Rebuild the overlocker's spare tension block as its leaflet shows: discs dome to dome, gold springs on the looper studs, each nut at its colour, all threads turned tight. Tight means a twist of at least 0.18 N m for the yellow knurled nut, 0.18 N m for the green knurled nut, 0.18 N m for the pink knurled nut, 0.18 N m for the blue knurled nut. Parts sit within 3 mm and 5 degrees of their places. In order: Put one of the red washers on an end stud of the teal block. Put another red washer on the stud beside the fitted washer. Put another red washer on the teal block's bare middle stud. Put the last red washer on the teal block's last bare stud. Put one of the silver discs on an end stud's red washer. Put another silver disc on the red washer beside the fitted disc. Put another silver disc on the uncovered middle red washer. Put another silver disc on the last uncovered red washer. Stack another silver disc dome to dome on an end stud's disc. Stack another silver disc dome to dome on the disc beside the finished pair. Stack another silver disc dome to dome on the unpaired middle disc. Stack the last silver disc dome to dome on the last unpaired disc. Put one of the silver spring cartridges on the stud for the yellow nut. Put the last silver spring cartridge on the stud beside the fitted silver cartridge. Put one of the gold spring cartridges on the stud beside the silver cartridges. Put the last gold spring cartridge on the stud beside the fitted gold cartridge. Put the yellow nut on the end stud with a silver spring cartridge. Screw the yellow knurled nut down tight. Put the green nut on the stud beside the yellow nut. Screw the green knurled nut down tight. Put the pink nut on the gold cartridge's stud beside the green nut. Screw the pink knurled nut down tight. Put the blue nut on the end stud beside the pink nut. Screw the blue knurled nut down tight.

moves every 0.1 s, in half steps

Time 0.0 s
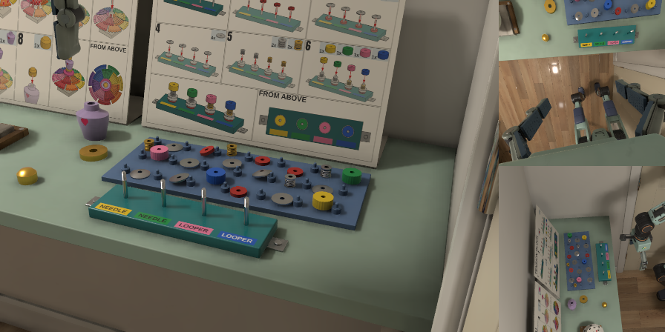C528 R441538379500600500599500484138e428427302

hold
B504499500
B516498500
B531495500
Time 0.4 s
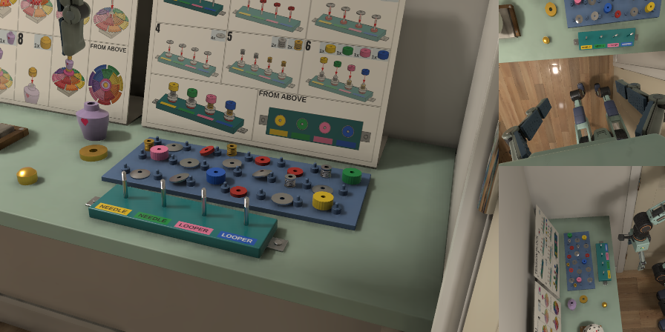C528 R442537382500600501599500484138e429427305

B544493500
B552492501
B556491501
B555491501
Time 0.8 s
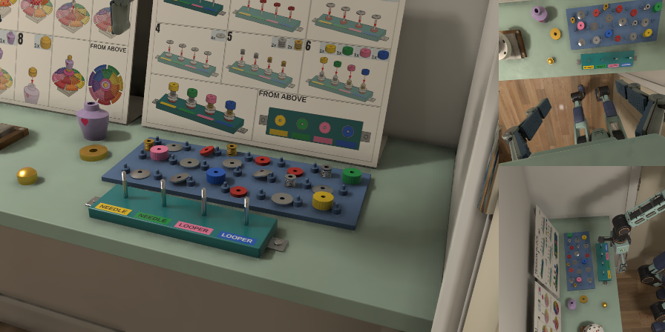C528 R450538405500600500599500484138e436427325

B549492500
B540494500
B525496500
B510498500
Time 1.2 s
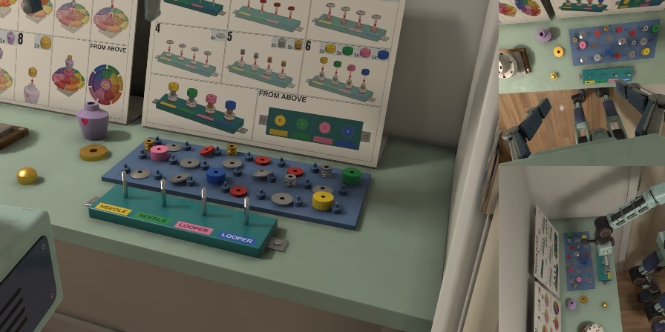C528 R454538419500600500599500484138e441428342

hold
hold
hold
hold
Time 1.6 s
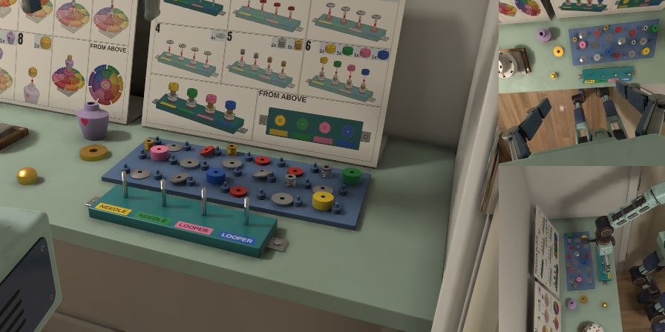C528 R454538419500600500599500484138e441427342

hold
R515508508
R532518517500498500500
R552528529500494500500
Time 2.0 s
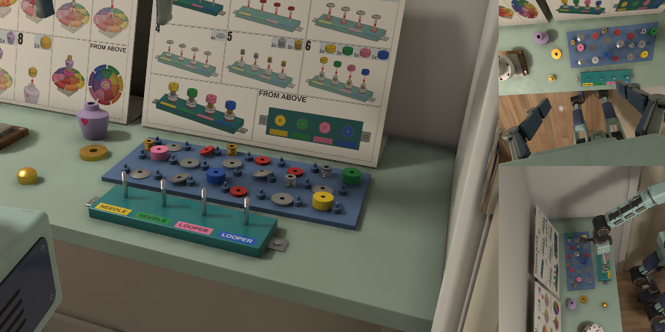C528 R459540421500600500599500485138e442428345

R565534536500492500500
R574536540500492500500
R575538539500492500500
R574538537503492501500
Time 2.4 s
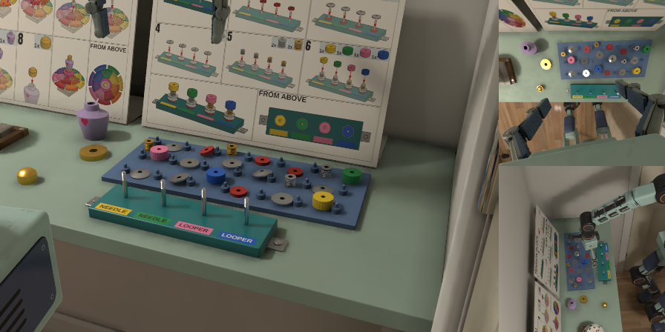C528 R475548430500600499600500491138e448434357

R569536536503492501500
R555528530
R536520521501498497500
R519508510
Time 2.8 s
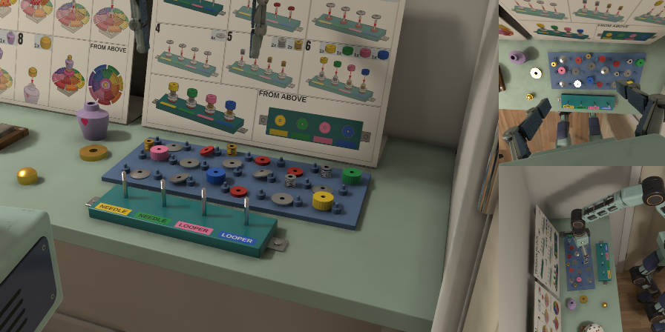C528 R485553435500600499600500495138e454440366

R506502503
hold
hold
R499516507497484499460
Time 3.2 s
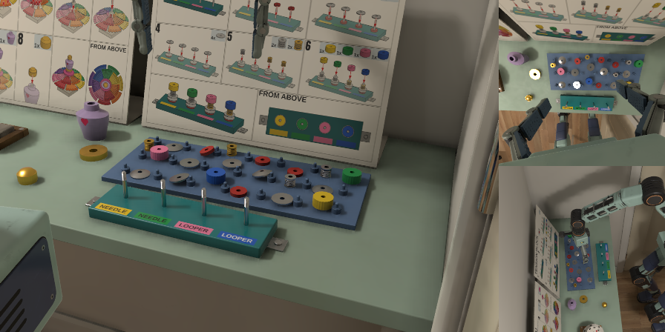C528 R486554435500600500600499496138e454440366

R499534519493464499460
R499552528486440499460
R498558530482422496460
R497556529482414492460
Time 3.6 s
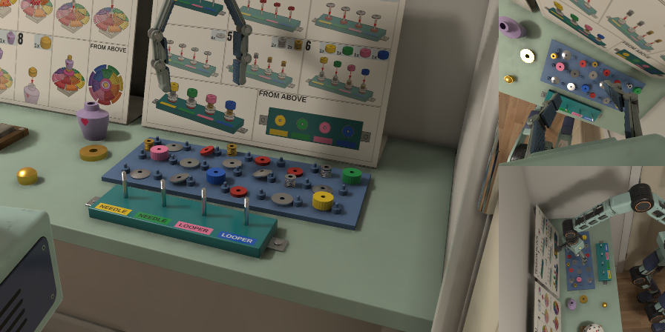C528 R485565441505599489590500543091e457448377

R496552527484412488460
R499550528488412486460
R500552530489412483462
R501558527492412481500
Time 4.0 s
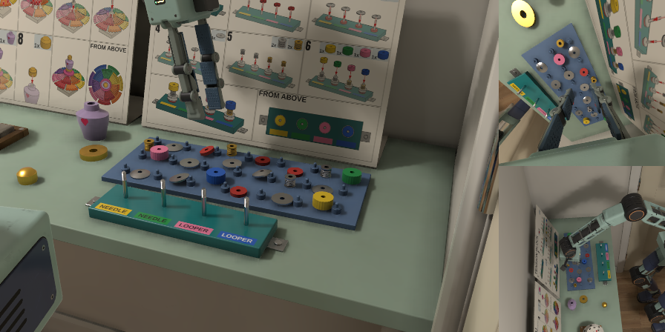C528 R485576447524596488544500590033e455457385

R498564522494418480500
R498556513499440485500
R498544505500464491500
R501524502503484496500
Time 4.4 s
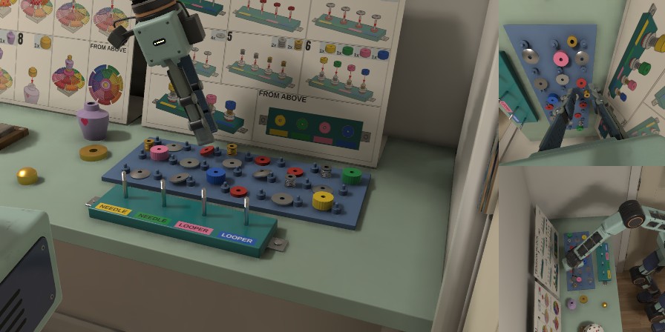C528 R485586450535594497507500600031e451461389

hold
hold
hold
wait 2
R500510500
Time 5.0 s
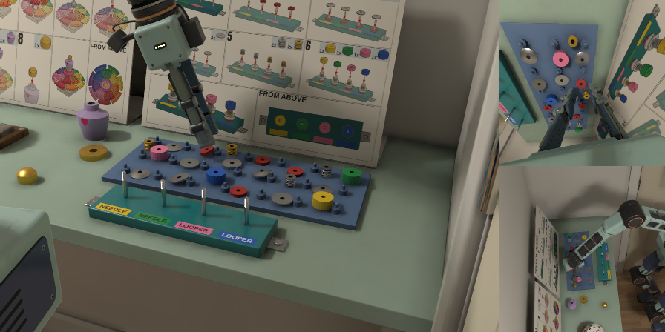C528 R485587450536593499505499600031e451460389

R501520502498500501500
R501524502
R501520502
R500514500
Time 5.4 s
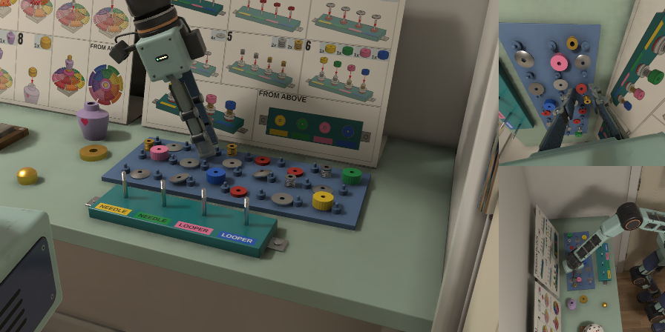C528 R485592450535594498505500600031e451464392

R500508500
hold
hold
R500500500500500500483
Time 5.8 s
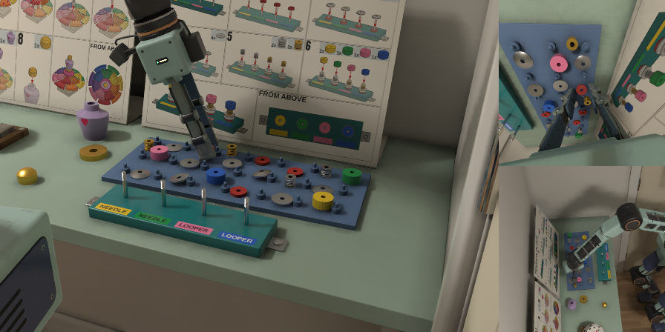C528 R485593450535593498505500600031e451464392

hold
hold
hold
hold
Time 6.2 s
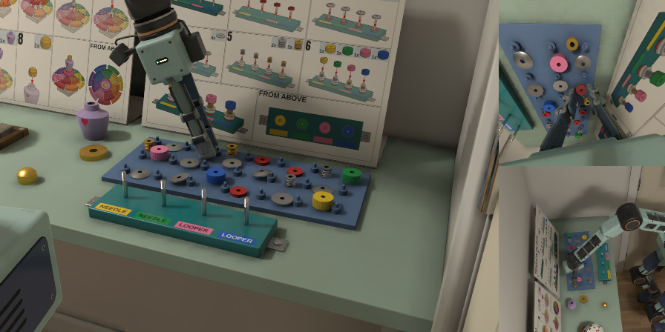C528 R485593450535593498505500600023e451464392

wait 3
R500492500
R500482500
R499462498501504502500
R496450493500514504500
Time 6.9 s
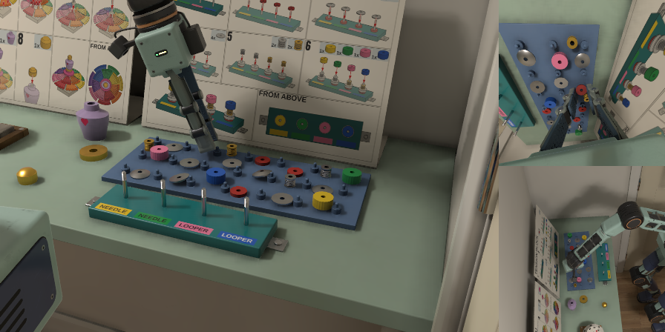C528 R485588450535594498506500600023e451461390

R480448467501536511500
R462456438503558514500
R453472421506576520500
R450486416510588522500
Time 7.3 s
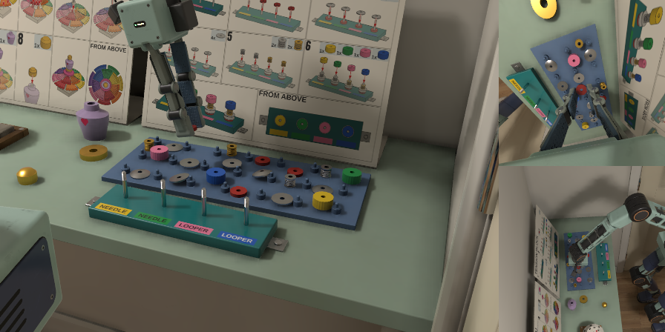C528 R480580441526596492537498593023e452452382

R450494416514594522500
R447494415517592518500
R447494415517586514500
R453496421515572510500
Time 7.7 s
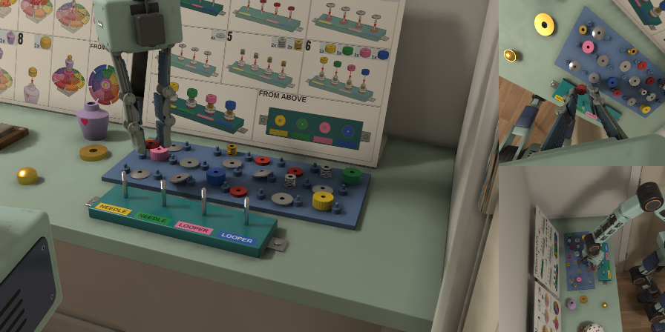C528 R467578421505600495590498543023e451441370

R463504436511552508500
R477510458506528503500
R488510482501512502500
hold
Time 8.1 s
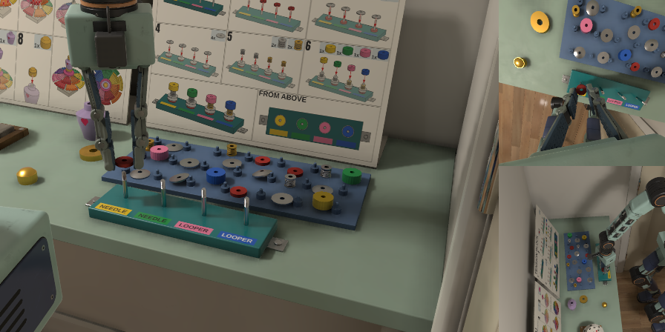C528 R462579411501600501599499517023e449437363

R499500498
hold
R500502500
R500508500
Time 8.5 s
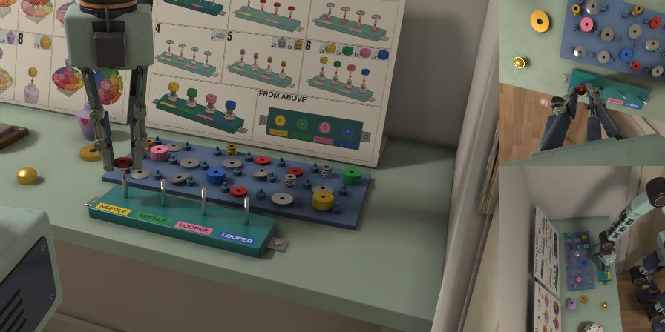C528 R461579411500600500599500517023e449437363

R498514501
R498516501
R498516501
R500524500
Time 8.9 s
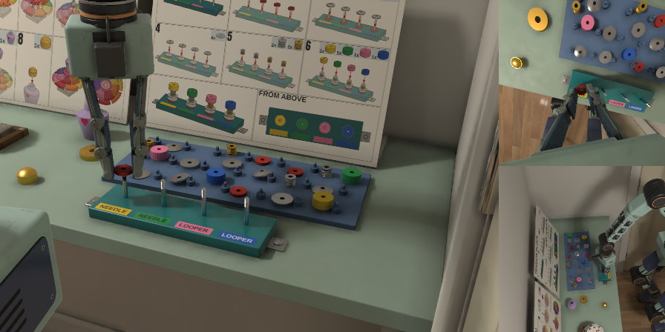C528 R461583411500600500599499517023e449439366

R500536500
R500540500
R500534500
R500522500
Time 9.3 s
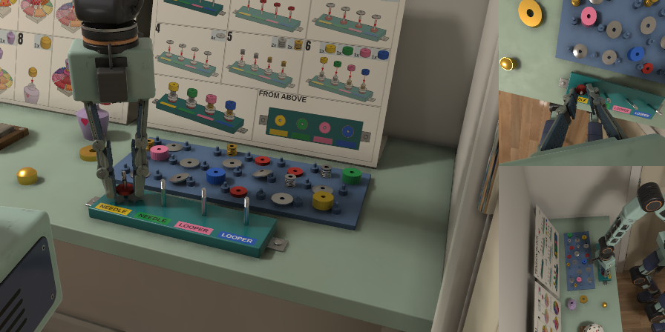C528 R461590411501600500598499517023e450443372

R500512500500500500510
R500504500502500499507
hold
hold
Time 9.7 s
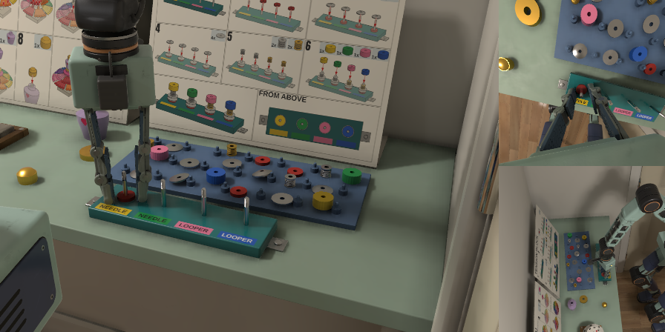C528 R461592411501600501598499517030e451444373

hold
hold
R500480500
R504456500499504498500
R521438505500518500500
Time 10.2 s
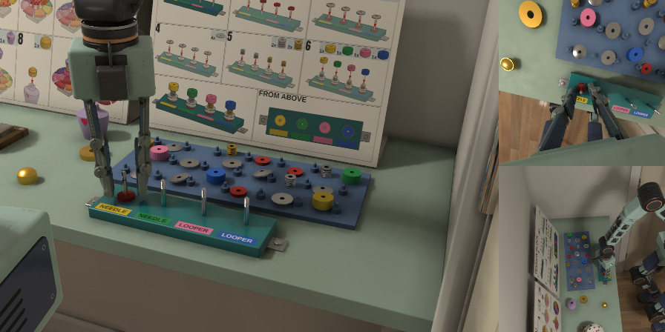C528 R461589411501600501599499517030e450441369

R541436510500538500500
R562462514498566501500
R569492518498588501500
R569510518498600501500
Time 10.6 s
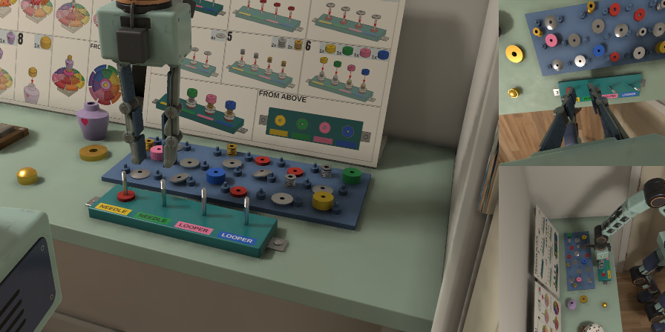C528 R473579414501600500596499471030e450439366

R565512515500600500500
R564510513502602499500
R565510515501600497500
R569514518499600498500
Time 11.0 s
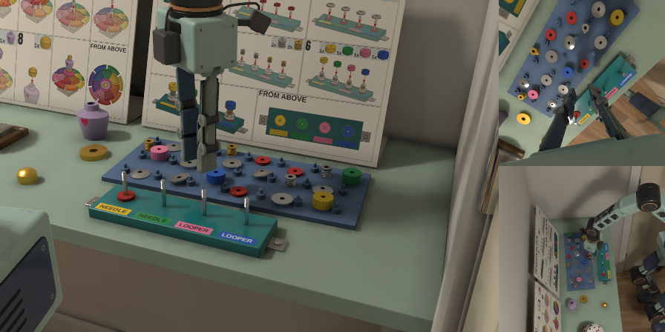C528 R487581417500600500549500413030e452444373

R569522518500596500500
R552532513502572499500
R532536505502544499500
R513522502502520499500
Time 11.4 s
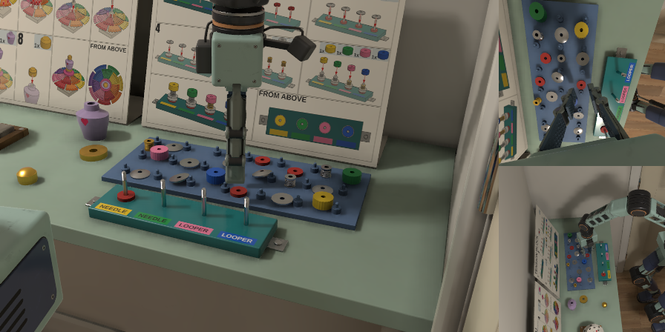C528 R498587420500600500497500400030e455452381

R504508500
hold
R500500500499500498500
hold
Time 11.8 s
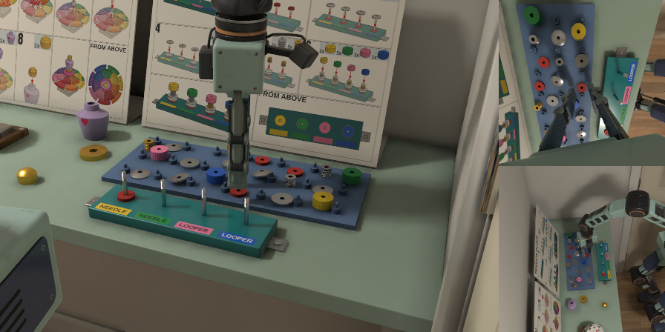C528 R499588420501600500494500400030e455453382

hold
R500510500
R500520500
R500524500
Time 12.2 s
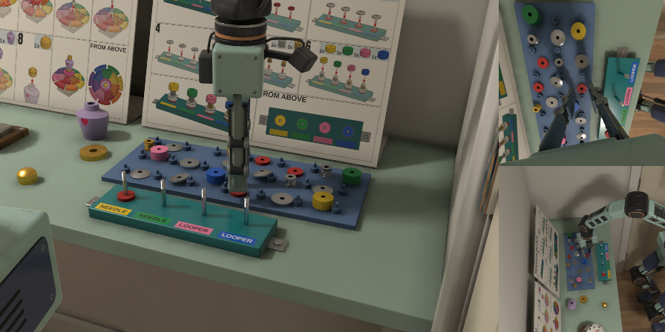C528 R499590420501600500494500400030e455454383

R500522500501500502500
R500516500
R502510499
hold
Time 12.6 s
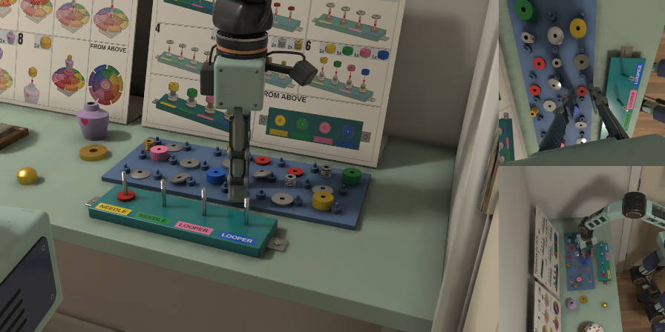C528 R499593420500600500494500400030e457456384

R500502500
R500502500500500500490
R500502500500500500490
R500502500500500500490
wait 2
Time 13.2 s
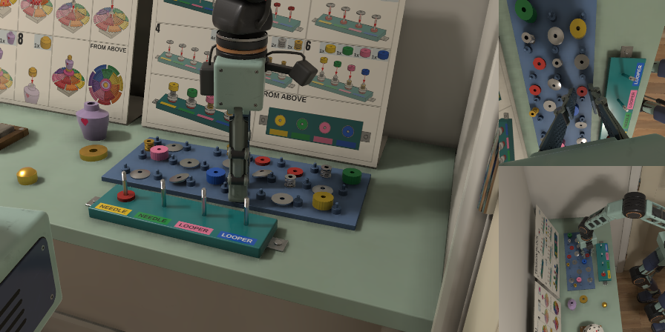C528 R499593420500600500494500400028e457456384

R500502500500500500486
hold
hold
hold
hold
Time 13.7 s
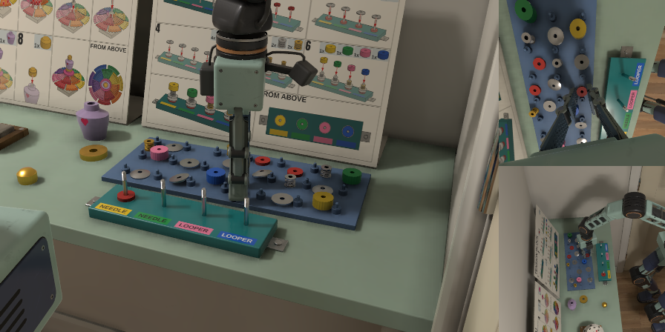C528 R499593420501600500494500400023e457456384

R500484500
R497462499500496500500
R484444491500480500500e473462471
R465438482500460500500e468452458
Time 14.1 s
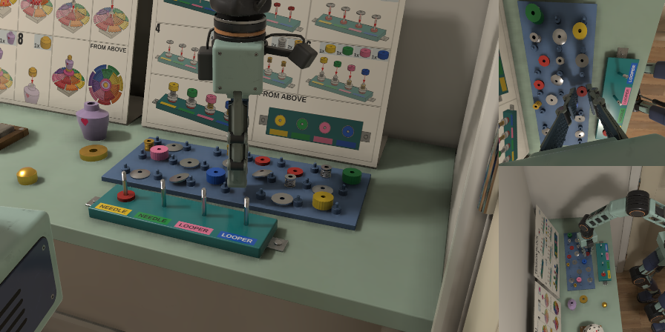C528 R498586419500600500501500400023e454451380

R444452471499442498500e473448449
R429468461497430499500e476452447
R424482459498432501500
R427488462498440501500
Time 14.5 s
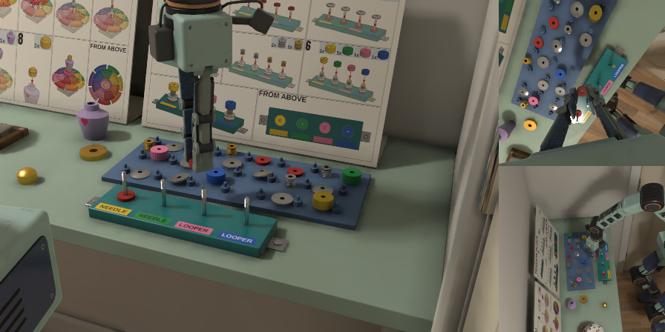C528 R484579411501600501546500411023e448440369

R444500471498458501500
R463508481498478501500
R484508491498492501500
hold
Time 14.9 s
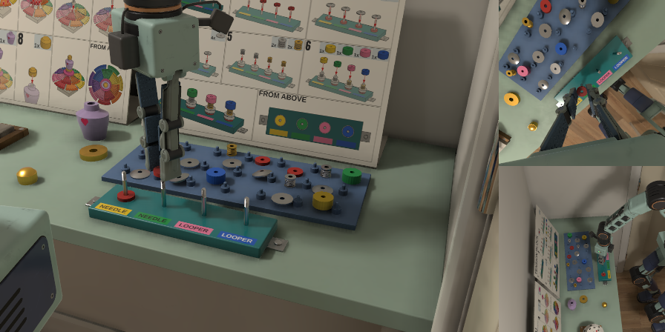C528 R475579407501600500564499423023e446438365

R500500500
hold
hold
R501506502
R499512503
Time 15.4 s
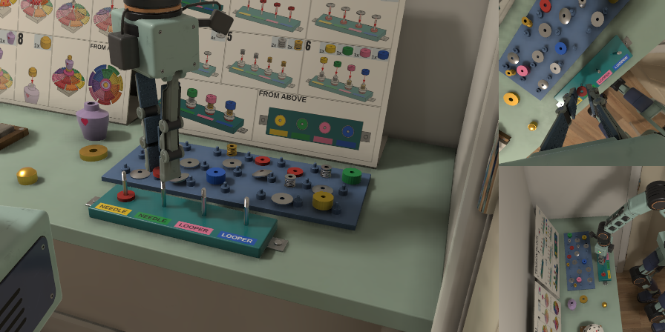C528 R475580407501600500564499423023e446438366

R498514501
R500516500
R502526499
R500536500
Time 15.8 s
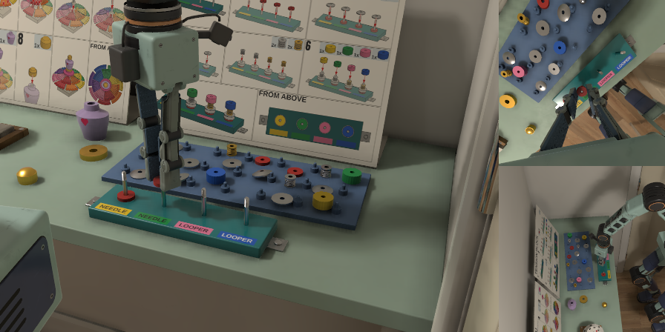C528 R475583407501600500564499423023e447440369

R500540500
R500536500
R500524500
R500512500501500502510
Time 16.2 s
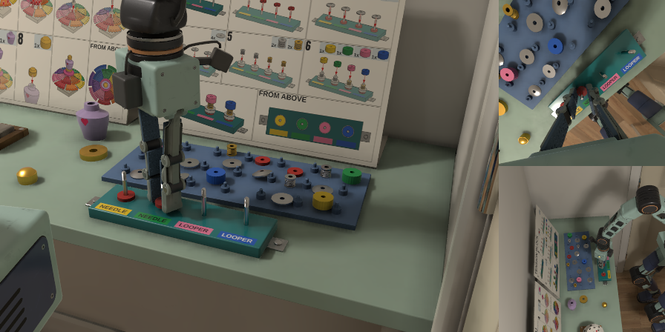C528 R475591407501600499564499423023e450444374

R499504498501500502508
hold
R500502500
hold
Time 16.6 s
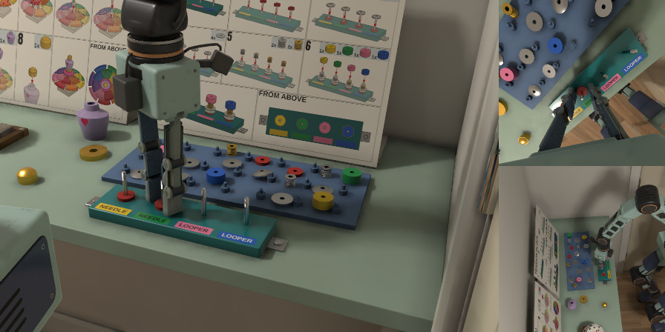C528 R475592407500600500564500423031e451444374

hold
R502480499
R503458501
R512440514500504500500
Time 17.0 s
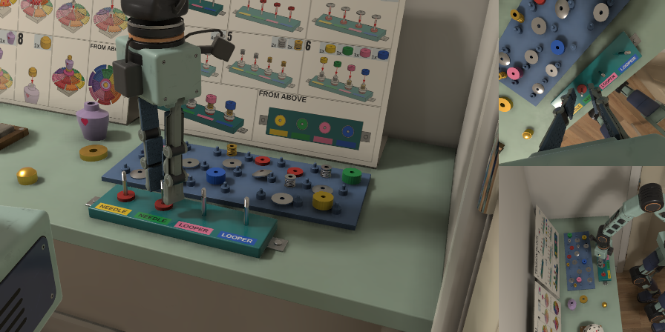C528 R475587407500600500564500423031e449442371

R525436530499508498500
R545460551499518498500
R560490565500530500500
R568508577500538500500
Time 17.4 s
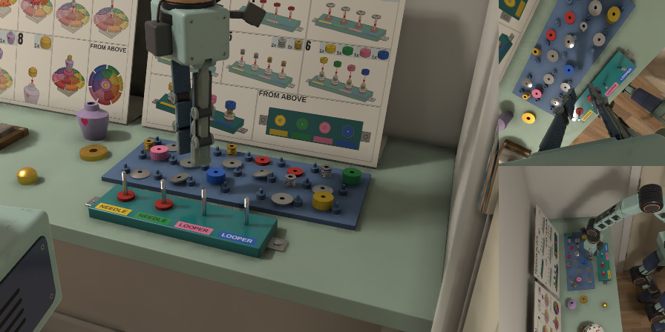C528 R486579419501600500549499413031e449442372

R568514577500540500500
R565514574500542500500
R567514573502542499500
R565516574502536499500
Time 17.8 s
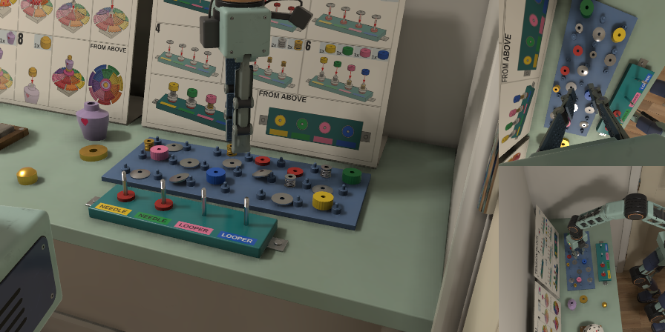C528 R500582435500600499521499402031e454455384

R560520565503530501500
R541530546503520501500
R522534524504512498500
R507522510
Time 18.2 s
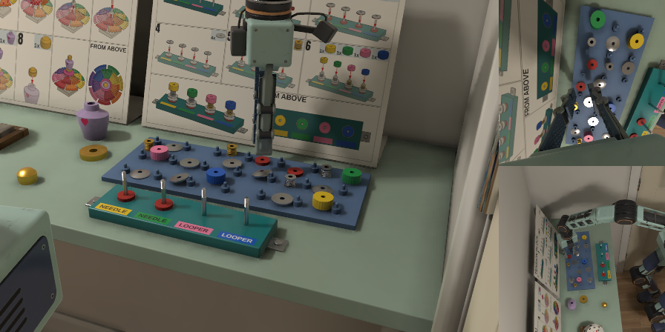C528 R508588444500600499508499400031e460466392

hold
R500500500
R500500500500500500500
hold
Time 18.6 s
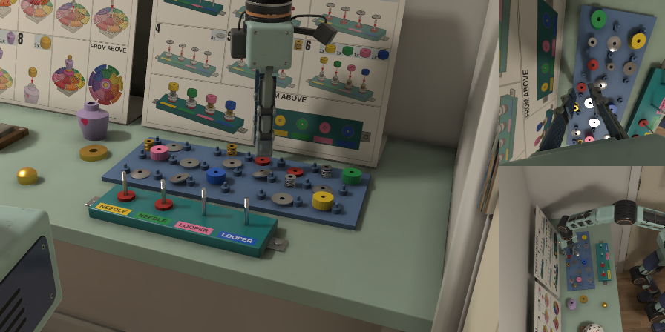C528 R508588444500600500507500400031e460467392

hold
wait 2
R501510502
R501520502
R501526502
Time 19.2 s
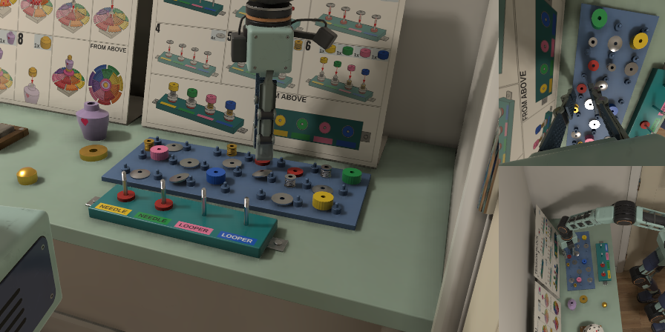C528 R508590444500600500507500400031e460468393

R500522500
R500516500
R500508500
R500504500
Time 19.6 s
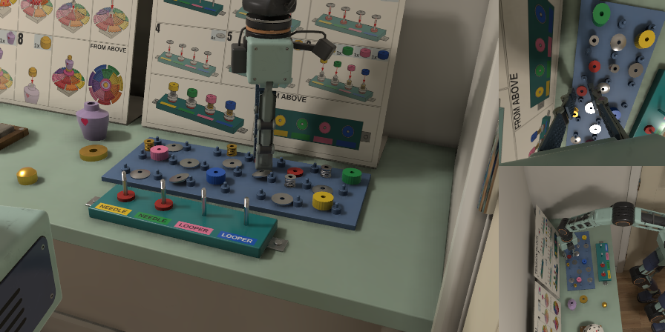C528 R508593444500600500507500400031e461470394

hold
R500504500500500500490
R500504500500500500490
R501504502500500500484
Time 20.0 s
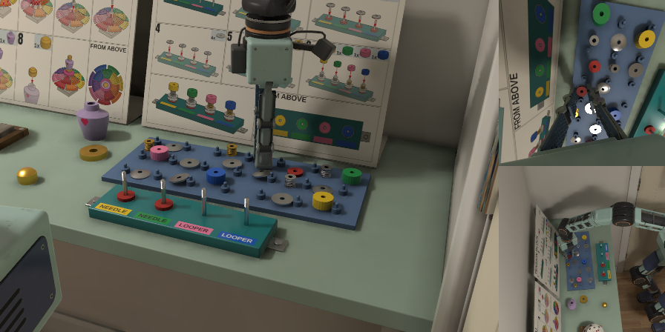C528 R508593444501600500507500400023e461470394

hold
hold
R500502500
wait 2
R500480500
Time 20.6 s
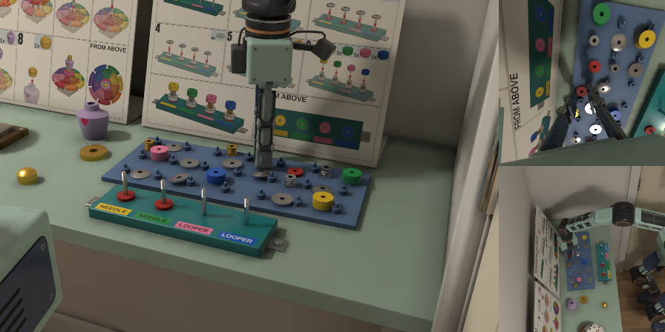C528 R508593444501600500507500400023e461470394

R498456496500496500500
R488438473500486500500
R474440443498476501500
R464456424498466501500
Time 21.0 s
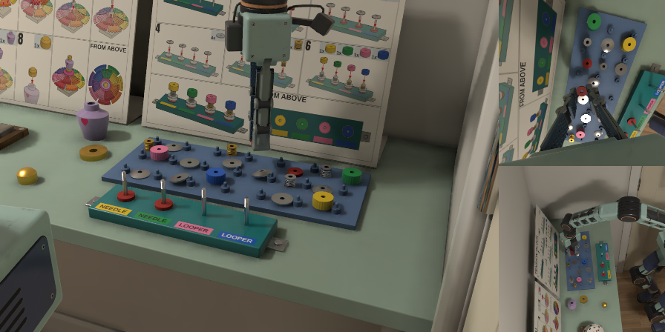C528 R506582438501600500517500401023e458459387

R457476412498458501500
R455488404497454499500
R457490403497456499500
R456490406498460501500
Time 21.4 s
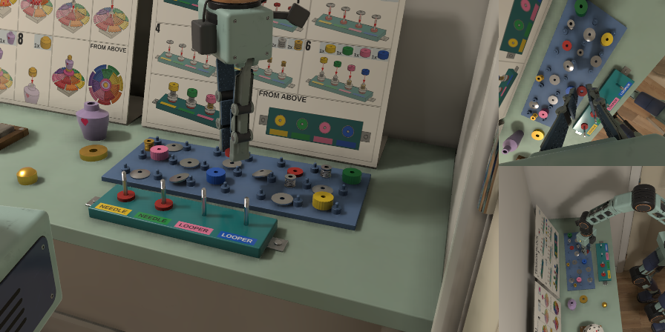C528 R496579418501600500547499412023e455445374

R458492409498464501500
R467502427498474501500
R479510452498486501500
R490510478
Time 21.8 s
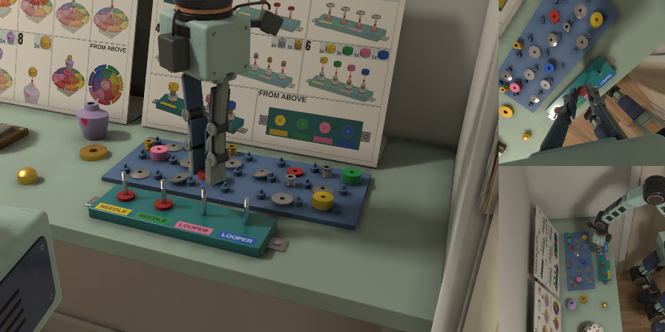C528 R489579403501600500564500423023e454438364

R496504493
hold
hold
R500506500
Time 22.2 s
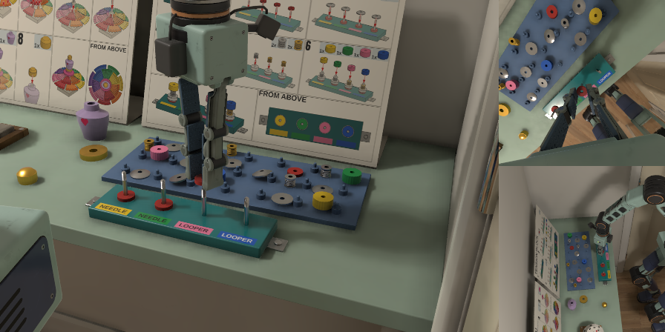C528 R488579402501600500564499423023e454438364

R500512500
R500514500
R500516500
R499526498
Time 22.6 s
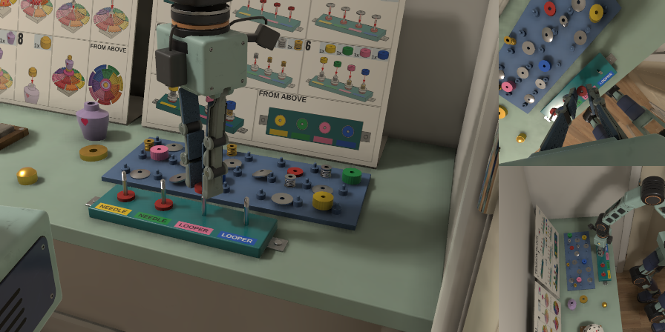C528 R488583402501600500564499423023e455440366

R500536500
R500540500
R500538500
R500524500
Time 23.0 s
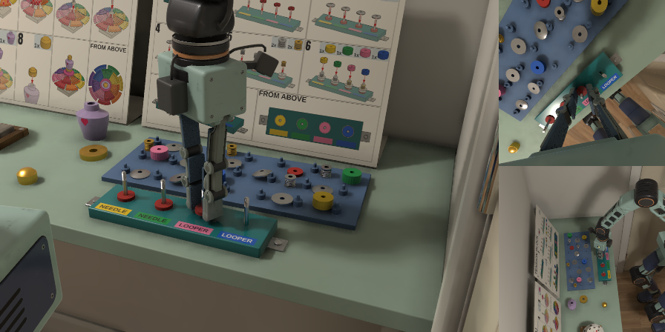C528 R488591402501600499564499423023e458444371

R500512500501500502510
R500504500500500500508
R500502500500500500500
hold
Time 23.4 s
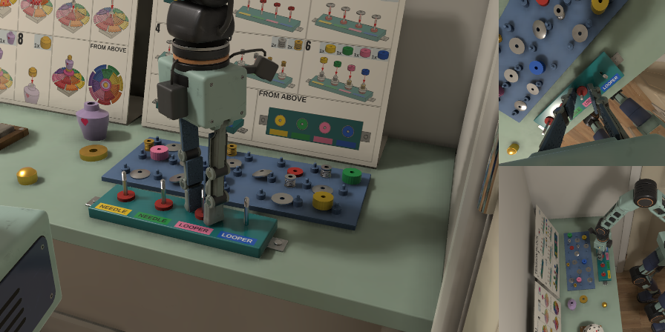C528 R488592402501600500564499423030e459445372

hold
hold
R500478500
R504452503500498500500
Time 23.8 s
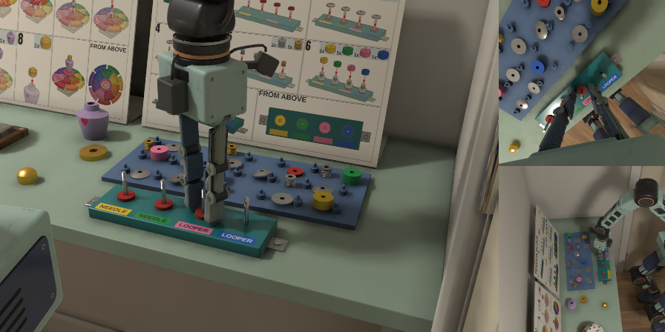C528 R488590402501600499564499423031e458444371

R519436519500494500500
R537440539500486500500
R558468562500474500500e513514516
R571496573500464500500e534538538
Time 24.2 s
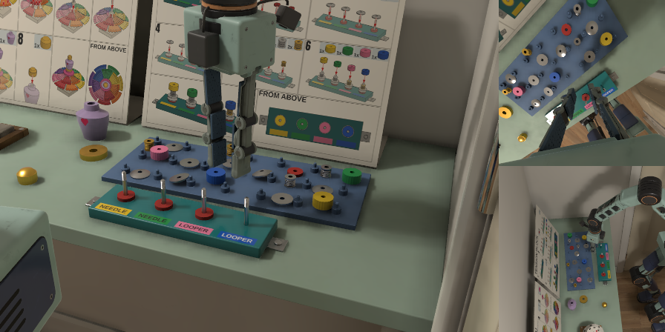C528 R498579411501600500574500433031e457442368

R577514579500458500500
R578516581500456500500
R577518579502458499500
R572522575502464499500
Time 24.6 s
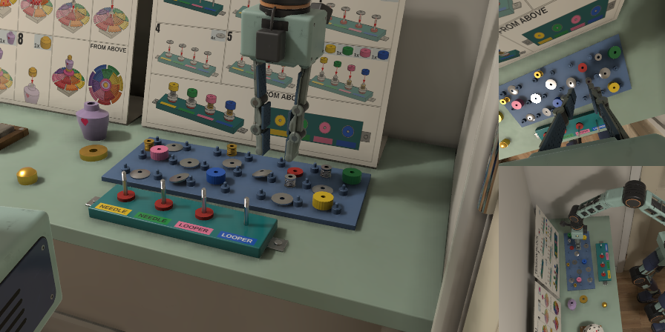C528 R514582429500600499592499460031e469454378

R551532552502476499500
R529536532504486498500
R511524512
R504508503502498499500
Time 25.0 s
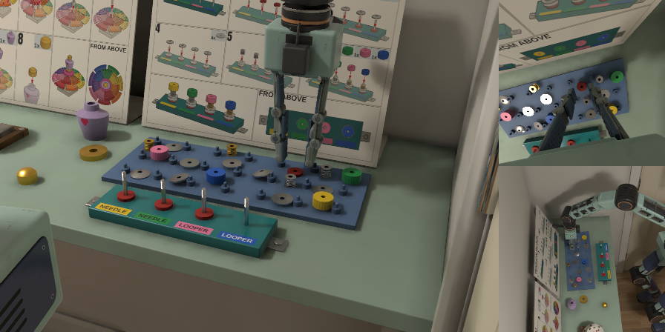C528 R520588434501600500595499469031e475463383

hold
hold
R500510500
R500520500
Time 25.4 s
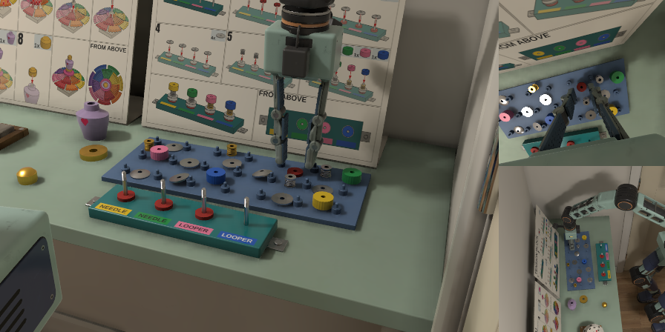C528 R520589434501600500595499469031e475464383

R500526500
R499524498
R499516498
R500508500
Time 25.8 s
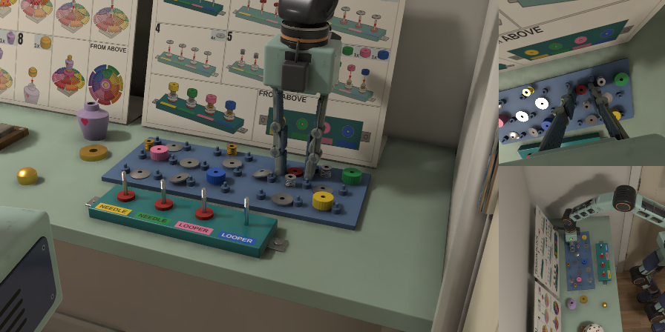C528 R520593434501600500595499469031e476466384

hold
R500502500500500500483
hold
hold
R498502501
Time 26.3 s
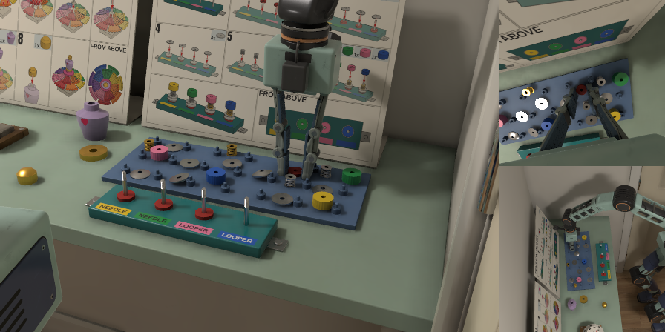C528 R520594434501600500595499469023e476466384

hold
hold
hold
hold
R500482500
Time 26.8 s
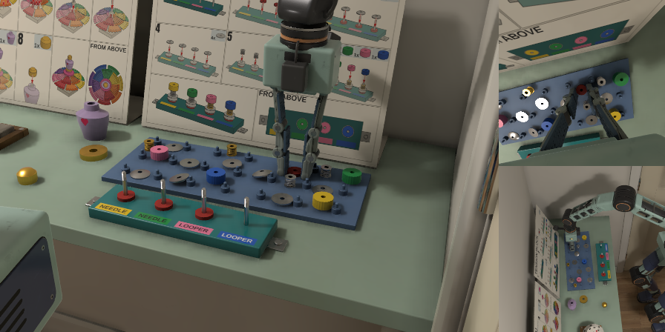C528 R520594434501600500595499469023e476466384

R498460496
R490440478
R480440454499502498500
R469456433
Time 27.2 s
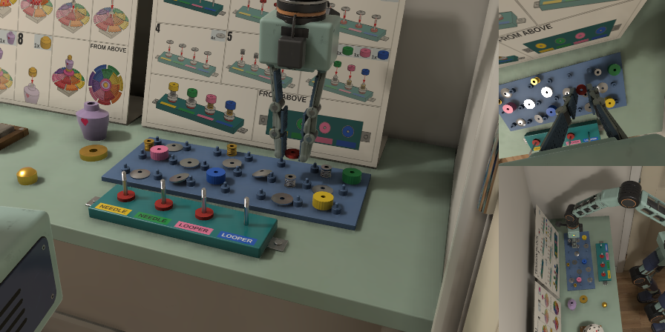C528 R518583430501600500595499468023e473457379

R462474416498502501500
R459486411
R459490411498504501500
R460492413
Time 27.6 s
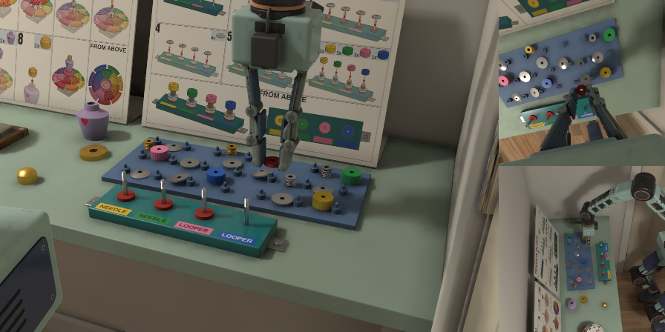C528 R509579411502600501594499467023e467445368

R460492417
R470500436
R479510457
R489510479
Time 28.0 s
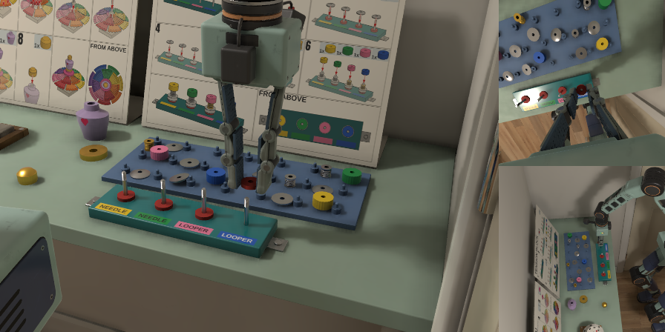C528 R502579397501600500594499466023e464439360

R497504495
hold
hold
R499506498
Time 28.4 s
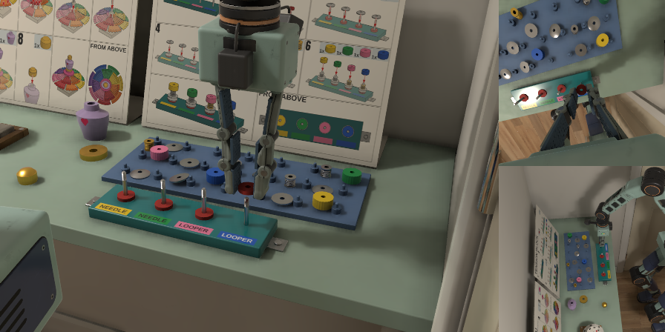C528 R501580396501600500594499466023e464439360

R499512498
R499516498
R500516500
R500526500
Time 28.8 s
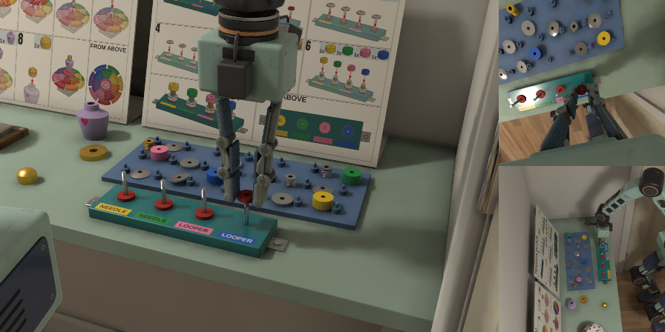C528 R501583396501600500594499466023e465440362

R500536500
R500540500
R500536500
R500524500
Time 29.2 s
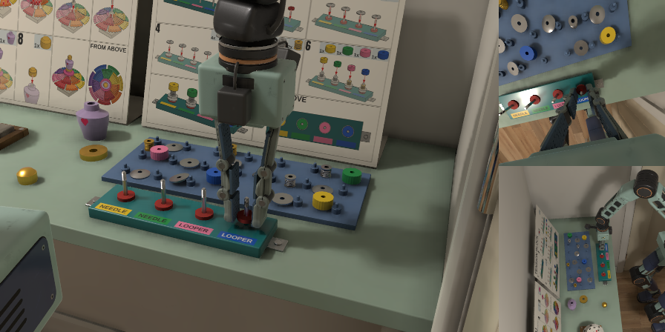C528 R501590396501600500594499466022e469444366

R500512500500500500510
R500504500500500500508
hold
hold
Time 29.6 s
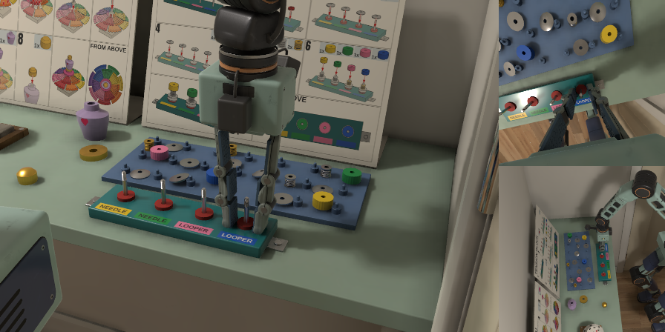C528 R501592396501600500594499466030e470445367

hold
hold
R500480500
R497458504500502500505
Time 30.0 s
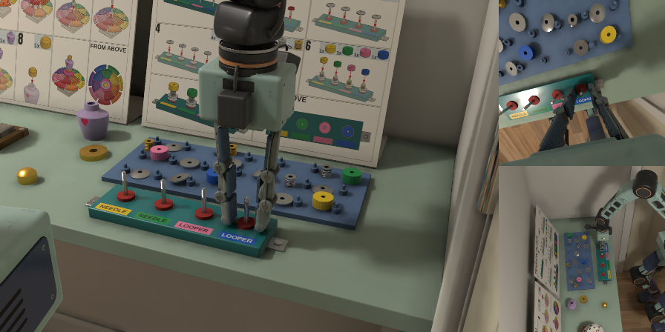C528 R501590396501600499594499466031e469444366

R485438515495510503500
R469438528486520508500
R450460550472542515500
R434490563461562525500
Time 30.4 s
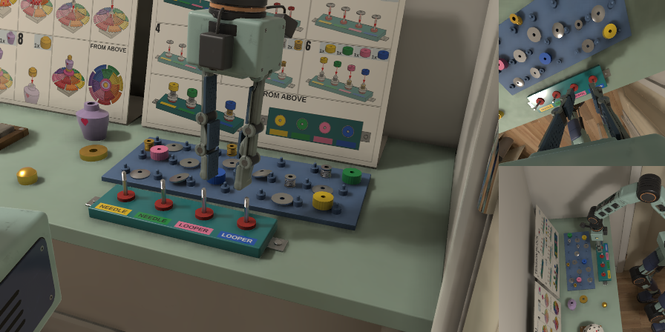C528 R493578403491599487584500445036e461442367

R427508571455574535500
R426512569458580545500
R426512569467582552500
R429512570475580554500
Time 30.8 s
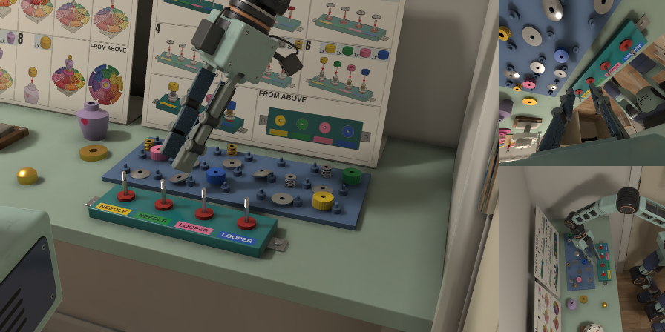C528 R478581418449583478540500408036e469461384

R430512572484576554500
R433516570492570549500
R451526552498550535500
R473532530501528522500
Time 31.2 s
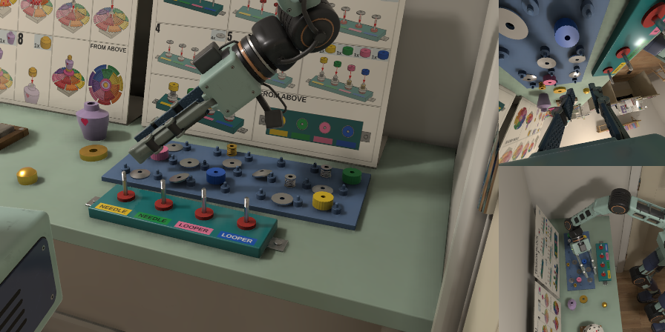C528 R466585431422563500499499400036e481475387

R490522515501514511500
R497508504
hold
hold
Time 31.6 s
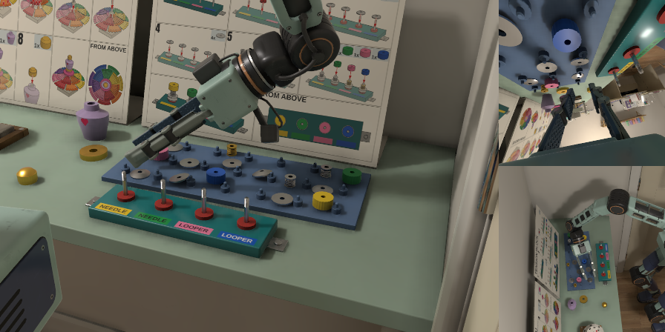C528 R465587432421561504495500400036e483478387

R498512501
R496524502
R496528502
R498524501
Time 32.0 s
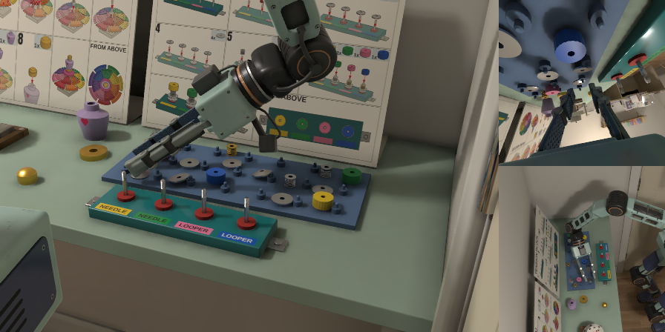C528 R464592432421561504495499400036e484481389

R500518500
R500512500
hold
hold
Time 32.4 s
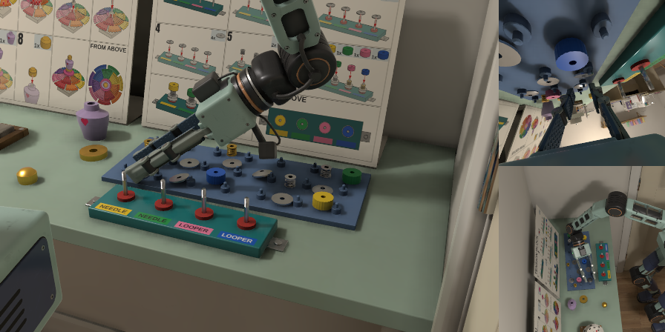C528 R464594432420560504495500400035e484483389

R500504500502500499490
R500504500502500499490
R499504503500502500494
R499504503500500500497
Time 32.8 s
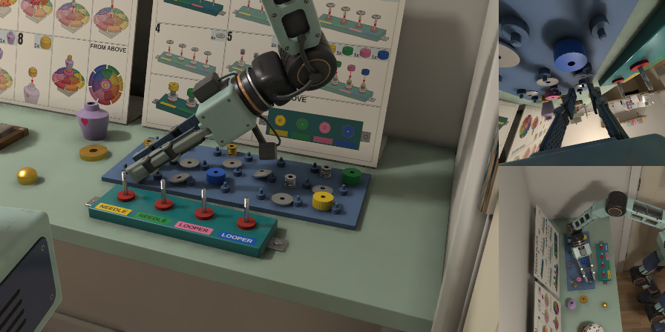C528 R464594432420560504494500400029e485483389

hold
hold
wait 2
R499496503
R498484501
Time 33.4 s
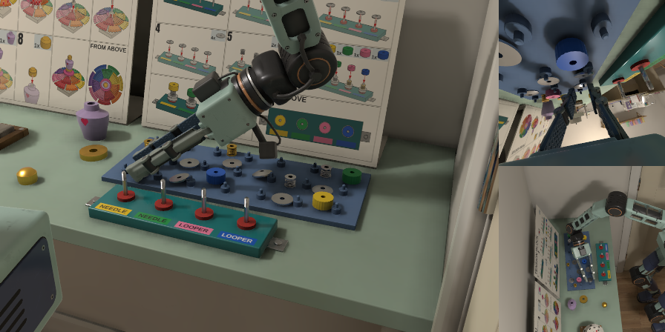C528 R464593432420560504495500400029e485483389

R499462498500490500500
R498446492500476500500
R497446477500444500500
R494454455499414498500
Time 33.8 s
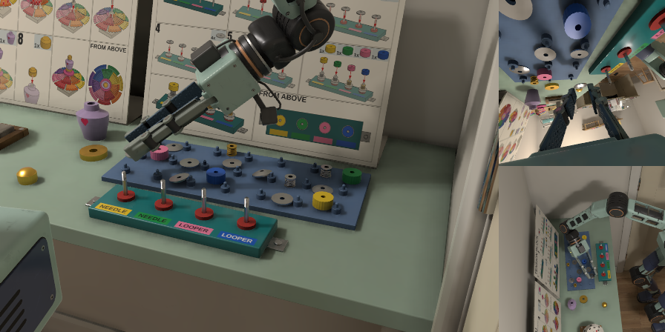C528 R464583428423561481524500403029e481480390

R495468444499400498500e440528544
R494478438500400500500
R494494442498422501500
R495502453498444501500
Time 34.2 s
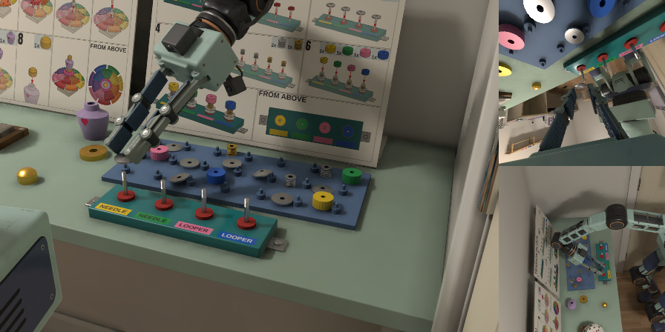C528 R463579416449561439577500436029e468482397

R498504471498472501500
hold
R502502499500498500500
hold
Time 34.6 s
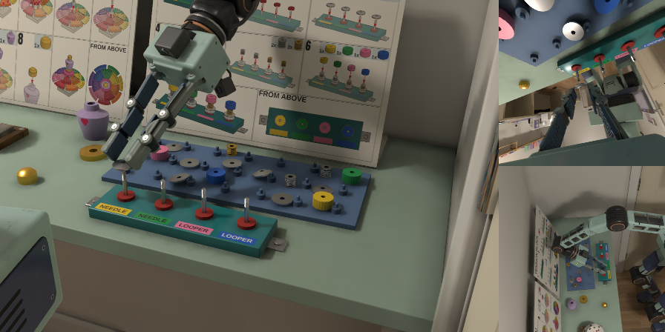C528 R463579414454561435582500443029e466482398

hold
R497504499
R497510499
R497514499
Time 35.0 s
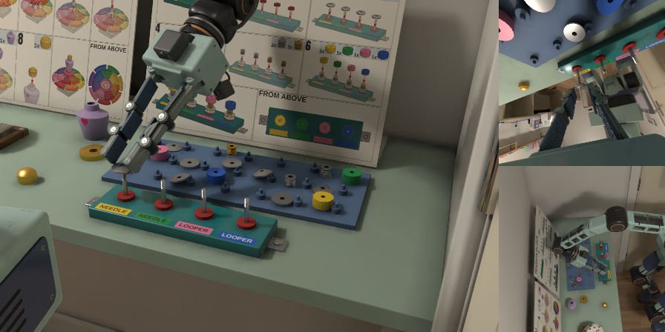C528 R462581414454561435582500443029e466483398

R500516500
R500524500
R500532500
R500534500
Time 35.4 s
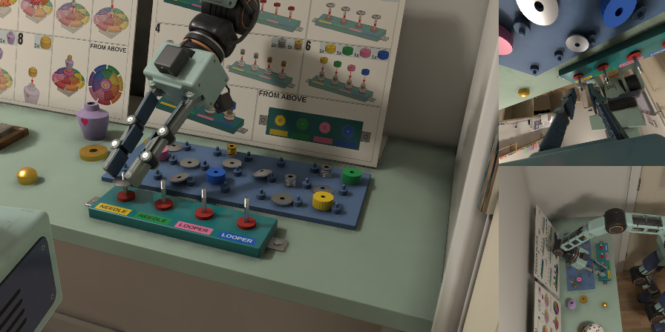C528 R462586414454560435582500443029e466486399

R500530500
R500522500
R500512500500502500507
hold
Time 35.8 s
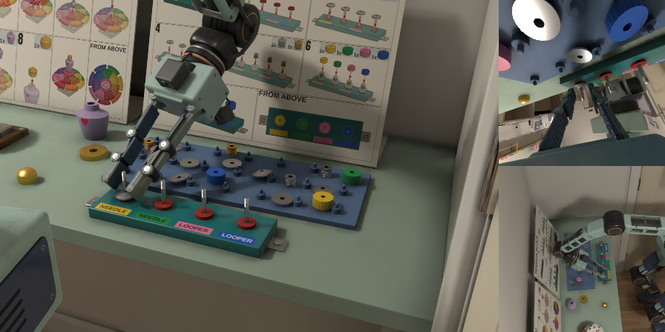C528 R462590414454560435581500442036e467490400

hold
hold
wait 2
R500478500
R504456503502496499500
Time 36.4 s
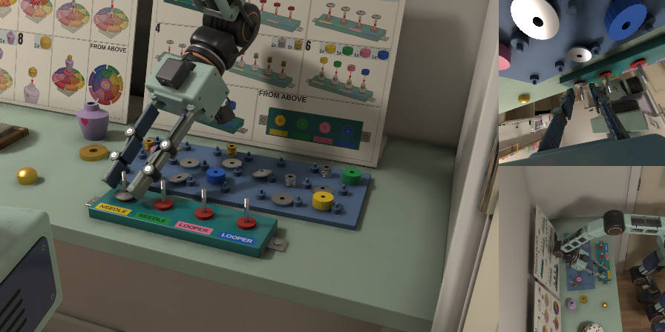C528 R462588414454560435581500442036e467489400

R524444510506484494500
R549448519514470492500
R571472527528446489500
R585496532538426486500
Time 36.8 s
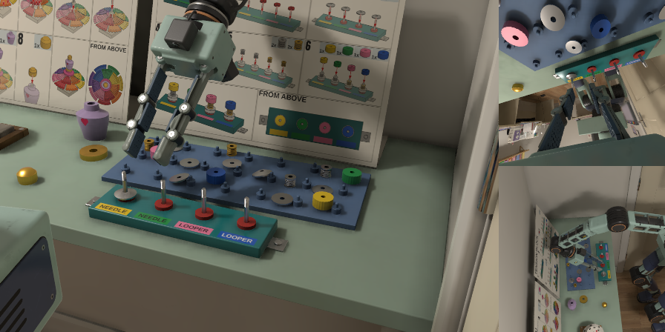C528 R472579418472570434593501462036e463480398

R585508536544416490500
R583510537546412498500
R582510535546412505500
R582512538547410511500
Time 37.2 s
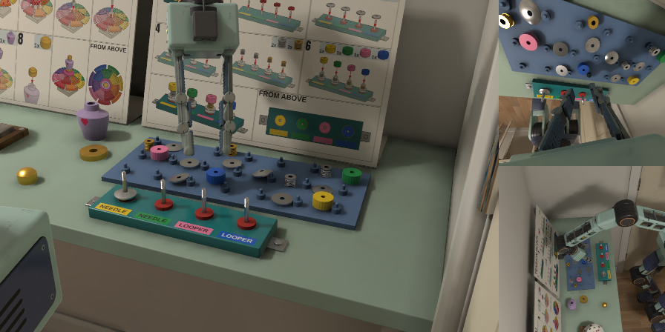C528 R490580425510589456597502525036e459465391

R583514537543414518500
R581518536536424521500
R560526527525446516500
R533534514513470511500
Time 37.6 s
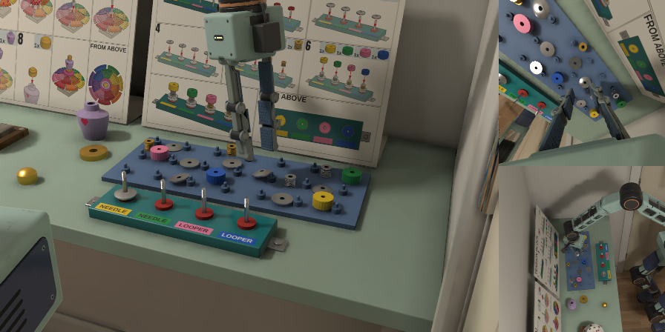C528 R506584432513598487570501572036e471458381

R511524508506486506500
R505510502
hold
hold
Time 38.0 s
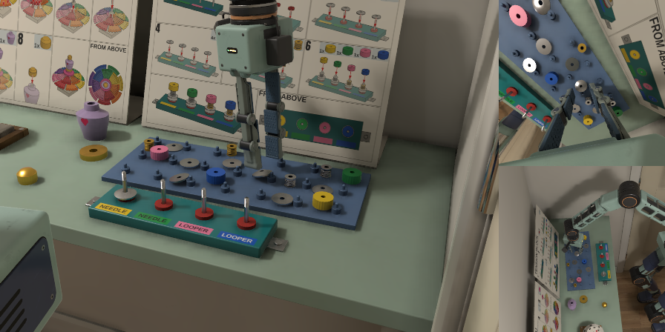C528 R508588433511599490565501576036e474460380

hold
hold
R498510501
R500520500
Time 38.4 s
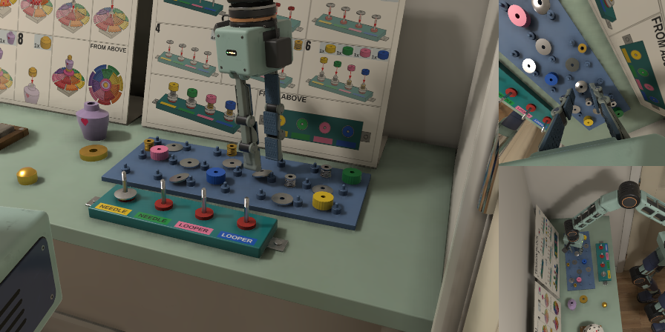C528 R507589433511599490565501576036e474460381

R499524498
R499522498
R500516500
R501510502
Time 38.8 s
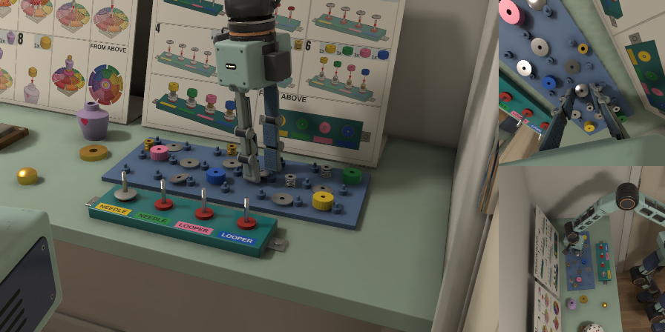C528 R507593433511599490565501576036e475463382

hold
hold
R500502500500500500491
hold
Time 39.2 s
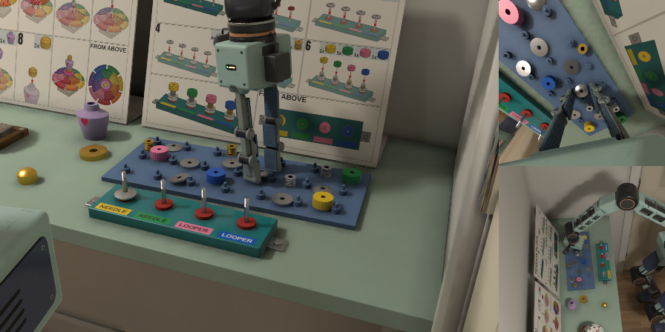C528 R508593433511599490565500576033e475463382

hold
hold
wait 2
R499494498
R499482498
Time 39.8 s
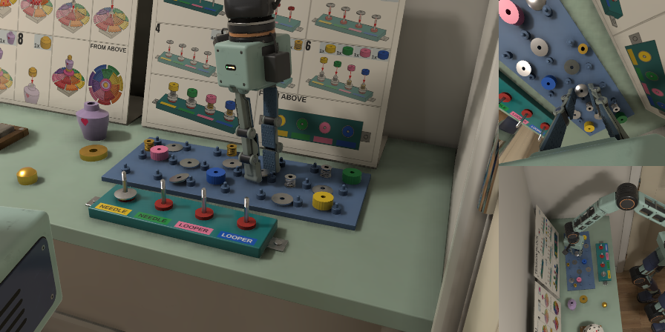C528 R507593432511599490565501576030e475462382

R500464500
R496452497503504501500
R476450481505512504500
R452454462507518510500
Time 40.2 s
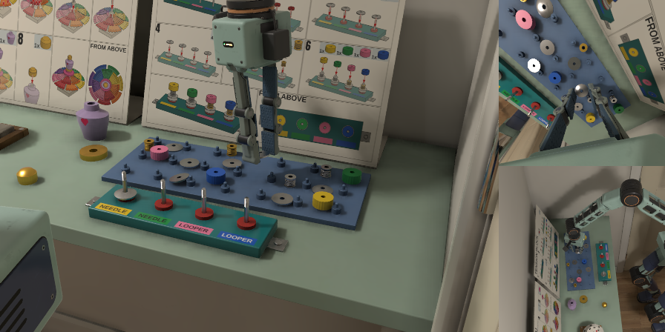C528 R505584431509599492568500573030e473456377

R436468448513524511500
R429484440516528512500
R429492440516530512500
R428494441516530512500
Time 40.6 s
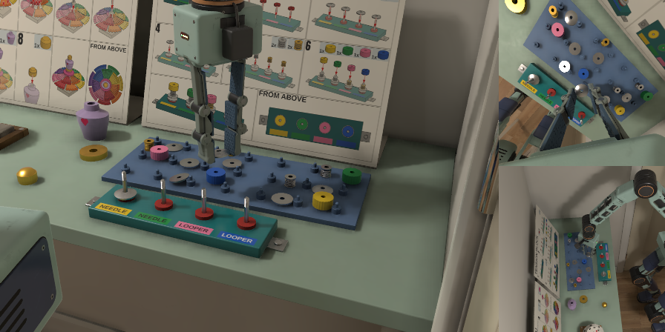C528 R492580420501600501580498560030e469443364

R430494442513526511500
R434496445512522509500
R450504458508516507500
R467512472505508504500
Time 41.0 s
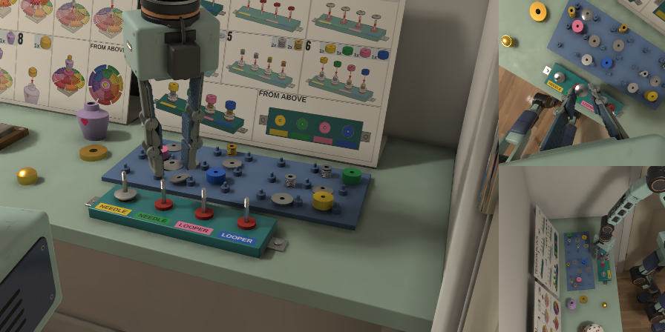C528 R477579407496599512590498543030e465436354

R484510488
hold
R499500498498500501500
hold
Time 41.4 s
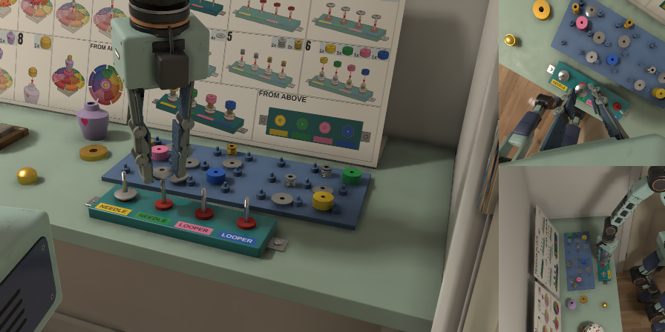C528 R475580406495599513591499542030e465436354

R500502500
R501506502
R500512500
R500514500
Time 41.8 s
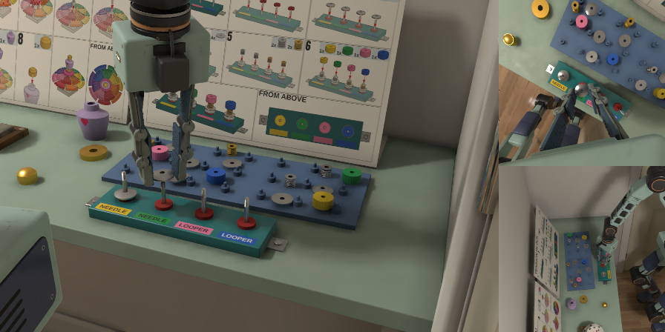C528 R475582406495599513591499542030e465437355

R500516500
R501522502
R500532500
R500534500
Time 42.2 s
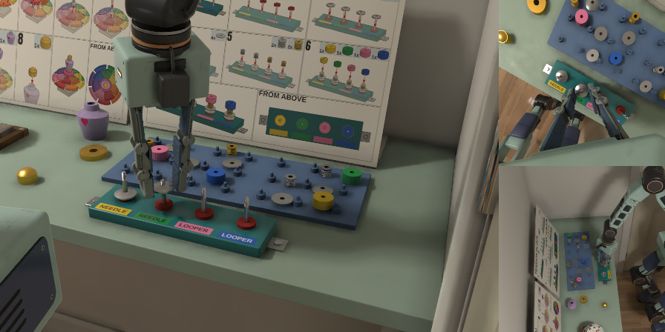C528 R475587406495599513591499542030e468439359

R500530500
R500520500
R500512500500500500506
hold
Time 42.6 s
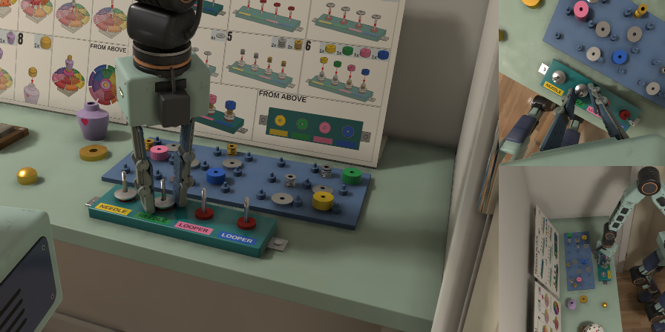C528 R475591406495599513591499542032e470442362

hold
hold
hold
hold
R500478500
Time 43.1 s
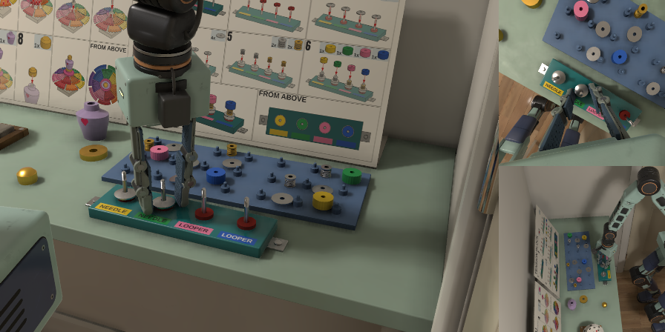C528 R475591406495599512591499542036e470442362

R504452500
R524436507494498497500
R548438517485496492500
R572466529470494487500
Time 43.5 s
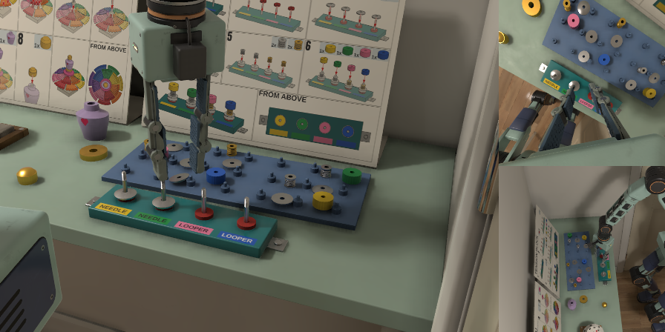C528 R482578408498600505590499544036e464437357

R593496534457494480500
R603512535449492473500
R608514535446490468500
R607514534445488466500
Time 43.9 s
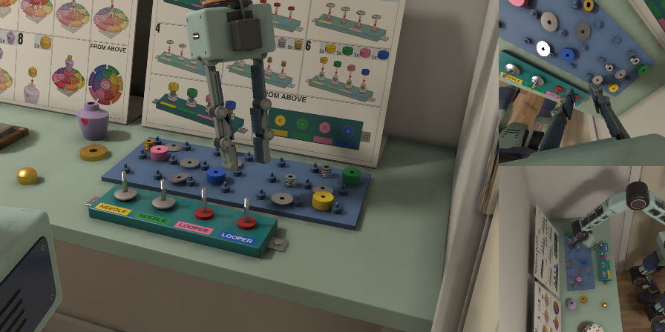C528 R501579415515595474587500549036e464451377

R606516536445488466500
R603518535452490466500
R595520533460492472500
R569530522473492478500
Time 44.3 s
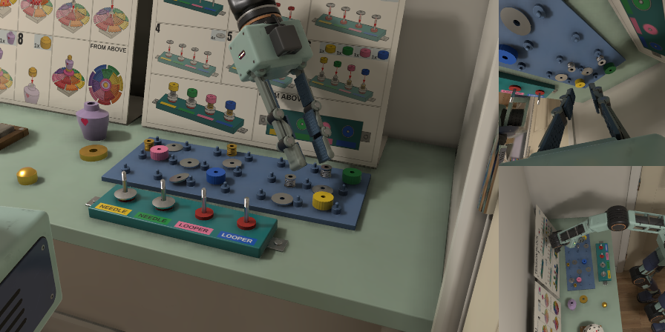C528 R525583423537573442584501555036e465480397

R541538512483494486500
R518526504
hold
R500502500
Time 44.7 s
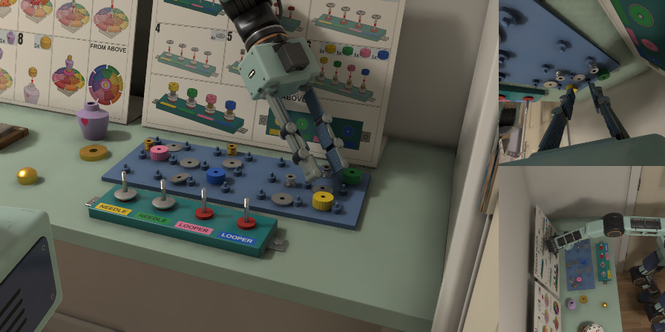C528 R528587424542568440582500557036e465492401

hold
hold
hold
R501510502
R503520501
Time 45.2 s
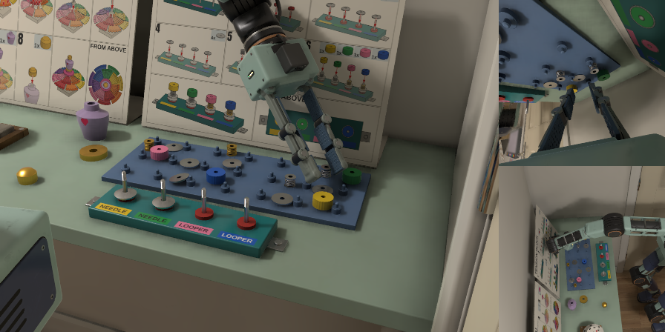C528 R528588424542568440582499557036e465492401

R502526499
R499524498
R500518500
R500510500
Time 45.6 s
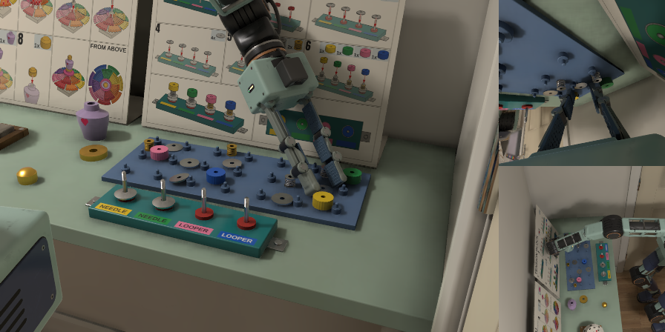C528 R528592424542568440582500557036e466496402

R500508500
R500508500500500500490
R500508500500500500490
R500508500501500502490
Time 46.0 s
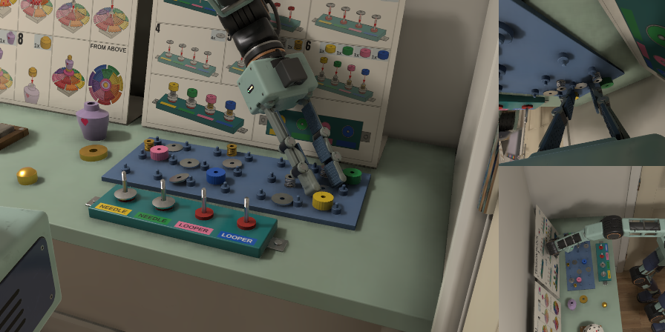C528 R528592424542568439582500557031e466496402

R500508500501500502497
R500506500500500500497
hold
hold
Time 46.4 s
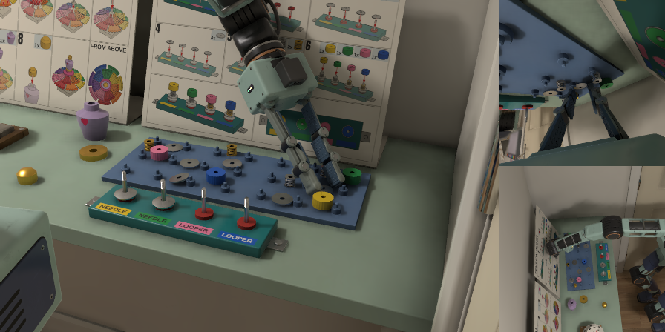C528 R528593424542567439582499557029e465496402

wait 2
R502500499
R500488500
R499468498
R494450497500504500500
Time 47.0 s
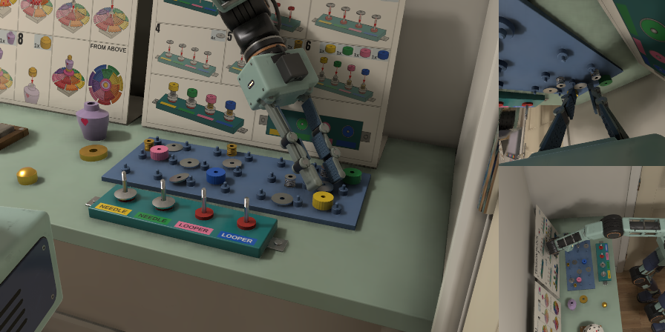C528 R528590424542568440582500557029e465493402

R469446485500512500500
R441452470500520500500
R422466460498524501500
R416480457498528501500
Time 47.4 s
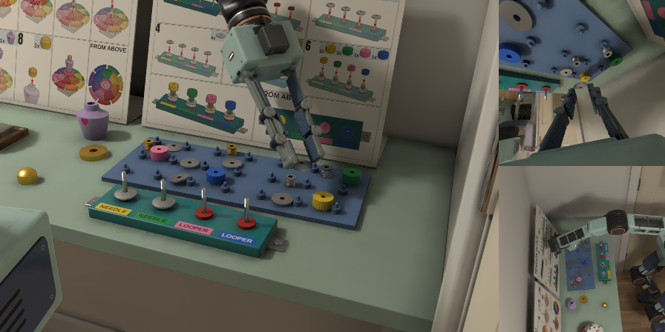C528 R517580418535568436589499546029e461482399

R410488455498532501500
R410490455498532501500
R410490455498530501500
R416492459498524501500
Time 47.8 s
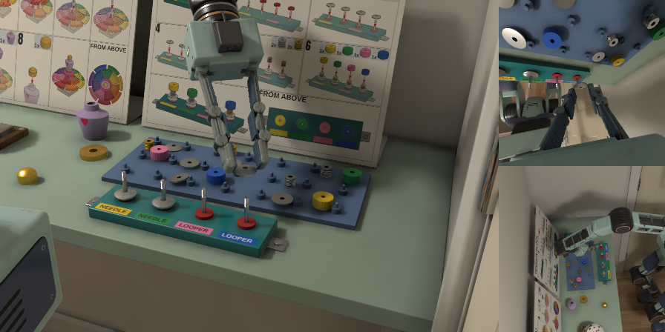C528 R498577409520568430596499526029e457474397

R435500467498518501500
R456510478498512501500
R479510491
R494504497
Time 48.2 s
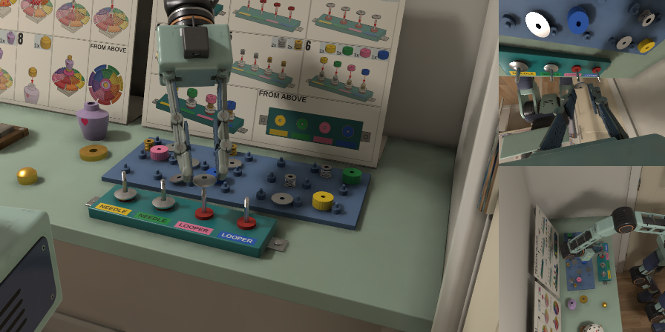C528 R488578404513568428598499517029e454471396

hold
hold
R502506499
R501512497
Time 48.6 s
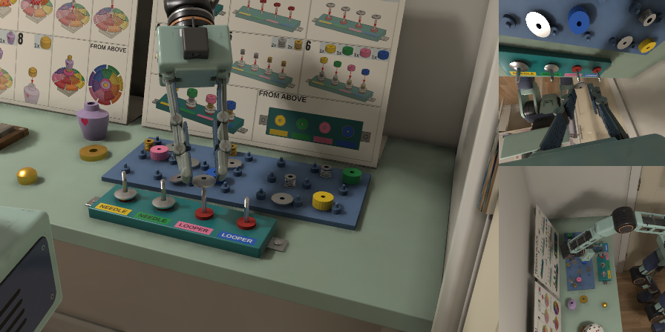C528 R488579404513568428599499517029e454471396

R499514498
R500516500
R500524500
R500532500
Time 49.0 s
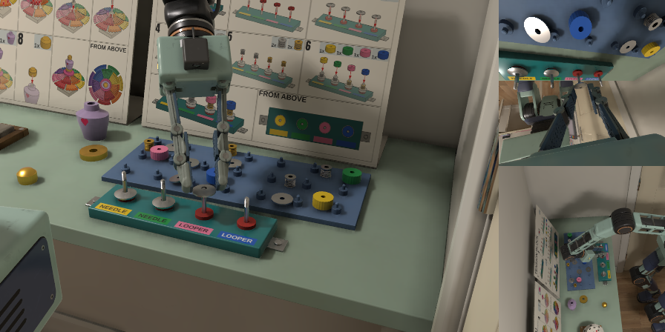C528 R488582403513568428599499517029e455474397

R500534500503500501500
R500532500
R500522500
R500512500500500500510
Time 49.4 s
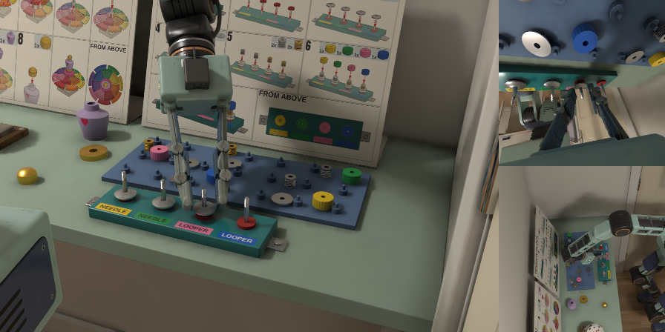C528 R488589404513568428599500517029e455478399

R500504500500500500506
hold
hold
R500500500
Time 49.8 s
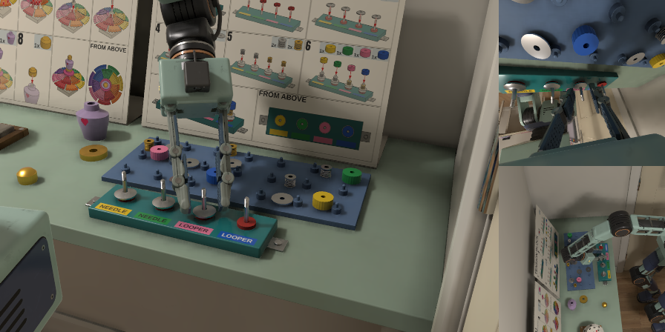C528 R488590403513568428599500517035e455478399

hold
hold
R500478500
R500458504500502500500
R493446524498518501500
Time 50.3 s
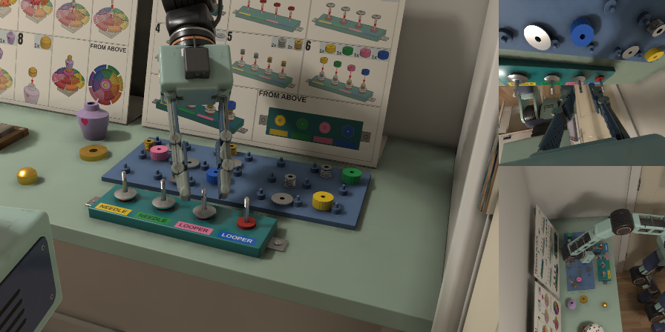C528 R488584404511569428599500515035e455475398

R487448548497540499500
R483470570496566500500
R477494580495586503500
R477508580493598504500
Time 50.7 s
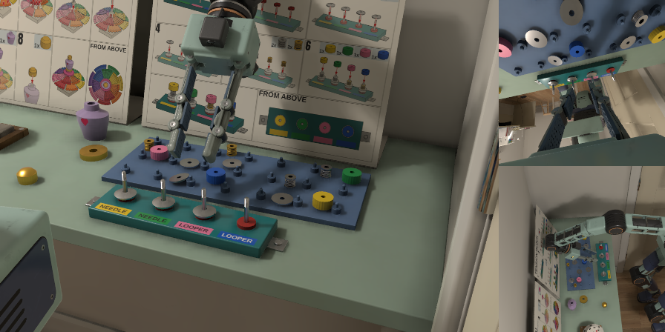C528 R483578420474567431593499464035e465487400

R479508575494600506500
R480508572496600505500
R481508574497602506500
R481508578498600505500
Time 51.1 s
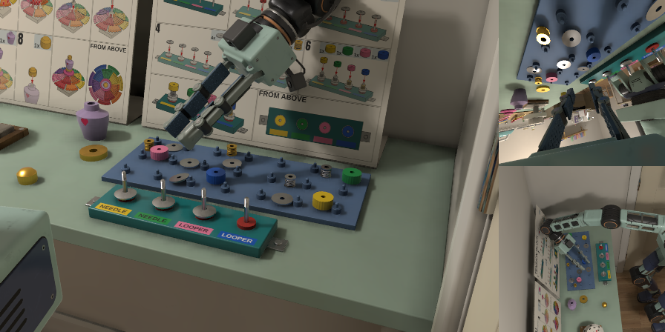C528 R479581436432564464546499411035e481499396

R481508583498600505500
R479512588501598506500
R483518586501592506500
R488528563501566502500
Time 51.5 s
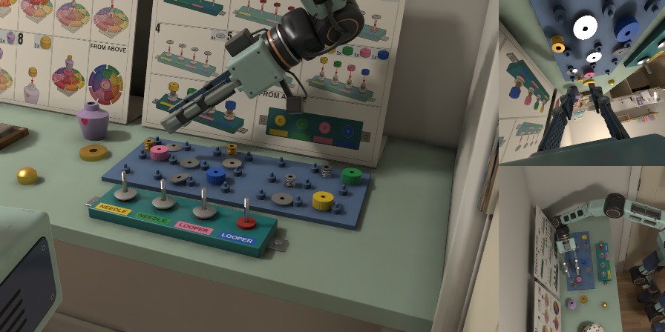C528 R475584453422560515481500402035e487488390

R495534537500540500500
R498524517500520500500
hold
R500500500
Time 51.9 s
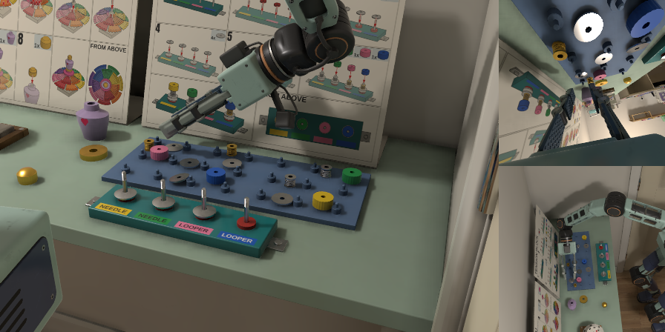C528 R474588456424561525469500405035e487486389

hold
hold
hold
R500512500e498512508
R500524500
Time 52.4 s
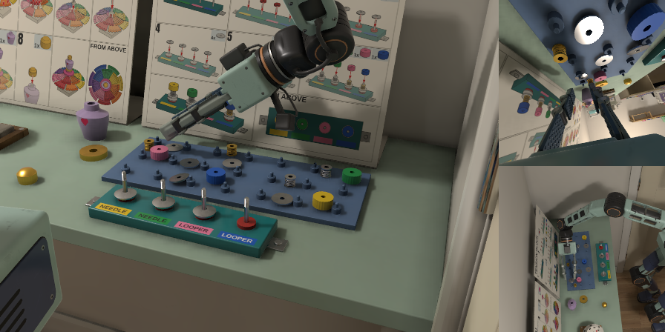C528 R475589456425561525469500405035e487487389

R499522498
R499512494
R498506492
R499506494
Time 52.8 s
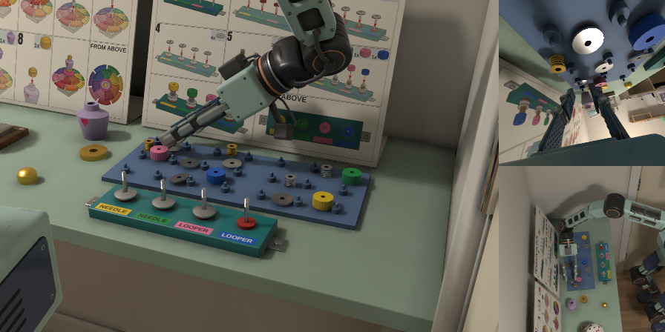C528 R474592455424561525469500405035e487489390

R500508496
R499510498
R500508500
R500508500
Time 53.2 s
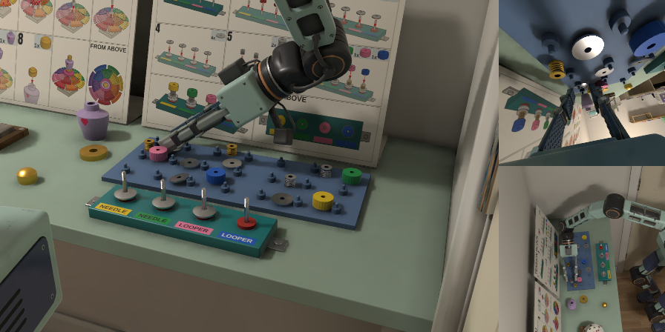C528 R474594455425561525469500405035e488490390

hold
hold
R500504500500500500492
hold
hold
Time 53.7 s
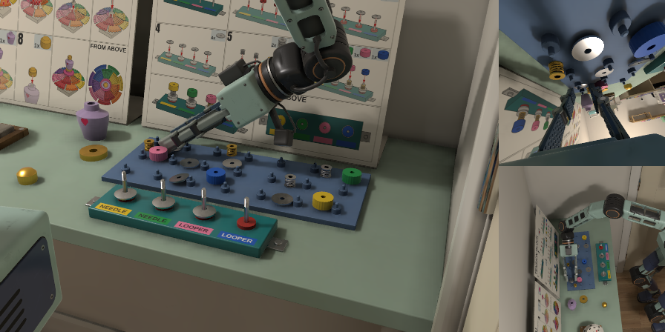C528 R474594455424560525469500405030e488490390

hold
hold
hold
R498496501
R500484500
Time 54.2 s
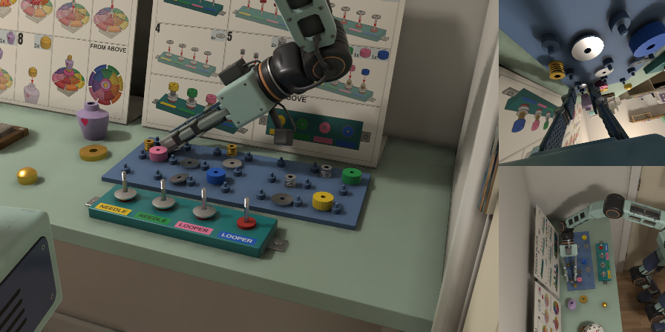C528 R474593455424560525469500405029e488490390

R501462497500496500500
R505446488500492500500
R520446462500478500500
R537456430500464500500
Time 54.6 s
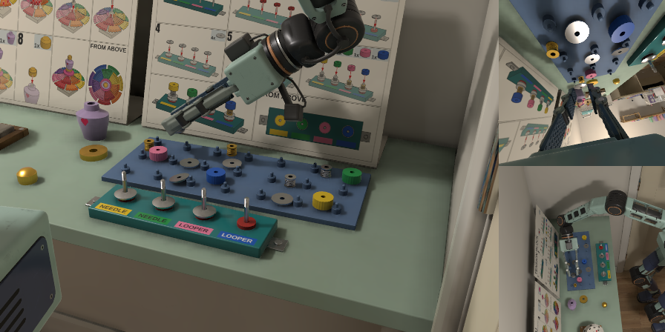C528 R477583449422561516480500402029e487484388

R548474411500454500500
R551486405500448500500
R552494402500444500500
R552494402498442501500
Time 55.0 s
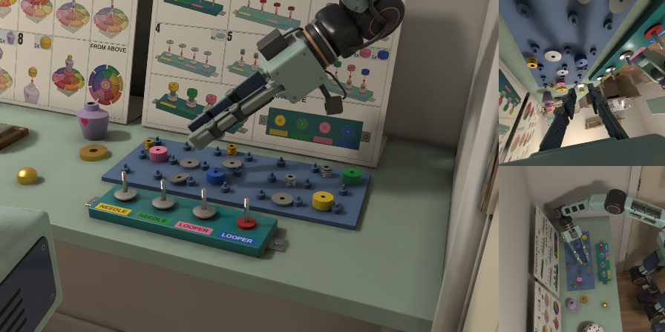C528 R486580431421561490513501401029e491487386

R552494402498440501500
R553494401498442501500
R552494402498448501500
R550496407500456500500
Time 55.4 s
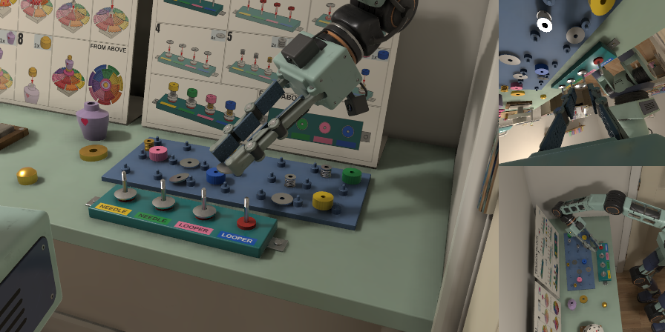C528 R497578410432561459551500414029e492490386

R538504427500468500500
R527510449498480501500
R515510474497490499500
hold
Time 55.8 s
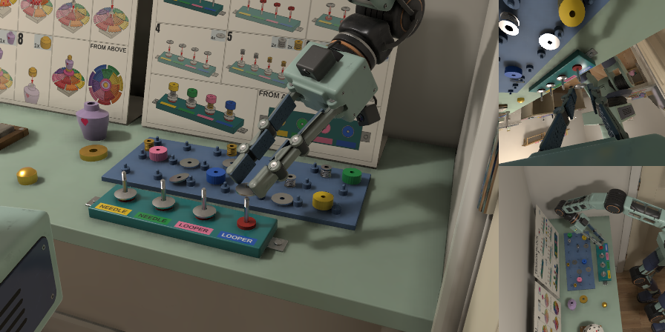C528 R504579399439560449564500423029e493488386

hold
hold
R499506498
R498510496
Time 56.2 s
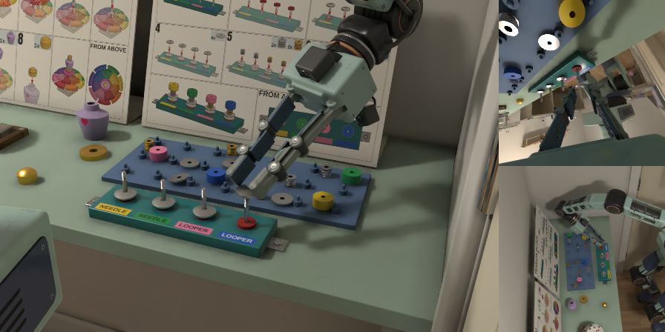C528 R503580398439560448564499423029e492488386

R499514498
R500516500
R500524500
R500532500
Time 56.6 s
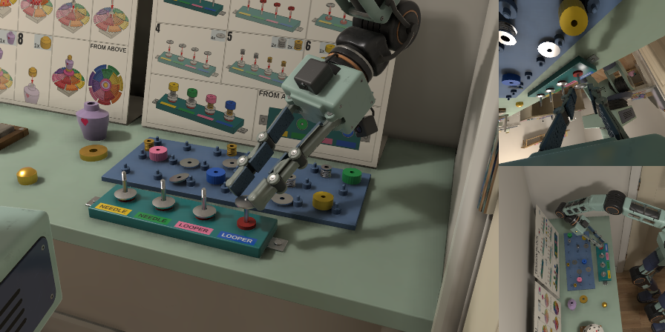C528 R503584398439560448564499424029e493491386

R500534500
R500530500
R500522500
R500512500500500500507
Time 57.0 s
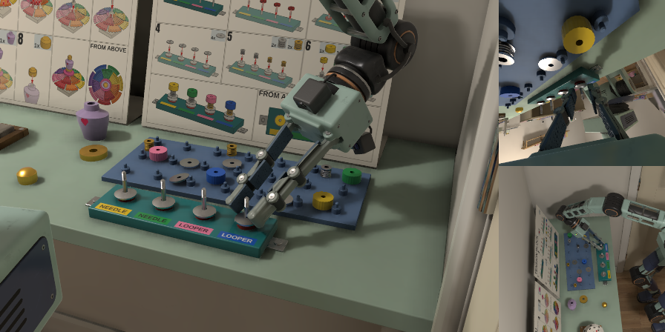C528 R504590398439560448564499424029e494496387

hold
hold
hold
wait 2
R500476500
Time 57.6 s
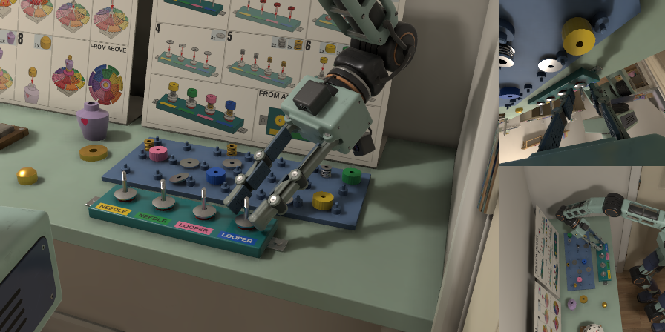C528 R503590398439560448564499424036e494496387

R498452505502502499500
R484442529508510489500
R466450559515518478500
R451474583525530462500e430386492
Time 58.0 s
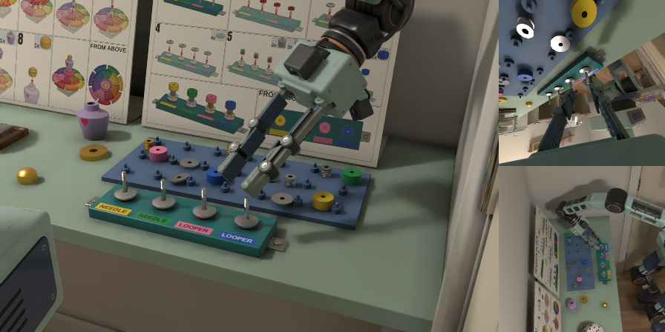C528 R500580405441568457559499419036e489482386

R446500595531540447500
R445510600530546438500
R446512597526546434500
R447516596520544435500
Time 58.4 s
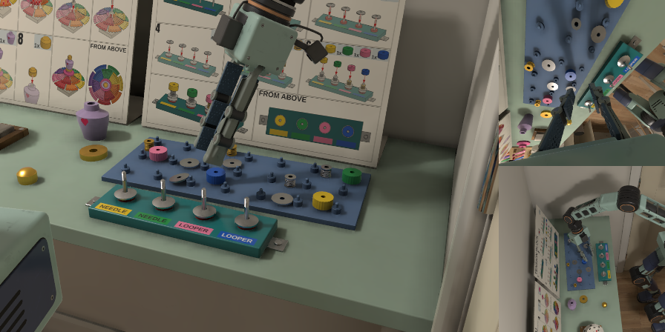C528 R488581425469594489530498405036e466459383

R447518592515540440500
R463528567510526459500
R479534541506514477500
R495526516501506488500
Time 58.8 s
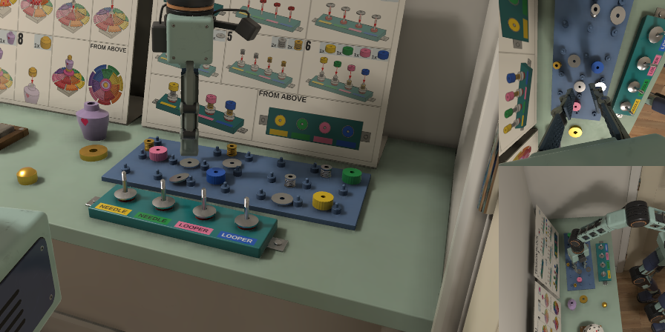C528 R480586440499600500508500400036e446457387

R498510505
R500502500502500499500
hold
R500500500
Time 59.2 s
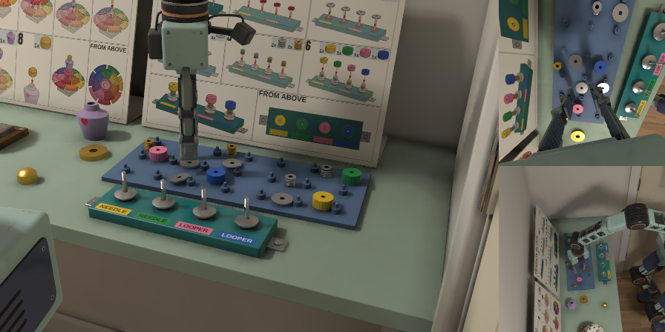C528 R480588440501600500507500400036e444458388

R500502500
R500510500
R500520500
R501524502
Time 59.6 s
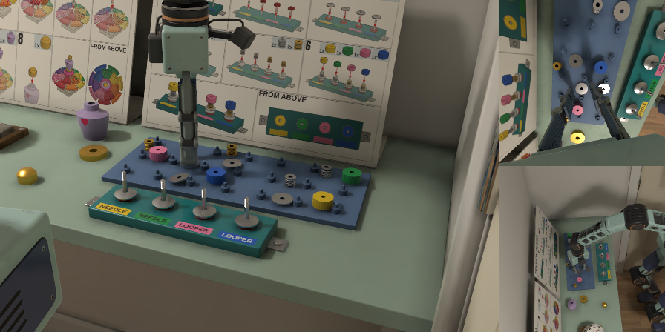C528 R480590440501600500507500400036e445459389

R501524502
R500516500
R500510500
hold
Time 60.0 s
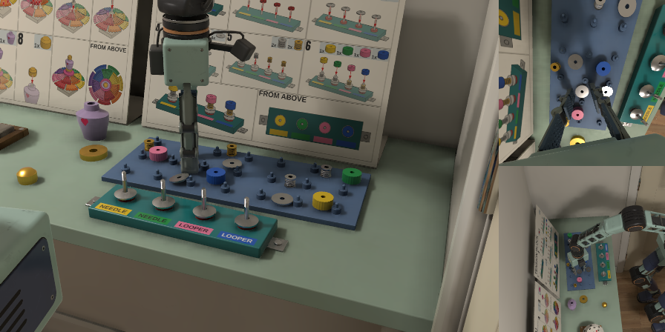C528 R480593441501600500507500400036e445461390

R500502500
R500502500500500500490
hold
hold
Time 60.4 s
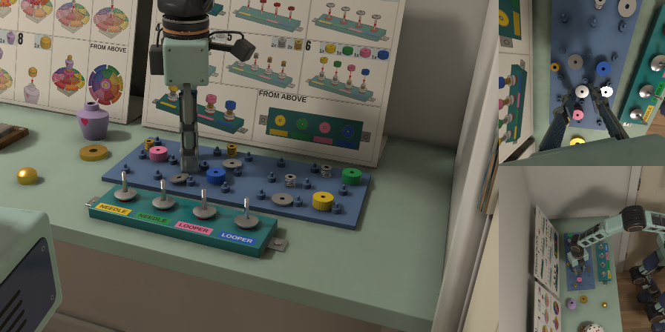C528 R480593441501600500508500400029e445461390

R500502500500500500496
hold
hold
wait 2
R500480500
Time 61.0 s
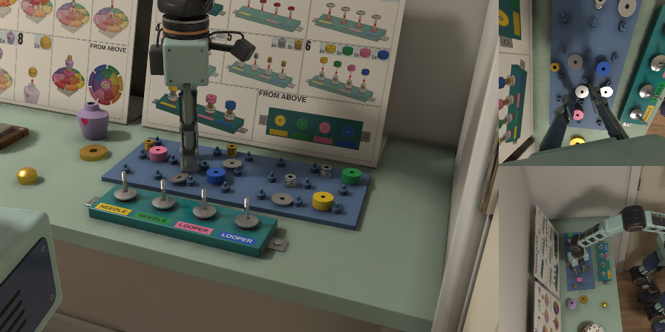C528 R480593441501600500507500400029e445461390

R496456497498496501500
R485438476500482500500
R469438451500464500500
R453452430500450500500
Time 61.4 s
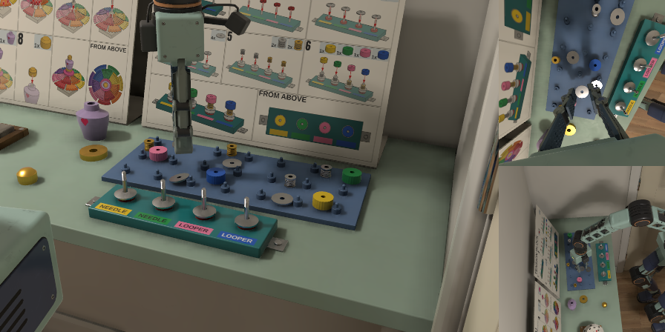C528 R477582435501600500521500402029e443451382

R446474420500446500500
R444486417498446501500
R446490420497452499500
R459498436497466499500
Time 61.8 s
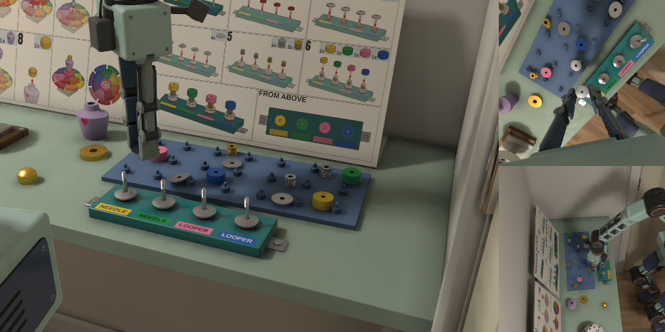C528 R465578418501600501557500418029e441440368

R472508456498480501500
R487508480498492501500
hold
R500500500
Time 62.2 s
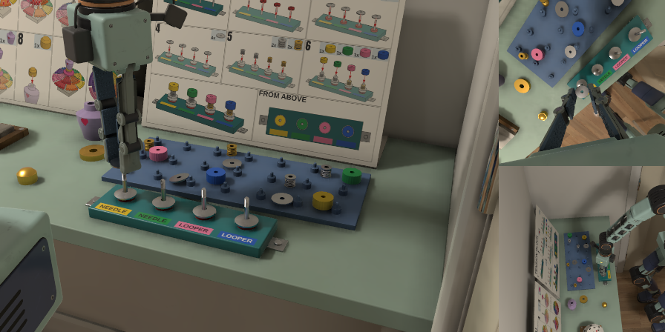C528 R461579412501600500564499423029e440438365

hold
hold
hold
R501506502
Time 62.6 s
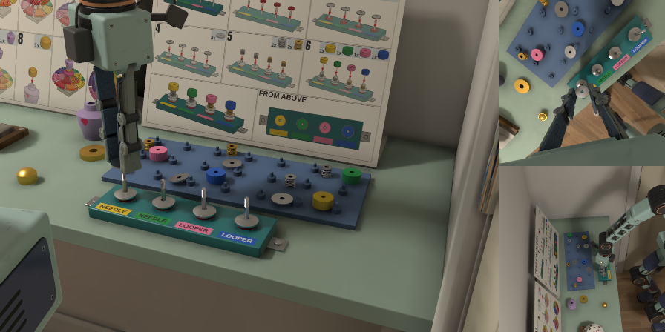C528 R461579412501600500564499423029e440438366

R501512502
R500514500
R500516500
R502522499
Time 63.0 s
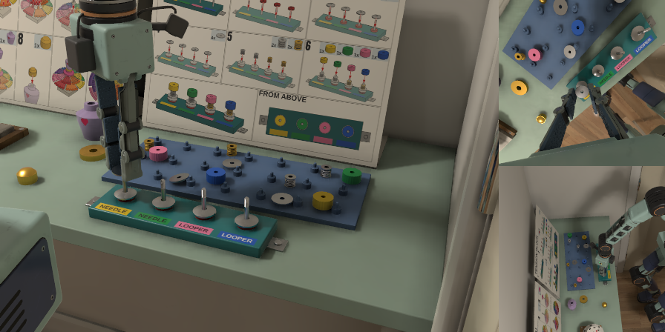C528 R461583412501600500564499423029e441439368

R500528500
R500528500501500502500
R500526500
R500516500
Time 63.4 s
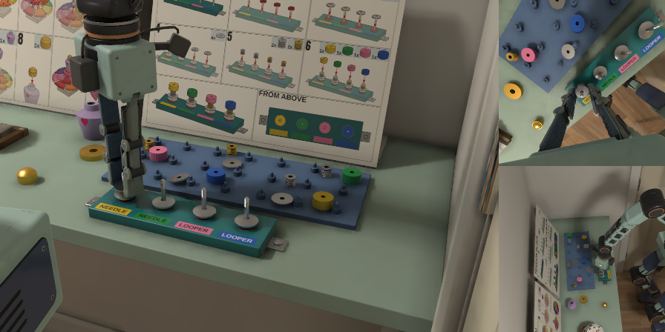C528 R462588412500600500564500423029e442443372

R498510501500500500506
hold
hold
hold
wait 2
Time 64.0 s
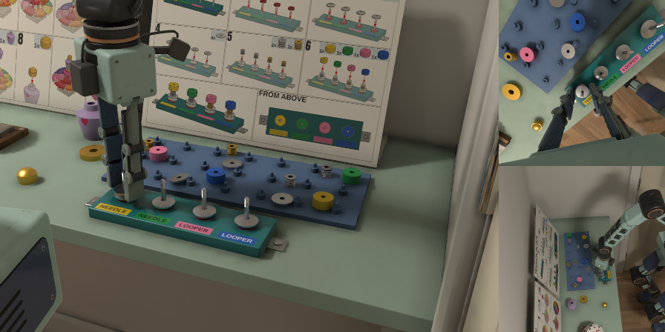C528 R461589412500600500564500423035e443443373

R502478499
R504456503500504500500
R518450517500528500500
R535460536499556498500
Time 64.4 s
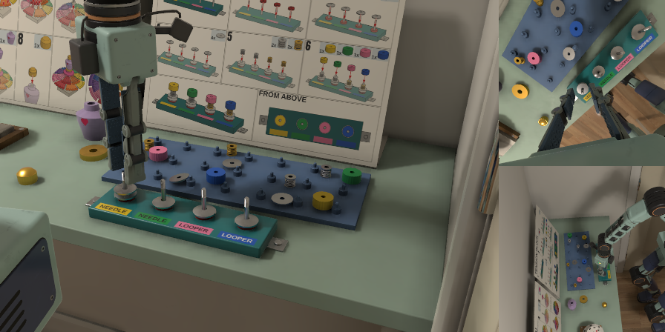C528 R463582414500600500557500418035e441440369

R544484544497578499500
R544504544498594501500
R543518543498600501500
R541524542499596498500
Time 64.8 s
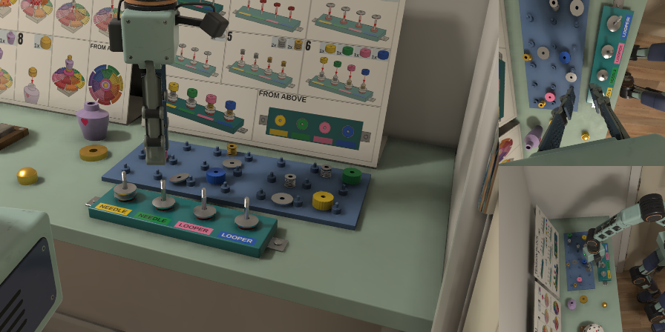C528 R472581423499600499495499400035e439446376

R531534533499574498500
R519538519500546500500
R511524508502524499500
hold
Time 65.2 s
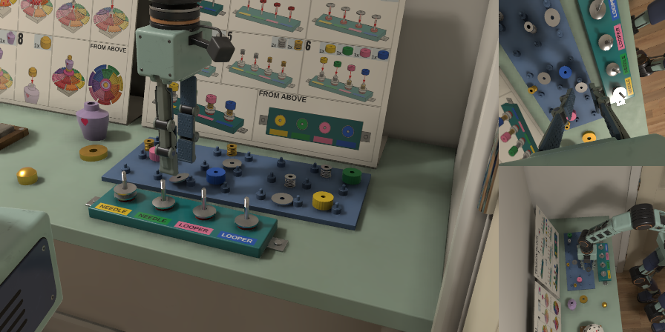C528 R477588428499600498456498410035e439453384

R497500499
hold
hold
R500500500
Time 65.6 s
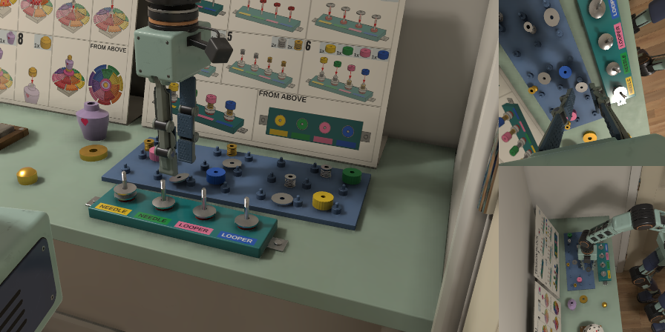C528 R477588428500600499456499410035e439453384

R500506500
R500514500
R500522500
R500524500
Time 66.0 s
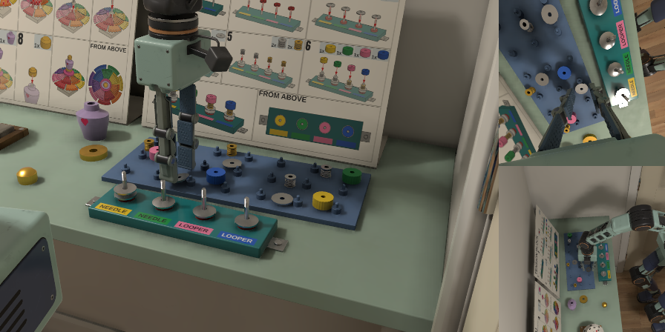C528 R477591428500600499456499410035e439455386

R500518500
R501510502
R500504500
R500502500
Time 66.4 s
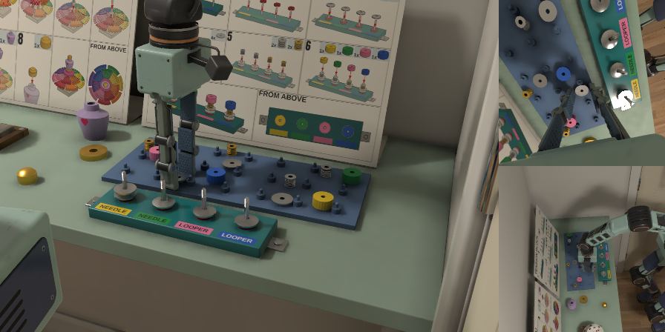C528 R477593428500600499456499410035e440456387

hold
hold
R500500500500500500492
hold
hold
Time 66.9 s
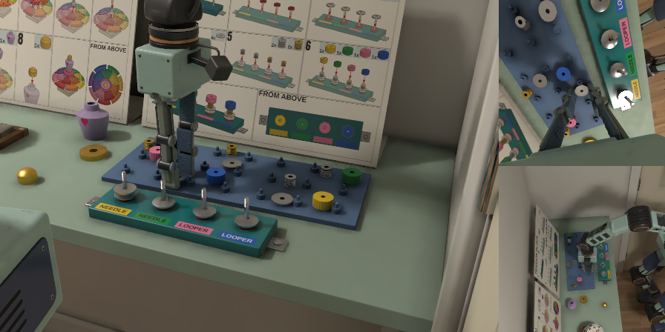C528 R477593428500600499456499410029e440456387

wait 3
R500492500
R500482500
R500466500501494502500
R500454496502484504500
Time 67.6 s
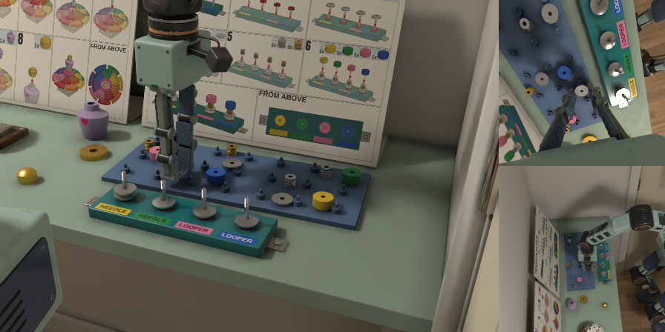C528 R477590428500600499457499410029e440454385

R501450481503458510500
R497454465504430516500
R496466454502414521500
R496480450498412522500
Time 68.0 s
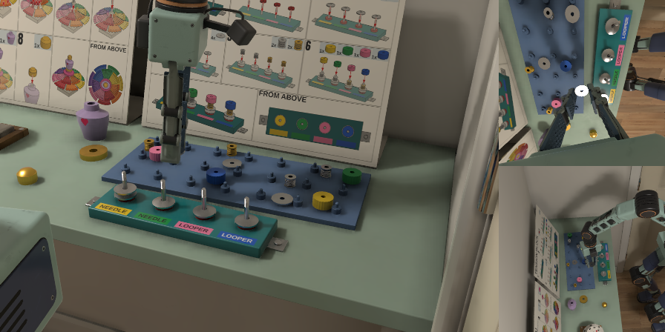C528 R476580421490599499502499400029e448446376

R496488446495412521500e539496488
R495492444493416520500
R496500450494436514500
R498510462496460509500
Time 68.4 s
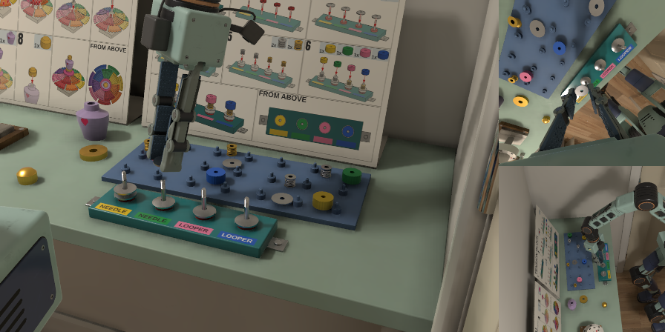C528 R475578410481597486557500418029e455445373

R498508479496480505500
hold
hold
hold
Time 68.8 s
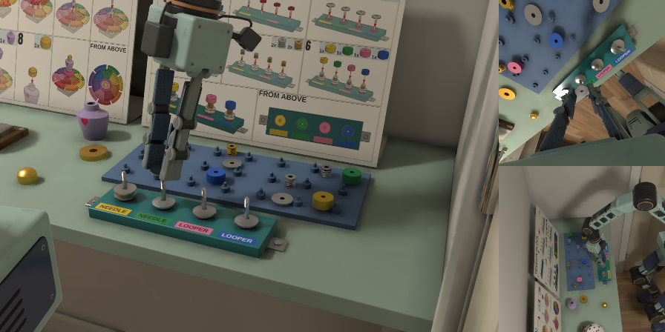C528 R475579407480596482564499423029e456446374

R502506499
R502512499
R500516500
R500516500
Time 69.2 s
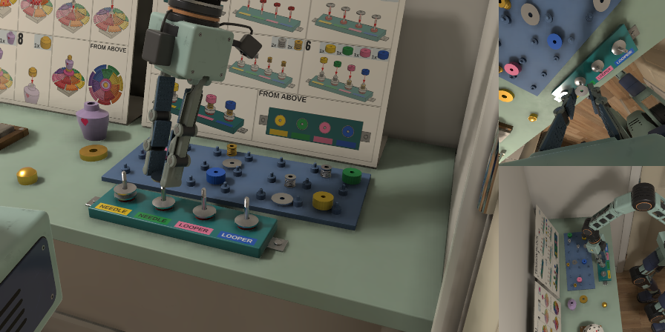C528 R475582407480596482564499423029e456447375

R500520500
R500526500
R500528500
R500524500
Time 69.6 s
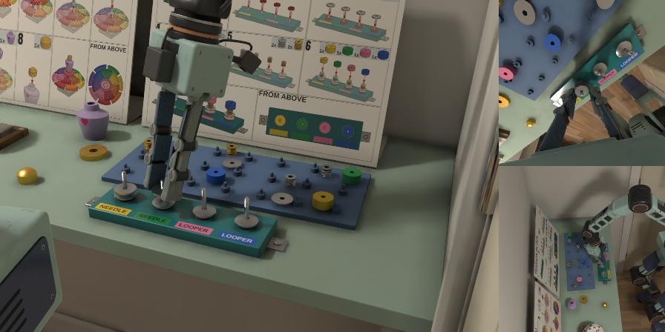C528 R475587407480596482564499423029e458449378

R500516500
R500510500500500500507
hold
hold
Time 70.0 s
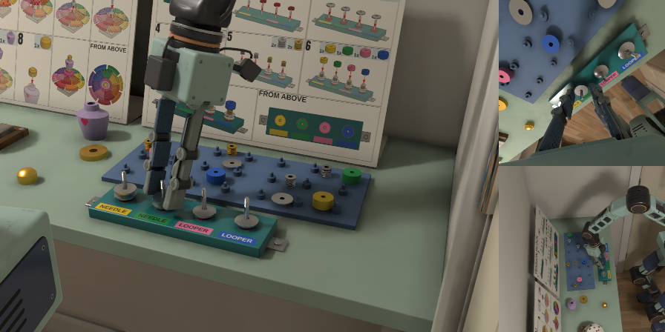C528 R475589407480596482564499423036e458451379

hold
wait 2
R500480500
R504460503500498500500
R513446520503494496500
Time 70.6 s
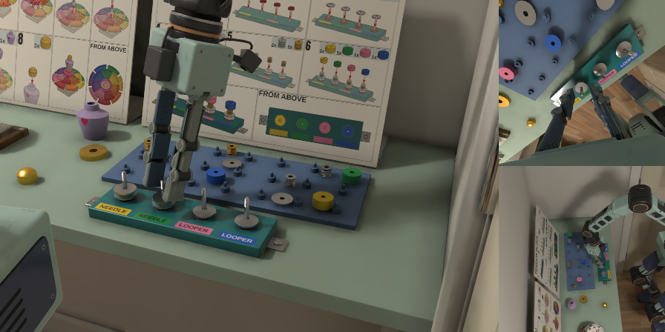C528 R476585407480596482564499424036e457449377

R527450542504486495500
R539472563509474491500
R548500576514464488500
R552514584516456487500
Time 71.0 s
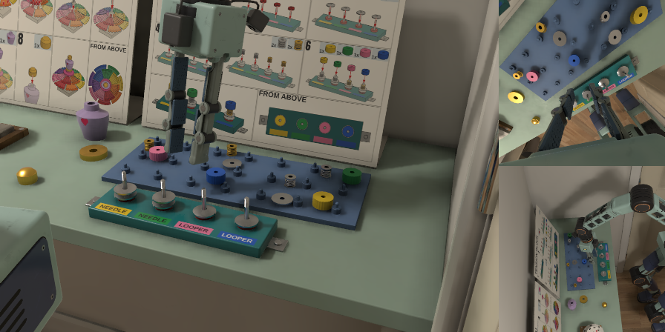C528 R482578418487598485574499433036e457449377

R554518584518454488500
R550522580519458490500
R544526574518464491500
R531532554513476495500
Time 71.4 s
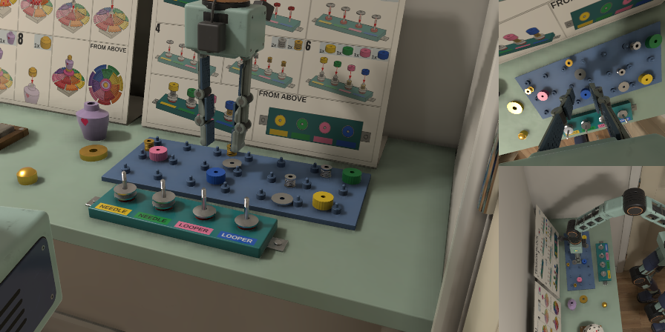C528 R494583437499600496593499463036e461456383

R517534527510488497500
R507522510505494497500
R502508504
hold
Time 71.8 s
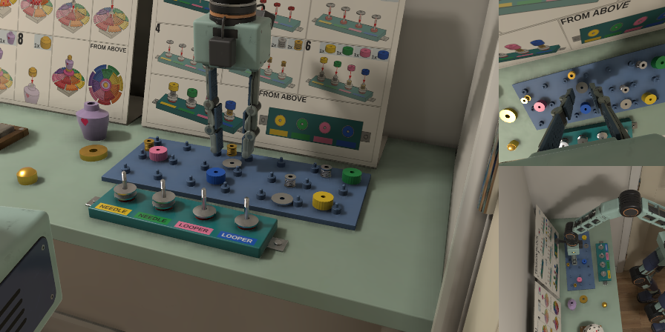C528 R496588441501600500595499469036e463459385

hold
hold
hold
R500510500
R500520500
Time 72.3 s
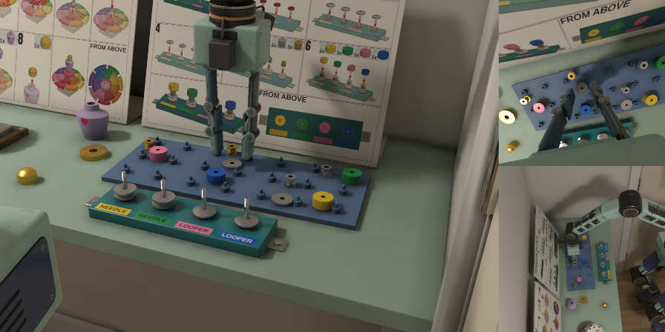C528 R496589441501600500595499469036e463459385

R500526500
R500524500
R500516500
R500508500
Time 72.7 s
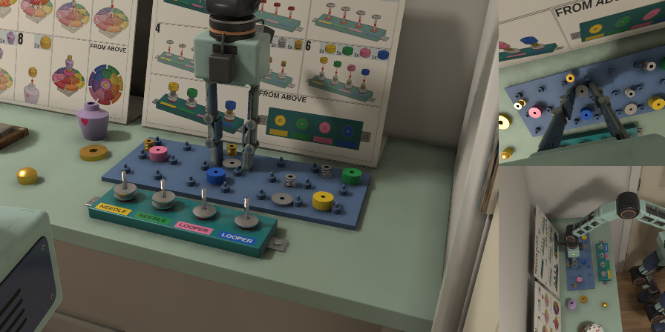C528 R496593441501600500595499469036e464462387

hold
R500502500500500500491
hold
hold
hold
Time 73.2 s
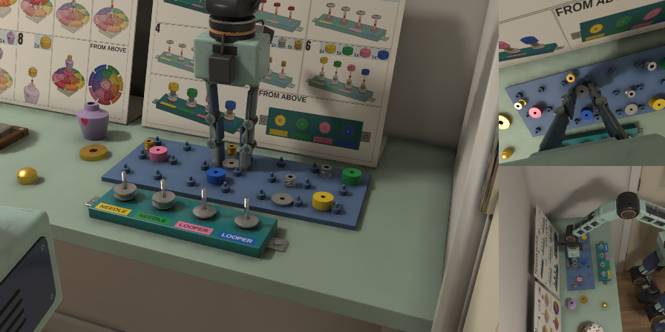C528 R496593441501600500595499469029e464462387

hold
hold
R502482499
R500462496
R496444480
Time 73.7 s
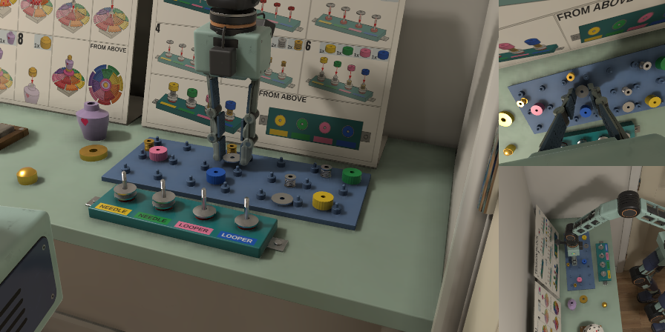C528 R496590441501600500595499469029e463460385

R491440457
R486454432500502500500
R484472415
R483486409498504501500
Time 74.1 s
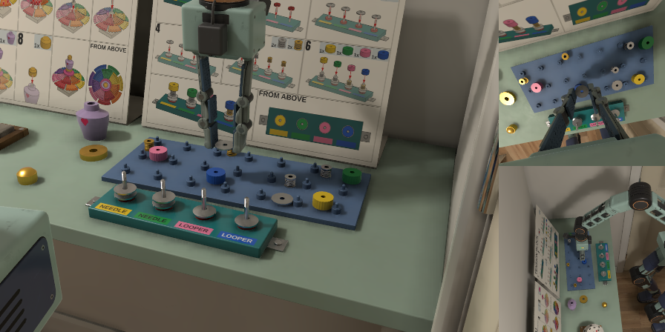C528 R494580427501600501595499468029e460448375

R482488407
R480490408498502501500
R481494415
R486504432498502501500
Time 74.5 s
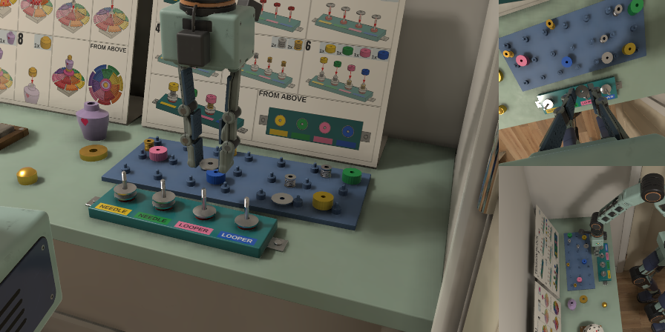C528 R489578408501600501594499466029e458439364

R491510457
R494508480
hold
hold
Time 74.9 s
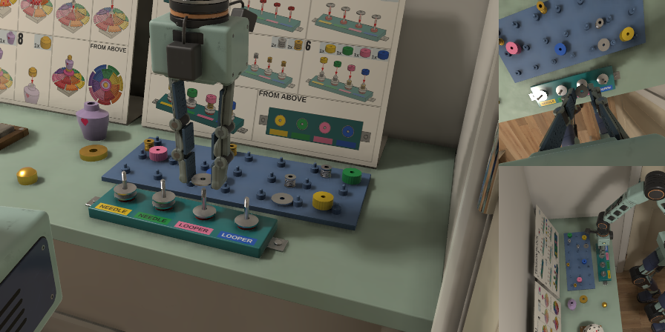C528 R488579402501600500594499465029e458438361

hold
R503506501
R503512501
R501514502
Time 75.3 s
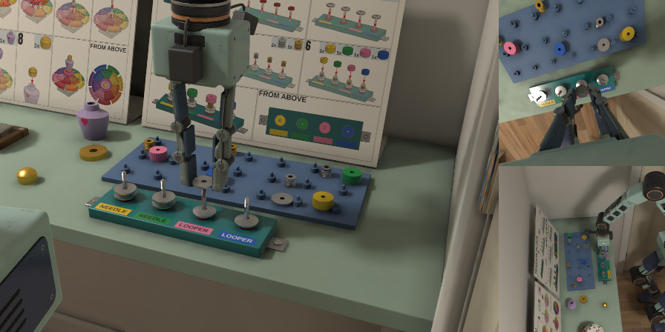C528 R488581402501600500594499465029e458438363

R500514500
R500522500
R500528500
R500528500
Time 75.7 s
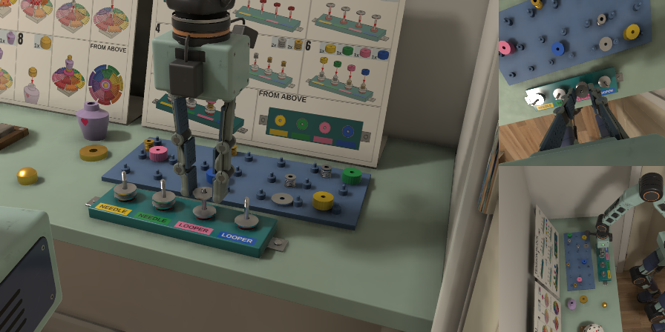C528 R488585402501600500594499465030e460441366

R501526497
R500518500
R500510500500500500506
hold
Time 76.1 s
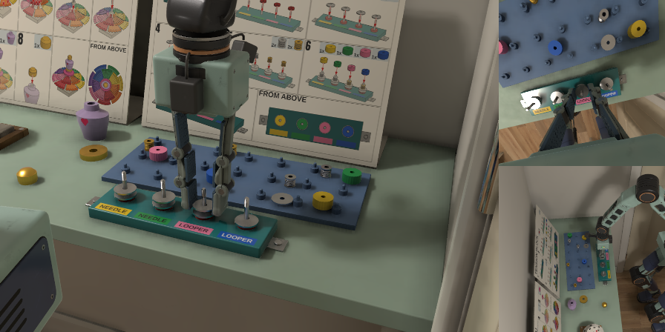C528 R488589402501600500594499465029e462443368

hold
hold
hold
hold
R500478500
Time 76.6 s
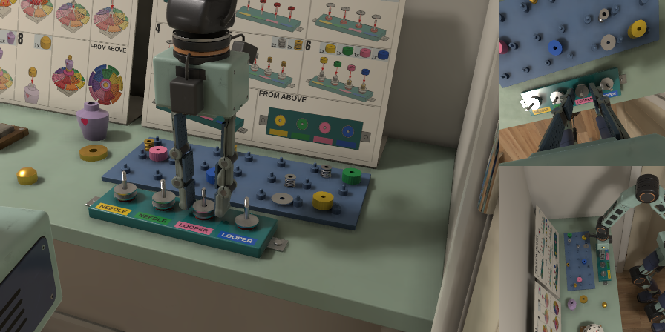C528 R488589402501600500594499465036e462443368

R505456502500496500500
R528450514500474500500
R556460529500450500500
R570484537500424500500
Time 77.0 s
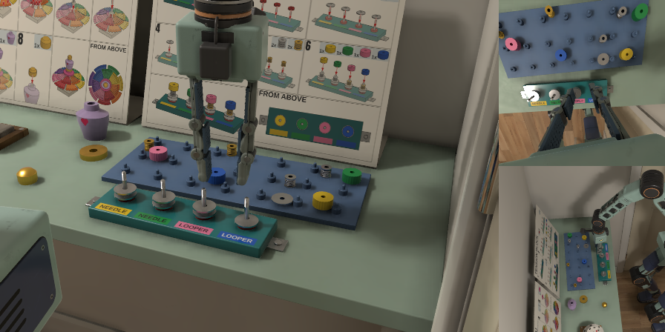C528 R496579406501600500600499491036e463440363

R572506536500408500500
R573520538500402500500
R570526537500408500500
R552534529502430499500
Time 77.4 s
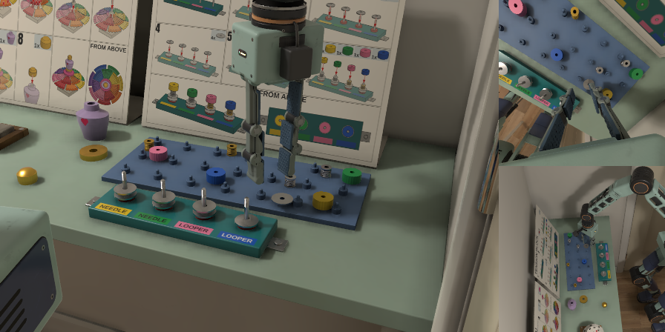C528 R511584414500600499582500557036e477448365

R529538516502458499500
R510524506502482499500
hold
R500498500501500497500
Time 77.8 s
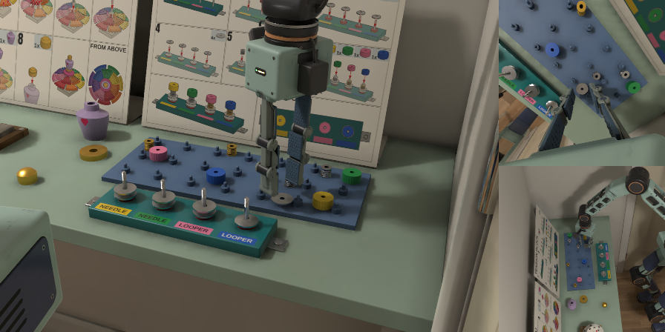C528 R514588415500600500575500567036e483452367

hold
R500500500
hold
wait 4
R501510497
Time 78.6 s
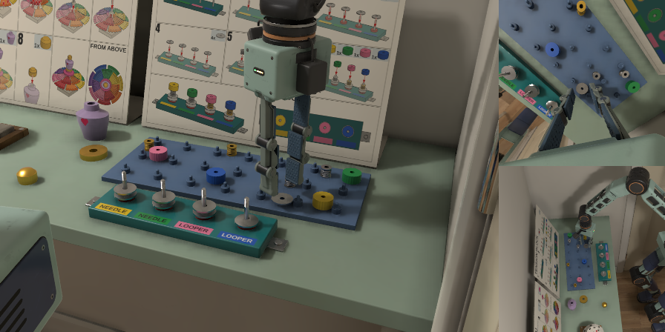C528 R514588415501600500575499567036e482452367

R501520497
R500526500
R498524501
R500516500
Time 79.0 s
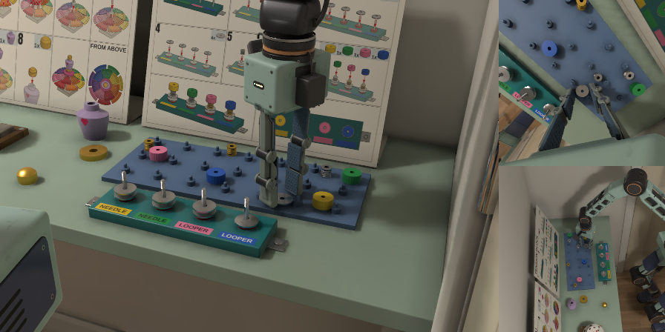C528 R514592415501600500575499567036e483455369

R500508500
hold
R500504500502500499492
hold
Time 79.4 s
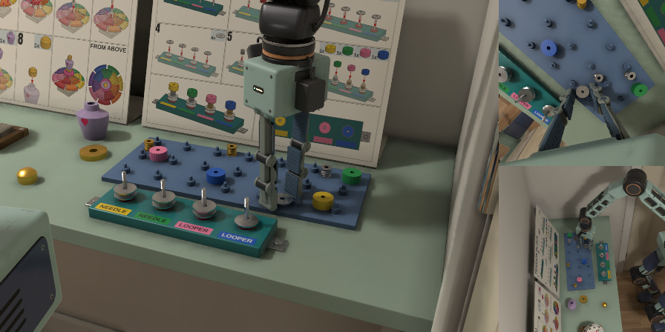C528 R513594415501600500575499567036e484455369

hold
R504504503500500500500
hold
hold
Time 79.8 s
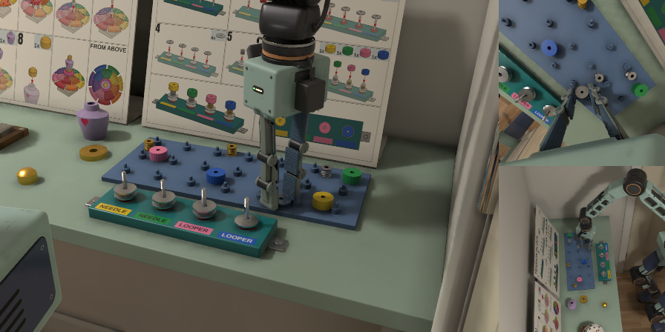C528 R513594414501600500575500567029e484455369

R503480501e486488496
R499458498502504499500
R485440481500526500500
R473434458500548500500
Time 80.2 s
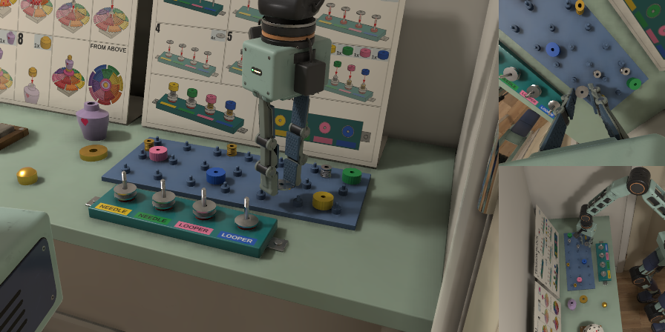C528 R512586413501600500580499560029e479450366

R458450439500562500500
R450470427498564501500
R458492439498548501500
R473504458498528501500
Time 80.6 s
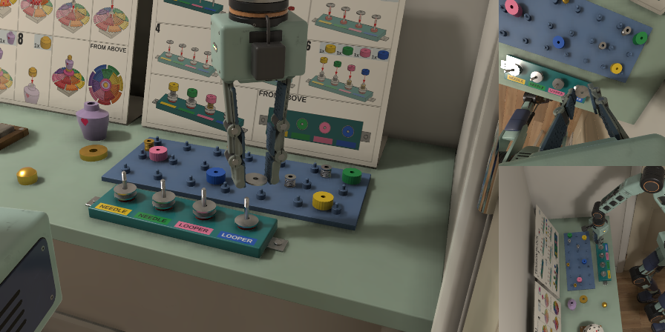C528 R503579400502600501598498522029e469439358

R487508480498512501500
hold
R500500500
hold
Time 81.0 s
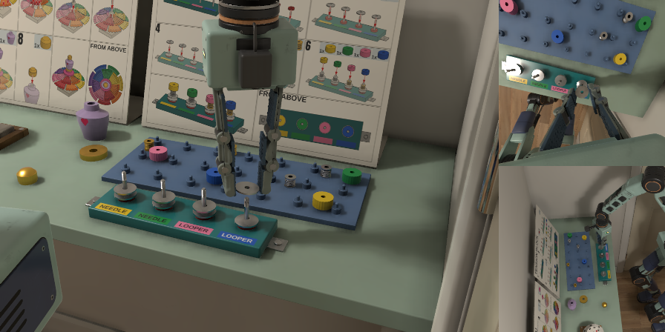C528 R501580397501600500599499517029e468439357

hold
R500506500
R500512500
R500514500
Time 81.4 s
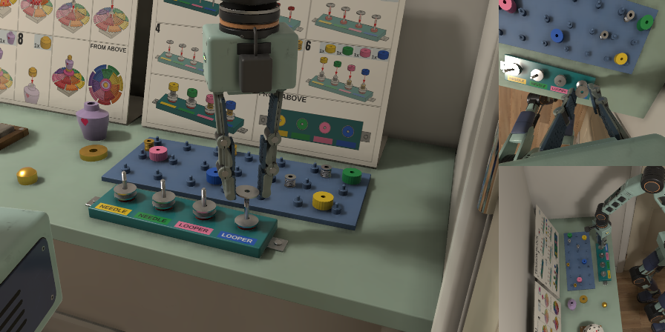C528 R501581397501600500599499517029e468439358

R500516500
R500522500
R500528500
R500528500
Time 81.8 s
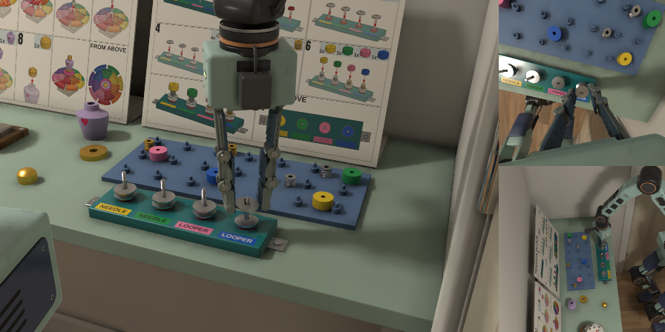C528 R502586397501600500599499517029e470442361

R500524500500500500497
R500518500
R500510500500500500507
R500504500
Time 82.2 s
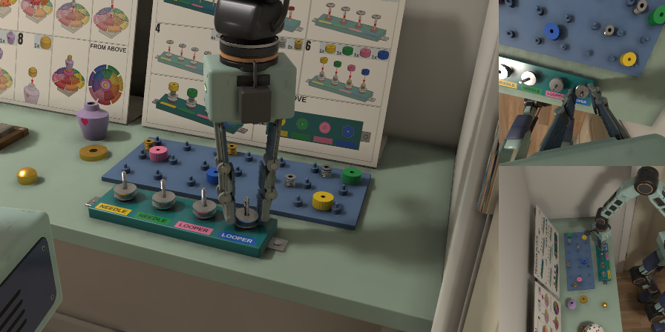C528 R502589397501600500599499517029e472444363

hold
hold
hold
hold
hold
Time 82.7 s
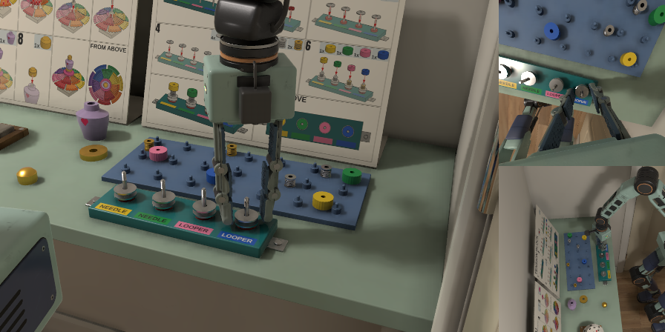C528 R502589397501600500599499517036e472444363

hold
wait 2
R500476500
R502454504500498500486
R515448528500486500500
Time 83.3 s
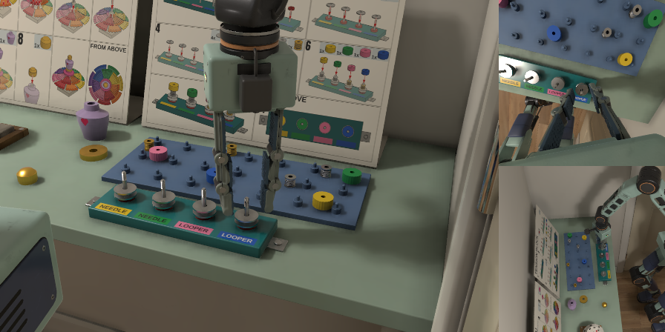C528 R502585397501600500598499517034e470441361

R530460556500470500500
R543484579500452500500
R545508587500438500500
R546522591500432500500
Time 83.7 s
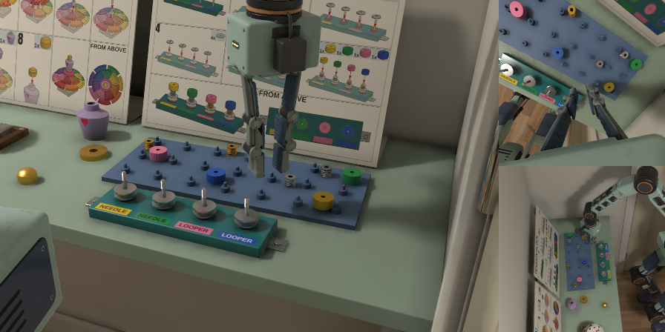C528 R510580412501600500587499549022e475446364

R544528583502440499500
R531536558502458499500
R517538532502476499500
R505524513
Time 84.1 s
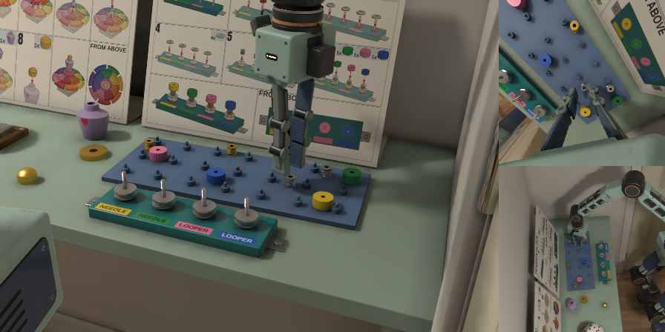C528 R517588425501600499566500575022e484457371

R502508504
R500500500502500499500
R500500500
hold
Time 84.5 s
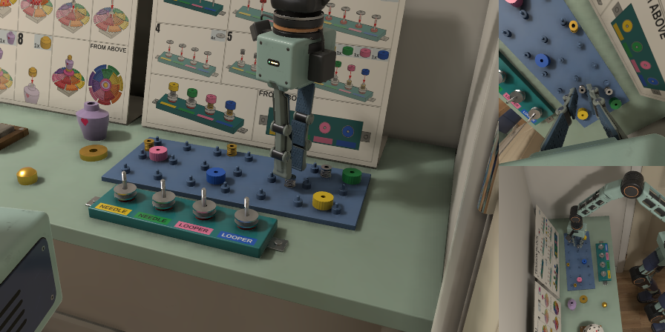C528 R517588426501600500565499576022e484458372

R500508500
R500516500
R500520500
R500516500
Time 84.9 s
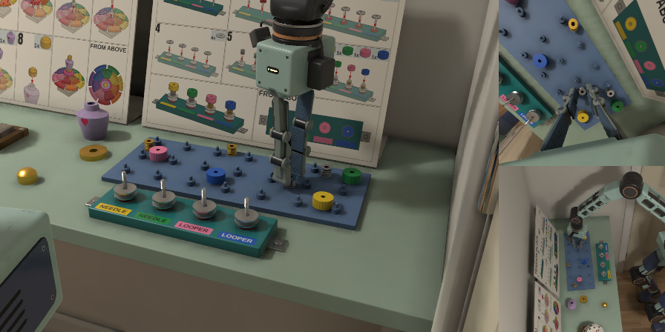C528 R517591426501600500565499576022e485459373

R500512500
R500508500
hold
hold
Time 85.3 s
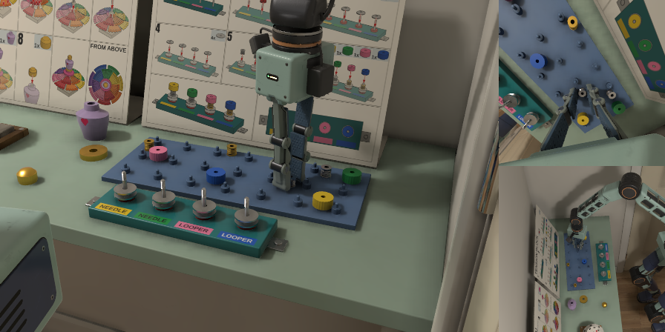C528 R517593426501600500565499576022e485460373

R500500500500500500489
hold
hold
hold
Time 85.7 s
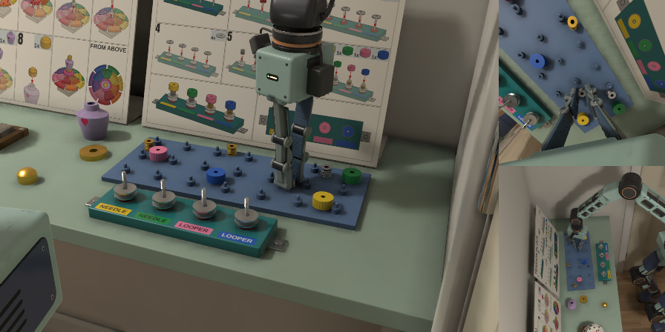C528 R517593426501600500565499576016e485460373

hold
R500500500500500500494
hold
hold
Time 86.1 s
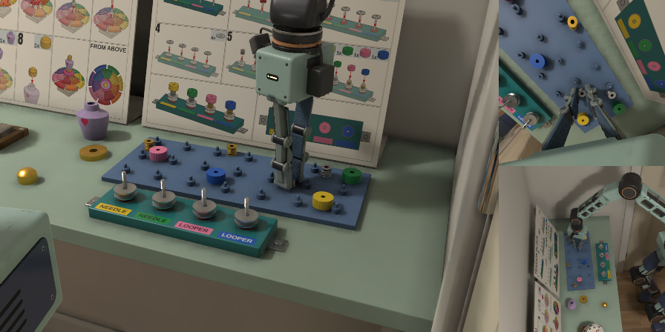C528 R517593426501600500565499576016e485460373

R500478500
R495454498500502500500
R470440491500512500500
R442442486500522500500
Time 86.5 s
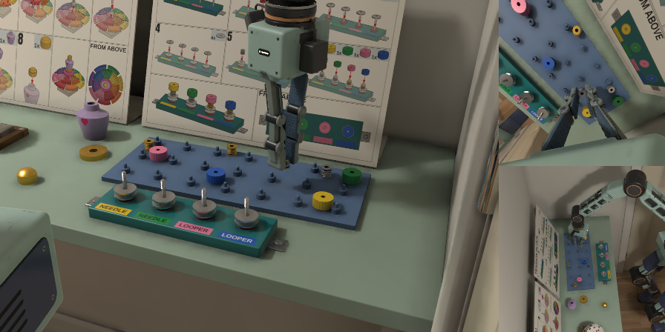C528 R513584425502600501570498572016e482455370

R419460480498530501500
R404478477498534501500
R397490473498538501500
R398492475499540503500
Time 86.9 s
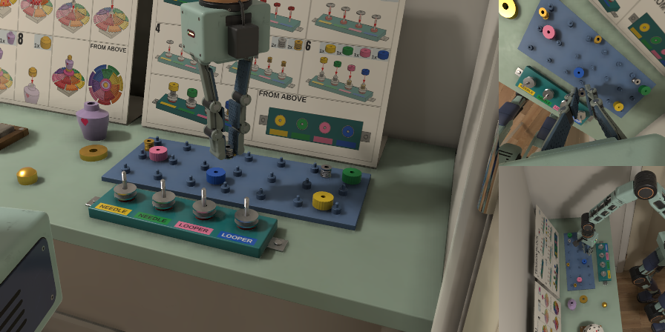C528 R492579420502600501586498551016e468445367

R398492475499540503500
R398494475498538501500
R400494474498536501500
R405496476498530501500
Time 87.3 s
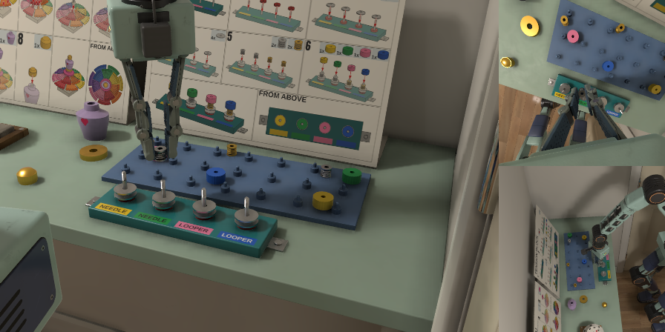C528 R473577415502600501596498528016e455439364

R424504482498520501500
R450510488498512501500
R477510494499506503500
R492504498
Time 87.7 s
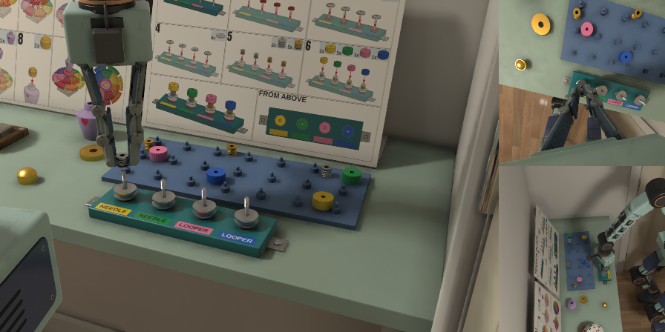C528 R461579412501600500599499517016e448437364

hold
hold
R500506500
R500510500
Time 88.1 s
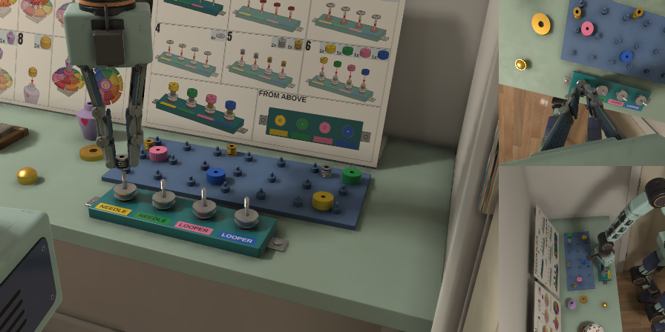C528 R461580412501600500599499517016e449437364

R501514502
R500516500
R500520500
R500522500
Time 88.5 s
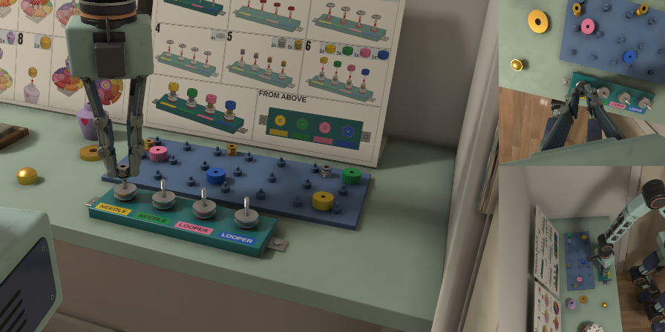C528 R461583412501600500599499517016e449439367

R500522500
R500520500
R500514500
R500508500500500500510
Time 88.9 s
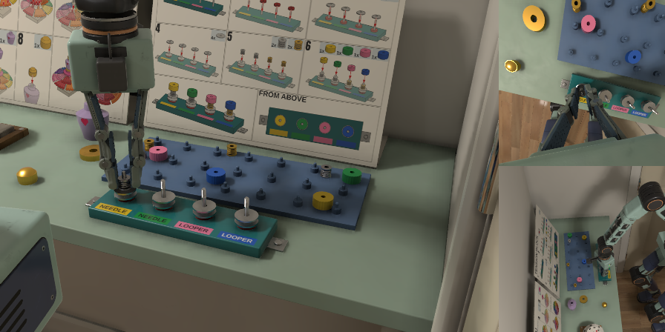C528 R461587412501600500599499517016e450442370

R500504500502500499506
hold
R500500500500500500500
hold
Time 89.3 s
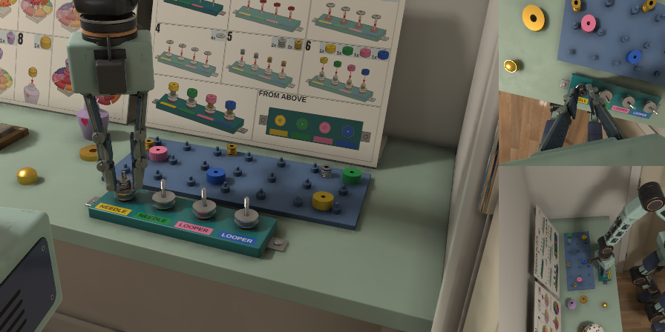C528 R461588412501600500599499517022e450442370

hold
hold
R502476499
R510452502500498500500
R542450511500492500500
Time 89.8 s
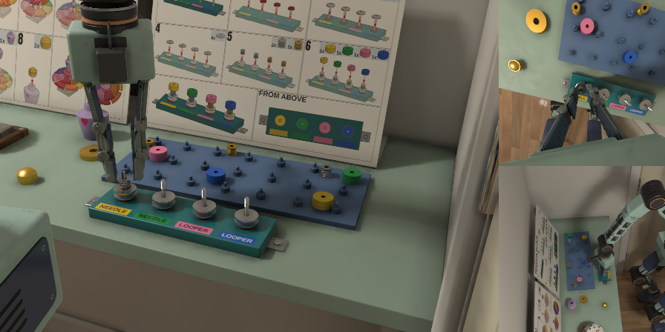C528 R462583412501600500598499518022e450439366

R577466525500484500500
R599488533500478500500
R605502535500472500500
R607510534500468500500
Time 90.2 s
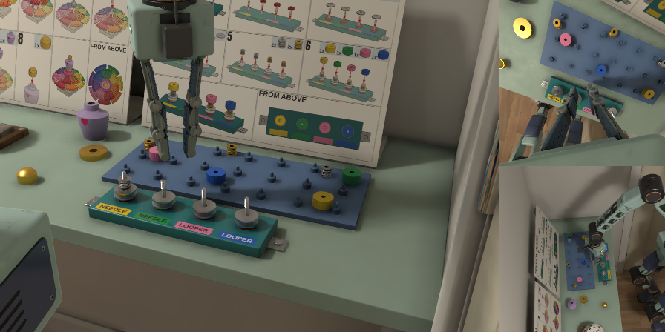C528 R481579419501600500594499533022e460441366

R606510532500466500500
R606510532502466499500
R607510534502464499500
R606510532501466497500
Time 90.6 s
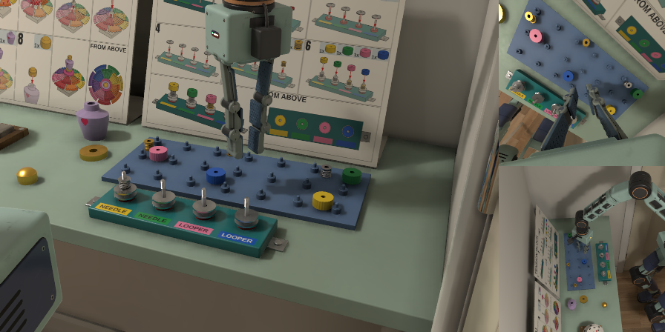C528 R504581425500600500582500557022e475450370

R604510533502468499500
R604512533502472499500
R597516529502476499500
R570526521501482497500
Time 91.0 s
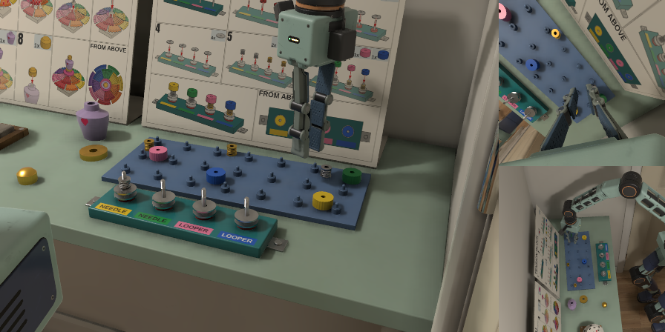C528 R524583431500600500570500571022e488462373

R541534512504490498500
R514524506
hold
R498500501
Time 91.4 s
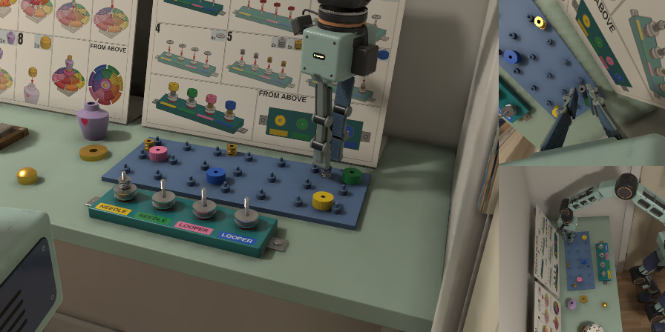C528 R531588434501600501565499576022e492467374

hold
hold
hold
R500508500
R500516500
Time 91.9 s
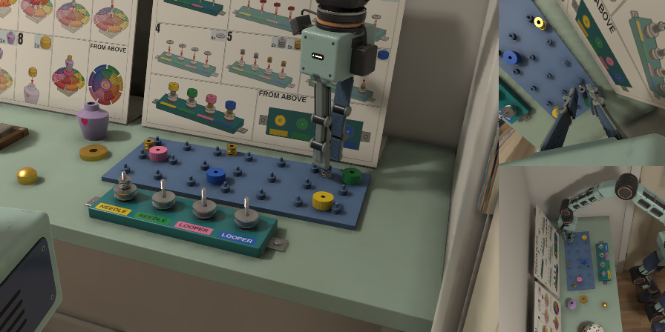C528 R531589434501600501565499576022e492468374

R500522500
R501518502499500498500
R500512500
R500508500
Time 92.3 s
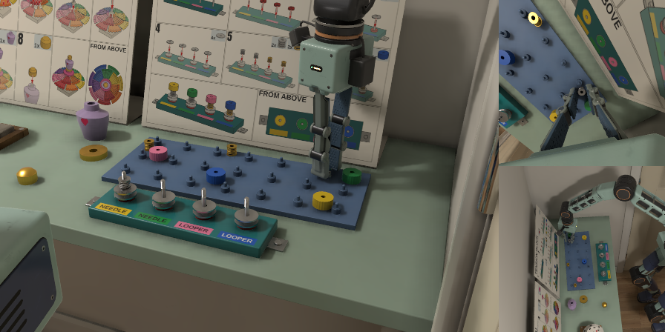C528 R531592434502600500565499576022e492470375

hold
hold
R498500501500500500489
hold
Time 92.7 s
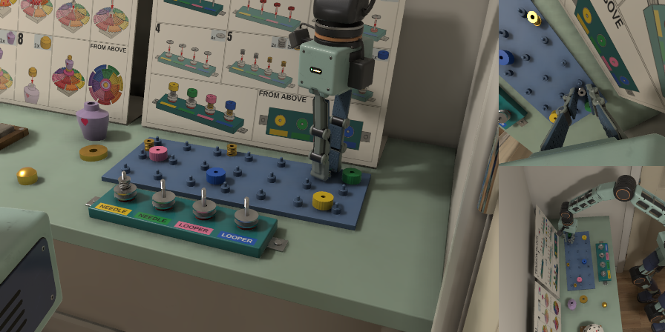C528 R531593434502600500565499576019e492470375

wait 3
R500500500500500500494
hold
hold
R500474500
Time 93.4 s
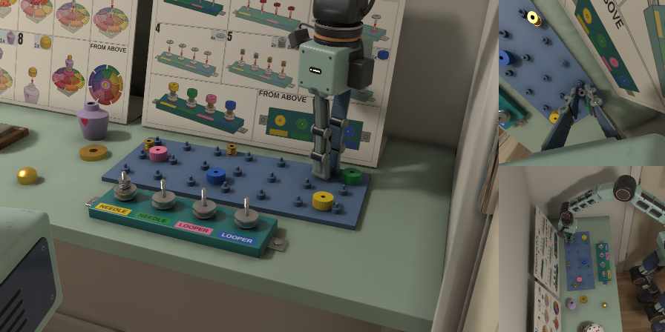C528 R531593434502600500565499576016e492470376

R495450496500504500500
R468436483500512500500
R437444471498522501500e448430480
R413462460498530501500e438430481
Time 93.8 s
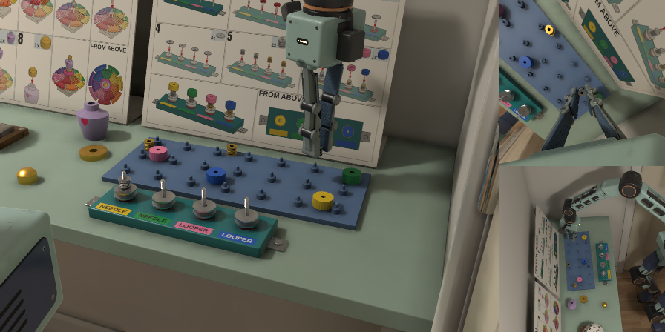C528 R525581431502600501571498570016e485459371

R402482453498534501500e436438482
R398492450499538503500
R399492452499540503500
R399494452496540502500
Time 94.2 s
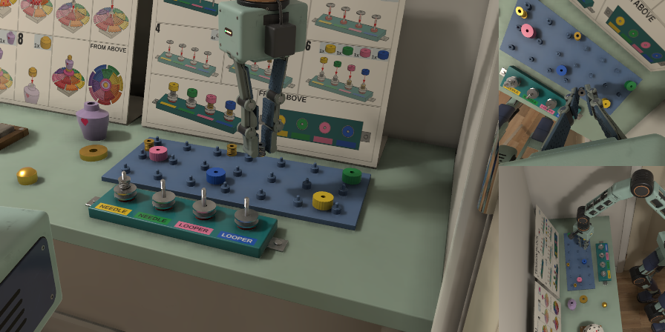C528 R503578420502600501588498547016e471446367

R397494451496538502500
R399494452498536501500
R405496454498530501500
R426504463498520501500
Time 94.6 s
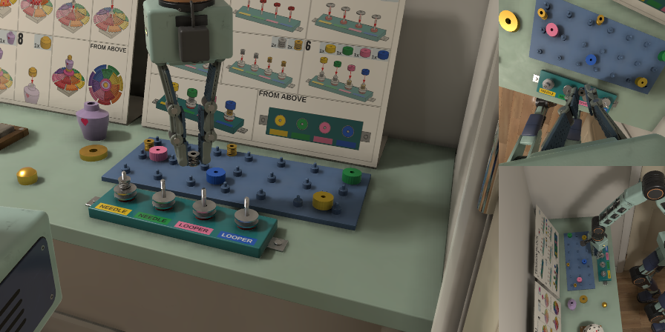C528 R484577411502600501597498525016e458438362

R447512474498512501500
R475510486
hold
R500500500501500502500
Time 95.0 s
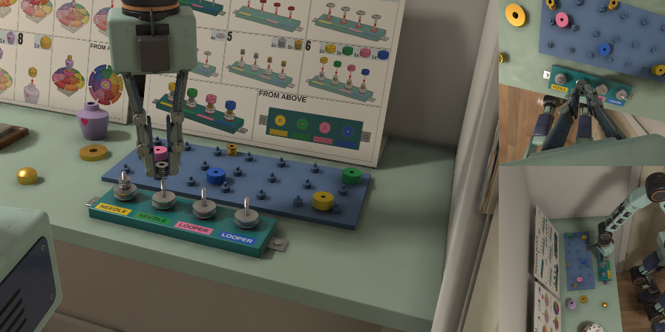C528 R475579407502600500598499517016e455437361

hold
hold
R501504502
R499510503
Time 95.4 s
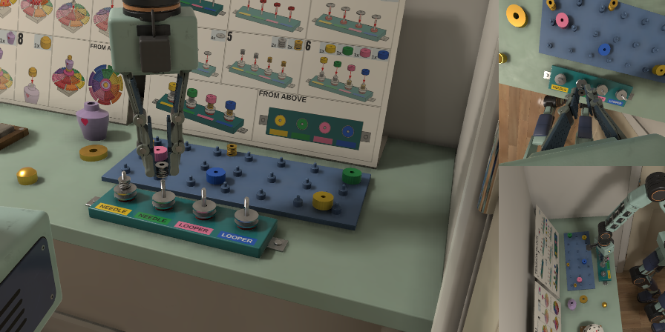C528 R475579407501600500599499517016e455437361

R499514503
R500516500
R500518500
R500522500
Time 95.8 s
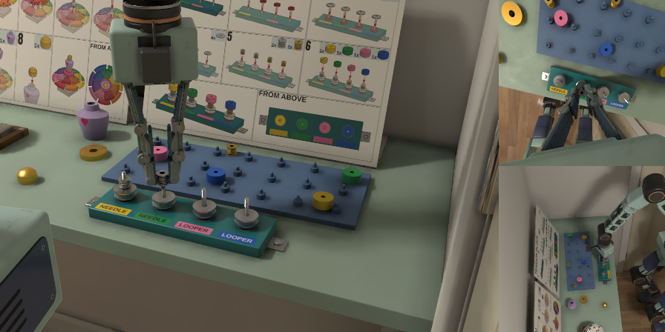C528 R475583407501600500598499517016e456439364

R500522500
R501520502
R500514500
R500510500500500500510
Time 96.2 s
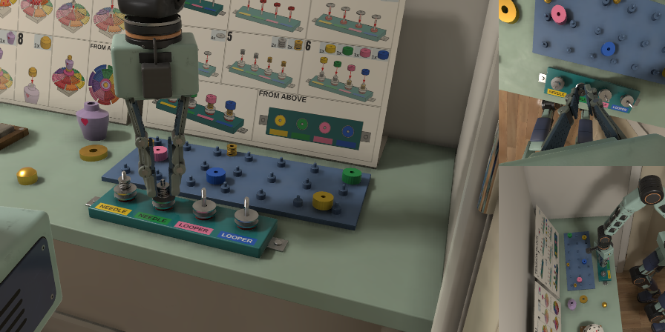C528 R475587407501600500598499517016e457441367

R500504500500500500506
hold
hold
hold
hold
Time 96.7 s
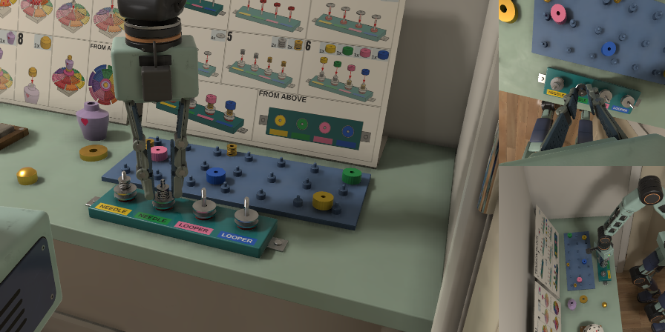C528 R475587407501600500598499517022e457441367

R501476502
R499456507
R489454538500502500500
R479468575500504500500
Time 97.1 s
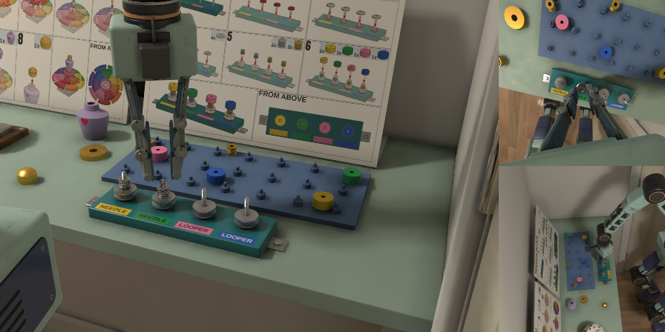C528 R474580410501600501599499517022e455438364

R474490596498506501500
R472508599498506501500
R473514601500506500500
R473514601502508499500
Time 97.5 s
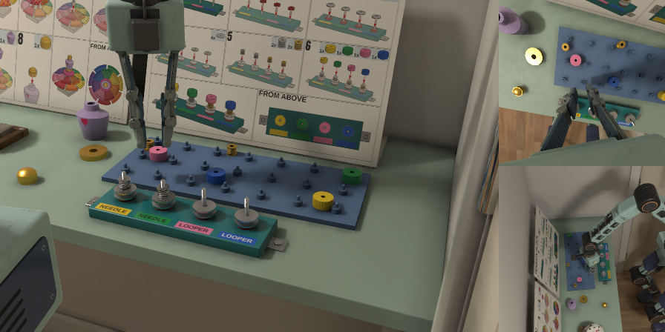C528 R468580432501600499599499512022e452446375

R473516601503508501500
R473522594503506501500
R480532568
R489536538502502499500
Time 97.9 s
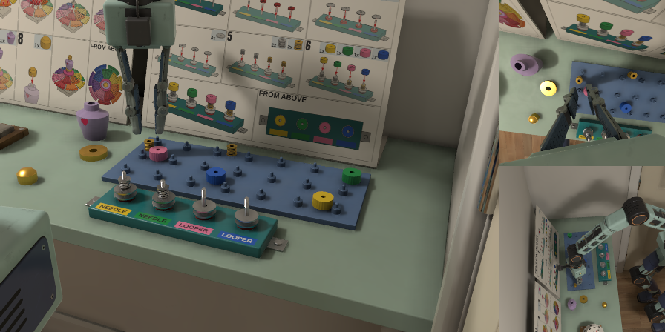C528 R463585451501600499600499508022e449457387

R497524515
hold
hold
hold
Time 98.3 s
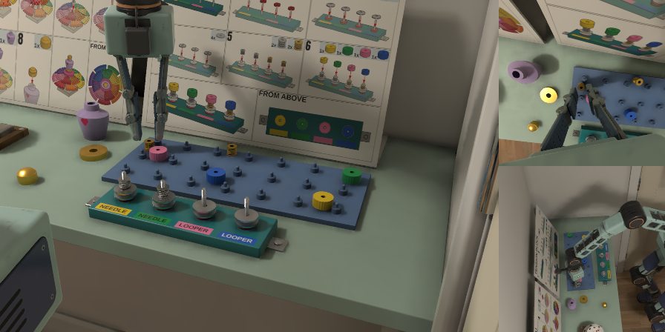C528 R463588453501600500600499507022e449460389

R500508500
R500516500
R500520500
R501518502
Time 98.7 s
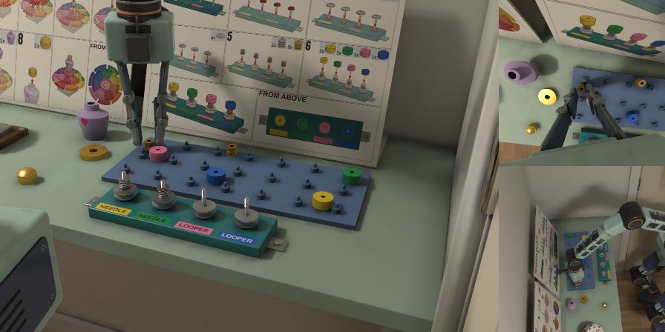C528 R463591453501600500600499507022e449461390

R500514500
R500508500
hold
hold
R500500500500500500489
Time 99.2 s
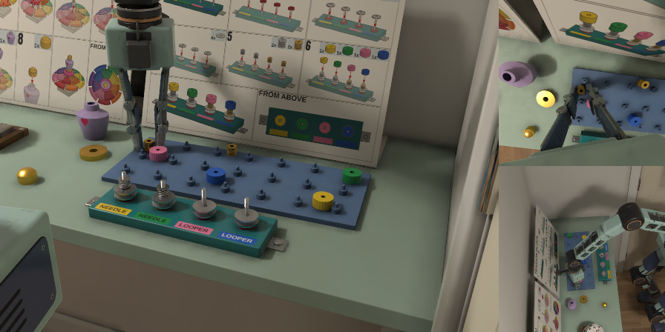C528 R463593453501600500600499507022e450462391

hold
hold
hold
hold
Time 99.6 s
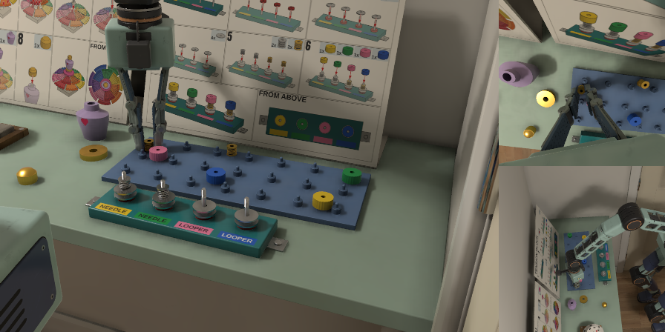C528 R463593453501600500600499507015e450462391

R500500500500500500494
hold
hold
R500478500
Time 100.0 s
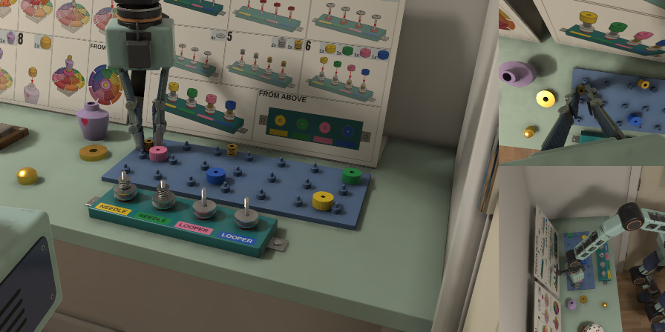C528 R463593453501600500600499507015e450462391

R503454496
R514440472500506500500
R527442445500514500500
R538458423498518501500
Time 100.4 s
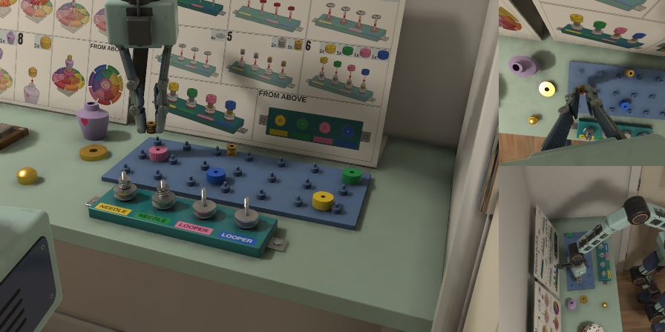C528 R465583449502600501600498504015e450453383

R545478410498522501500
R547492406498524501500
R546492407498526501500
R546492407497526499500
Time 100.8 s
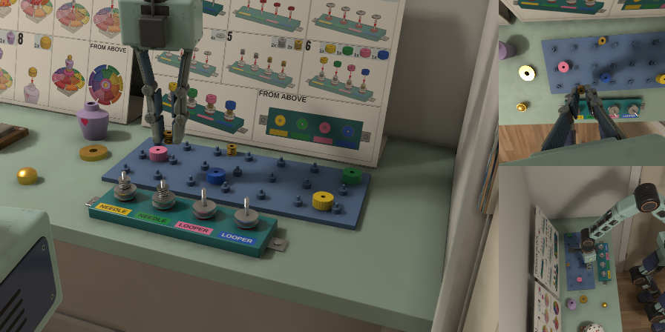C528 R475578427501600501599499485015e453444372

R547494406497524499500
R546494405498522501500
R545494410500518500500
R534504432499512498500
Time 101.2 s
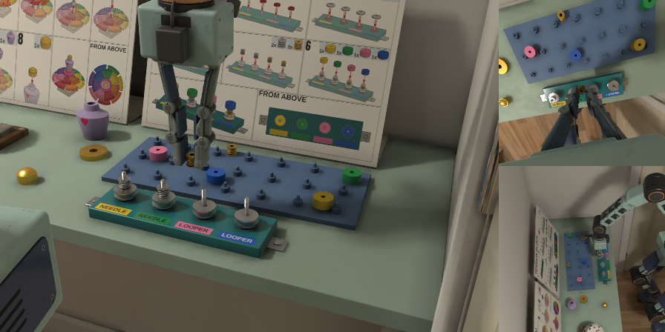C528 R485577407501600501595500469015e456437362

R523512454497508499500
R513510477
hold
hold
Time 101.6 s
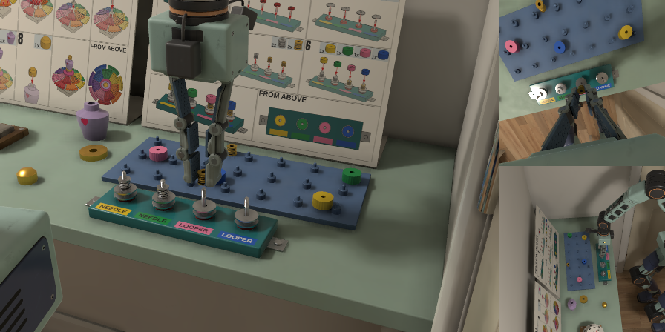C528 R488579401501600500594499465015e458437360

hold
hold
R500506500
R500510500
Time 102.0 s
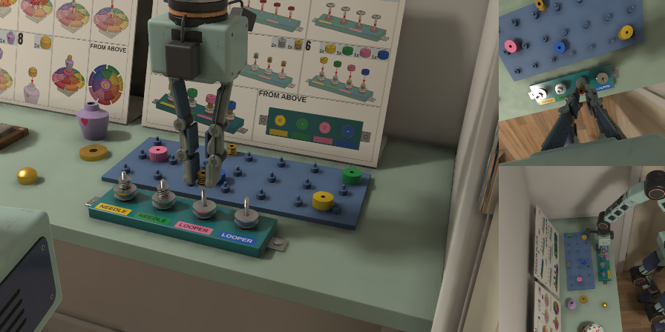C528 R488579401501600500594499465015e458437361

R500514500
R500516500
R500520500
R500522500
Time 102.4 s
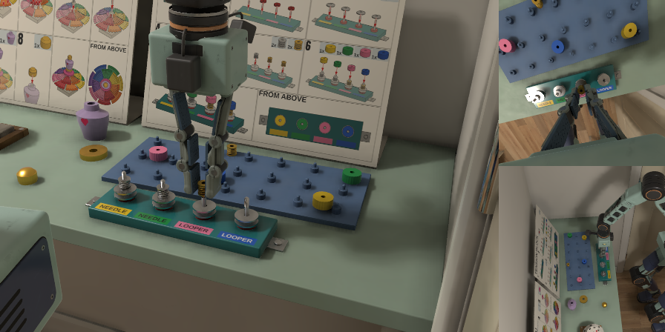C528 R488583401501600499594499465015e459439363

R500522500
R500520500
R500514500
R500508500500500500510
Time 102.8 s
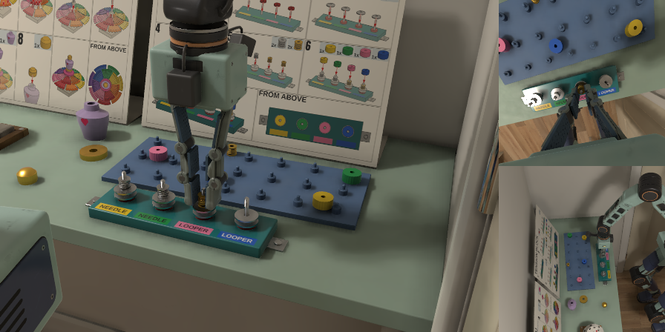C528 R488587401501600499594499465015e461441366

R500504500500500500507
hold
hold
hold
hold
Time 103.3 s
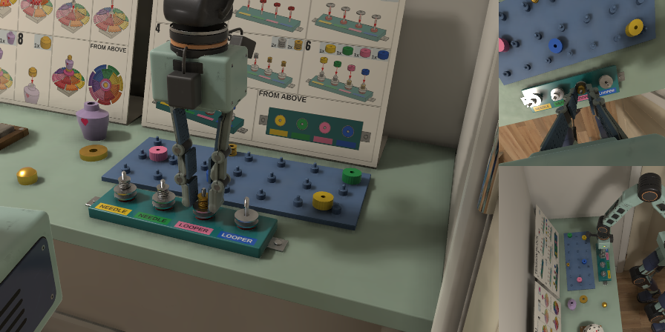C528 R488587401501600499594499465022e461441366

R501474502
R501452511500502500500
R507454546500510500500
R513474584500518500500
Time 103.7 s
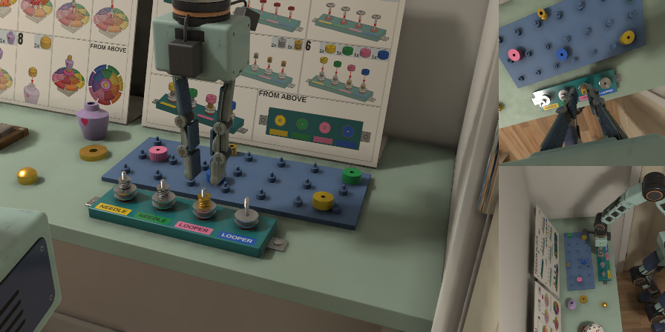C528 R489579407501600500592499461022e458439363

R517494604500526500500
R517508609500532500500
R517514609500536500500
R518518613500536500500
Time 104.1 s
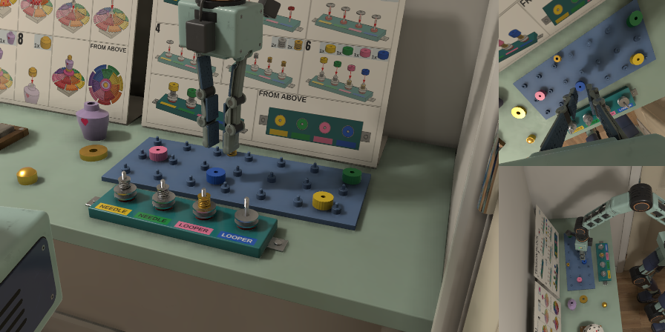C528 R493580431501600499580499440022e458449377

R518518610502532499500
R515522601502528499500
R513532575502520499500
R508538544504512500500
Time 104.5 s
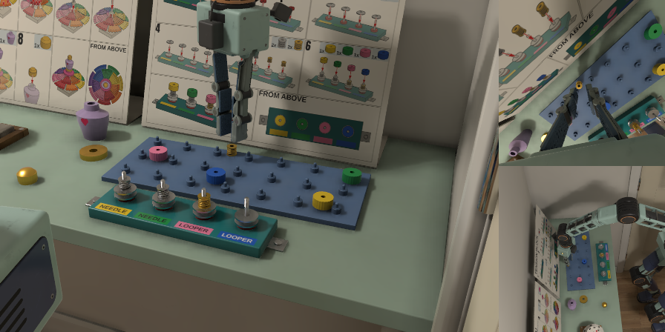C528 R496586450501600498568498426022e459464390

R505524518504506500500
R502508504
hold
hold
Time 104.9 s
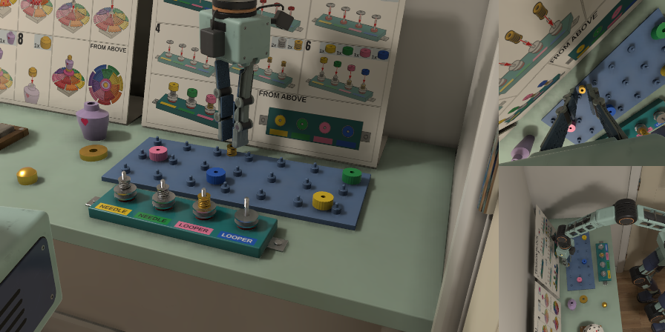C528 R496588451501600500566499425022e460466391

R500506500
R500514500
R500520500
R500518500
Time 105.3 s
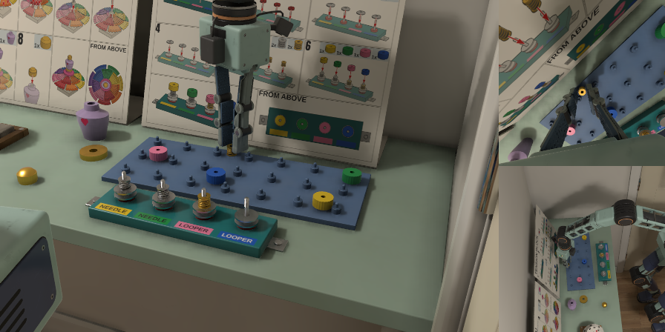C528 R496591451501600500567499425022e460467392

R500514500
hold
R500502500
R500500500500500500489
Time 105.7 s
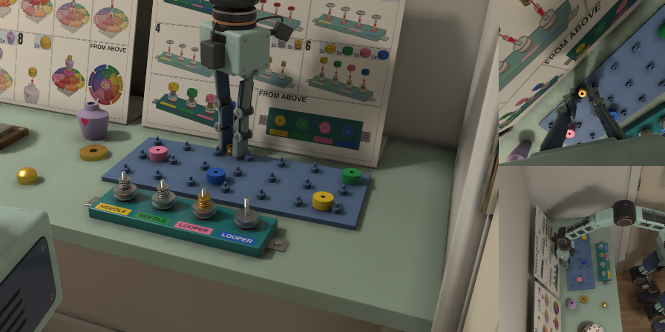C528 R496593451501600500567499425022e460469393

hold
hold
hold
hold
R500500500500500500494
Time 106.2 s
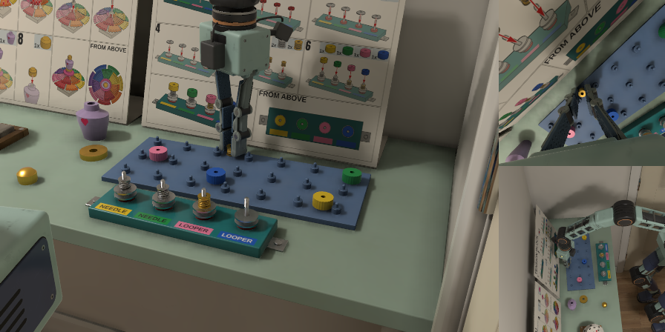C528 R496593451501600500567499425016e460469393

hold
hold
R500480500
R500458496
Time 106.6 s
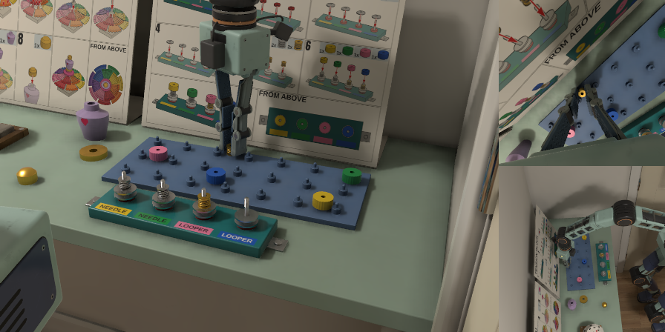C528 R496591451501600500567499425016e460468392

R504440473
R507442446
R510458422
R512476407498502501500
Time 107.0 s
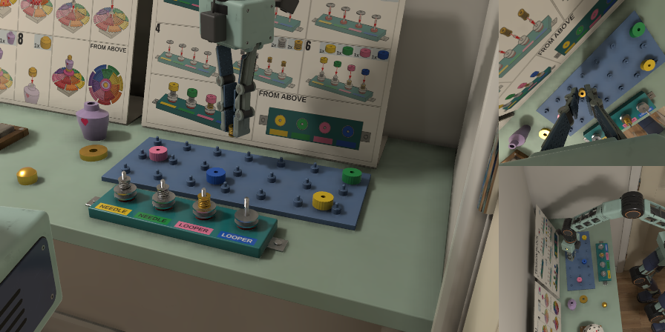C528 R497581443501600501566500425016e459456383

R511488403
R511492399497502499500e496456454
R511492399e496460454
R512492400498502501500
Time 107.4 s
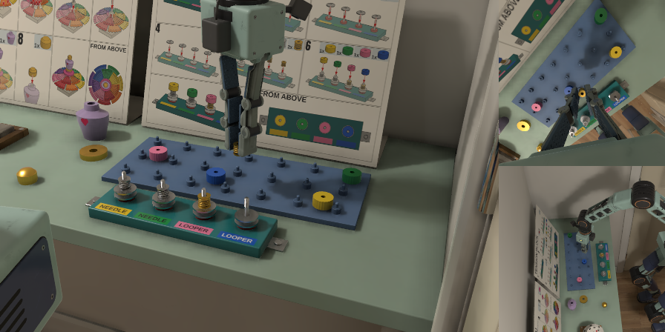C528 R500578419501600500565499424016e459445373

R513494402498502501500
R510496408
R507504428
R506510452
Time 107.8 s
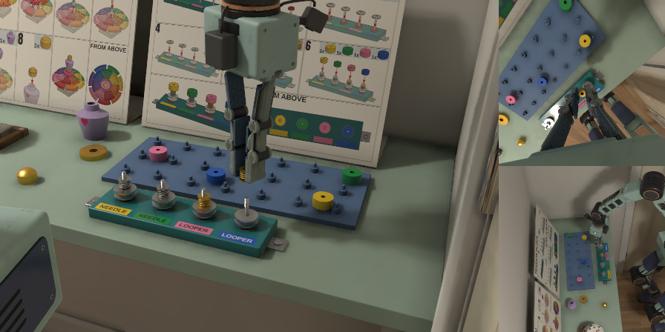C528 R502577400501600500565500424016e461439363

R503510476
hold
hold
R501500502500502500500
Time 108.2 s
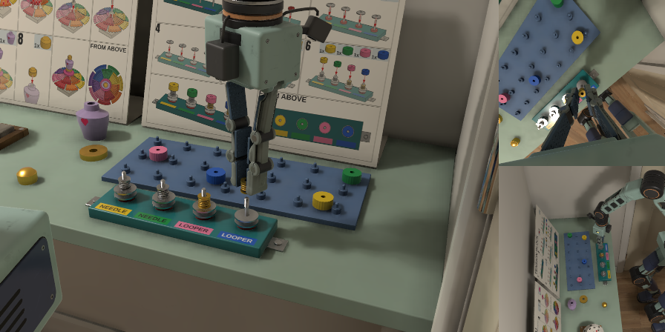C528 R502578397501600500565499424016e461439362

hold
R500506500500500500500
R500512500
R500514500
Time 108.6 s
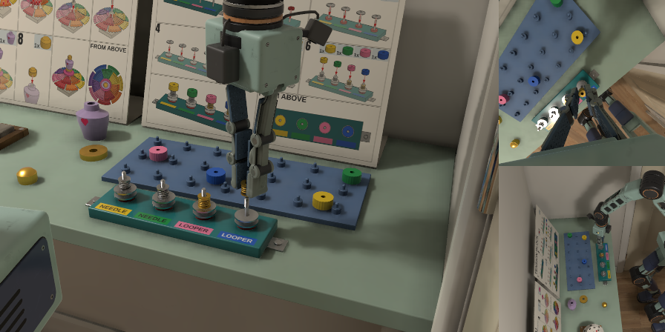C528 R502580397501600499564499423016e462440363

R500514500
R500518500
R500524500
R500524500
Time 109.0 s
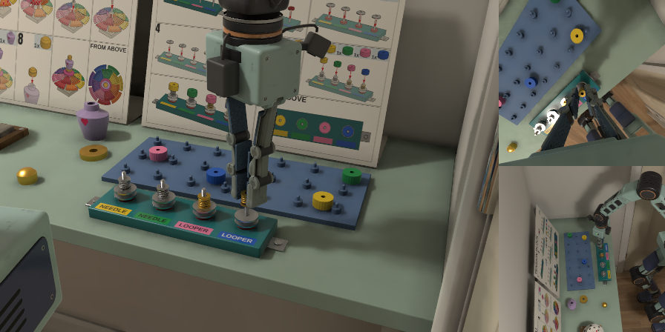C528 R502584397501600499564499423016e464442366

R500520500
R500514500
R500508500500500500510
R500504500500500500506
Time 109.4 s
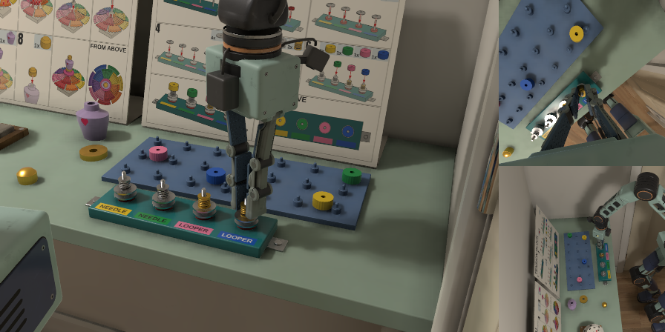C528 R502587397501600499564499423016e465444367

hold
hold
hold
hold
R500478500
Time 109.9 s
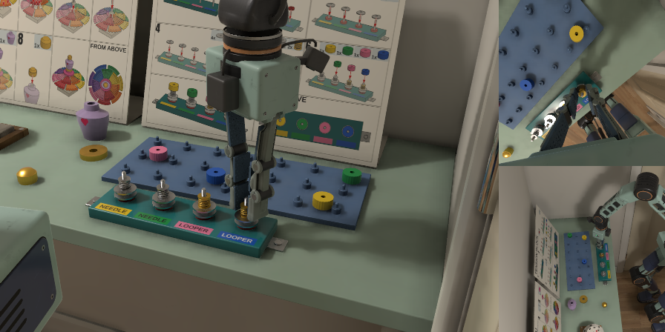C528 R502587397501600499564499423022e465444367

R506460503500504500513
R530458518500526500500
R558470532500554500500
R573492543500576500500
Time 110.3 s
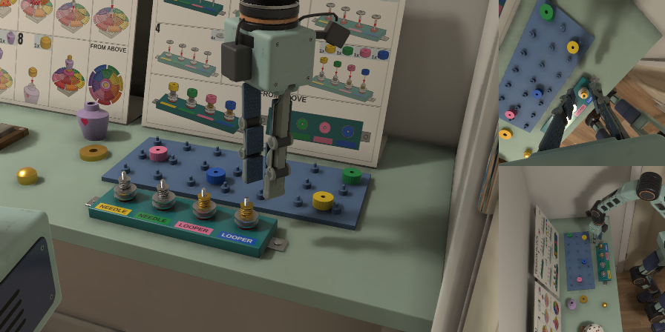C528 R509579401501600500548499412035e463442367

R573510543500590500500
R574522544500592500500
R570528542500584500500
R551534527502560499500
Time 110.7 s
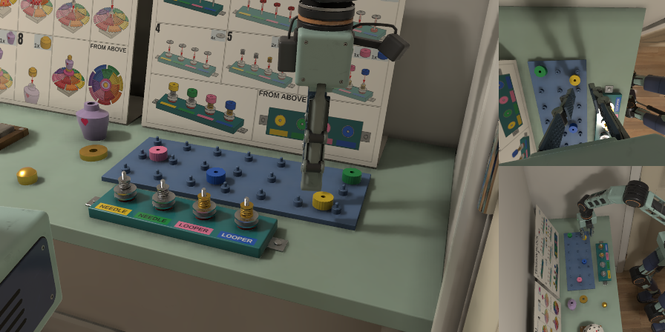C528 R524583410500600499484499401035e468454379

R528536514501534497500
R512522505501514497500
R501508502502504499500
R500500500
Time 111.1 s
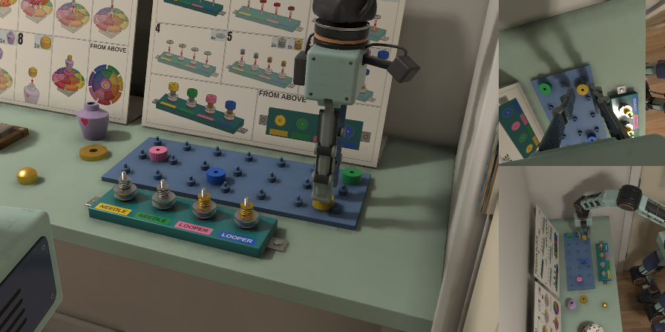C528 R528588412500600499468499405035e470459382

hold
R500502500
R499508498
R499514498
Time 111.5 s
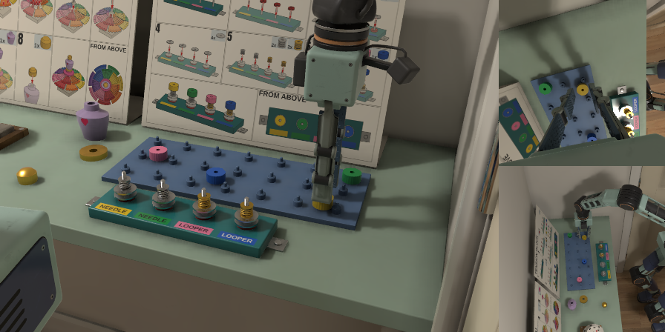C528 R528588412500600500468500405035e471460382

R499518498
R497518499
R498512501
R500506500
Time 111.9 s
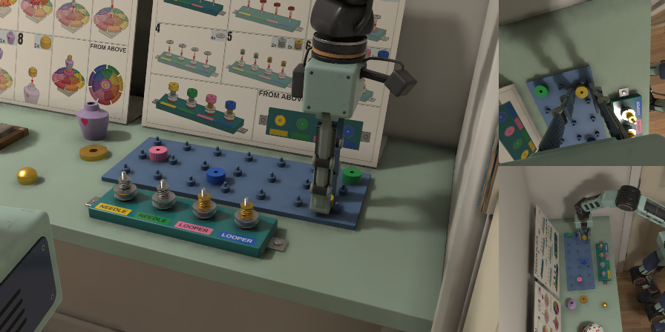C528 R528592412500600500468500405035e472461383

R500502500
hold
R500500500500500500482
R500500500
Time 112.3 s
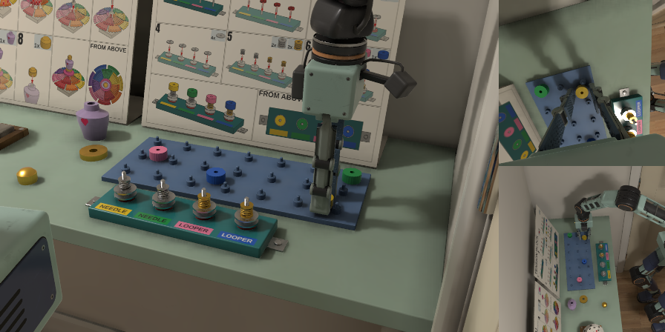C528 R528592412500600500468500405034e472461383

hold
hold
hold
hold
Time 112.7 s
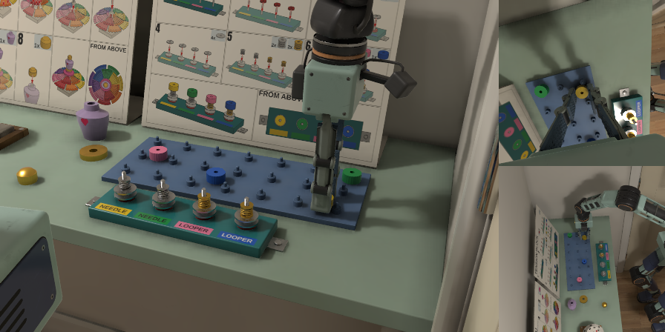C528 R528592412500600500468500405026e472461383

hold
hold
R500478500500498500500
R496456500500492500500
R470440500500472500500
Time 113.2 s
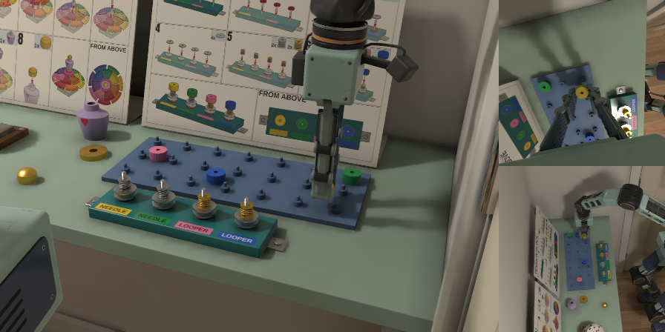C528 R527586412501600500473500404026e470459381

R441442500500448500500
R417460502500428500500
R402480500498414501500
R400492499498406501500
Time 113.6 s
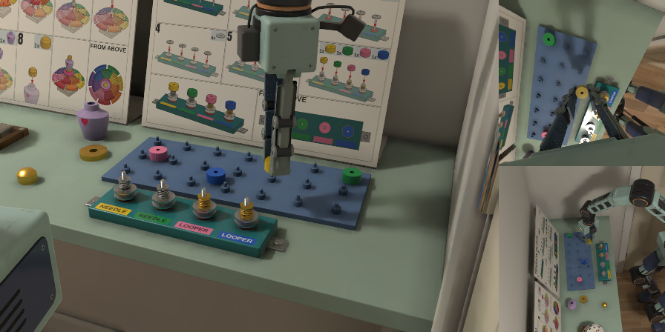C528 R508579412501600500530500405026e462447374

R401492501498402501500
R404494499498402501500
R401494501498400501500
R401494501500402500500
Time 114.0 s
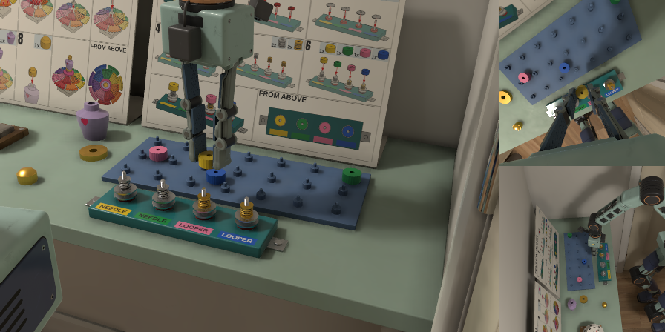C528 R487577412501600500587499451026e456441367

R400494499500406500500
R400494499498414501500
R402496500498426501500
R425506500499450503500
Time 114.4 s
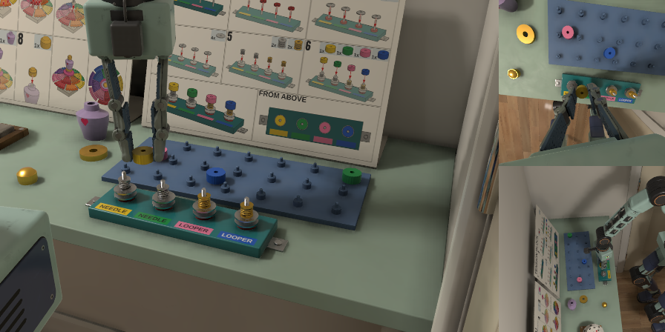C528 R466577412502600500600498509026e450437362

R448512501501472502500
R475510500501488502500
hold
hold
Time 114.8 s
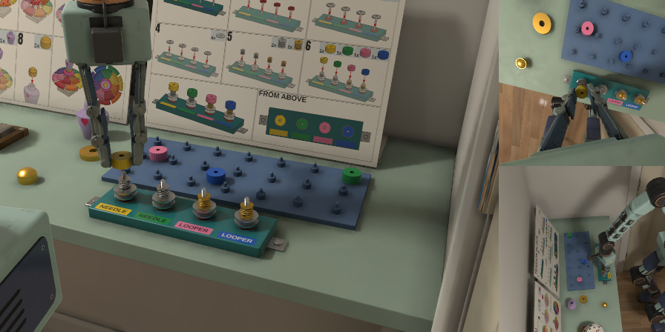C528 R461578412501600500598499518026e448437363

R501500502
hold
hold
R501506502
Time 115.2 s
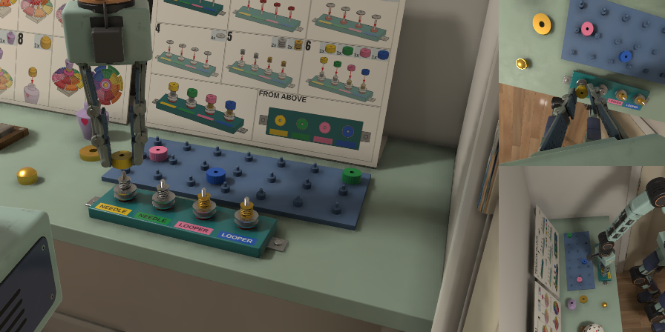C528 R461578412501600500598499517026e448437363

R501510502
R501514502
R500514500
R500516500
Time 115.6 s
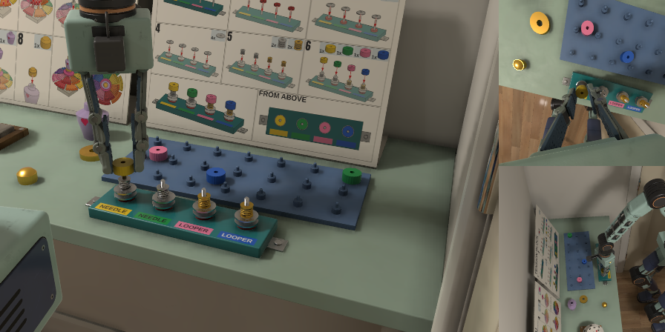C528 R461581412501600500598499517026e449438365

R500514500
hold
hold
R500506500500524500500
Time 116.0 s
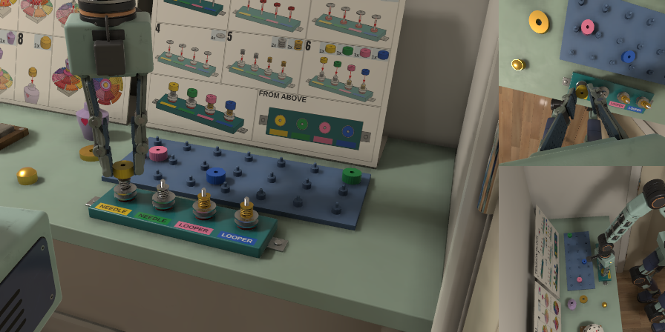C528 R461582412501600500599499516026e449439366

R500506500500554500500
R502506499500582500500
R502506499500600500500
R502506499500610500500
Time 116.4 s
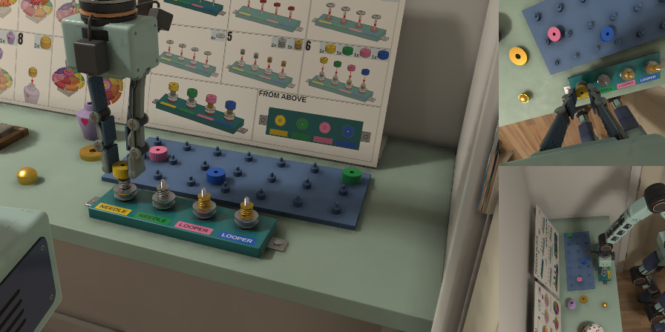C528 R461582412501600500589499454026e444439367

R502506499500612500500
R502506499502614499500
R502506499502612499500
R502506499500612500500
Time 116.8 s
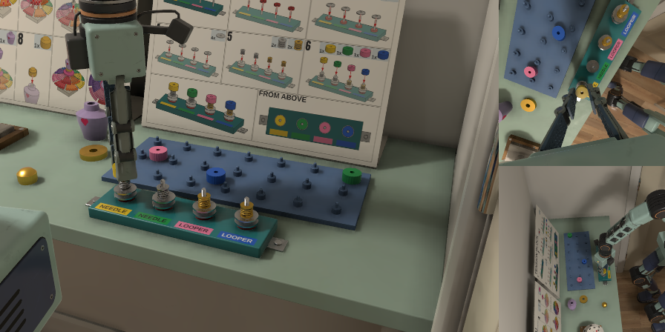C528 R461582412501600500525500403026e437440369

R502506499500612500500
R502506499500612500500e455514513
R502506499499612498500
R502504499501612497500
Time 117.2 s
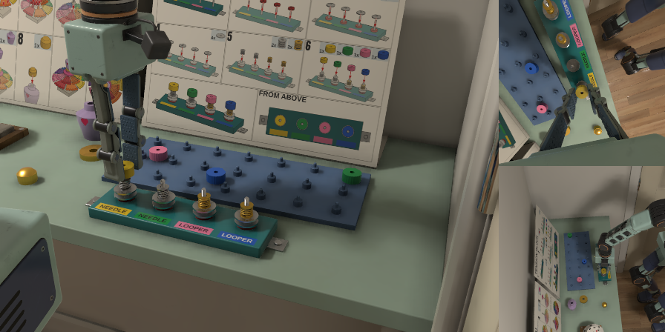C528 R461582412500600500455500410026e429442371

R502504499501614497500
R502504499499612498500
R502504499499610498500
R502504499499592498500
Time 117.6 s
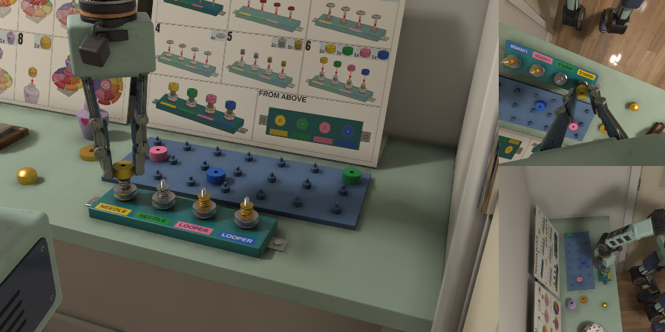C528 R461582412501600500402501480026e420445373

R502504499499568498511
R502504499499540498500
hold
R500502500
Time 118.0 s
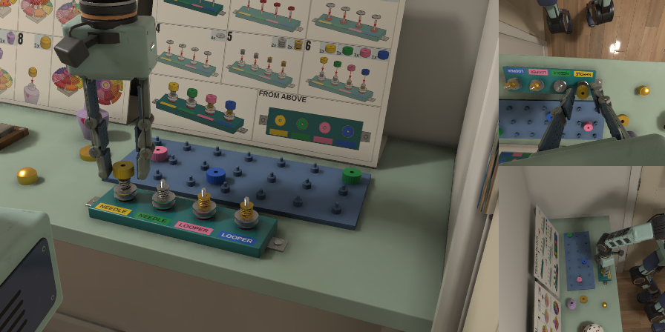C528 R461582412501600500400501505038e416448374

hold
hold
R498500501500474500500
R498500501500442500500
R500500500500414500500
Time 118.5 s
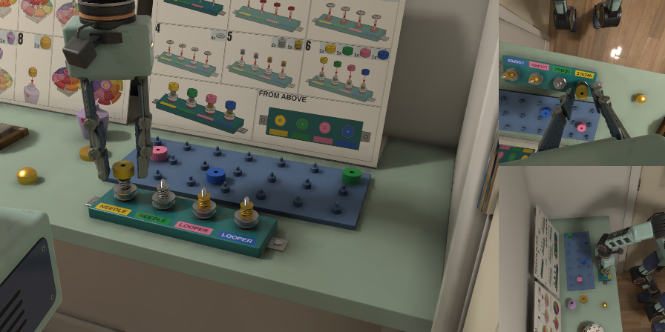C528 R461582412501600500401501484038e418446373

R500500500500394500500
R500500500498386501500
R503500501498382501500
R501500502501382502500
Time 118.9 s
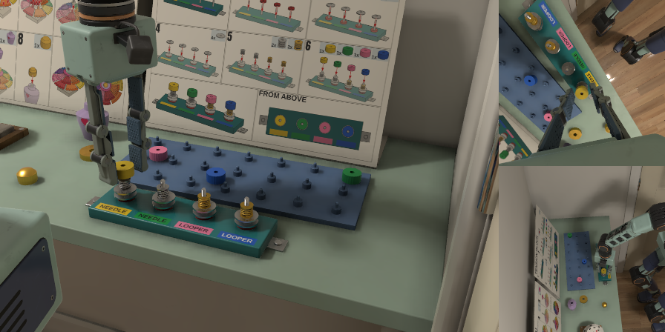C528 R461583412502600500445501416038e427443371

R500500500501384502500
R500498500500382500500
R501500502498382501500
R499500503498384501500
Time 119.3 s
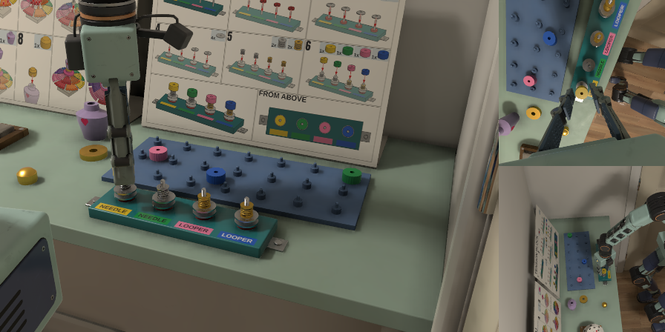C528 R461583412501600500530500405038e436440369

R498500501500384500500
R499500498500384500500
R500500500500382500500
R499500503500382500500
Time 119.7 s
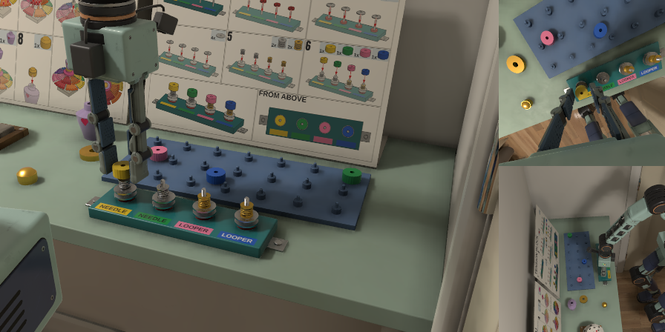C528 R461583412501600500592499462038e444439367

R498500501498382501500
R499502498497384499500
R499502498500384500500
R497500499500384500500
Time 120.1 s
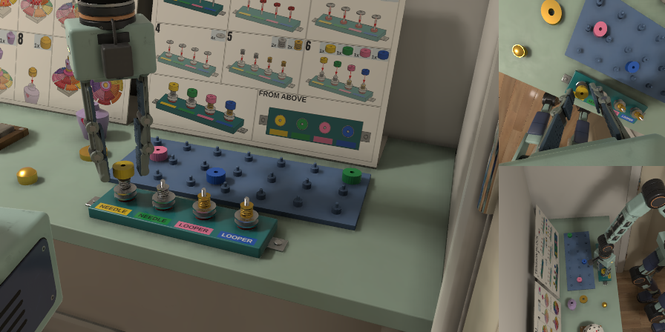C528 R461583412501600500588499547038e452439366

R500498500500382500500
R500500500500384500500
R499500498500384500500
R499500498500382500500
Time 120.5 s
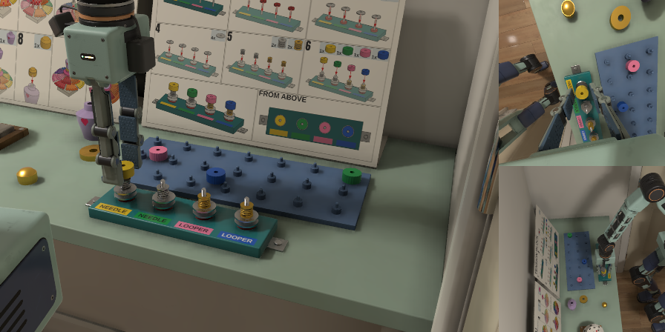C528 R461583412501600500520499598038e459440364

R500500500500382500500
R502500499499382498500
R501500497499388498500
R499500498500404500500e527506495
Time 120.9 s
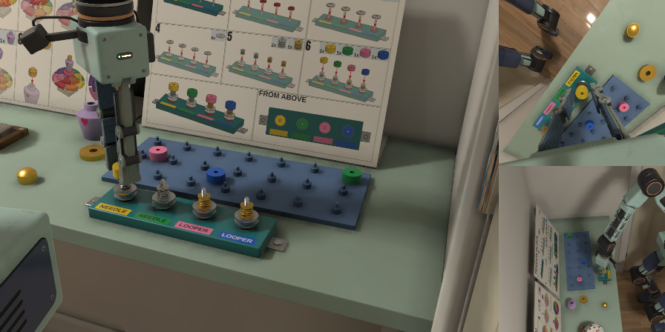C528 R461583411502600500437501578038e467441362

R500500500498430501479
R500500500498460501500
hold
hold
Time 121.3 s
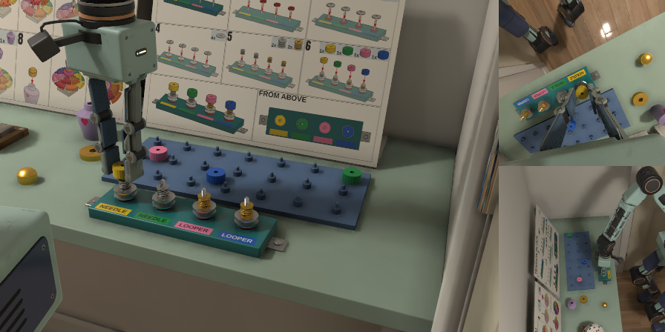C528 R461583411501600500415501553027e470442362

hold
hold
hold
hold
R500500500502528499500
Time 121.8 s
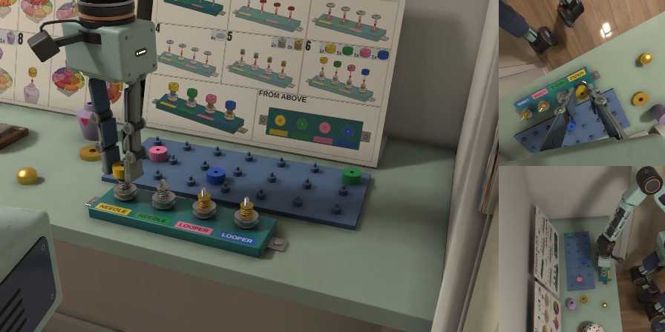C528 R461583411501600500415501553026e470442362

R500500500502558499500
R500502500500586500500
R501502502501606502500
R501502502501614502500
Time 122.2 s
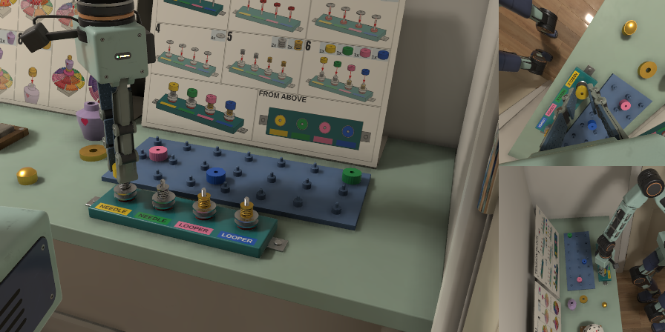C528 R461583412501600500459501591026e465441363

R501502502500618500500
R501502502502618499500
R501502502502618499500
R503502501500618500500
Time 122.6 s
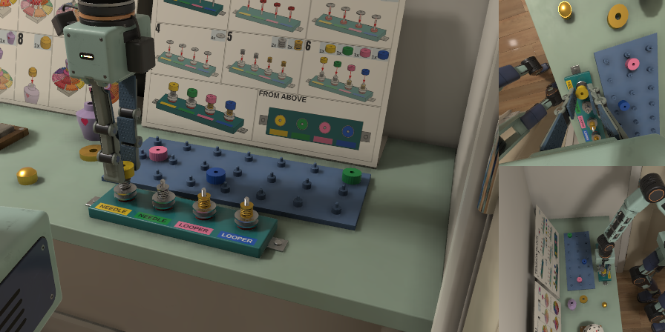C528 R461583412501600500545500589026e457439365

R502502499500616500500
R502502499500616500500
R502502499500620500500
R502502499499616498500
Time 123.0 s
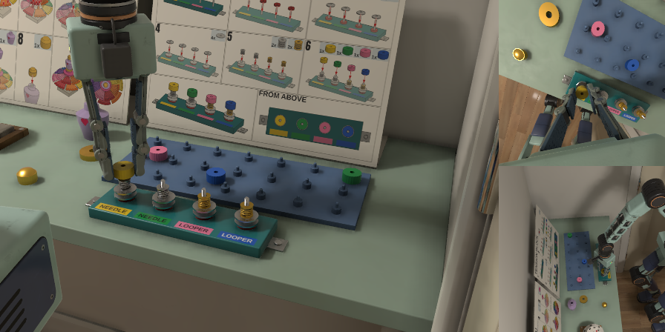C528 R461583412501600500597499522026e450439367

R502502499500618500500
R502502499500616500500
R501502497499616498500
R501500497500618500500
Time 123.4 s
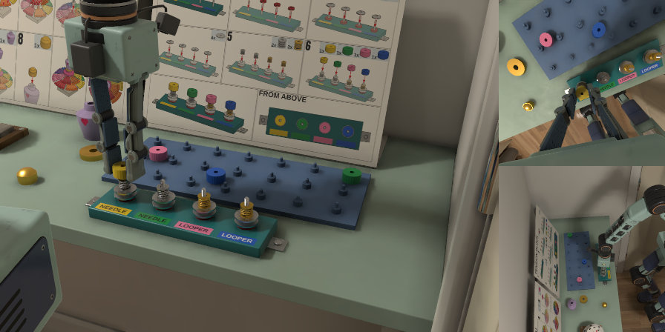C528 R461583412501600500579499439026e442440368

R501500497500618500500
R501500497499616498500
R499500498500616500500
R499500498500618500500
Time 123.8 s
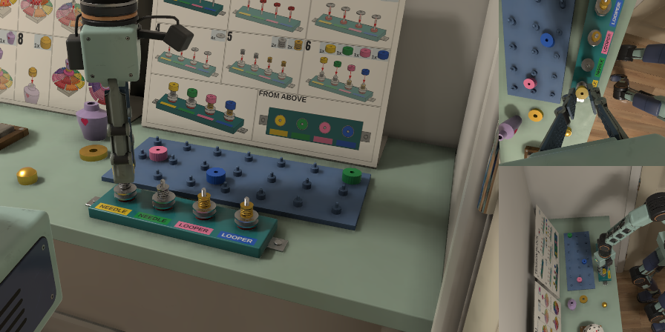C528 R461583412501600500503500400026e434441370

R499500498499618498500
R499500498499618498500
R499500498501618497500e449516511
R500500500501616497500
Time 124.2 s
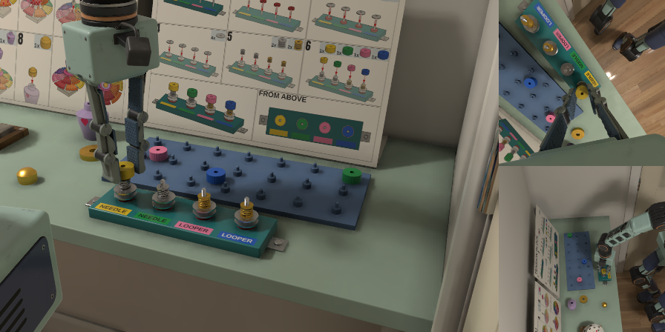C528 R461583412501600500425501434026e425443372

R500500500500614500500
R500500500502596499500
R500500500501568497511
R500500500499538498500
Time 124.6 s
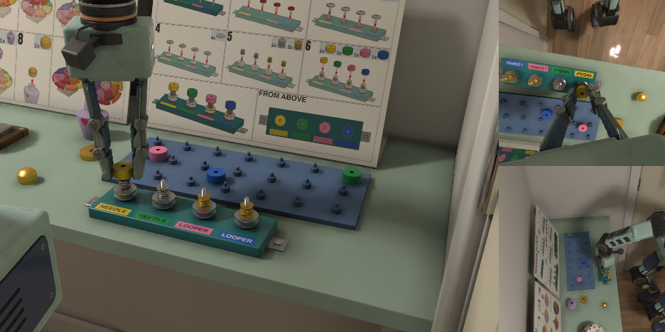C528 R461583412501600500400501499028e417447374

hold
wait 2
R500500500500500500500
hold
hold
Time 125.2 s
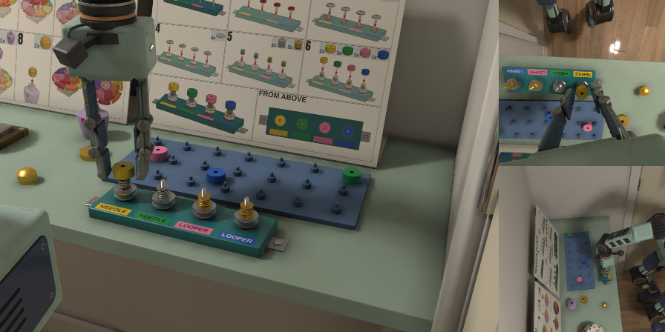C528 R461583412501600500400501505038e416447374

R500500500500472500500
R500502500500442500500
R502500499500416500500
R502500499500394500500
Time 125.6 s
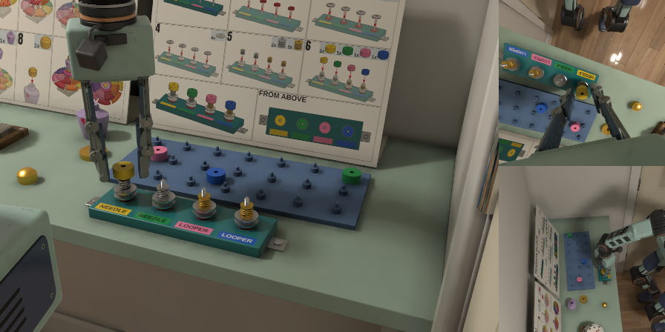C528 R461583412501600500406501467038e421445373

R501500502500384500500
R501500502498384501500
R501498502498382501500
R500500500500384500500
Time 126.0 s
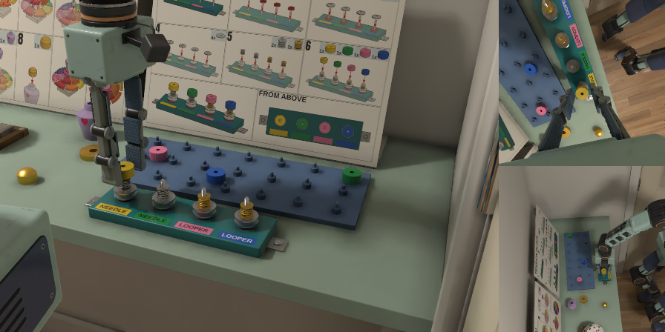C528 R461583412501600500465500406038e430442371

R500500500500384500500
R500500500498384501500
R499500503498384501500
R499500503500384500500
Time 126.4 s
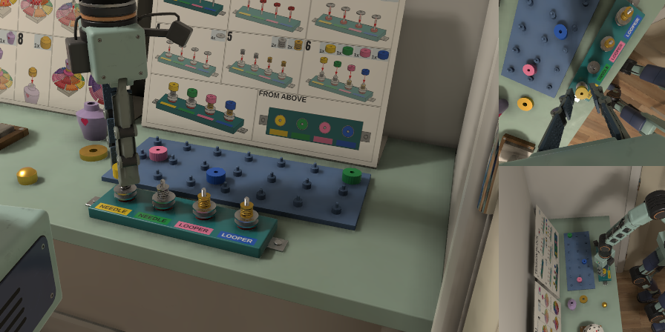C528 R461583412501600500550499413038e438440370

R498500501500384500500
R499500498498382501500
R500500500498384501500
R500500500498382501500
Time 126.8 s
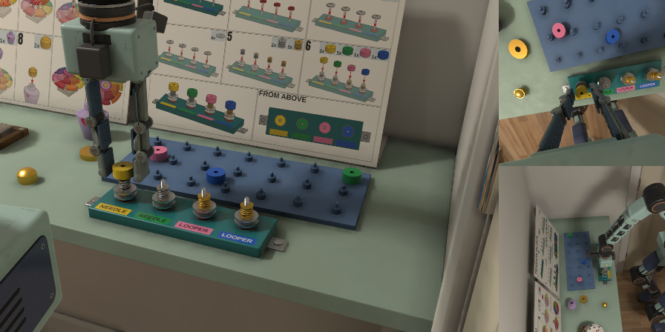C528 R461583412501600500599499483038e446439368

R498500501500382500500
R497500499500382500500
R499500498498384501500e529502491
R500500500498384501500
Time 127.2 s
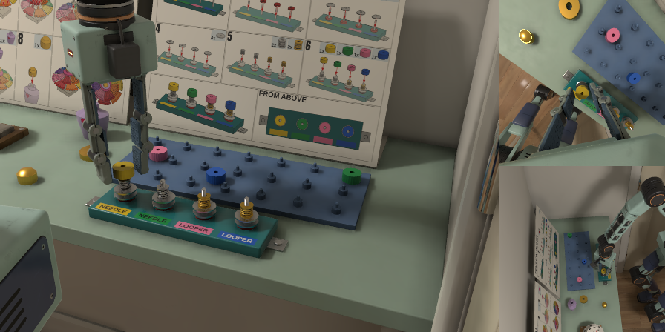C528 R461583412501600500576499565038e453439366

R500500500500382500500
R499500498500382500500
R499500498500384500500
R500500500500386500500
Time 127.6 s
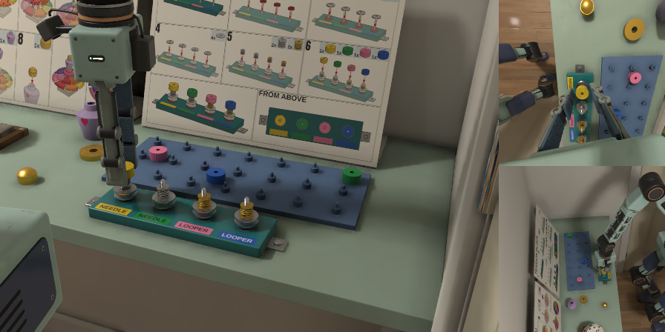C528 R461583412501600500498500600038e461440364

R502500499500384500500
R501500497500386500500
R502500499500404500500
R500500500500430500479
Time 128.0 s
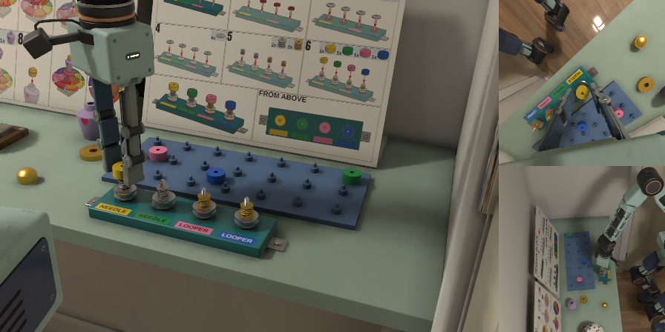C528 R461583411501600500431501572038e469442362

R500500500500460500500
hold
hold
hold
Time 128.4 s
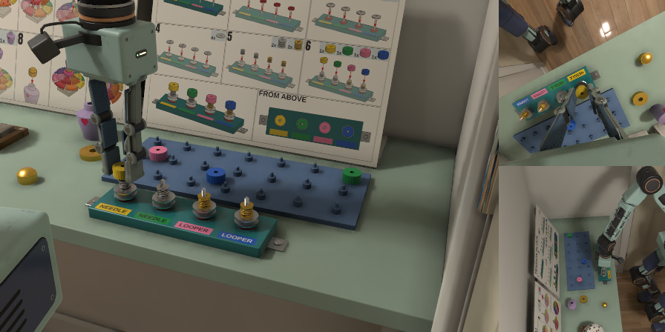C528 R461583412501600501415501553027e471442361

hold
hold
hold
R500500500500526500500
R500500500500558500500
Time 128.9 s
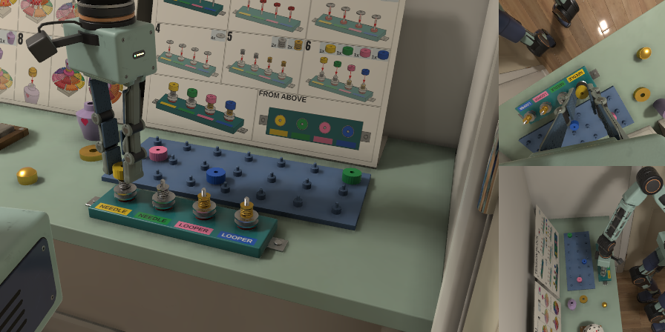C528 R461583412501600500423501564027e470442362

R500500500500586500500
R500500500500606500500
R500502500500616500500
R500502500501620502500
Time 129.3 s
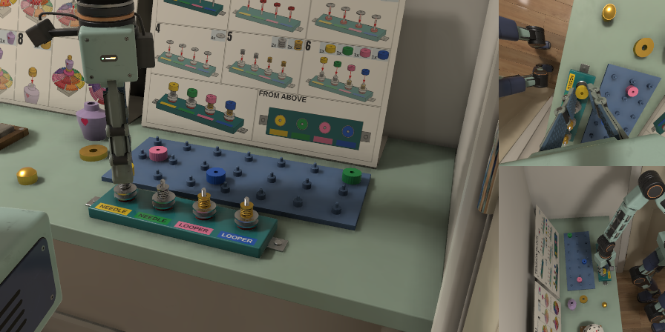C528 R461583412501600500481500598027e463440364

R500502500501618502500
R500502500500618500500
R500502500500614500500
R500502500500616500500
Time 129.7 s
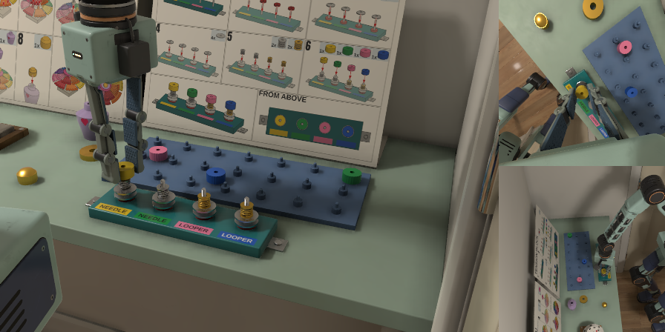C528 R461583412501600500571499570027e456440365

R500502500500618500500
R500502500500618500500
R502502499500616500500
R502502499500618500500
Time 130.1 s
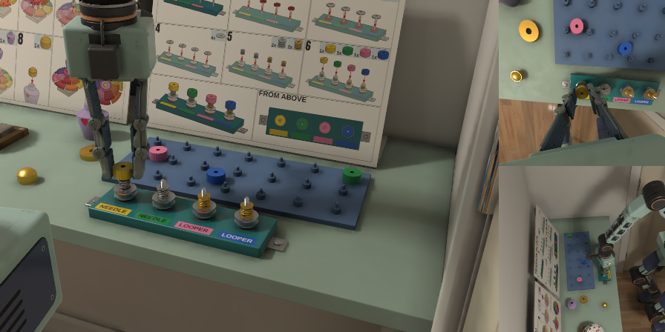C528 R461583412501600500599499489027e448439367

R502500499500618500500
R502500499500616500500
R502500499500616500500
R502500499500618500500e454506511
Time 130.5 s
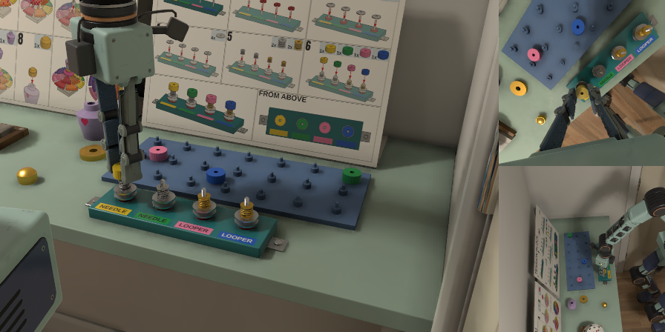C528 R461583412501600500555500416027e440440369

R502500499500618500500
R502500499500616500500
R501500497501618497500
R501500497501616497500
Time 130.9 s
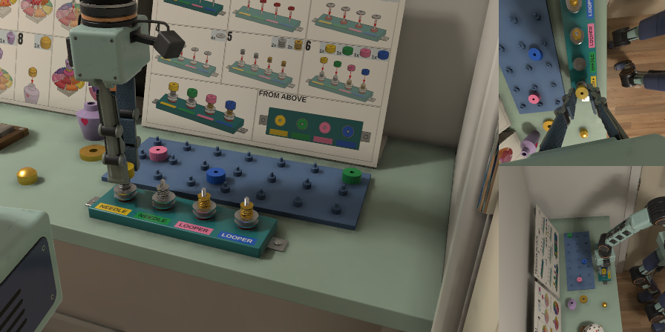C528 R461583412501600500471500404027e431442371

R501500497500618500500
R499500498500618500500
R499500498499618498500
R499500498499614498500
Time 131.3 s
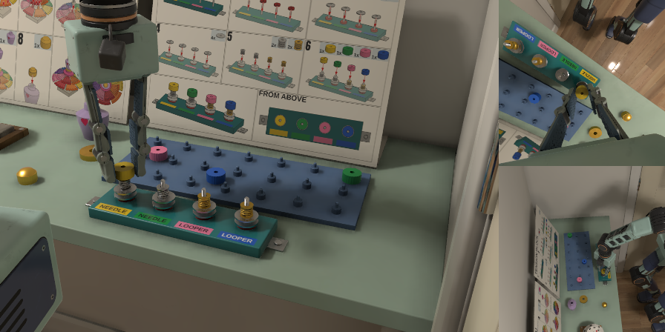C528 R461583412501600500408501462027e422445373

R500500500499594498500
R500500500499570498510
R500500500499540498500
hold
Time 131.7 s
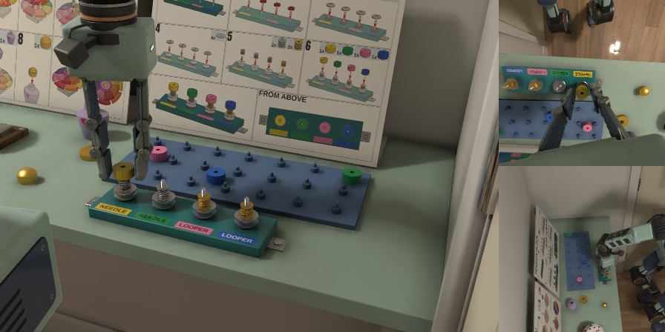C528 R461583412501600500400501505037e416448374

hold
hold
hold
R500500500500472500500
R502500499500442500500
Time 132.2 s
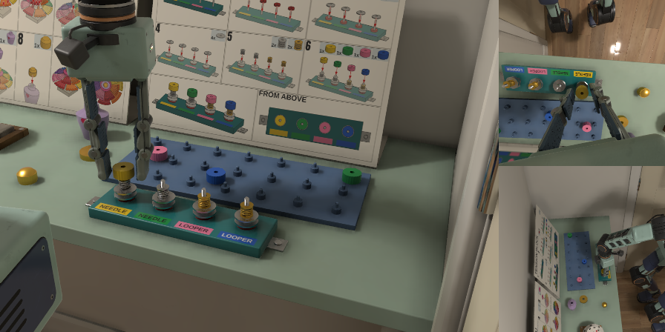C528 R461583412501600500400501497037e416448374

R502500499500414500500
R500500500500394500500
R500500500498386501500
R501500502498382501500
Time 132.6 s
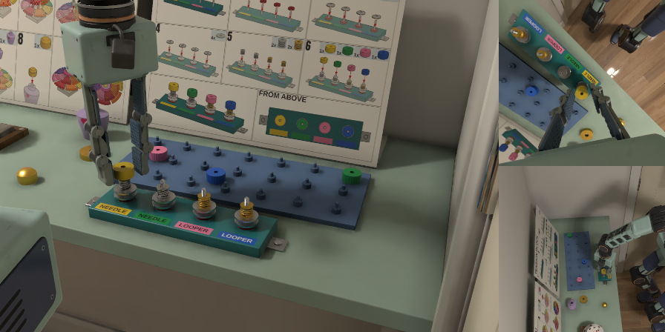C528 R461583412502600500428501430037e424444372

R501498502501382502500
R500498500501382502500
R500500500500384500500
R501502502497384499500
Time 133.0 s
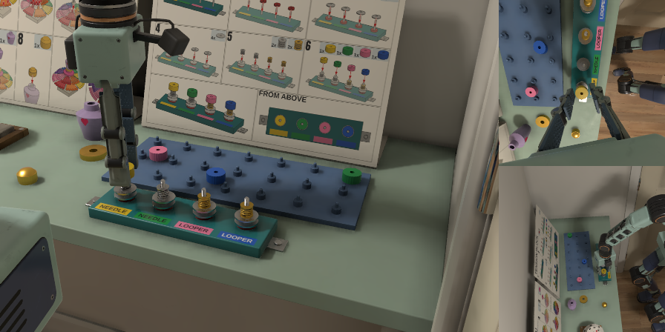C528 R461583412501600501508500400037e434441370

R501500502498382501500
R500500500498384501500
R500500500500382500500
R498500501500382500500
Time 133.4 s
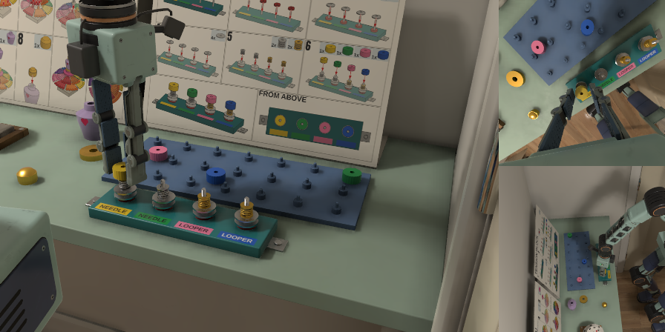C528 R461583412502600500582499443037e442440369

R498500501498384501500
R498500501498382501500
R498500501500384500500
R499500498500382500500
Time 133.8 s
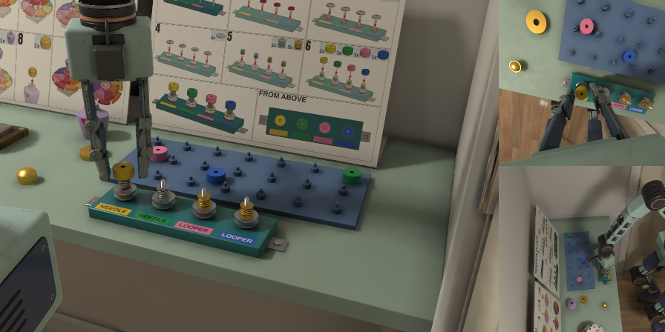C528 R461583412501600500599499516037e450439367

R499500498498382501500
R499500498498382501500
R500500500500384500500
R499500498500384500500
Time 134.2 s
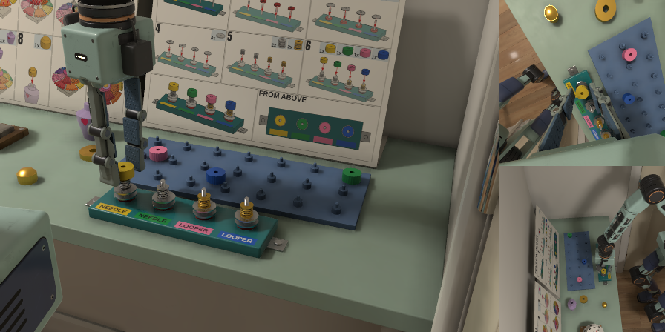C528 R461584412501600500541499591037e457440365

R499500498500382500500
R500500500500384500500
R502500499500382500500e533506494
R502500499500386500500
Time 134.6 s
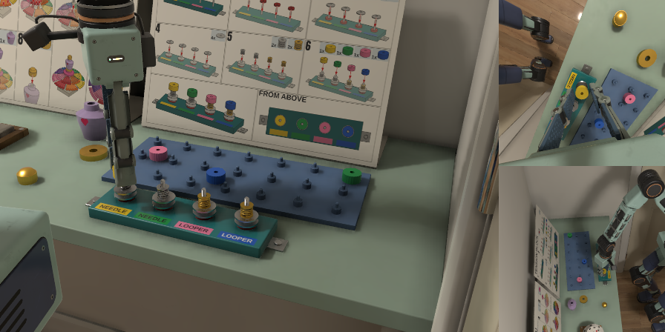C528 R461584412501600500466500594037e465441363

R499500498500404500500
R500500500500430500480
R500500500500462500500
R500500500500488500500
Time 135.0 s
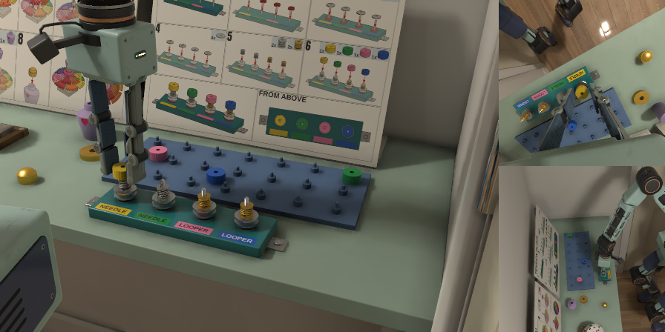C528 R461584412501600500416501554030e470442362

hold
hold
hold
hold
hold
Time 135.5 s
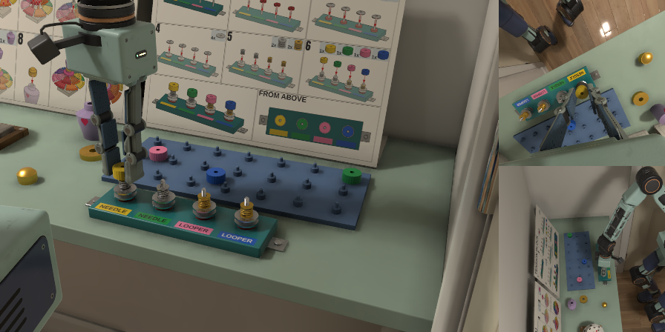C528 R461584412501600500415501553027e470442362

R500500500500526500500
R500500500500558500500
R500500500500586500500
R500502500500606500500
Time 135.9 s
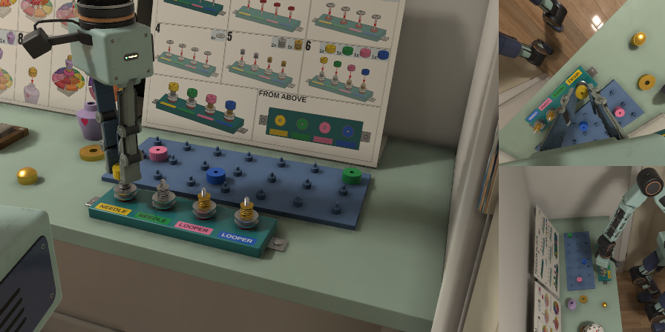C528 R461584412501600500442501581027e466441363

R500502500500614500500
R500502500501616502500
R500502500501620502500
R500502500500618500500
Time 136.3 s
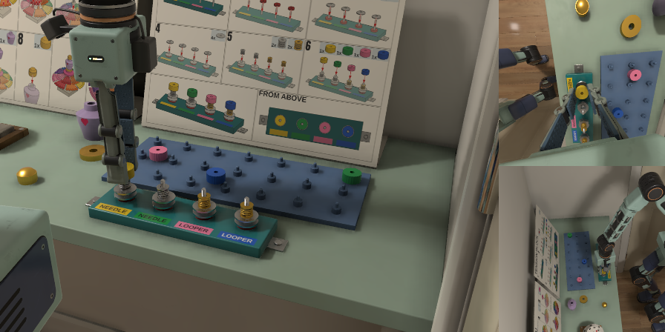C528 R461583412500600500525500597027e459440365

R500502500499616498500
R500502500500616500500
R500502500500616500500
R500502500500616500500
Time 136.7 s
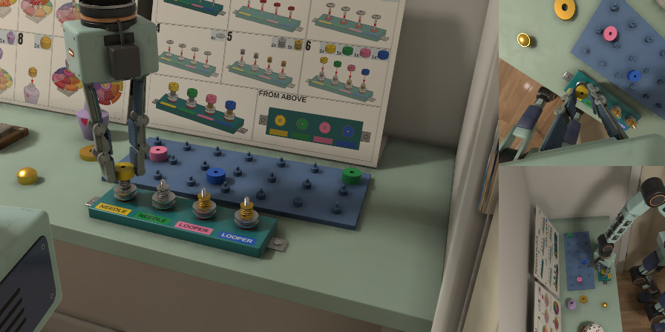C528 R461583412501600500591499542027e451439367

R502502499500616500500
R502502499500618500500
R502502499500618500500
R502500499500618500500
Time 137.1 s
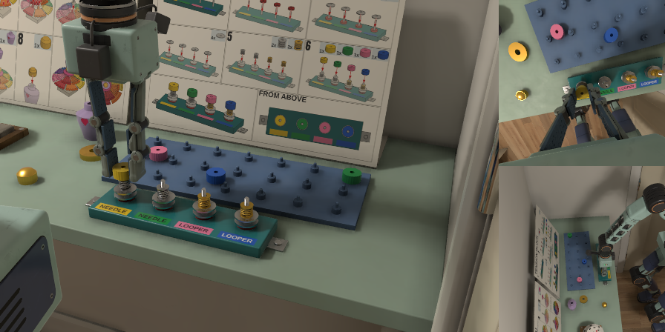C528 R461583412501600500591499458027e444440368

R502500499500620500500
R502500499500618500500
R502500499500618500500
R502500499499618498500
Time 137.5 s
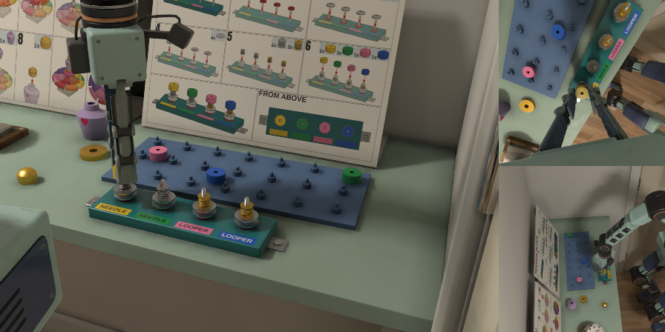C528 R461583412500600500525500403027e436441370

R501500497501618497500
R501500497501616497500
R501500497500618500500
R501500497500616500500
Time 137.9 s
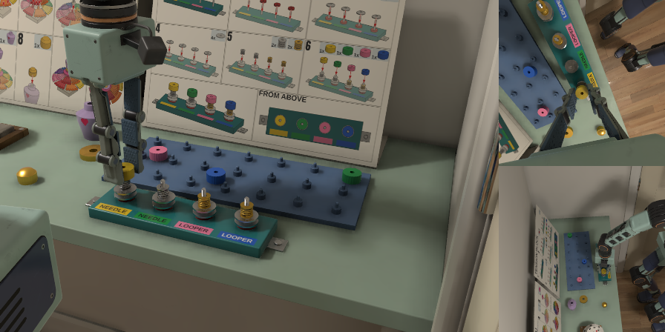C528 R461583412500600500441500419027e428443372

R499500498499616498500e447520511
R499500498499612498500
R499500498499594498500
R500500500499570498510
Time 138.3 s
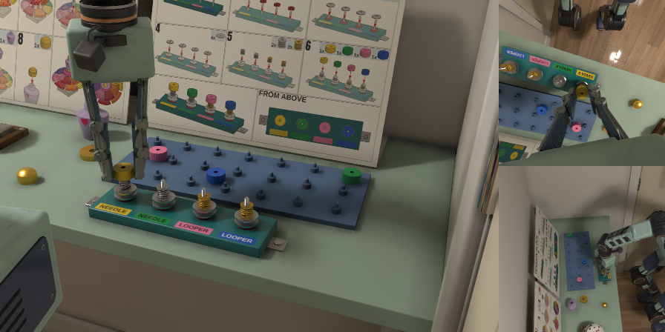C528 R461583412500600500401501487027e418447374

R500500500499540498500
hold
hold
hold
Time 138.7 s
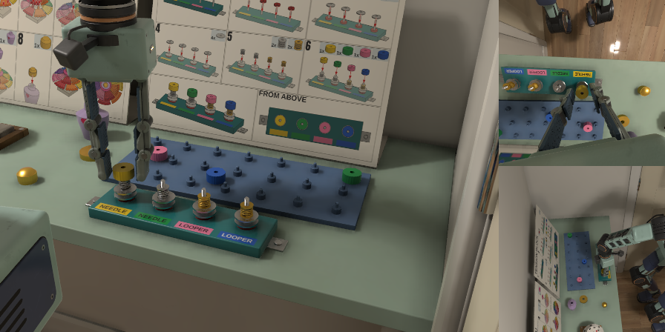C528 R461583412501600500400501505037e416448375

hold
R500500500500472500500
R502500499500442500500
R502500499500416500500
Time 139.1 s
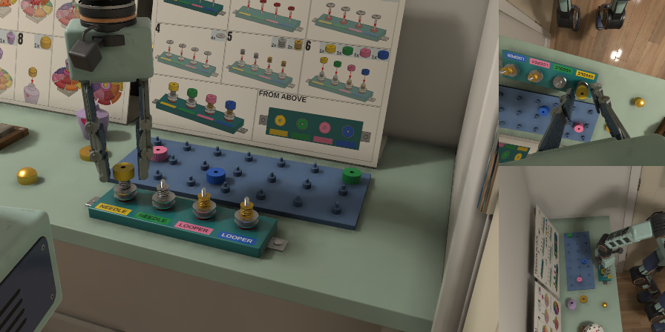C528 R461583412501600500403501476037e418447374

R500500500500394500500
R500500500500384500500
R501500502498382501500
R501500502498382501500
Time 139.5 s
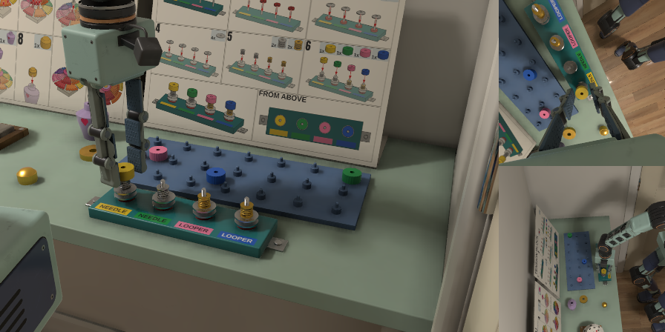C528 R461583412501600500446501416037e427443372

R501500502500384500500
R500498500500384500500
R500498500498384501500
R500500500498384501500
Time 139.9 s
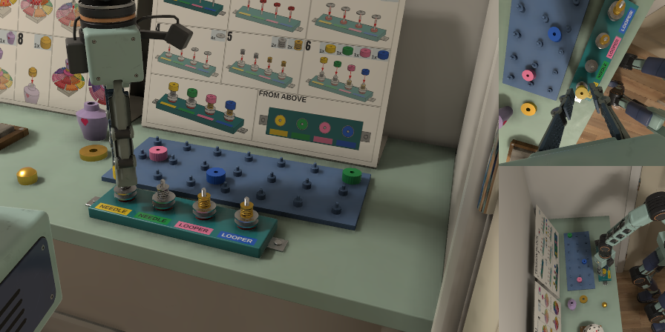C528 R461583412502600500540499408037e436441370

R501500502500384500500
R498500501500384500500
R498500501498384501500
R500500500498382501500
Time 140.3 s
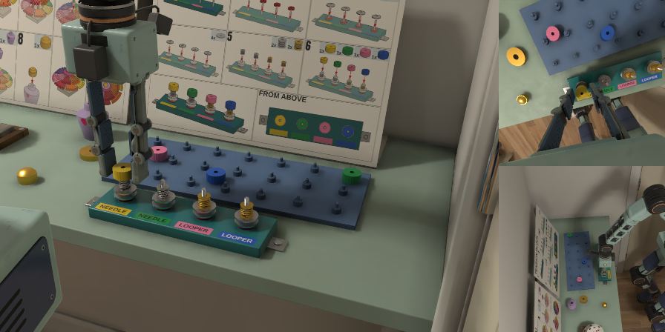C528 R461584412501600500596499473037e444440368

R500500500498382501500
R497500499500384500500
R497502499500384500500
R499500498500382500500
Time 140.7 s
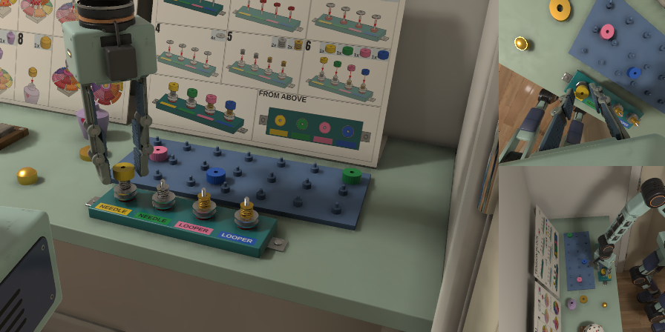C528 R461584412501600500582499557037e452439367

R500500500498382501500
R500500500498384501500
R500500500500384500500
R499500498500384500500e528502492
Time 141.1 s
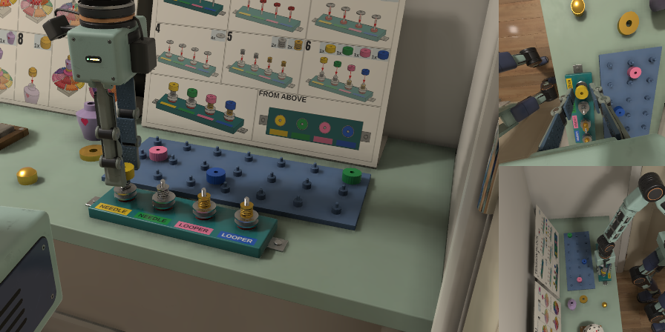C528 R461584412501600500508500600037e460440365

R501500497500386500500
R499500498500386500500
R502500499500388500500
R502500499500406500500
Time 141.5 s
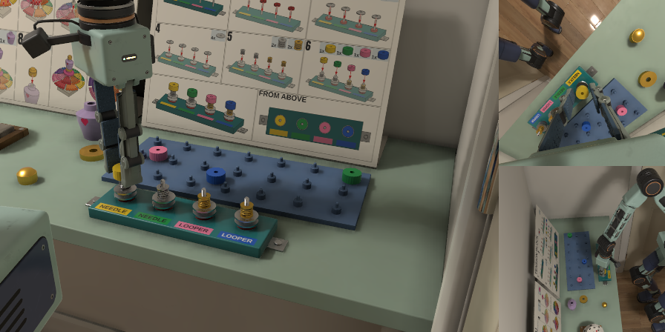C528 R461584412501600500431501572037e467441363

R500500500500428500480
R500500500500462500500
R500500500500488500500
hold
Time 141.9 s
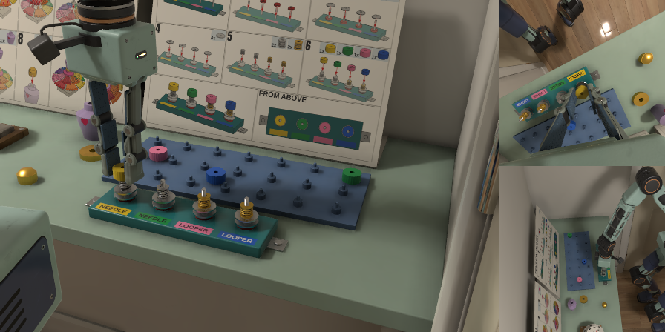C528 R461584411501600500415501553027e470442362

R502500499500500500500
hold
hold
hold
R500500500500528500500
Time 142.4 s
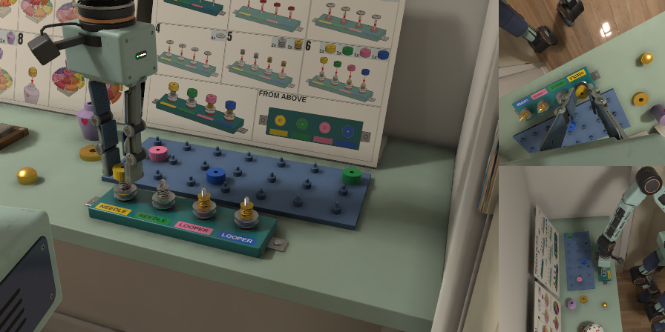C528 R461584411501600500416501555026e470442362

R500500500500558500500
R500502500500586500500
R500502500500604500500
R500502500500614500500
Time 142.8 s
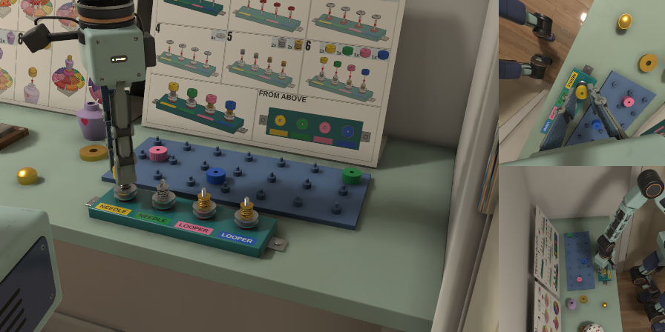C528 R461584412501600500470500595026e465441364

R500502500500616500500
R500502500500616500500
R500502500500618500500
R500502500502616499500
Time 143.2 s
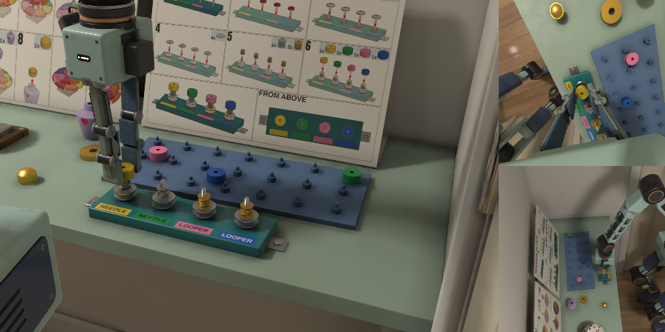C528 R461584412501600500554500584026e457440365

R502502499502616499500
R502502499500614500500
R502502499500618500500
R502502499500618500500
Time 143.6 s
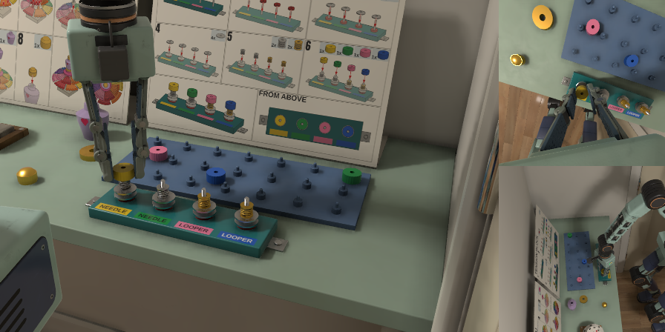C528 R461584412501600500597499525026e450439367

R502502499500616500500
R502502499500616500500
R502502499500616500500
R502500499500614500500
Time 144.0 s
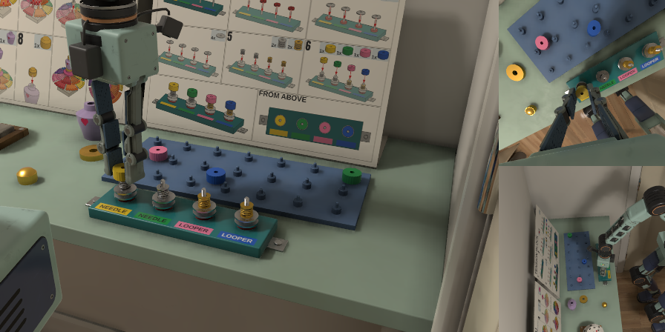C528 R461584412501600500574500433026e442440369

R501500497500616500500
R501500497500614500500
R501500497500616500500
R501500497501618497500
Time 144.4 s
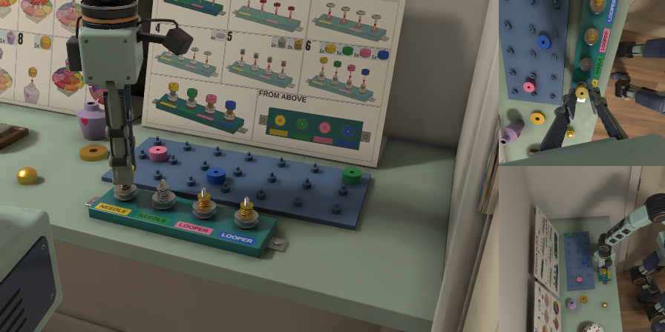C528 R461583412501600500496500400026e435441371

R499500498501618497500
R499500498500614500500e451514510
R499500498500616500500
R499500498499616498500
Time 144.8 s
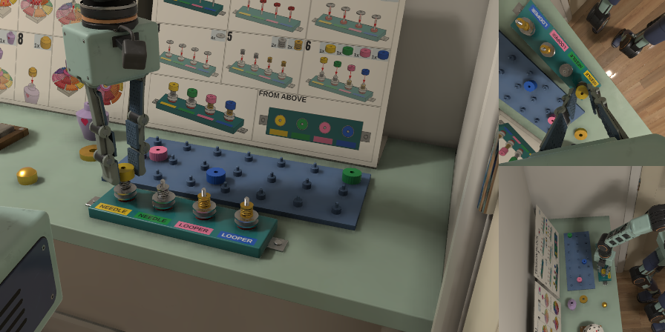C528 R461583412501600500421500438026e425444373

R499500498499612498500
R500500500502594499500
R500500500502574499500
R500500500500550500500
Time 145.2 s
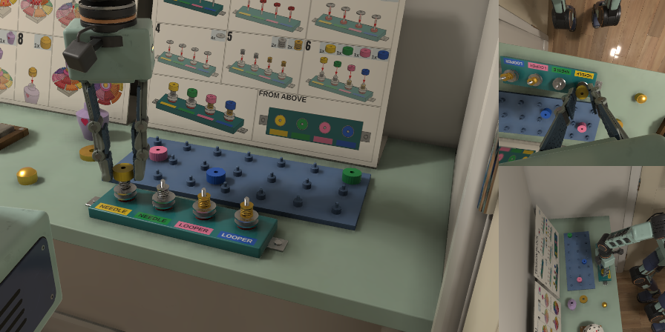C528 R461583412501600500400501492028e417447374

R500500500499528498500
R501500502499512498500
hold
hold
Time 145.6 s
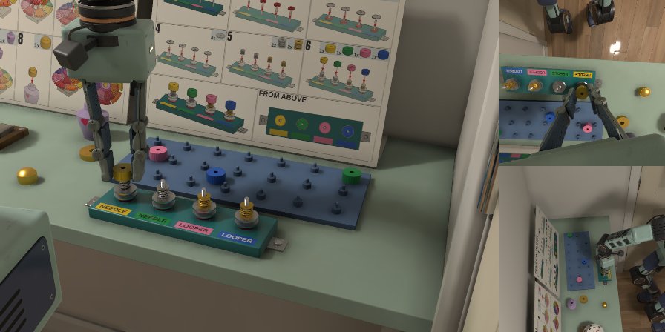C528 R461583412501600500400501504027e415448375

R500500500502502499510
R500500500502502499508
R500502500500500500500
hold
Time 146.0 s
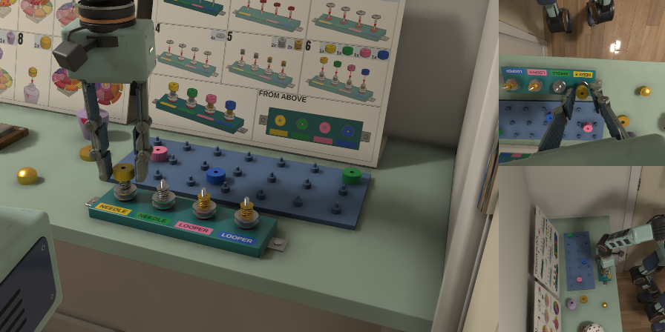C528 R461583412501600500400501505035e415448375

R500500500
hold
hold
hold
R500478500500498500500
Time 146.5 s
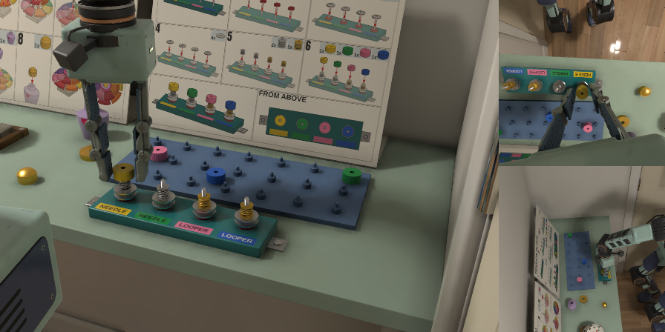C528 R461583412501600500400501505035e415448375

R508456502500492500500
R539452509500478500500
R575468517500460500500
R596490523499448503500
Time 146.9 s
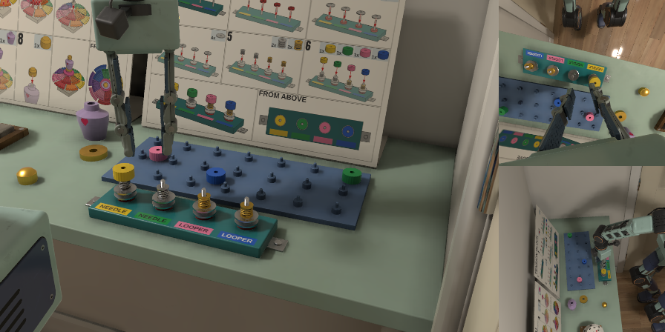C528 R472575414501600500401501483035e420445372

R602506525499438503500
R604512524500430500500
R603512522500426500500
R604512524502424499500
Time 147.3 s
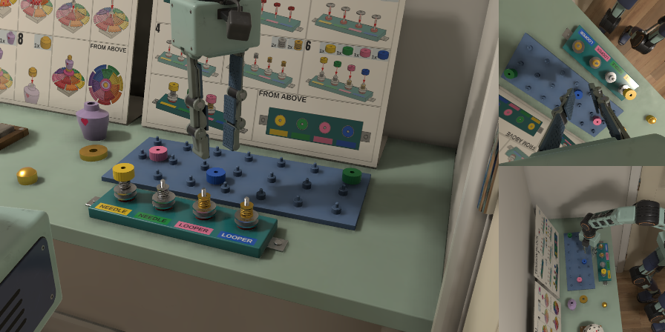C528 R494577419500600499424500435035e438449380

R605514526503420501500
R602512525501422502500
R602512525502424499500
R604512524502426499500
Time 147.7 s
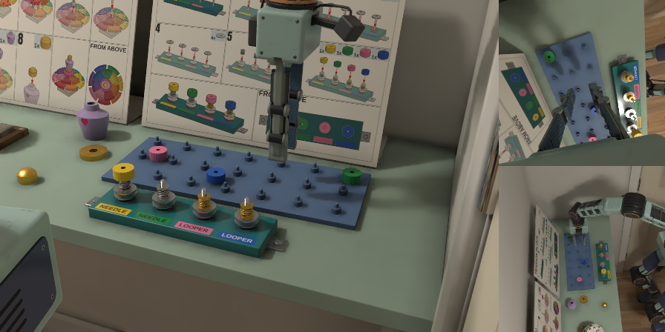C528 R517580425500600499472499404035e458456385

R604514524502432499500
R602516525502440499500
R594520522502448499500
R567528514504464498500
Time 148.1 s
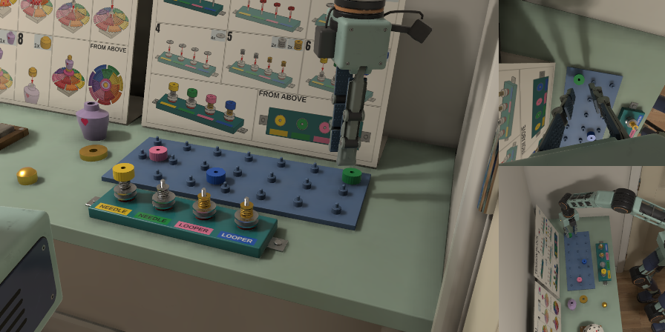C528 R538584429500600498514498401035e475468386

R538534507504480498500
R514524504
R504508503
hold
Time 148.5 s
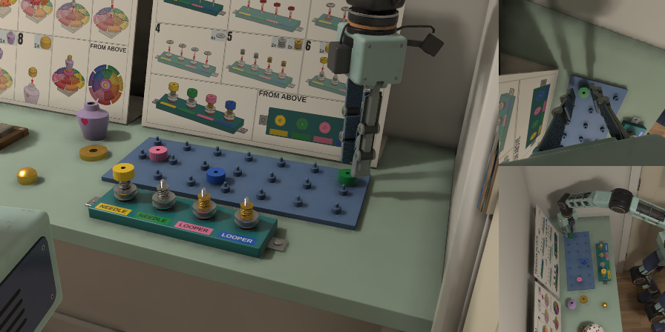C528 R541588430501600500520499402035e480473387

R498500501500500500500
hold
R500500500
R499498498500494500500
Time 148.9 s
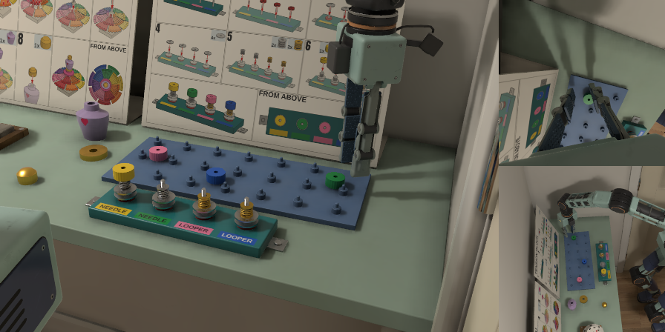C528 R541588430501600499521499402035e480473387

R494494497500460500500
R487492493500426500500
R486492491500408500500
R486494491500404500500
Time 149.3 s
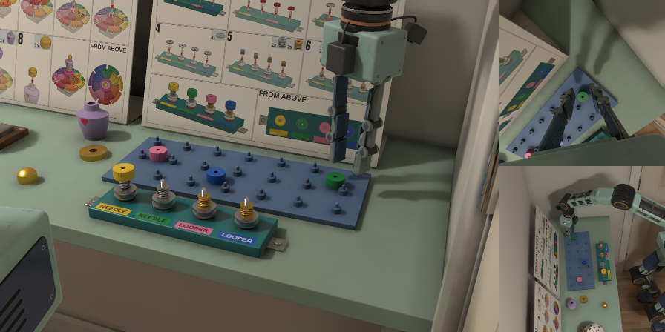C528 R538586429501600499569499427035e481469383

R485498492500402500500
R485500492502404499500
R484506491500418500500
R484510491500436500500e502490490
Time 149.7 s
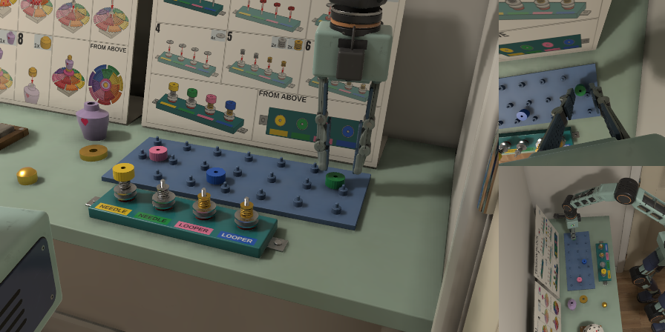C528 R535587427501600500598499479035e484465378

R488508495500466500500e498496496
R495502498500488500500
hold
hold
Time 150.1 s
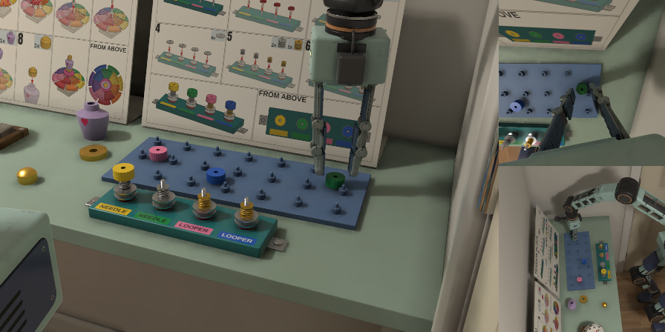C528 R534588426501600500600499495035e483464378

R500508500
R502516499
R502520499
R500518500
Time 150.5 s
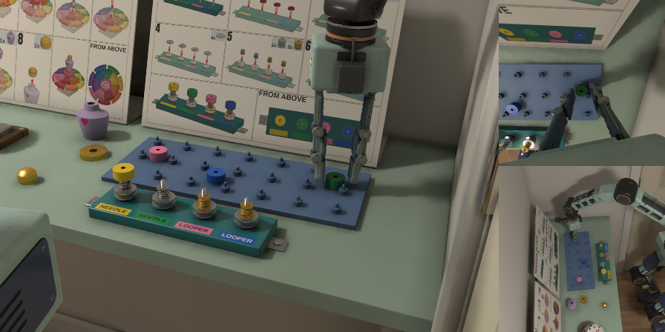C528 R534591426501600500600499495035e484466379

R498514501
R501508502
hold
R500500500
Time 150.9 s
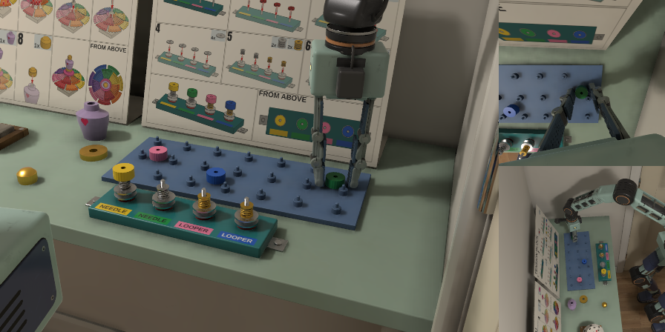C528 R534592426501600500600499495035e485467379

R499500498500500500482
hold
R500500500
hold
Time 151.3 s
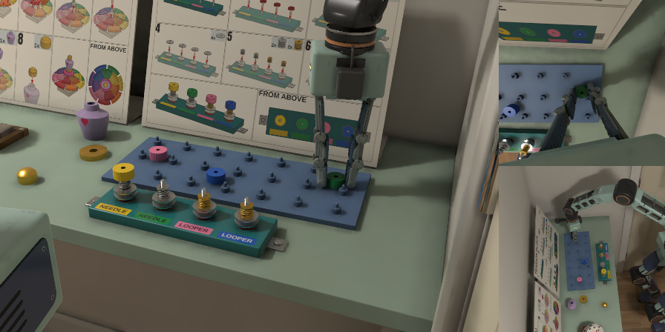C528 R534592426501600500600499495027e485467379

hold
hold
R500476500
R495450498
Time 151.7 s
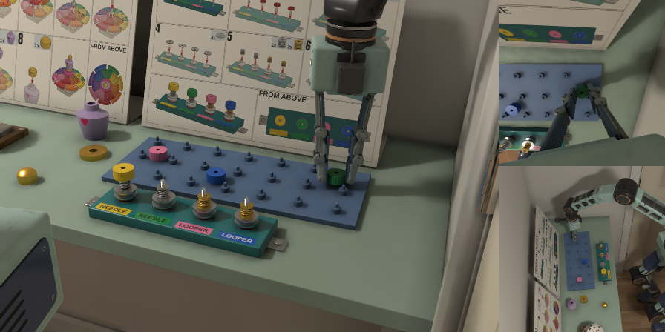C528 R534589426501600500600499495027e484466379

R467436488500496500500
R434444479500492500500
R410462471497490499500
R399480468498488501500
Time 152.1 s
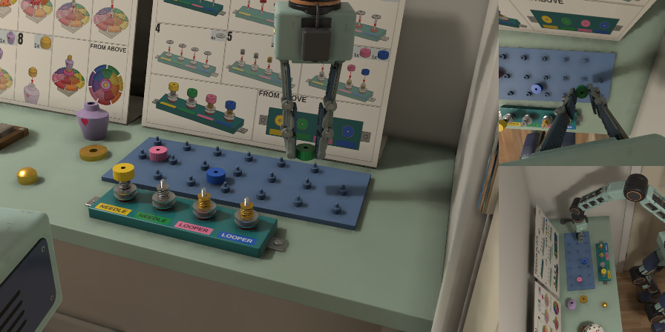C528 R519579421502600500600498500027e475453373

R393492466498488501500
R394492464498488501500
R392492465498486501500
R392492465498486501500
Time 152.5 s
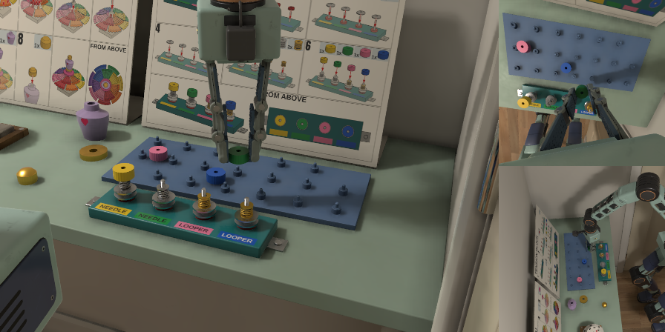C528 R496577414502600501599498510027e463443367

R394494464498488501500
R401496467499490503500
R422504474499494503500
R447512481498496501500
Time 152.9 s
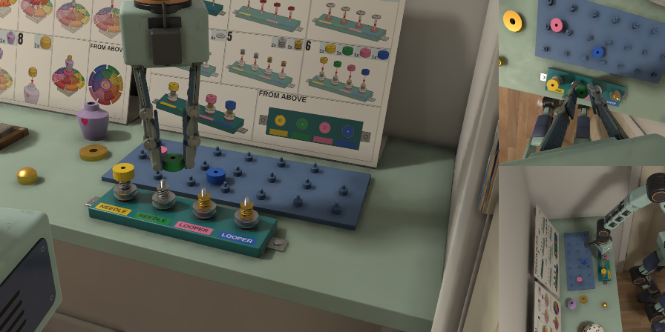C528 R477578407502600501599498516027e454437361

R473510492
hold
hold
hold
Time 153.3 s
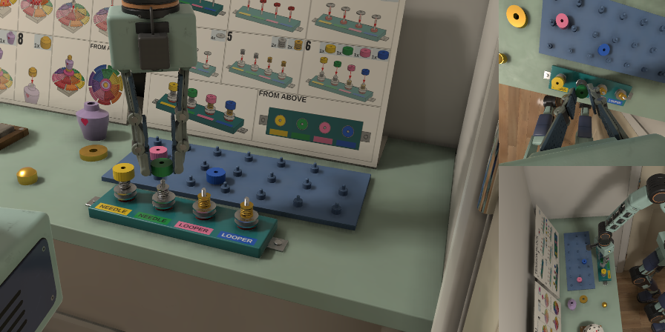C528 R475578407502600500599498517027e453437361

R500504500
R500510500
R501514502
R500514500
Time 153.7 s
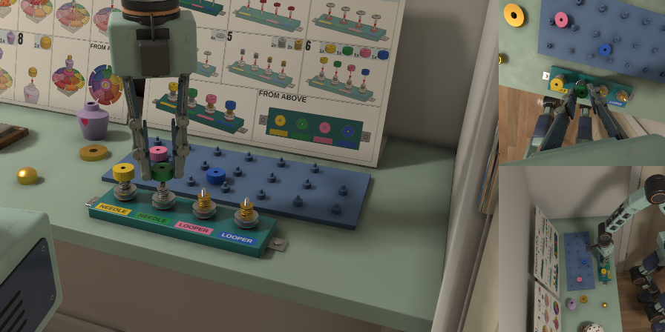C528 R475581407502600500599498517027e453438363

R500514500501500502500
R502514499
hold
hold
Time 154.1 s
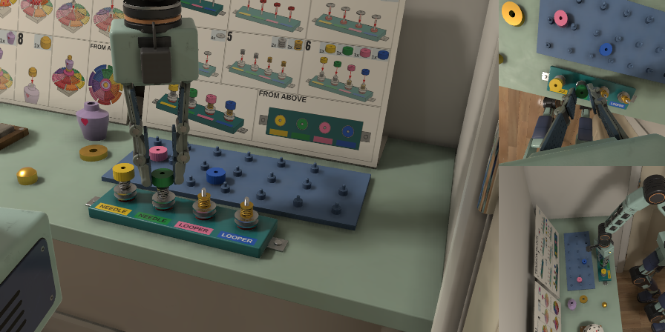C528 R475582407501600500599499517027e454439364

R500504500500528500500
R500504500500558500500
R500504500500588500500
R500504500500608500500
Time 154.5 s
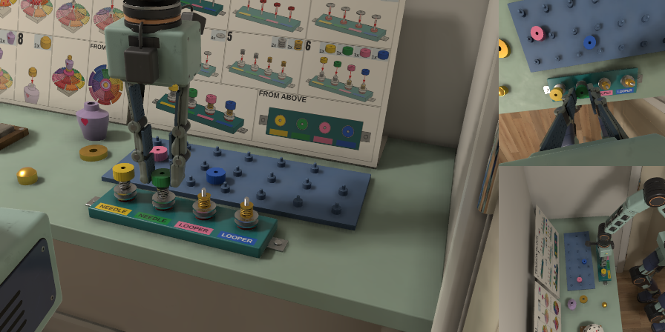C528 R475582407501600500595499469027e451439365

R500504500500616500500
R500504500500620500500
R500504500500620500500
R500504500500620500500e457510521
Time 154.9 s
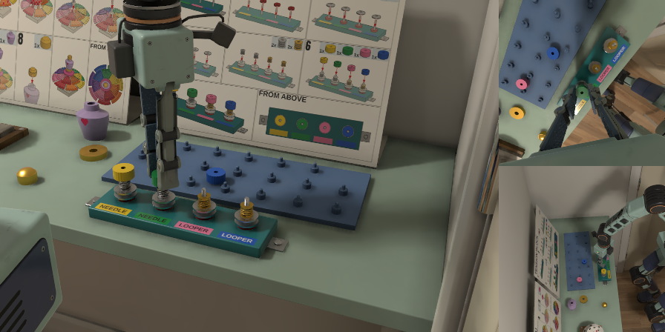C528 R475582407501600500536500407027e444440368

R500504500500622500500
R500504500502620499500
R500504500502620499500
R500504500499620498500
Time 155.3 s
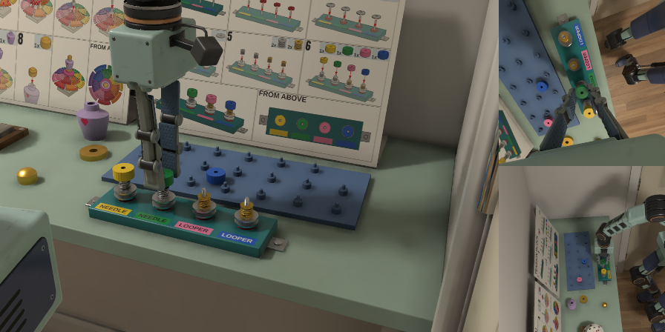C528 R475582407501600500451500413027e435442372

R500504500499620498500
R500504500501622497500
R500504500502622499500
R500504500502616499500
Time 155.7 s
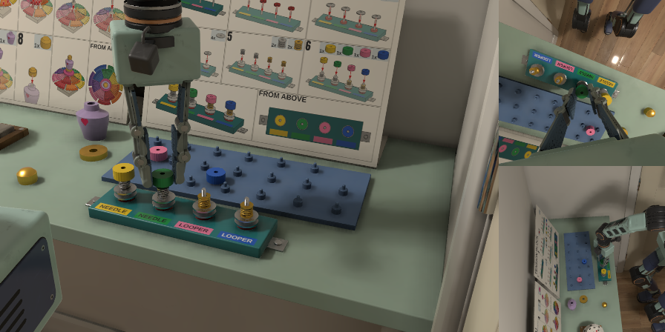C528 R475582407500600500401501483027e426446376

R500504500499598498500
R501504502499574498510
R501504502499542498500
hold
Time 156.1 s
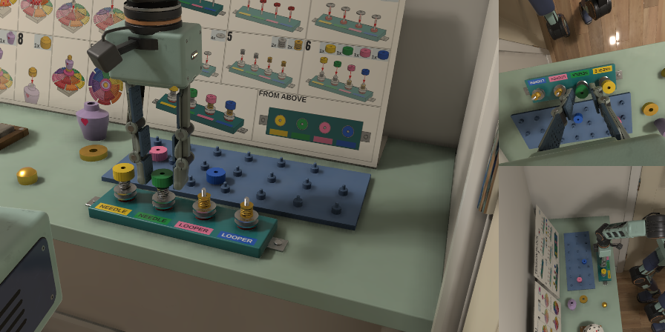C528 R475582407501600500404501527036e420450378

hold
hold
hold
R499500498500474500500
R499500498500444500500
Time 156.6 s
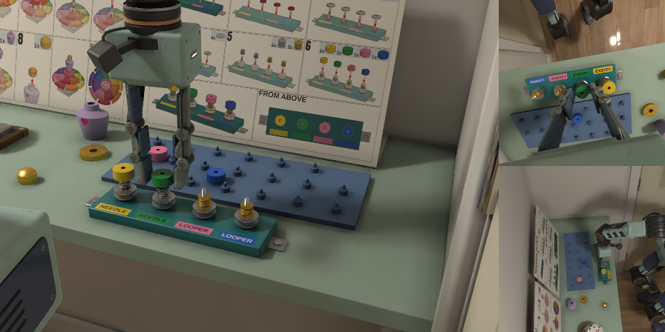C528 R475583407501600500402501521037e421449378

R500500500500414500500
R500500500500394500500
R500500500498386501500
R500498500498384501500
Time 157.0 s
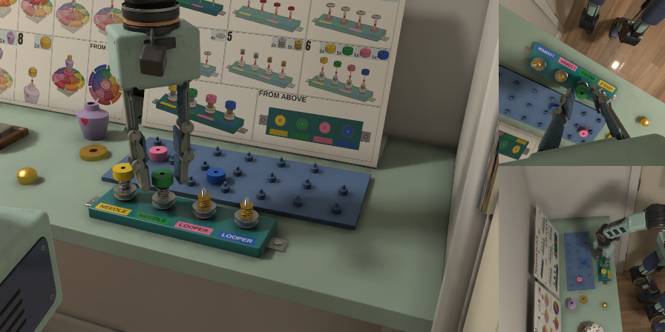C528 R475583407502600500414501449037e429445375

R500498500500386500500
R500500500500382500500
R502500499498384501500
R500500500498382501500e535490488
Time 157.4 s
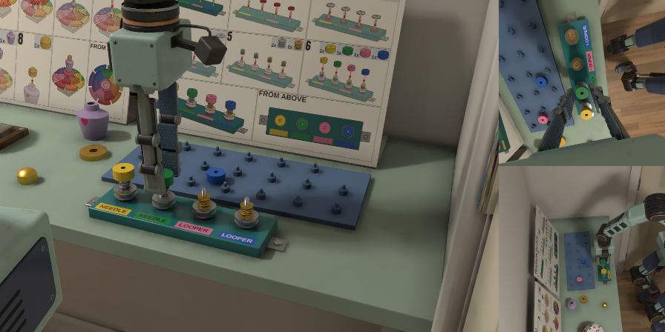C528 R475583407502600500483500401037e437442371

R500500500498384501500
R500500500498386501500
R500500500499384503500
R500500500501386502500
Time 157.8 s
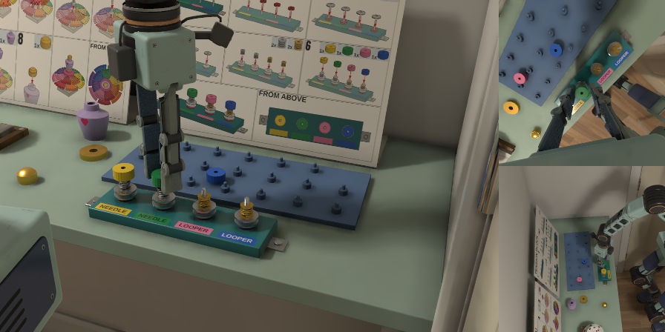C528 R475583407501600500564499424037e445440368

R500500500500386500500
R500500500500384500500
R500502500500384500500
R500502500500384500500
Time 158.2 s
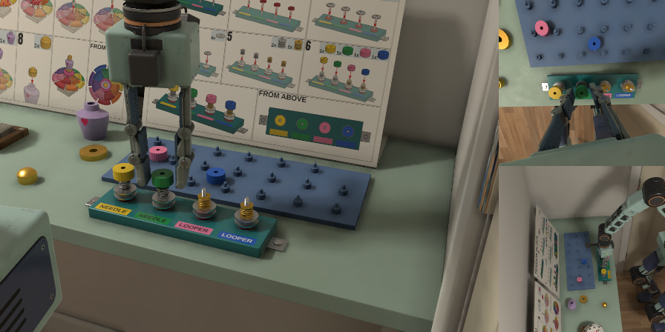C528 R475583407501600500600499499037e453439365

R500500500498382501500
R500500500498386501500
R500500500500384500500
R500500500500384500500
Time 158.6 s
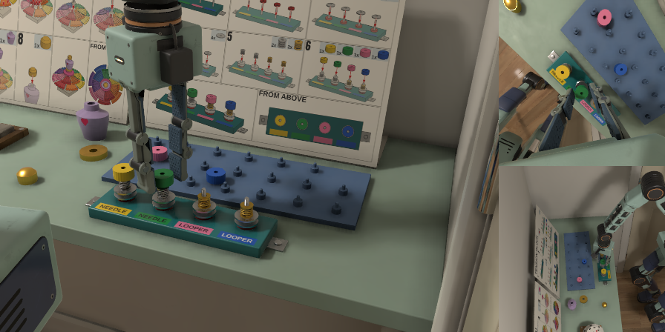C528 R475583407501600500565499576037e460439363

R500500500500384500500
R500500500500382500500
R500500500500384500500
R500500500500388500500e526504489
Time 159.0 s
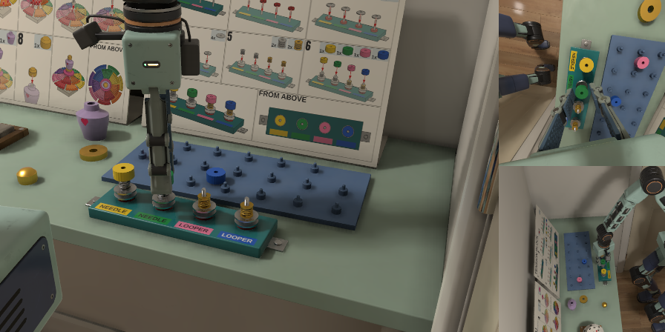C528 R475583407501600500493500600037e468440360

R500500500500408500500
R499500498500430500480
R500500500500460500500
hold
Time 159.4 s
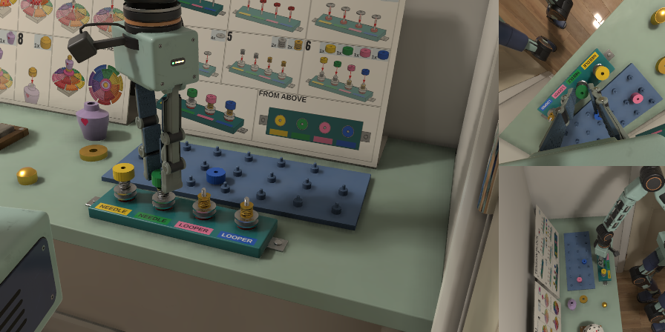C528 R475583407501600500435501576027e472441358

R500500500
hold
hold
hold
hold
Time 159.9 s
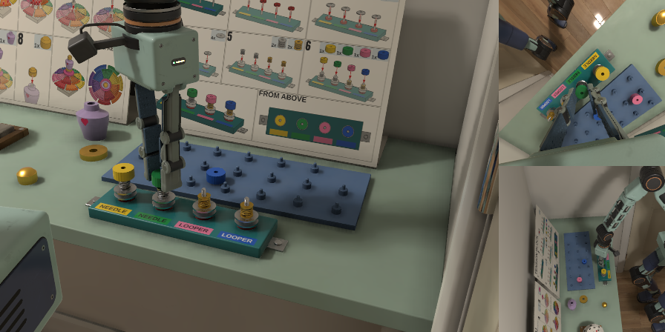C528 R475583407501600500435501576027e472441358

R500500500500526500500
R500500500500556500500
R500500500500584500500
R500500500500606500500
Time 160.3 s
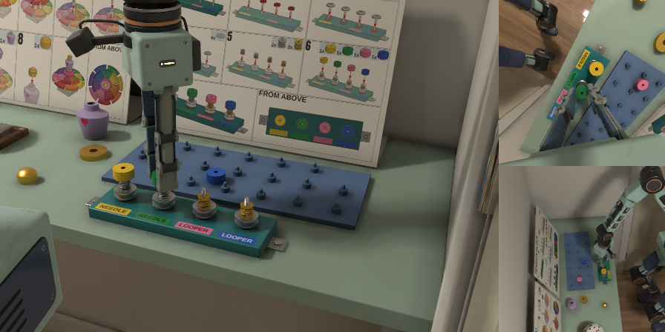C528 R475583407501600500467501594027e468440359

R500500500500616500500
R500500500502616499500
R500500500502616499500
R500500500502616499500
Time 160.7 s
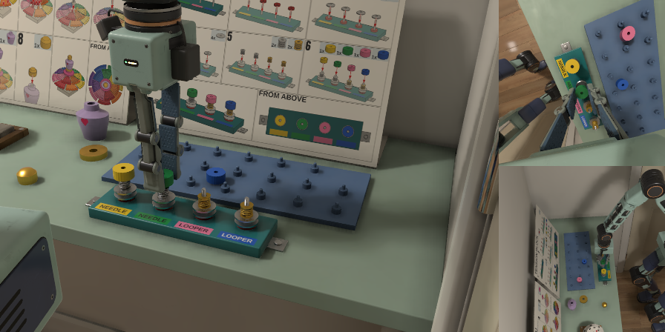C528 R475583407501600500551500586027e461439362

R500500500502616499500
R500500500502614499500
R500500500500616500500
R500500500500616500500
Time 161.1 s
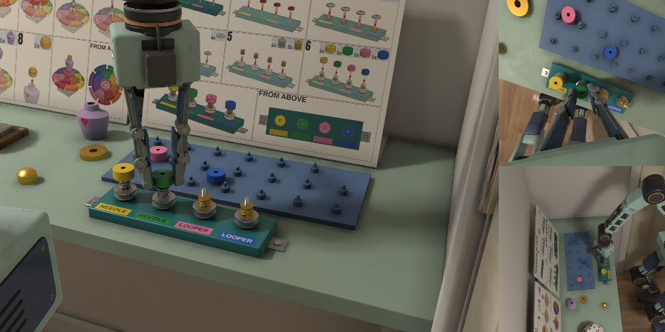C528 R475583407501600500599499517027e455439365

R500500500499616498500
R500500500500616500500
R500500500502618499500
R500500500501616497500
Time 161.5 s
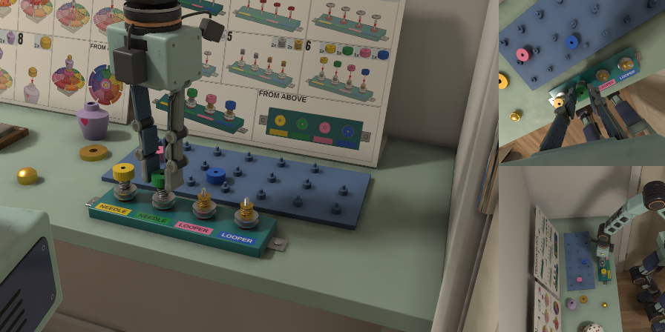C528 R475583407501600500576499435027e447440368

R502500499500614500500
R502500499500616500500
R502500499499614498500e455510517
R502500499499616498500
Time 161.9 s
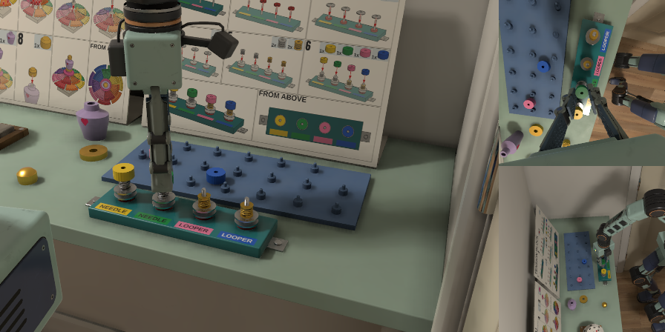C528 R475583407501600500500500400027e439441371

R502500499501618497500
R502500499501616497500
R502500499499614498500
R502500499499616498500
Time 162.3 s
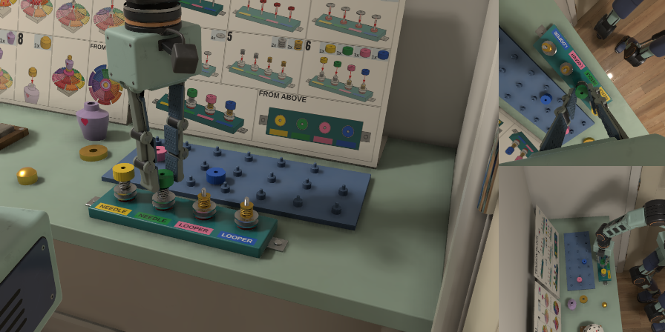C528 R475583407501600500423500436027e431444374

R502500499501616497500
R500500500501612497500
R500500500499594498500
R500500500499572498511
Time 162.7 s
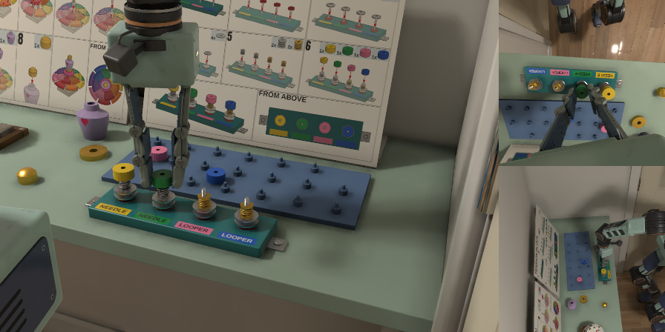C528 R475583407500600500401500511027e422449378

R500500500499540498500e477514508
hold
hold
hold
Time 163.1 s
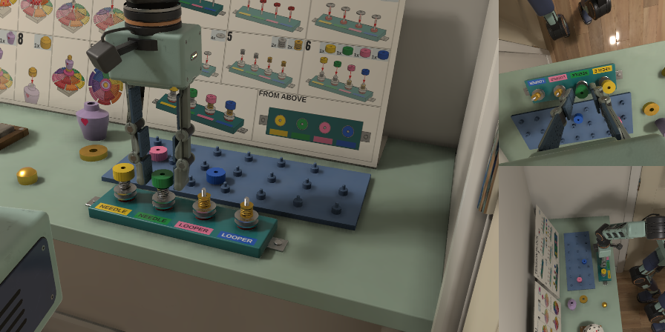C528 R475583407501600500404501528038e420450379

R500500500500500500500
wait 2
R499500498500474500500
R499500498500442500500
R502500499500414500500
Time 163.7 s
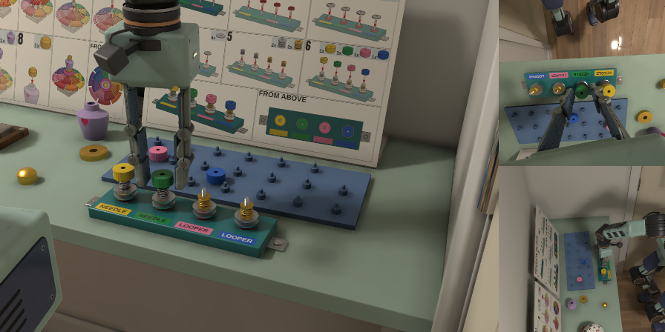C528 R474583407501600500400501508038e422449378

R502500499500396500500
R500500500500386500500
R500498500498384501500
R500498500498382501500
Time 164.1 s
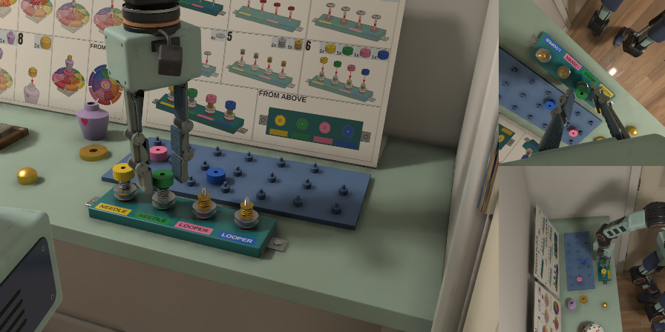C528 R475583407501600500426501433038e431444374

R500500500500384500500
R500500500500386500500
R500500500498384501500
R500500500498384501500
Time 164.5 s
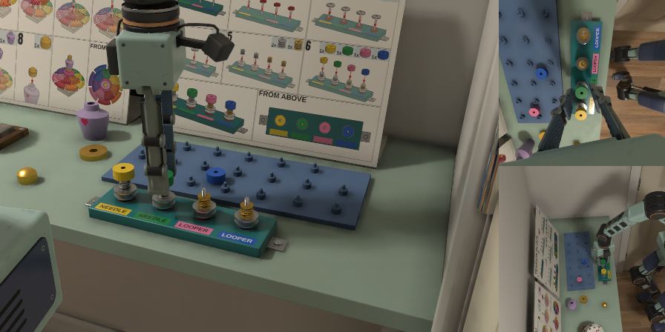C528 R475583407502600500505500400038e439441371

R501500502500386500500
R500500500501384502500
R500500500498386501500
R500500500498384501500
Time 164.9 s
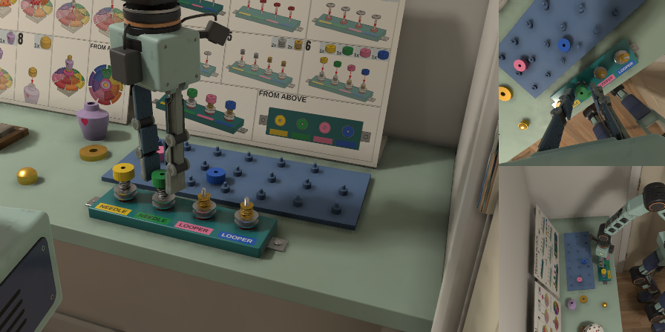C528 R475583407501600500579499439038e447440368

R498500501500384500500
R500500500500384500500
R500500500498386501500
R500500500498386501500e529500491
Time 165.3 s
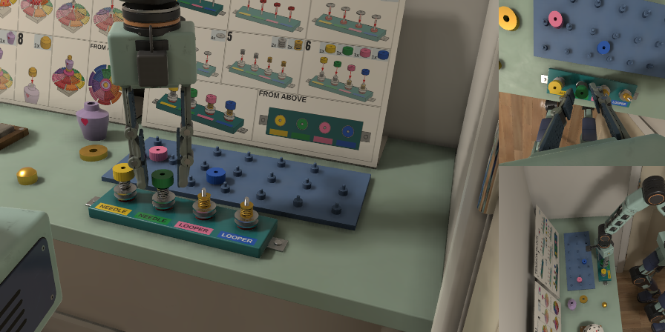C528 R475583407501600500598499521038e455439365

R500500500500382500500
R500500500500382500500
R502500499500386500500
R500502500500384500500
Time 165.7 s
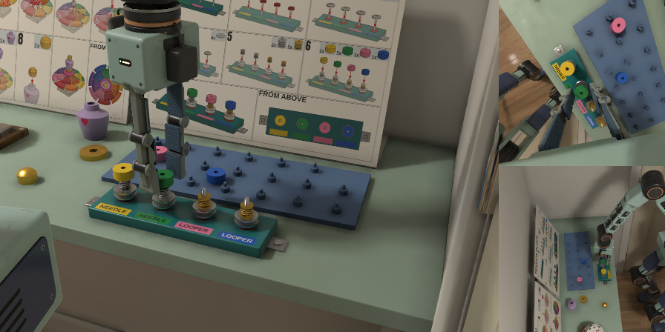C528 R475583407501600500547499588038e462439362

R499500498500382500500
R499500498500384500500
R500500500500388500500
R500500500500406500500
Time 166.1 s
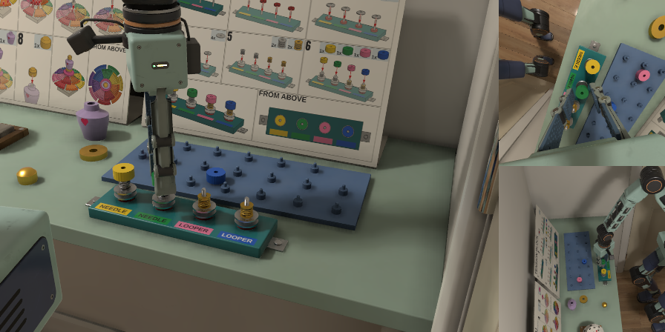C528 R475583407501600500473500596038e469440359

R500500500500430500479
R500500500500462500500
hold
hold
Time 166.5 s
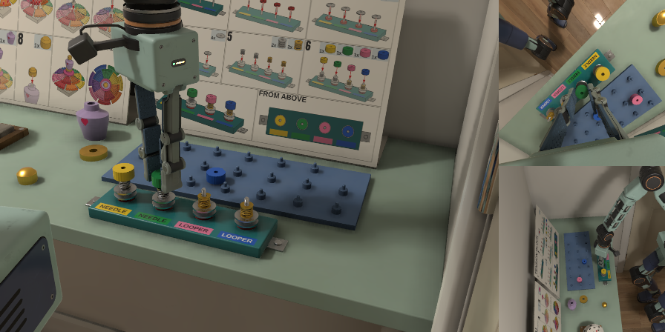C528 R474583407501600500434501575027e472441358

R500500500
hold
hold
hold
R500500500500526500500
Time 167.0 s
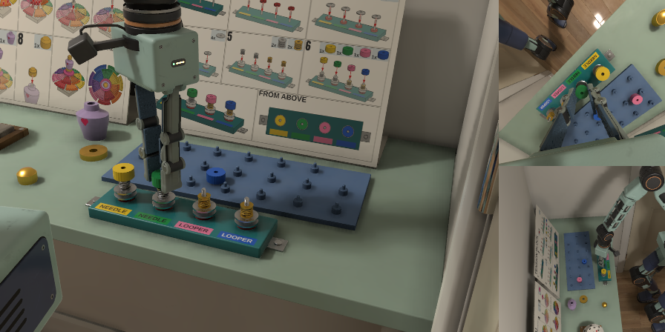C528 R475583407501600500436500577026e472441358

R500500500500558500500
R500500500500586500500
R500500500500606500500
R500500500500612500500
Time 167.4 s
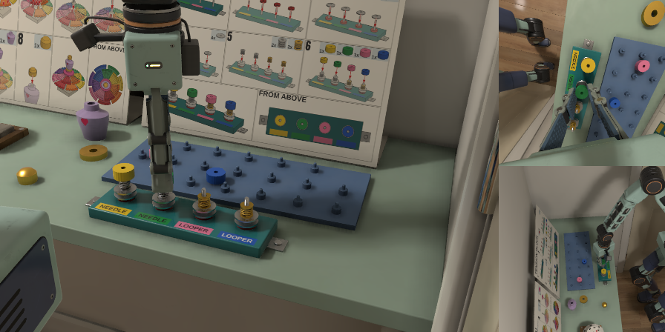C528 R475583407501600500498500600026e467440360

R500500500500616500500
R500500500500616500500e461496516
R500500500500614500500
R500500500500616500500
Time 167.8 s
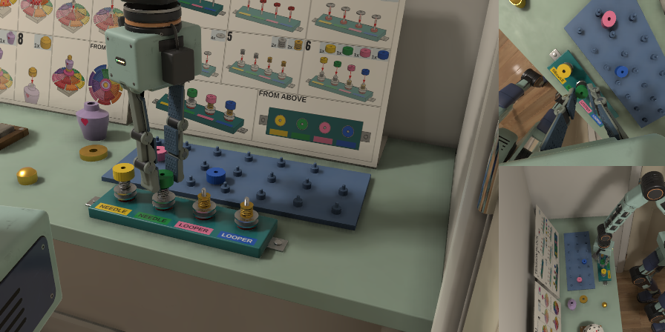C528 R475583407501600500576500565026e460439363

R500500500502616499500
R500500500502614499500
R500500500500616500500
R500500500500616500500
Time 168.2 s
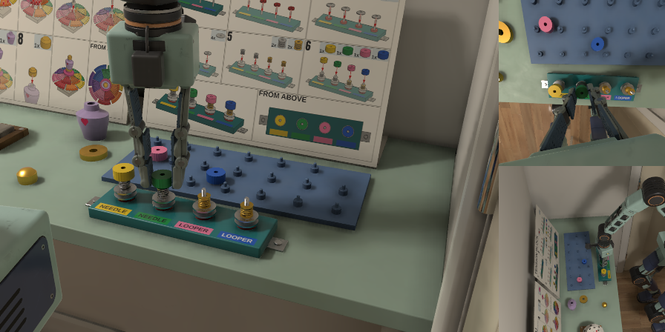C528 R475583407501600500599499484026e453439366

R500500500500616500500
R500500500500616500500
R500500500500616500500
R502500499499616498500
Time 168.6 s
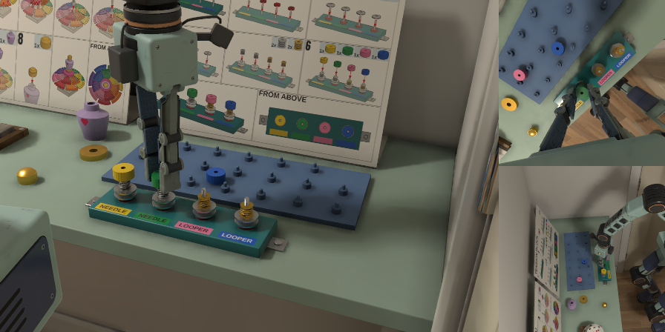C528 R475583407501600500560500420026e445440369

R502500499499614498500
R502500499499616498500
R502500499501618497500e452514517
R502500499501618497500
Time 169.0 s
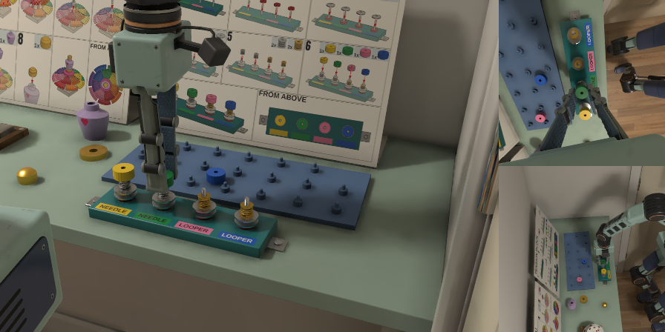C528 R475583407501600500467500406026e437442372

R502500499499614498500
R502500499500616500500
R502500499501616497500
R500500500499614498500
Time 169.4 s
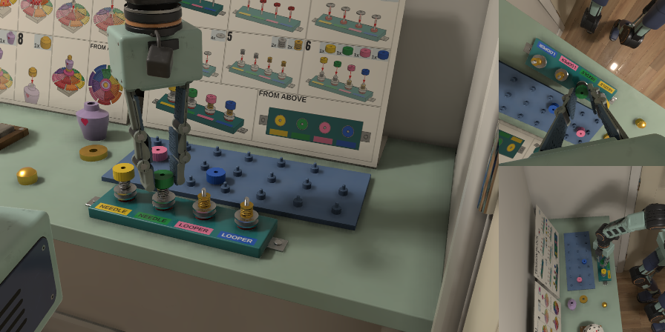C528 R475583407501600500407501464026e428446375

R500500500499612498500
R500500500499594498500
R500500500499570498511
R500500500499540498500
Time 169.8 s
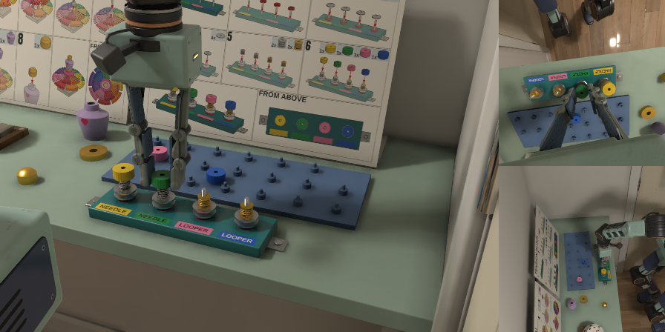C528 R475583407501600500403501526031e421450379

hold
hold
hold
hold
R500500500500474500500
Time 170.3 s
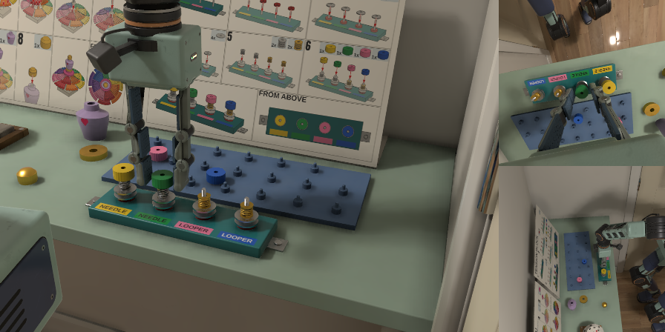C528 R475583407501600500404501528038e420450379

R500500500500444500500
R502500499500414500500
R501500497500394500500e535480486
R500500500500384500500
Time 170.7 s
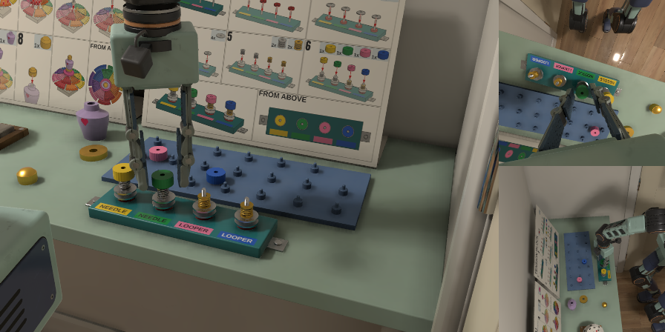C528 R475583407501600500405501470038e426447376

R500500500498384501500
R500498500498384501500
R500498500500386500500
R500500500500386500500
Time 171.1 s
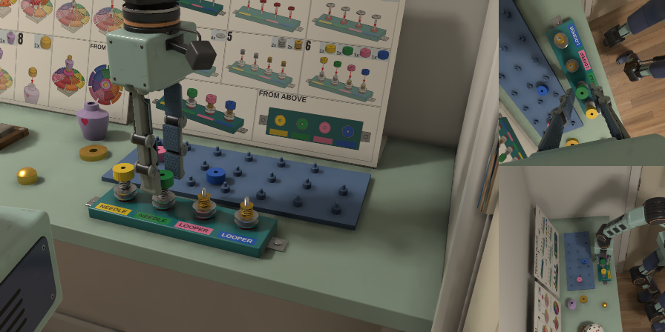C528 R475583407502600500462501407038e434443373

R500500500498386501500
R500500500498382501500
R500500500498382501500
R500500500498384501500
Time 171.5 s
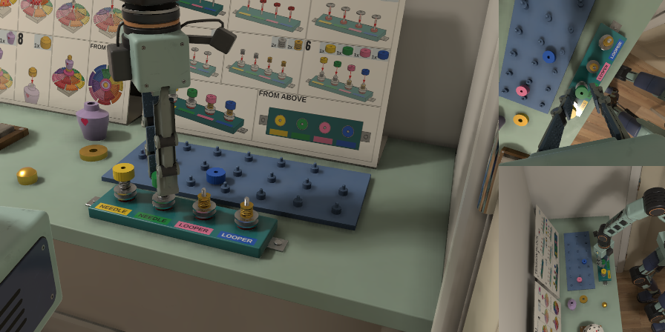C528 R475583407502600500547499412038e443440370

R500500500501386502500
R500500500501386502500
R500500500498384501500
R500500500498384501500
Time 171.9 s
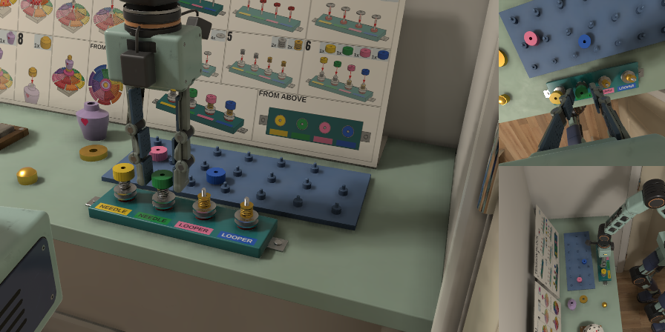C528 R475583407501600500598499478038e451439367

R500500500500384500500
R500500500500386500500
R500500500500386500500
R500500500500386500500
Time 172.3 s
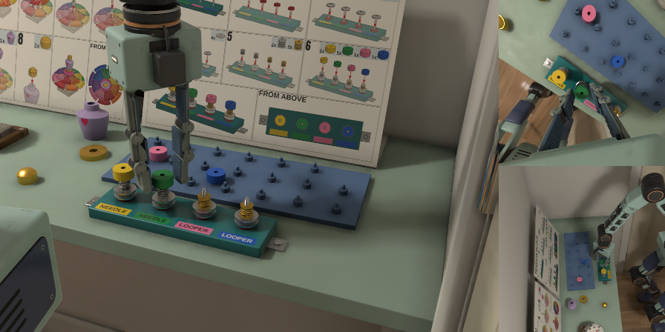C528 R475583407501600500579499561038e459439364

R500500500500386500500
R500500500500384500500e527504490
R500500500500384500500
R497500499500382500500
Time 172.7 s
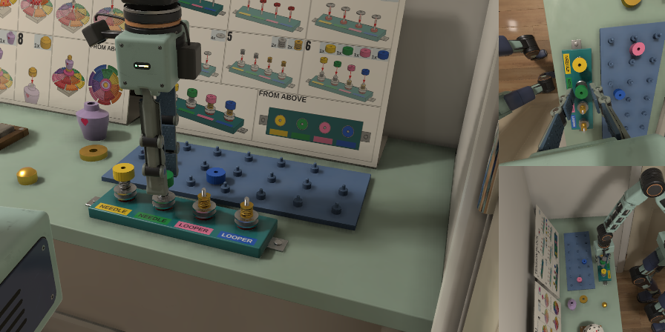C528 R475584407501600500515500599038e465440361

R499500498499390498500
R502500499500406500500
R500500500500428500479
R500500500500460500500
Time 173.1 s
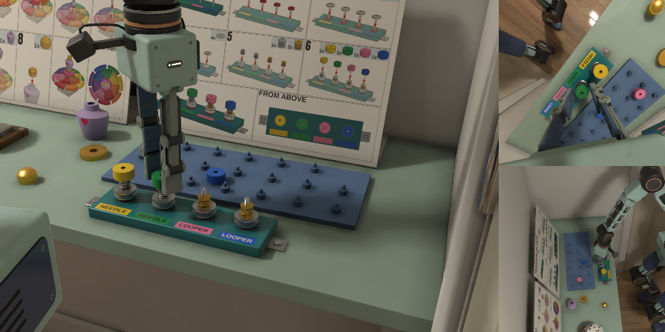C528 R475584407501600500439501579035e471441358

hold
hold
hold
hold
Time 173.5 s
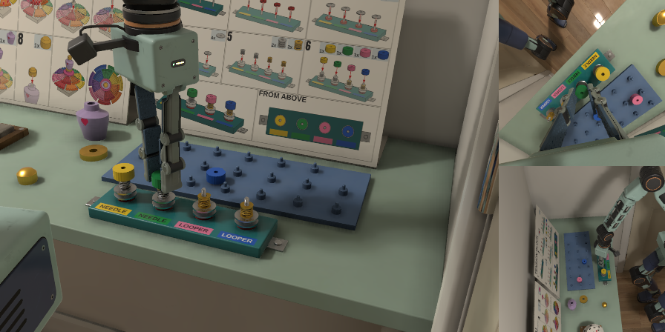C528 R474584407501600500434501575026e472441358

hold
hold
R500500500500526500500
R500500500500558500500
R500502500500586500500
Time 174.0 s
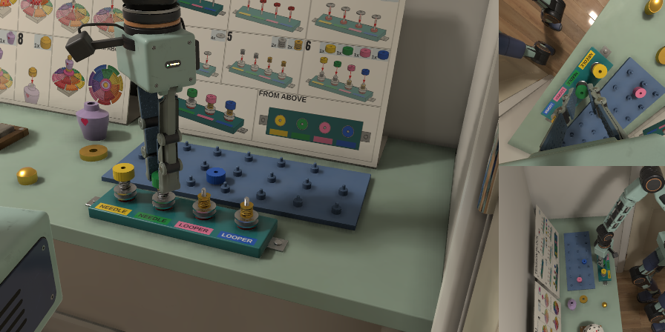C528 R475584407501600500451501587026e470440359

R500502500500604500500
R500502500501614502500
R500502500501618502500
R500502500500616500500
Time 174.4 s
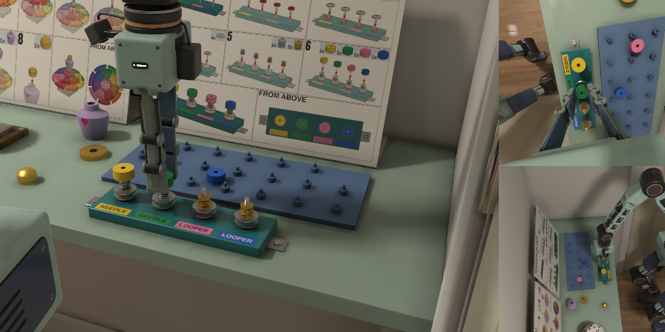C528 R475583407501600500531500595026e463439362

R500502500500616500500
R500502500500618500500
R500502500500616500500
R500502500500614500500
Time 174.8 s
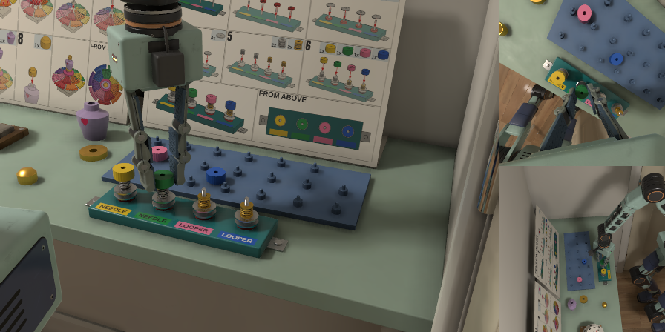C528 R475583407501600500593499537026e456439364

R500502500500616500500
R500502500500618500500
R500500500500616500500
R500500500500616500500
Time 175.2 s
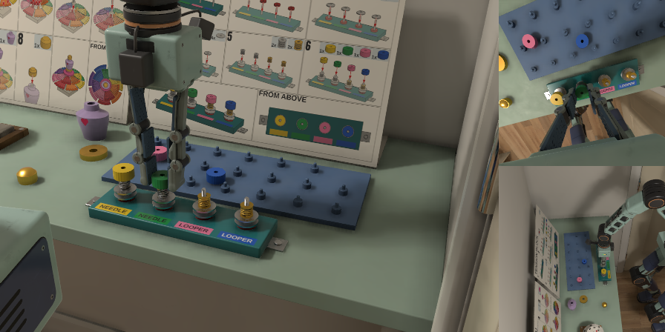C528 R475583407501600500588499453026e449439367

R500500500500616500500
R502500499500614500500
R502500499500616500500e455510517
R502500499499616498500
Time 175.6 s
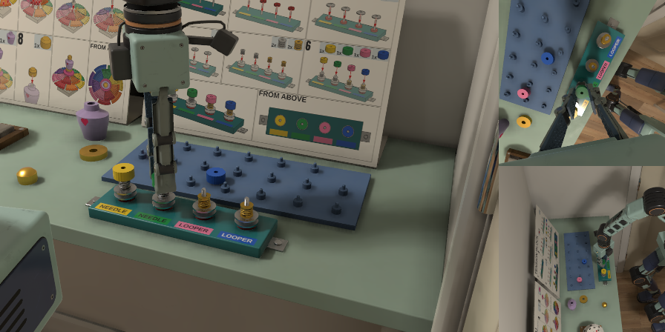C528 R475583407501600500521500402026e441441370

R500500500501616497500
R502500499501616497500
R502500499499618498500
R502500499500616500500
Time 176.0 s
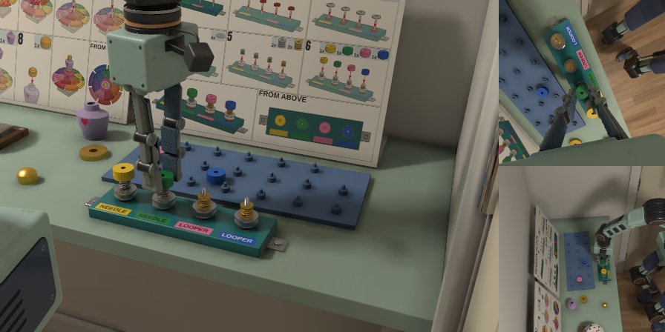C528 R475583407501600500439500421026e432444374

R502500499501616497500
R500500500499614498500
R500500500499614498500
R500502500499594498500
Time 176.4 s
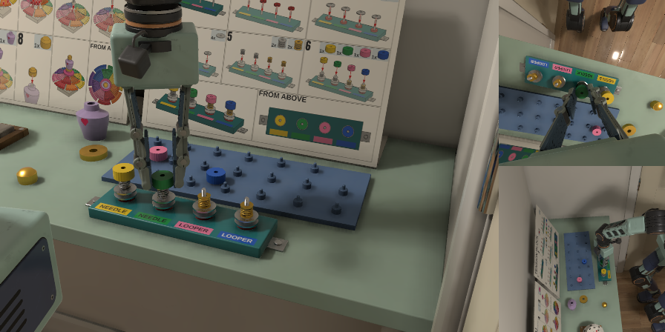C528 R475583407500600500400500495026e423449378

R500502500499570498511
R500502500499540498500
hold
hold
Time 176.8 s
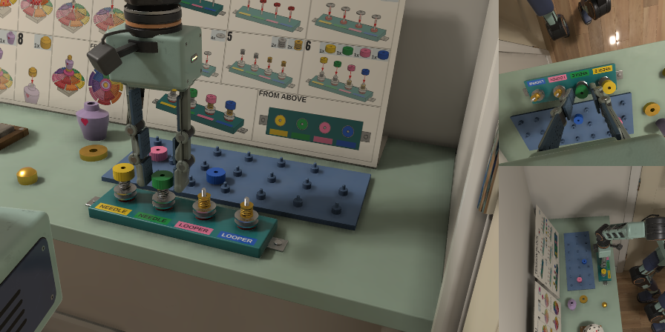C528 R475583407501600500404501529038e419451379

hold
hold
R500500500500474500500
R500500500500444500500
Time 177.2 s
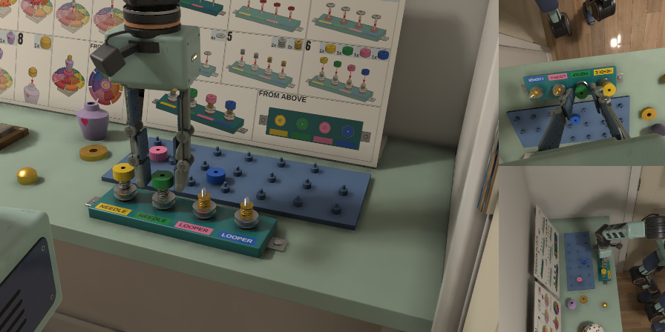C528 R474583407501600499402501521038e420451379

R502498499500414500500
R501498497500394500500
R500498500500386500500
R500500500498384501500
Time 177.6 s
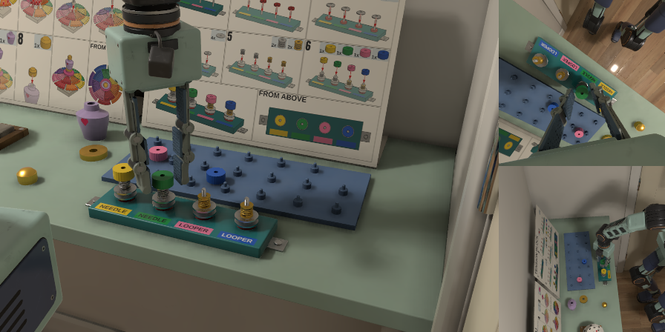C528 R475583407502600500419501441038e428446375

R500500500498382501500
R500500500501384502500
R500500500501384502500
R500500500500384500500
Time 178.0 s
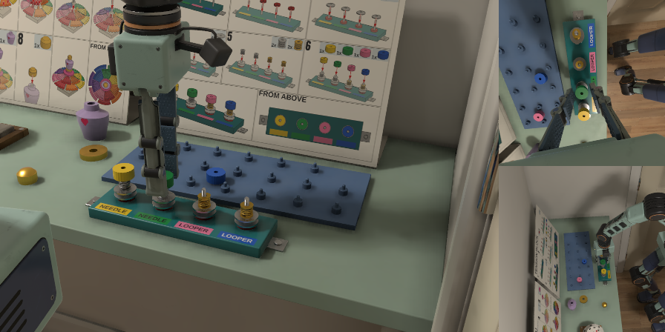C528 R475584407501600500493500400038e437442372

R500500500498382501500
R500500500498384501500
R500500500500386500500
R500500500500386500500
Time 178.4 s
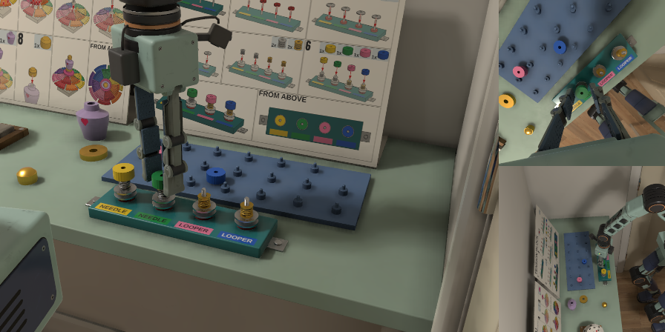C528 R475584407501600500572499431038e446440369

R500500500500386500500
R501500502500384500500
R500500500498382501500
R500500500498384501500
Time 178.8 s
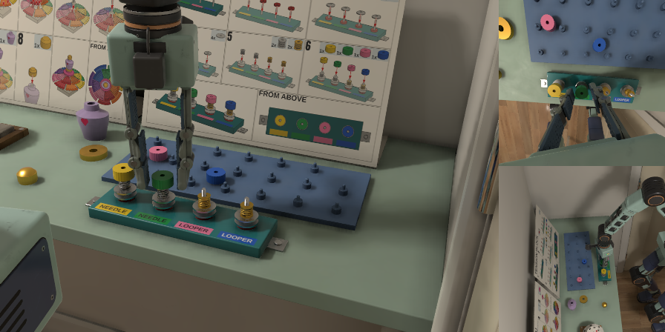C528 R475584407501600500599499511038e453439366

R500500500500384500500e527498490
R500500500500384500500
R498500501500382500500
R500500500500384500500
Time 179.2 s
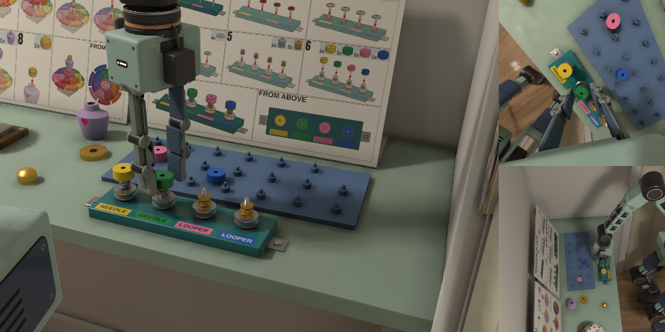C528 R475584407501600500555499583038e460439363

R499500498500386500500
R499500498500384500500
R500500500500384500500
R500500500500390500500
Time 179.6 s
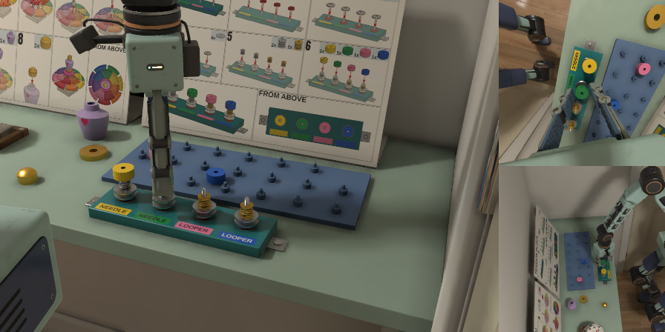C528 R474584407501600500484500599038e467440360

R500500500500404500500
R502500499500430500479
R500500500500462500500
R500500500500488500500
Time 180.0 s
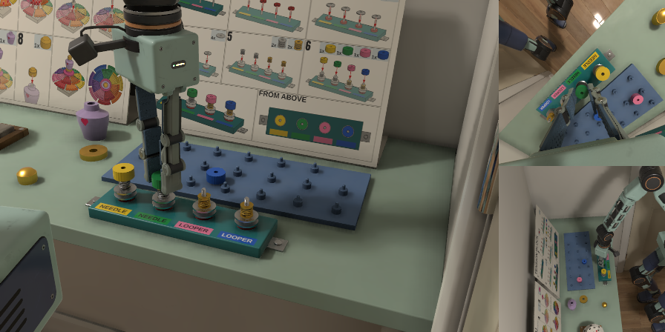C528 R475584407501600500435500576027e472441358

hold
hold
hold
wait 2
R500500500500526500500
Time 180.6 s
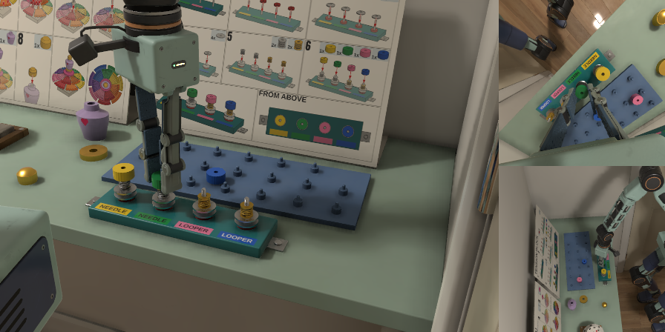C528 R475584407501600500435500576026e472441358

R500500500500556500500
R500500500500584500500
R500500500500604500500
R500500500500614500500
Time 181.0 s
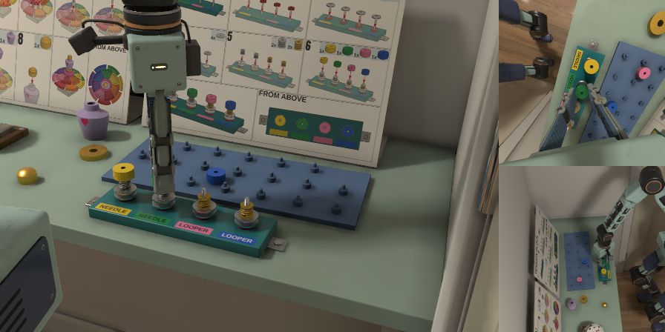C528 R475584407501600500487500599026e467440360

R500500500500614500500
R500500500500616500500
R500500500500616500500
R500500500500614500500
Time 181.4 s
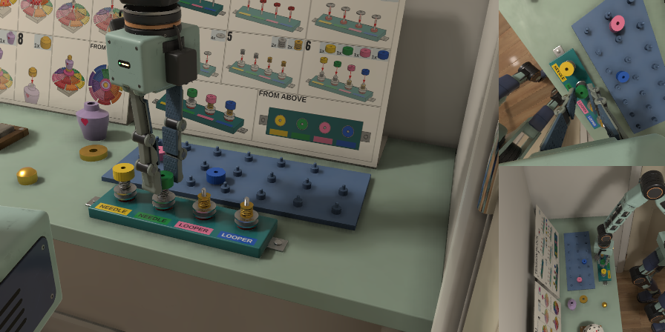C528 R475584407501600500567499574026e460439363

R500500500500616500500
R500500500500616500500
R500500500500614500500e460502515
R500500500502614499500
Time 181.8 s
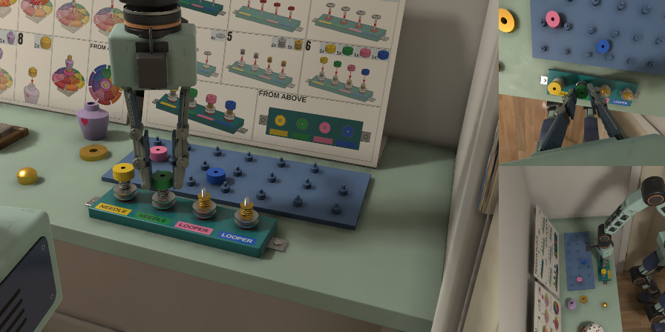C528 R475584407501600500600499507026e452439366

R500500500502612499500
R500500500500616500500
R502500499500616500500
R502500499500616500500
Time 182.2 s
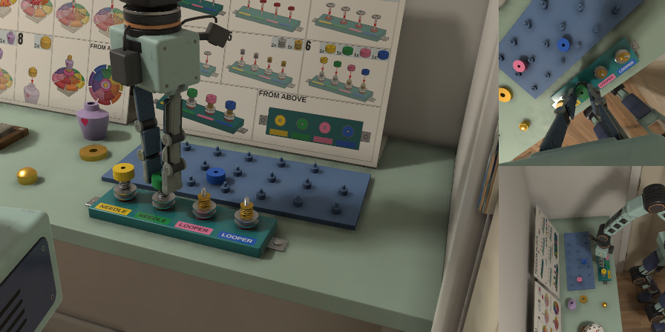C528 R475584407501600500571499430026e445440369

R502500499502616499500
R502500499502616499500
R502500499500612500500
R502500499499616498500
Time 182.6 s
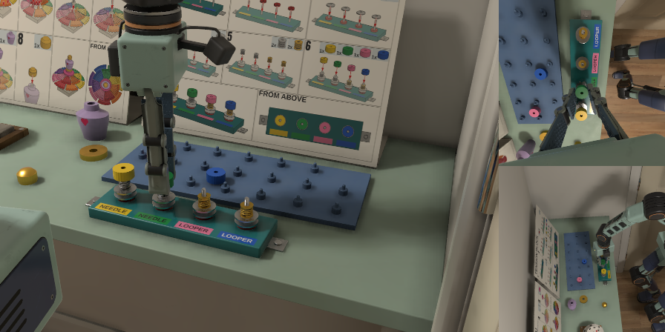C528 R475584407501600500482500402026e437442372

R502500499501614497500
R502500499501616497500
R502500499499614498500
R502500499499614498500e450524520
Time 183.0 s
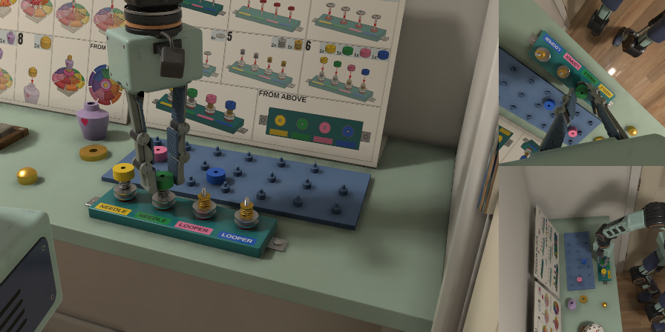C528 R475584407500600500414500450026e429446376

R502500499499612498500
R500500500499596498500
R500500500499572498500
R500500500501546497500
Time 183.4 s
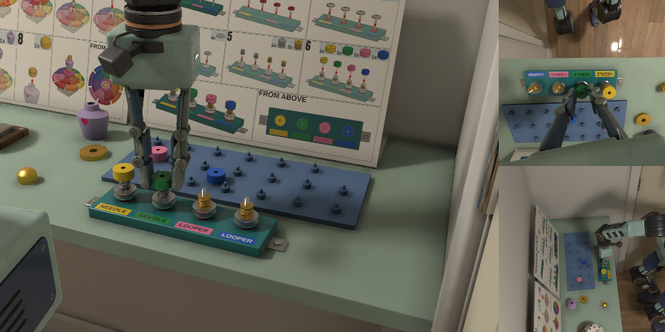C528 R475583407501600500401501516027e421450379

R502500499502526499500
R501500497500514500500
hold
hold
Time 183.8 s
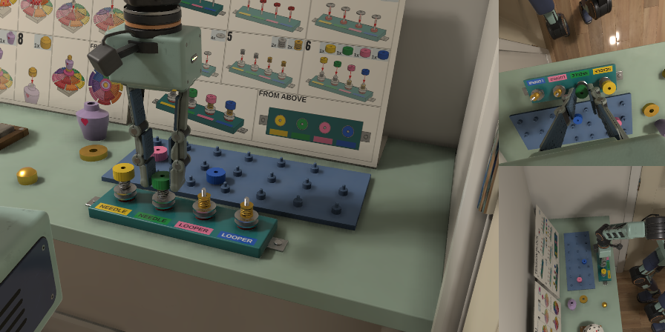C528 R475583407501600500404501527027e420451379

R500500500500502500510
R500500500500502500508
hold
hold
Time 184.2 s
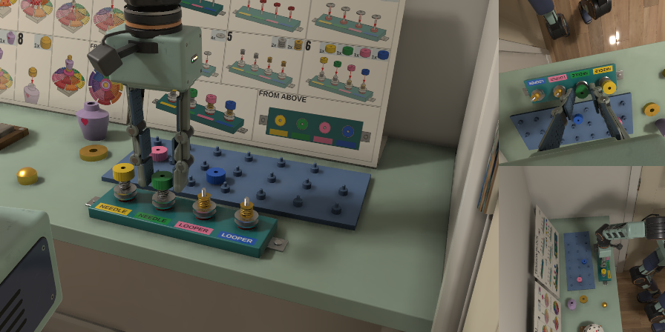C528 R475583407501600500404501528035e420451379

hold
hold
R500480500500496500500
R500460504500488500500
R494458531500458500500
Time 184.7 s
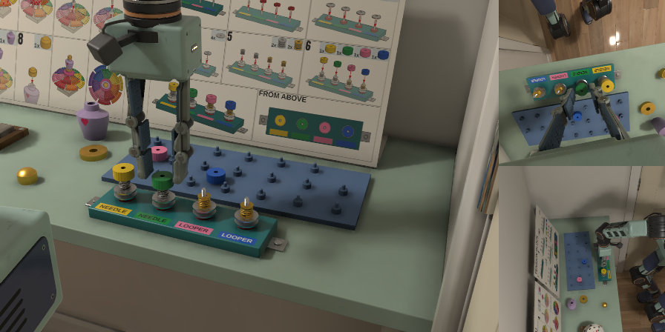C528 R475579408501600500403501524035e419448376

R488472559500426500500
R487492568498410501500
R488508566498404501500
R488516563501402502500
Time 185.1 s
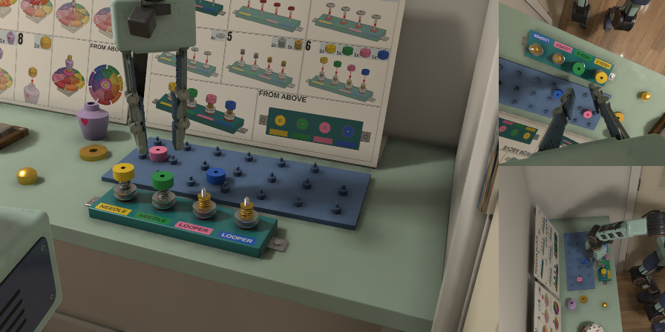C528 R472576421501600499407501463035e422449378

R488516563501402502500
R488514563501402502500
R487516564501404502500e522522524
R487520568503404501500e522528529
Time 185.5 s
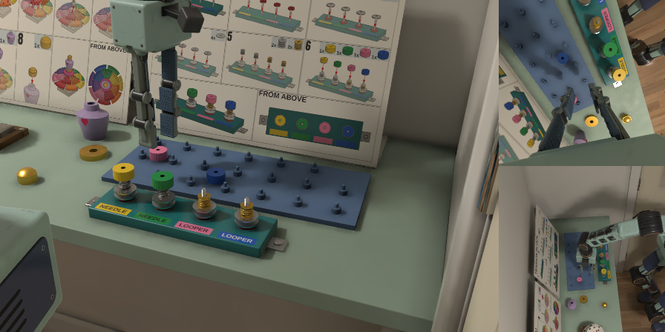C528 R470580435500600499456499410035e428453383

R488526566503412501500
R491534550503432501500
R495536528500460500500
R497524511500482500500
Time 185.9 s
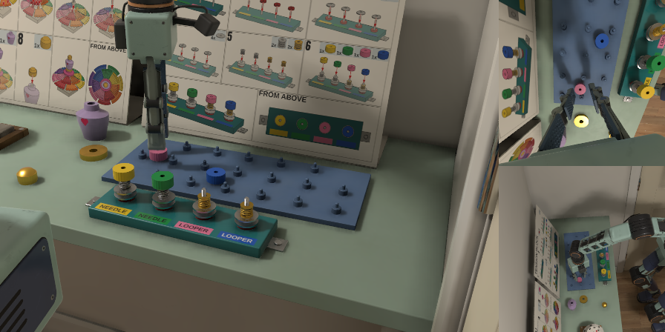C528 R468587445501600499505499400035e432460390

hold
R500500500503500501500
hold
hold
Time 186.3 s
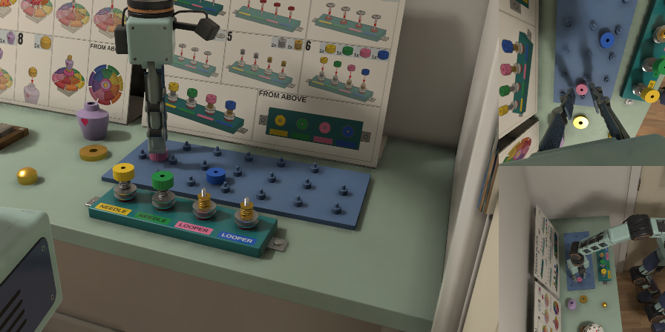C528 R468588446500600500508500400035e433460390

R500508500
R500516500
R501520502
R501518502
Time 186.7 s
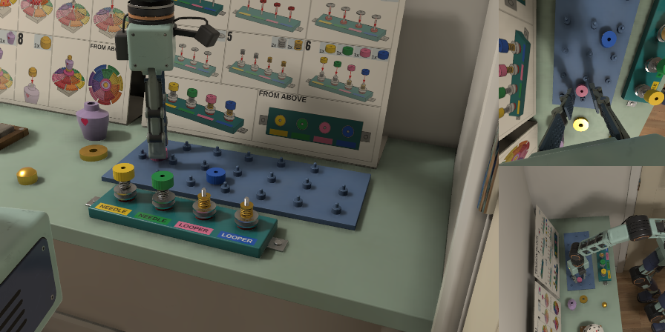C528 R468590446500600500507500400035e433462391

R500512500
R500506500
R500502500
hold
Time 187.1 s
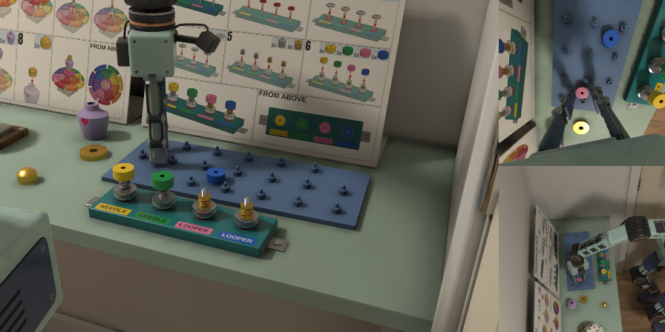C528 R468592446500600500507500400035e433463392

R500500500500500500482
hold
hold
hold
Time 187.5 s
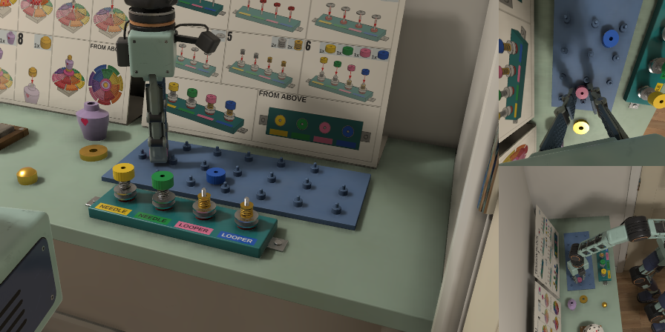C528 R468592446500600500507500400027e434463392

hold
hold
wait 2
R500480500
R501460497500496500500
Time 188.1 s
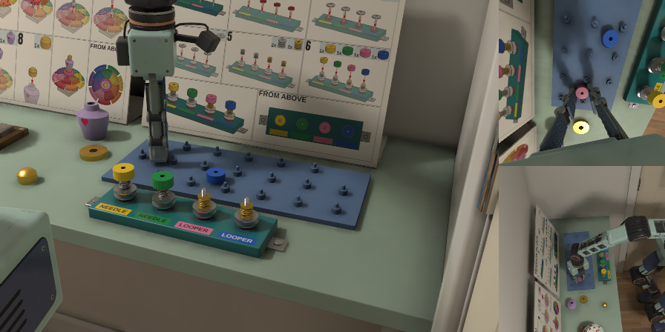C528 R468591446501600500507500400026e433462391

R508444477500474500500
R520442457500446500500
R532454437500426500500
R538474423498412501500
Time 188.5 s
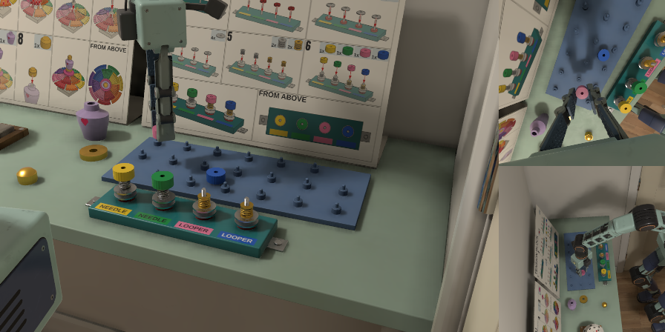C528 R471580440501600501534500406026e438451382

R537488421498408501500
R536492424498406501500
R536494424499404498500
R538494423499406498500
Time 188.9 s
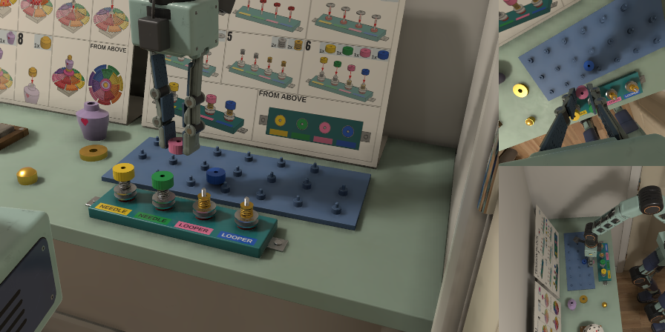C528 R480578420501600500591499458026e449442371

R537492421497414499500
R539494420498422501500
R530504438500448500500
R519512460500470500500
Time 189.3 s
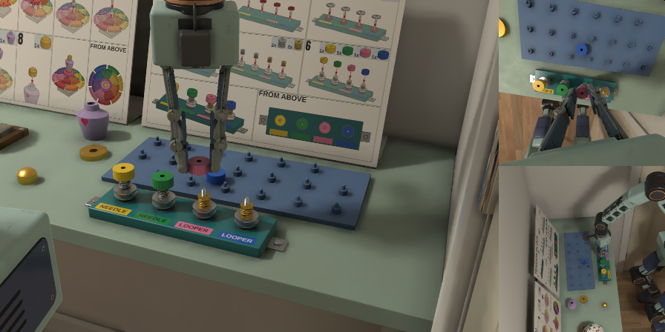C528 R487577404501600501599499511026e457437361

R507510480497486499500
hold
hold
hold
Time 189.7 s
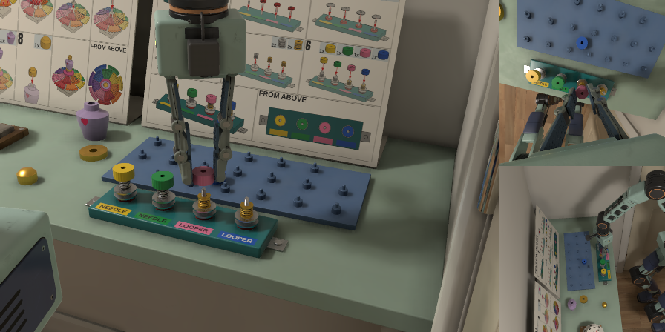C528 R488578402501600500599499517026e458437360

R501504502
R501510502
R500514500
R500514500
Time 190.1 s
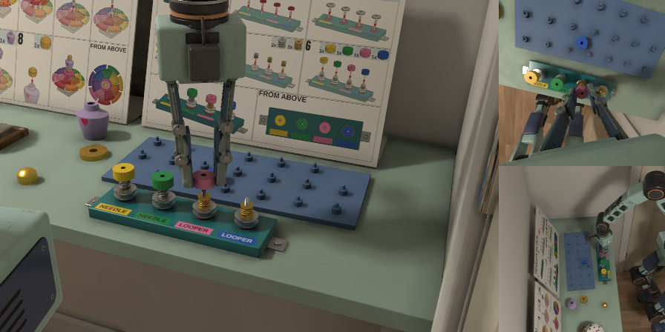C528 R488580402501600499599499517026e459438362

R500514500
R500514500
hold
hold
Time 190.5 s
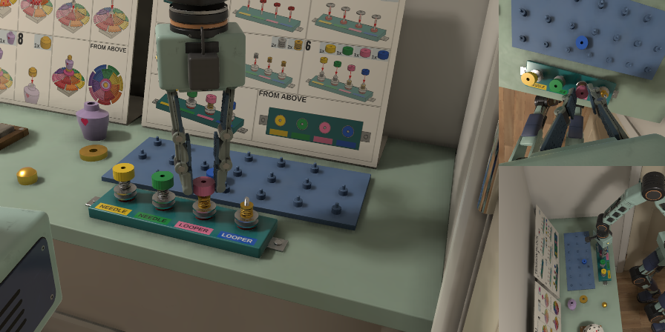C528 R488582402501600500599499517026e459439363

R502504499500524500500
R502504499500554500500
R502504499500582500500
R502504499502600499500
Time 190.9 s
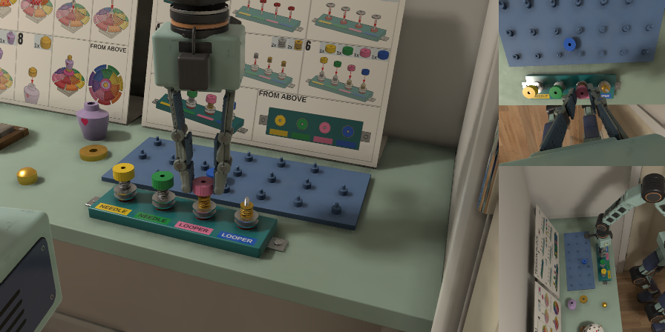C528 R488582402501600500598499481026e457440365

R502504499502610499500e467506522
R501504497500612500500
R501504497500612500500
R501504497500614500500
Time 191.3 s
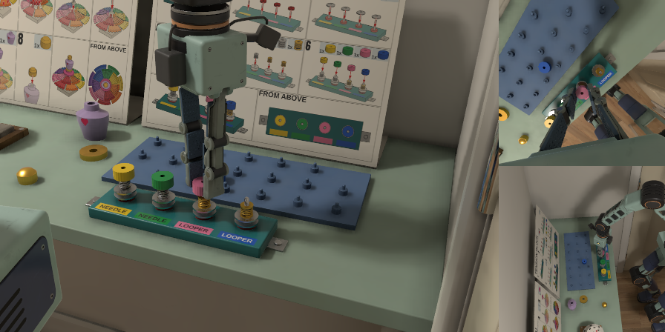C528 R488582402501600500553499415026e450441369

R501504497500612500500
R499504498500614500500
R499504498502614499500
R499504498502614499500
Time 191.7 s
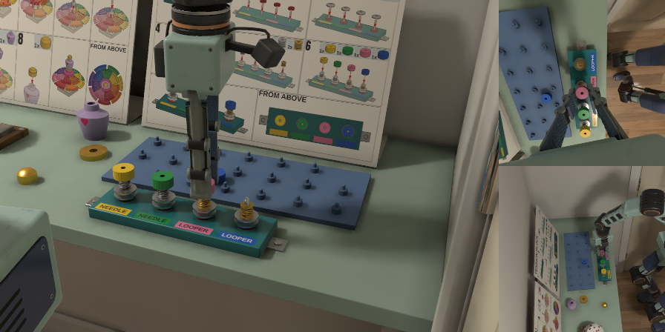C528 R488582402501600500473500404026e443443373

R500504500502612499500
R500504500500612500500e457522525
R500504500500614500500
R500504500501614497500
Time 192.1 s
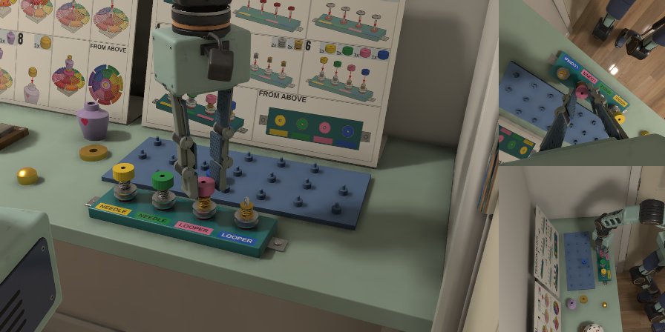C528 R488582402501600500411500455026e435447378

R500504500499612498500
R500504500500610500500
R500504500501592497500
R501504502499568498511
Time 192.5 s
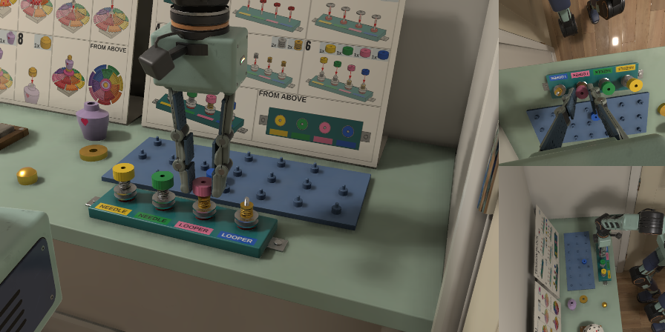C528 R488582402501600500405501530026e427452382

R501504502500540500500
hold
hold
R500500500499500498500
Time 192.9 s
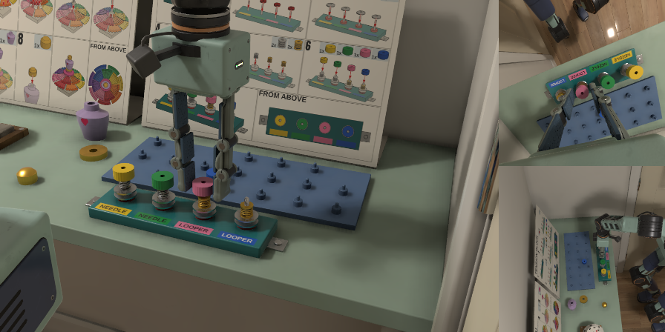C528 R488582402501600500411500546038e426453383

hold
R500500500
hold
hold
R500500500500474500500
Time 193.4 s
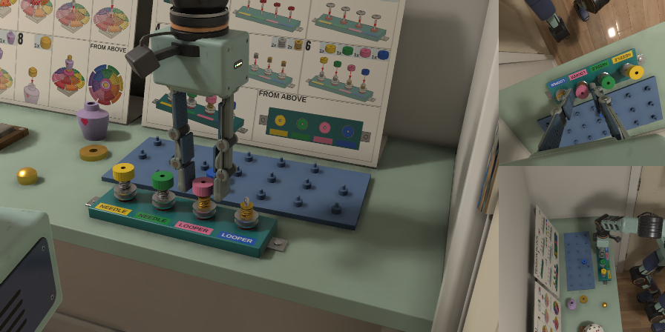C528 R488583402501600500411501546038e425453383

R500500500500444500500
R502500499500416500500
R500498500500396500500e532478483
R500498500498386501500
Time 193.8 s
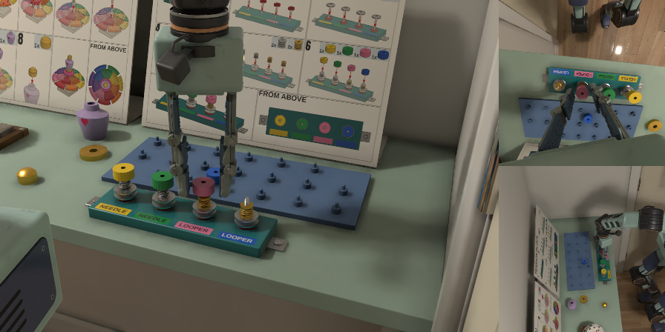C528 R488583402502600500400502500038e431449380

R500500500498386501500
R501500502500386500500
R501500502500386500500
R500500500498386501500
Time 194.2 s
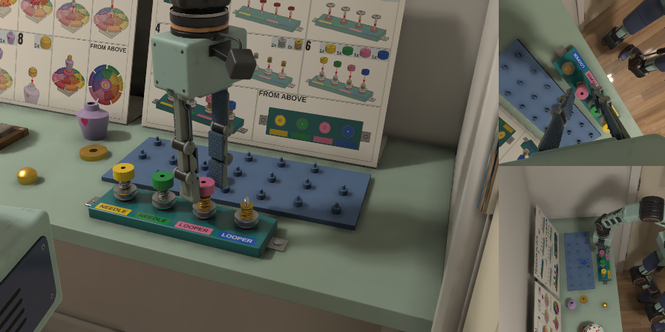C528 R488583402502600500444501417038e439445375

R500500500498386501500
R500498500500386500500
R500500500501384502500
R501500502498384501500
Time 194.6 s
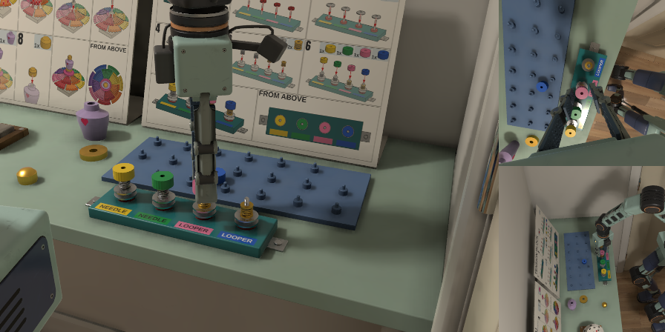C528 R488583402501600500527500404038e448441370

R501500502498386501500
R498500501500386500500
R500500500500386500500
R497500499498386501500
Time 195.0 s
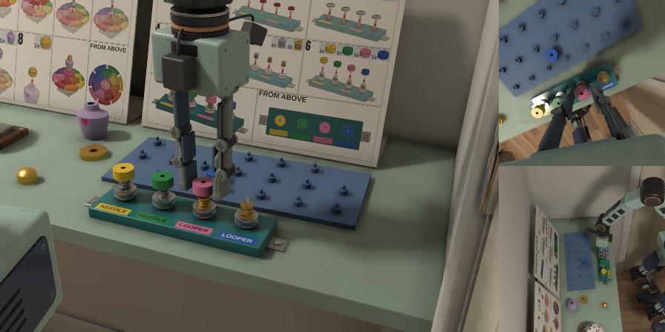C528 R488583402501600500590499457038e455440367

R498500501498384501500
R500500500500386500500
R500500500500386500500
R497500499500386500500
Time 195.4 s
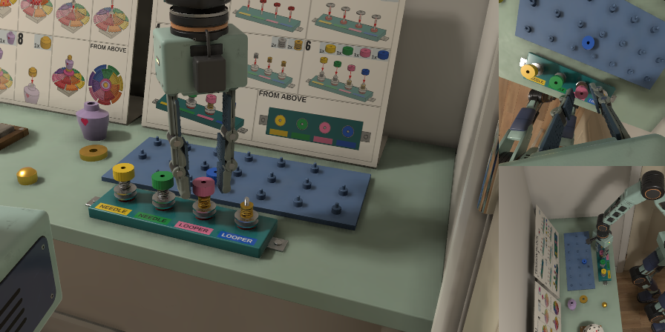C528 R488583402502600500591499541038e462439363

R497500499500384500500e525500484
R499500498500384500500
R500500500498386501500
R502500499498384501500
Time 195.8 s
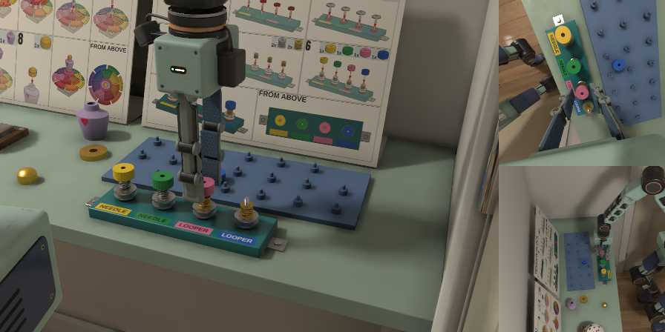C528 R488583402501600500528500596038e468439359

R502500499500390500500
R499500498500406500500
R499500498500430500479
R500500500500462500500
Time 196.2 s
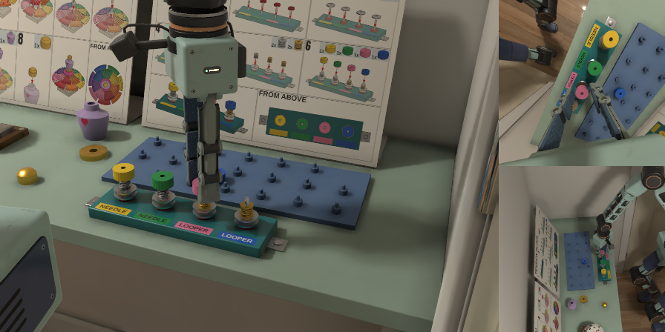C528 R488583401501600500464501593037e473440355

hold
hold
hold
hold
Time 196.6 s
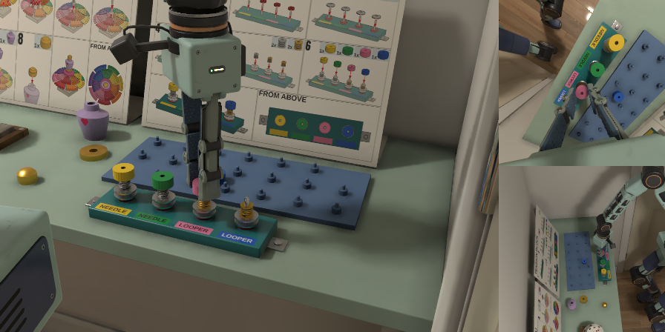C528 R488583401501600500455501589026e474440355

hold
hold
R500500500500526500500
R500500500500556500500
R500502500500586500500
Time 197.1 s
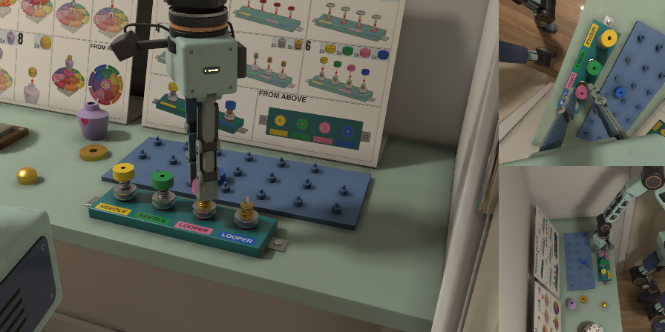C528 R488583402501600500473501596026e472440356

R500502500500604500500
R500502500502614499500
R500502500502616499500
R500502500502616499500
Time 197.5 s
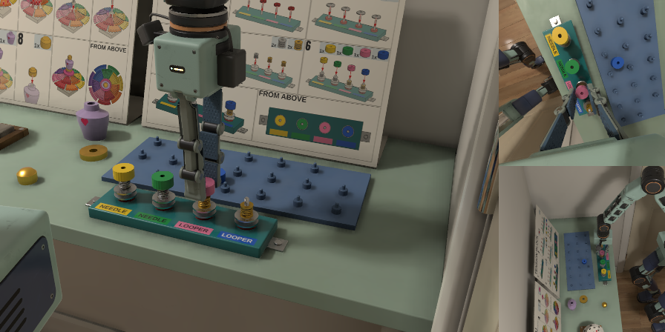C528 R488583402501600500552500586026e466439360

R501502502500616500500e464500522
R501502502500616500500
R500502500502614499500
R500502500502614499500
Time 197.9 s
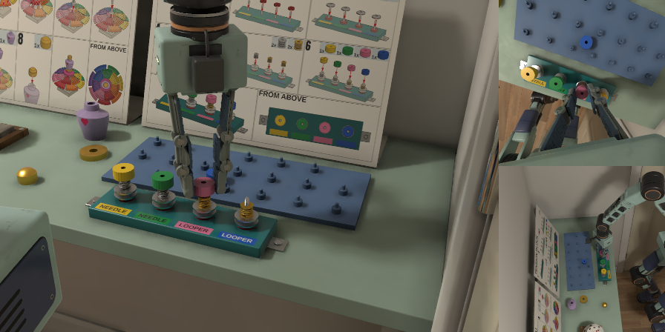C528 R488583402501600500599499516026e459439364

R500500500500614500500
R502500499500616500500
R502500499500616500500
R502500499500616500500
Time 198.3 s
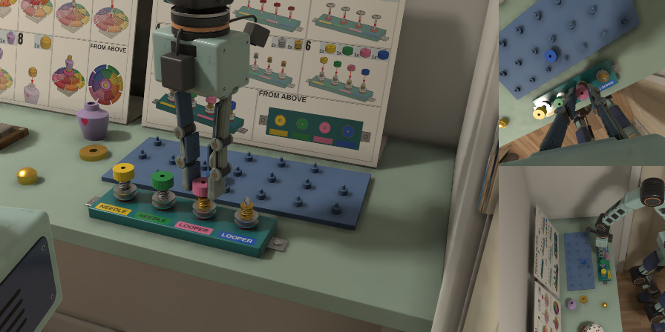C528 R488583402501600500576499435026e453440368

R502500499500614500500
R502500499500616500500
R502500499502614499500e458512523
R502500499501614497500
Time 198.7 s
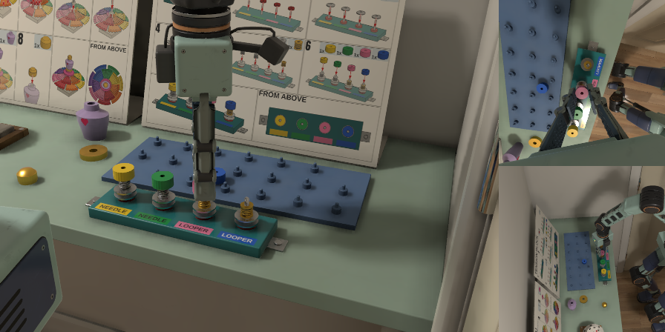C528 R488583402500600500501500400026e445442372

R502500499499616498500
R502500499500616500500
R502500499501616497500
R500500500499614498500
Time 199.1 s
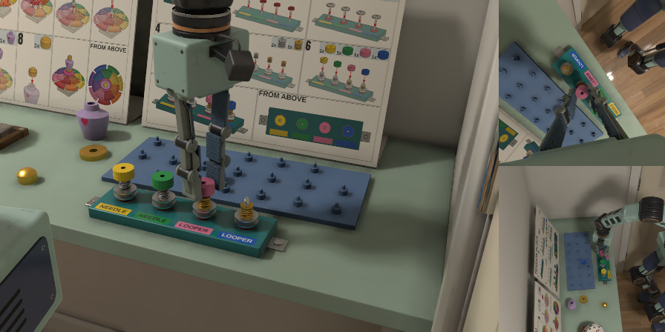C528 R488583402501600500425501434026e437446377

R500500500499618498500
R500500500499614498500
R500500500499612498500
R500500500499594498500
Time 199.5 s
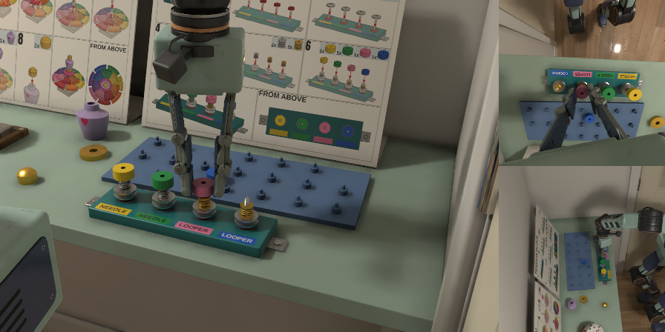C528 R488583402501600500401501515026e428451382

R500502500499570498511
R502502499499538498500
R502502499499512498500
R499500498500502500500
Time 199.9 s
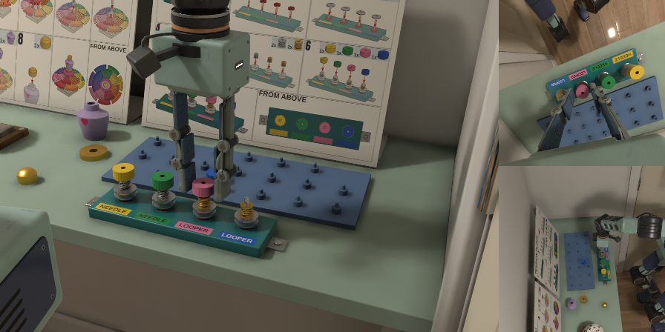C528 R488583402501600500411501546038e425454384

hold
hold
hold
R500500500500472500500
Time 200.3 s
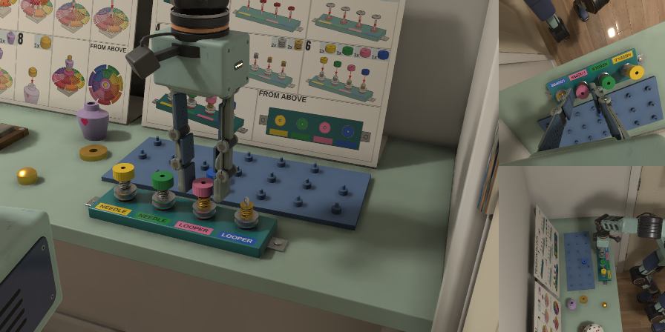C528 R488583402501600500410501544038e425454384

R500500500500444500500
R500500500500416500500
R500500500500394500500
R500498500500388500500
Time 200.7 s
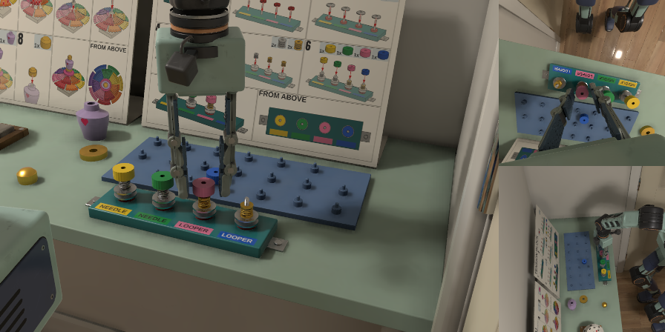C528 R488583402501600500402501479038e431449380

R501498502498386501500e535480481
R501500502498384501500
R501500502500386500500
R502500499500386500500
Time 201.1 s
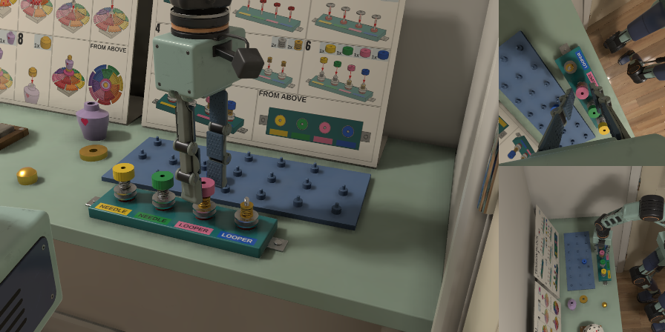C528 R488583402502600500453501412038e439445375

R500498500500386500500
R500500500498384501500
R500500500498386501500
R501500502500386500500
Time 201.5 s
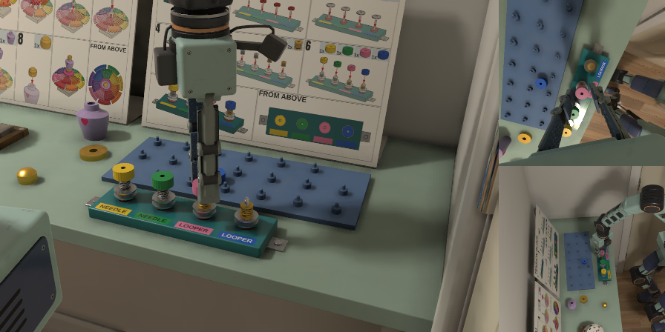C528 R488583402502600500537499407038e447442371

R498500501500384500500
R498500501498386501500
R498500501498384501500
R500500500498384501500e528496485
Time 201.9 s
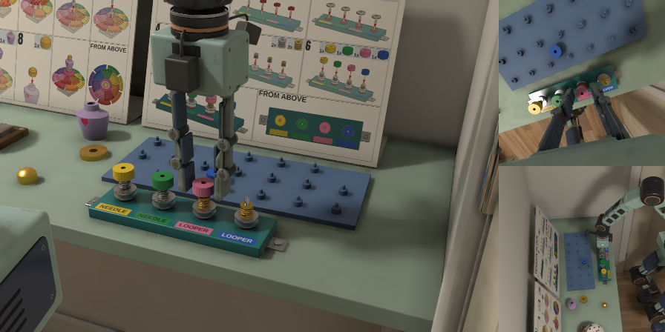C528 R488583402501600500594499467038e455440367

R500500500500384500500
R498500501500384500500
R499500498500386500500
R499500498498386501500
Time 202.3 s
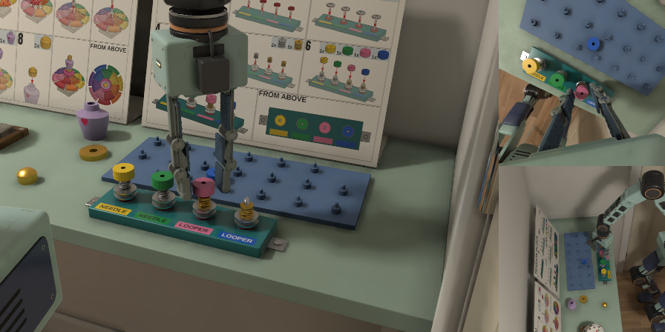C528 R488583402501600500586499551038e461439363

R499500498498384501500
R500500500500386500500
R499500498500386500500
R499500498500384500500
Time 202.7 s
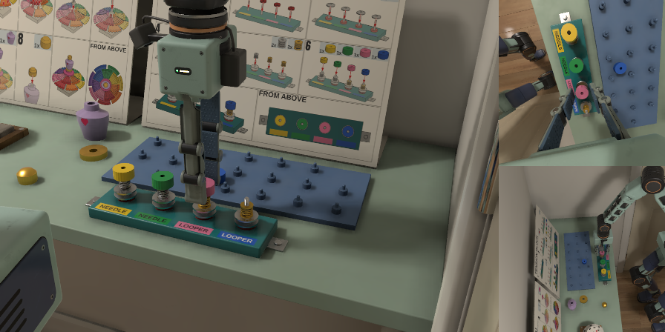C528 R488583402501600500518500598038e468439359

R500500500500388500500
R500500500500406500500e521502489
R500500500500430500479
R500500500500460500500
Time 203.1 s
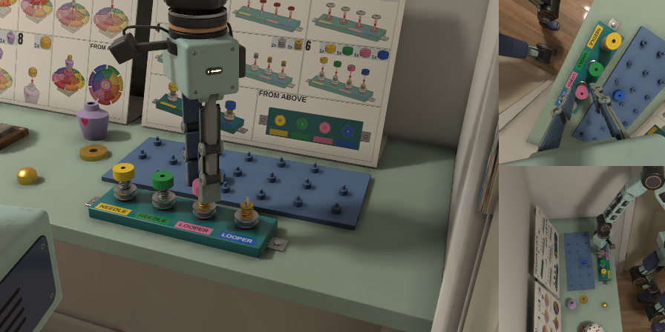C528 R488583401501600500456501590034e473440356

hold
hold
hold
hold
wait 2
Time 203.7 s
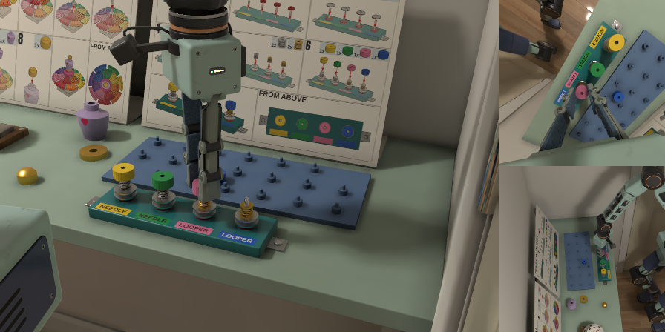C528 R488583401501600500454500589026e474440356

R500500500500526500500
R500500500500556500500
R500500500500584500500
R500500500500604500500
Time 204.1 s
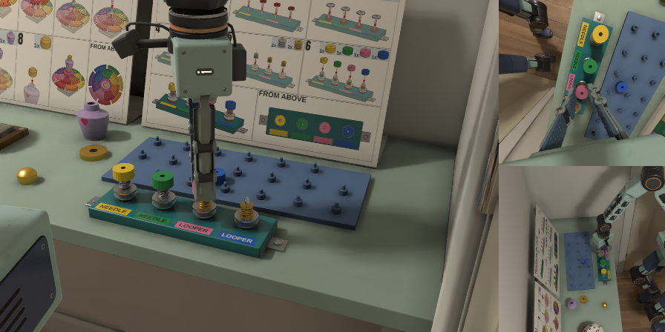C528 R488583402501600500491500600026e471440357

R500502500500612500500
R500502500500614500500
R500502500500618500500
R501500502502616499500
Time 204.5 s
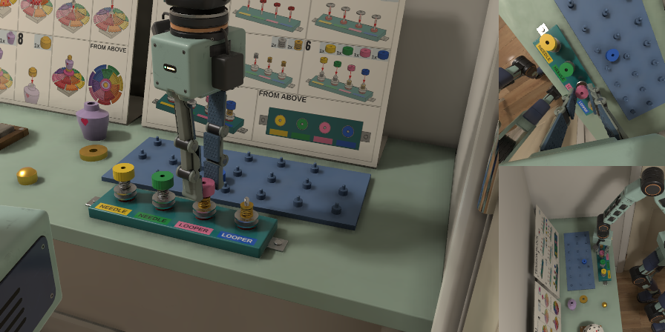C528 R488583402501600500569500572026e464439361

R501500502502614499500
R501500502502614499500
R501500502502614499500
R501500502500614500500
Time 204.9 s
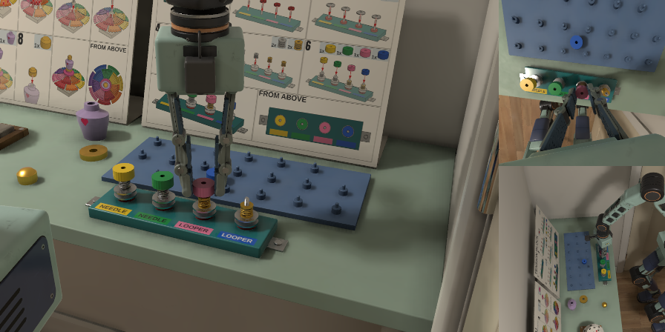C528 R488583402501600500600499495026e458440365

R502500499500616500500
R502500499502616499500e461508521
R502500499502614499500
R502500499500616500500
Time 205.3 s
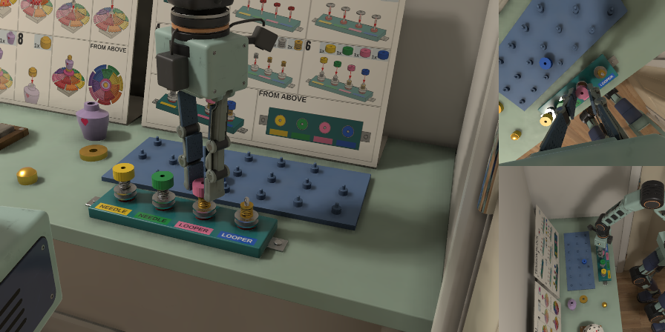C528 R488583402501600500561500421026e450441369

R502500499500616500500
R502500499500614500500
R502500499499616498500
R502500499499616498500
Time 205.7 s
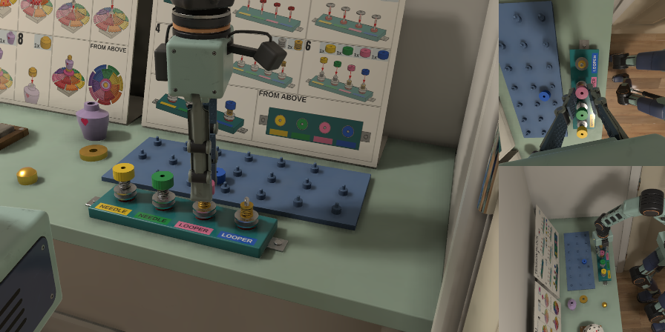C528 R488583402500600500479500402026e443443374

R502500499499616498500
R502500499499614498500
R501500497499616498500
R502500499499614498500
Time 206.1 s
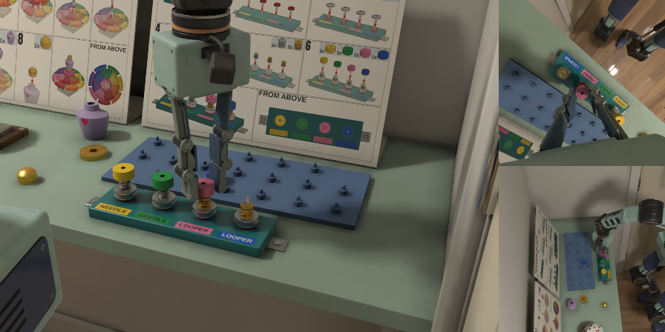C528 R488583402500600500412500453026e435447378

R500500500499614498500e452528526
R500500500499610498500
R500500500499594498500
R502500499499568498511
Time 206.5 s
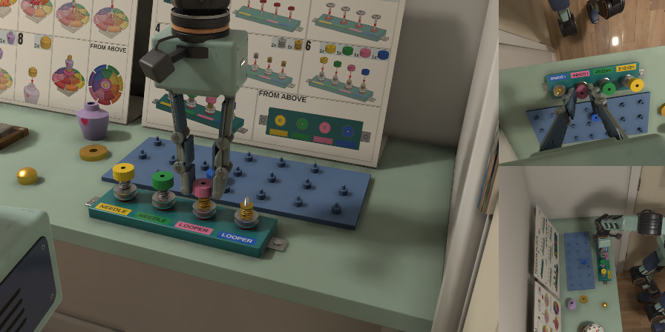C528 R488583402500600500405500531026e427453383

R502500499499538498500
hold
R497502499
hold
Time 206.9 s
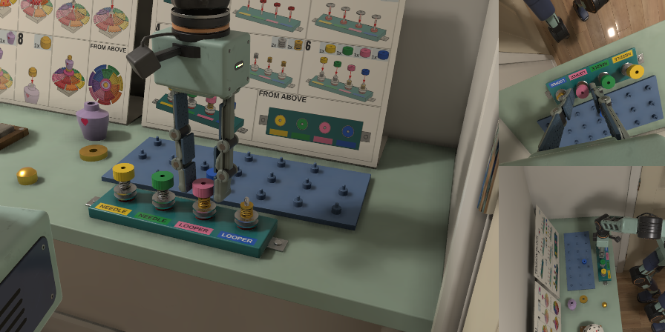C528 R488583402501600500411501546038e425454384

hold
hold
R500500500500474500500
R500500500500444500500
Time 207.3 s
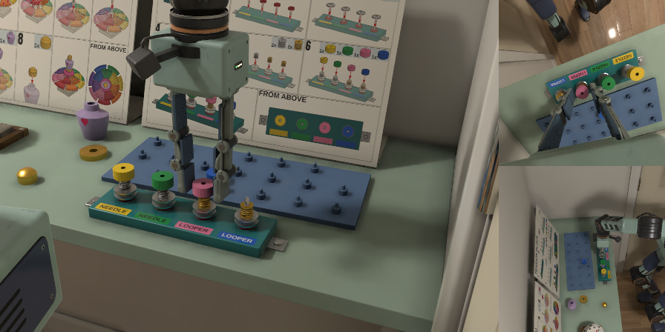C528 R488583402501600500408501540038e426454383

R502500499500414500500
R502500499500396500500
R500498500498386501500e536476478
R500498500498384501500
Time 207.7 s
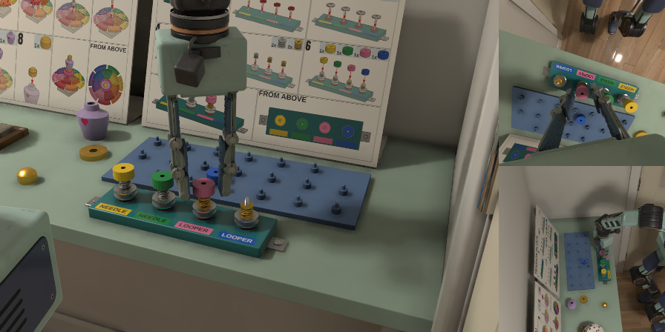C528 R488583402501600500405501469038e433448379

R501500502500384500500
R502500499501384502500
R500500500498384501500
R501498502500384500500
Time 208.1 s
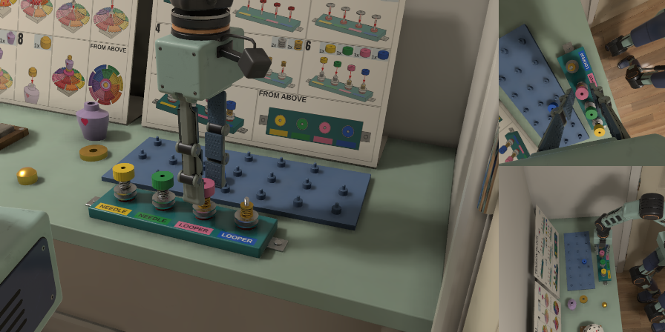C528 R488583402501600500463500407038e442444374

R499500503500386500500
R500500500498386501500
R500500500498384501500
R500500500500386500500e530492484
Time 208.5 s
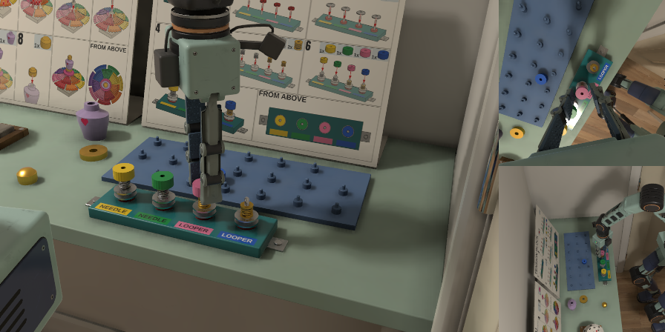C528 R488583402501600500546499411038e449441370

R498500501500384500500
R498500501498384501500
R500500500498386501500
R500500500500386500500
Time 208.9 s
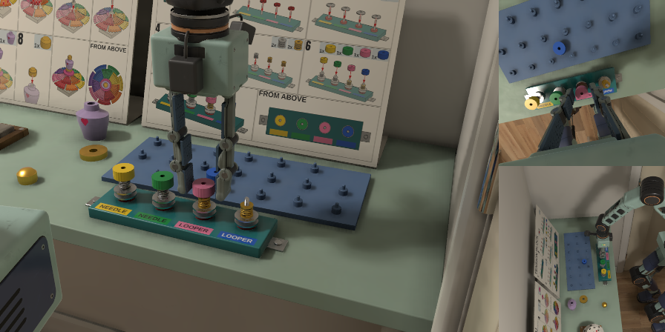C528 R488583402501600500598499478038e456440366

R498500501500386500500
R497500499500386500500
R500500500500384500500
R499500498498386501500
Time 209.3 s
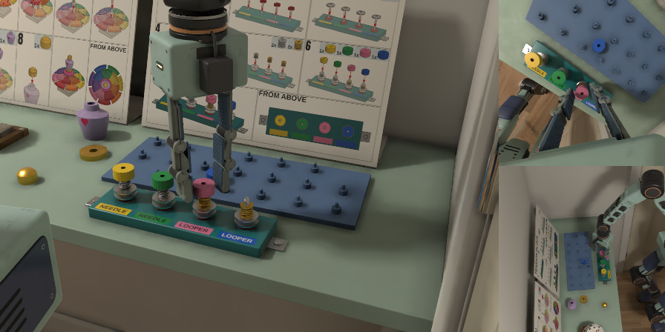C528 R488583402502600500580499560038e463439362

R500500500498386501500
R500500500500386500500
R499500498500388500500
R499500498500390500500e523502483
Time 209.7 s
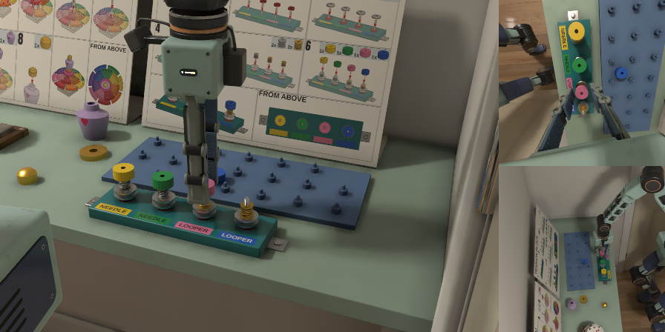C528 R488584402501600500506500600038e470440358

R502500499500406500500
R500500500500428500479
R500500500500462500500
hold
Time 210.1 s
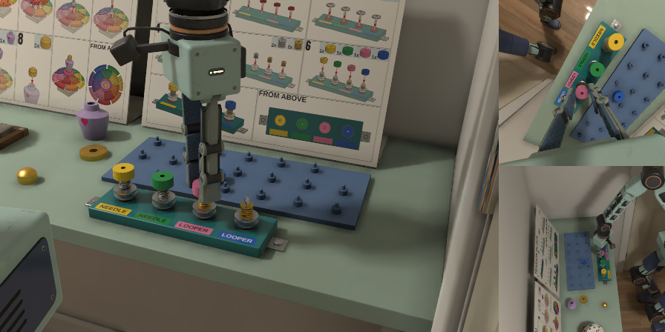C528 R488584402501600500455501589027e473440356

R500500500500500500500
hold
hold
hold
hold
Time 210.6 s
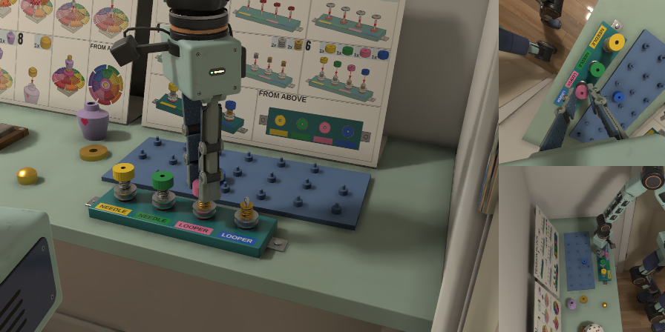C528 R488584402501600500455501589026e473440356

R500500500500526500500
R500500500500556500500
R500500500500584500500
R500500500500604500500
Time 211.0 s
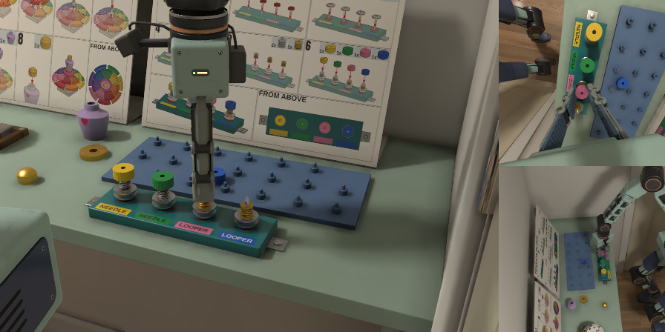C528 R488584402501600500491500600026e470440358

R498500501500612500500
R498500501500616500500
R500500500502616499500
R500500500502614499500
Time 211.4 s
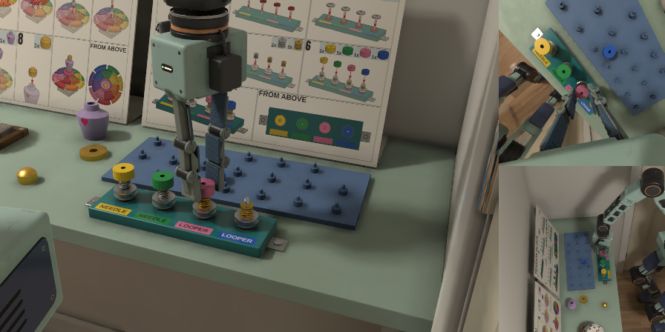C528 R488583402501600500577499564026e464440361

R501500502502616499500
R501500502502614499500
R501500502502614499500
R501500502502614499500
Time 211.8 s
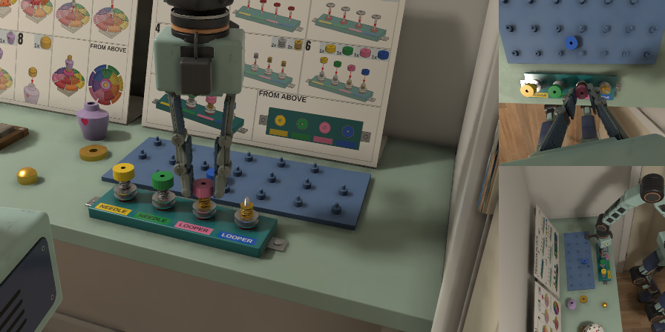C528 R488583402501600500599499483026e458440365

R501500502502616499500
R503500501502614499500e460506524
R503500501500614500500
R502500499500614500500
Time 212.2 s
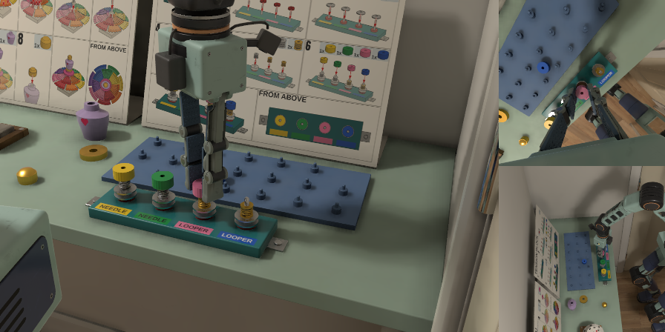C528 R488583402500600500551500414026e450441370

R502500499501614497500
R502500499501614497500
R502500499500614500500
R502500499500616500500
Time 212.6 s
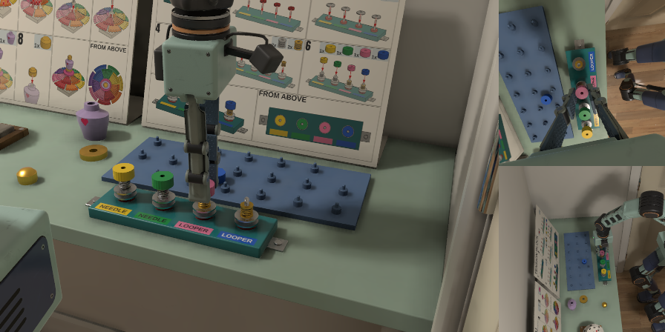C528 R488583402500600500479500402026e443444374

R502500499499616498500
R502500499499614498500
R502500499499614498500
R501500497499616498500
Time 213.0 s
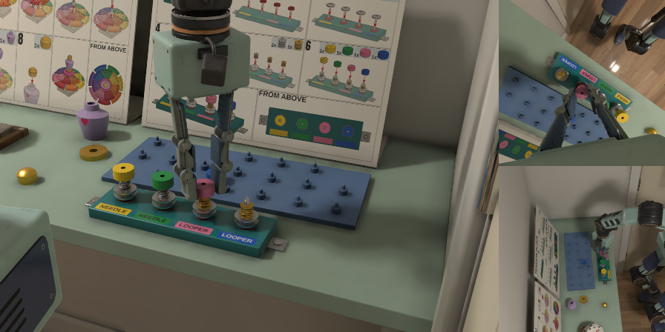C528 R488583402500600500407500463026e435448379

R501500497499616498500
R501500497499610498500
R501500497499594498500e461528521
R501500497499570498511
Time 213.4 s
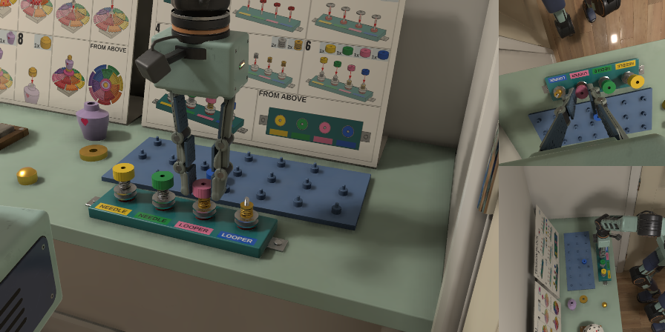C528 R488583402501600500407500536027e427453383

R501500497499538498500
R500502500499514498500
R498502501
hold
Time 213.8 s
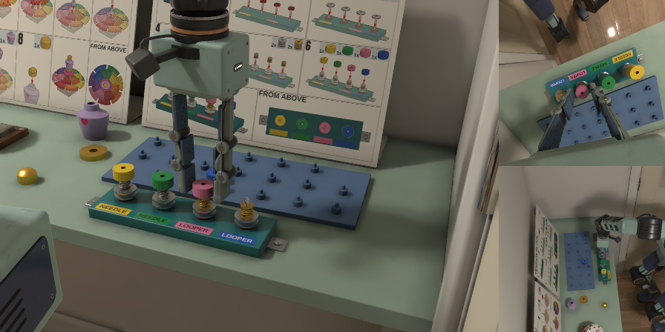C528 R488583402501600500411501546038e425455384

hold
R499500498500472500500
R500500500500442500500
R502500499500414500500
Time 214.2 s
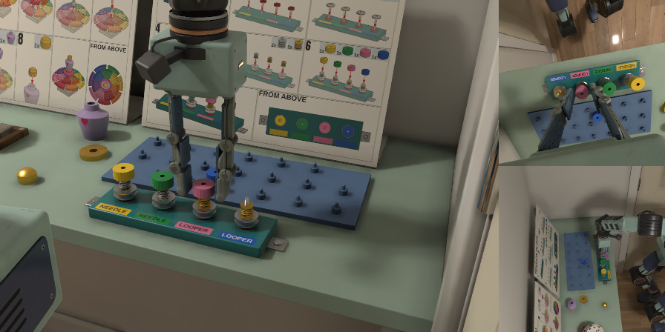C528 R488583402502600500402501519038e427453383

R502500499498396501500
R500498500498388501500
R501498502500384500500
R500500500500384500500
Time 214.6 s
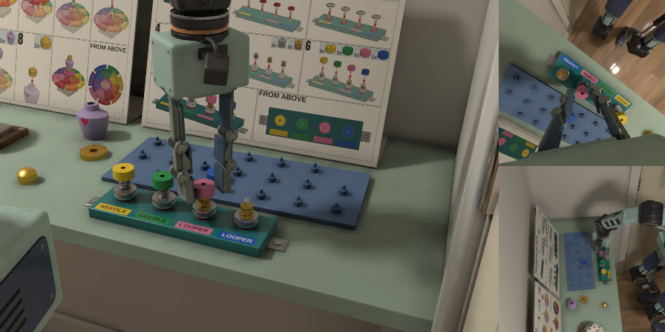C528 R488583402502600500420501440038e435447378

R500500500498384501500
R501500502498386501500
R501498502500384500500e534486479
R500500500500386500500
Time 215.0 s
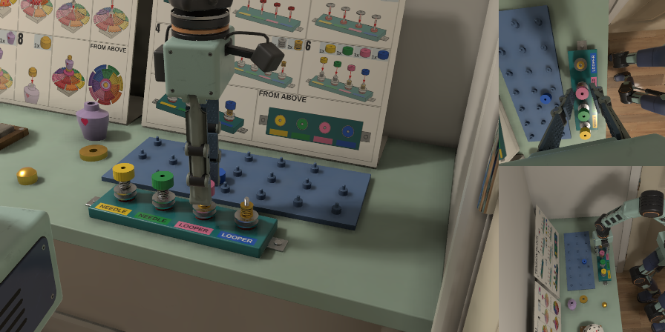C528 R488583402502600500495500400038e443443374

R498500501498386501500
R501500502498386501500
R501500502501384502500
R500500500500386500500
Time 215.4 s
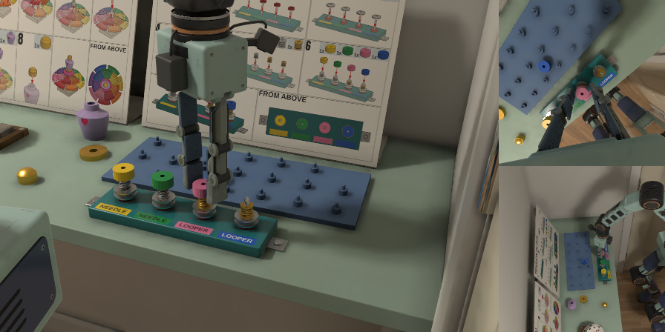C528 R488584402501600500572499431038e451441369

R497500499498386501500
R497500499498386501500
R500500500500384500500
R500500500500386500500
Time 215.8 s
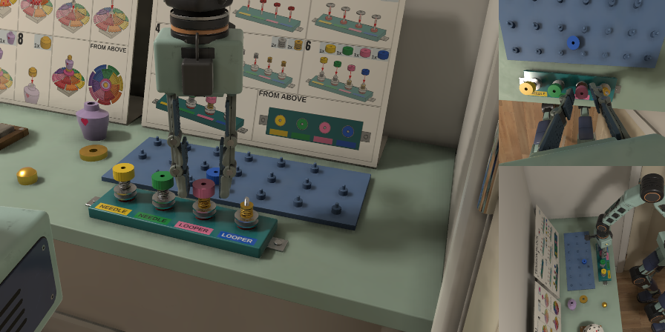C528 R488584402501600500600499499038e458440365

R498500501500386500500
R498500501500386500500
R499500498498384501500e525500484
R499500498498386501500
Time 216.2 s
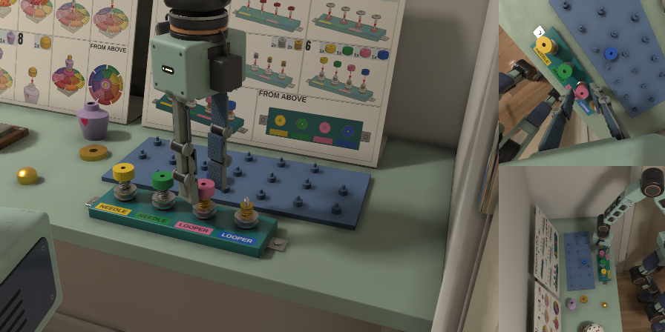C528 R488584402501600500565499576038e464440361

R499500498500386500500
R501500497500386500500
R502500499500388500500
R500500500500408500500
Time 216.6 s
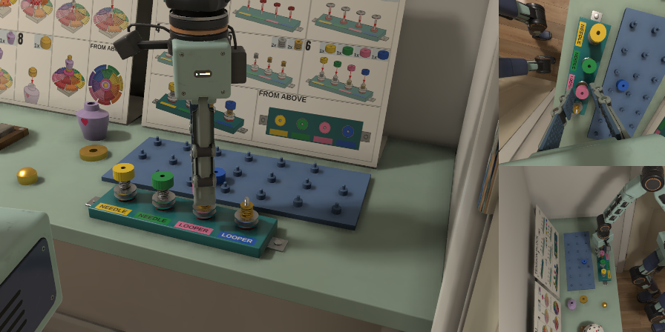C528 R488584401501600500477500597038e471440357

R500500500500432500479
R500500500500462500500
hold
hold
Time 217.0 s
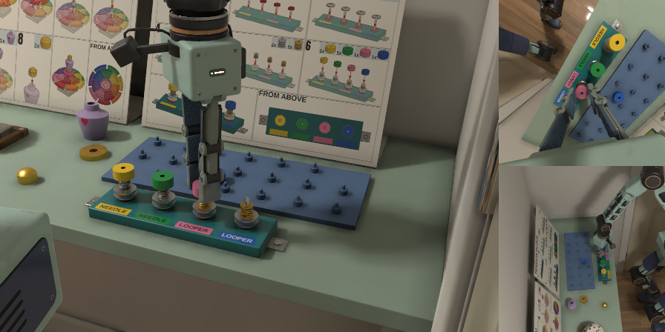C528 R488584402501600500454501589027e474440356

hold
hold
hold
hold
R500500500500526500500
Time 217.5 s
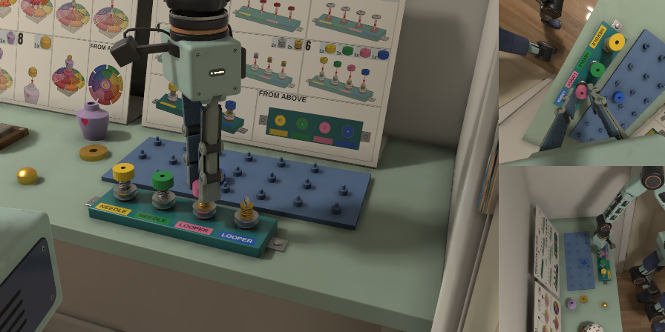C528 R488584402501600500457501590026e474440356

R500500500500556500500
R500500500500584500500
R500500500500602500500
R500500500502612499500
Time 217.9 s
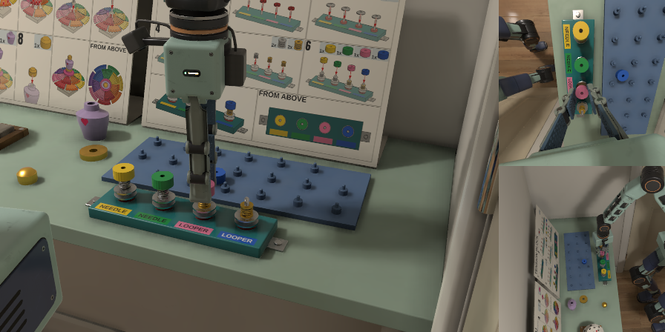C528 R488584402501600499511500599026e469440358

R500500500502614499500
R500500500502614499500
R500500500502614499500e464500522
R501500502502612499500
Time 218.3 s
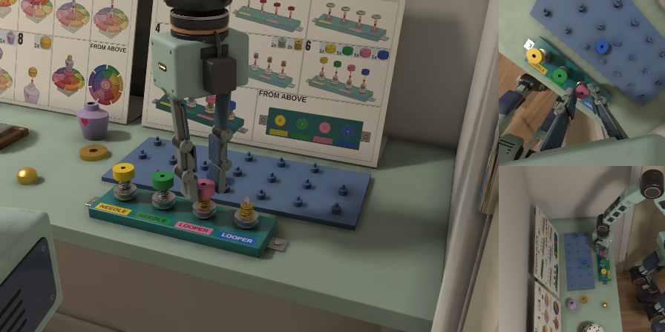C528 R488584402501600500588499548026e463440362

R501500502502614499500
R501500502502614499500
R501500502502614499500
R501500502502616499500
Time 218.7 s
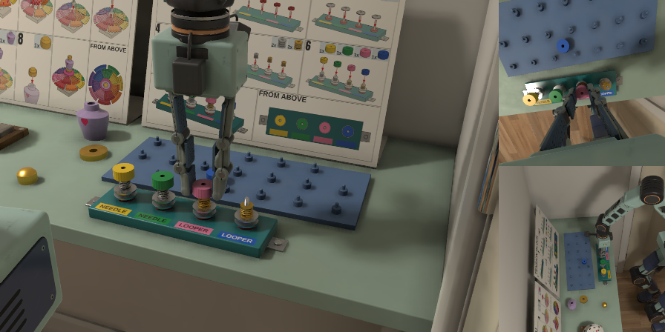C528 R488584402501600500594499465026e456440366

R503500501500616500500
R502500499500612500500
R502500499502614499500
R502500499501614497500
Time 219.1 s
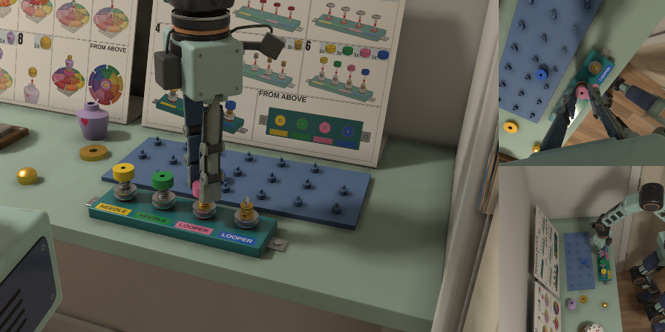C528 R488584402501600500545500411026e449442370

R502500499499614498500e459512524
R502500499500612500500
R502500499500614500500
R502500499499612498500
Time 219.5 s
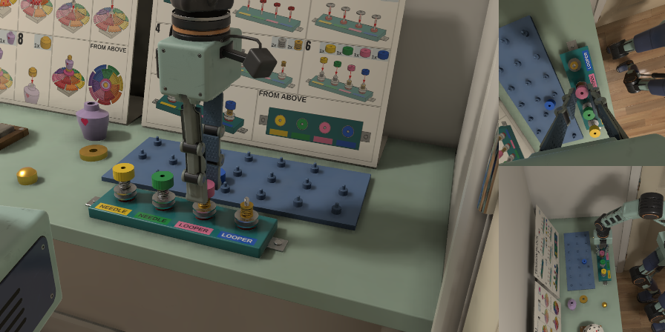C528 R488583402500600500453500412026e442444375

R502500499499614498500
R502500499499614498500e454524525
R502500499499614498500
R501500497499614498500
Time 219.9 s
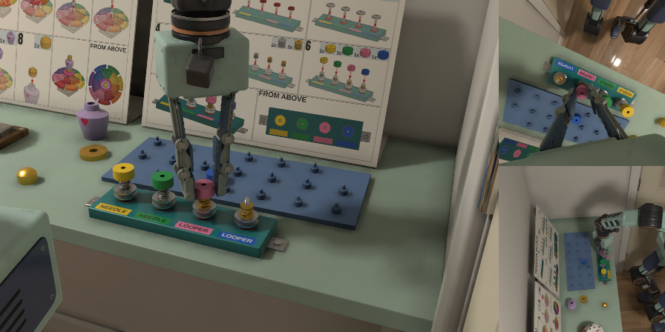C528 R488583402501600500402501478027e433449380

R501500497499610498500
R500500500499594498500
R500500500500572500500
R500500500502548499500
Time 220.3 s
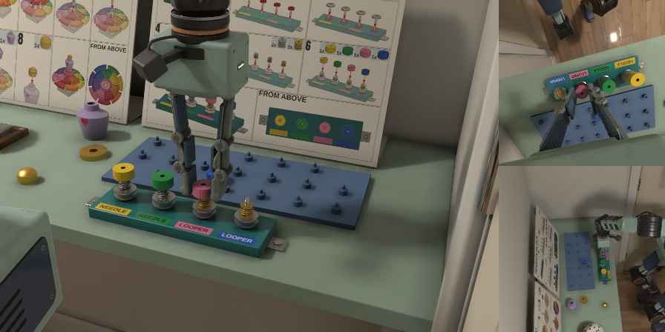C528 R488583402501600500408500538027e426453383

R502500499499528498500
hold
R502500499500504500500
hold
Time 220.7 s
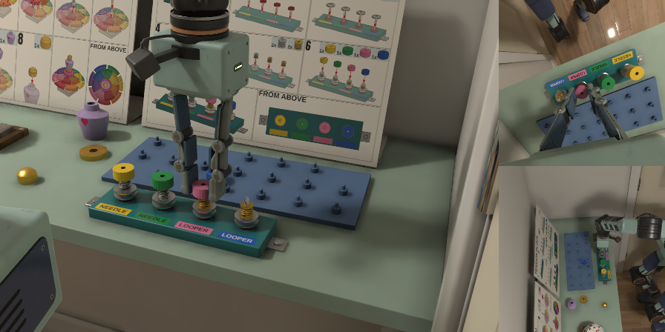C528 R488583402501600500411501546026e425454384

hold
R502500499500508500500
R502500499500516500500e488510507
R502500499499520498500
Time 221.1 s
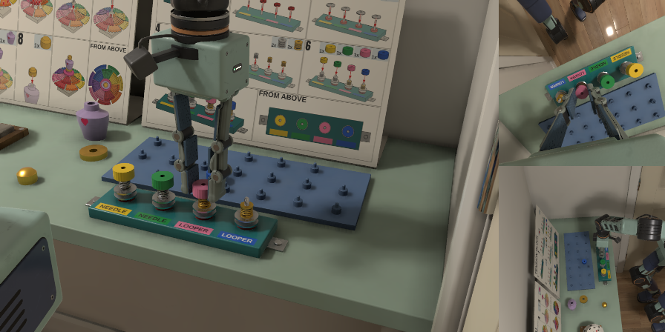C528 R488583402501600500414500552027e424455384

R502502499499520498500
hold
R502502499500506500500
hold
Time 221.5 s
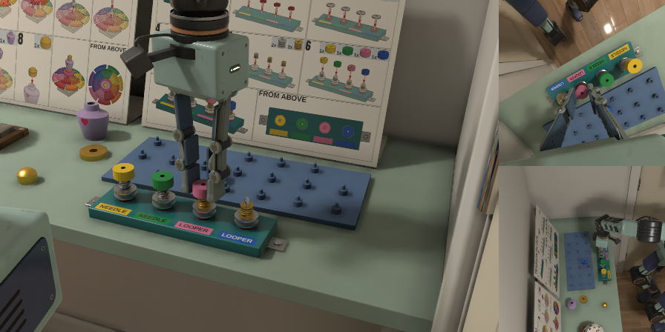C528 R488583402501600500418501557027e423456385

hold
R502500499500502500510
R502500499500502500508
hold
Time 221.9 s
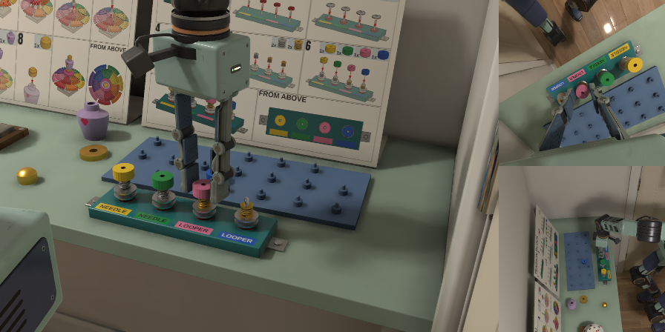C528 R488583402501600500418501558034e423456385

hold
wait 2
R498480501500490500500
R499460503500474500500
R500458513500442500500
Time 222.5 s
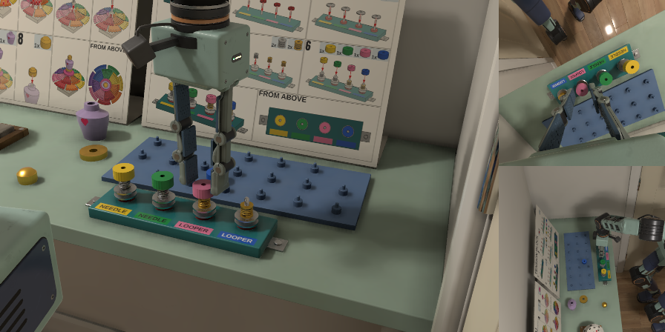C528 R488579402501600500414501551035e423453382

R503474526500414500500
R505490534500400500500
R503498535501396502500
R503504530501398502500
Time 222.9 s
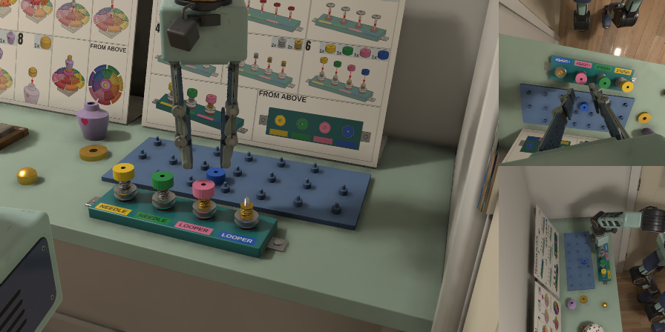C528 R489576407501600501400501492035e429449379

R502506529500396500500
R502508529500396500500
R503510528501398502500
R503510526501396502500
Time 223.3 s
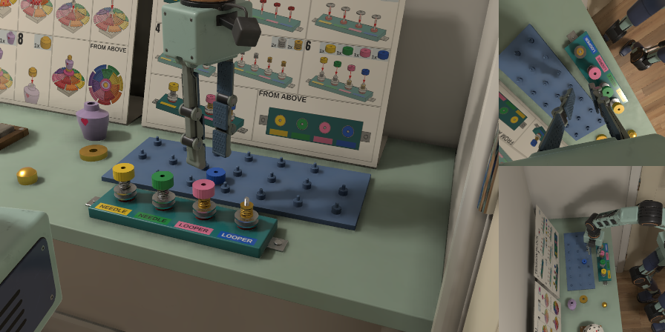C528 R489578414500600500442500418035e437448379

R503508526500396500500
R501508527500396500500
R503510528500396500500e529504503
R503510528501396502500e530506505
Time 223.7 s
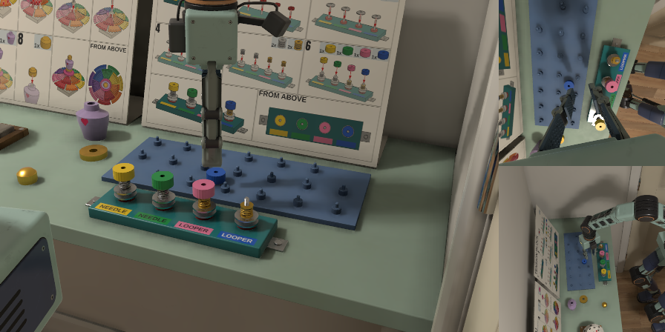C528 R490580420500600499516499401035e444448379

R502512529503396501500
R502516529502398499500
R503522528502402499500
R502528524500416500500
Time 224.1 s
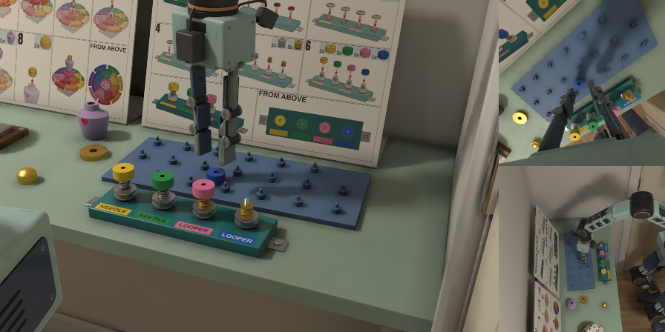C528 R490582426501600499575499433035e451450380

R502532517500432500500
R500522509502462499500
hold
hold
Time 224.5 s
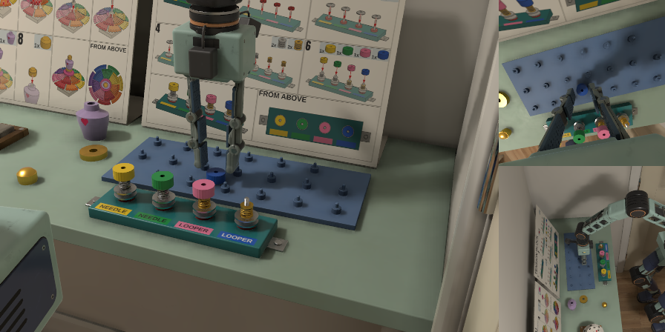C528 R491588429502600500595498469035e455453382

hold
R500508500
R500516500
R500520500
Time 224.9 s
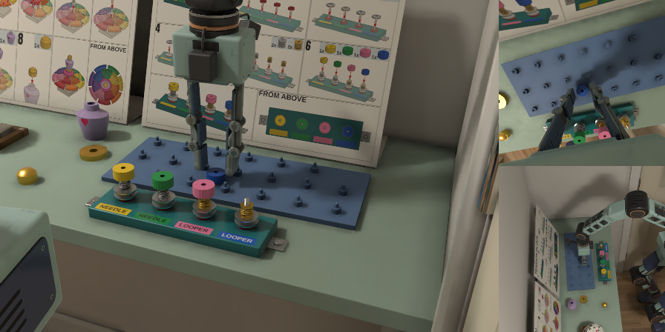C528 R491589429502600500595498468035e455454383

R502518499
R502512499
R500508500
hold
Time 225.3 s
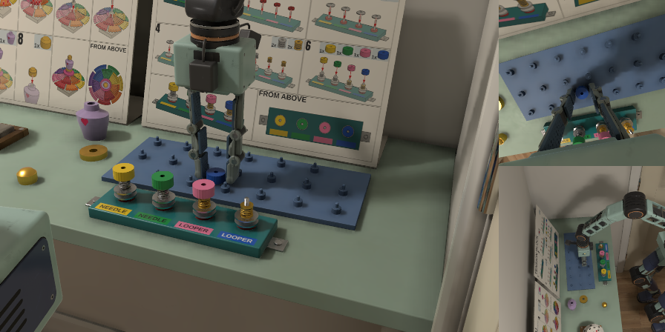C528 R491592429502600500595498468035e456455384

hold
R500500500500500500482
hold
hold
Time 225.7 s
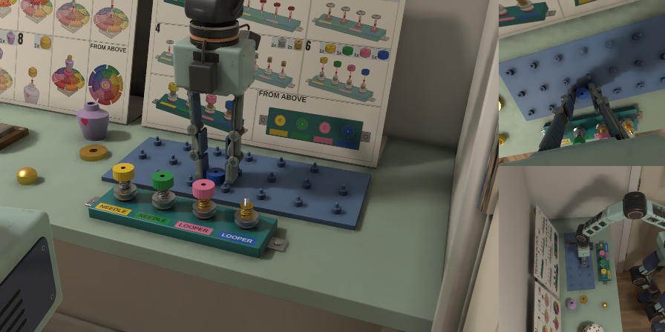C528 R491592429502600500595498468028e456455384

hold
hold
hold
hold
hold
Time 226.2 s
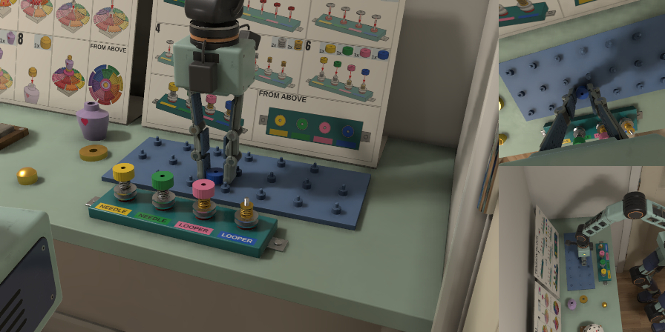C528 R491592429502600500595498468026e456455384

R500478500
R503454496500496500500
R509440475500484500500
R517440448498472501500
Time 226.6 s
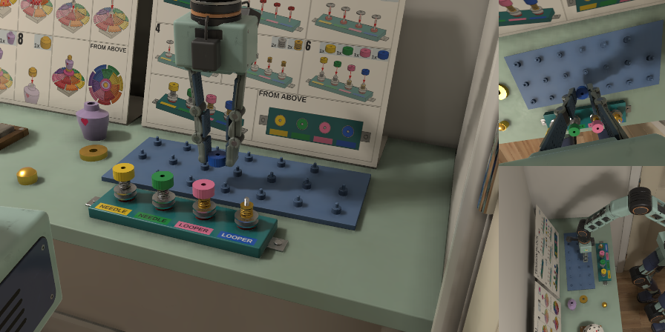C528 R492583425502600500597498476026e455450379

R526456425498464501500
R532474412498458501500
R533486405498456501500
R531490410498460501500
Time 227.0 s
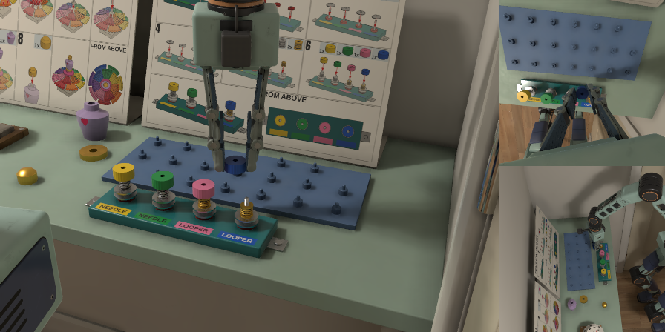C528 R499577406501600500600499506026e460441365

R524500430500472500500
R516508453500486500500
R507508476497494499500
hold
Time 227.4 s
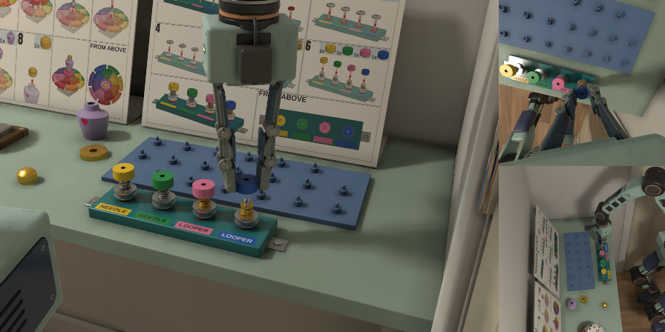C528 R501578397501600500599499517026e464438360

hold
hold
R501506502
R501512502
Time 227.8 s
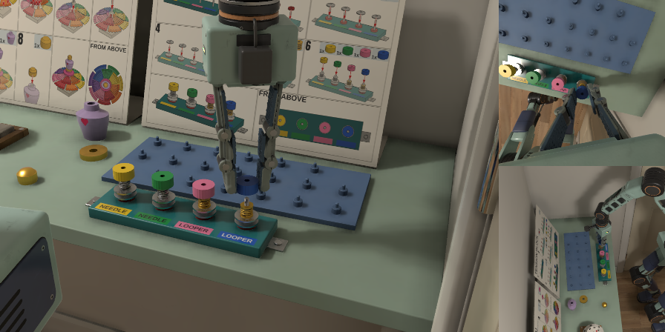C528 R501579397501600500599499517026e464439360

R501516502
R500516500
R500514500
R500512500
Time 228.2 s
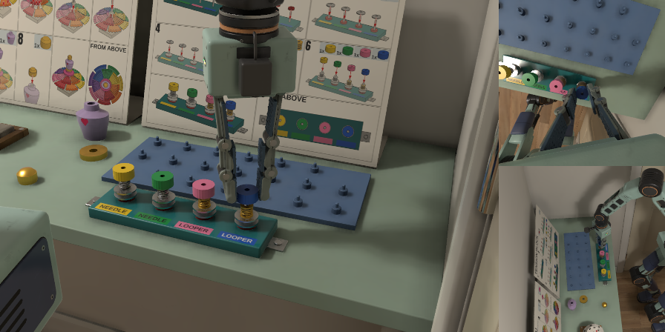C528 R501582397501600499599499517027e465440362

R500508500
hold
hold
R502506499502526499500
R502504499502556499500
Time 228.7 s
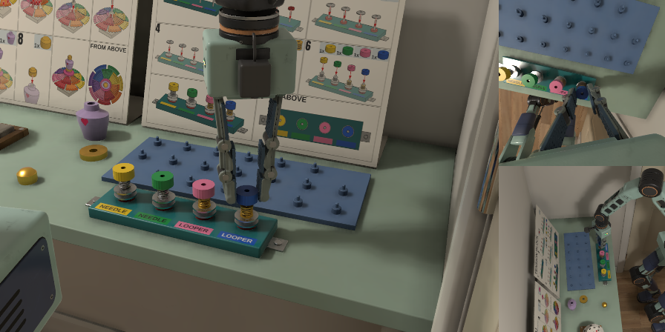C528 R501582397501600500600499510026e465441363

R502504499500584500500
R502504499500604500500e470508529
R504504498500616500500
R504504498500618500500
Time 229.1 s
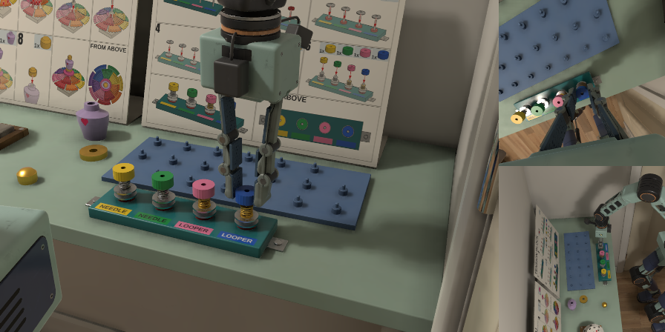C528 R502582397501600500582499442026e460442367

R502504499500618500500
R501504497500616500500
R501504497502614499500
R501504497502616499500
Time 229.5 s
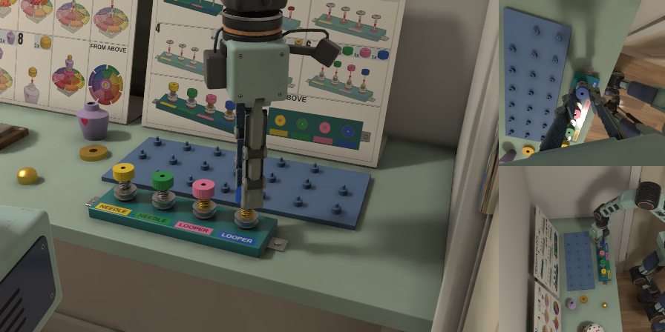C528 R502582397501600500519500402026e453444372

R501504497500616500500
R499504498500616500500e462522532
R499504498500616500500
R499504498499616498500
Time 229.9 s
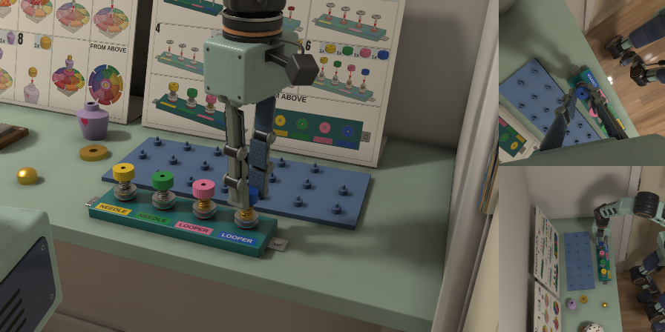C528 R502582396501600500431500428026e446447378

R499504498499616498500
R499504498499618498500
R498504501499616498500
R498504501499612498500
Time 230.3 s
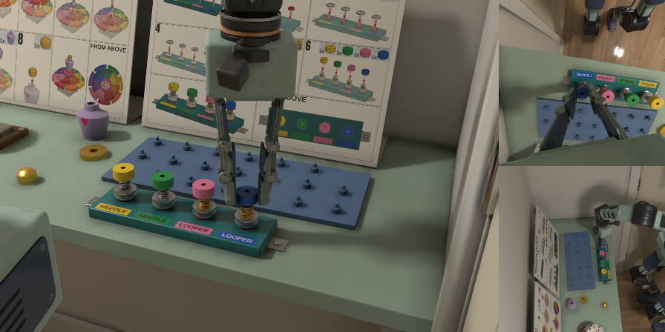C528 R502582396501600500400501505026e438453384

R500506500500596500500e467532527
R500506500500570500511
R500506500499540498500
R501504502499514498500
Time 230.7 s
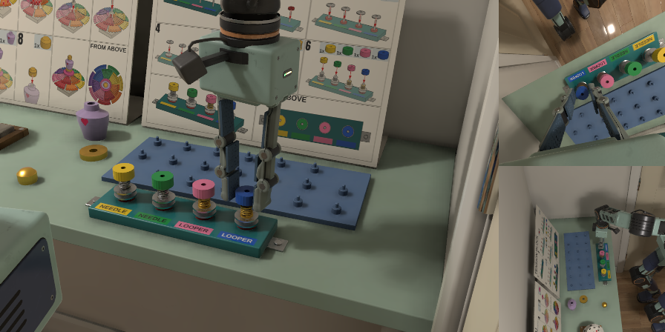C528 R501583396501600500417501555037e433458388

hold
R500498500
hold
hold
hold
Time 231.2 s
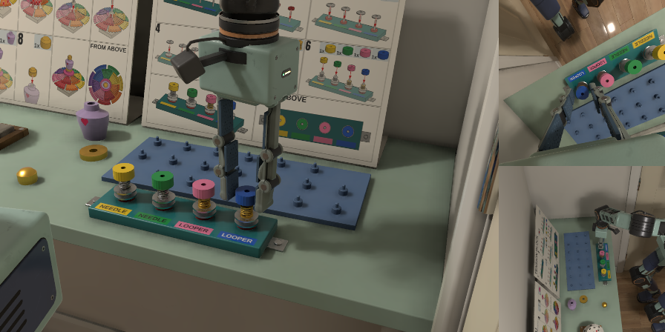C528 R501582396501600500417501556038e433458388

R500500500500474500500
R500500500500444500500
R502500499500416500500
R502500499500398500500
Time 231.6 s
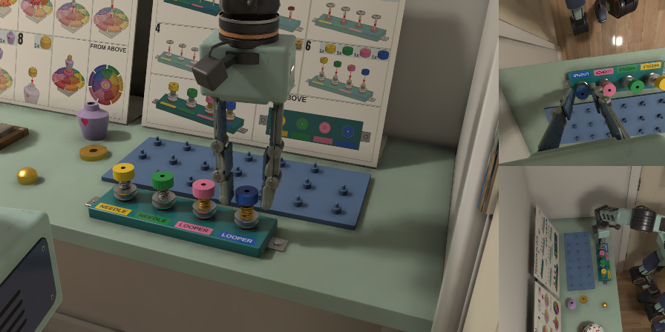C528 R502583396501600500401501512038e436455385

R502500499498388501500
R503498501498384501500
R504498503500384500500
R503500501501384502500
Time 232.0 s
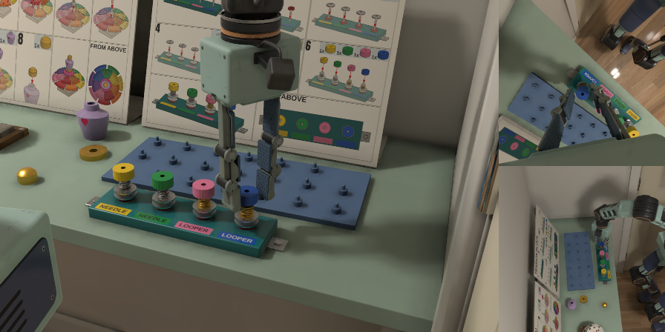C528 R502583396502600500426501433038e444449379

R501500502500384500500
R502500504500384500500e529484478
R499500503498386501500
R499500503498388501500
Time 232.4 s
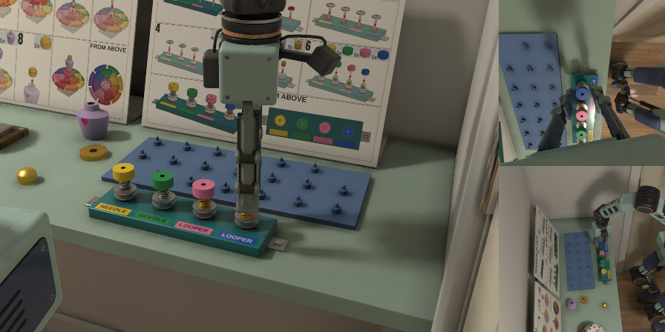C528 R502583397501600500503500400038e451445374

R501500502500388500500
R501500502500386500500
R498500501500384500500
R496500502500384500500
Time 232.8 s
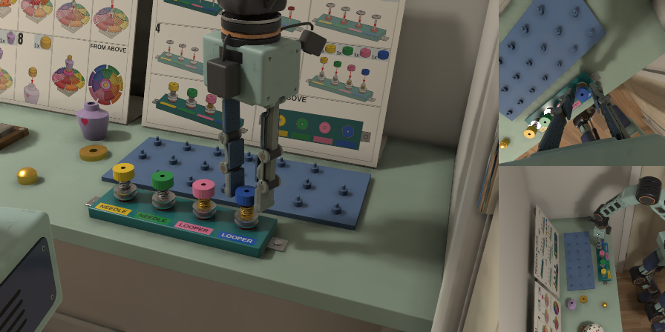C528 R502583397502600500578499437038e458442368

R496500500498386501500
R498500501498388501500
R498500501500388500500
R498500501500386500500
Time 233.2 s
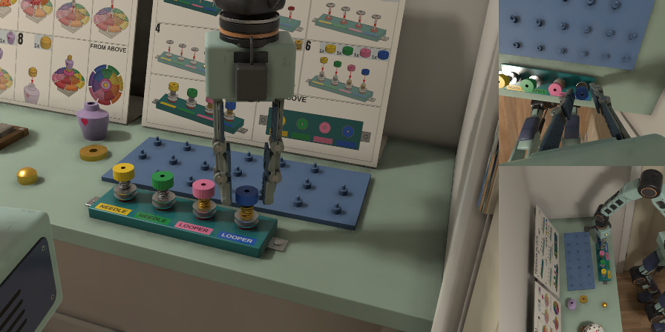C528 R501583397501600500598499518038e465441363

R497500499500384500500
R499500498500388500500
R498500496498386501500
R498500496498386501500e525500482
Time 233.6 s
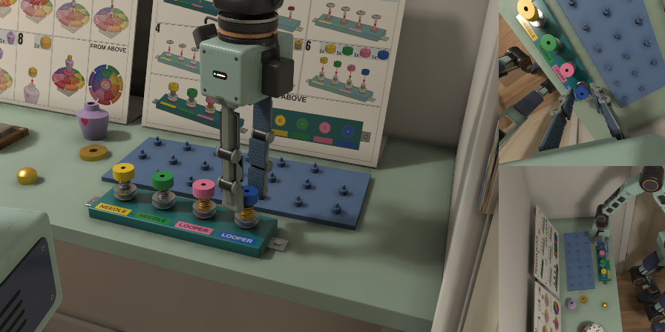C528 R501583397501600500551500586038e471440358

R499500498500386500500
R499500498500390500500
R499500498500408500500
R499500498500430500479
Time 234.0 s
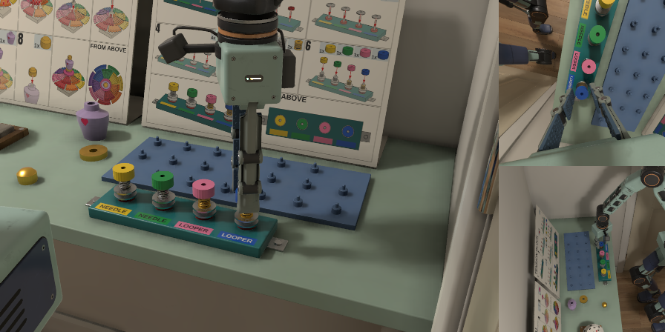C528 R501583397501600500479500598037e476441354

R499500498500462500500
R500500500500488500500
R500500500
hold
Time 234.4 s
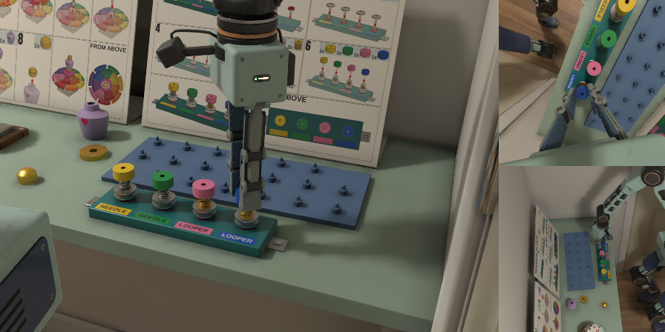C528 R501583396501600500468500595026e477441353

hold
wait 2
R500502500500526500500
R500502500500556500500
R501502502500584500500
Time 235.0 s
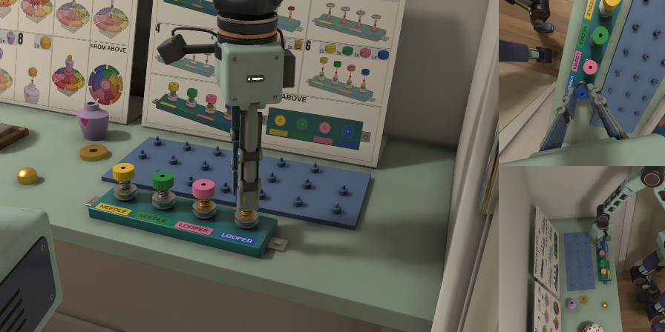C528 R501583396501600500488500599026e476441354

R501502502500604500500
R501502502500614500500
R501502502500616500500
R501502502502616499500
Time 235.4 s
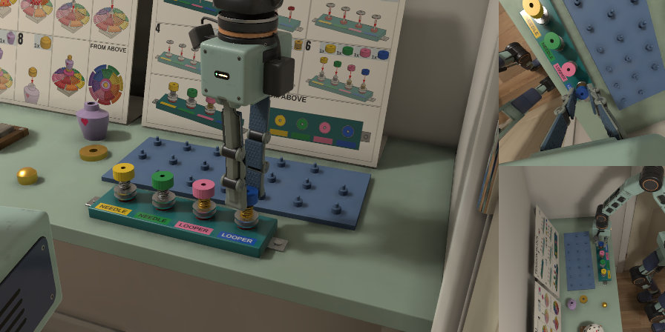C528 R501583397501600499563500577026e471440359

R501502502502614499500
R503502501502616499500e467504527
R503502501502616499500
R503502501500616500500
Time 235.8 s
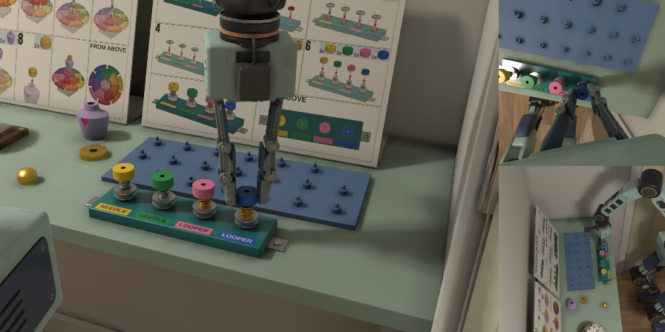C528 R501583397501600500599499512026e464441364

R503500501500614500500
R502500499500614500500
R502500499500616500500
R502500499500616500500
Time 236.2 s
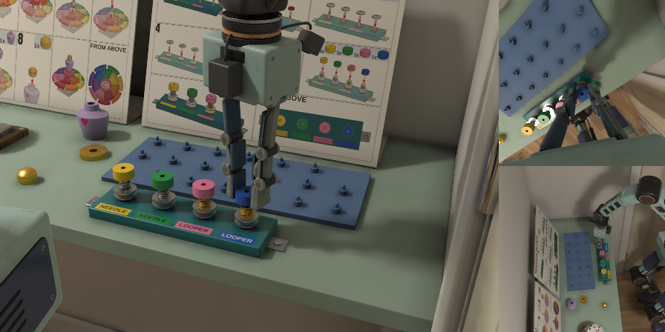C528 R502583397501600500566499425026e458442369

R502500499500614500500
R501500497500614500500
R501500497501614497500e461514530
R501500497501616497500
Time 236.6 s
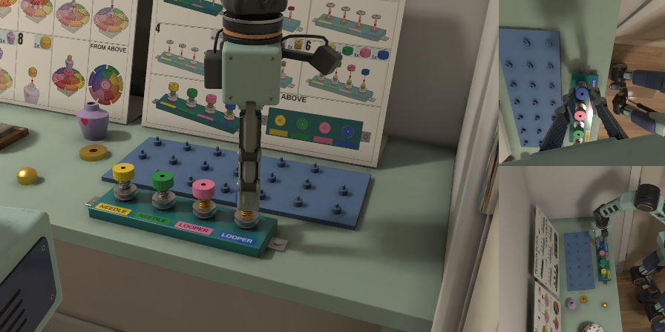C528 R502583397501600500488500401026e451445374

R501500497500616500500
R499500498500614500500
R499500498499614498500
R499500498499614498500
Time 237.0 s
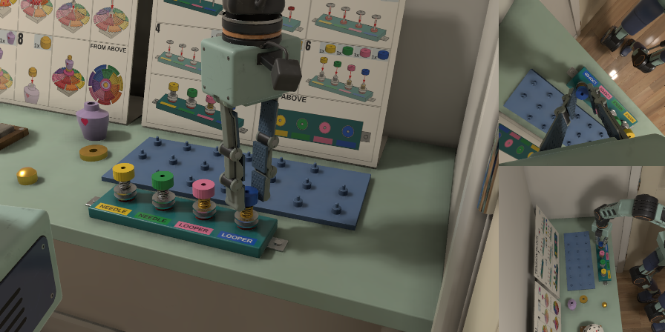C528 R502583396501600500416500445026e444449380

R499502498499614498500e459530529
R500502500499614498500
R500502500499610498500
R500502500499592498500
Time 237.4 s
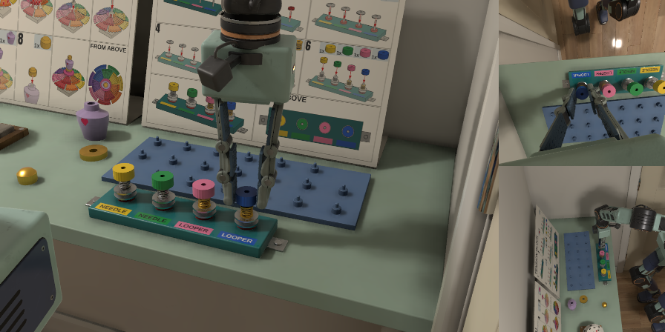C528 R501583396500600500404500527026e436455386

R500502500499568498511
R500502500499540498500
hold
hold
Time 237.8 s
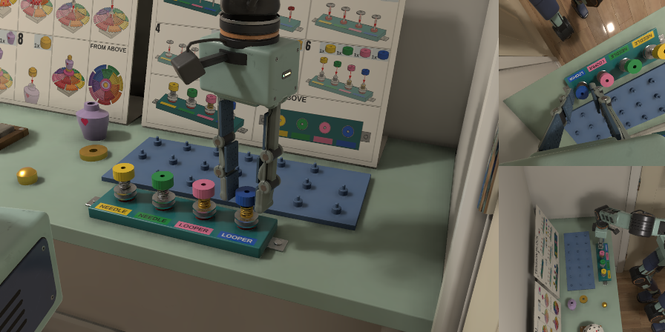C528 R501583397501600500418501557038e433458388

hold
hold
R500500500500474500500
R502500499500444500500e513486491
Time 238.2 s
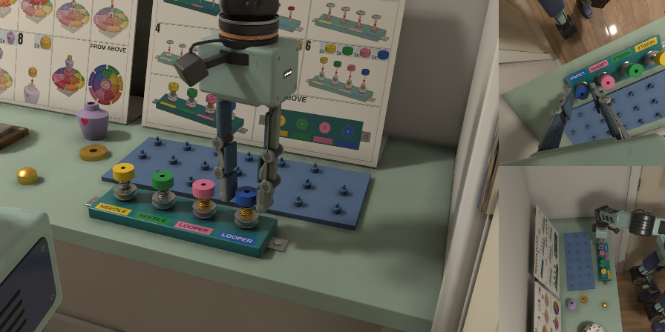C528 R502583396501600500411501545038e434457387

R502500499500416500500
R502498499500396500500
R502498499498386501500
R503498501498384501500
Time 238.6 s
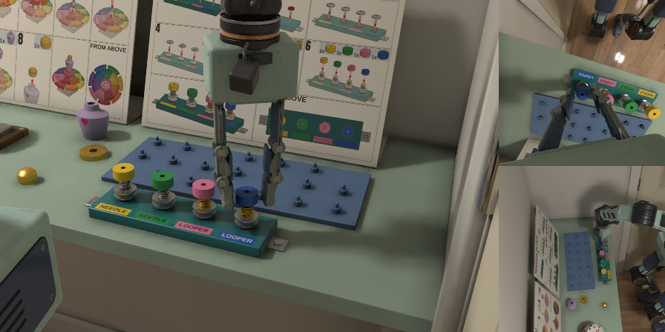C528 R502583396501600500402501481038e440452383

R502500504500384500500
R502500504501386502500
R501500502500386500500
R501500502500386500500
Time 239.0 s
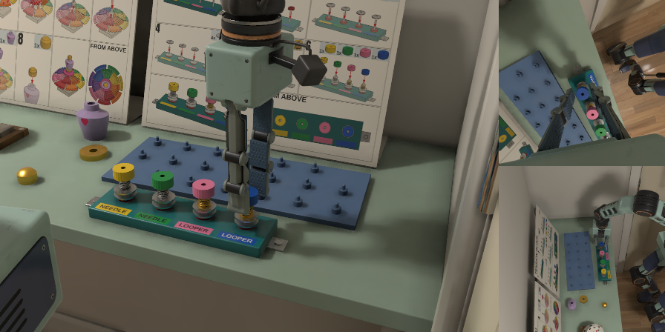C528 R502583397502600500461501408038e448446377

R500498500498386501500e529486478
R501498502498386501500
R499500503500386500500
R499500503500388500500
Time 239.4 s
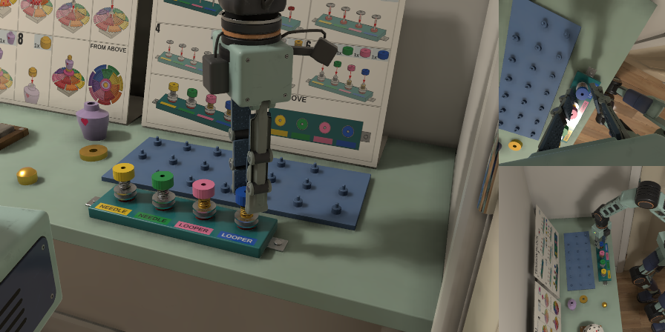C528 R502583397502600500544499410038e455443371

R498500501500386500500
R499500503500384500500
R498500501498386501500
R498500501498388501500
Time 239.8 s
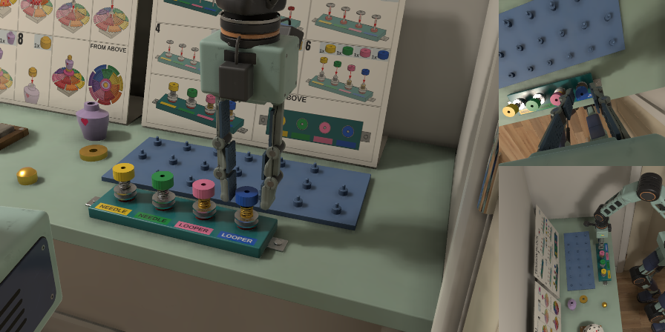C528 R502583397501600500597499475038e462442366

R496500502500386500500
R497500499500386500500
R496500497500386500500e524498481
R497502499500384500500
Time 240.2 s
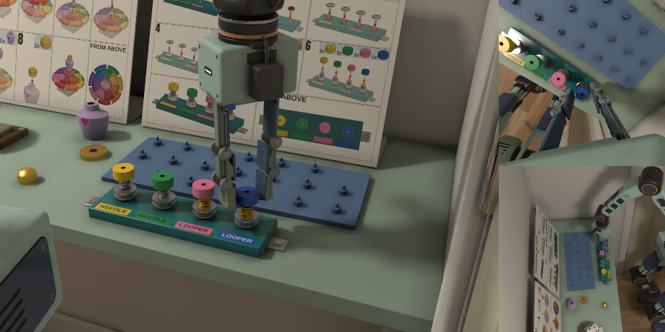C528 R501583397501600500582499557038e467441361

R497502499498386501500
R498500496498386501500
R501500497500386500500
R501500497500388500500
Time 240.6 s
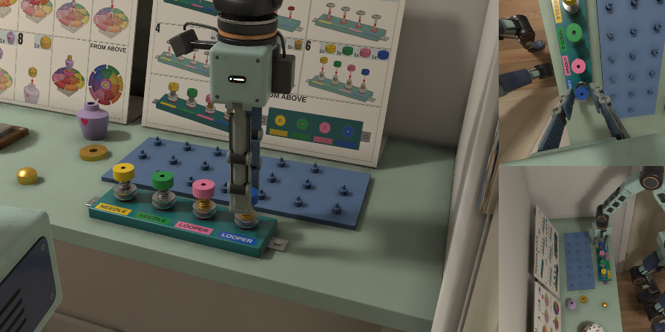C528 R501583397501600500510500599038e474441356

R499500498500408500500
R499500498500432500479
R499500498500462500500
hold
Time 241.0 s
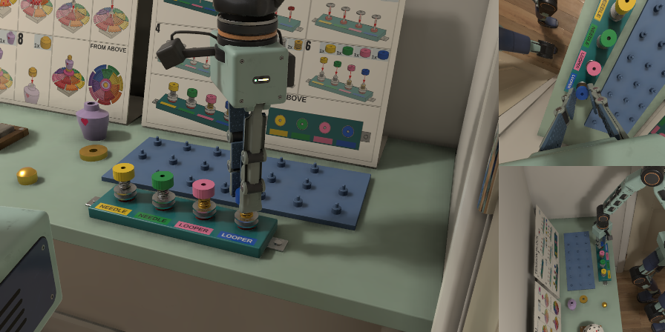C528 R501584396501600500468501595027e478441353

R500500500
hold
hold
R500500500500500500500
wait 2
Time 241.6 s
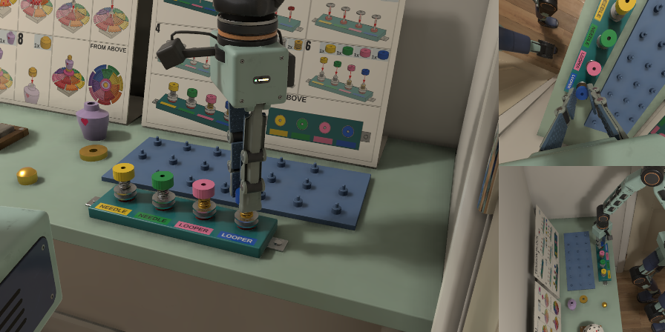C528 R501584396501600500468501595026e478441353

R500500500500526500500
R500500500500556500500
R498500501500584500500
R499500503501604502500
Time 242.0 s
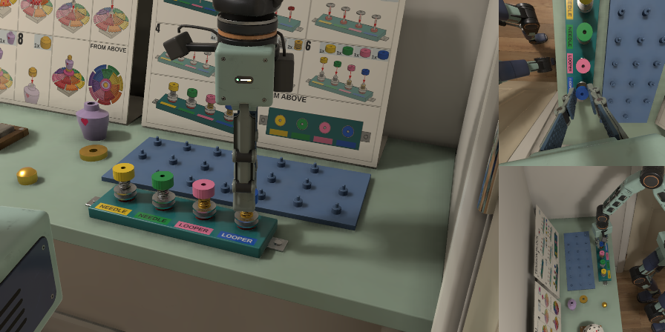C528 R501583397501600500516500599026e475441355

R501500502501612502500
R501500502502614499500
R501500502500616500500e463500529
R501500502500614500500
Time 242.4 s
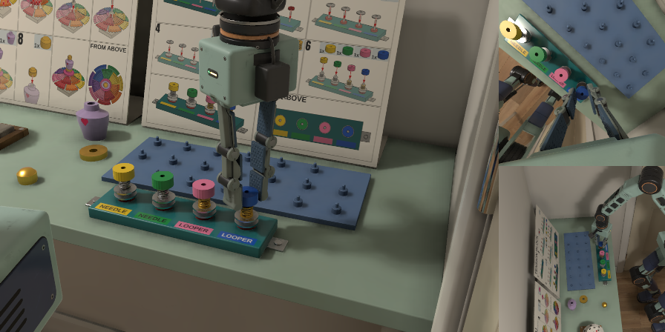C528 R501583397500600500585500553026e469441360

R501500502499614498500
R503500501499616498500
R503500501500614500500
R503500501502612499500
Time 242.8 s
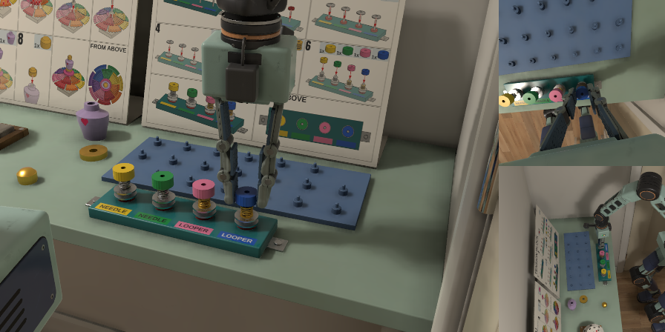C528 R502583397501600500596499471026e463442366

R503500501502614499500
R504500498500616500500
R504498498500614500500
R502498499500614500500
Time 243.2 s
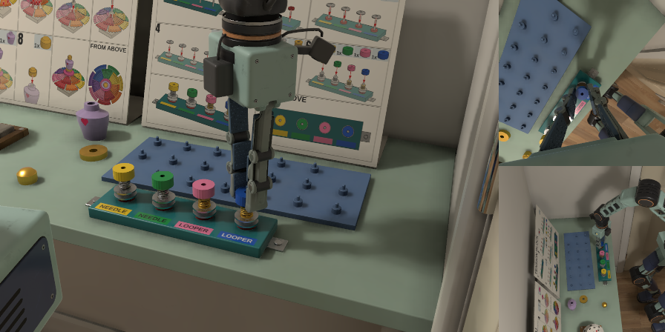C528 R502583397501600500540500408026e456443370

R502498499500614500500
R502498499500616500500
R501498497499612498500e461516528
R501498497499616498500
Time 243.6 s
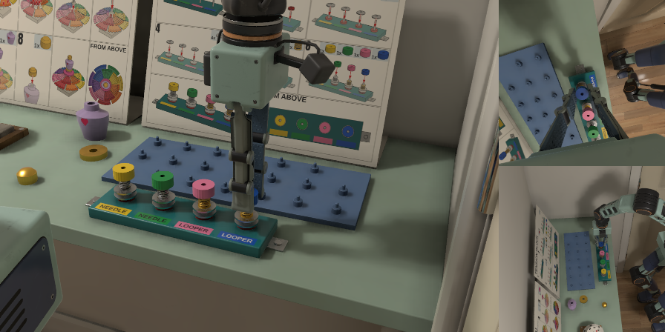C528 R502583396501600500456500410026e449446376

R501498497499614498500
R499498498499612498500
R499500498499616498500
R499500498499614498500e460530531
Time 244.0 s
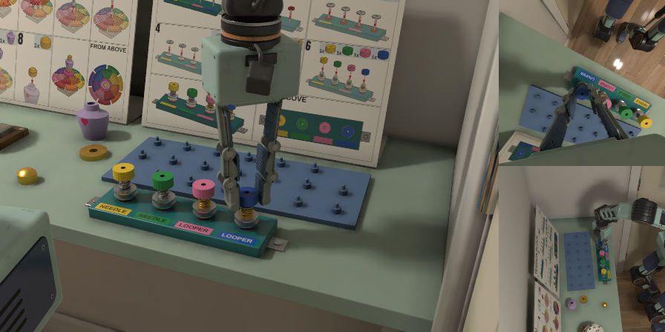C528 R502583396501600500403501474026e442450382

R499500498500616500500
R499500498499612498500
R500500500499592498500
R500500500499568498511
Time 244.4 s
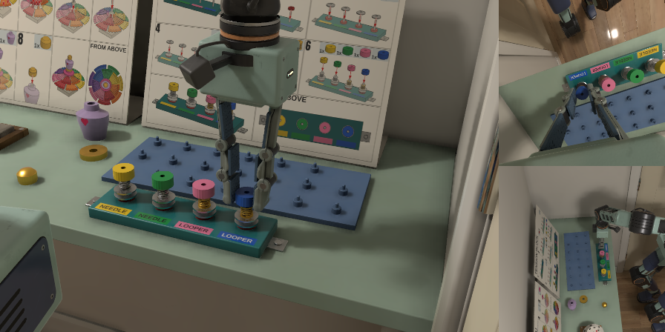C528 R501583396501600500412501547027e435456387

R500500500499538498500
hold
R499502498500502500500
hold
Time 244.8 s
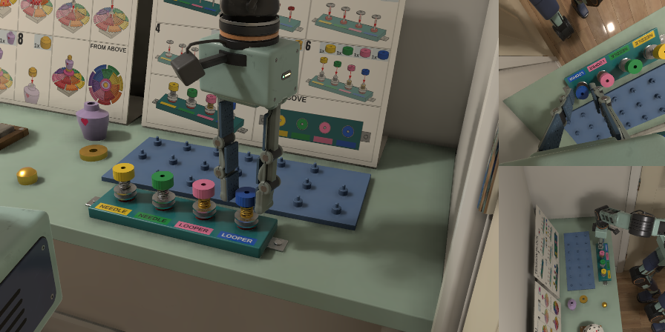C528 R502583396501600500418501557038e433458388

hold
hold
R500500500500472500500e502498499
R500500500500444500500
R502500499500416500500
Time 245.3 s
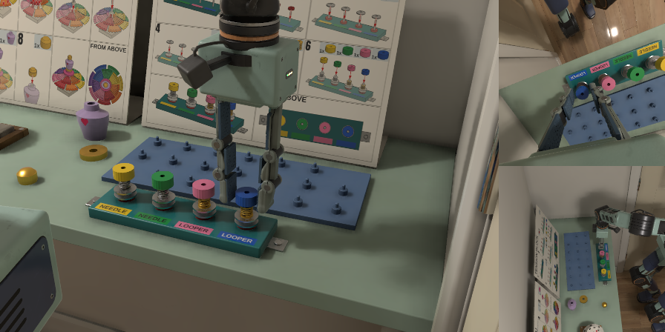C528 R502583396501600500408501539038e434457387

R502498499498396501500
R502498499498386501500
R503500501500386500500
R503500501500386500500
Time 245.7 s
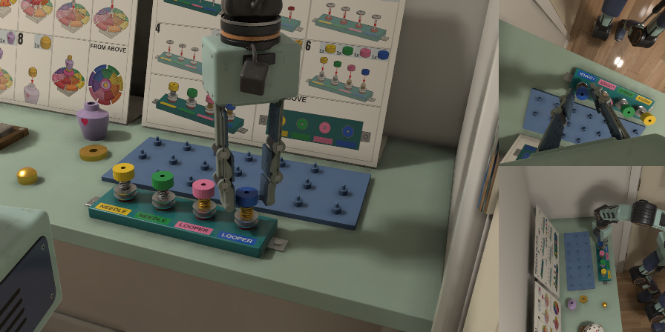C528 R502583396501600500408501460038e442451382

R503498501500386500500
R502498504500386500500
R501500502500384500500
R499500503500386500500
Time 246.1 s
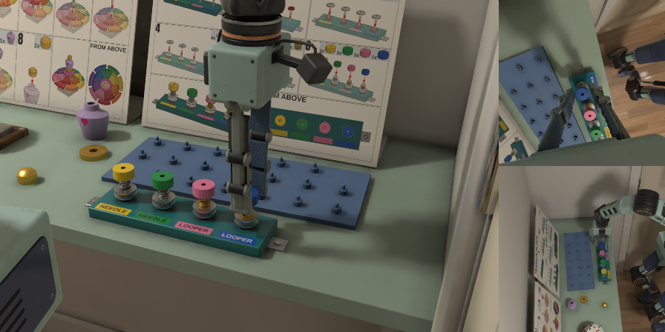C528 R502583397502600500471500404038e450446376

R499500503498386501500
R499500503498388501500
R499500503500386500500e529490478
R498498501500386500500
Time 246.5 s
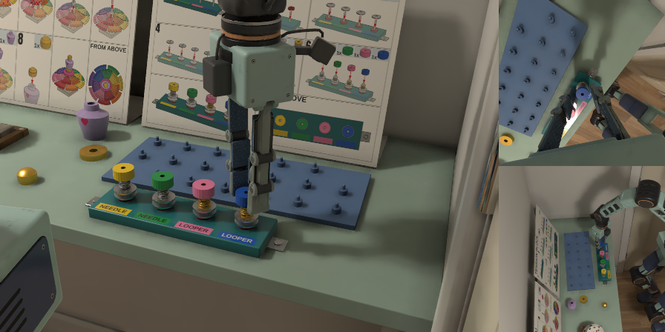C528 R502583397501600500544499410038e456443370

R498500501498386501500
R498500501498386501500
R498500501500384500500
R497500499500386500500
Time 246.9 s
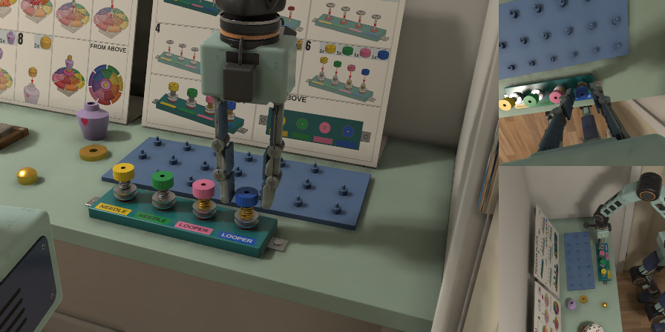C528 R502583397501600500599499486038e463441365

R497500499500388500500
R497500499500386500500
R497500499498386501500
R499500498498386501500
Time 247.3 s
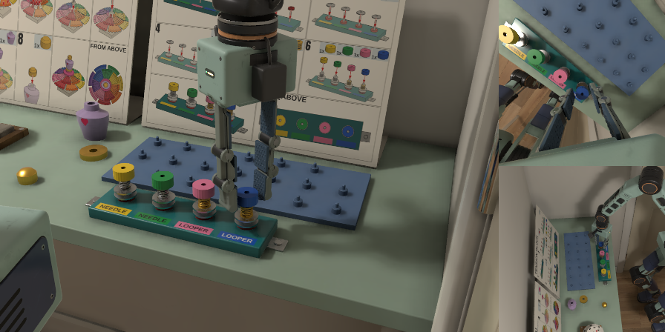C528 R501583397501600500575499566038e469441360

R499502498500386500500e524500481
R498500496500386500500
R499500498500390500500
R501500497500408500500
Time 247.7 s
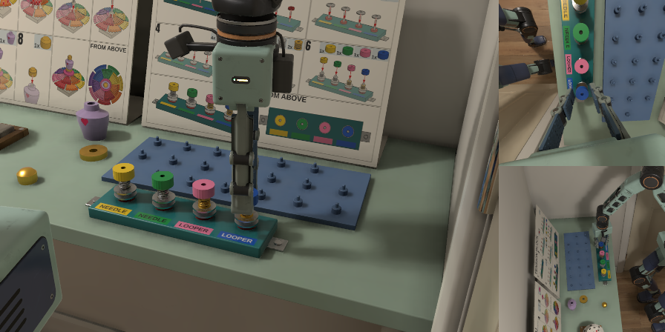C528 R501584397501600500501500600038e475441355

R501500497500430500479
R499500498500462500500
hold
R500500500
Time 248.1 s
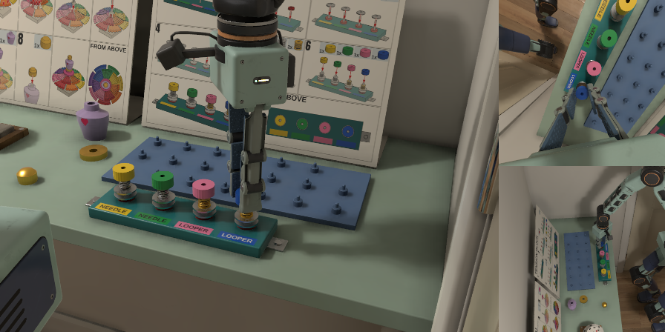C528 R501584396501600500468500595027e477441353

hold
hold
hold
hold
R500500500500526500500
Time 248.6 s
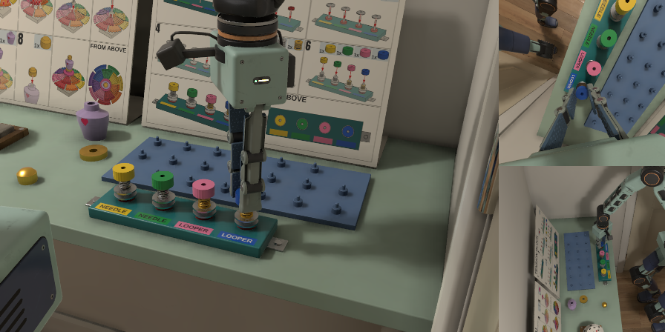C528 R501584396501600500470500595026e477441353

R498500501500556500500
R498500501500584500500
R499502503501604502500
R499502503501614502500
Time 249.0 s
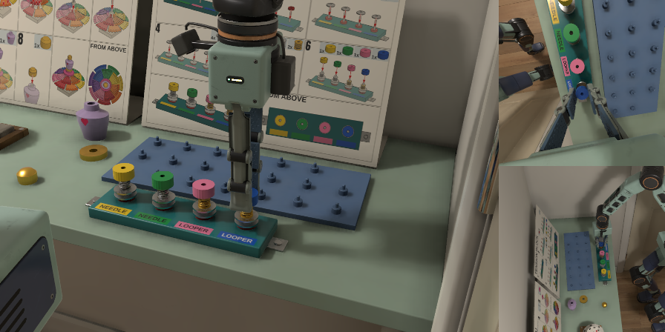C528 R501584397501600500525500597026e473441357

R501502502500616500500
R501502502500616500500
R501502502500614500500
R501502502500614500500
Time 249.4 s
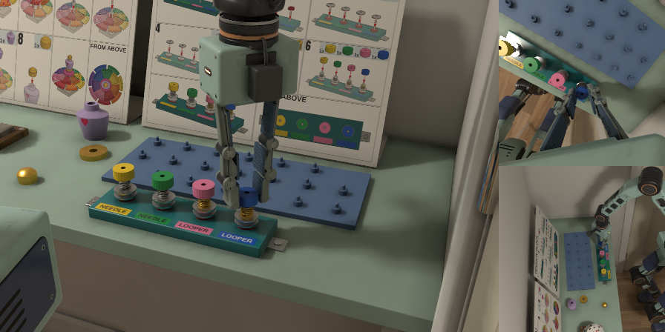C528 R501583397501600500594499534026e468441361

R503500501500616500500e467506527
R503500501500616500500
R503500501500614500500
R503500501500614500500
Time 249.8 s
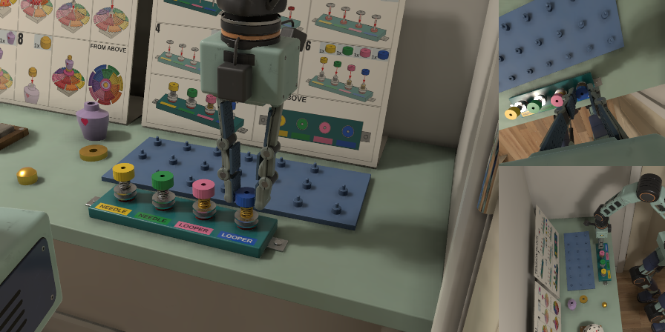C528 R502583397501600500587499450026e461442367

R502500499500616500500
R504500498502614499500
R504500498502614499500
R502500499500612500500e463514529
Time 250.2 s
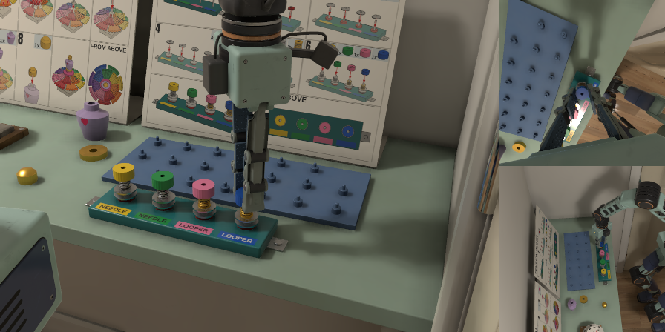C528 R502583397501600500520500402026e455444372

R502500499500614500500
R501500497500616500500
R501500497499616498500
R501500497499616498500
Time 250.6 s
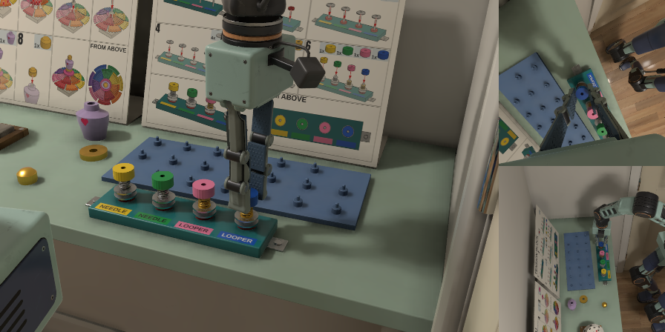C528 R502583396501600500438500421026e447447378

R499500498499616498500
R499500498499614498500
R499500498499614498500
R499500498499614498500e460532531
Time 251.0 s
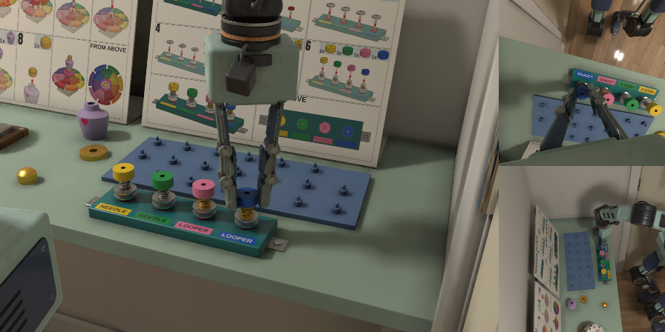C528 R502583396501600500400501495026e440452383

R499502498499610498500
R500502500499594498500
R500502500499570498511
R500502500499540498500
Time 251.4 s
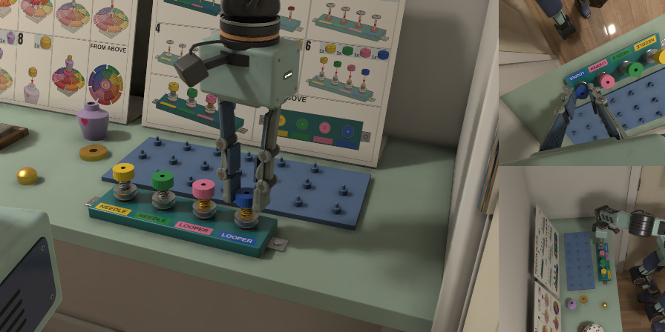C528 R502583396501600500416501555033e434458388

hold
hold
hold
hold
R500500500500474500500
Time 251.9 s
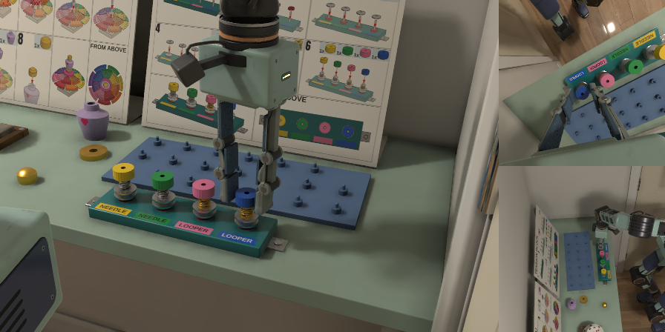C528 R501583396501600500416501555038e433458389

R500500500500444500500
R502498499500416500500e523478483
R504498498500398500500
R502500499498386501500
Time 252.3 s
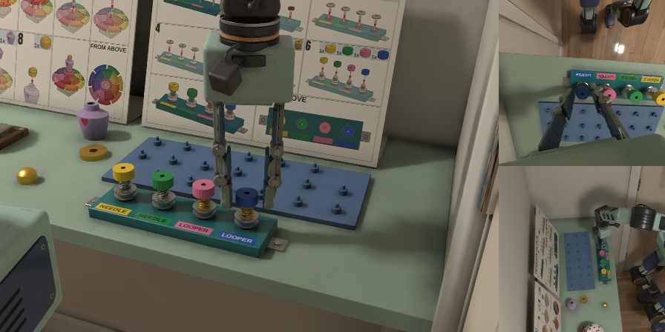C528 R502583396502600500400502503038e438454385

R502500499498384501500
R501498502500386500500
R504498503500386500500
R503500501500384500500
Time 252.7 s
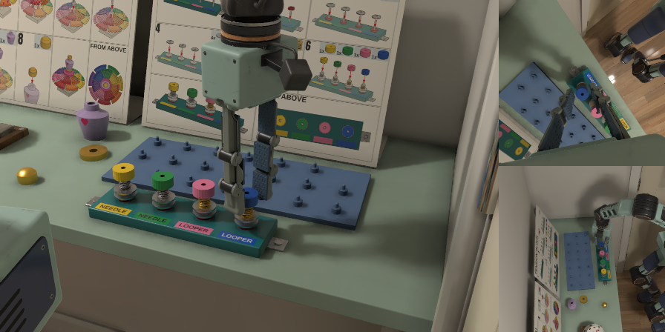C528 R502583396502600500433501426038e445448379

R501500502498384501500
R499500503498386501500e529486478
R500500504500384500500
R499500503501386502500
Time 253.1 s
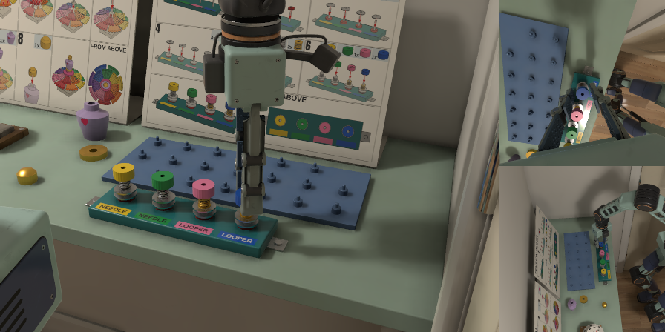C528 R502584397502600500524500403038e453445373

R500500500498386501500
R499500503500384500500
R497500504500388500500
R497500499500388500500
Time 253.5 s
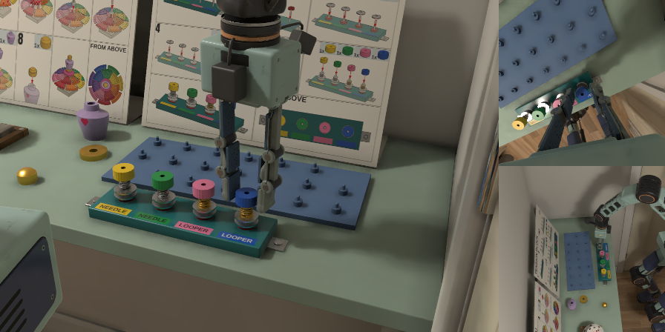C528 R502584397501600500589499455038e460442368

R498500501500384500500
R497500499498386501500
R497500499498386501500e522496481
R497500499500388500500
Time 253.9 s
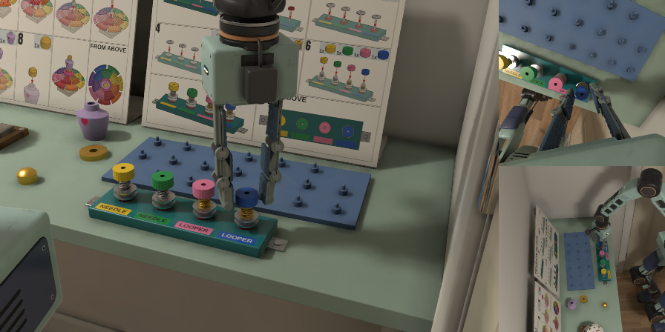C528 R501584397501600500596499529038e466441363

R497500499500388500500
R499500498500388500500
R499500498500386500500
R499500498500386500500
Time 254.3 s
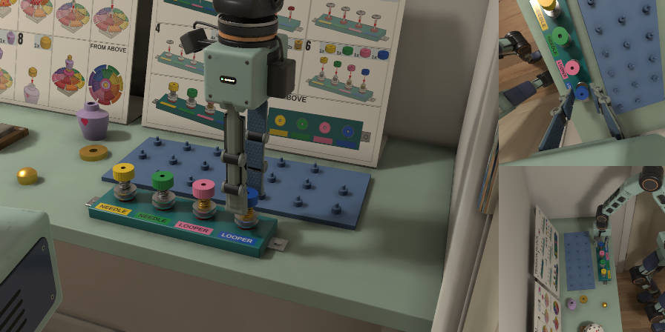C528 R501584397501600500541500591038e472441358

R499500498500390500500
R499500498500408500500
R501500497500430500479
R499500498500464500500
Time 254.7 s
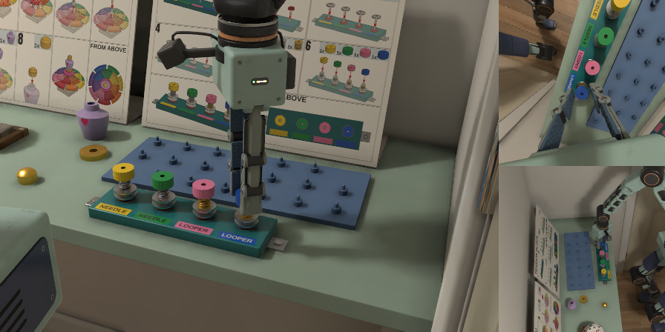C528 R501584396501600500470500595034e477441354

R499500498500488500500
hold
R500500500
hold
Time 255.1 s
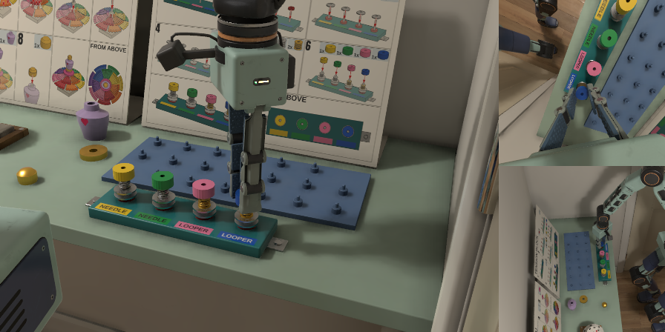C528 R501584396501600500468500595026e478441353

hold
hold
R500500500500526500500
R498500501500556500500
R498500501500584500500
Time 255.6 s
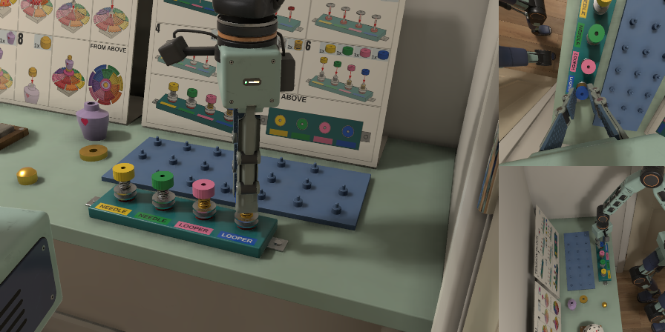C528 R501584396501600500496500600026e476441354

R499500503500602500500
R501500502501610502500e469500526
R501500502501614502500
R501500502500614500500
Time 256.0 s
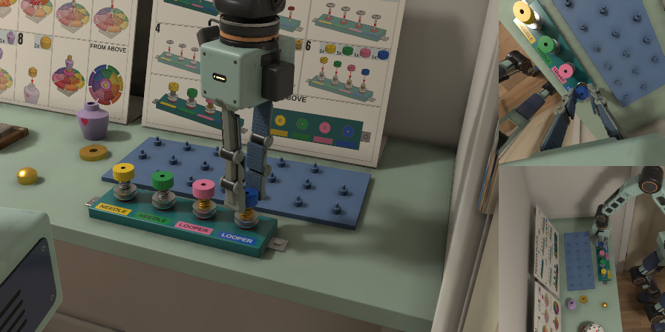C528 R501584397500600500571500570026e470441359

R501500502499612498500
R501500502500612500500
R503500501500612500500
R503500501500614500500
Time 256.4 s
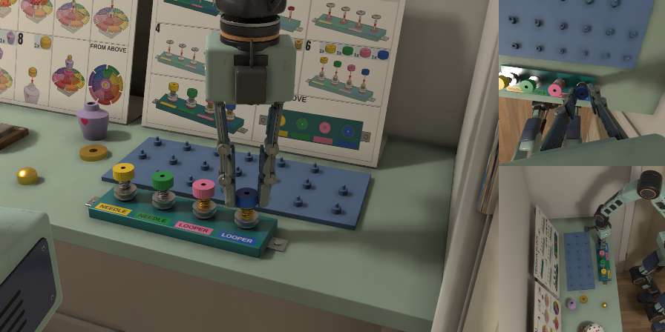C528 R502584397501600500600499494026e464442364

R503500501500614500500
R503500501500614500500
R502500499500612500500
R504500498500614500500
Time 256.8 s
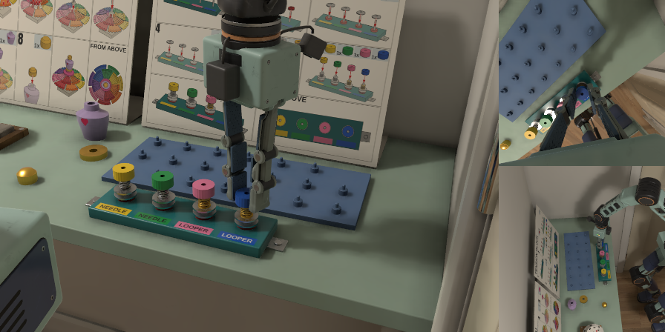C528 R502584397501600500561499421026e458443369

R504500498500614500500
R502500499500614500500
R501500497502614499500e461514530
R501500497501614497500
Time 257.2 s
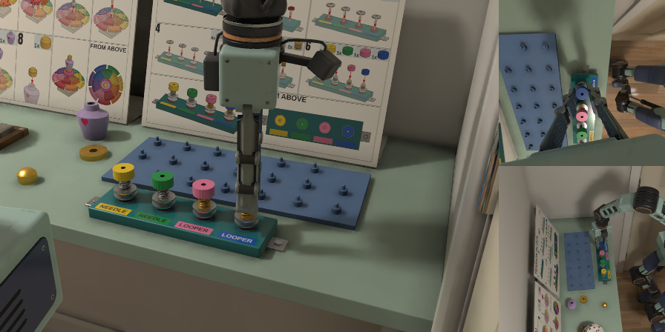C528 R502584397501600500480500402026e451446375

R501500497499612498500
R501500497500612500500
R499500498500614500500
R499500498499614498500
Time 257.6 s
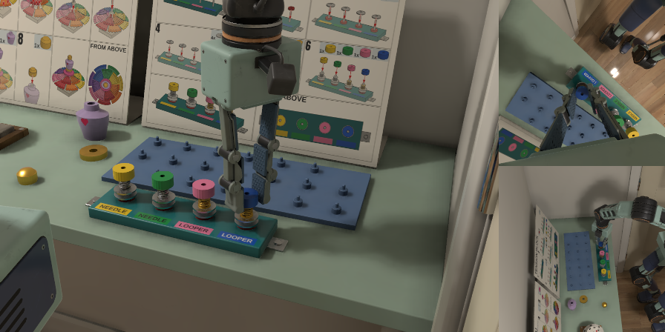C528 R502584396501600500413501450026e444450381

R499500498499614498500
R499500498499614498500
R500500500499610498500
R500500500500592500500
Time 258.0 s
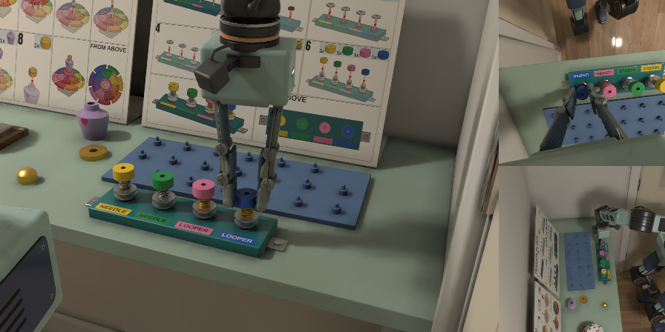C528 R501583396501600500404501529027e436455386

R500500500500572500500e475524518
R500500500499546498500
R500500500499528498500
hold
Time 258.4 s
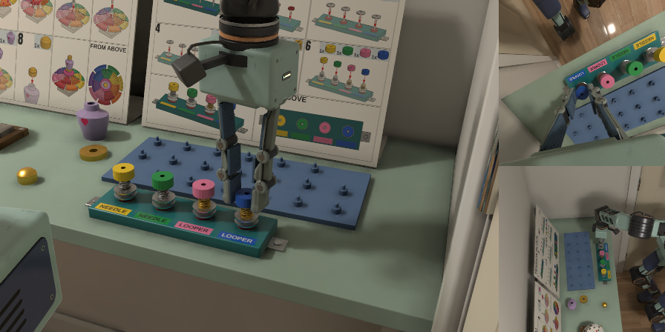C528 R501583397501600500417501555027e433459389

R502500499500506500500
hold
hold
R500500500500502500510
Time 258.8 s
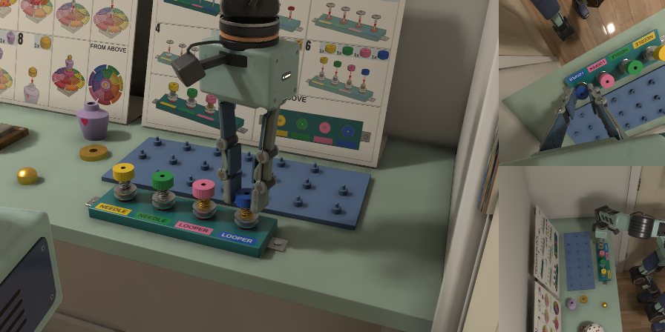C528 R501583396501600500417501556027e433459389

R500500500500502500508
hold
hold
R499502498
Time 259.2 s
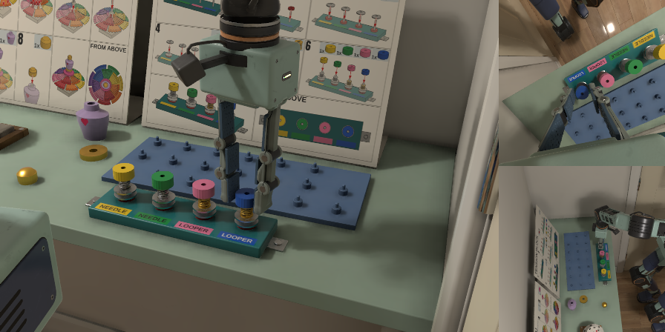C528 R501583397501600500417501556035e433459389

hold
R500500500
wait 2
R500476500500498500500
R496450497500492500500
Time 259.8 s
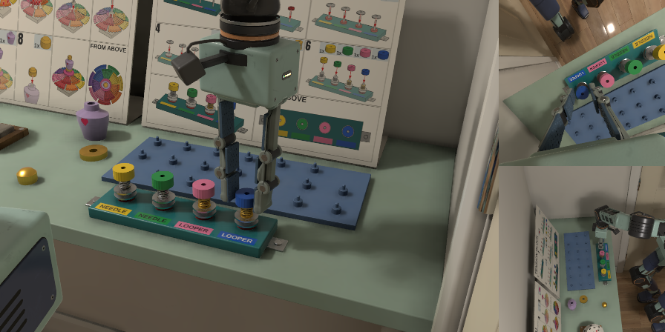C528 R501582396501600500417501556035e432458388

R478430485500474500500
R454426470500456500500
R434436458500448500500
R426452451498446501500
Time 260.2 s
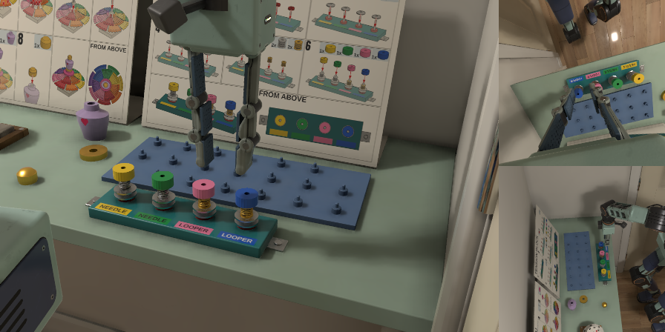C528 R495568392501600501407501536035e424444373

R435468455498458501500e465452419
R451478467498472501500
R473490483
hold
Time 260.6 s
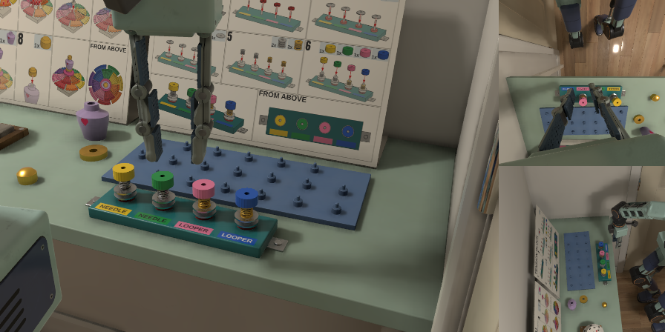C528 R482562384501600501400501509035e419436358

hold
hold
hold
hold
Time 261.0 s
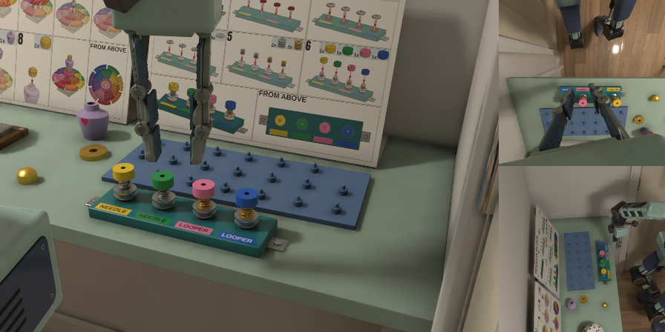C528 R482562384500600500400500510035e419436359

hold
hold
hold
hold
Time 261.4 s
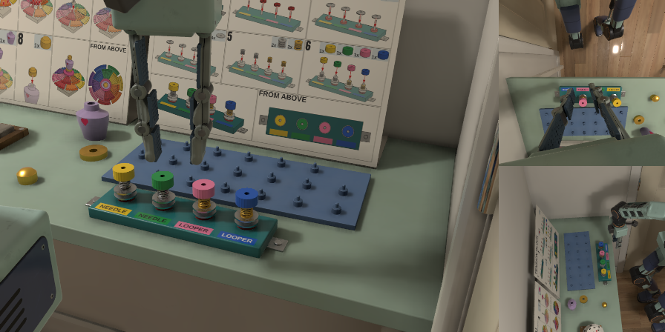C528 R482562384500600500400500510035e419436359

hold
hold
hold
hold
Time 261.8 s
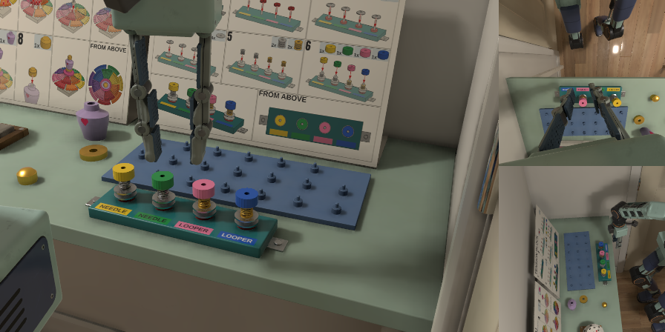C528 R482562384500600500400500510035e419436359

done
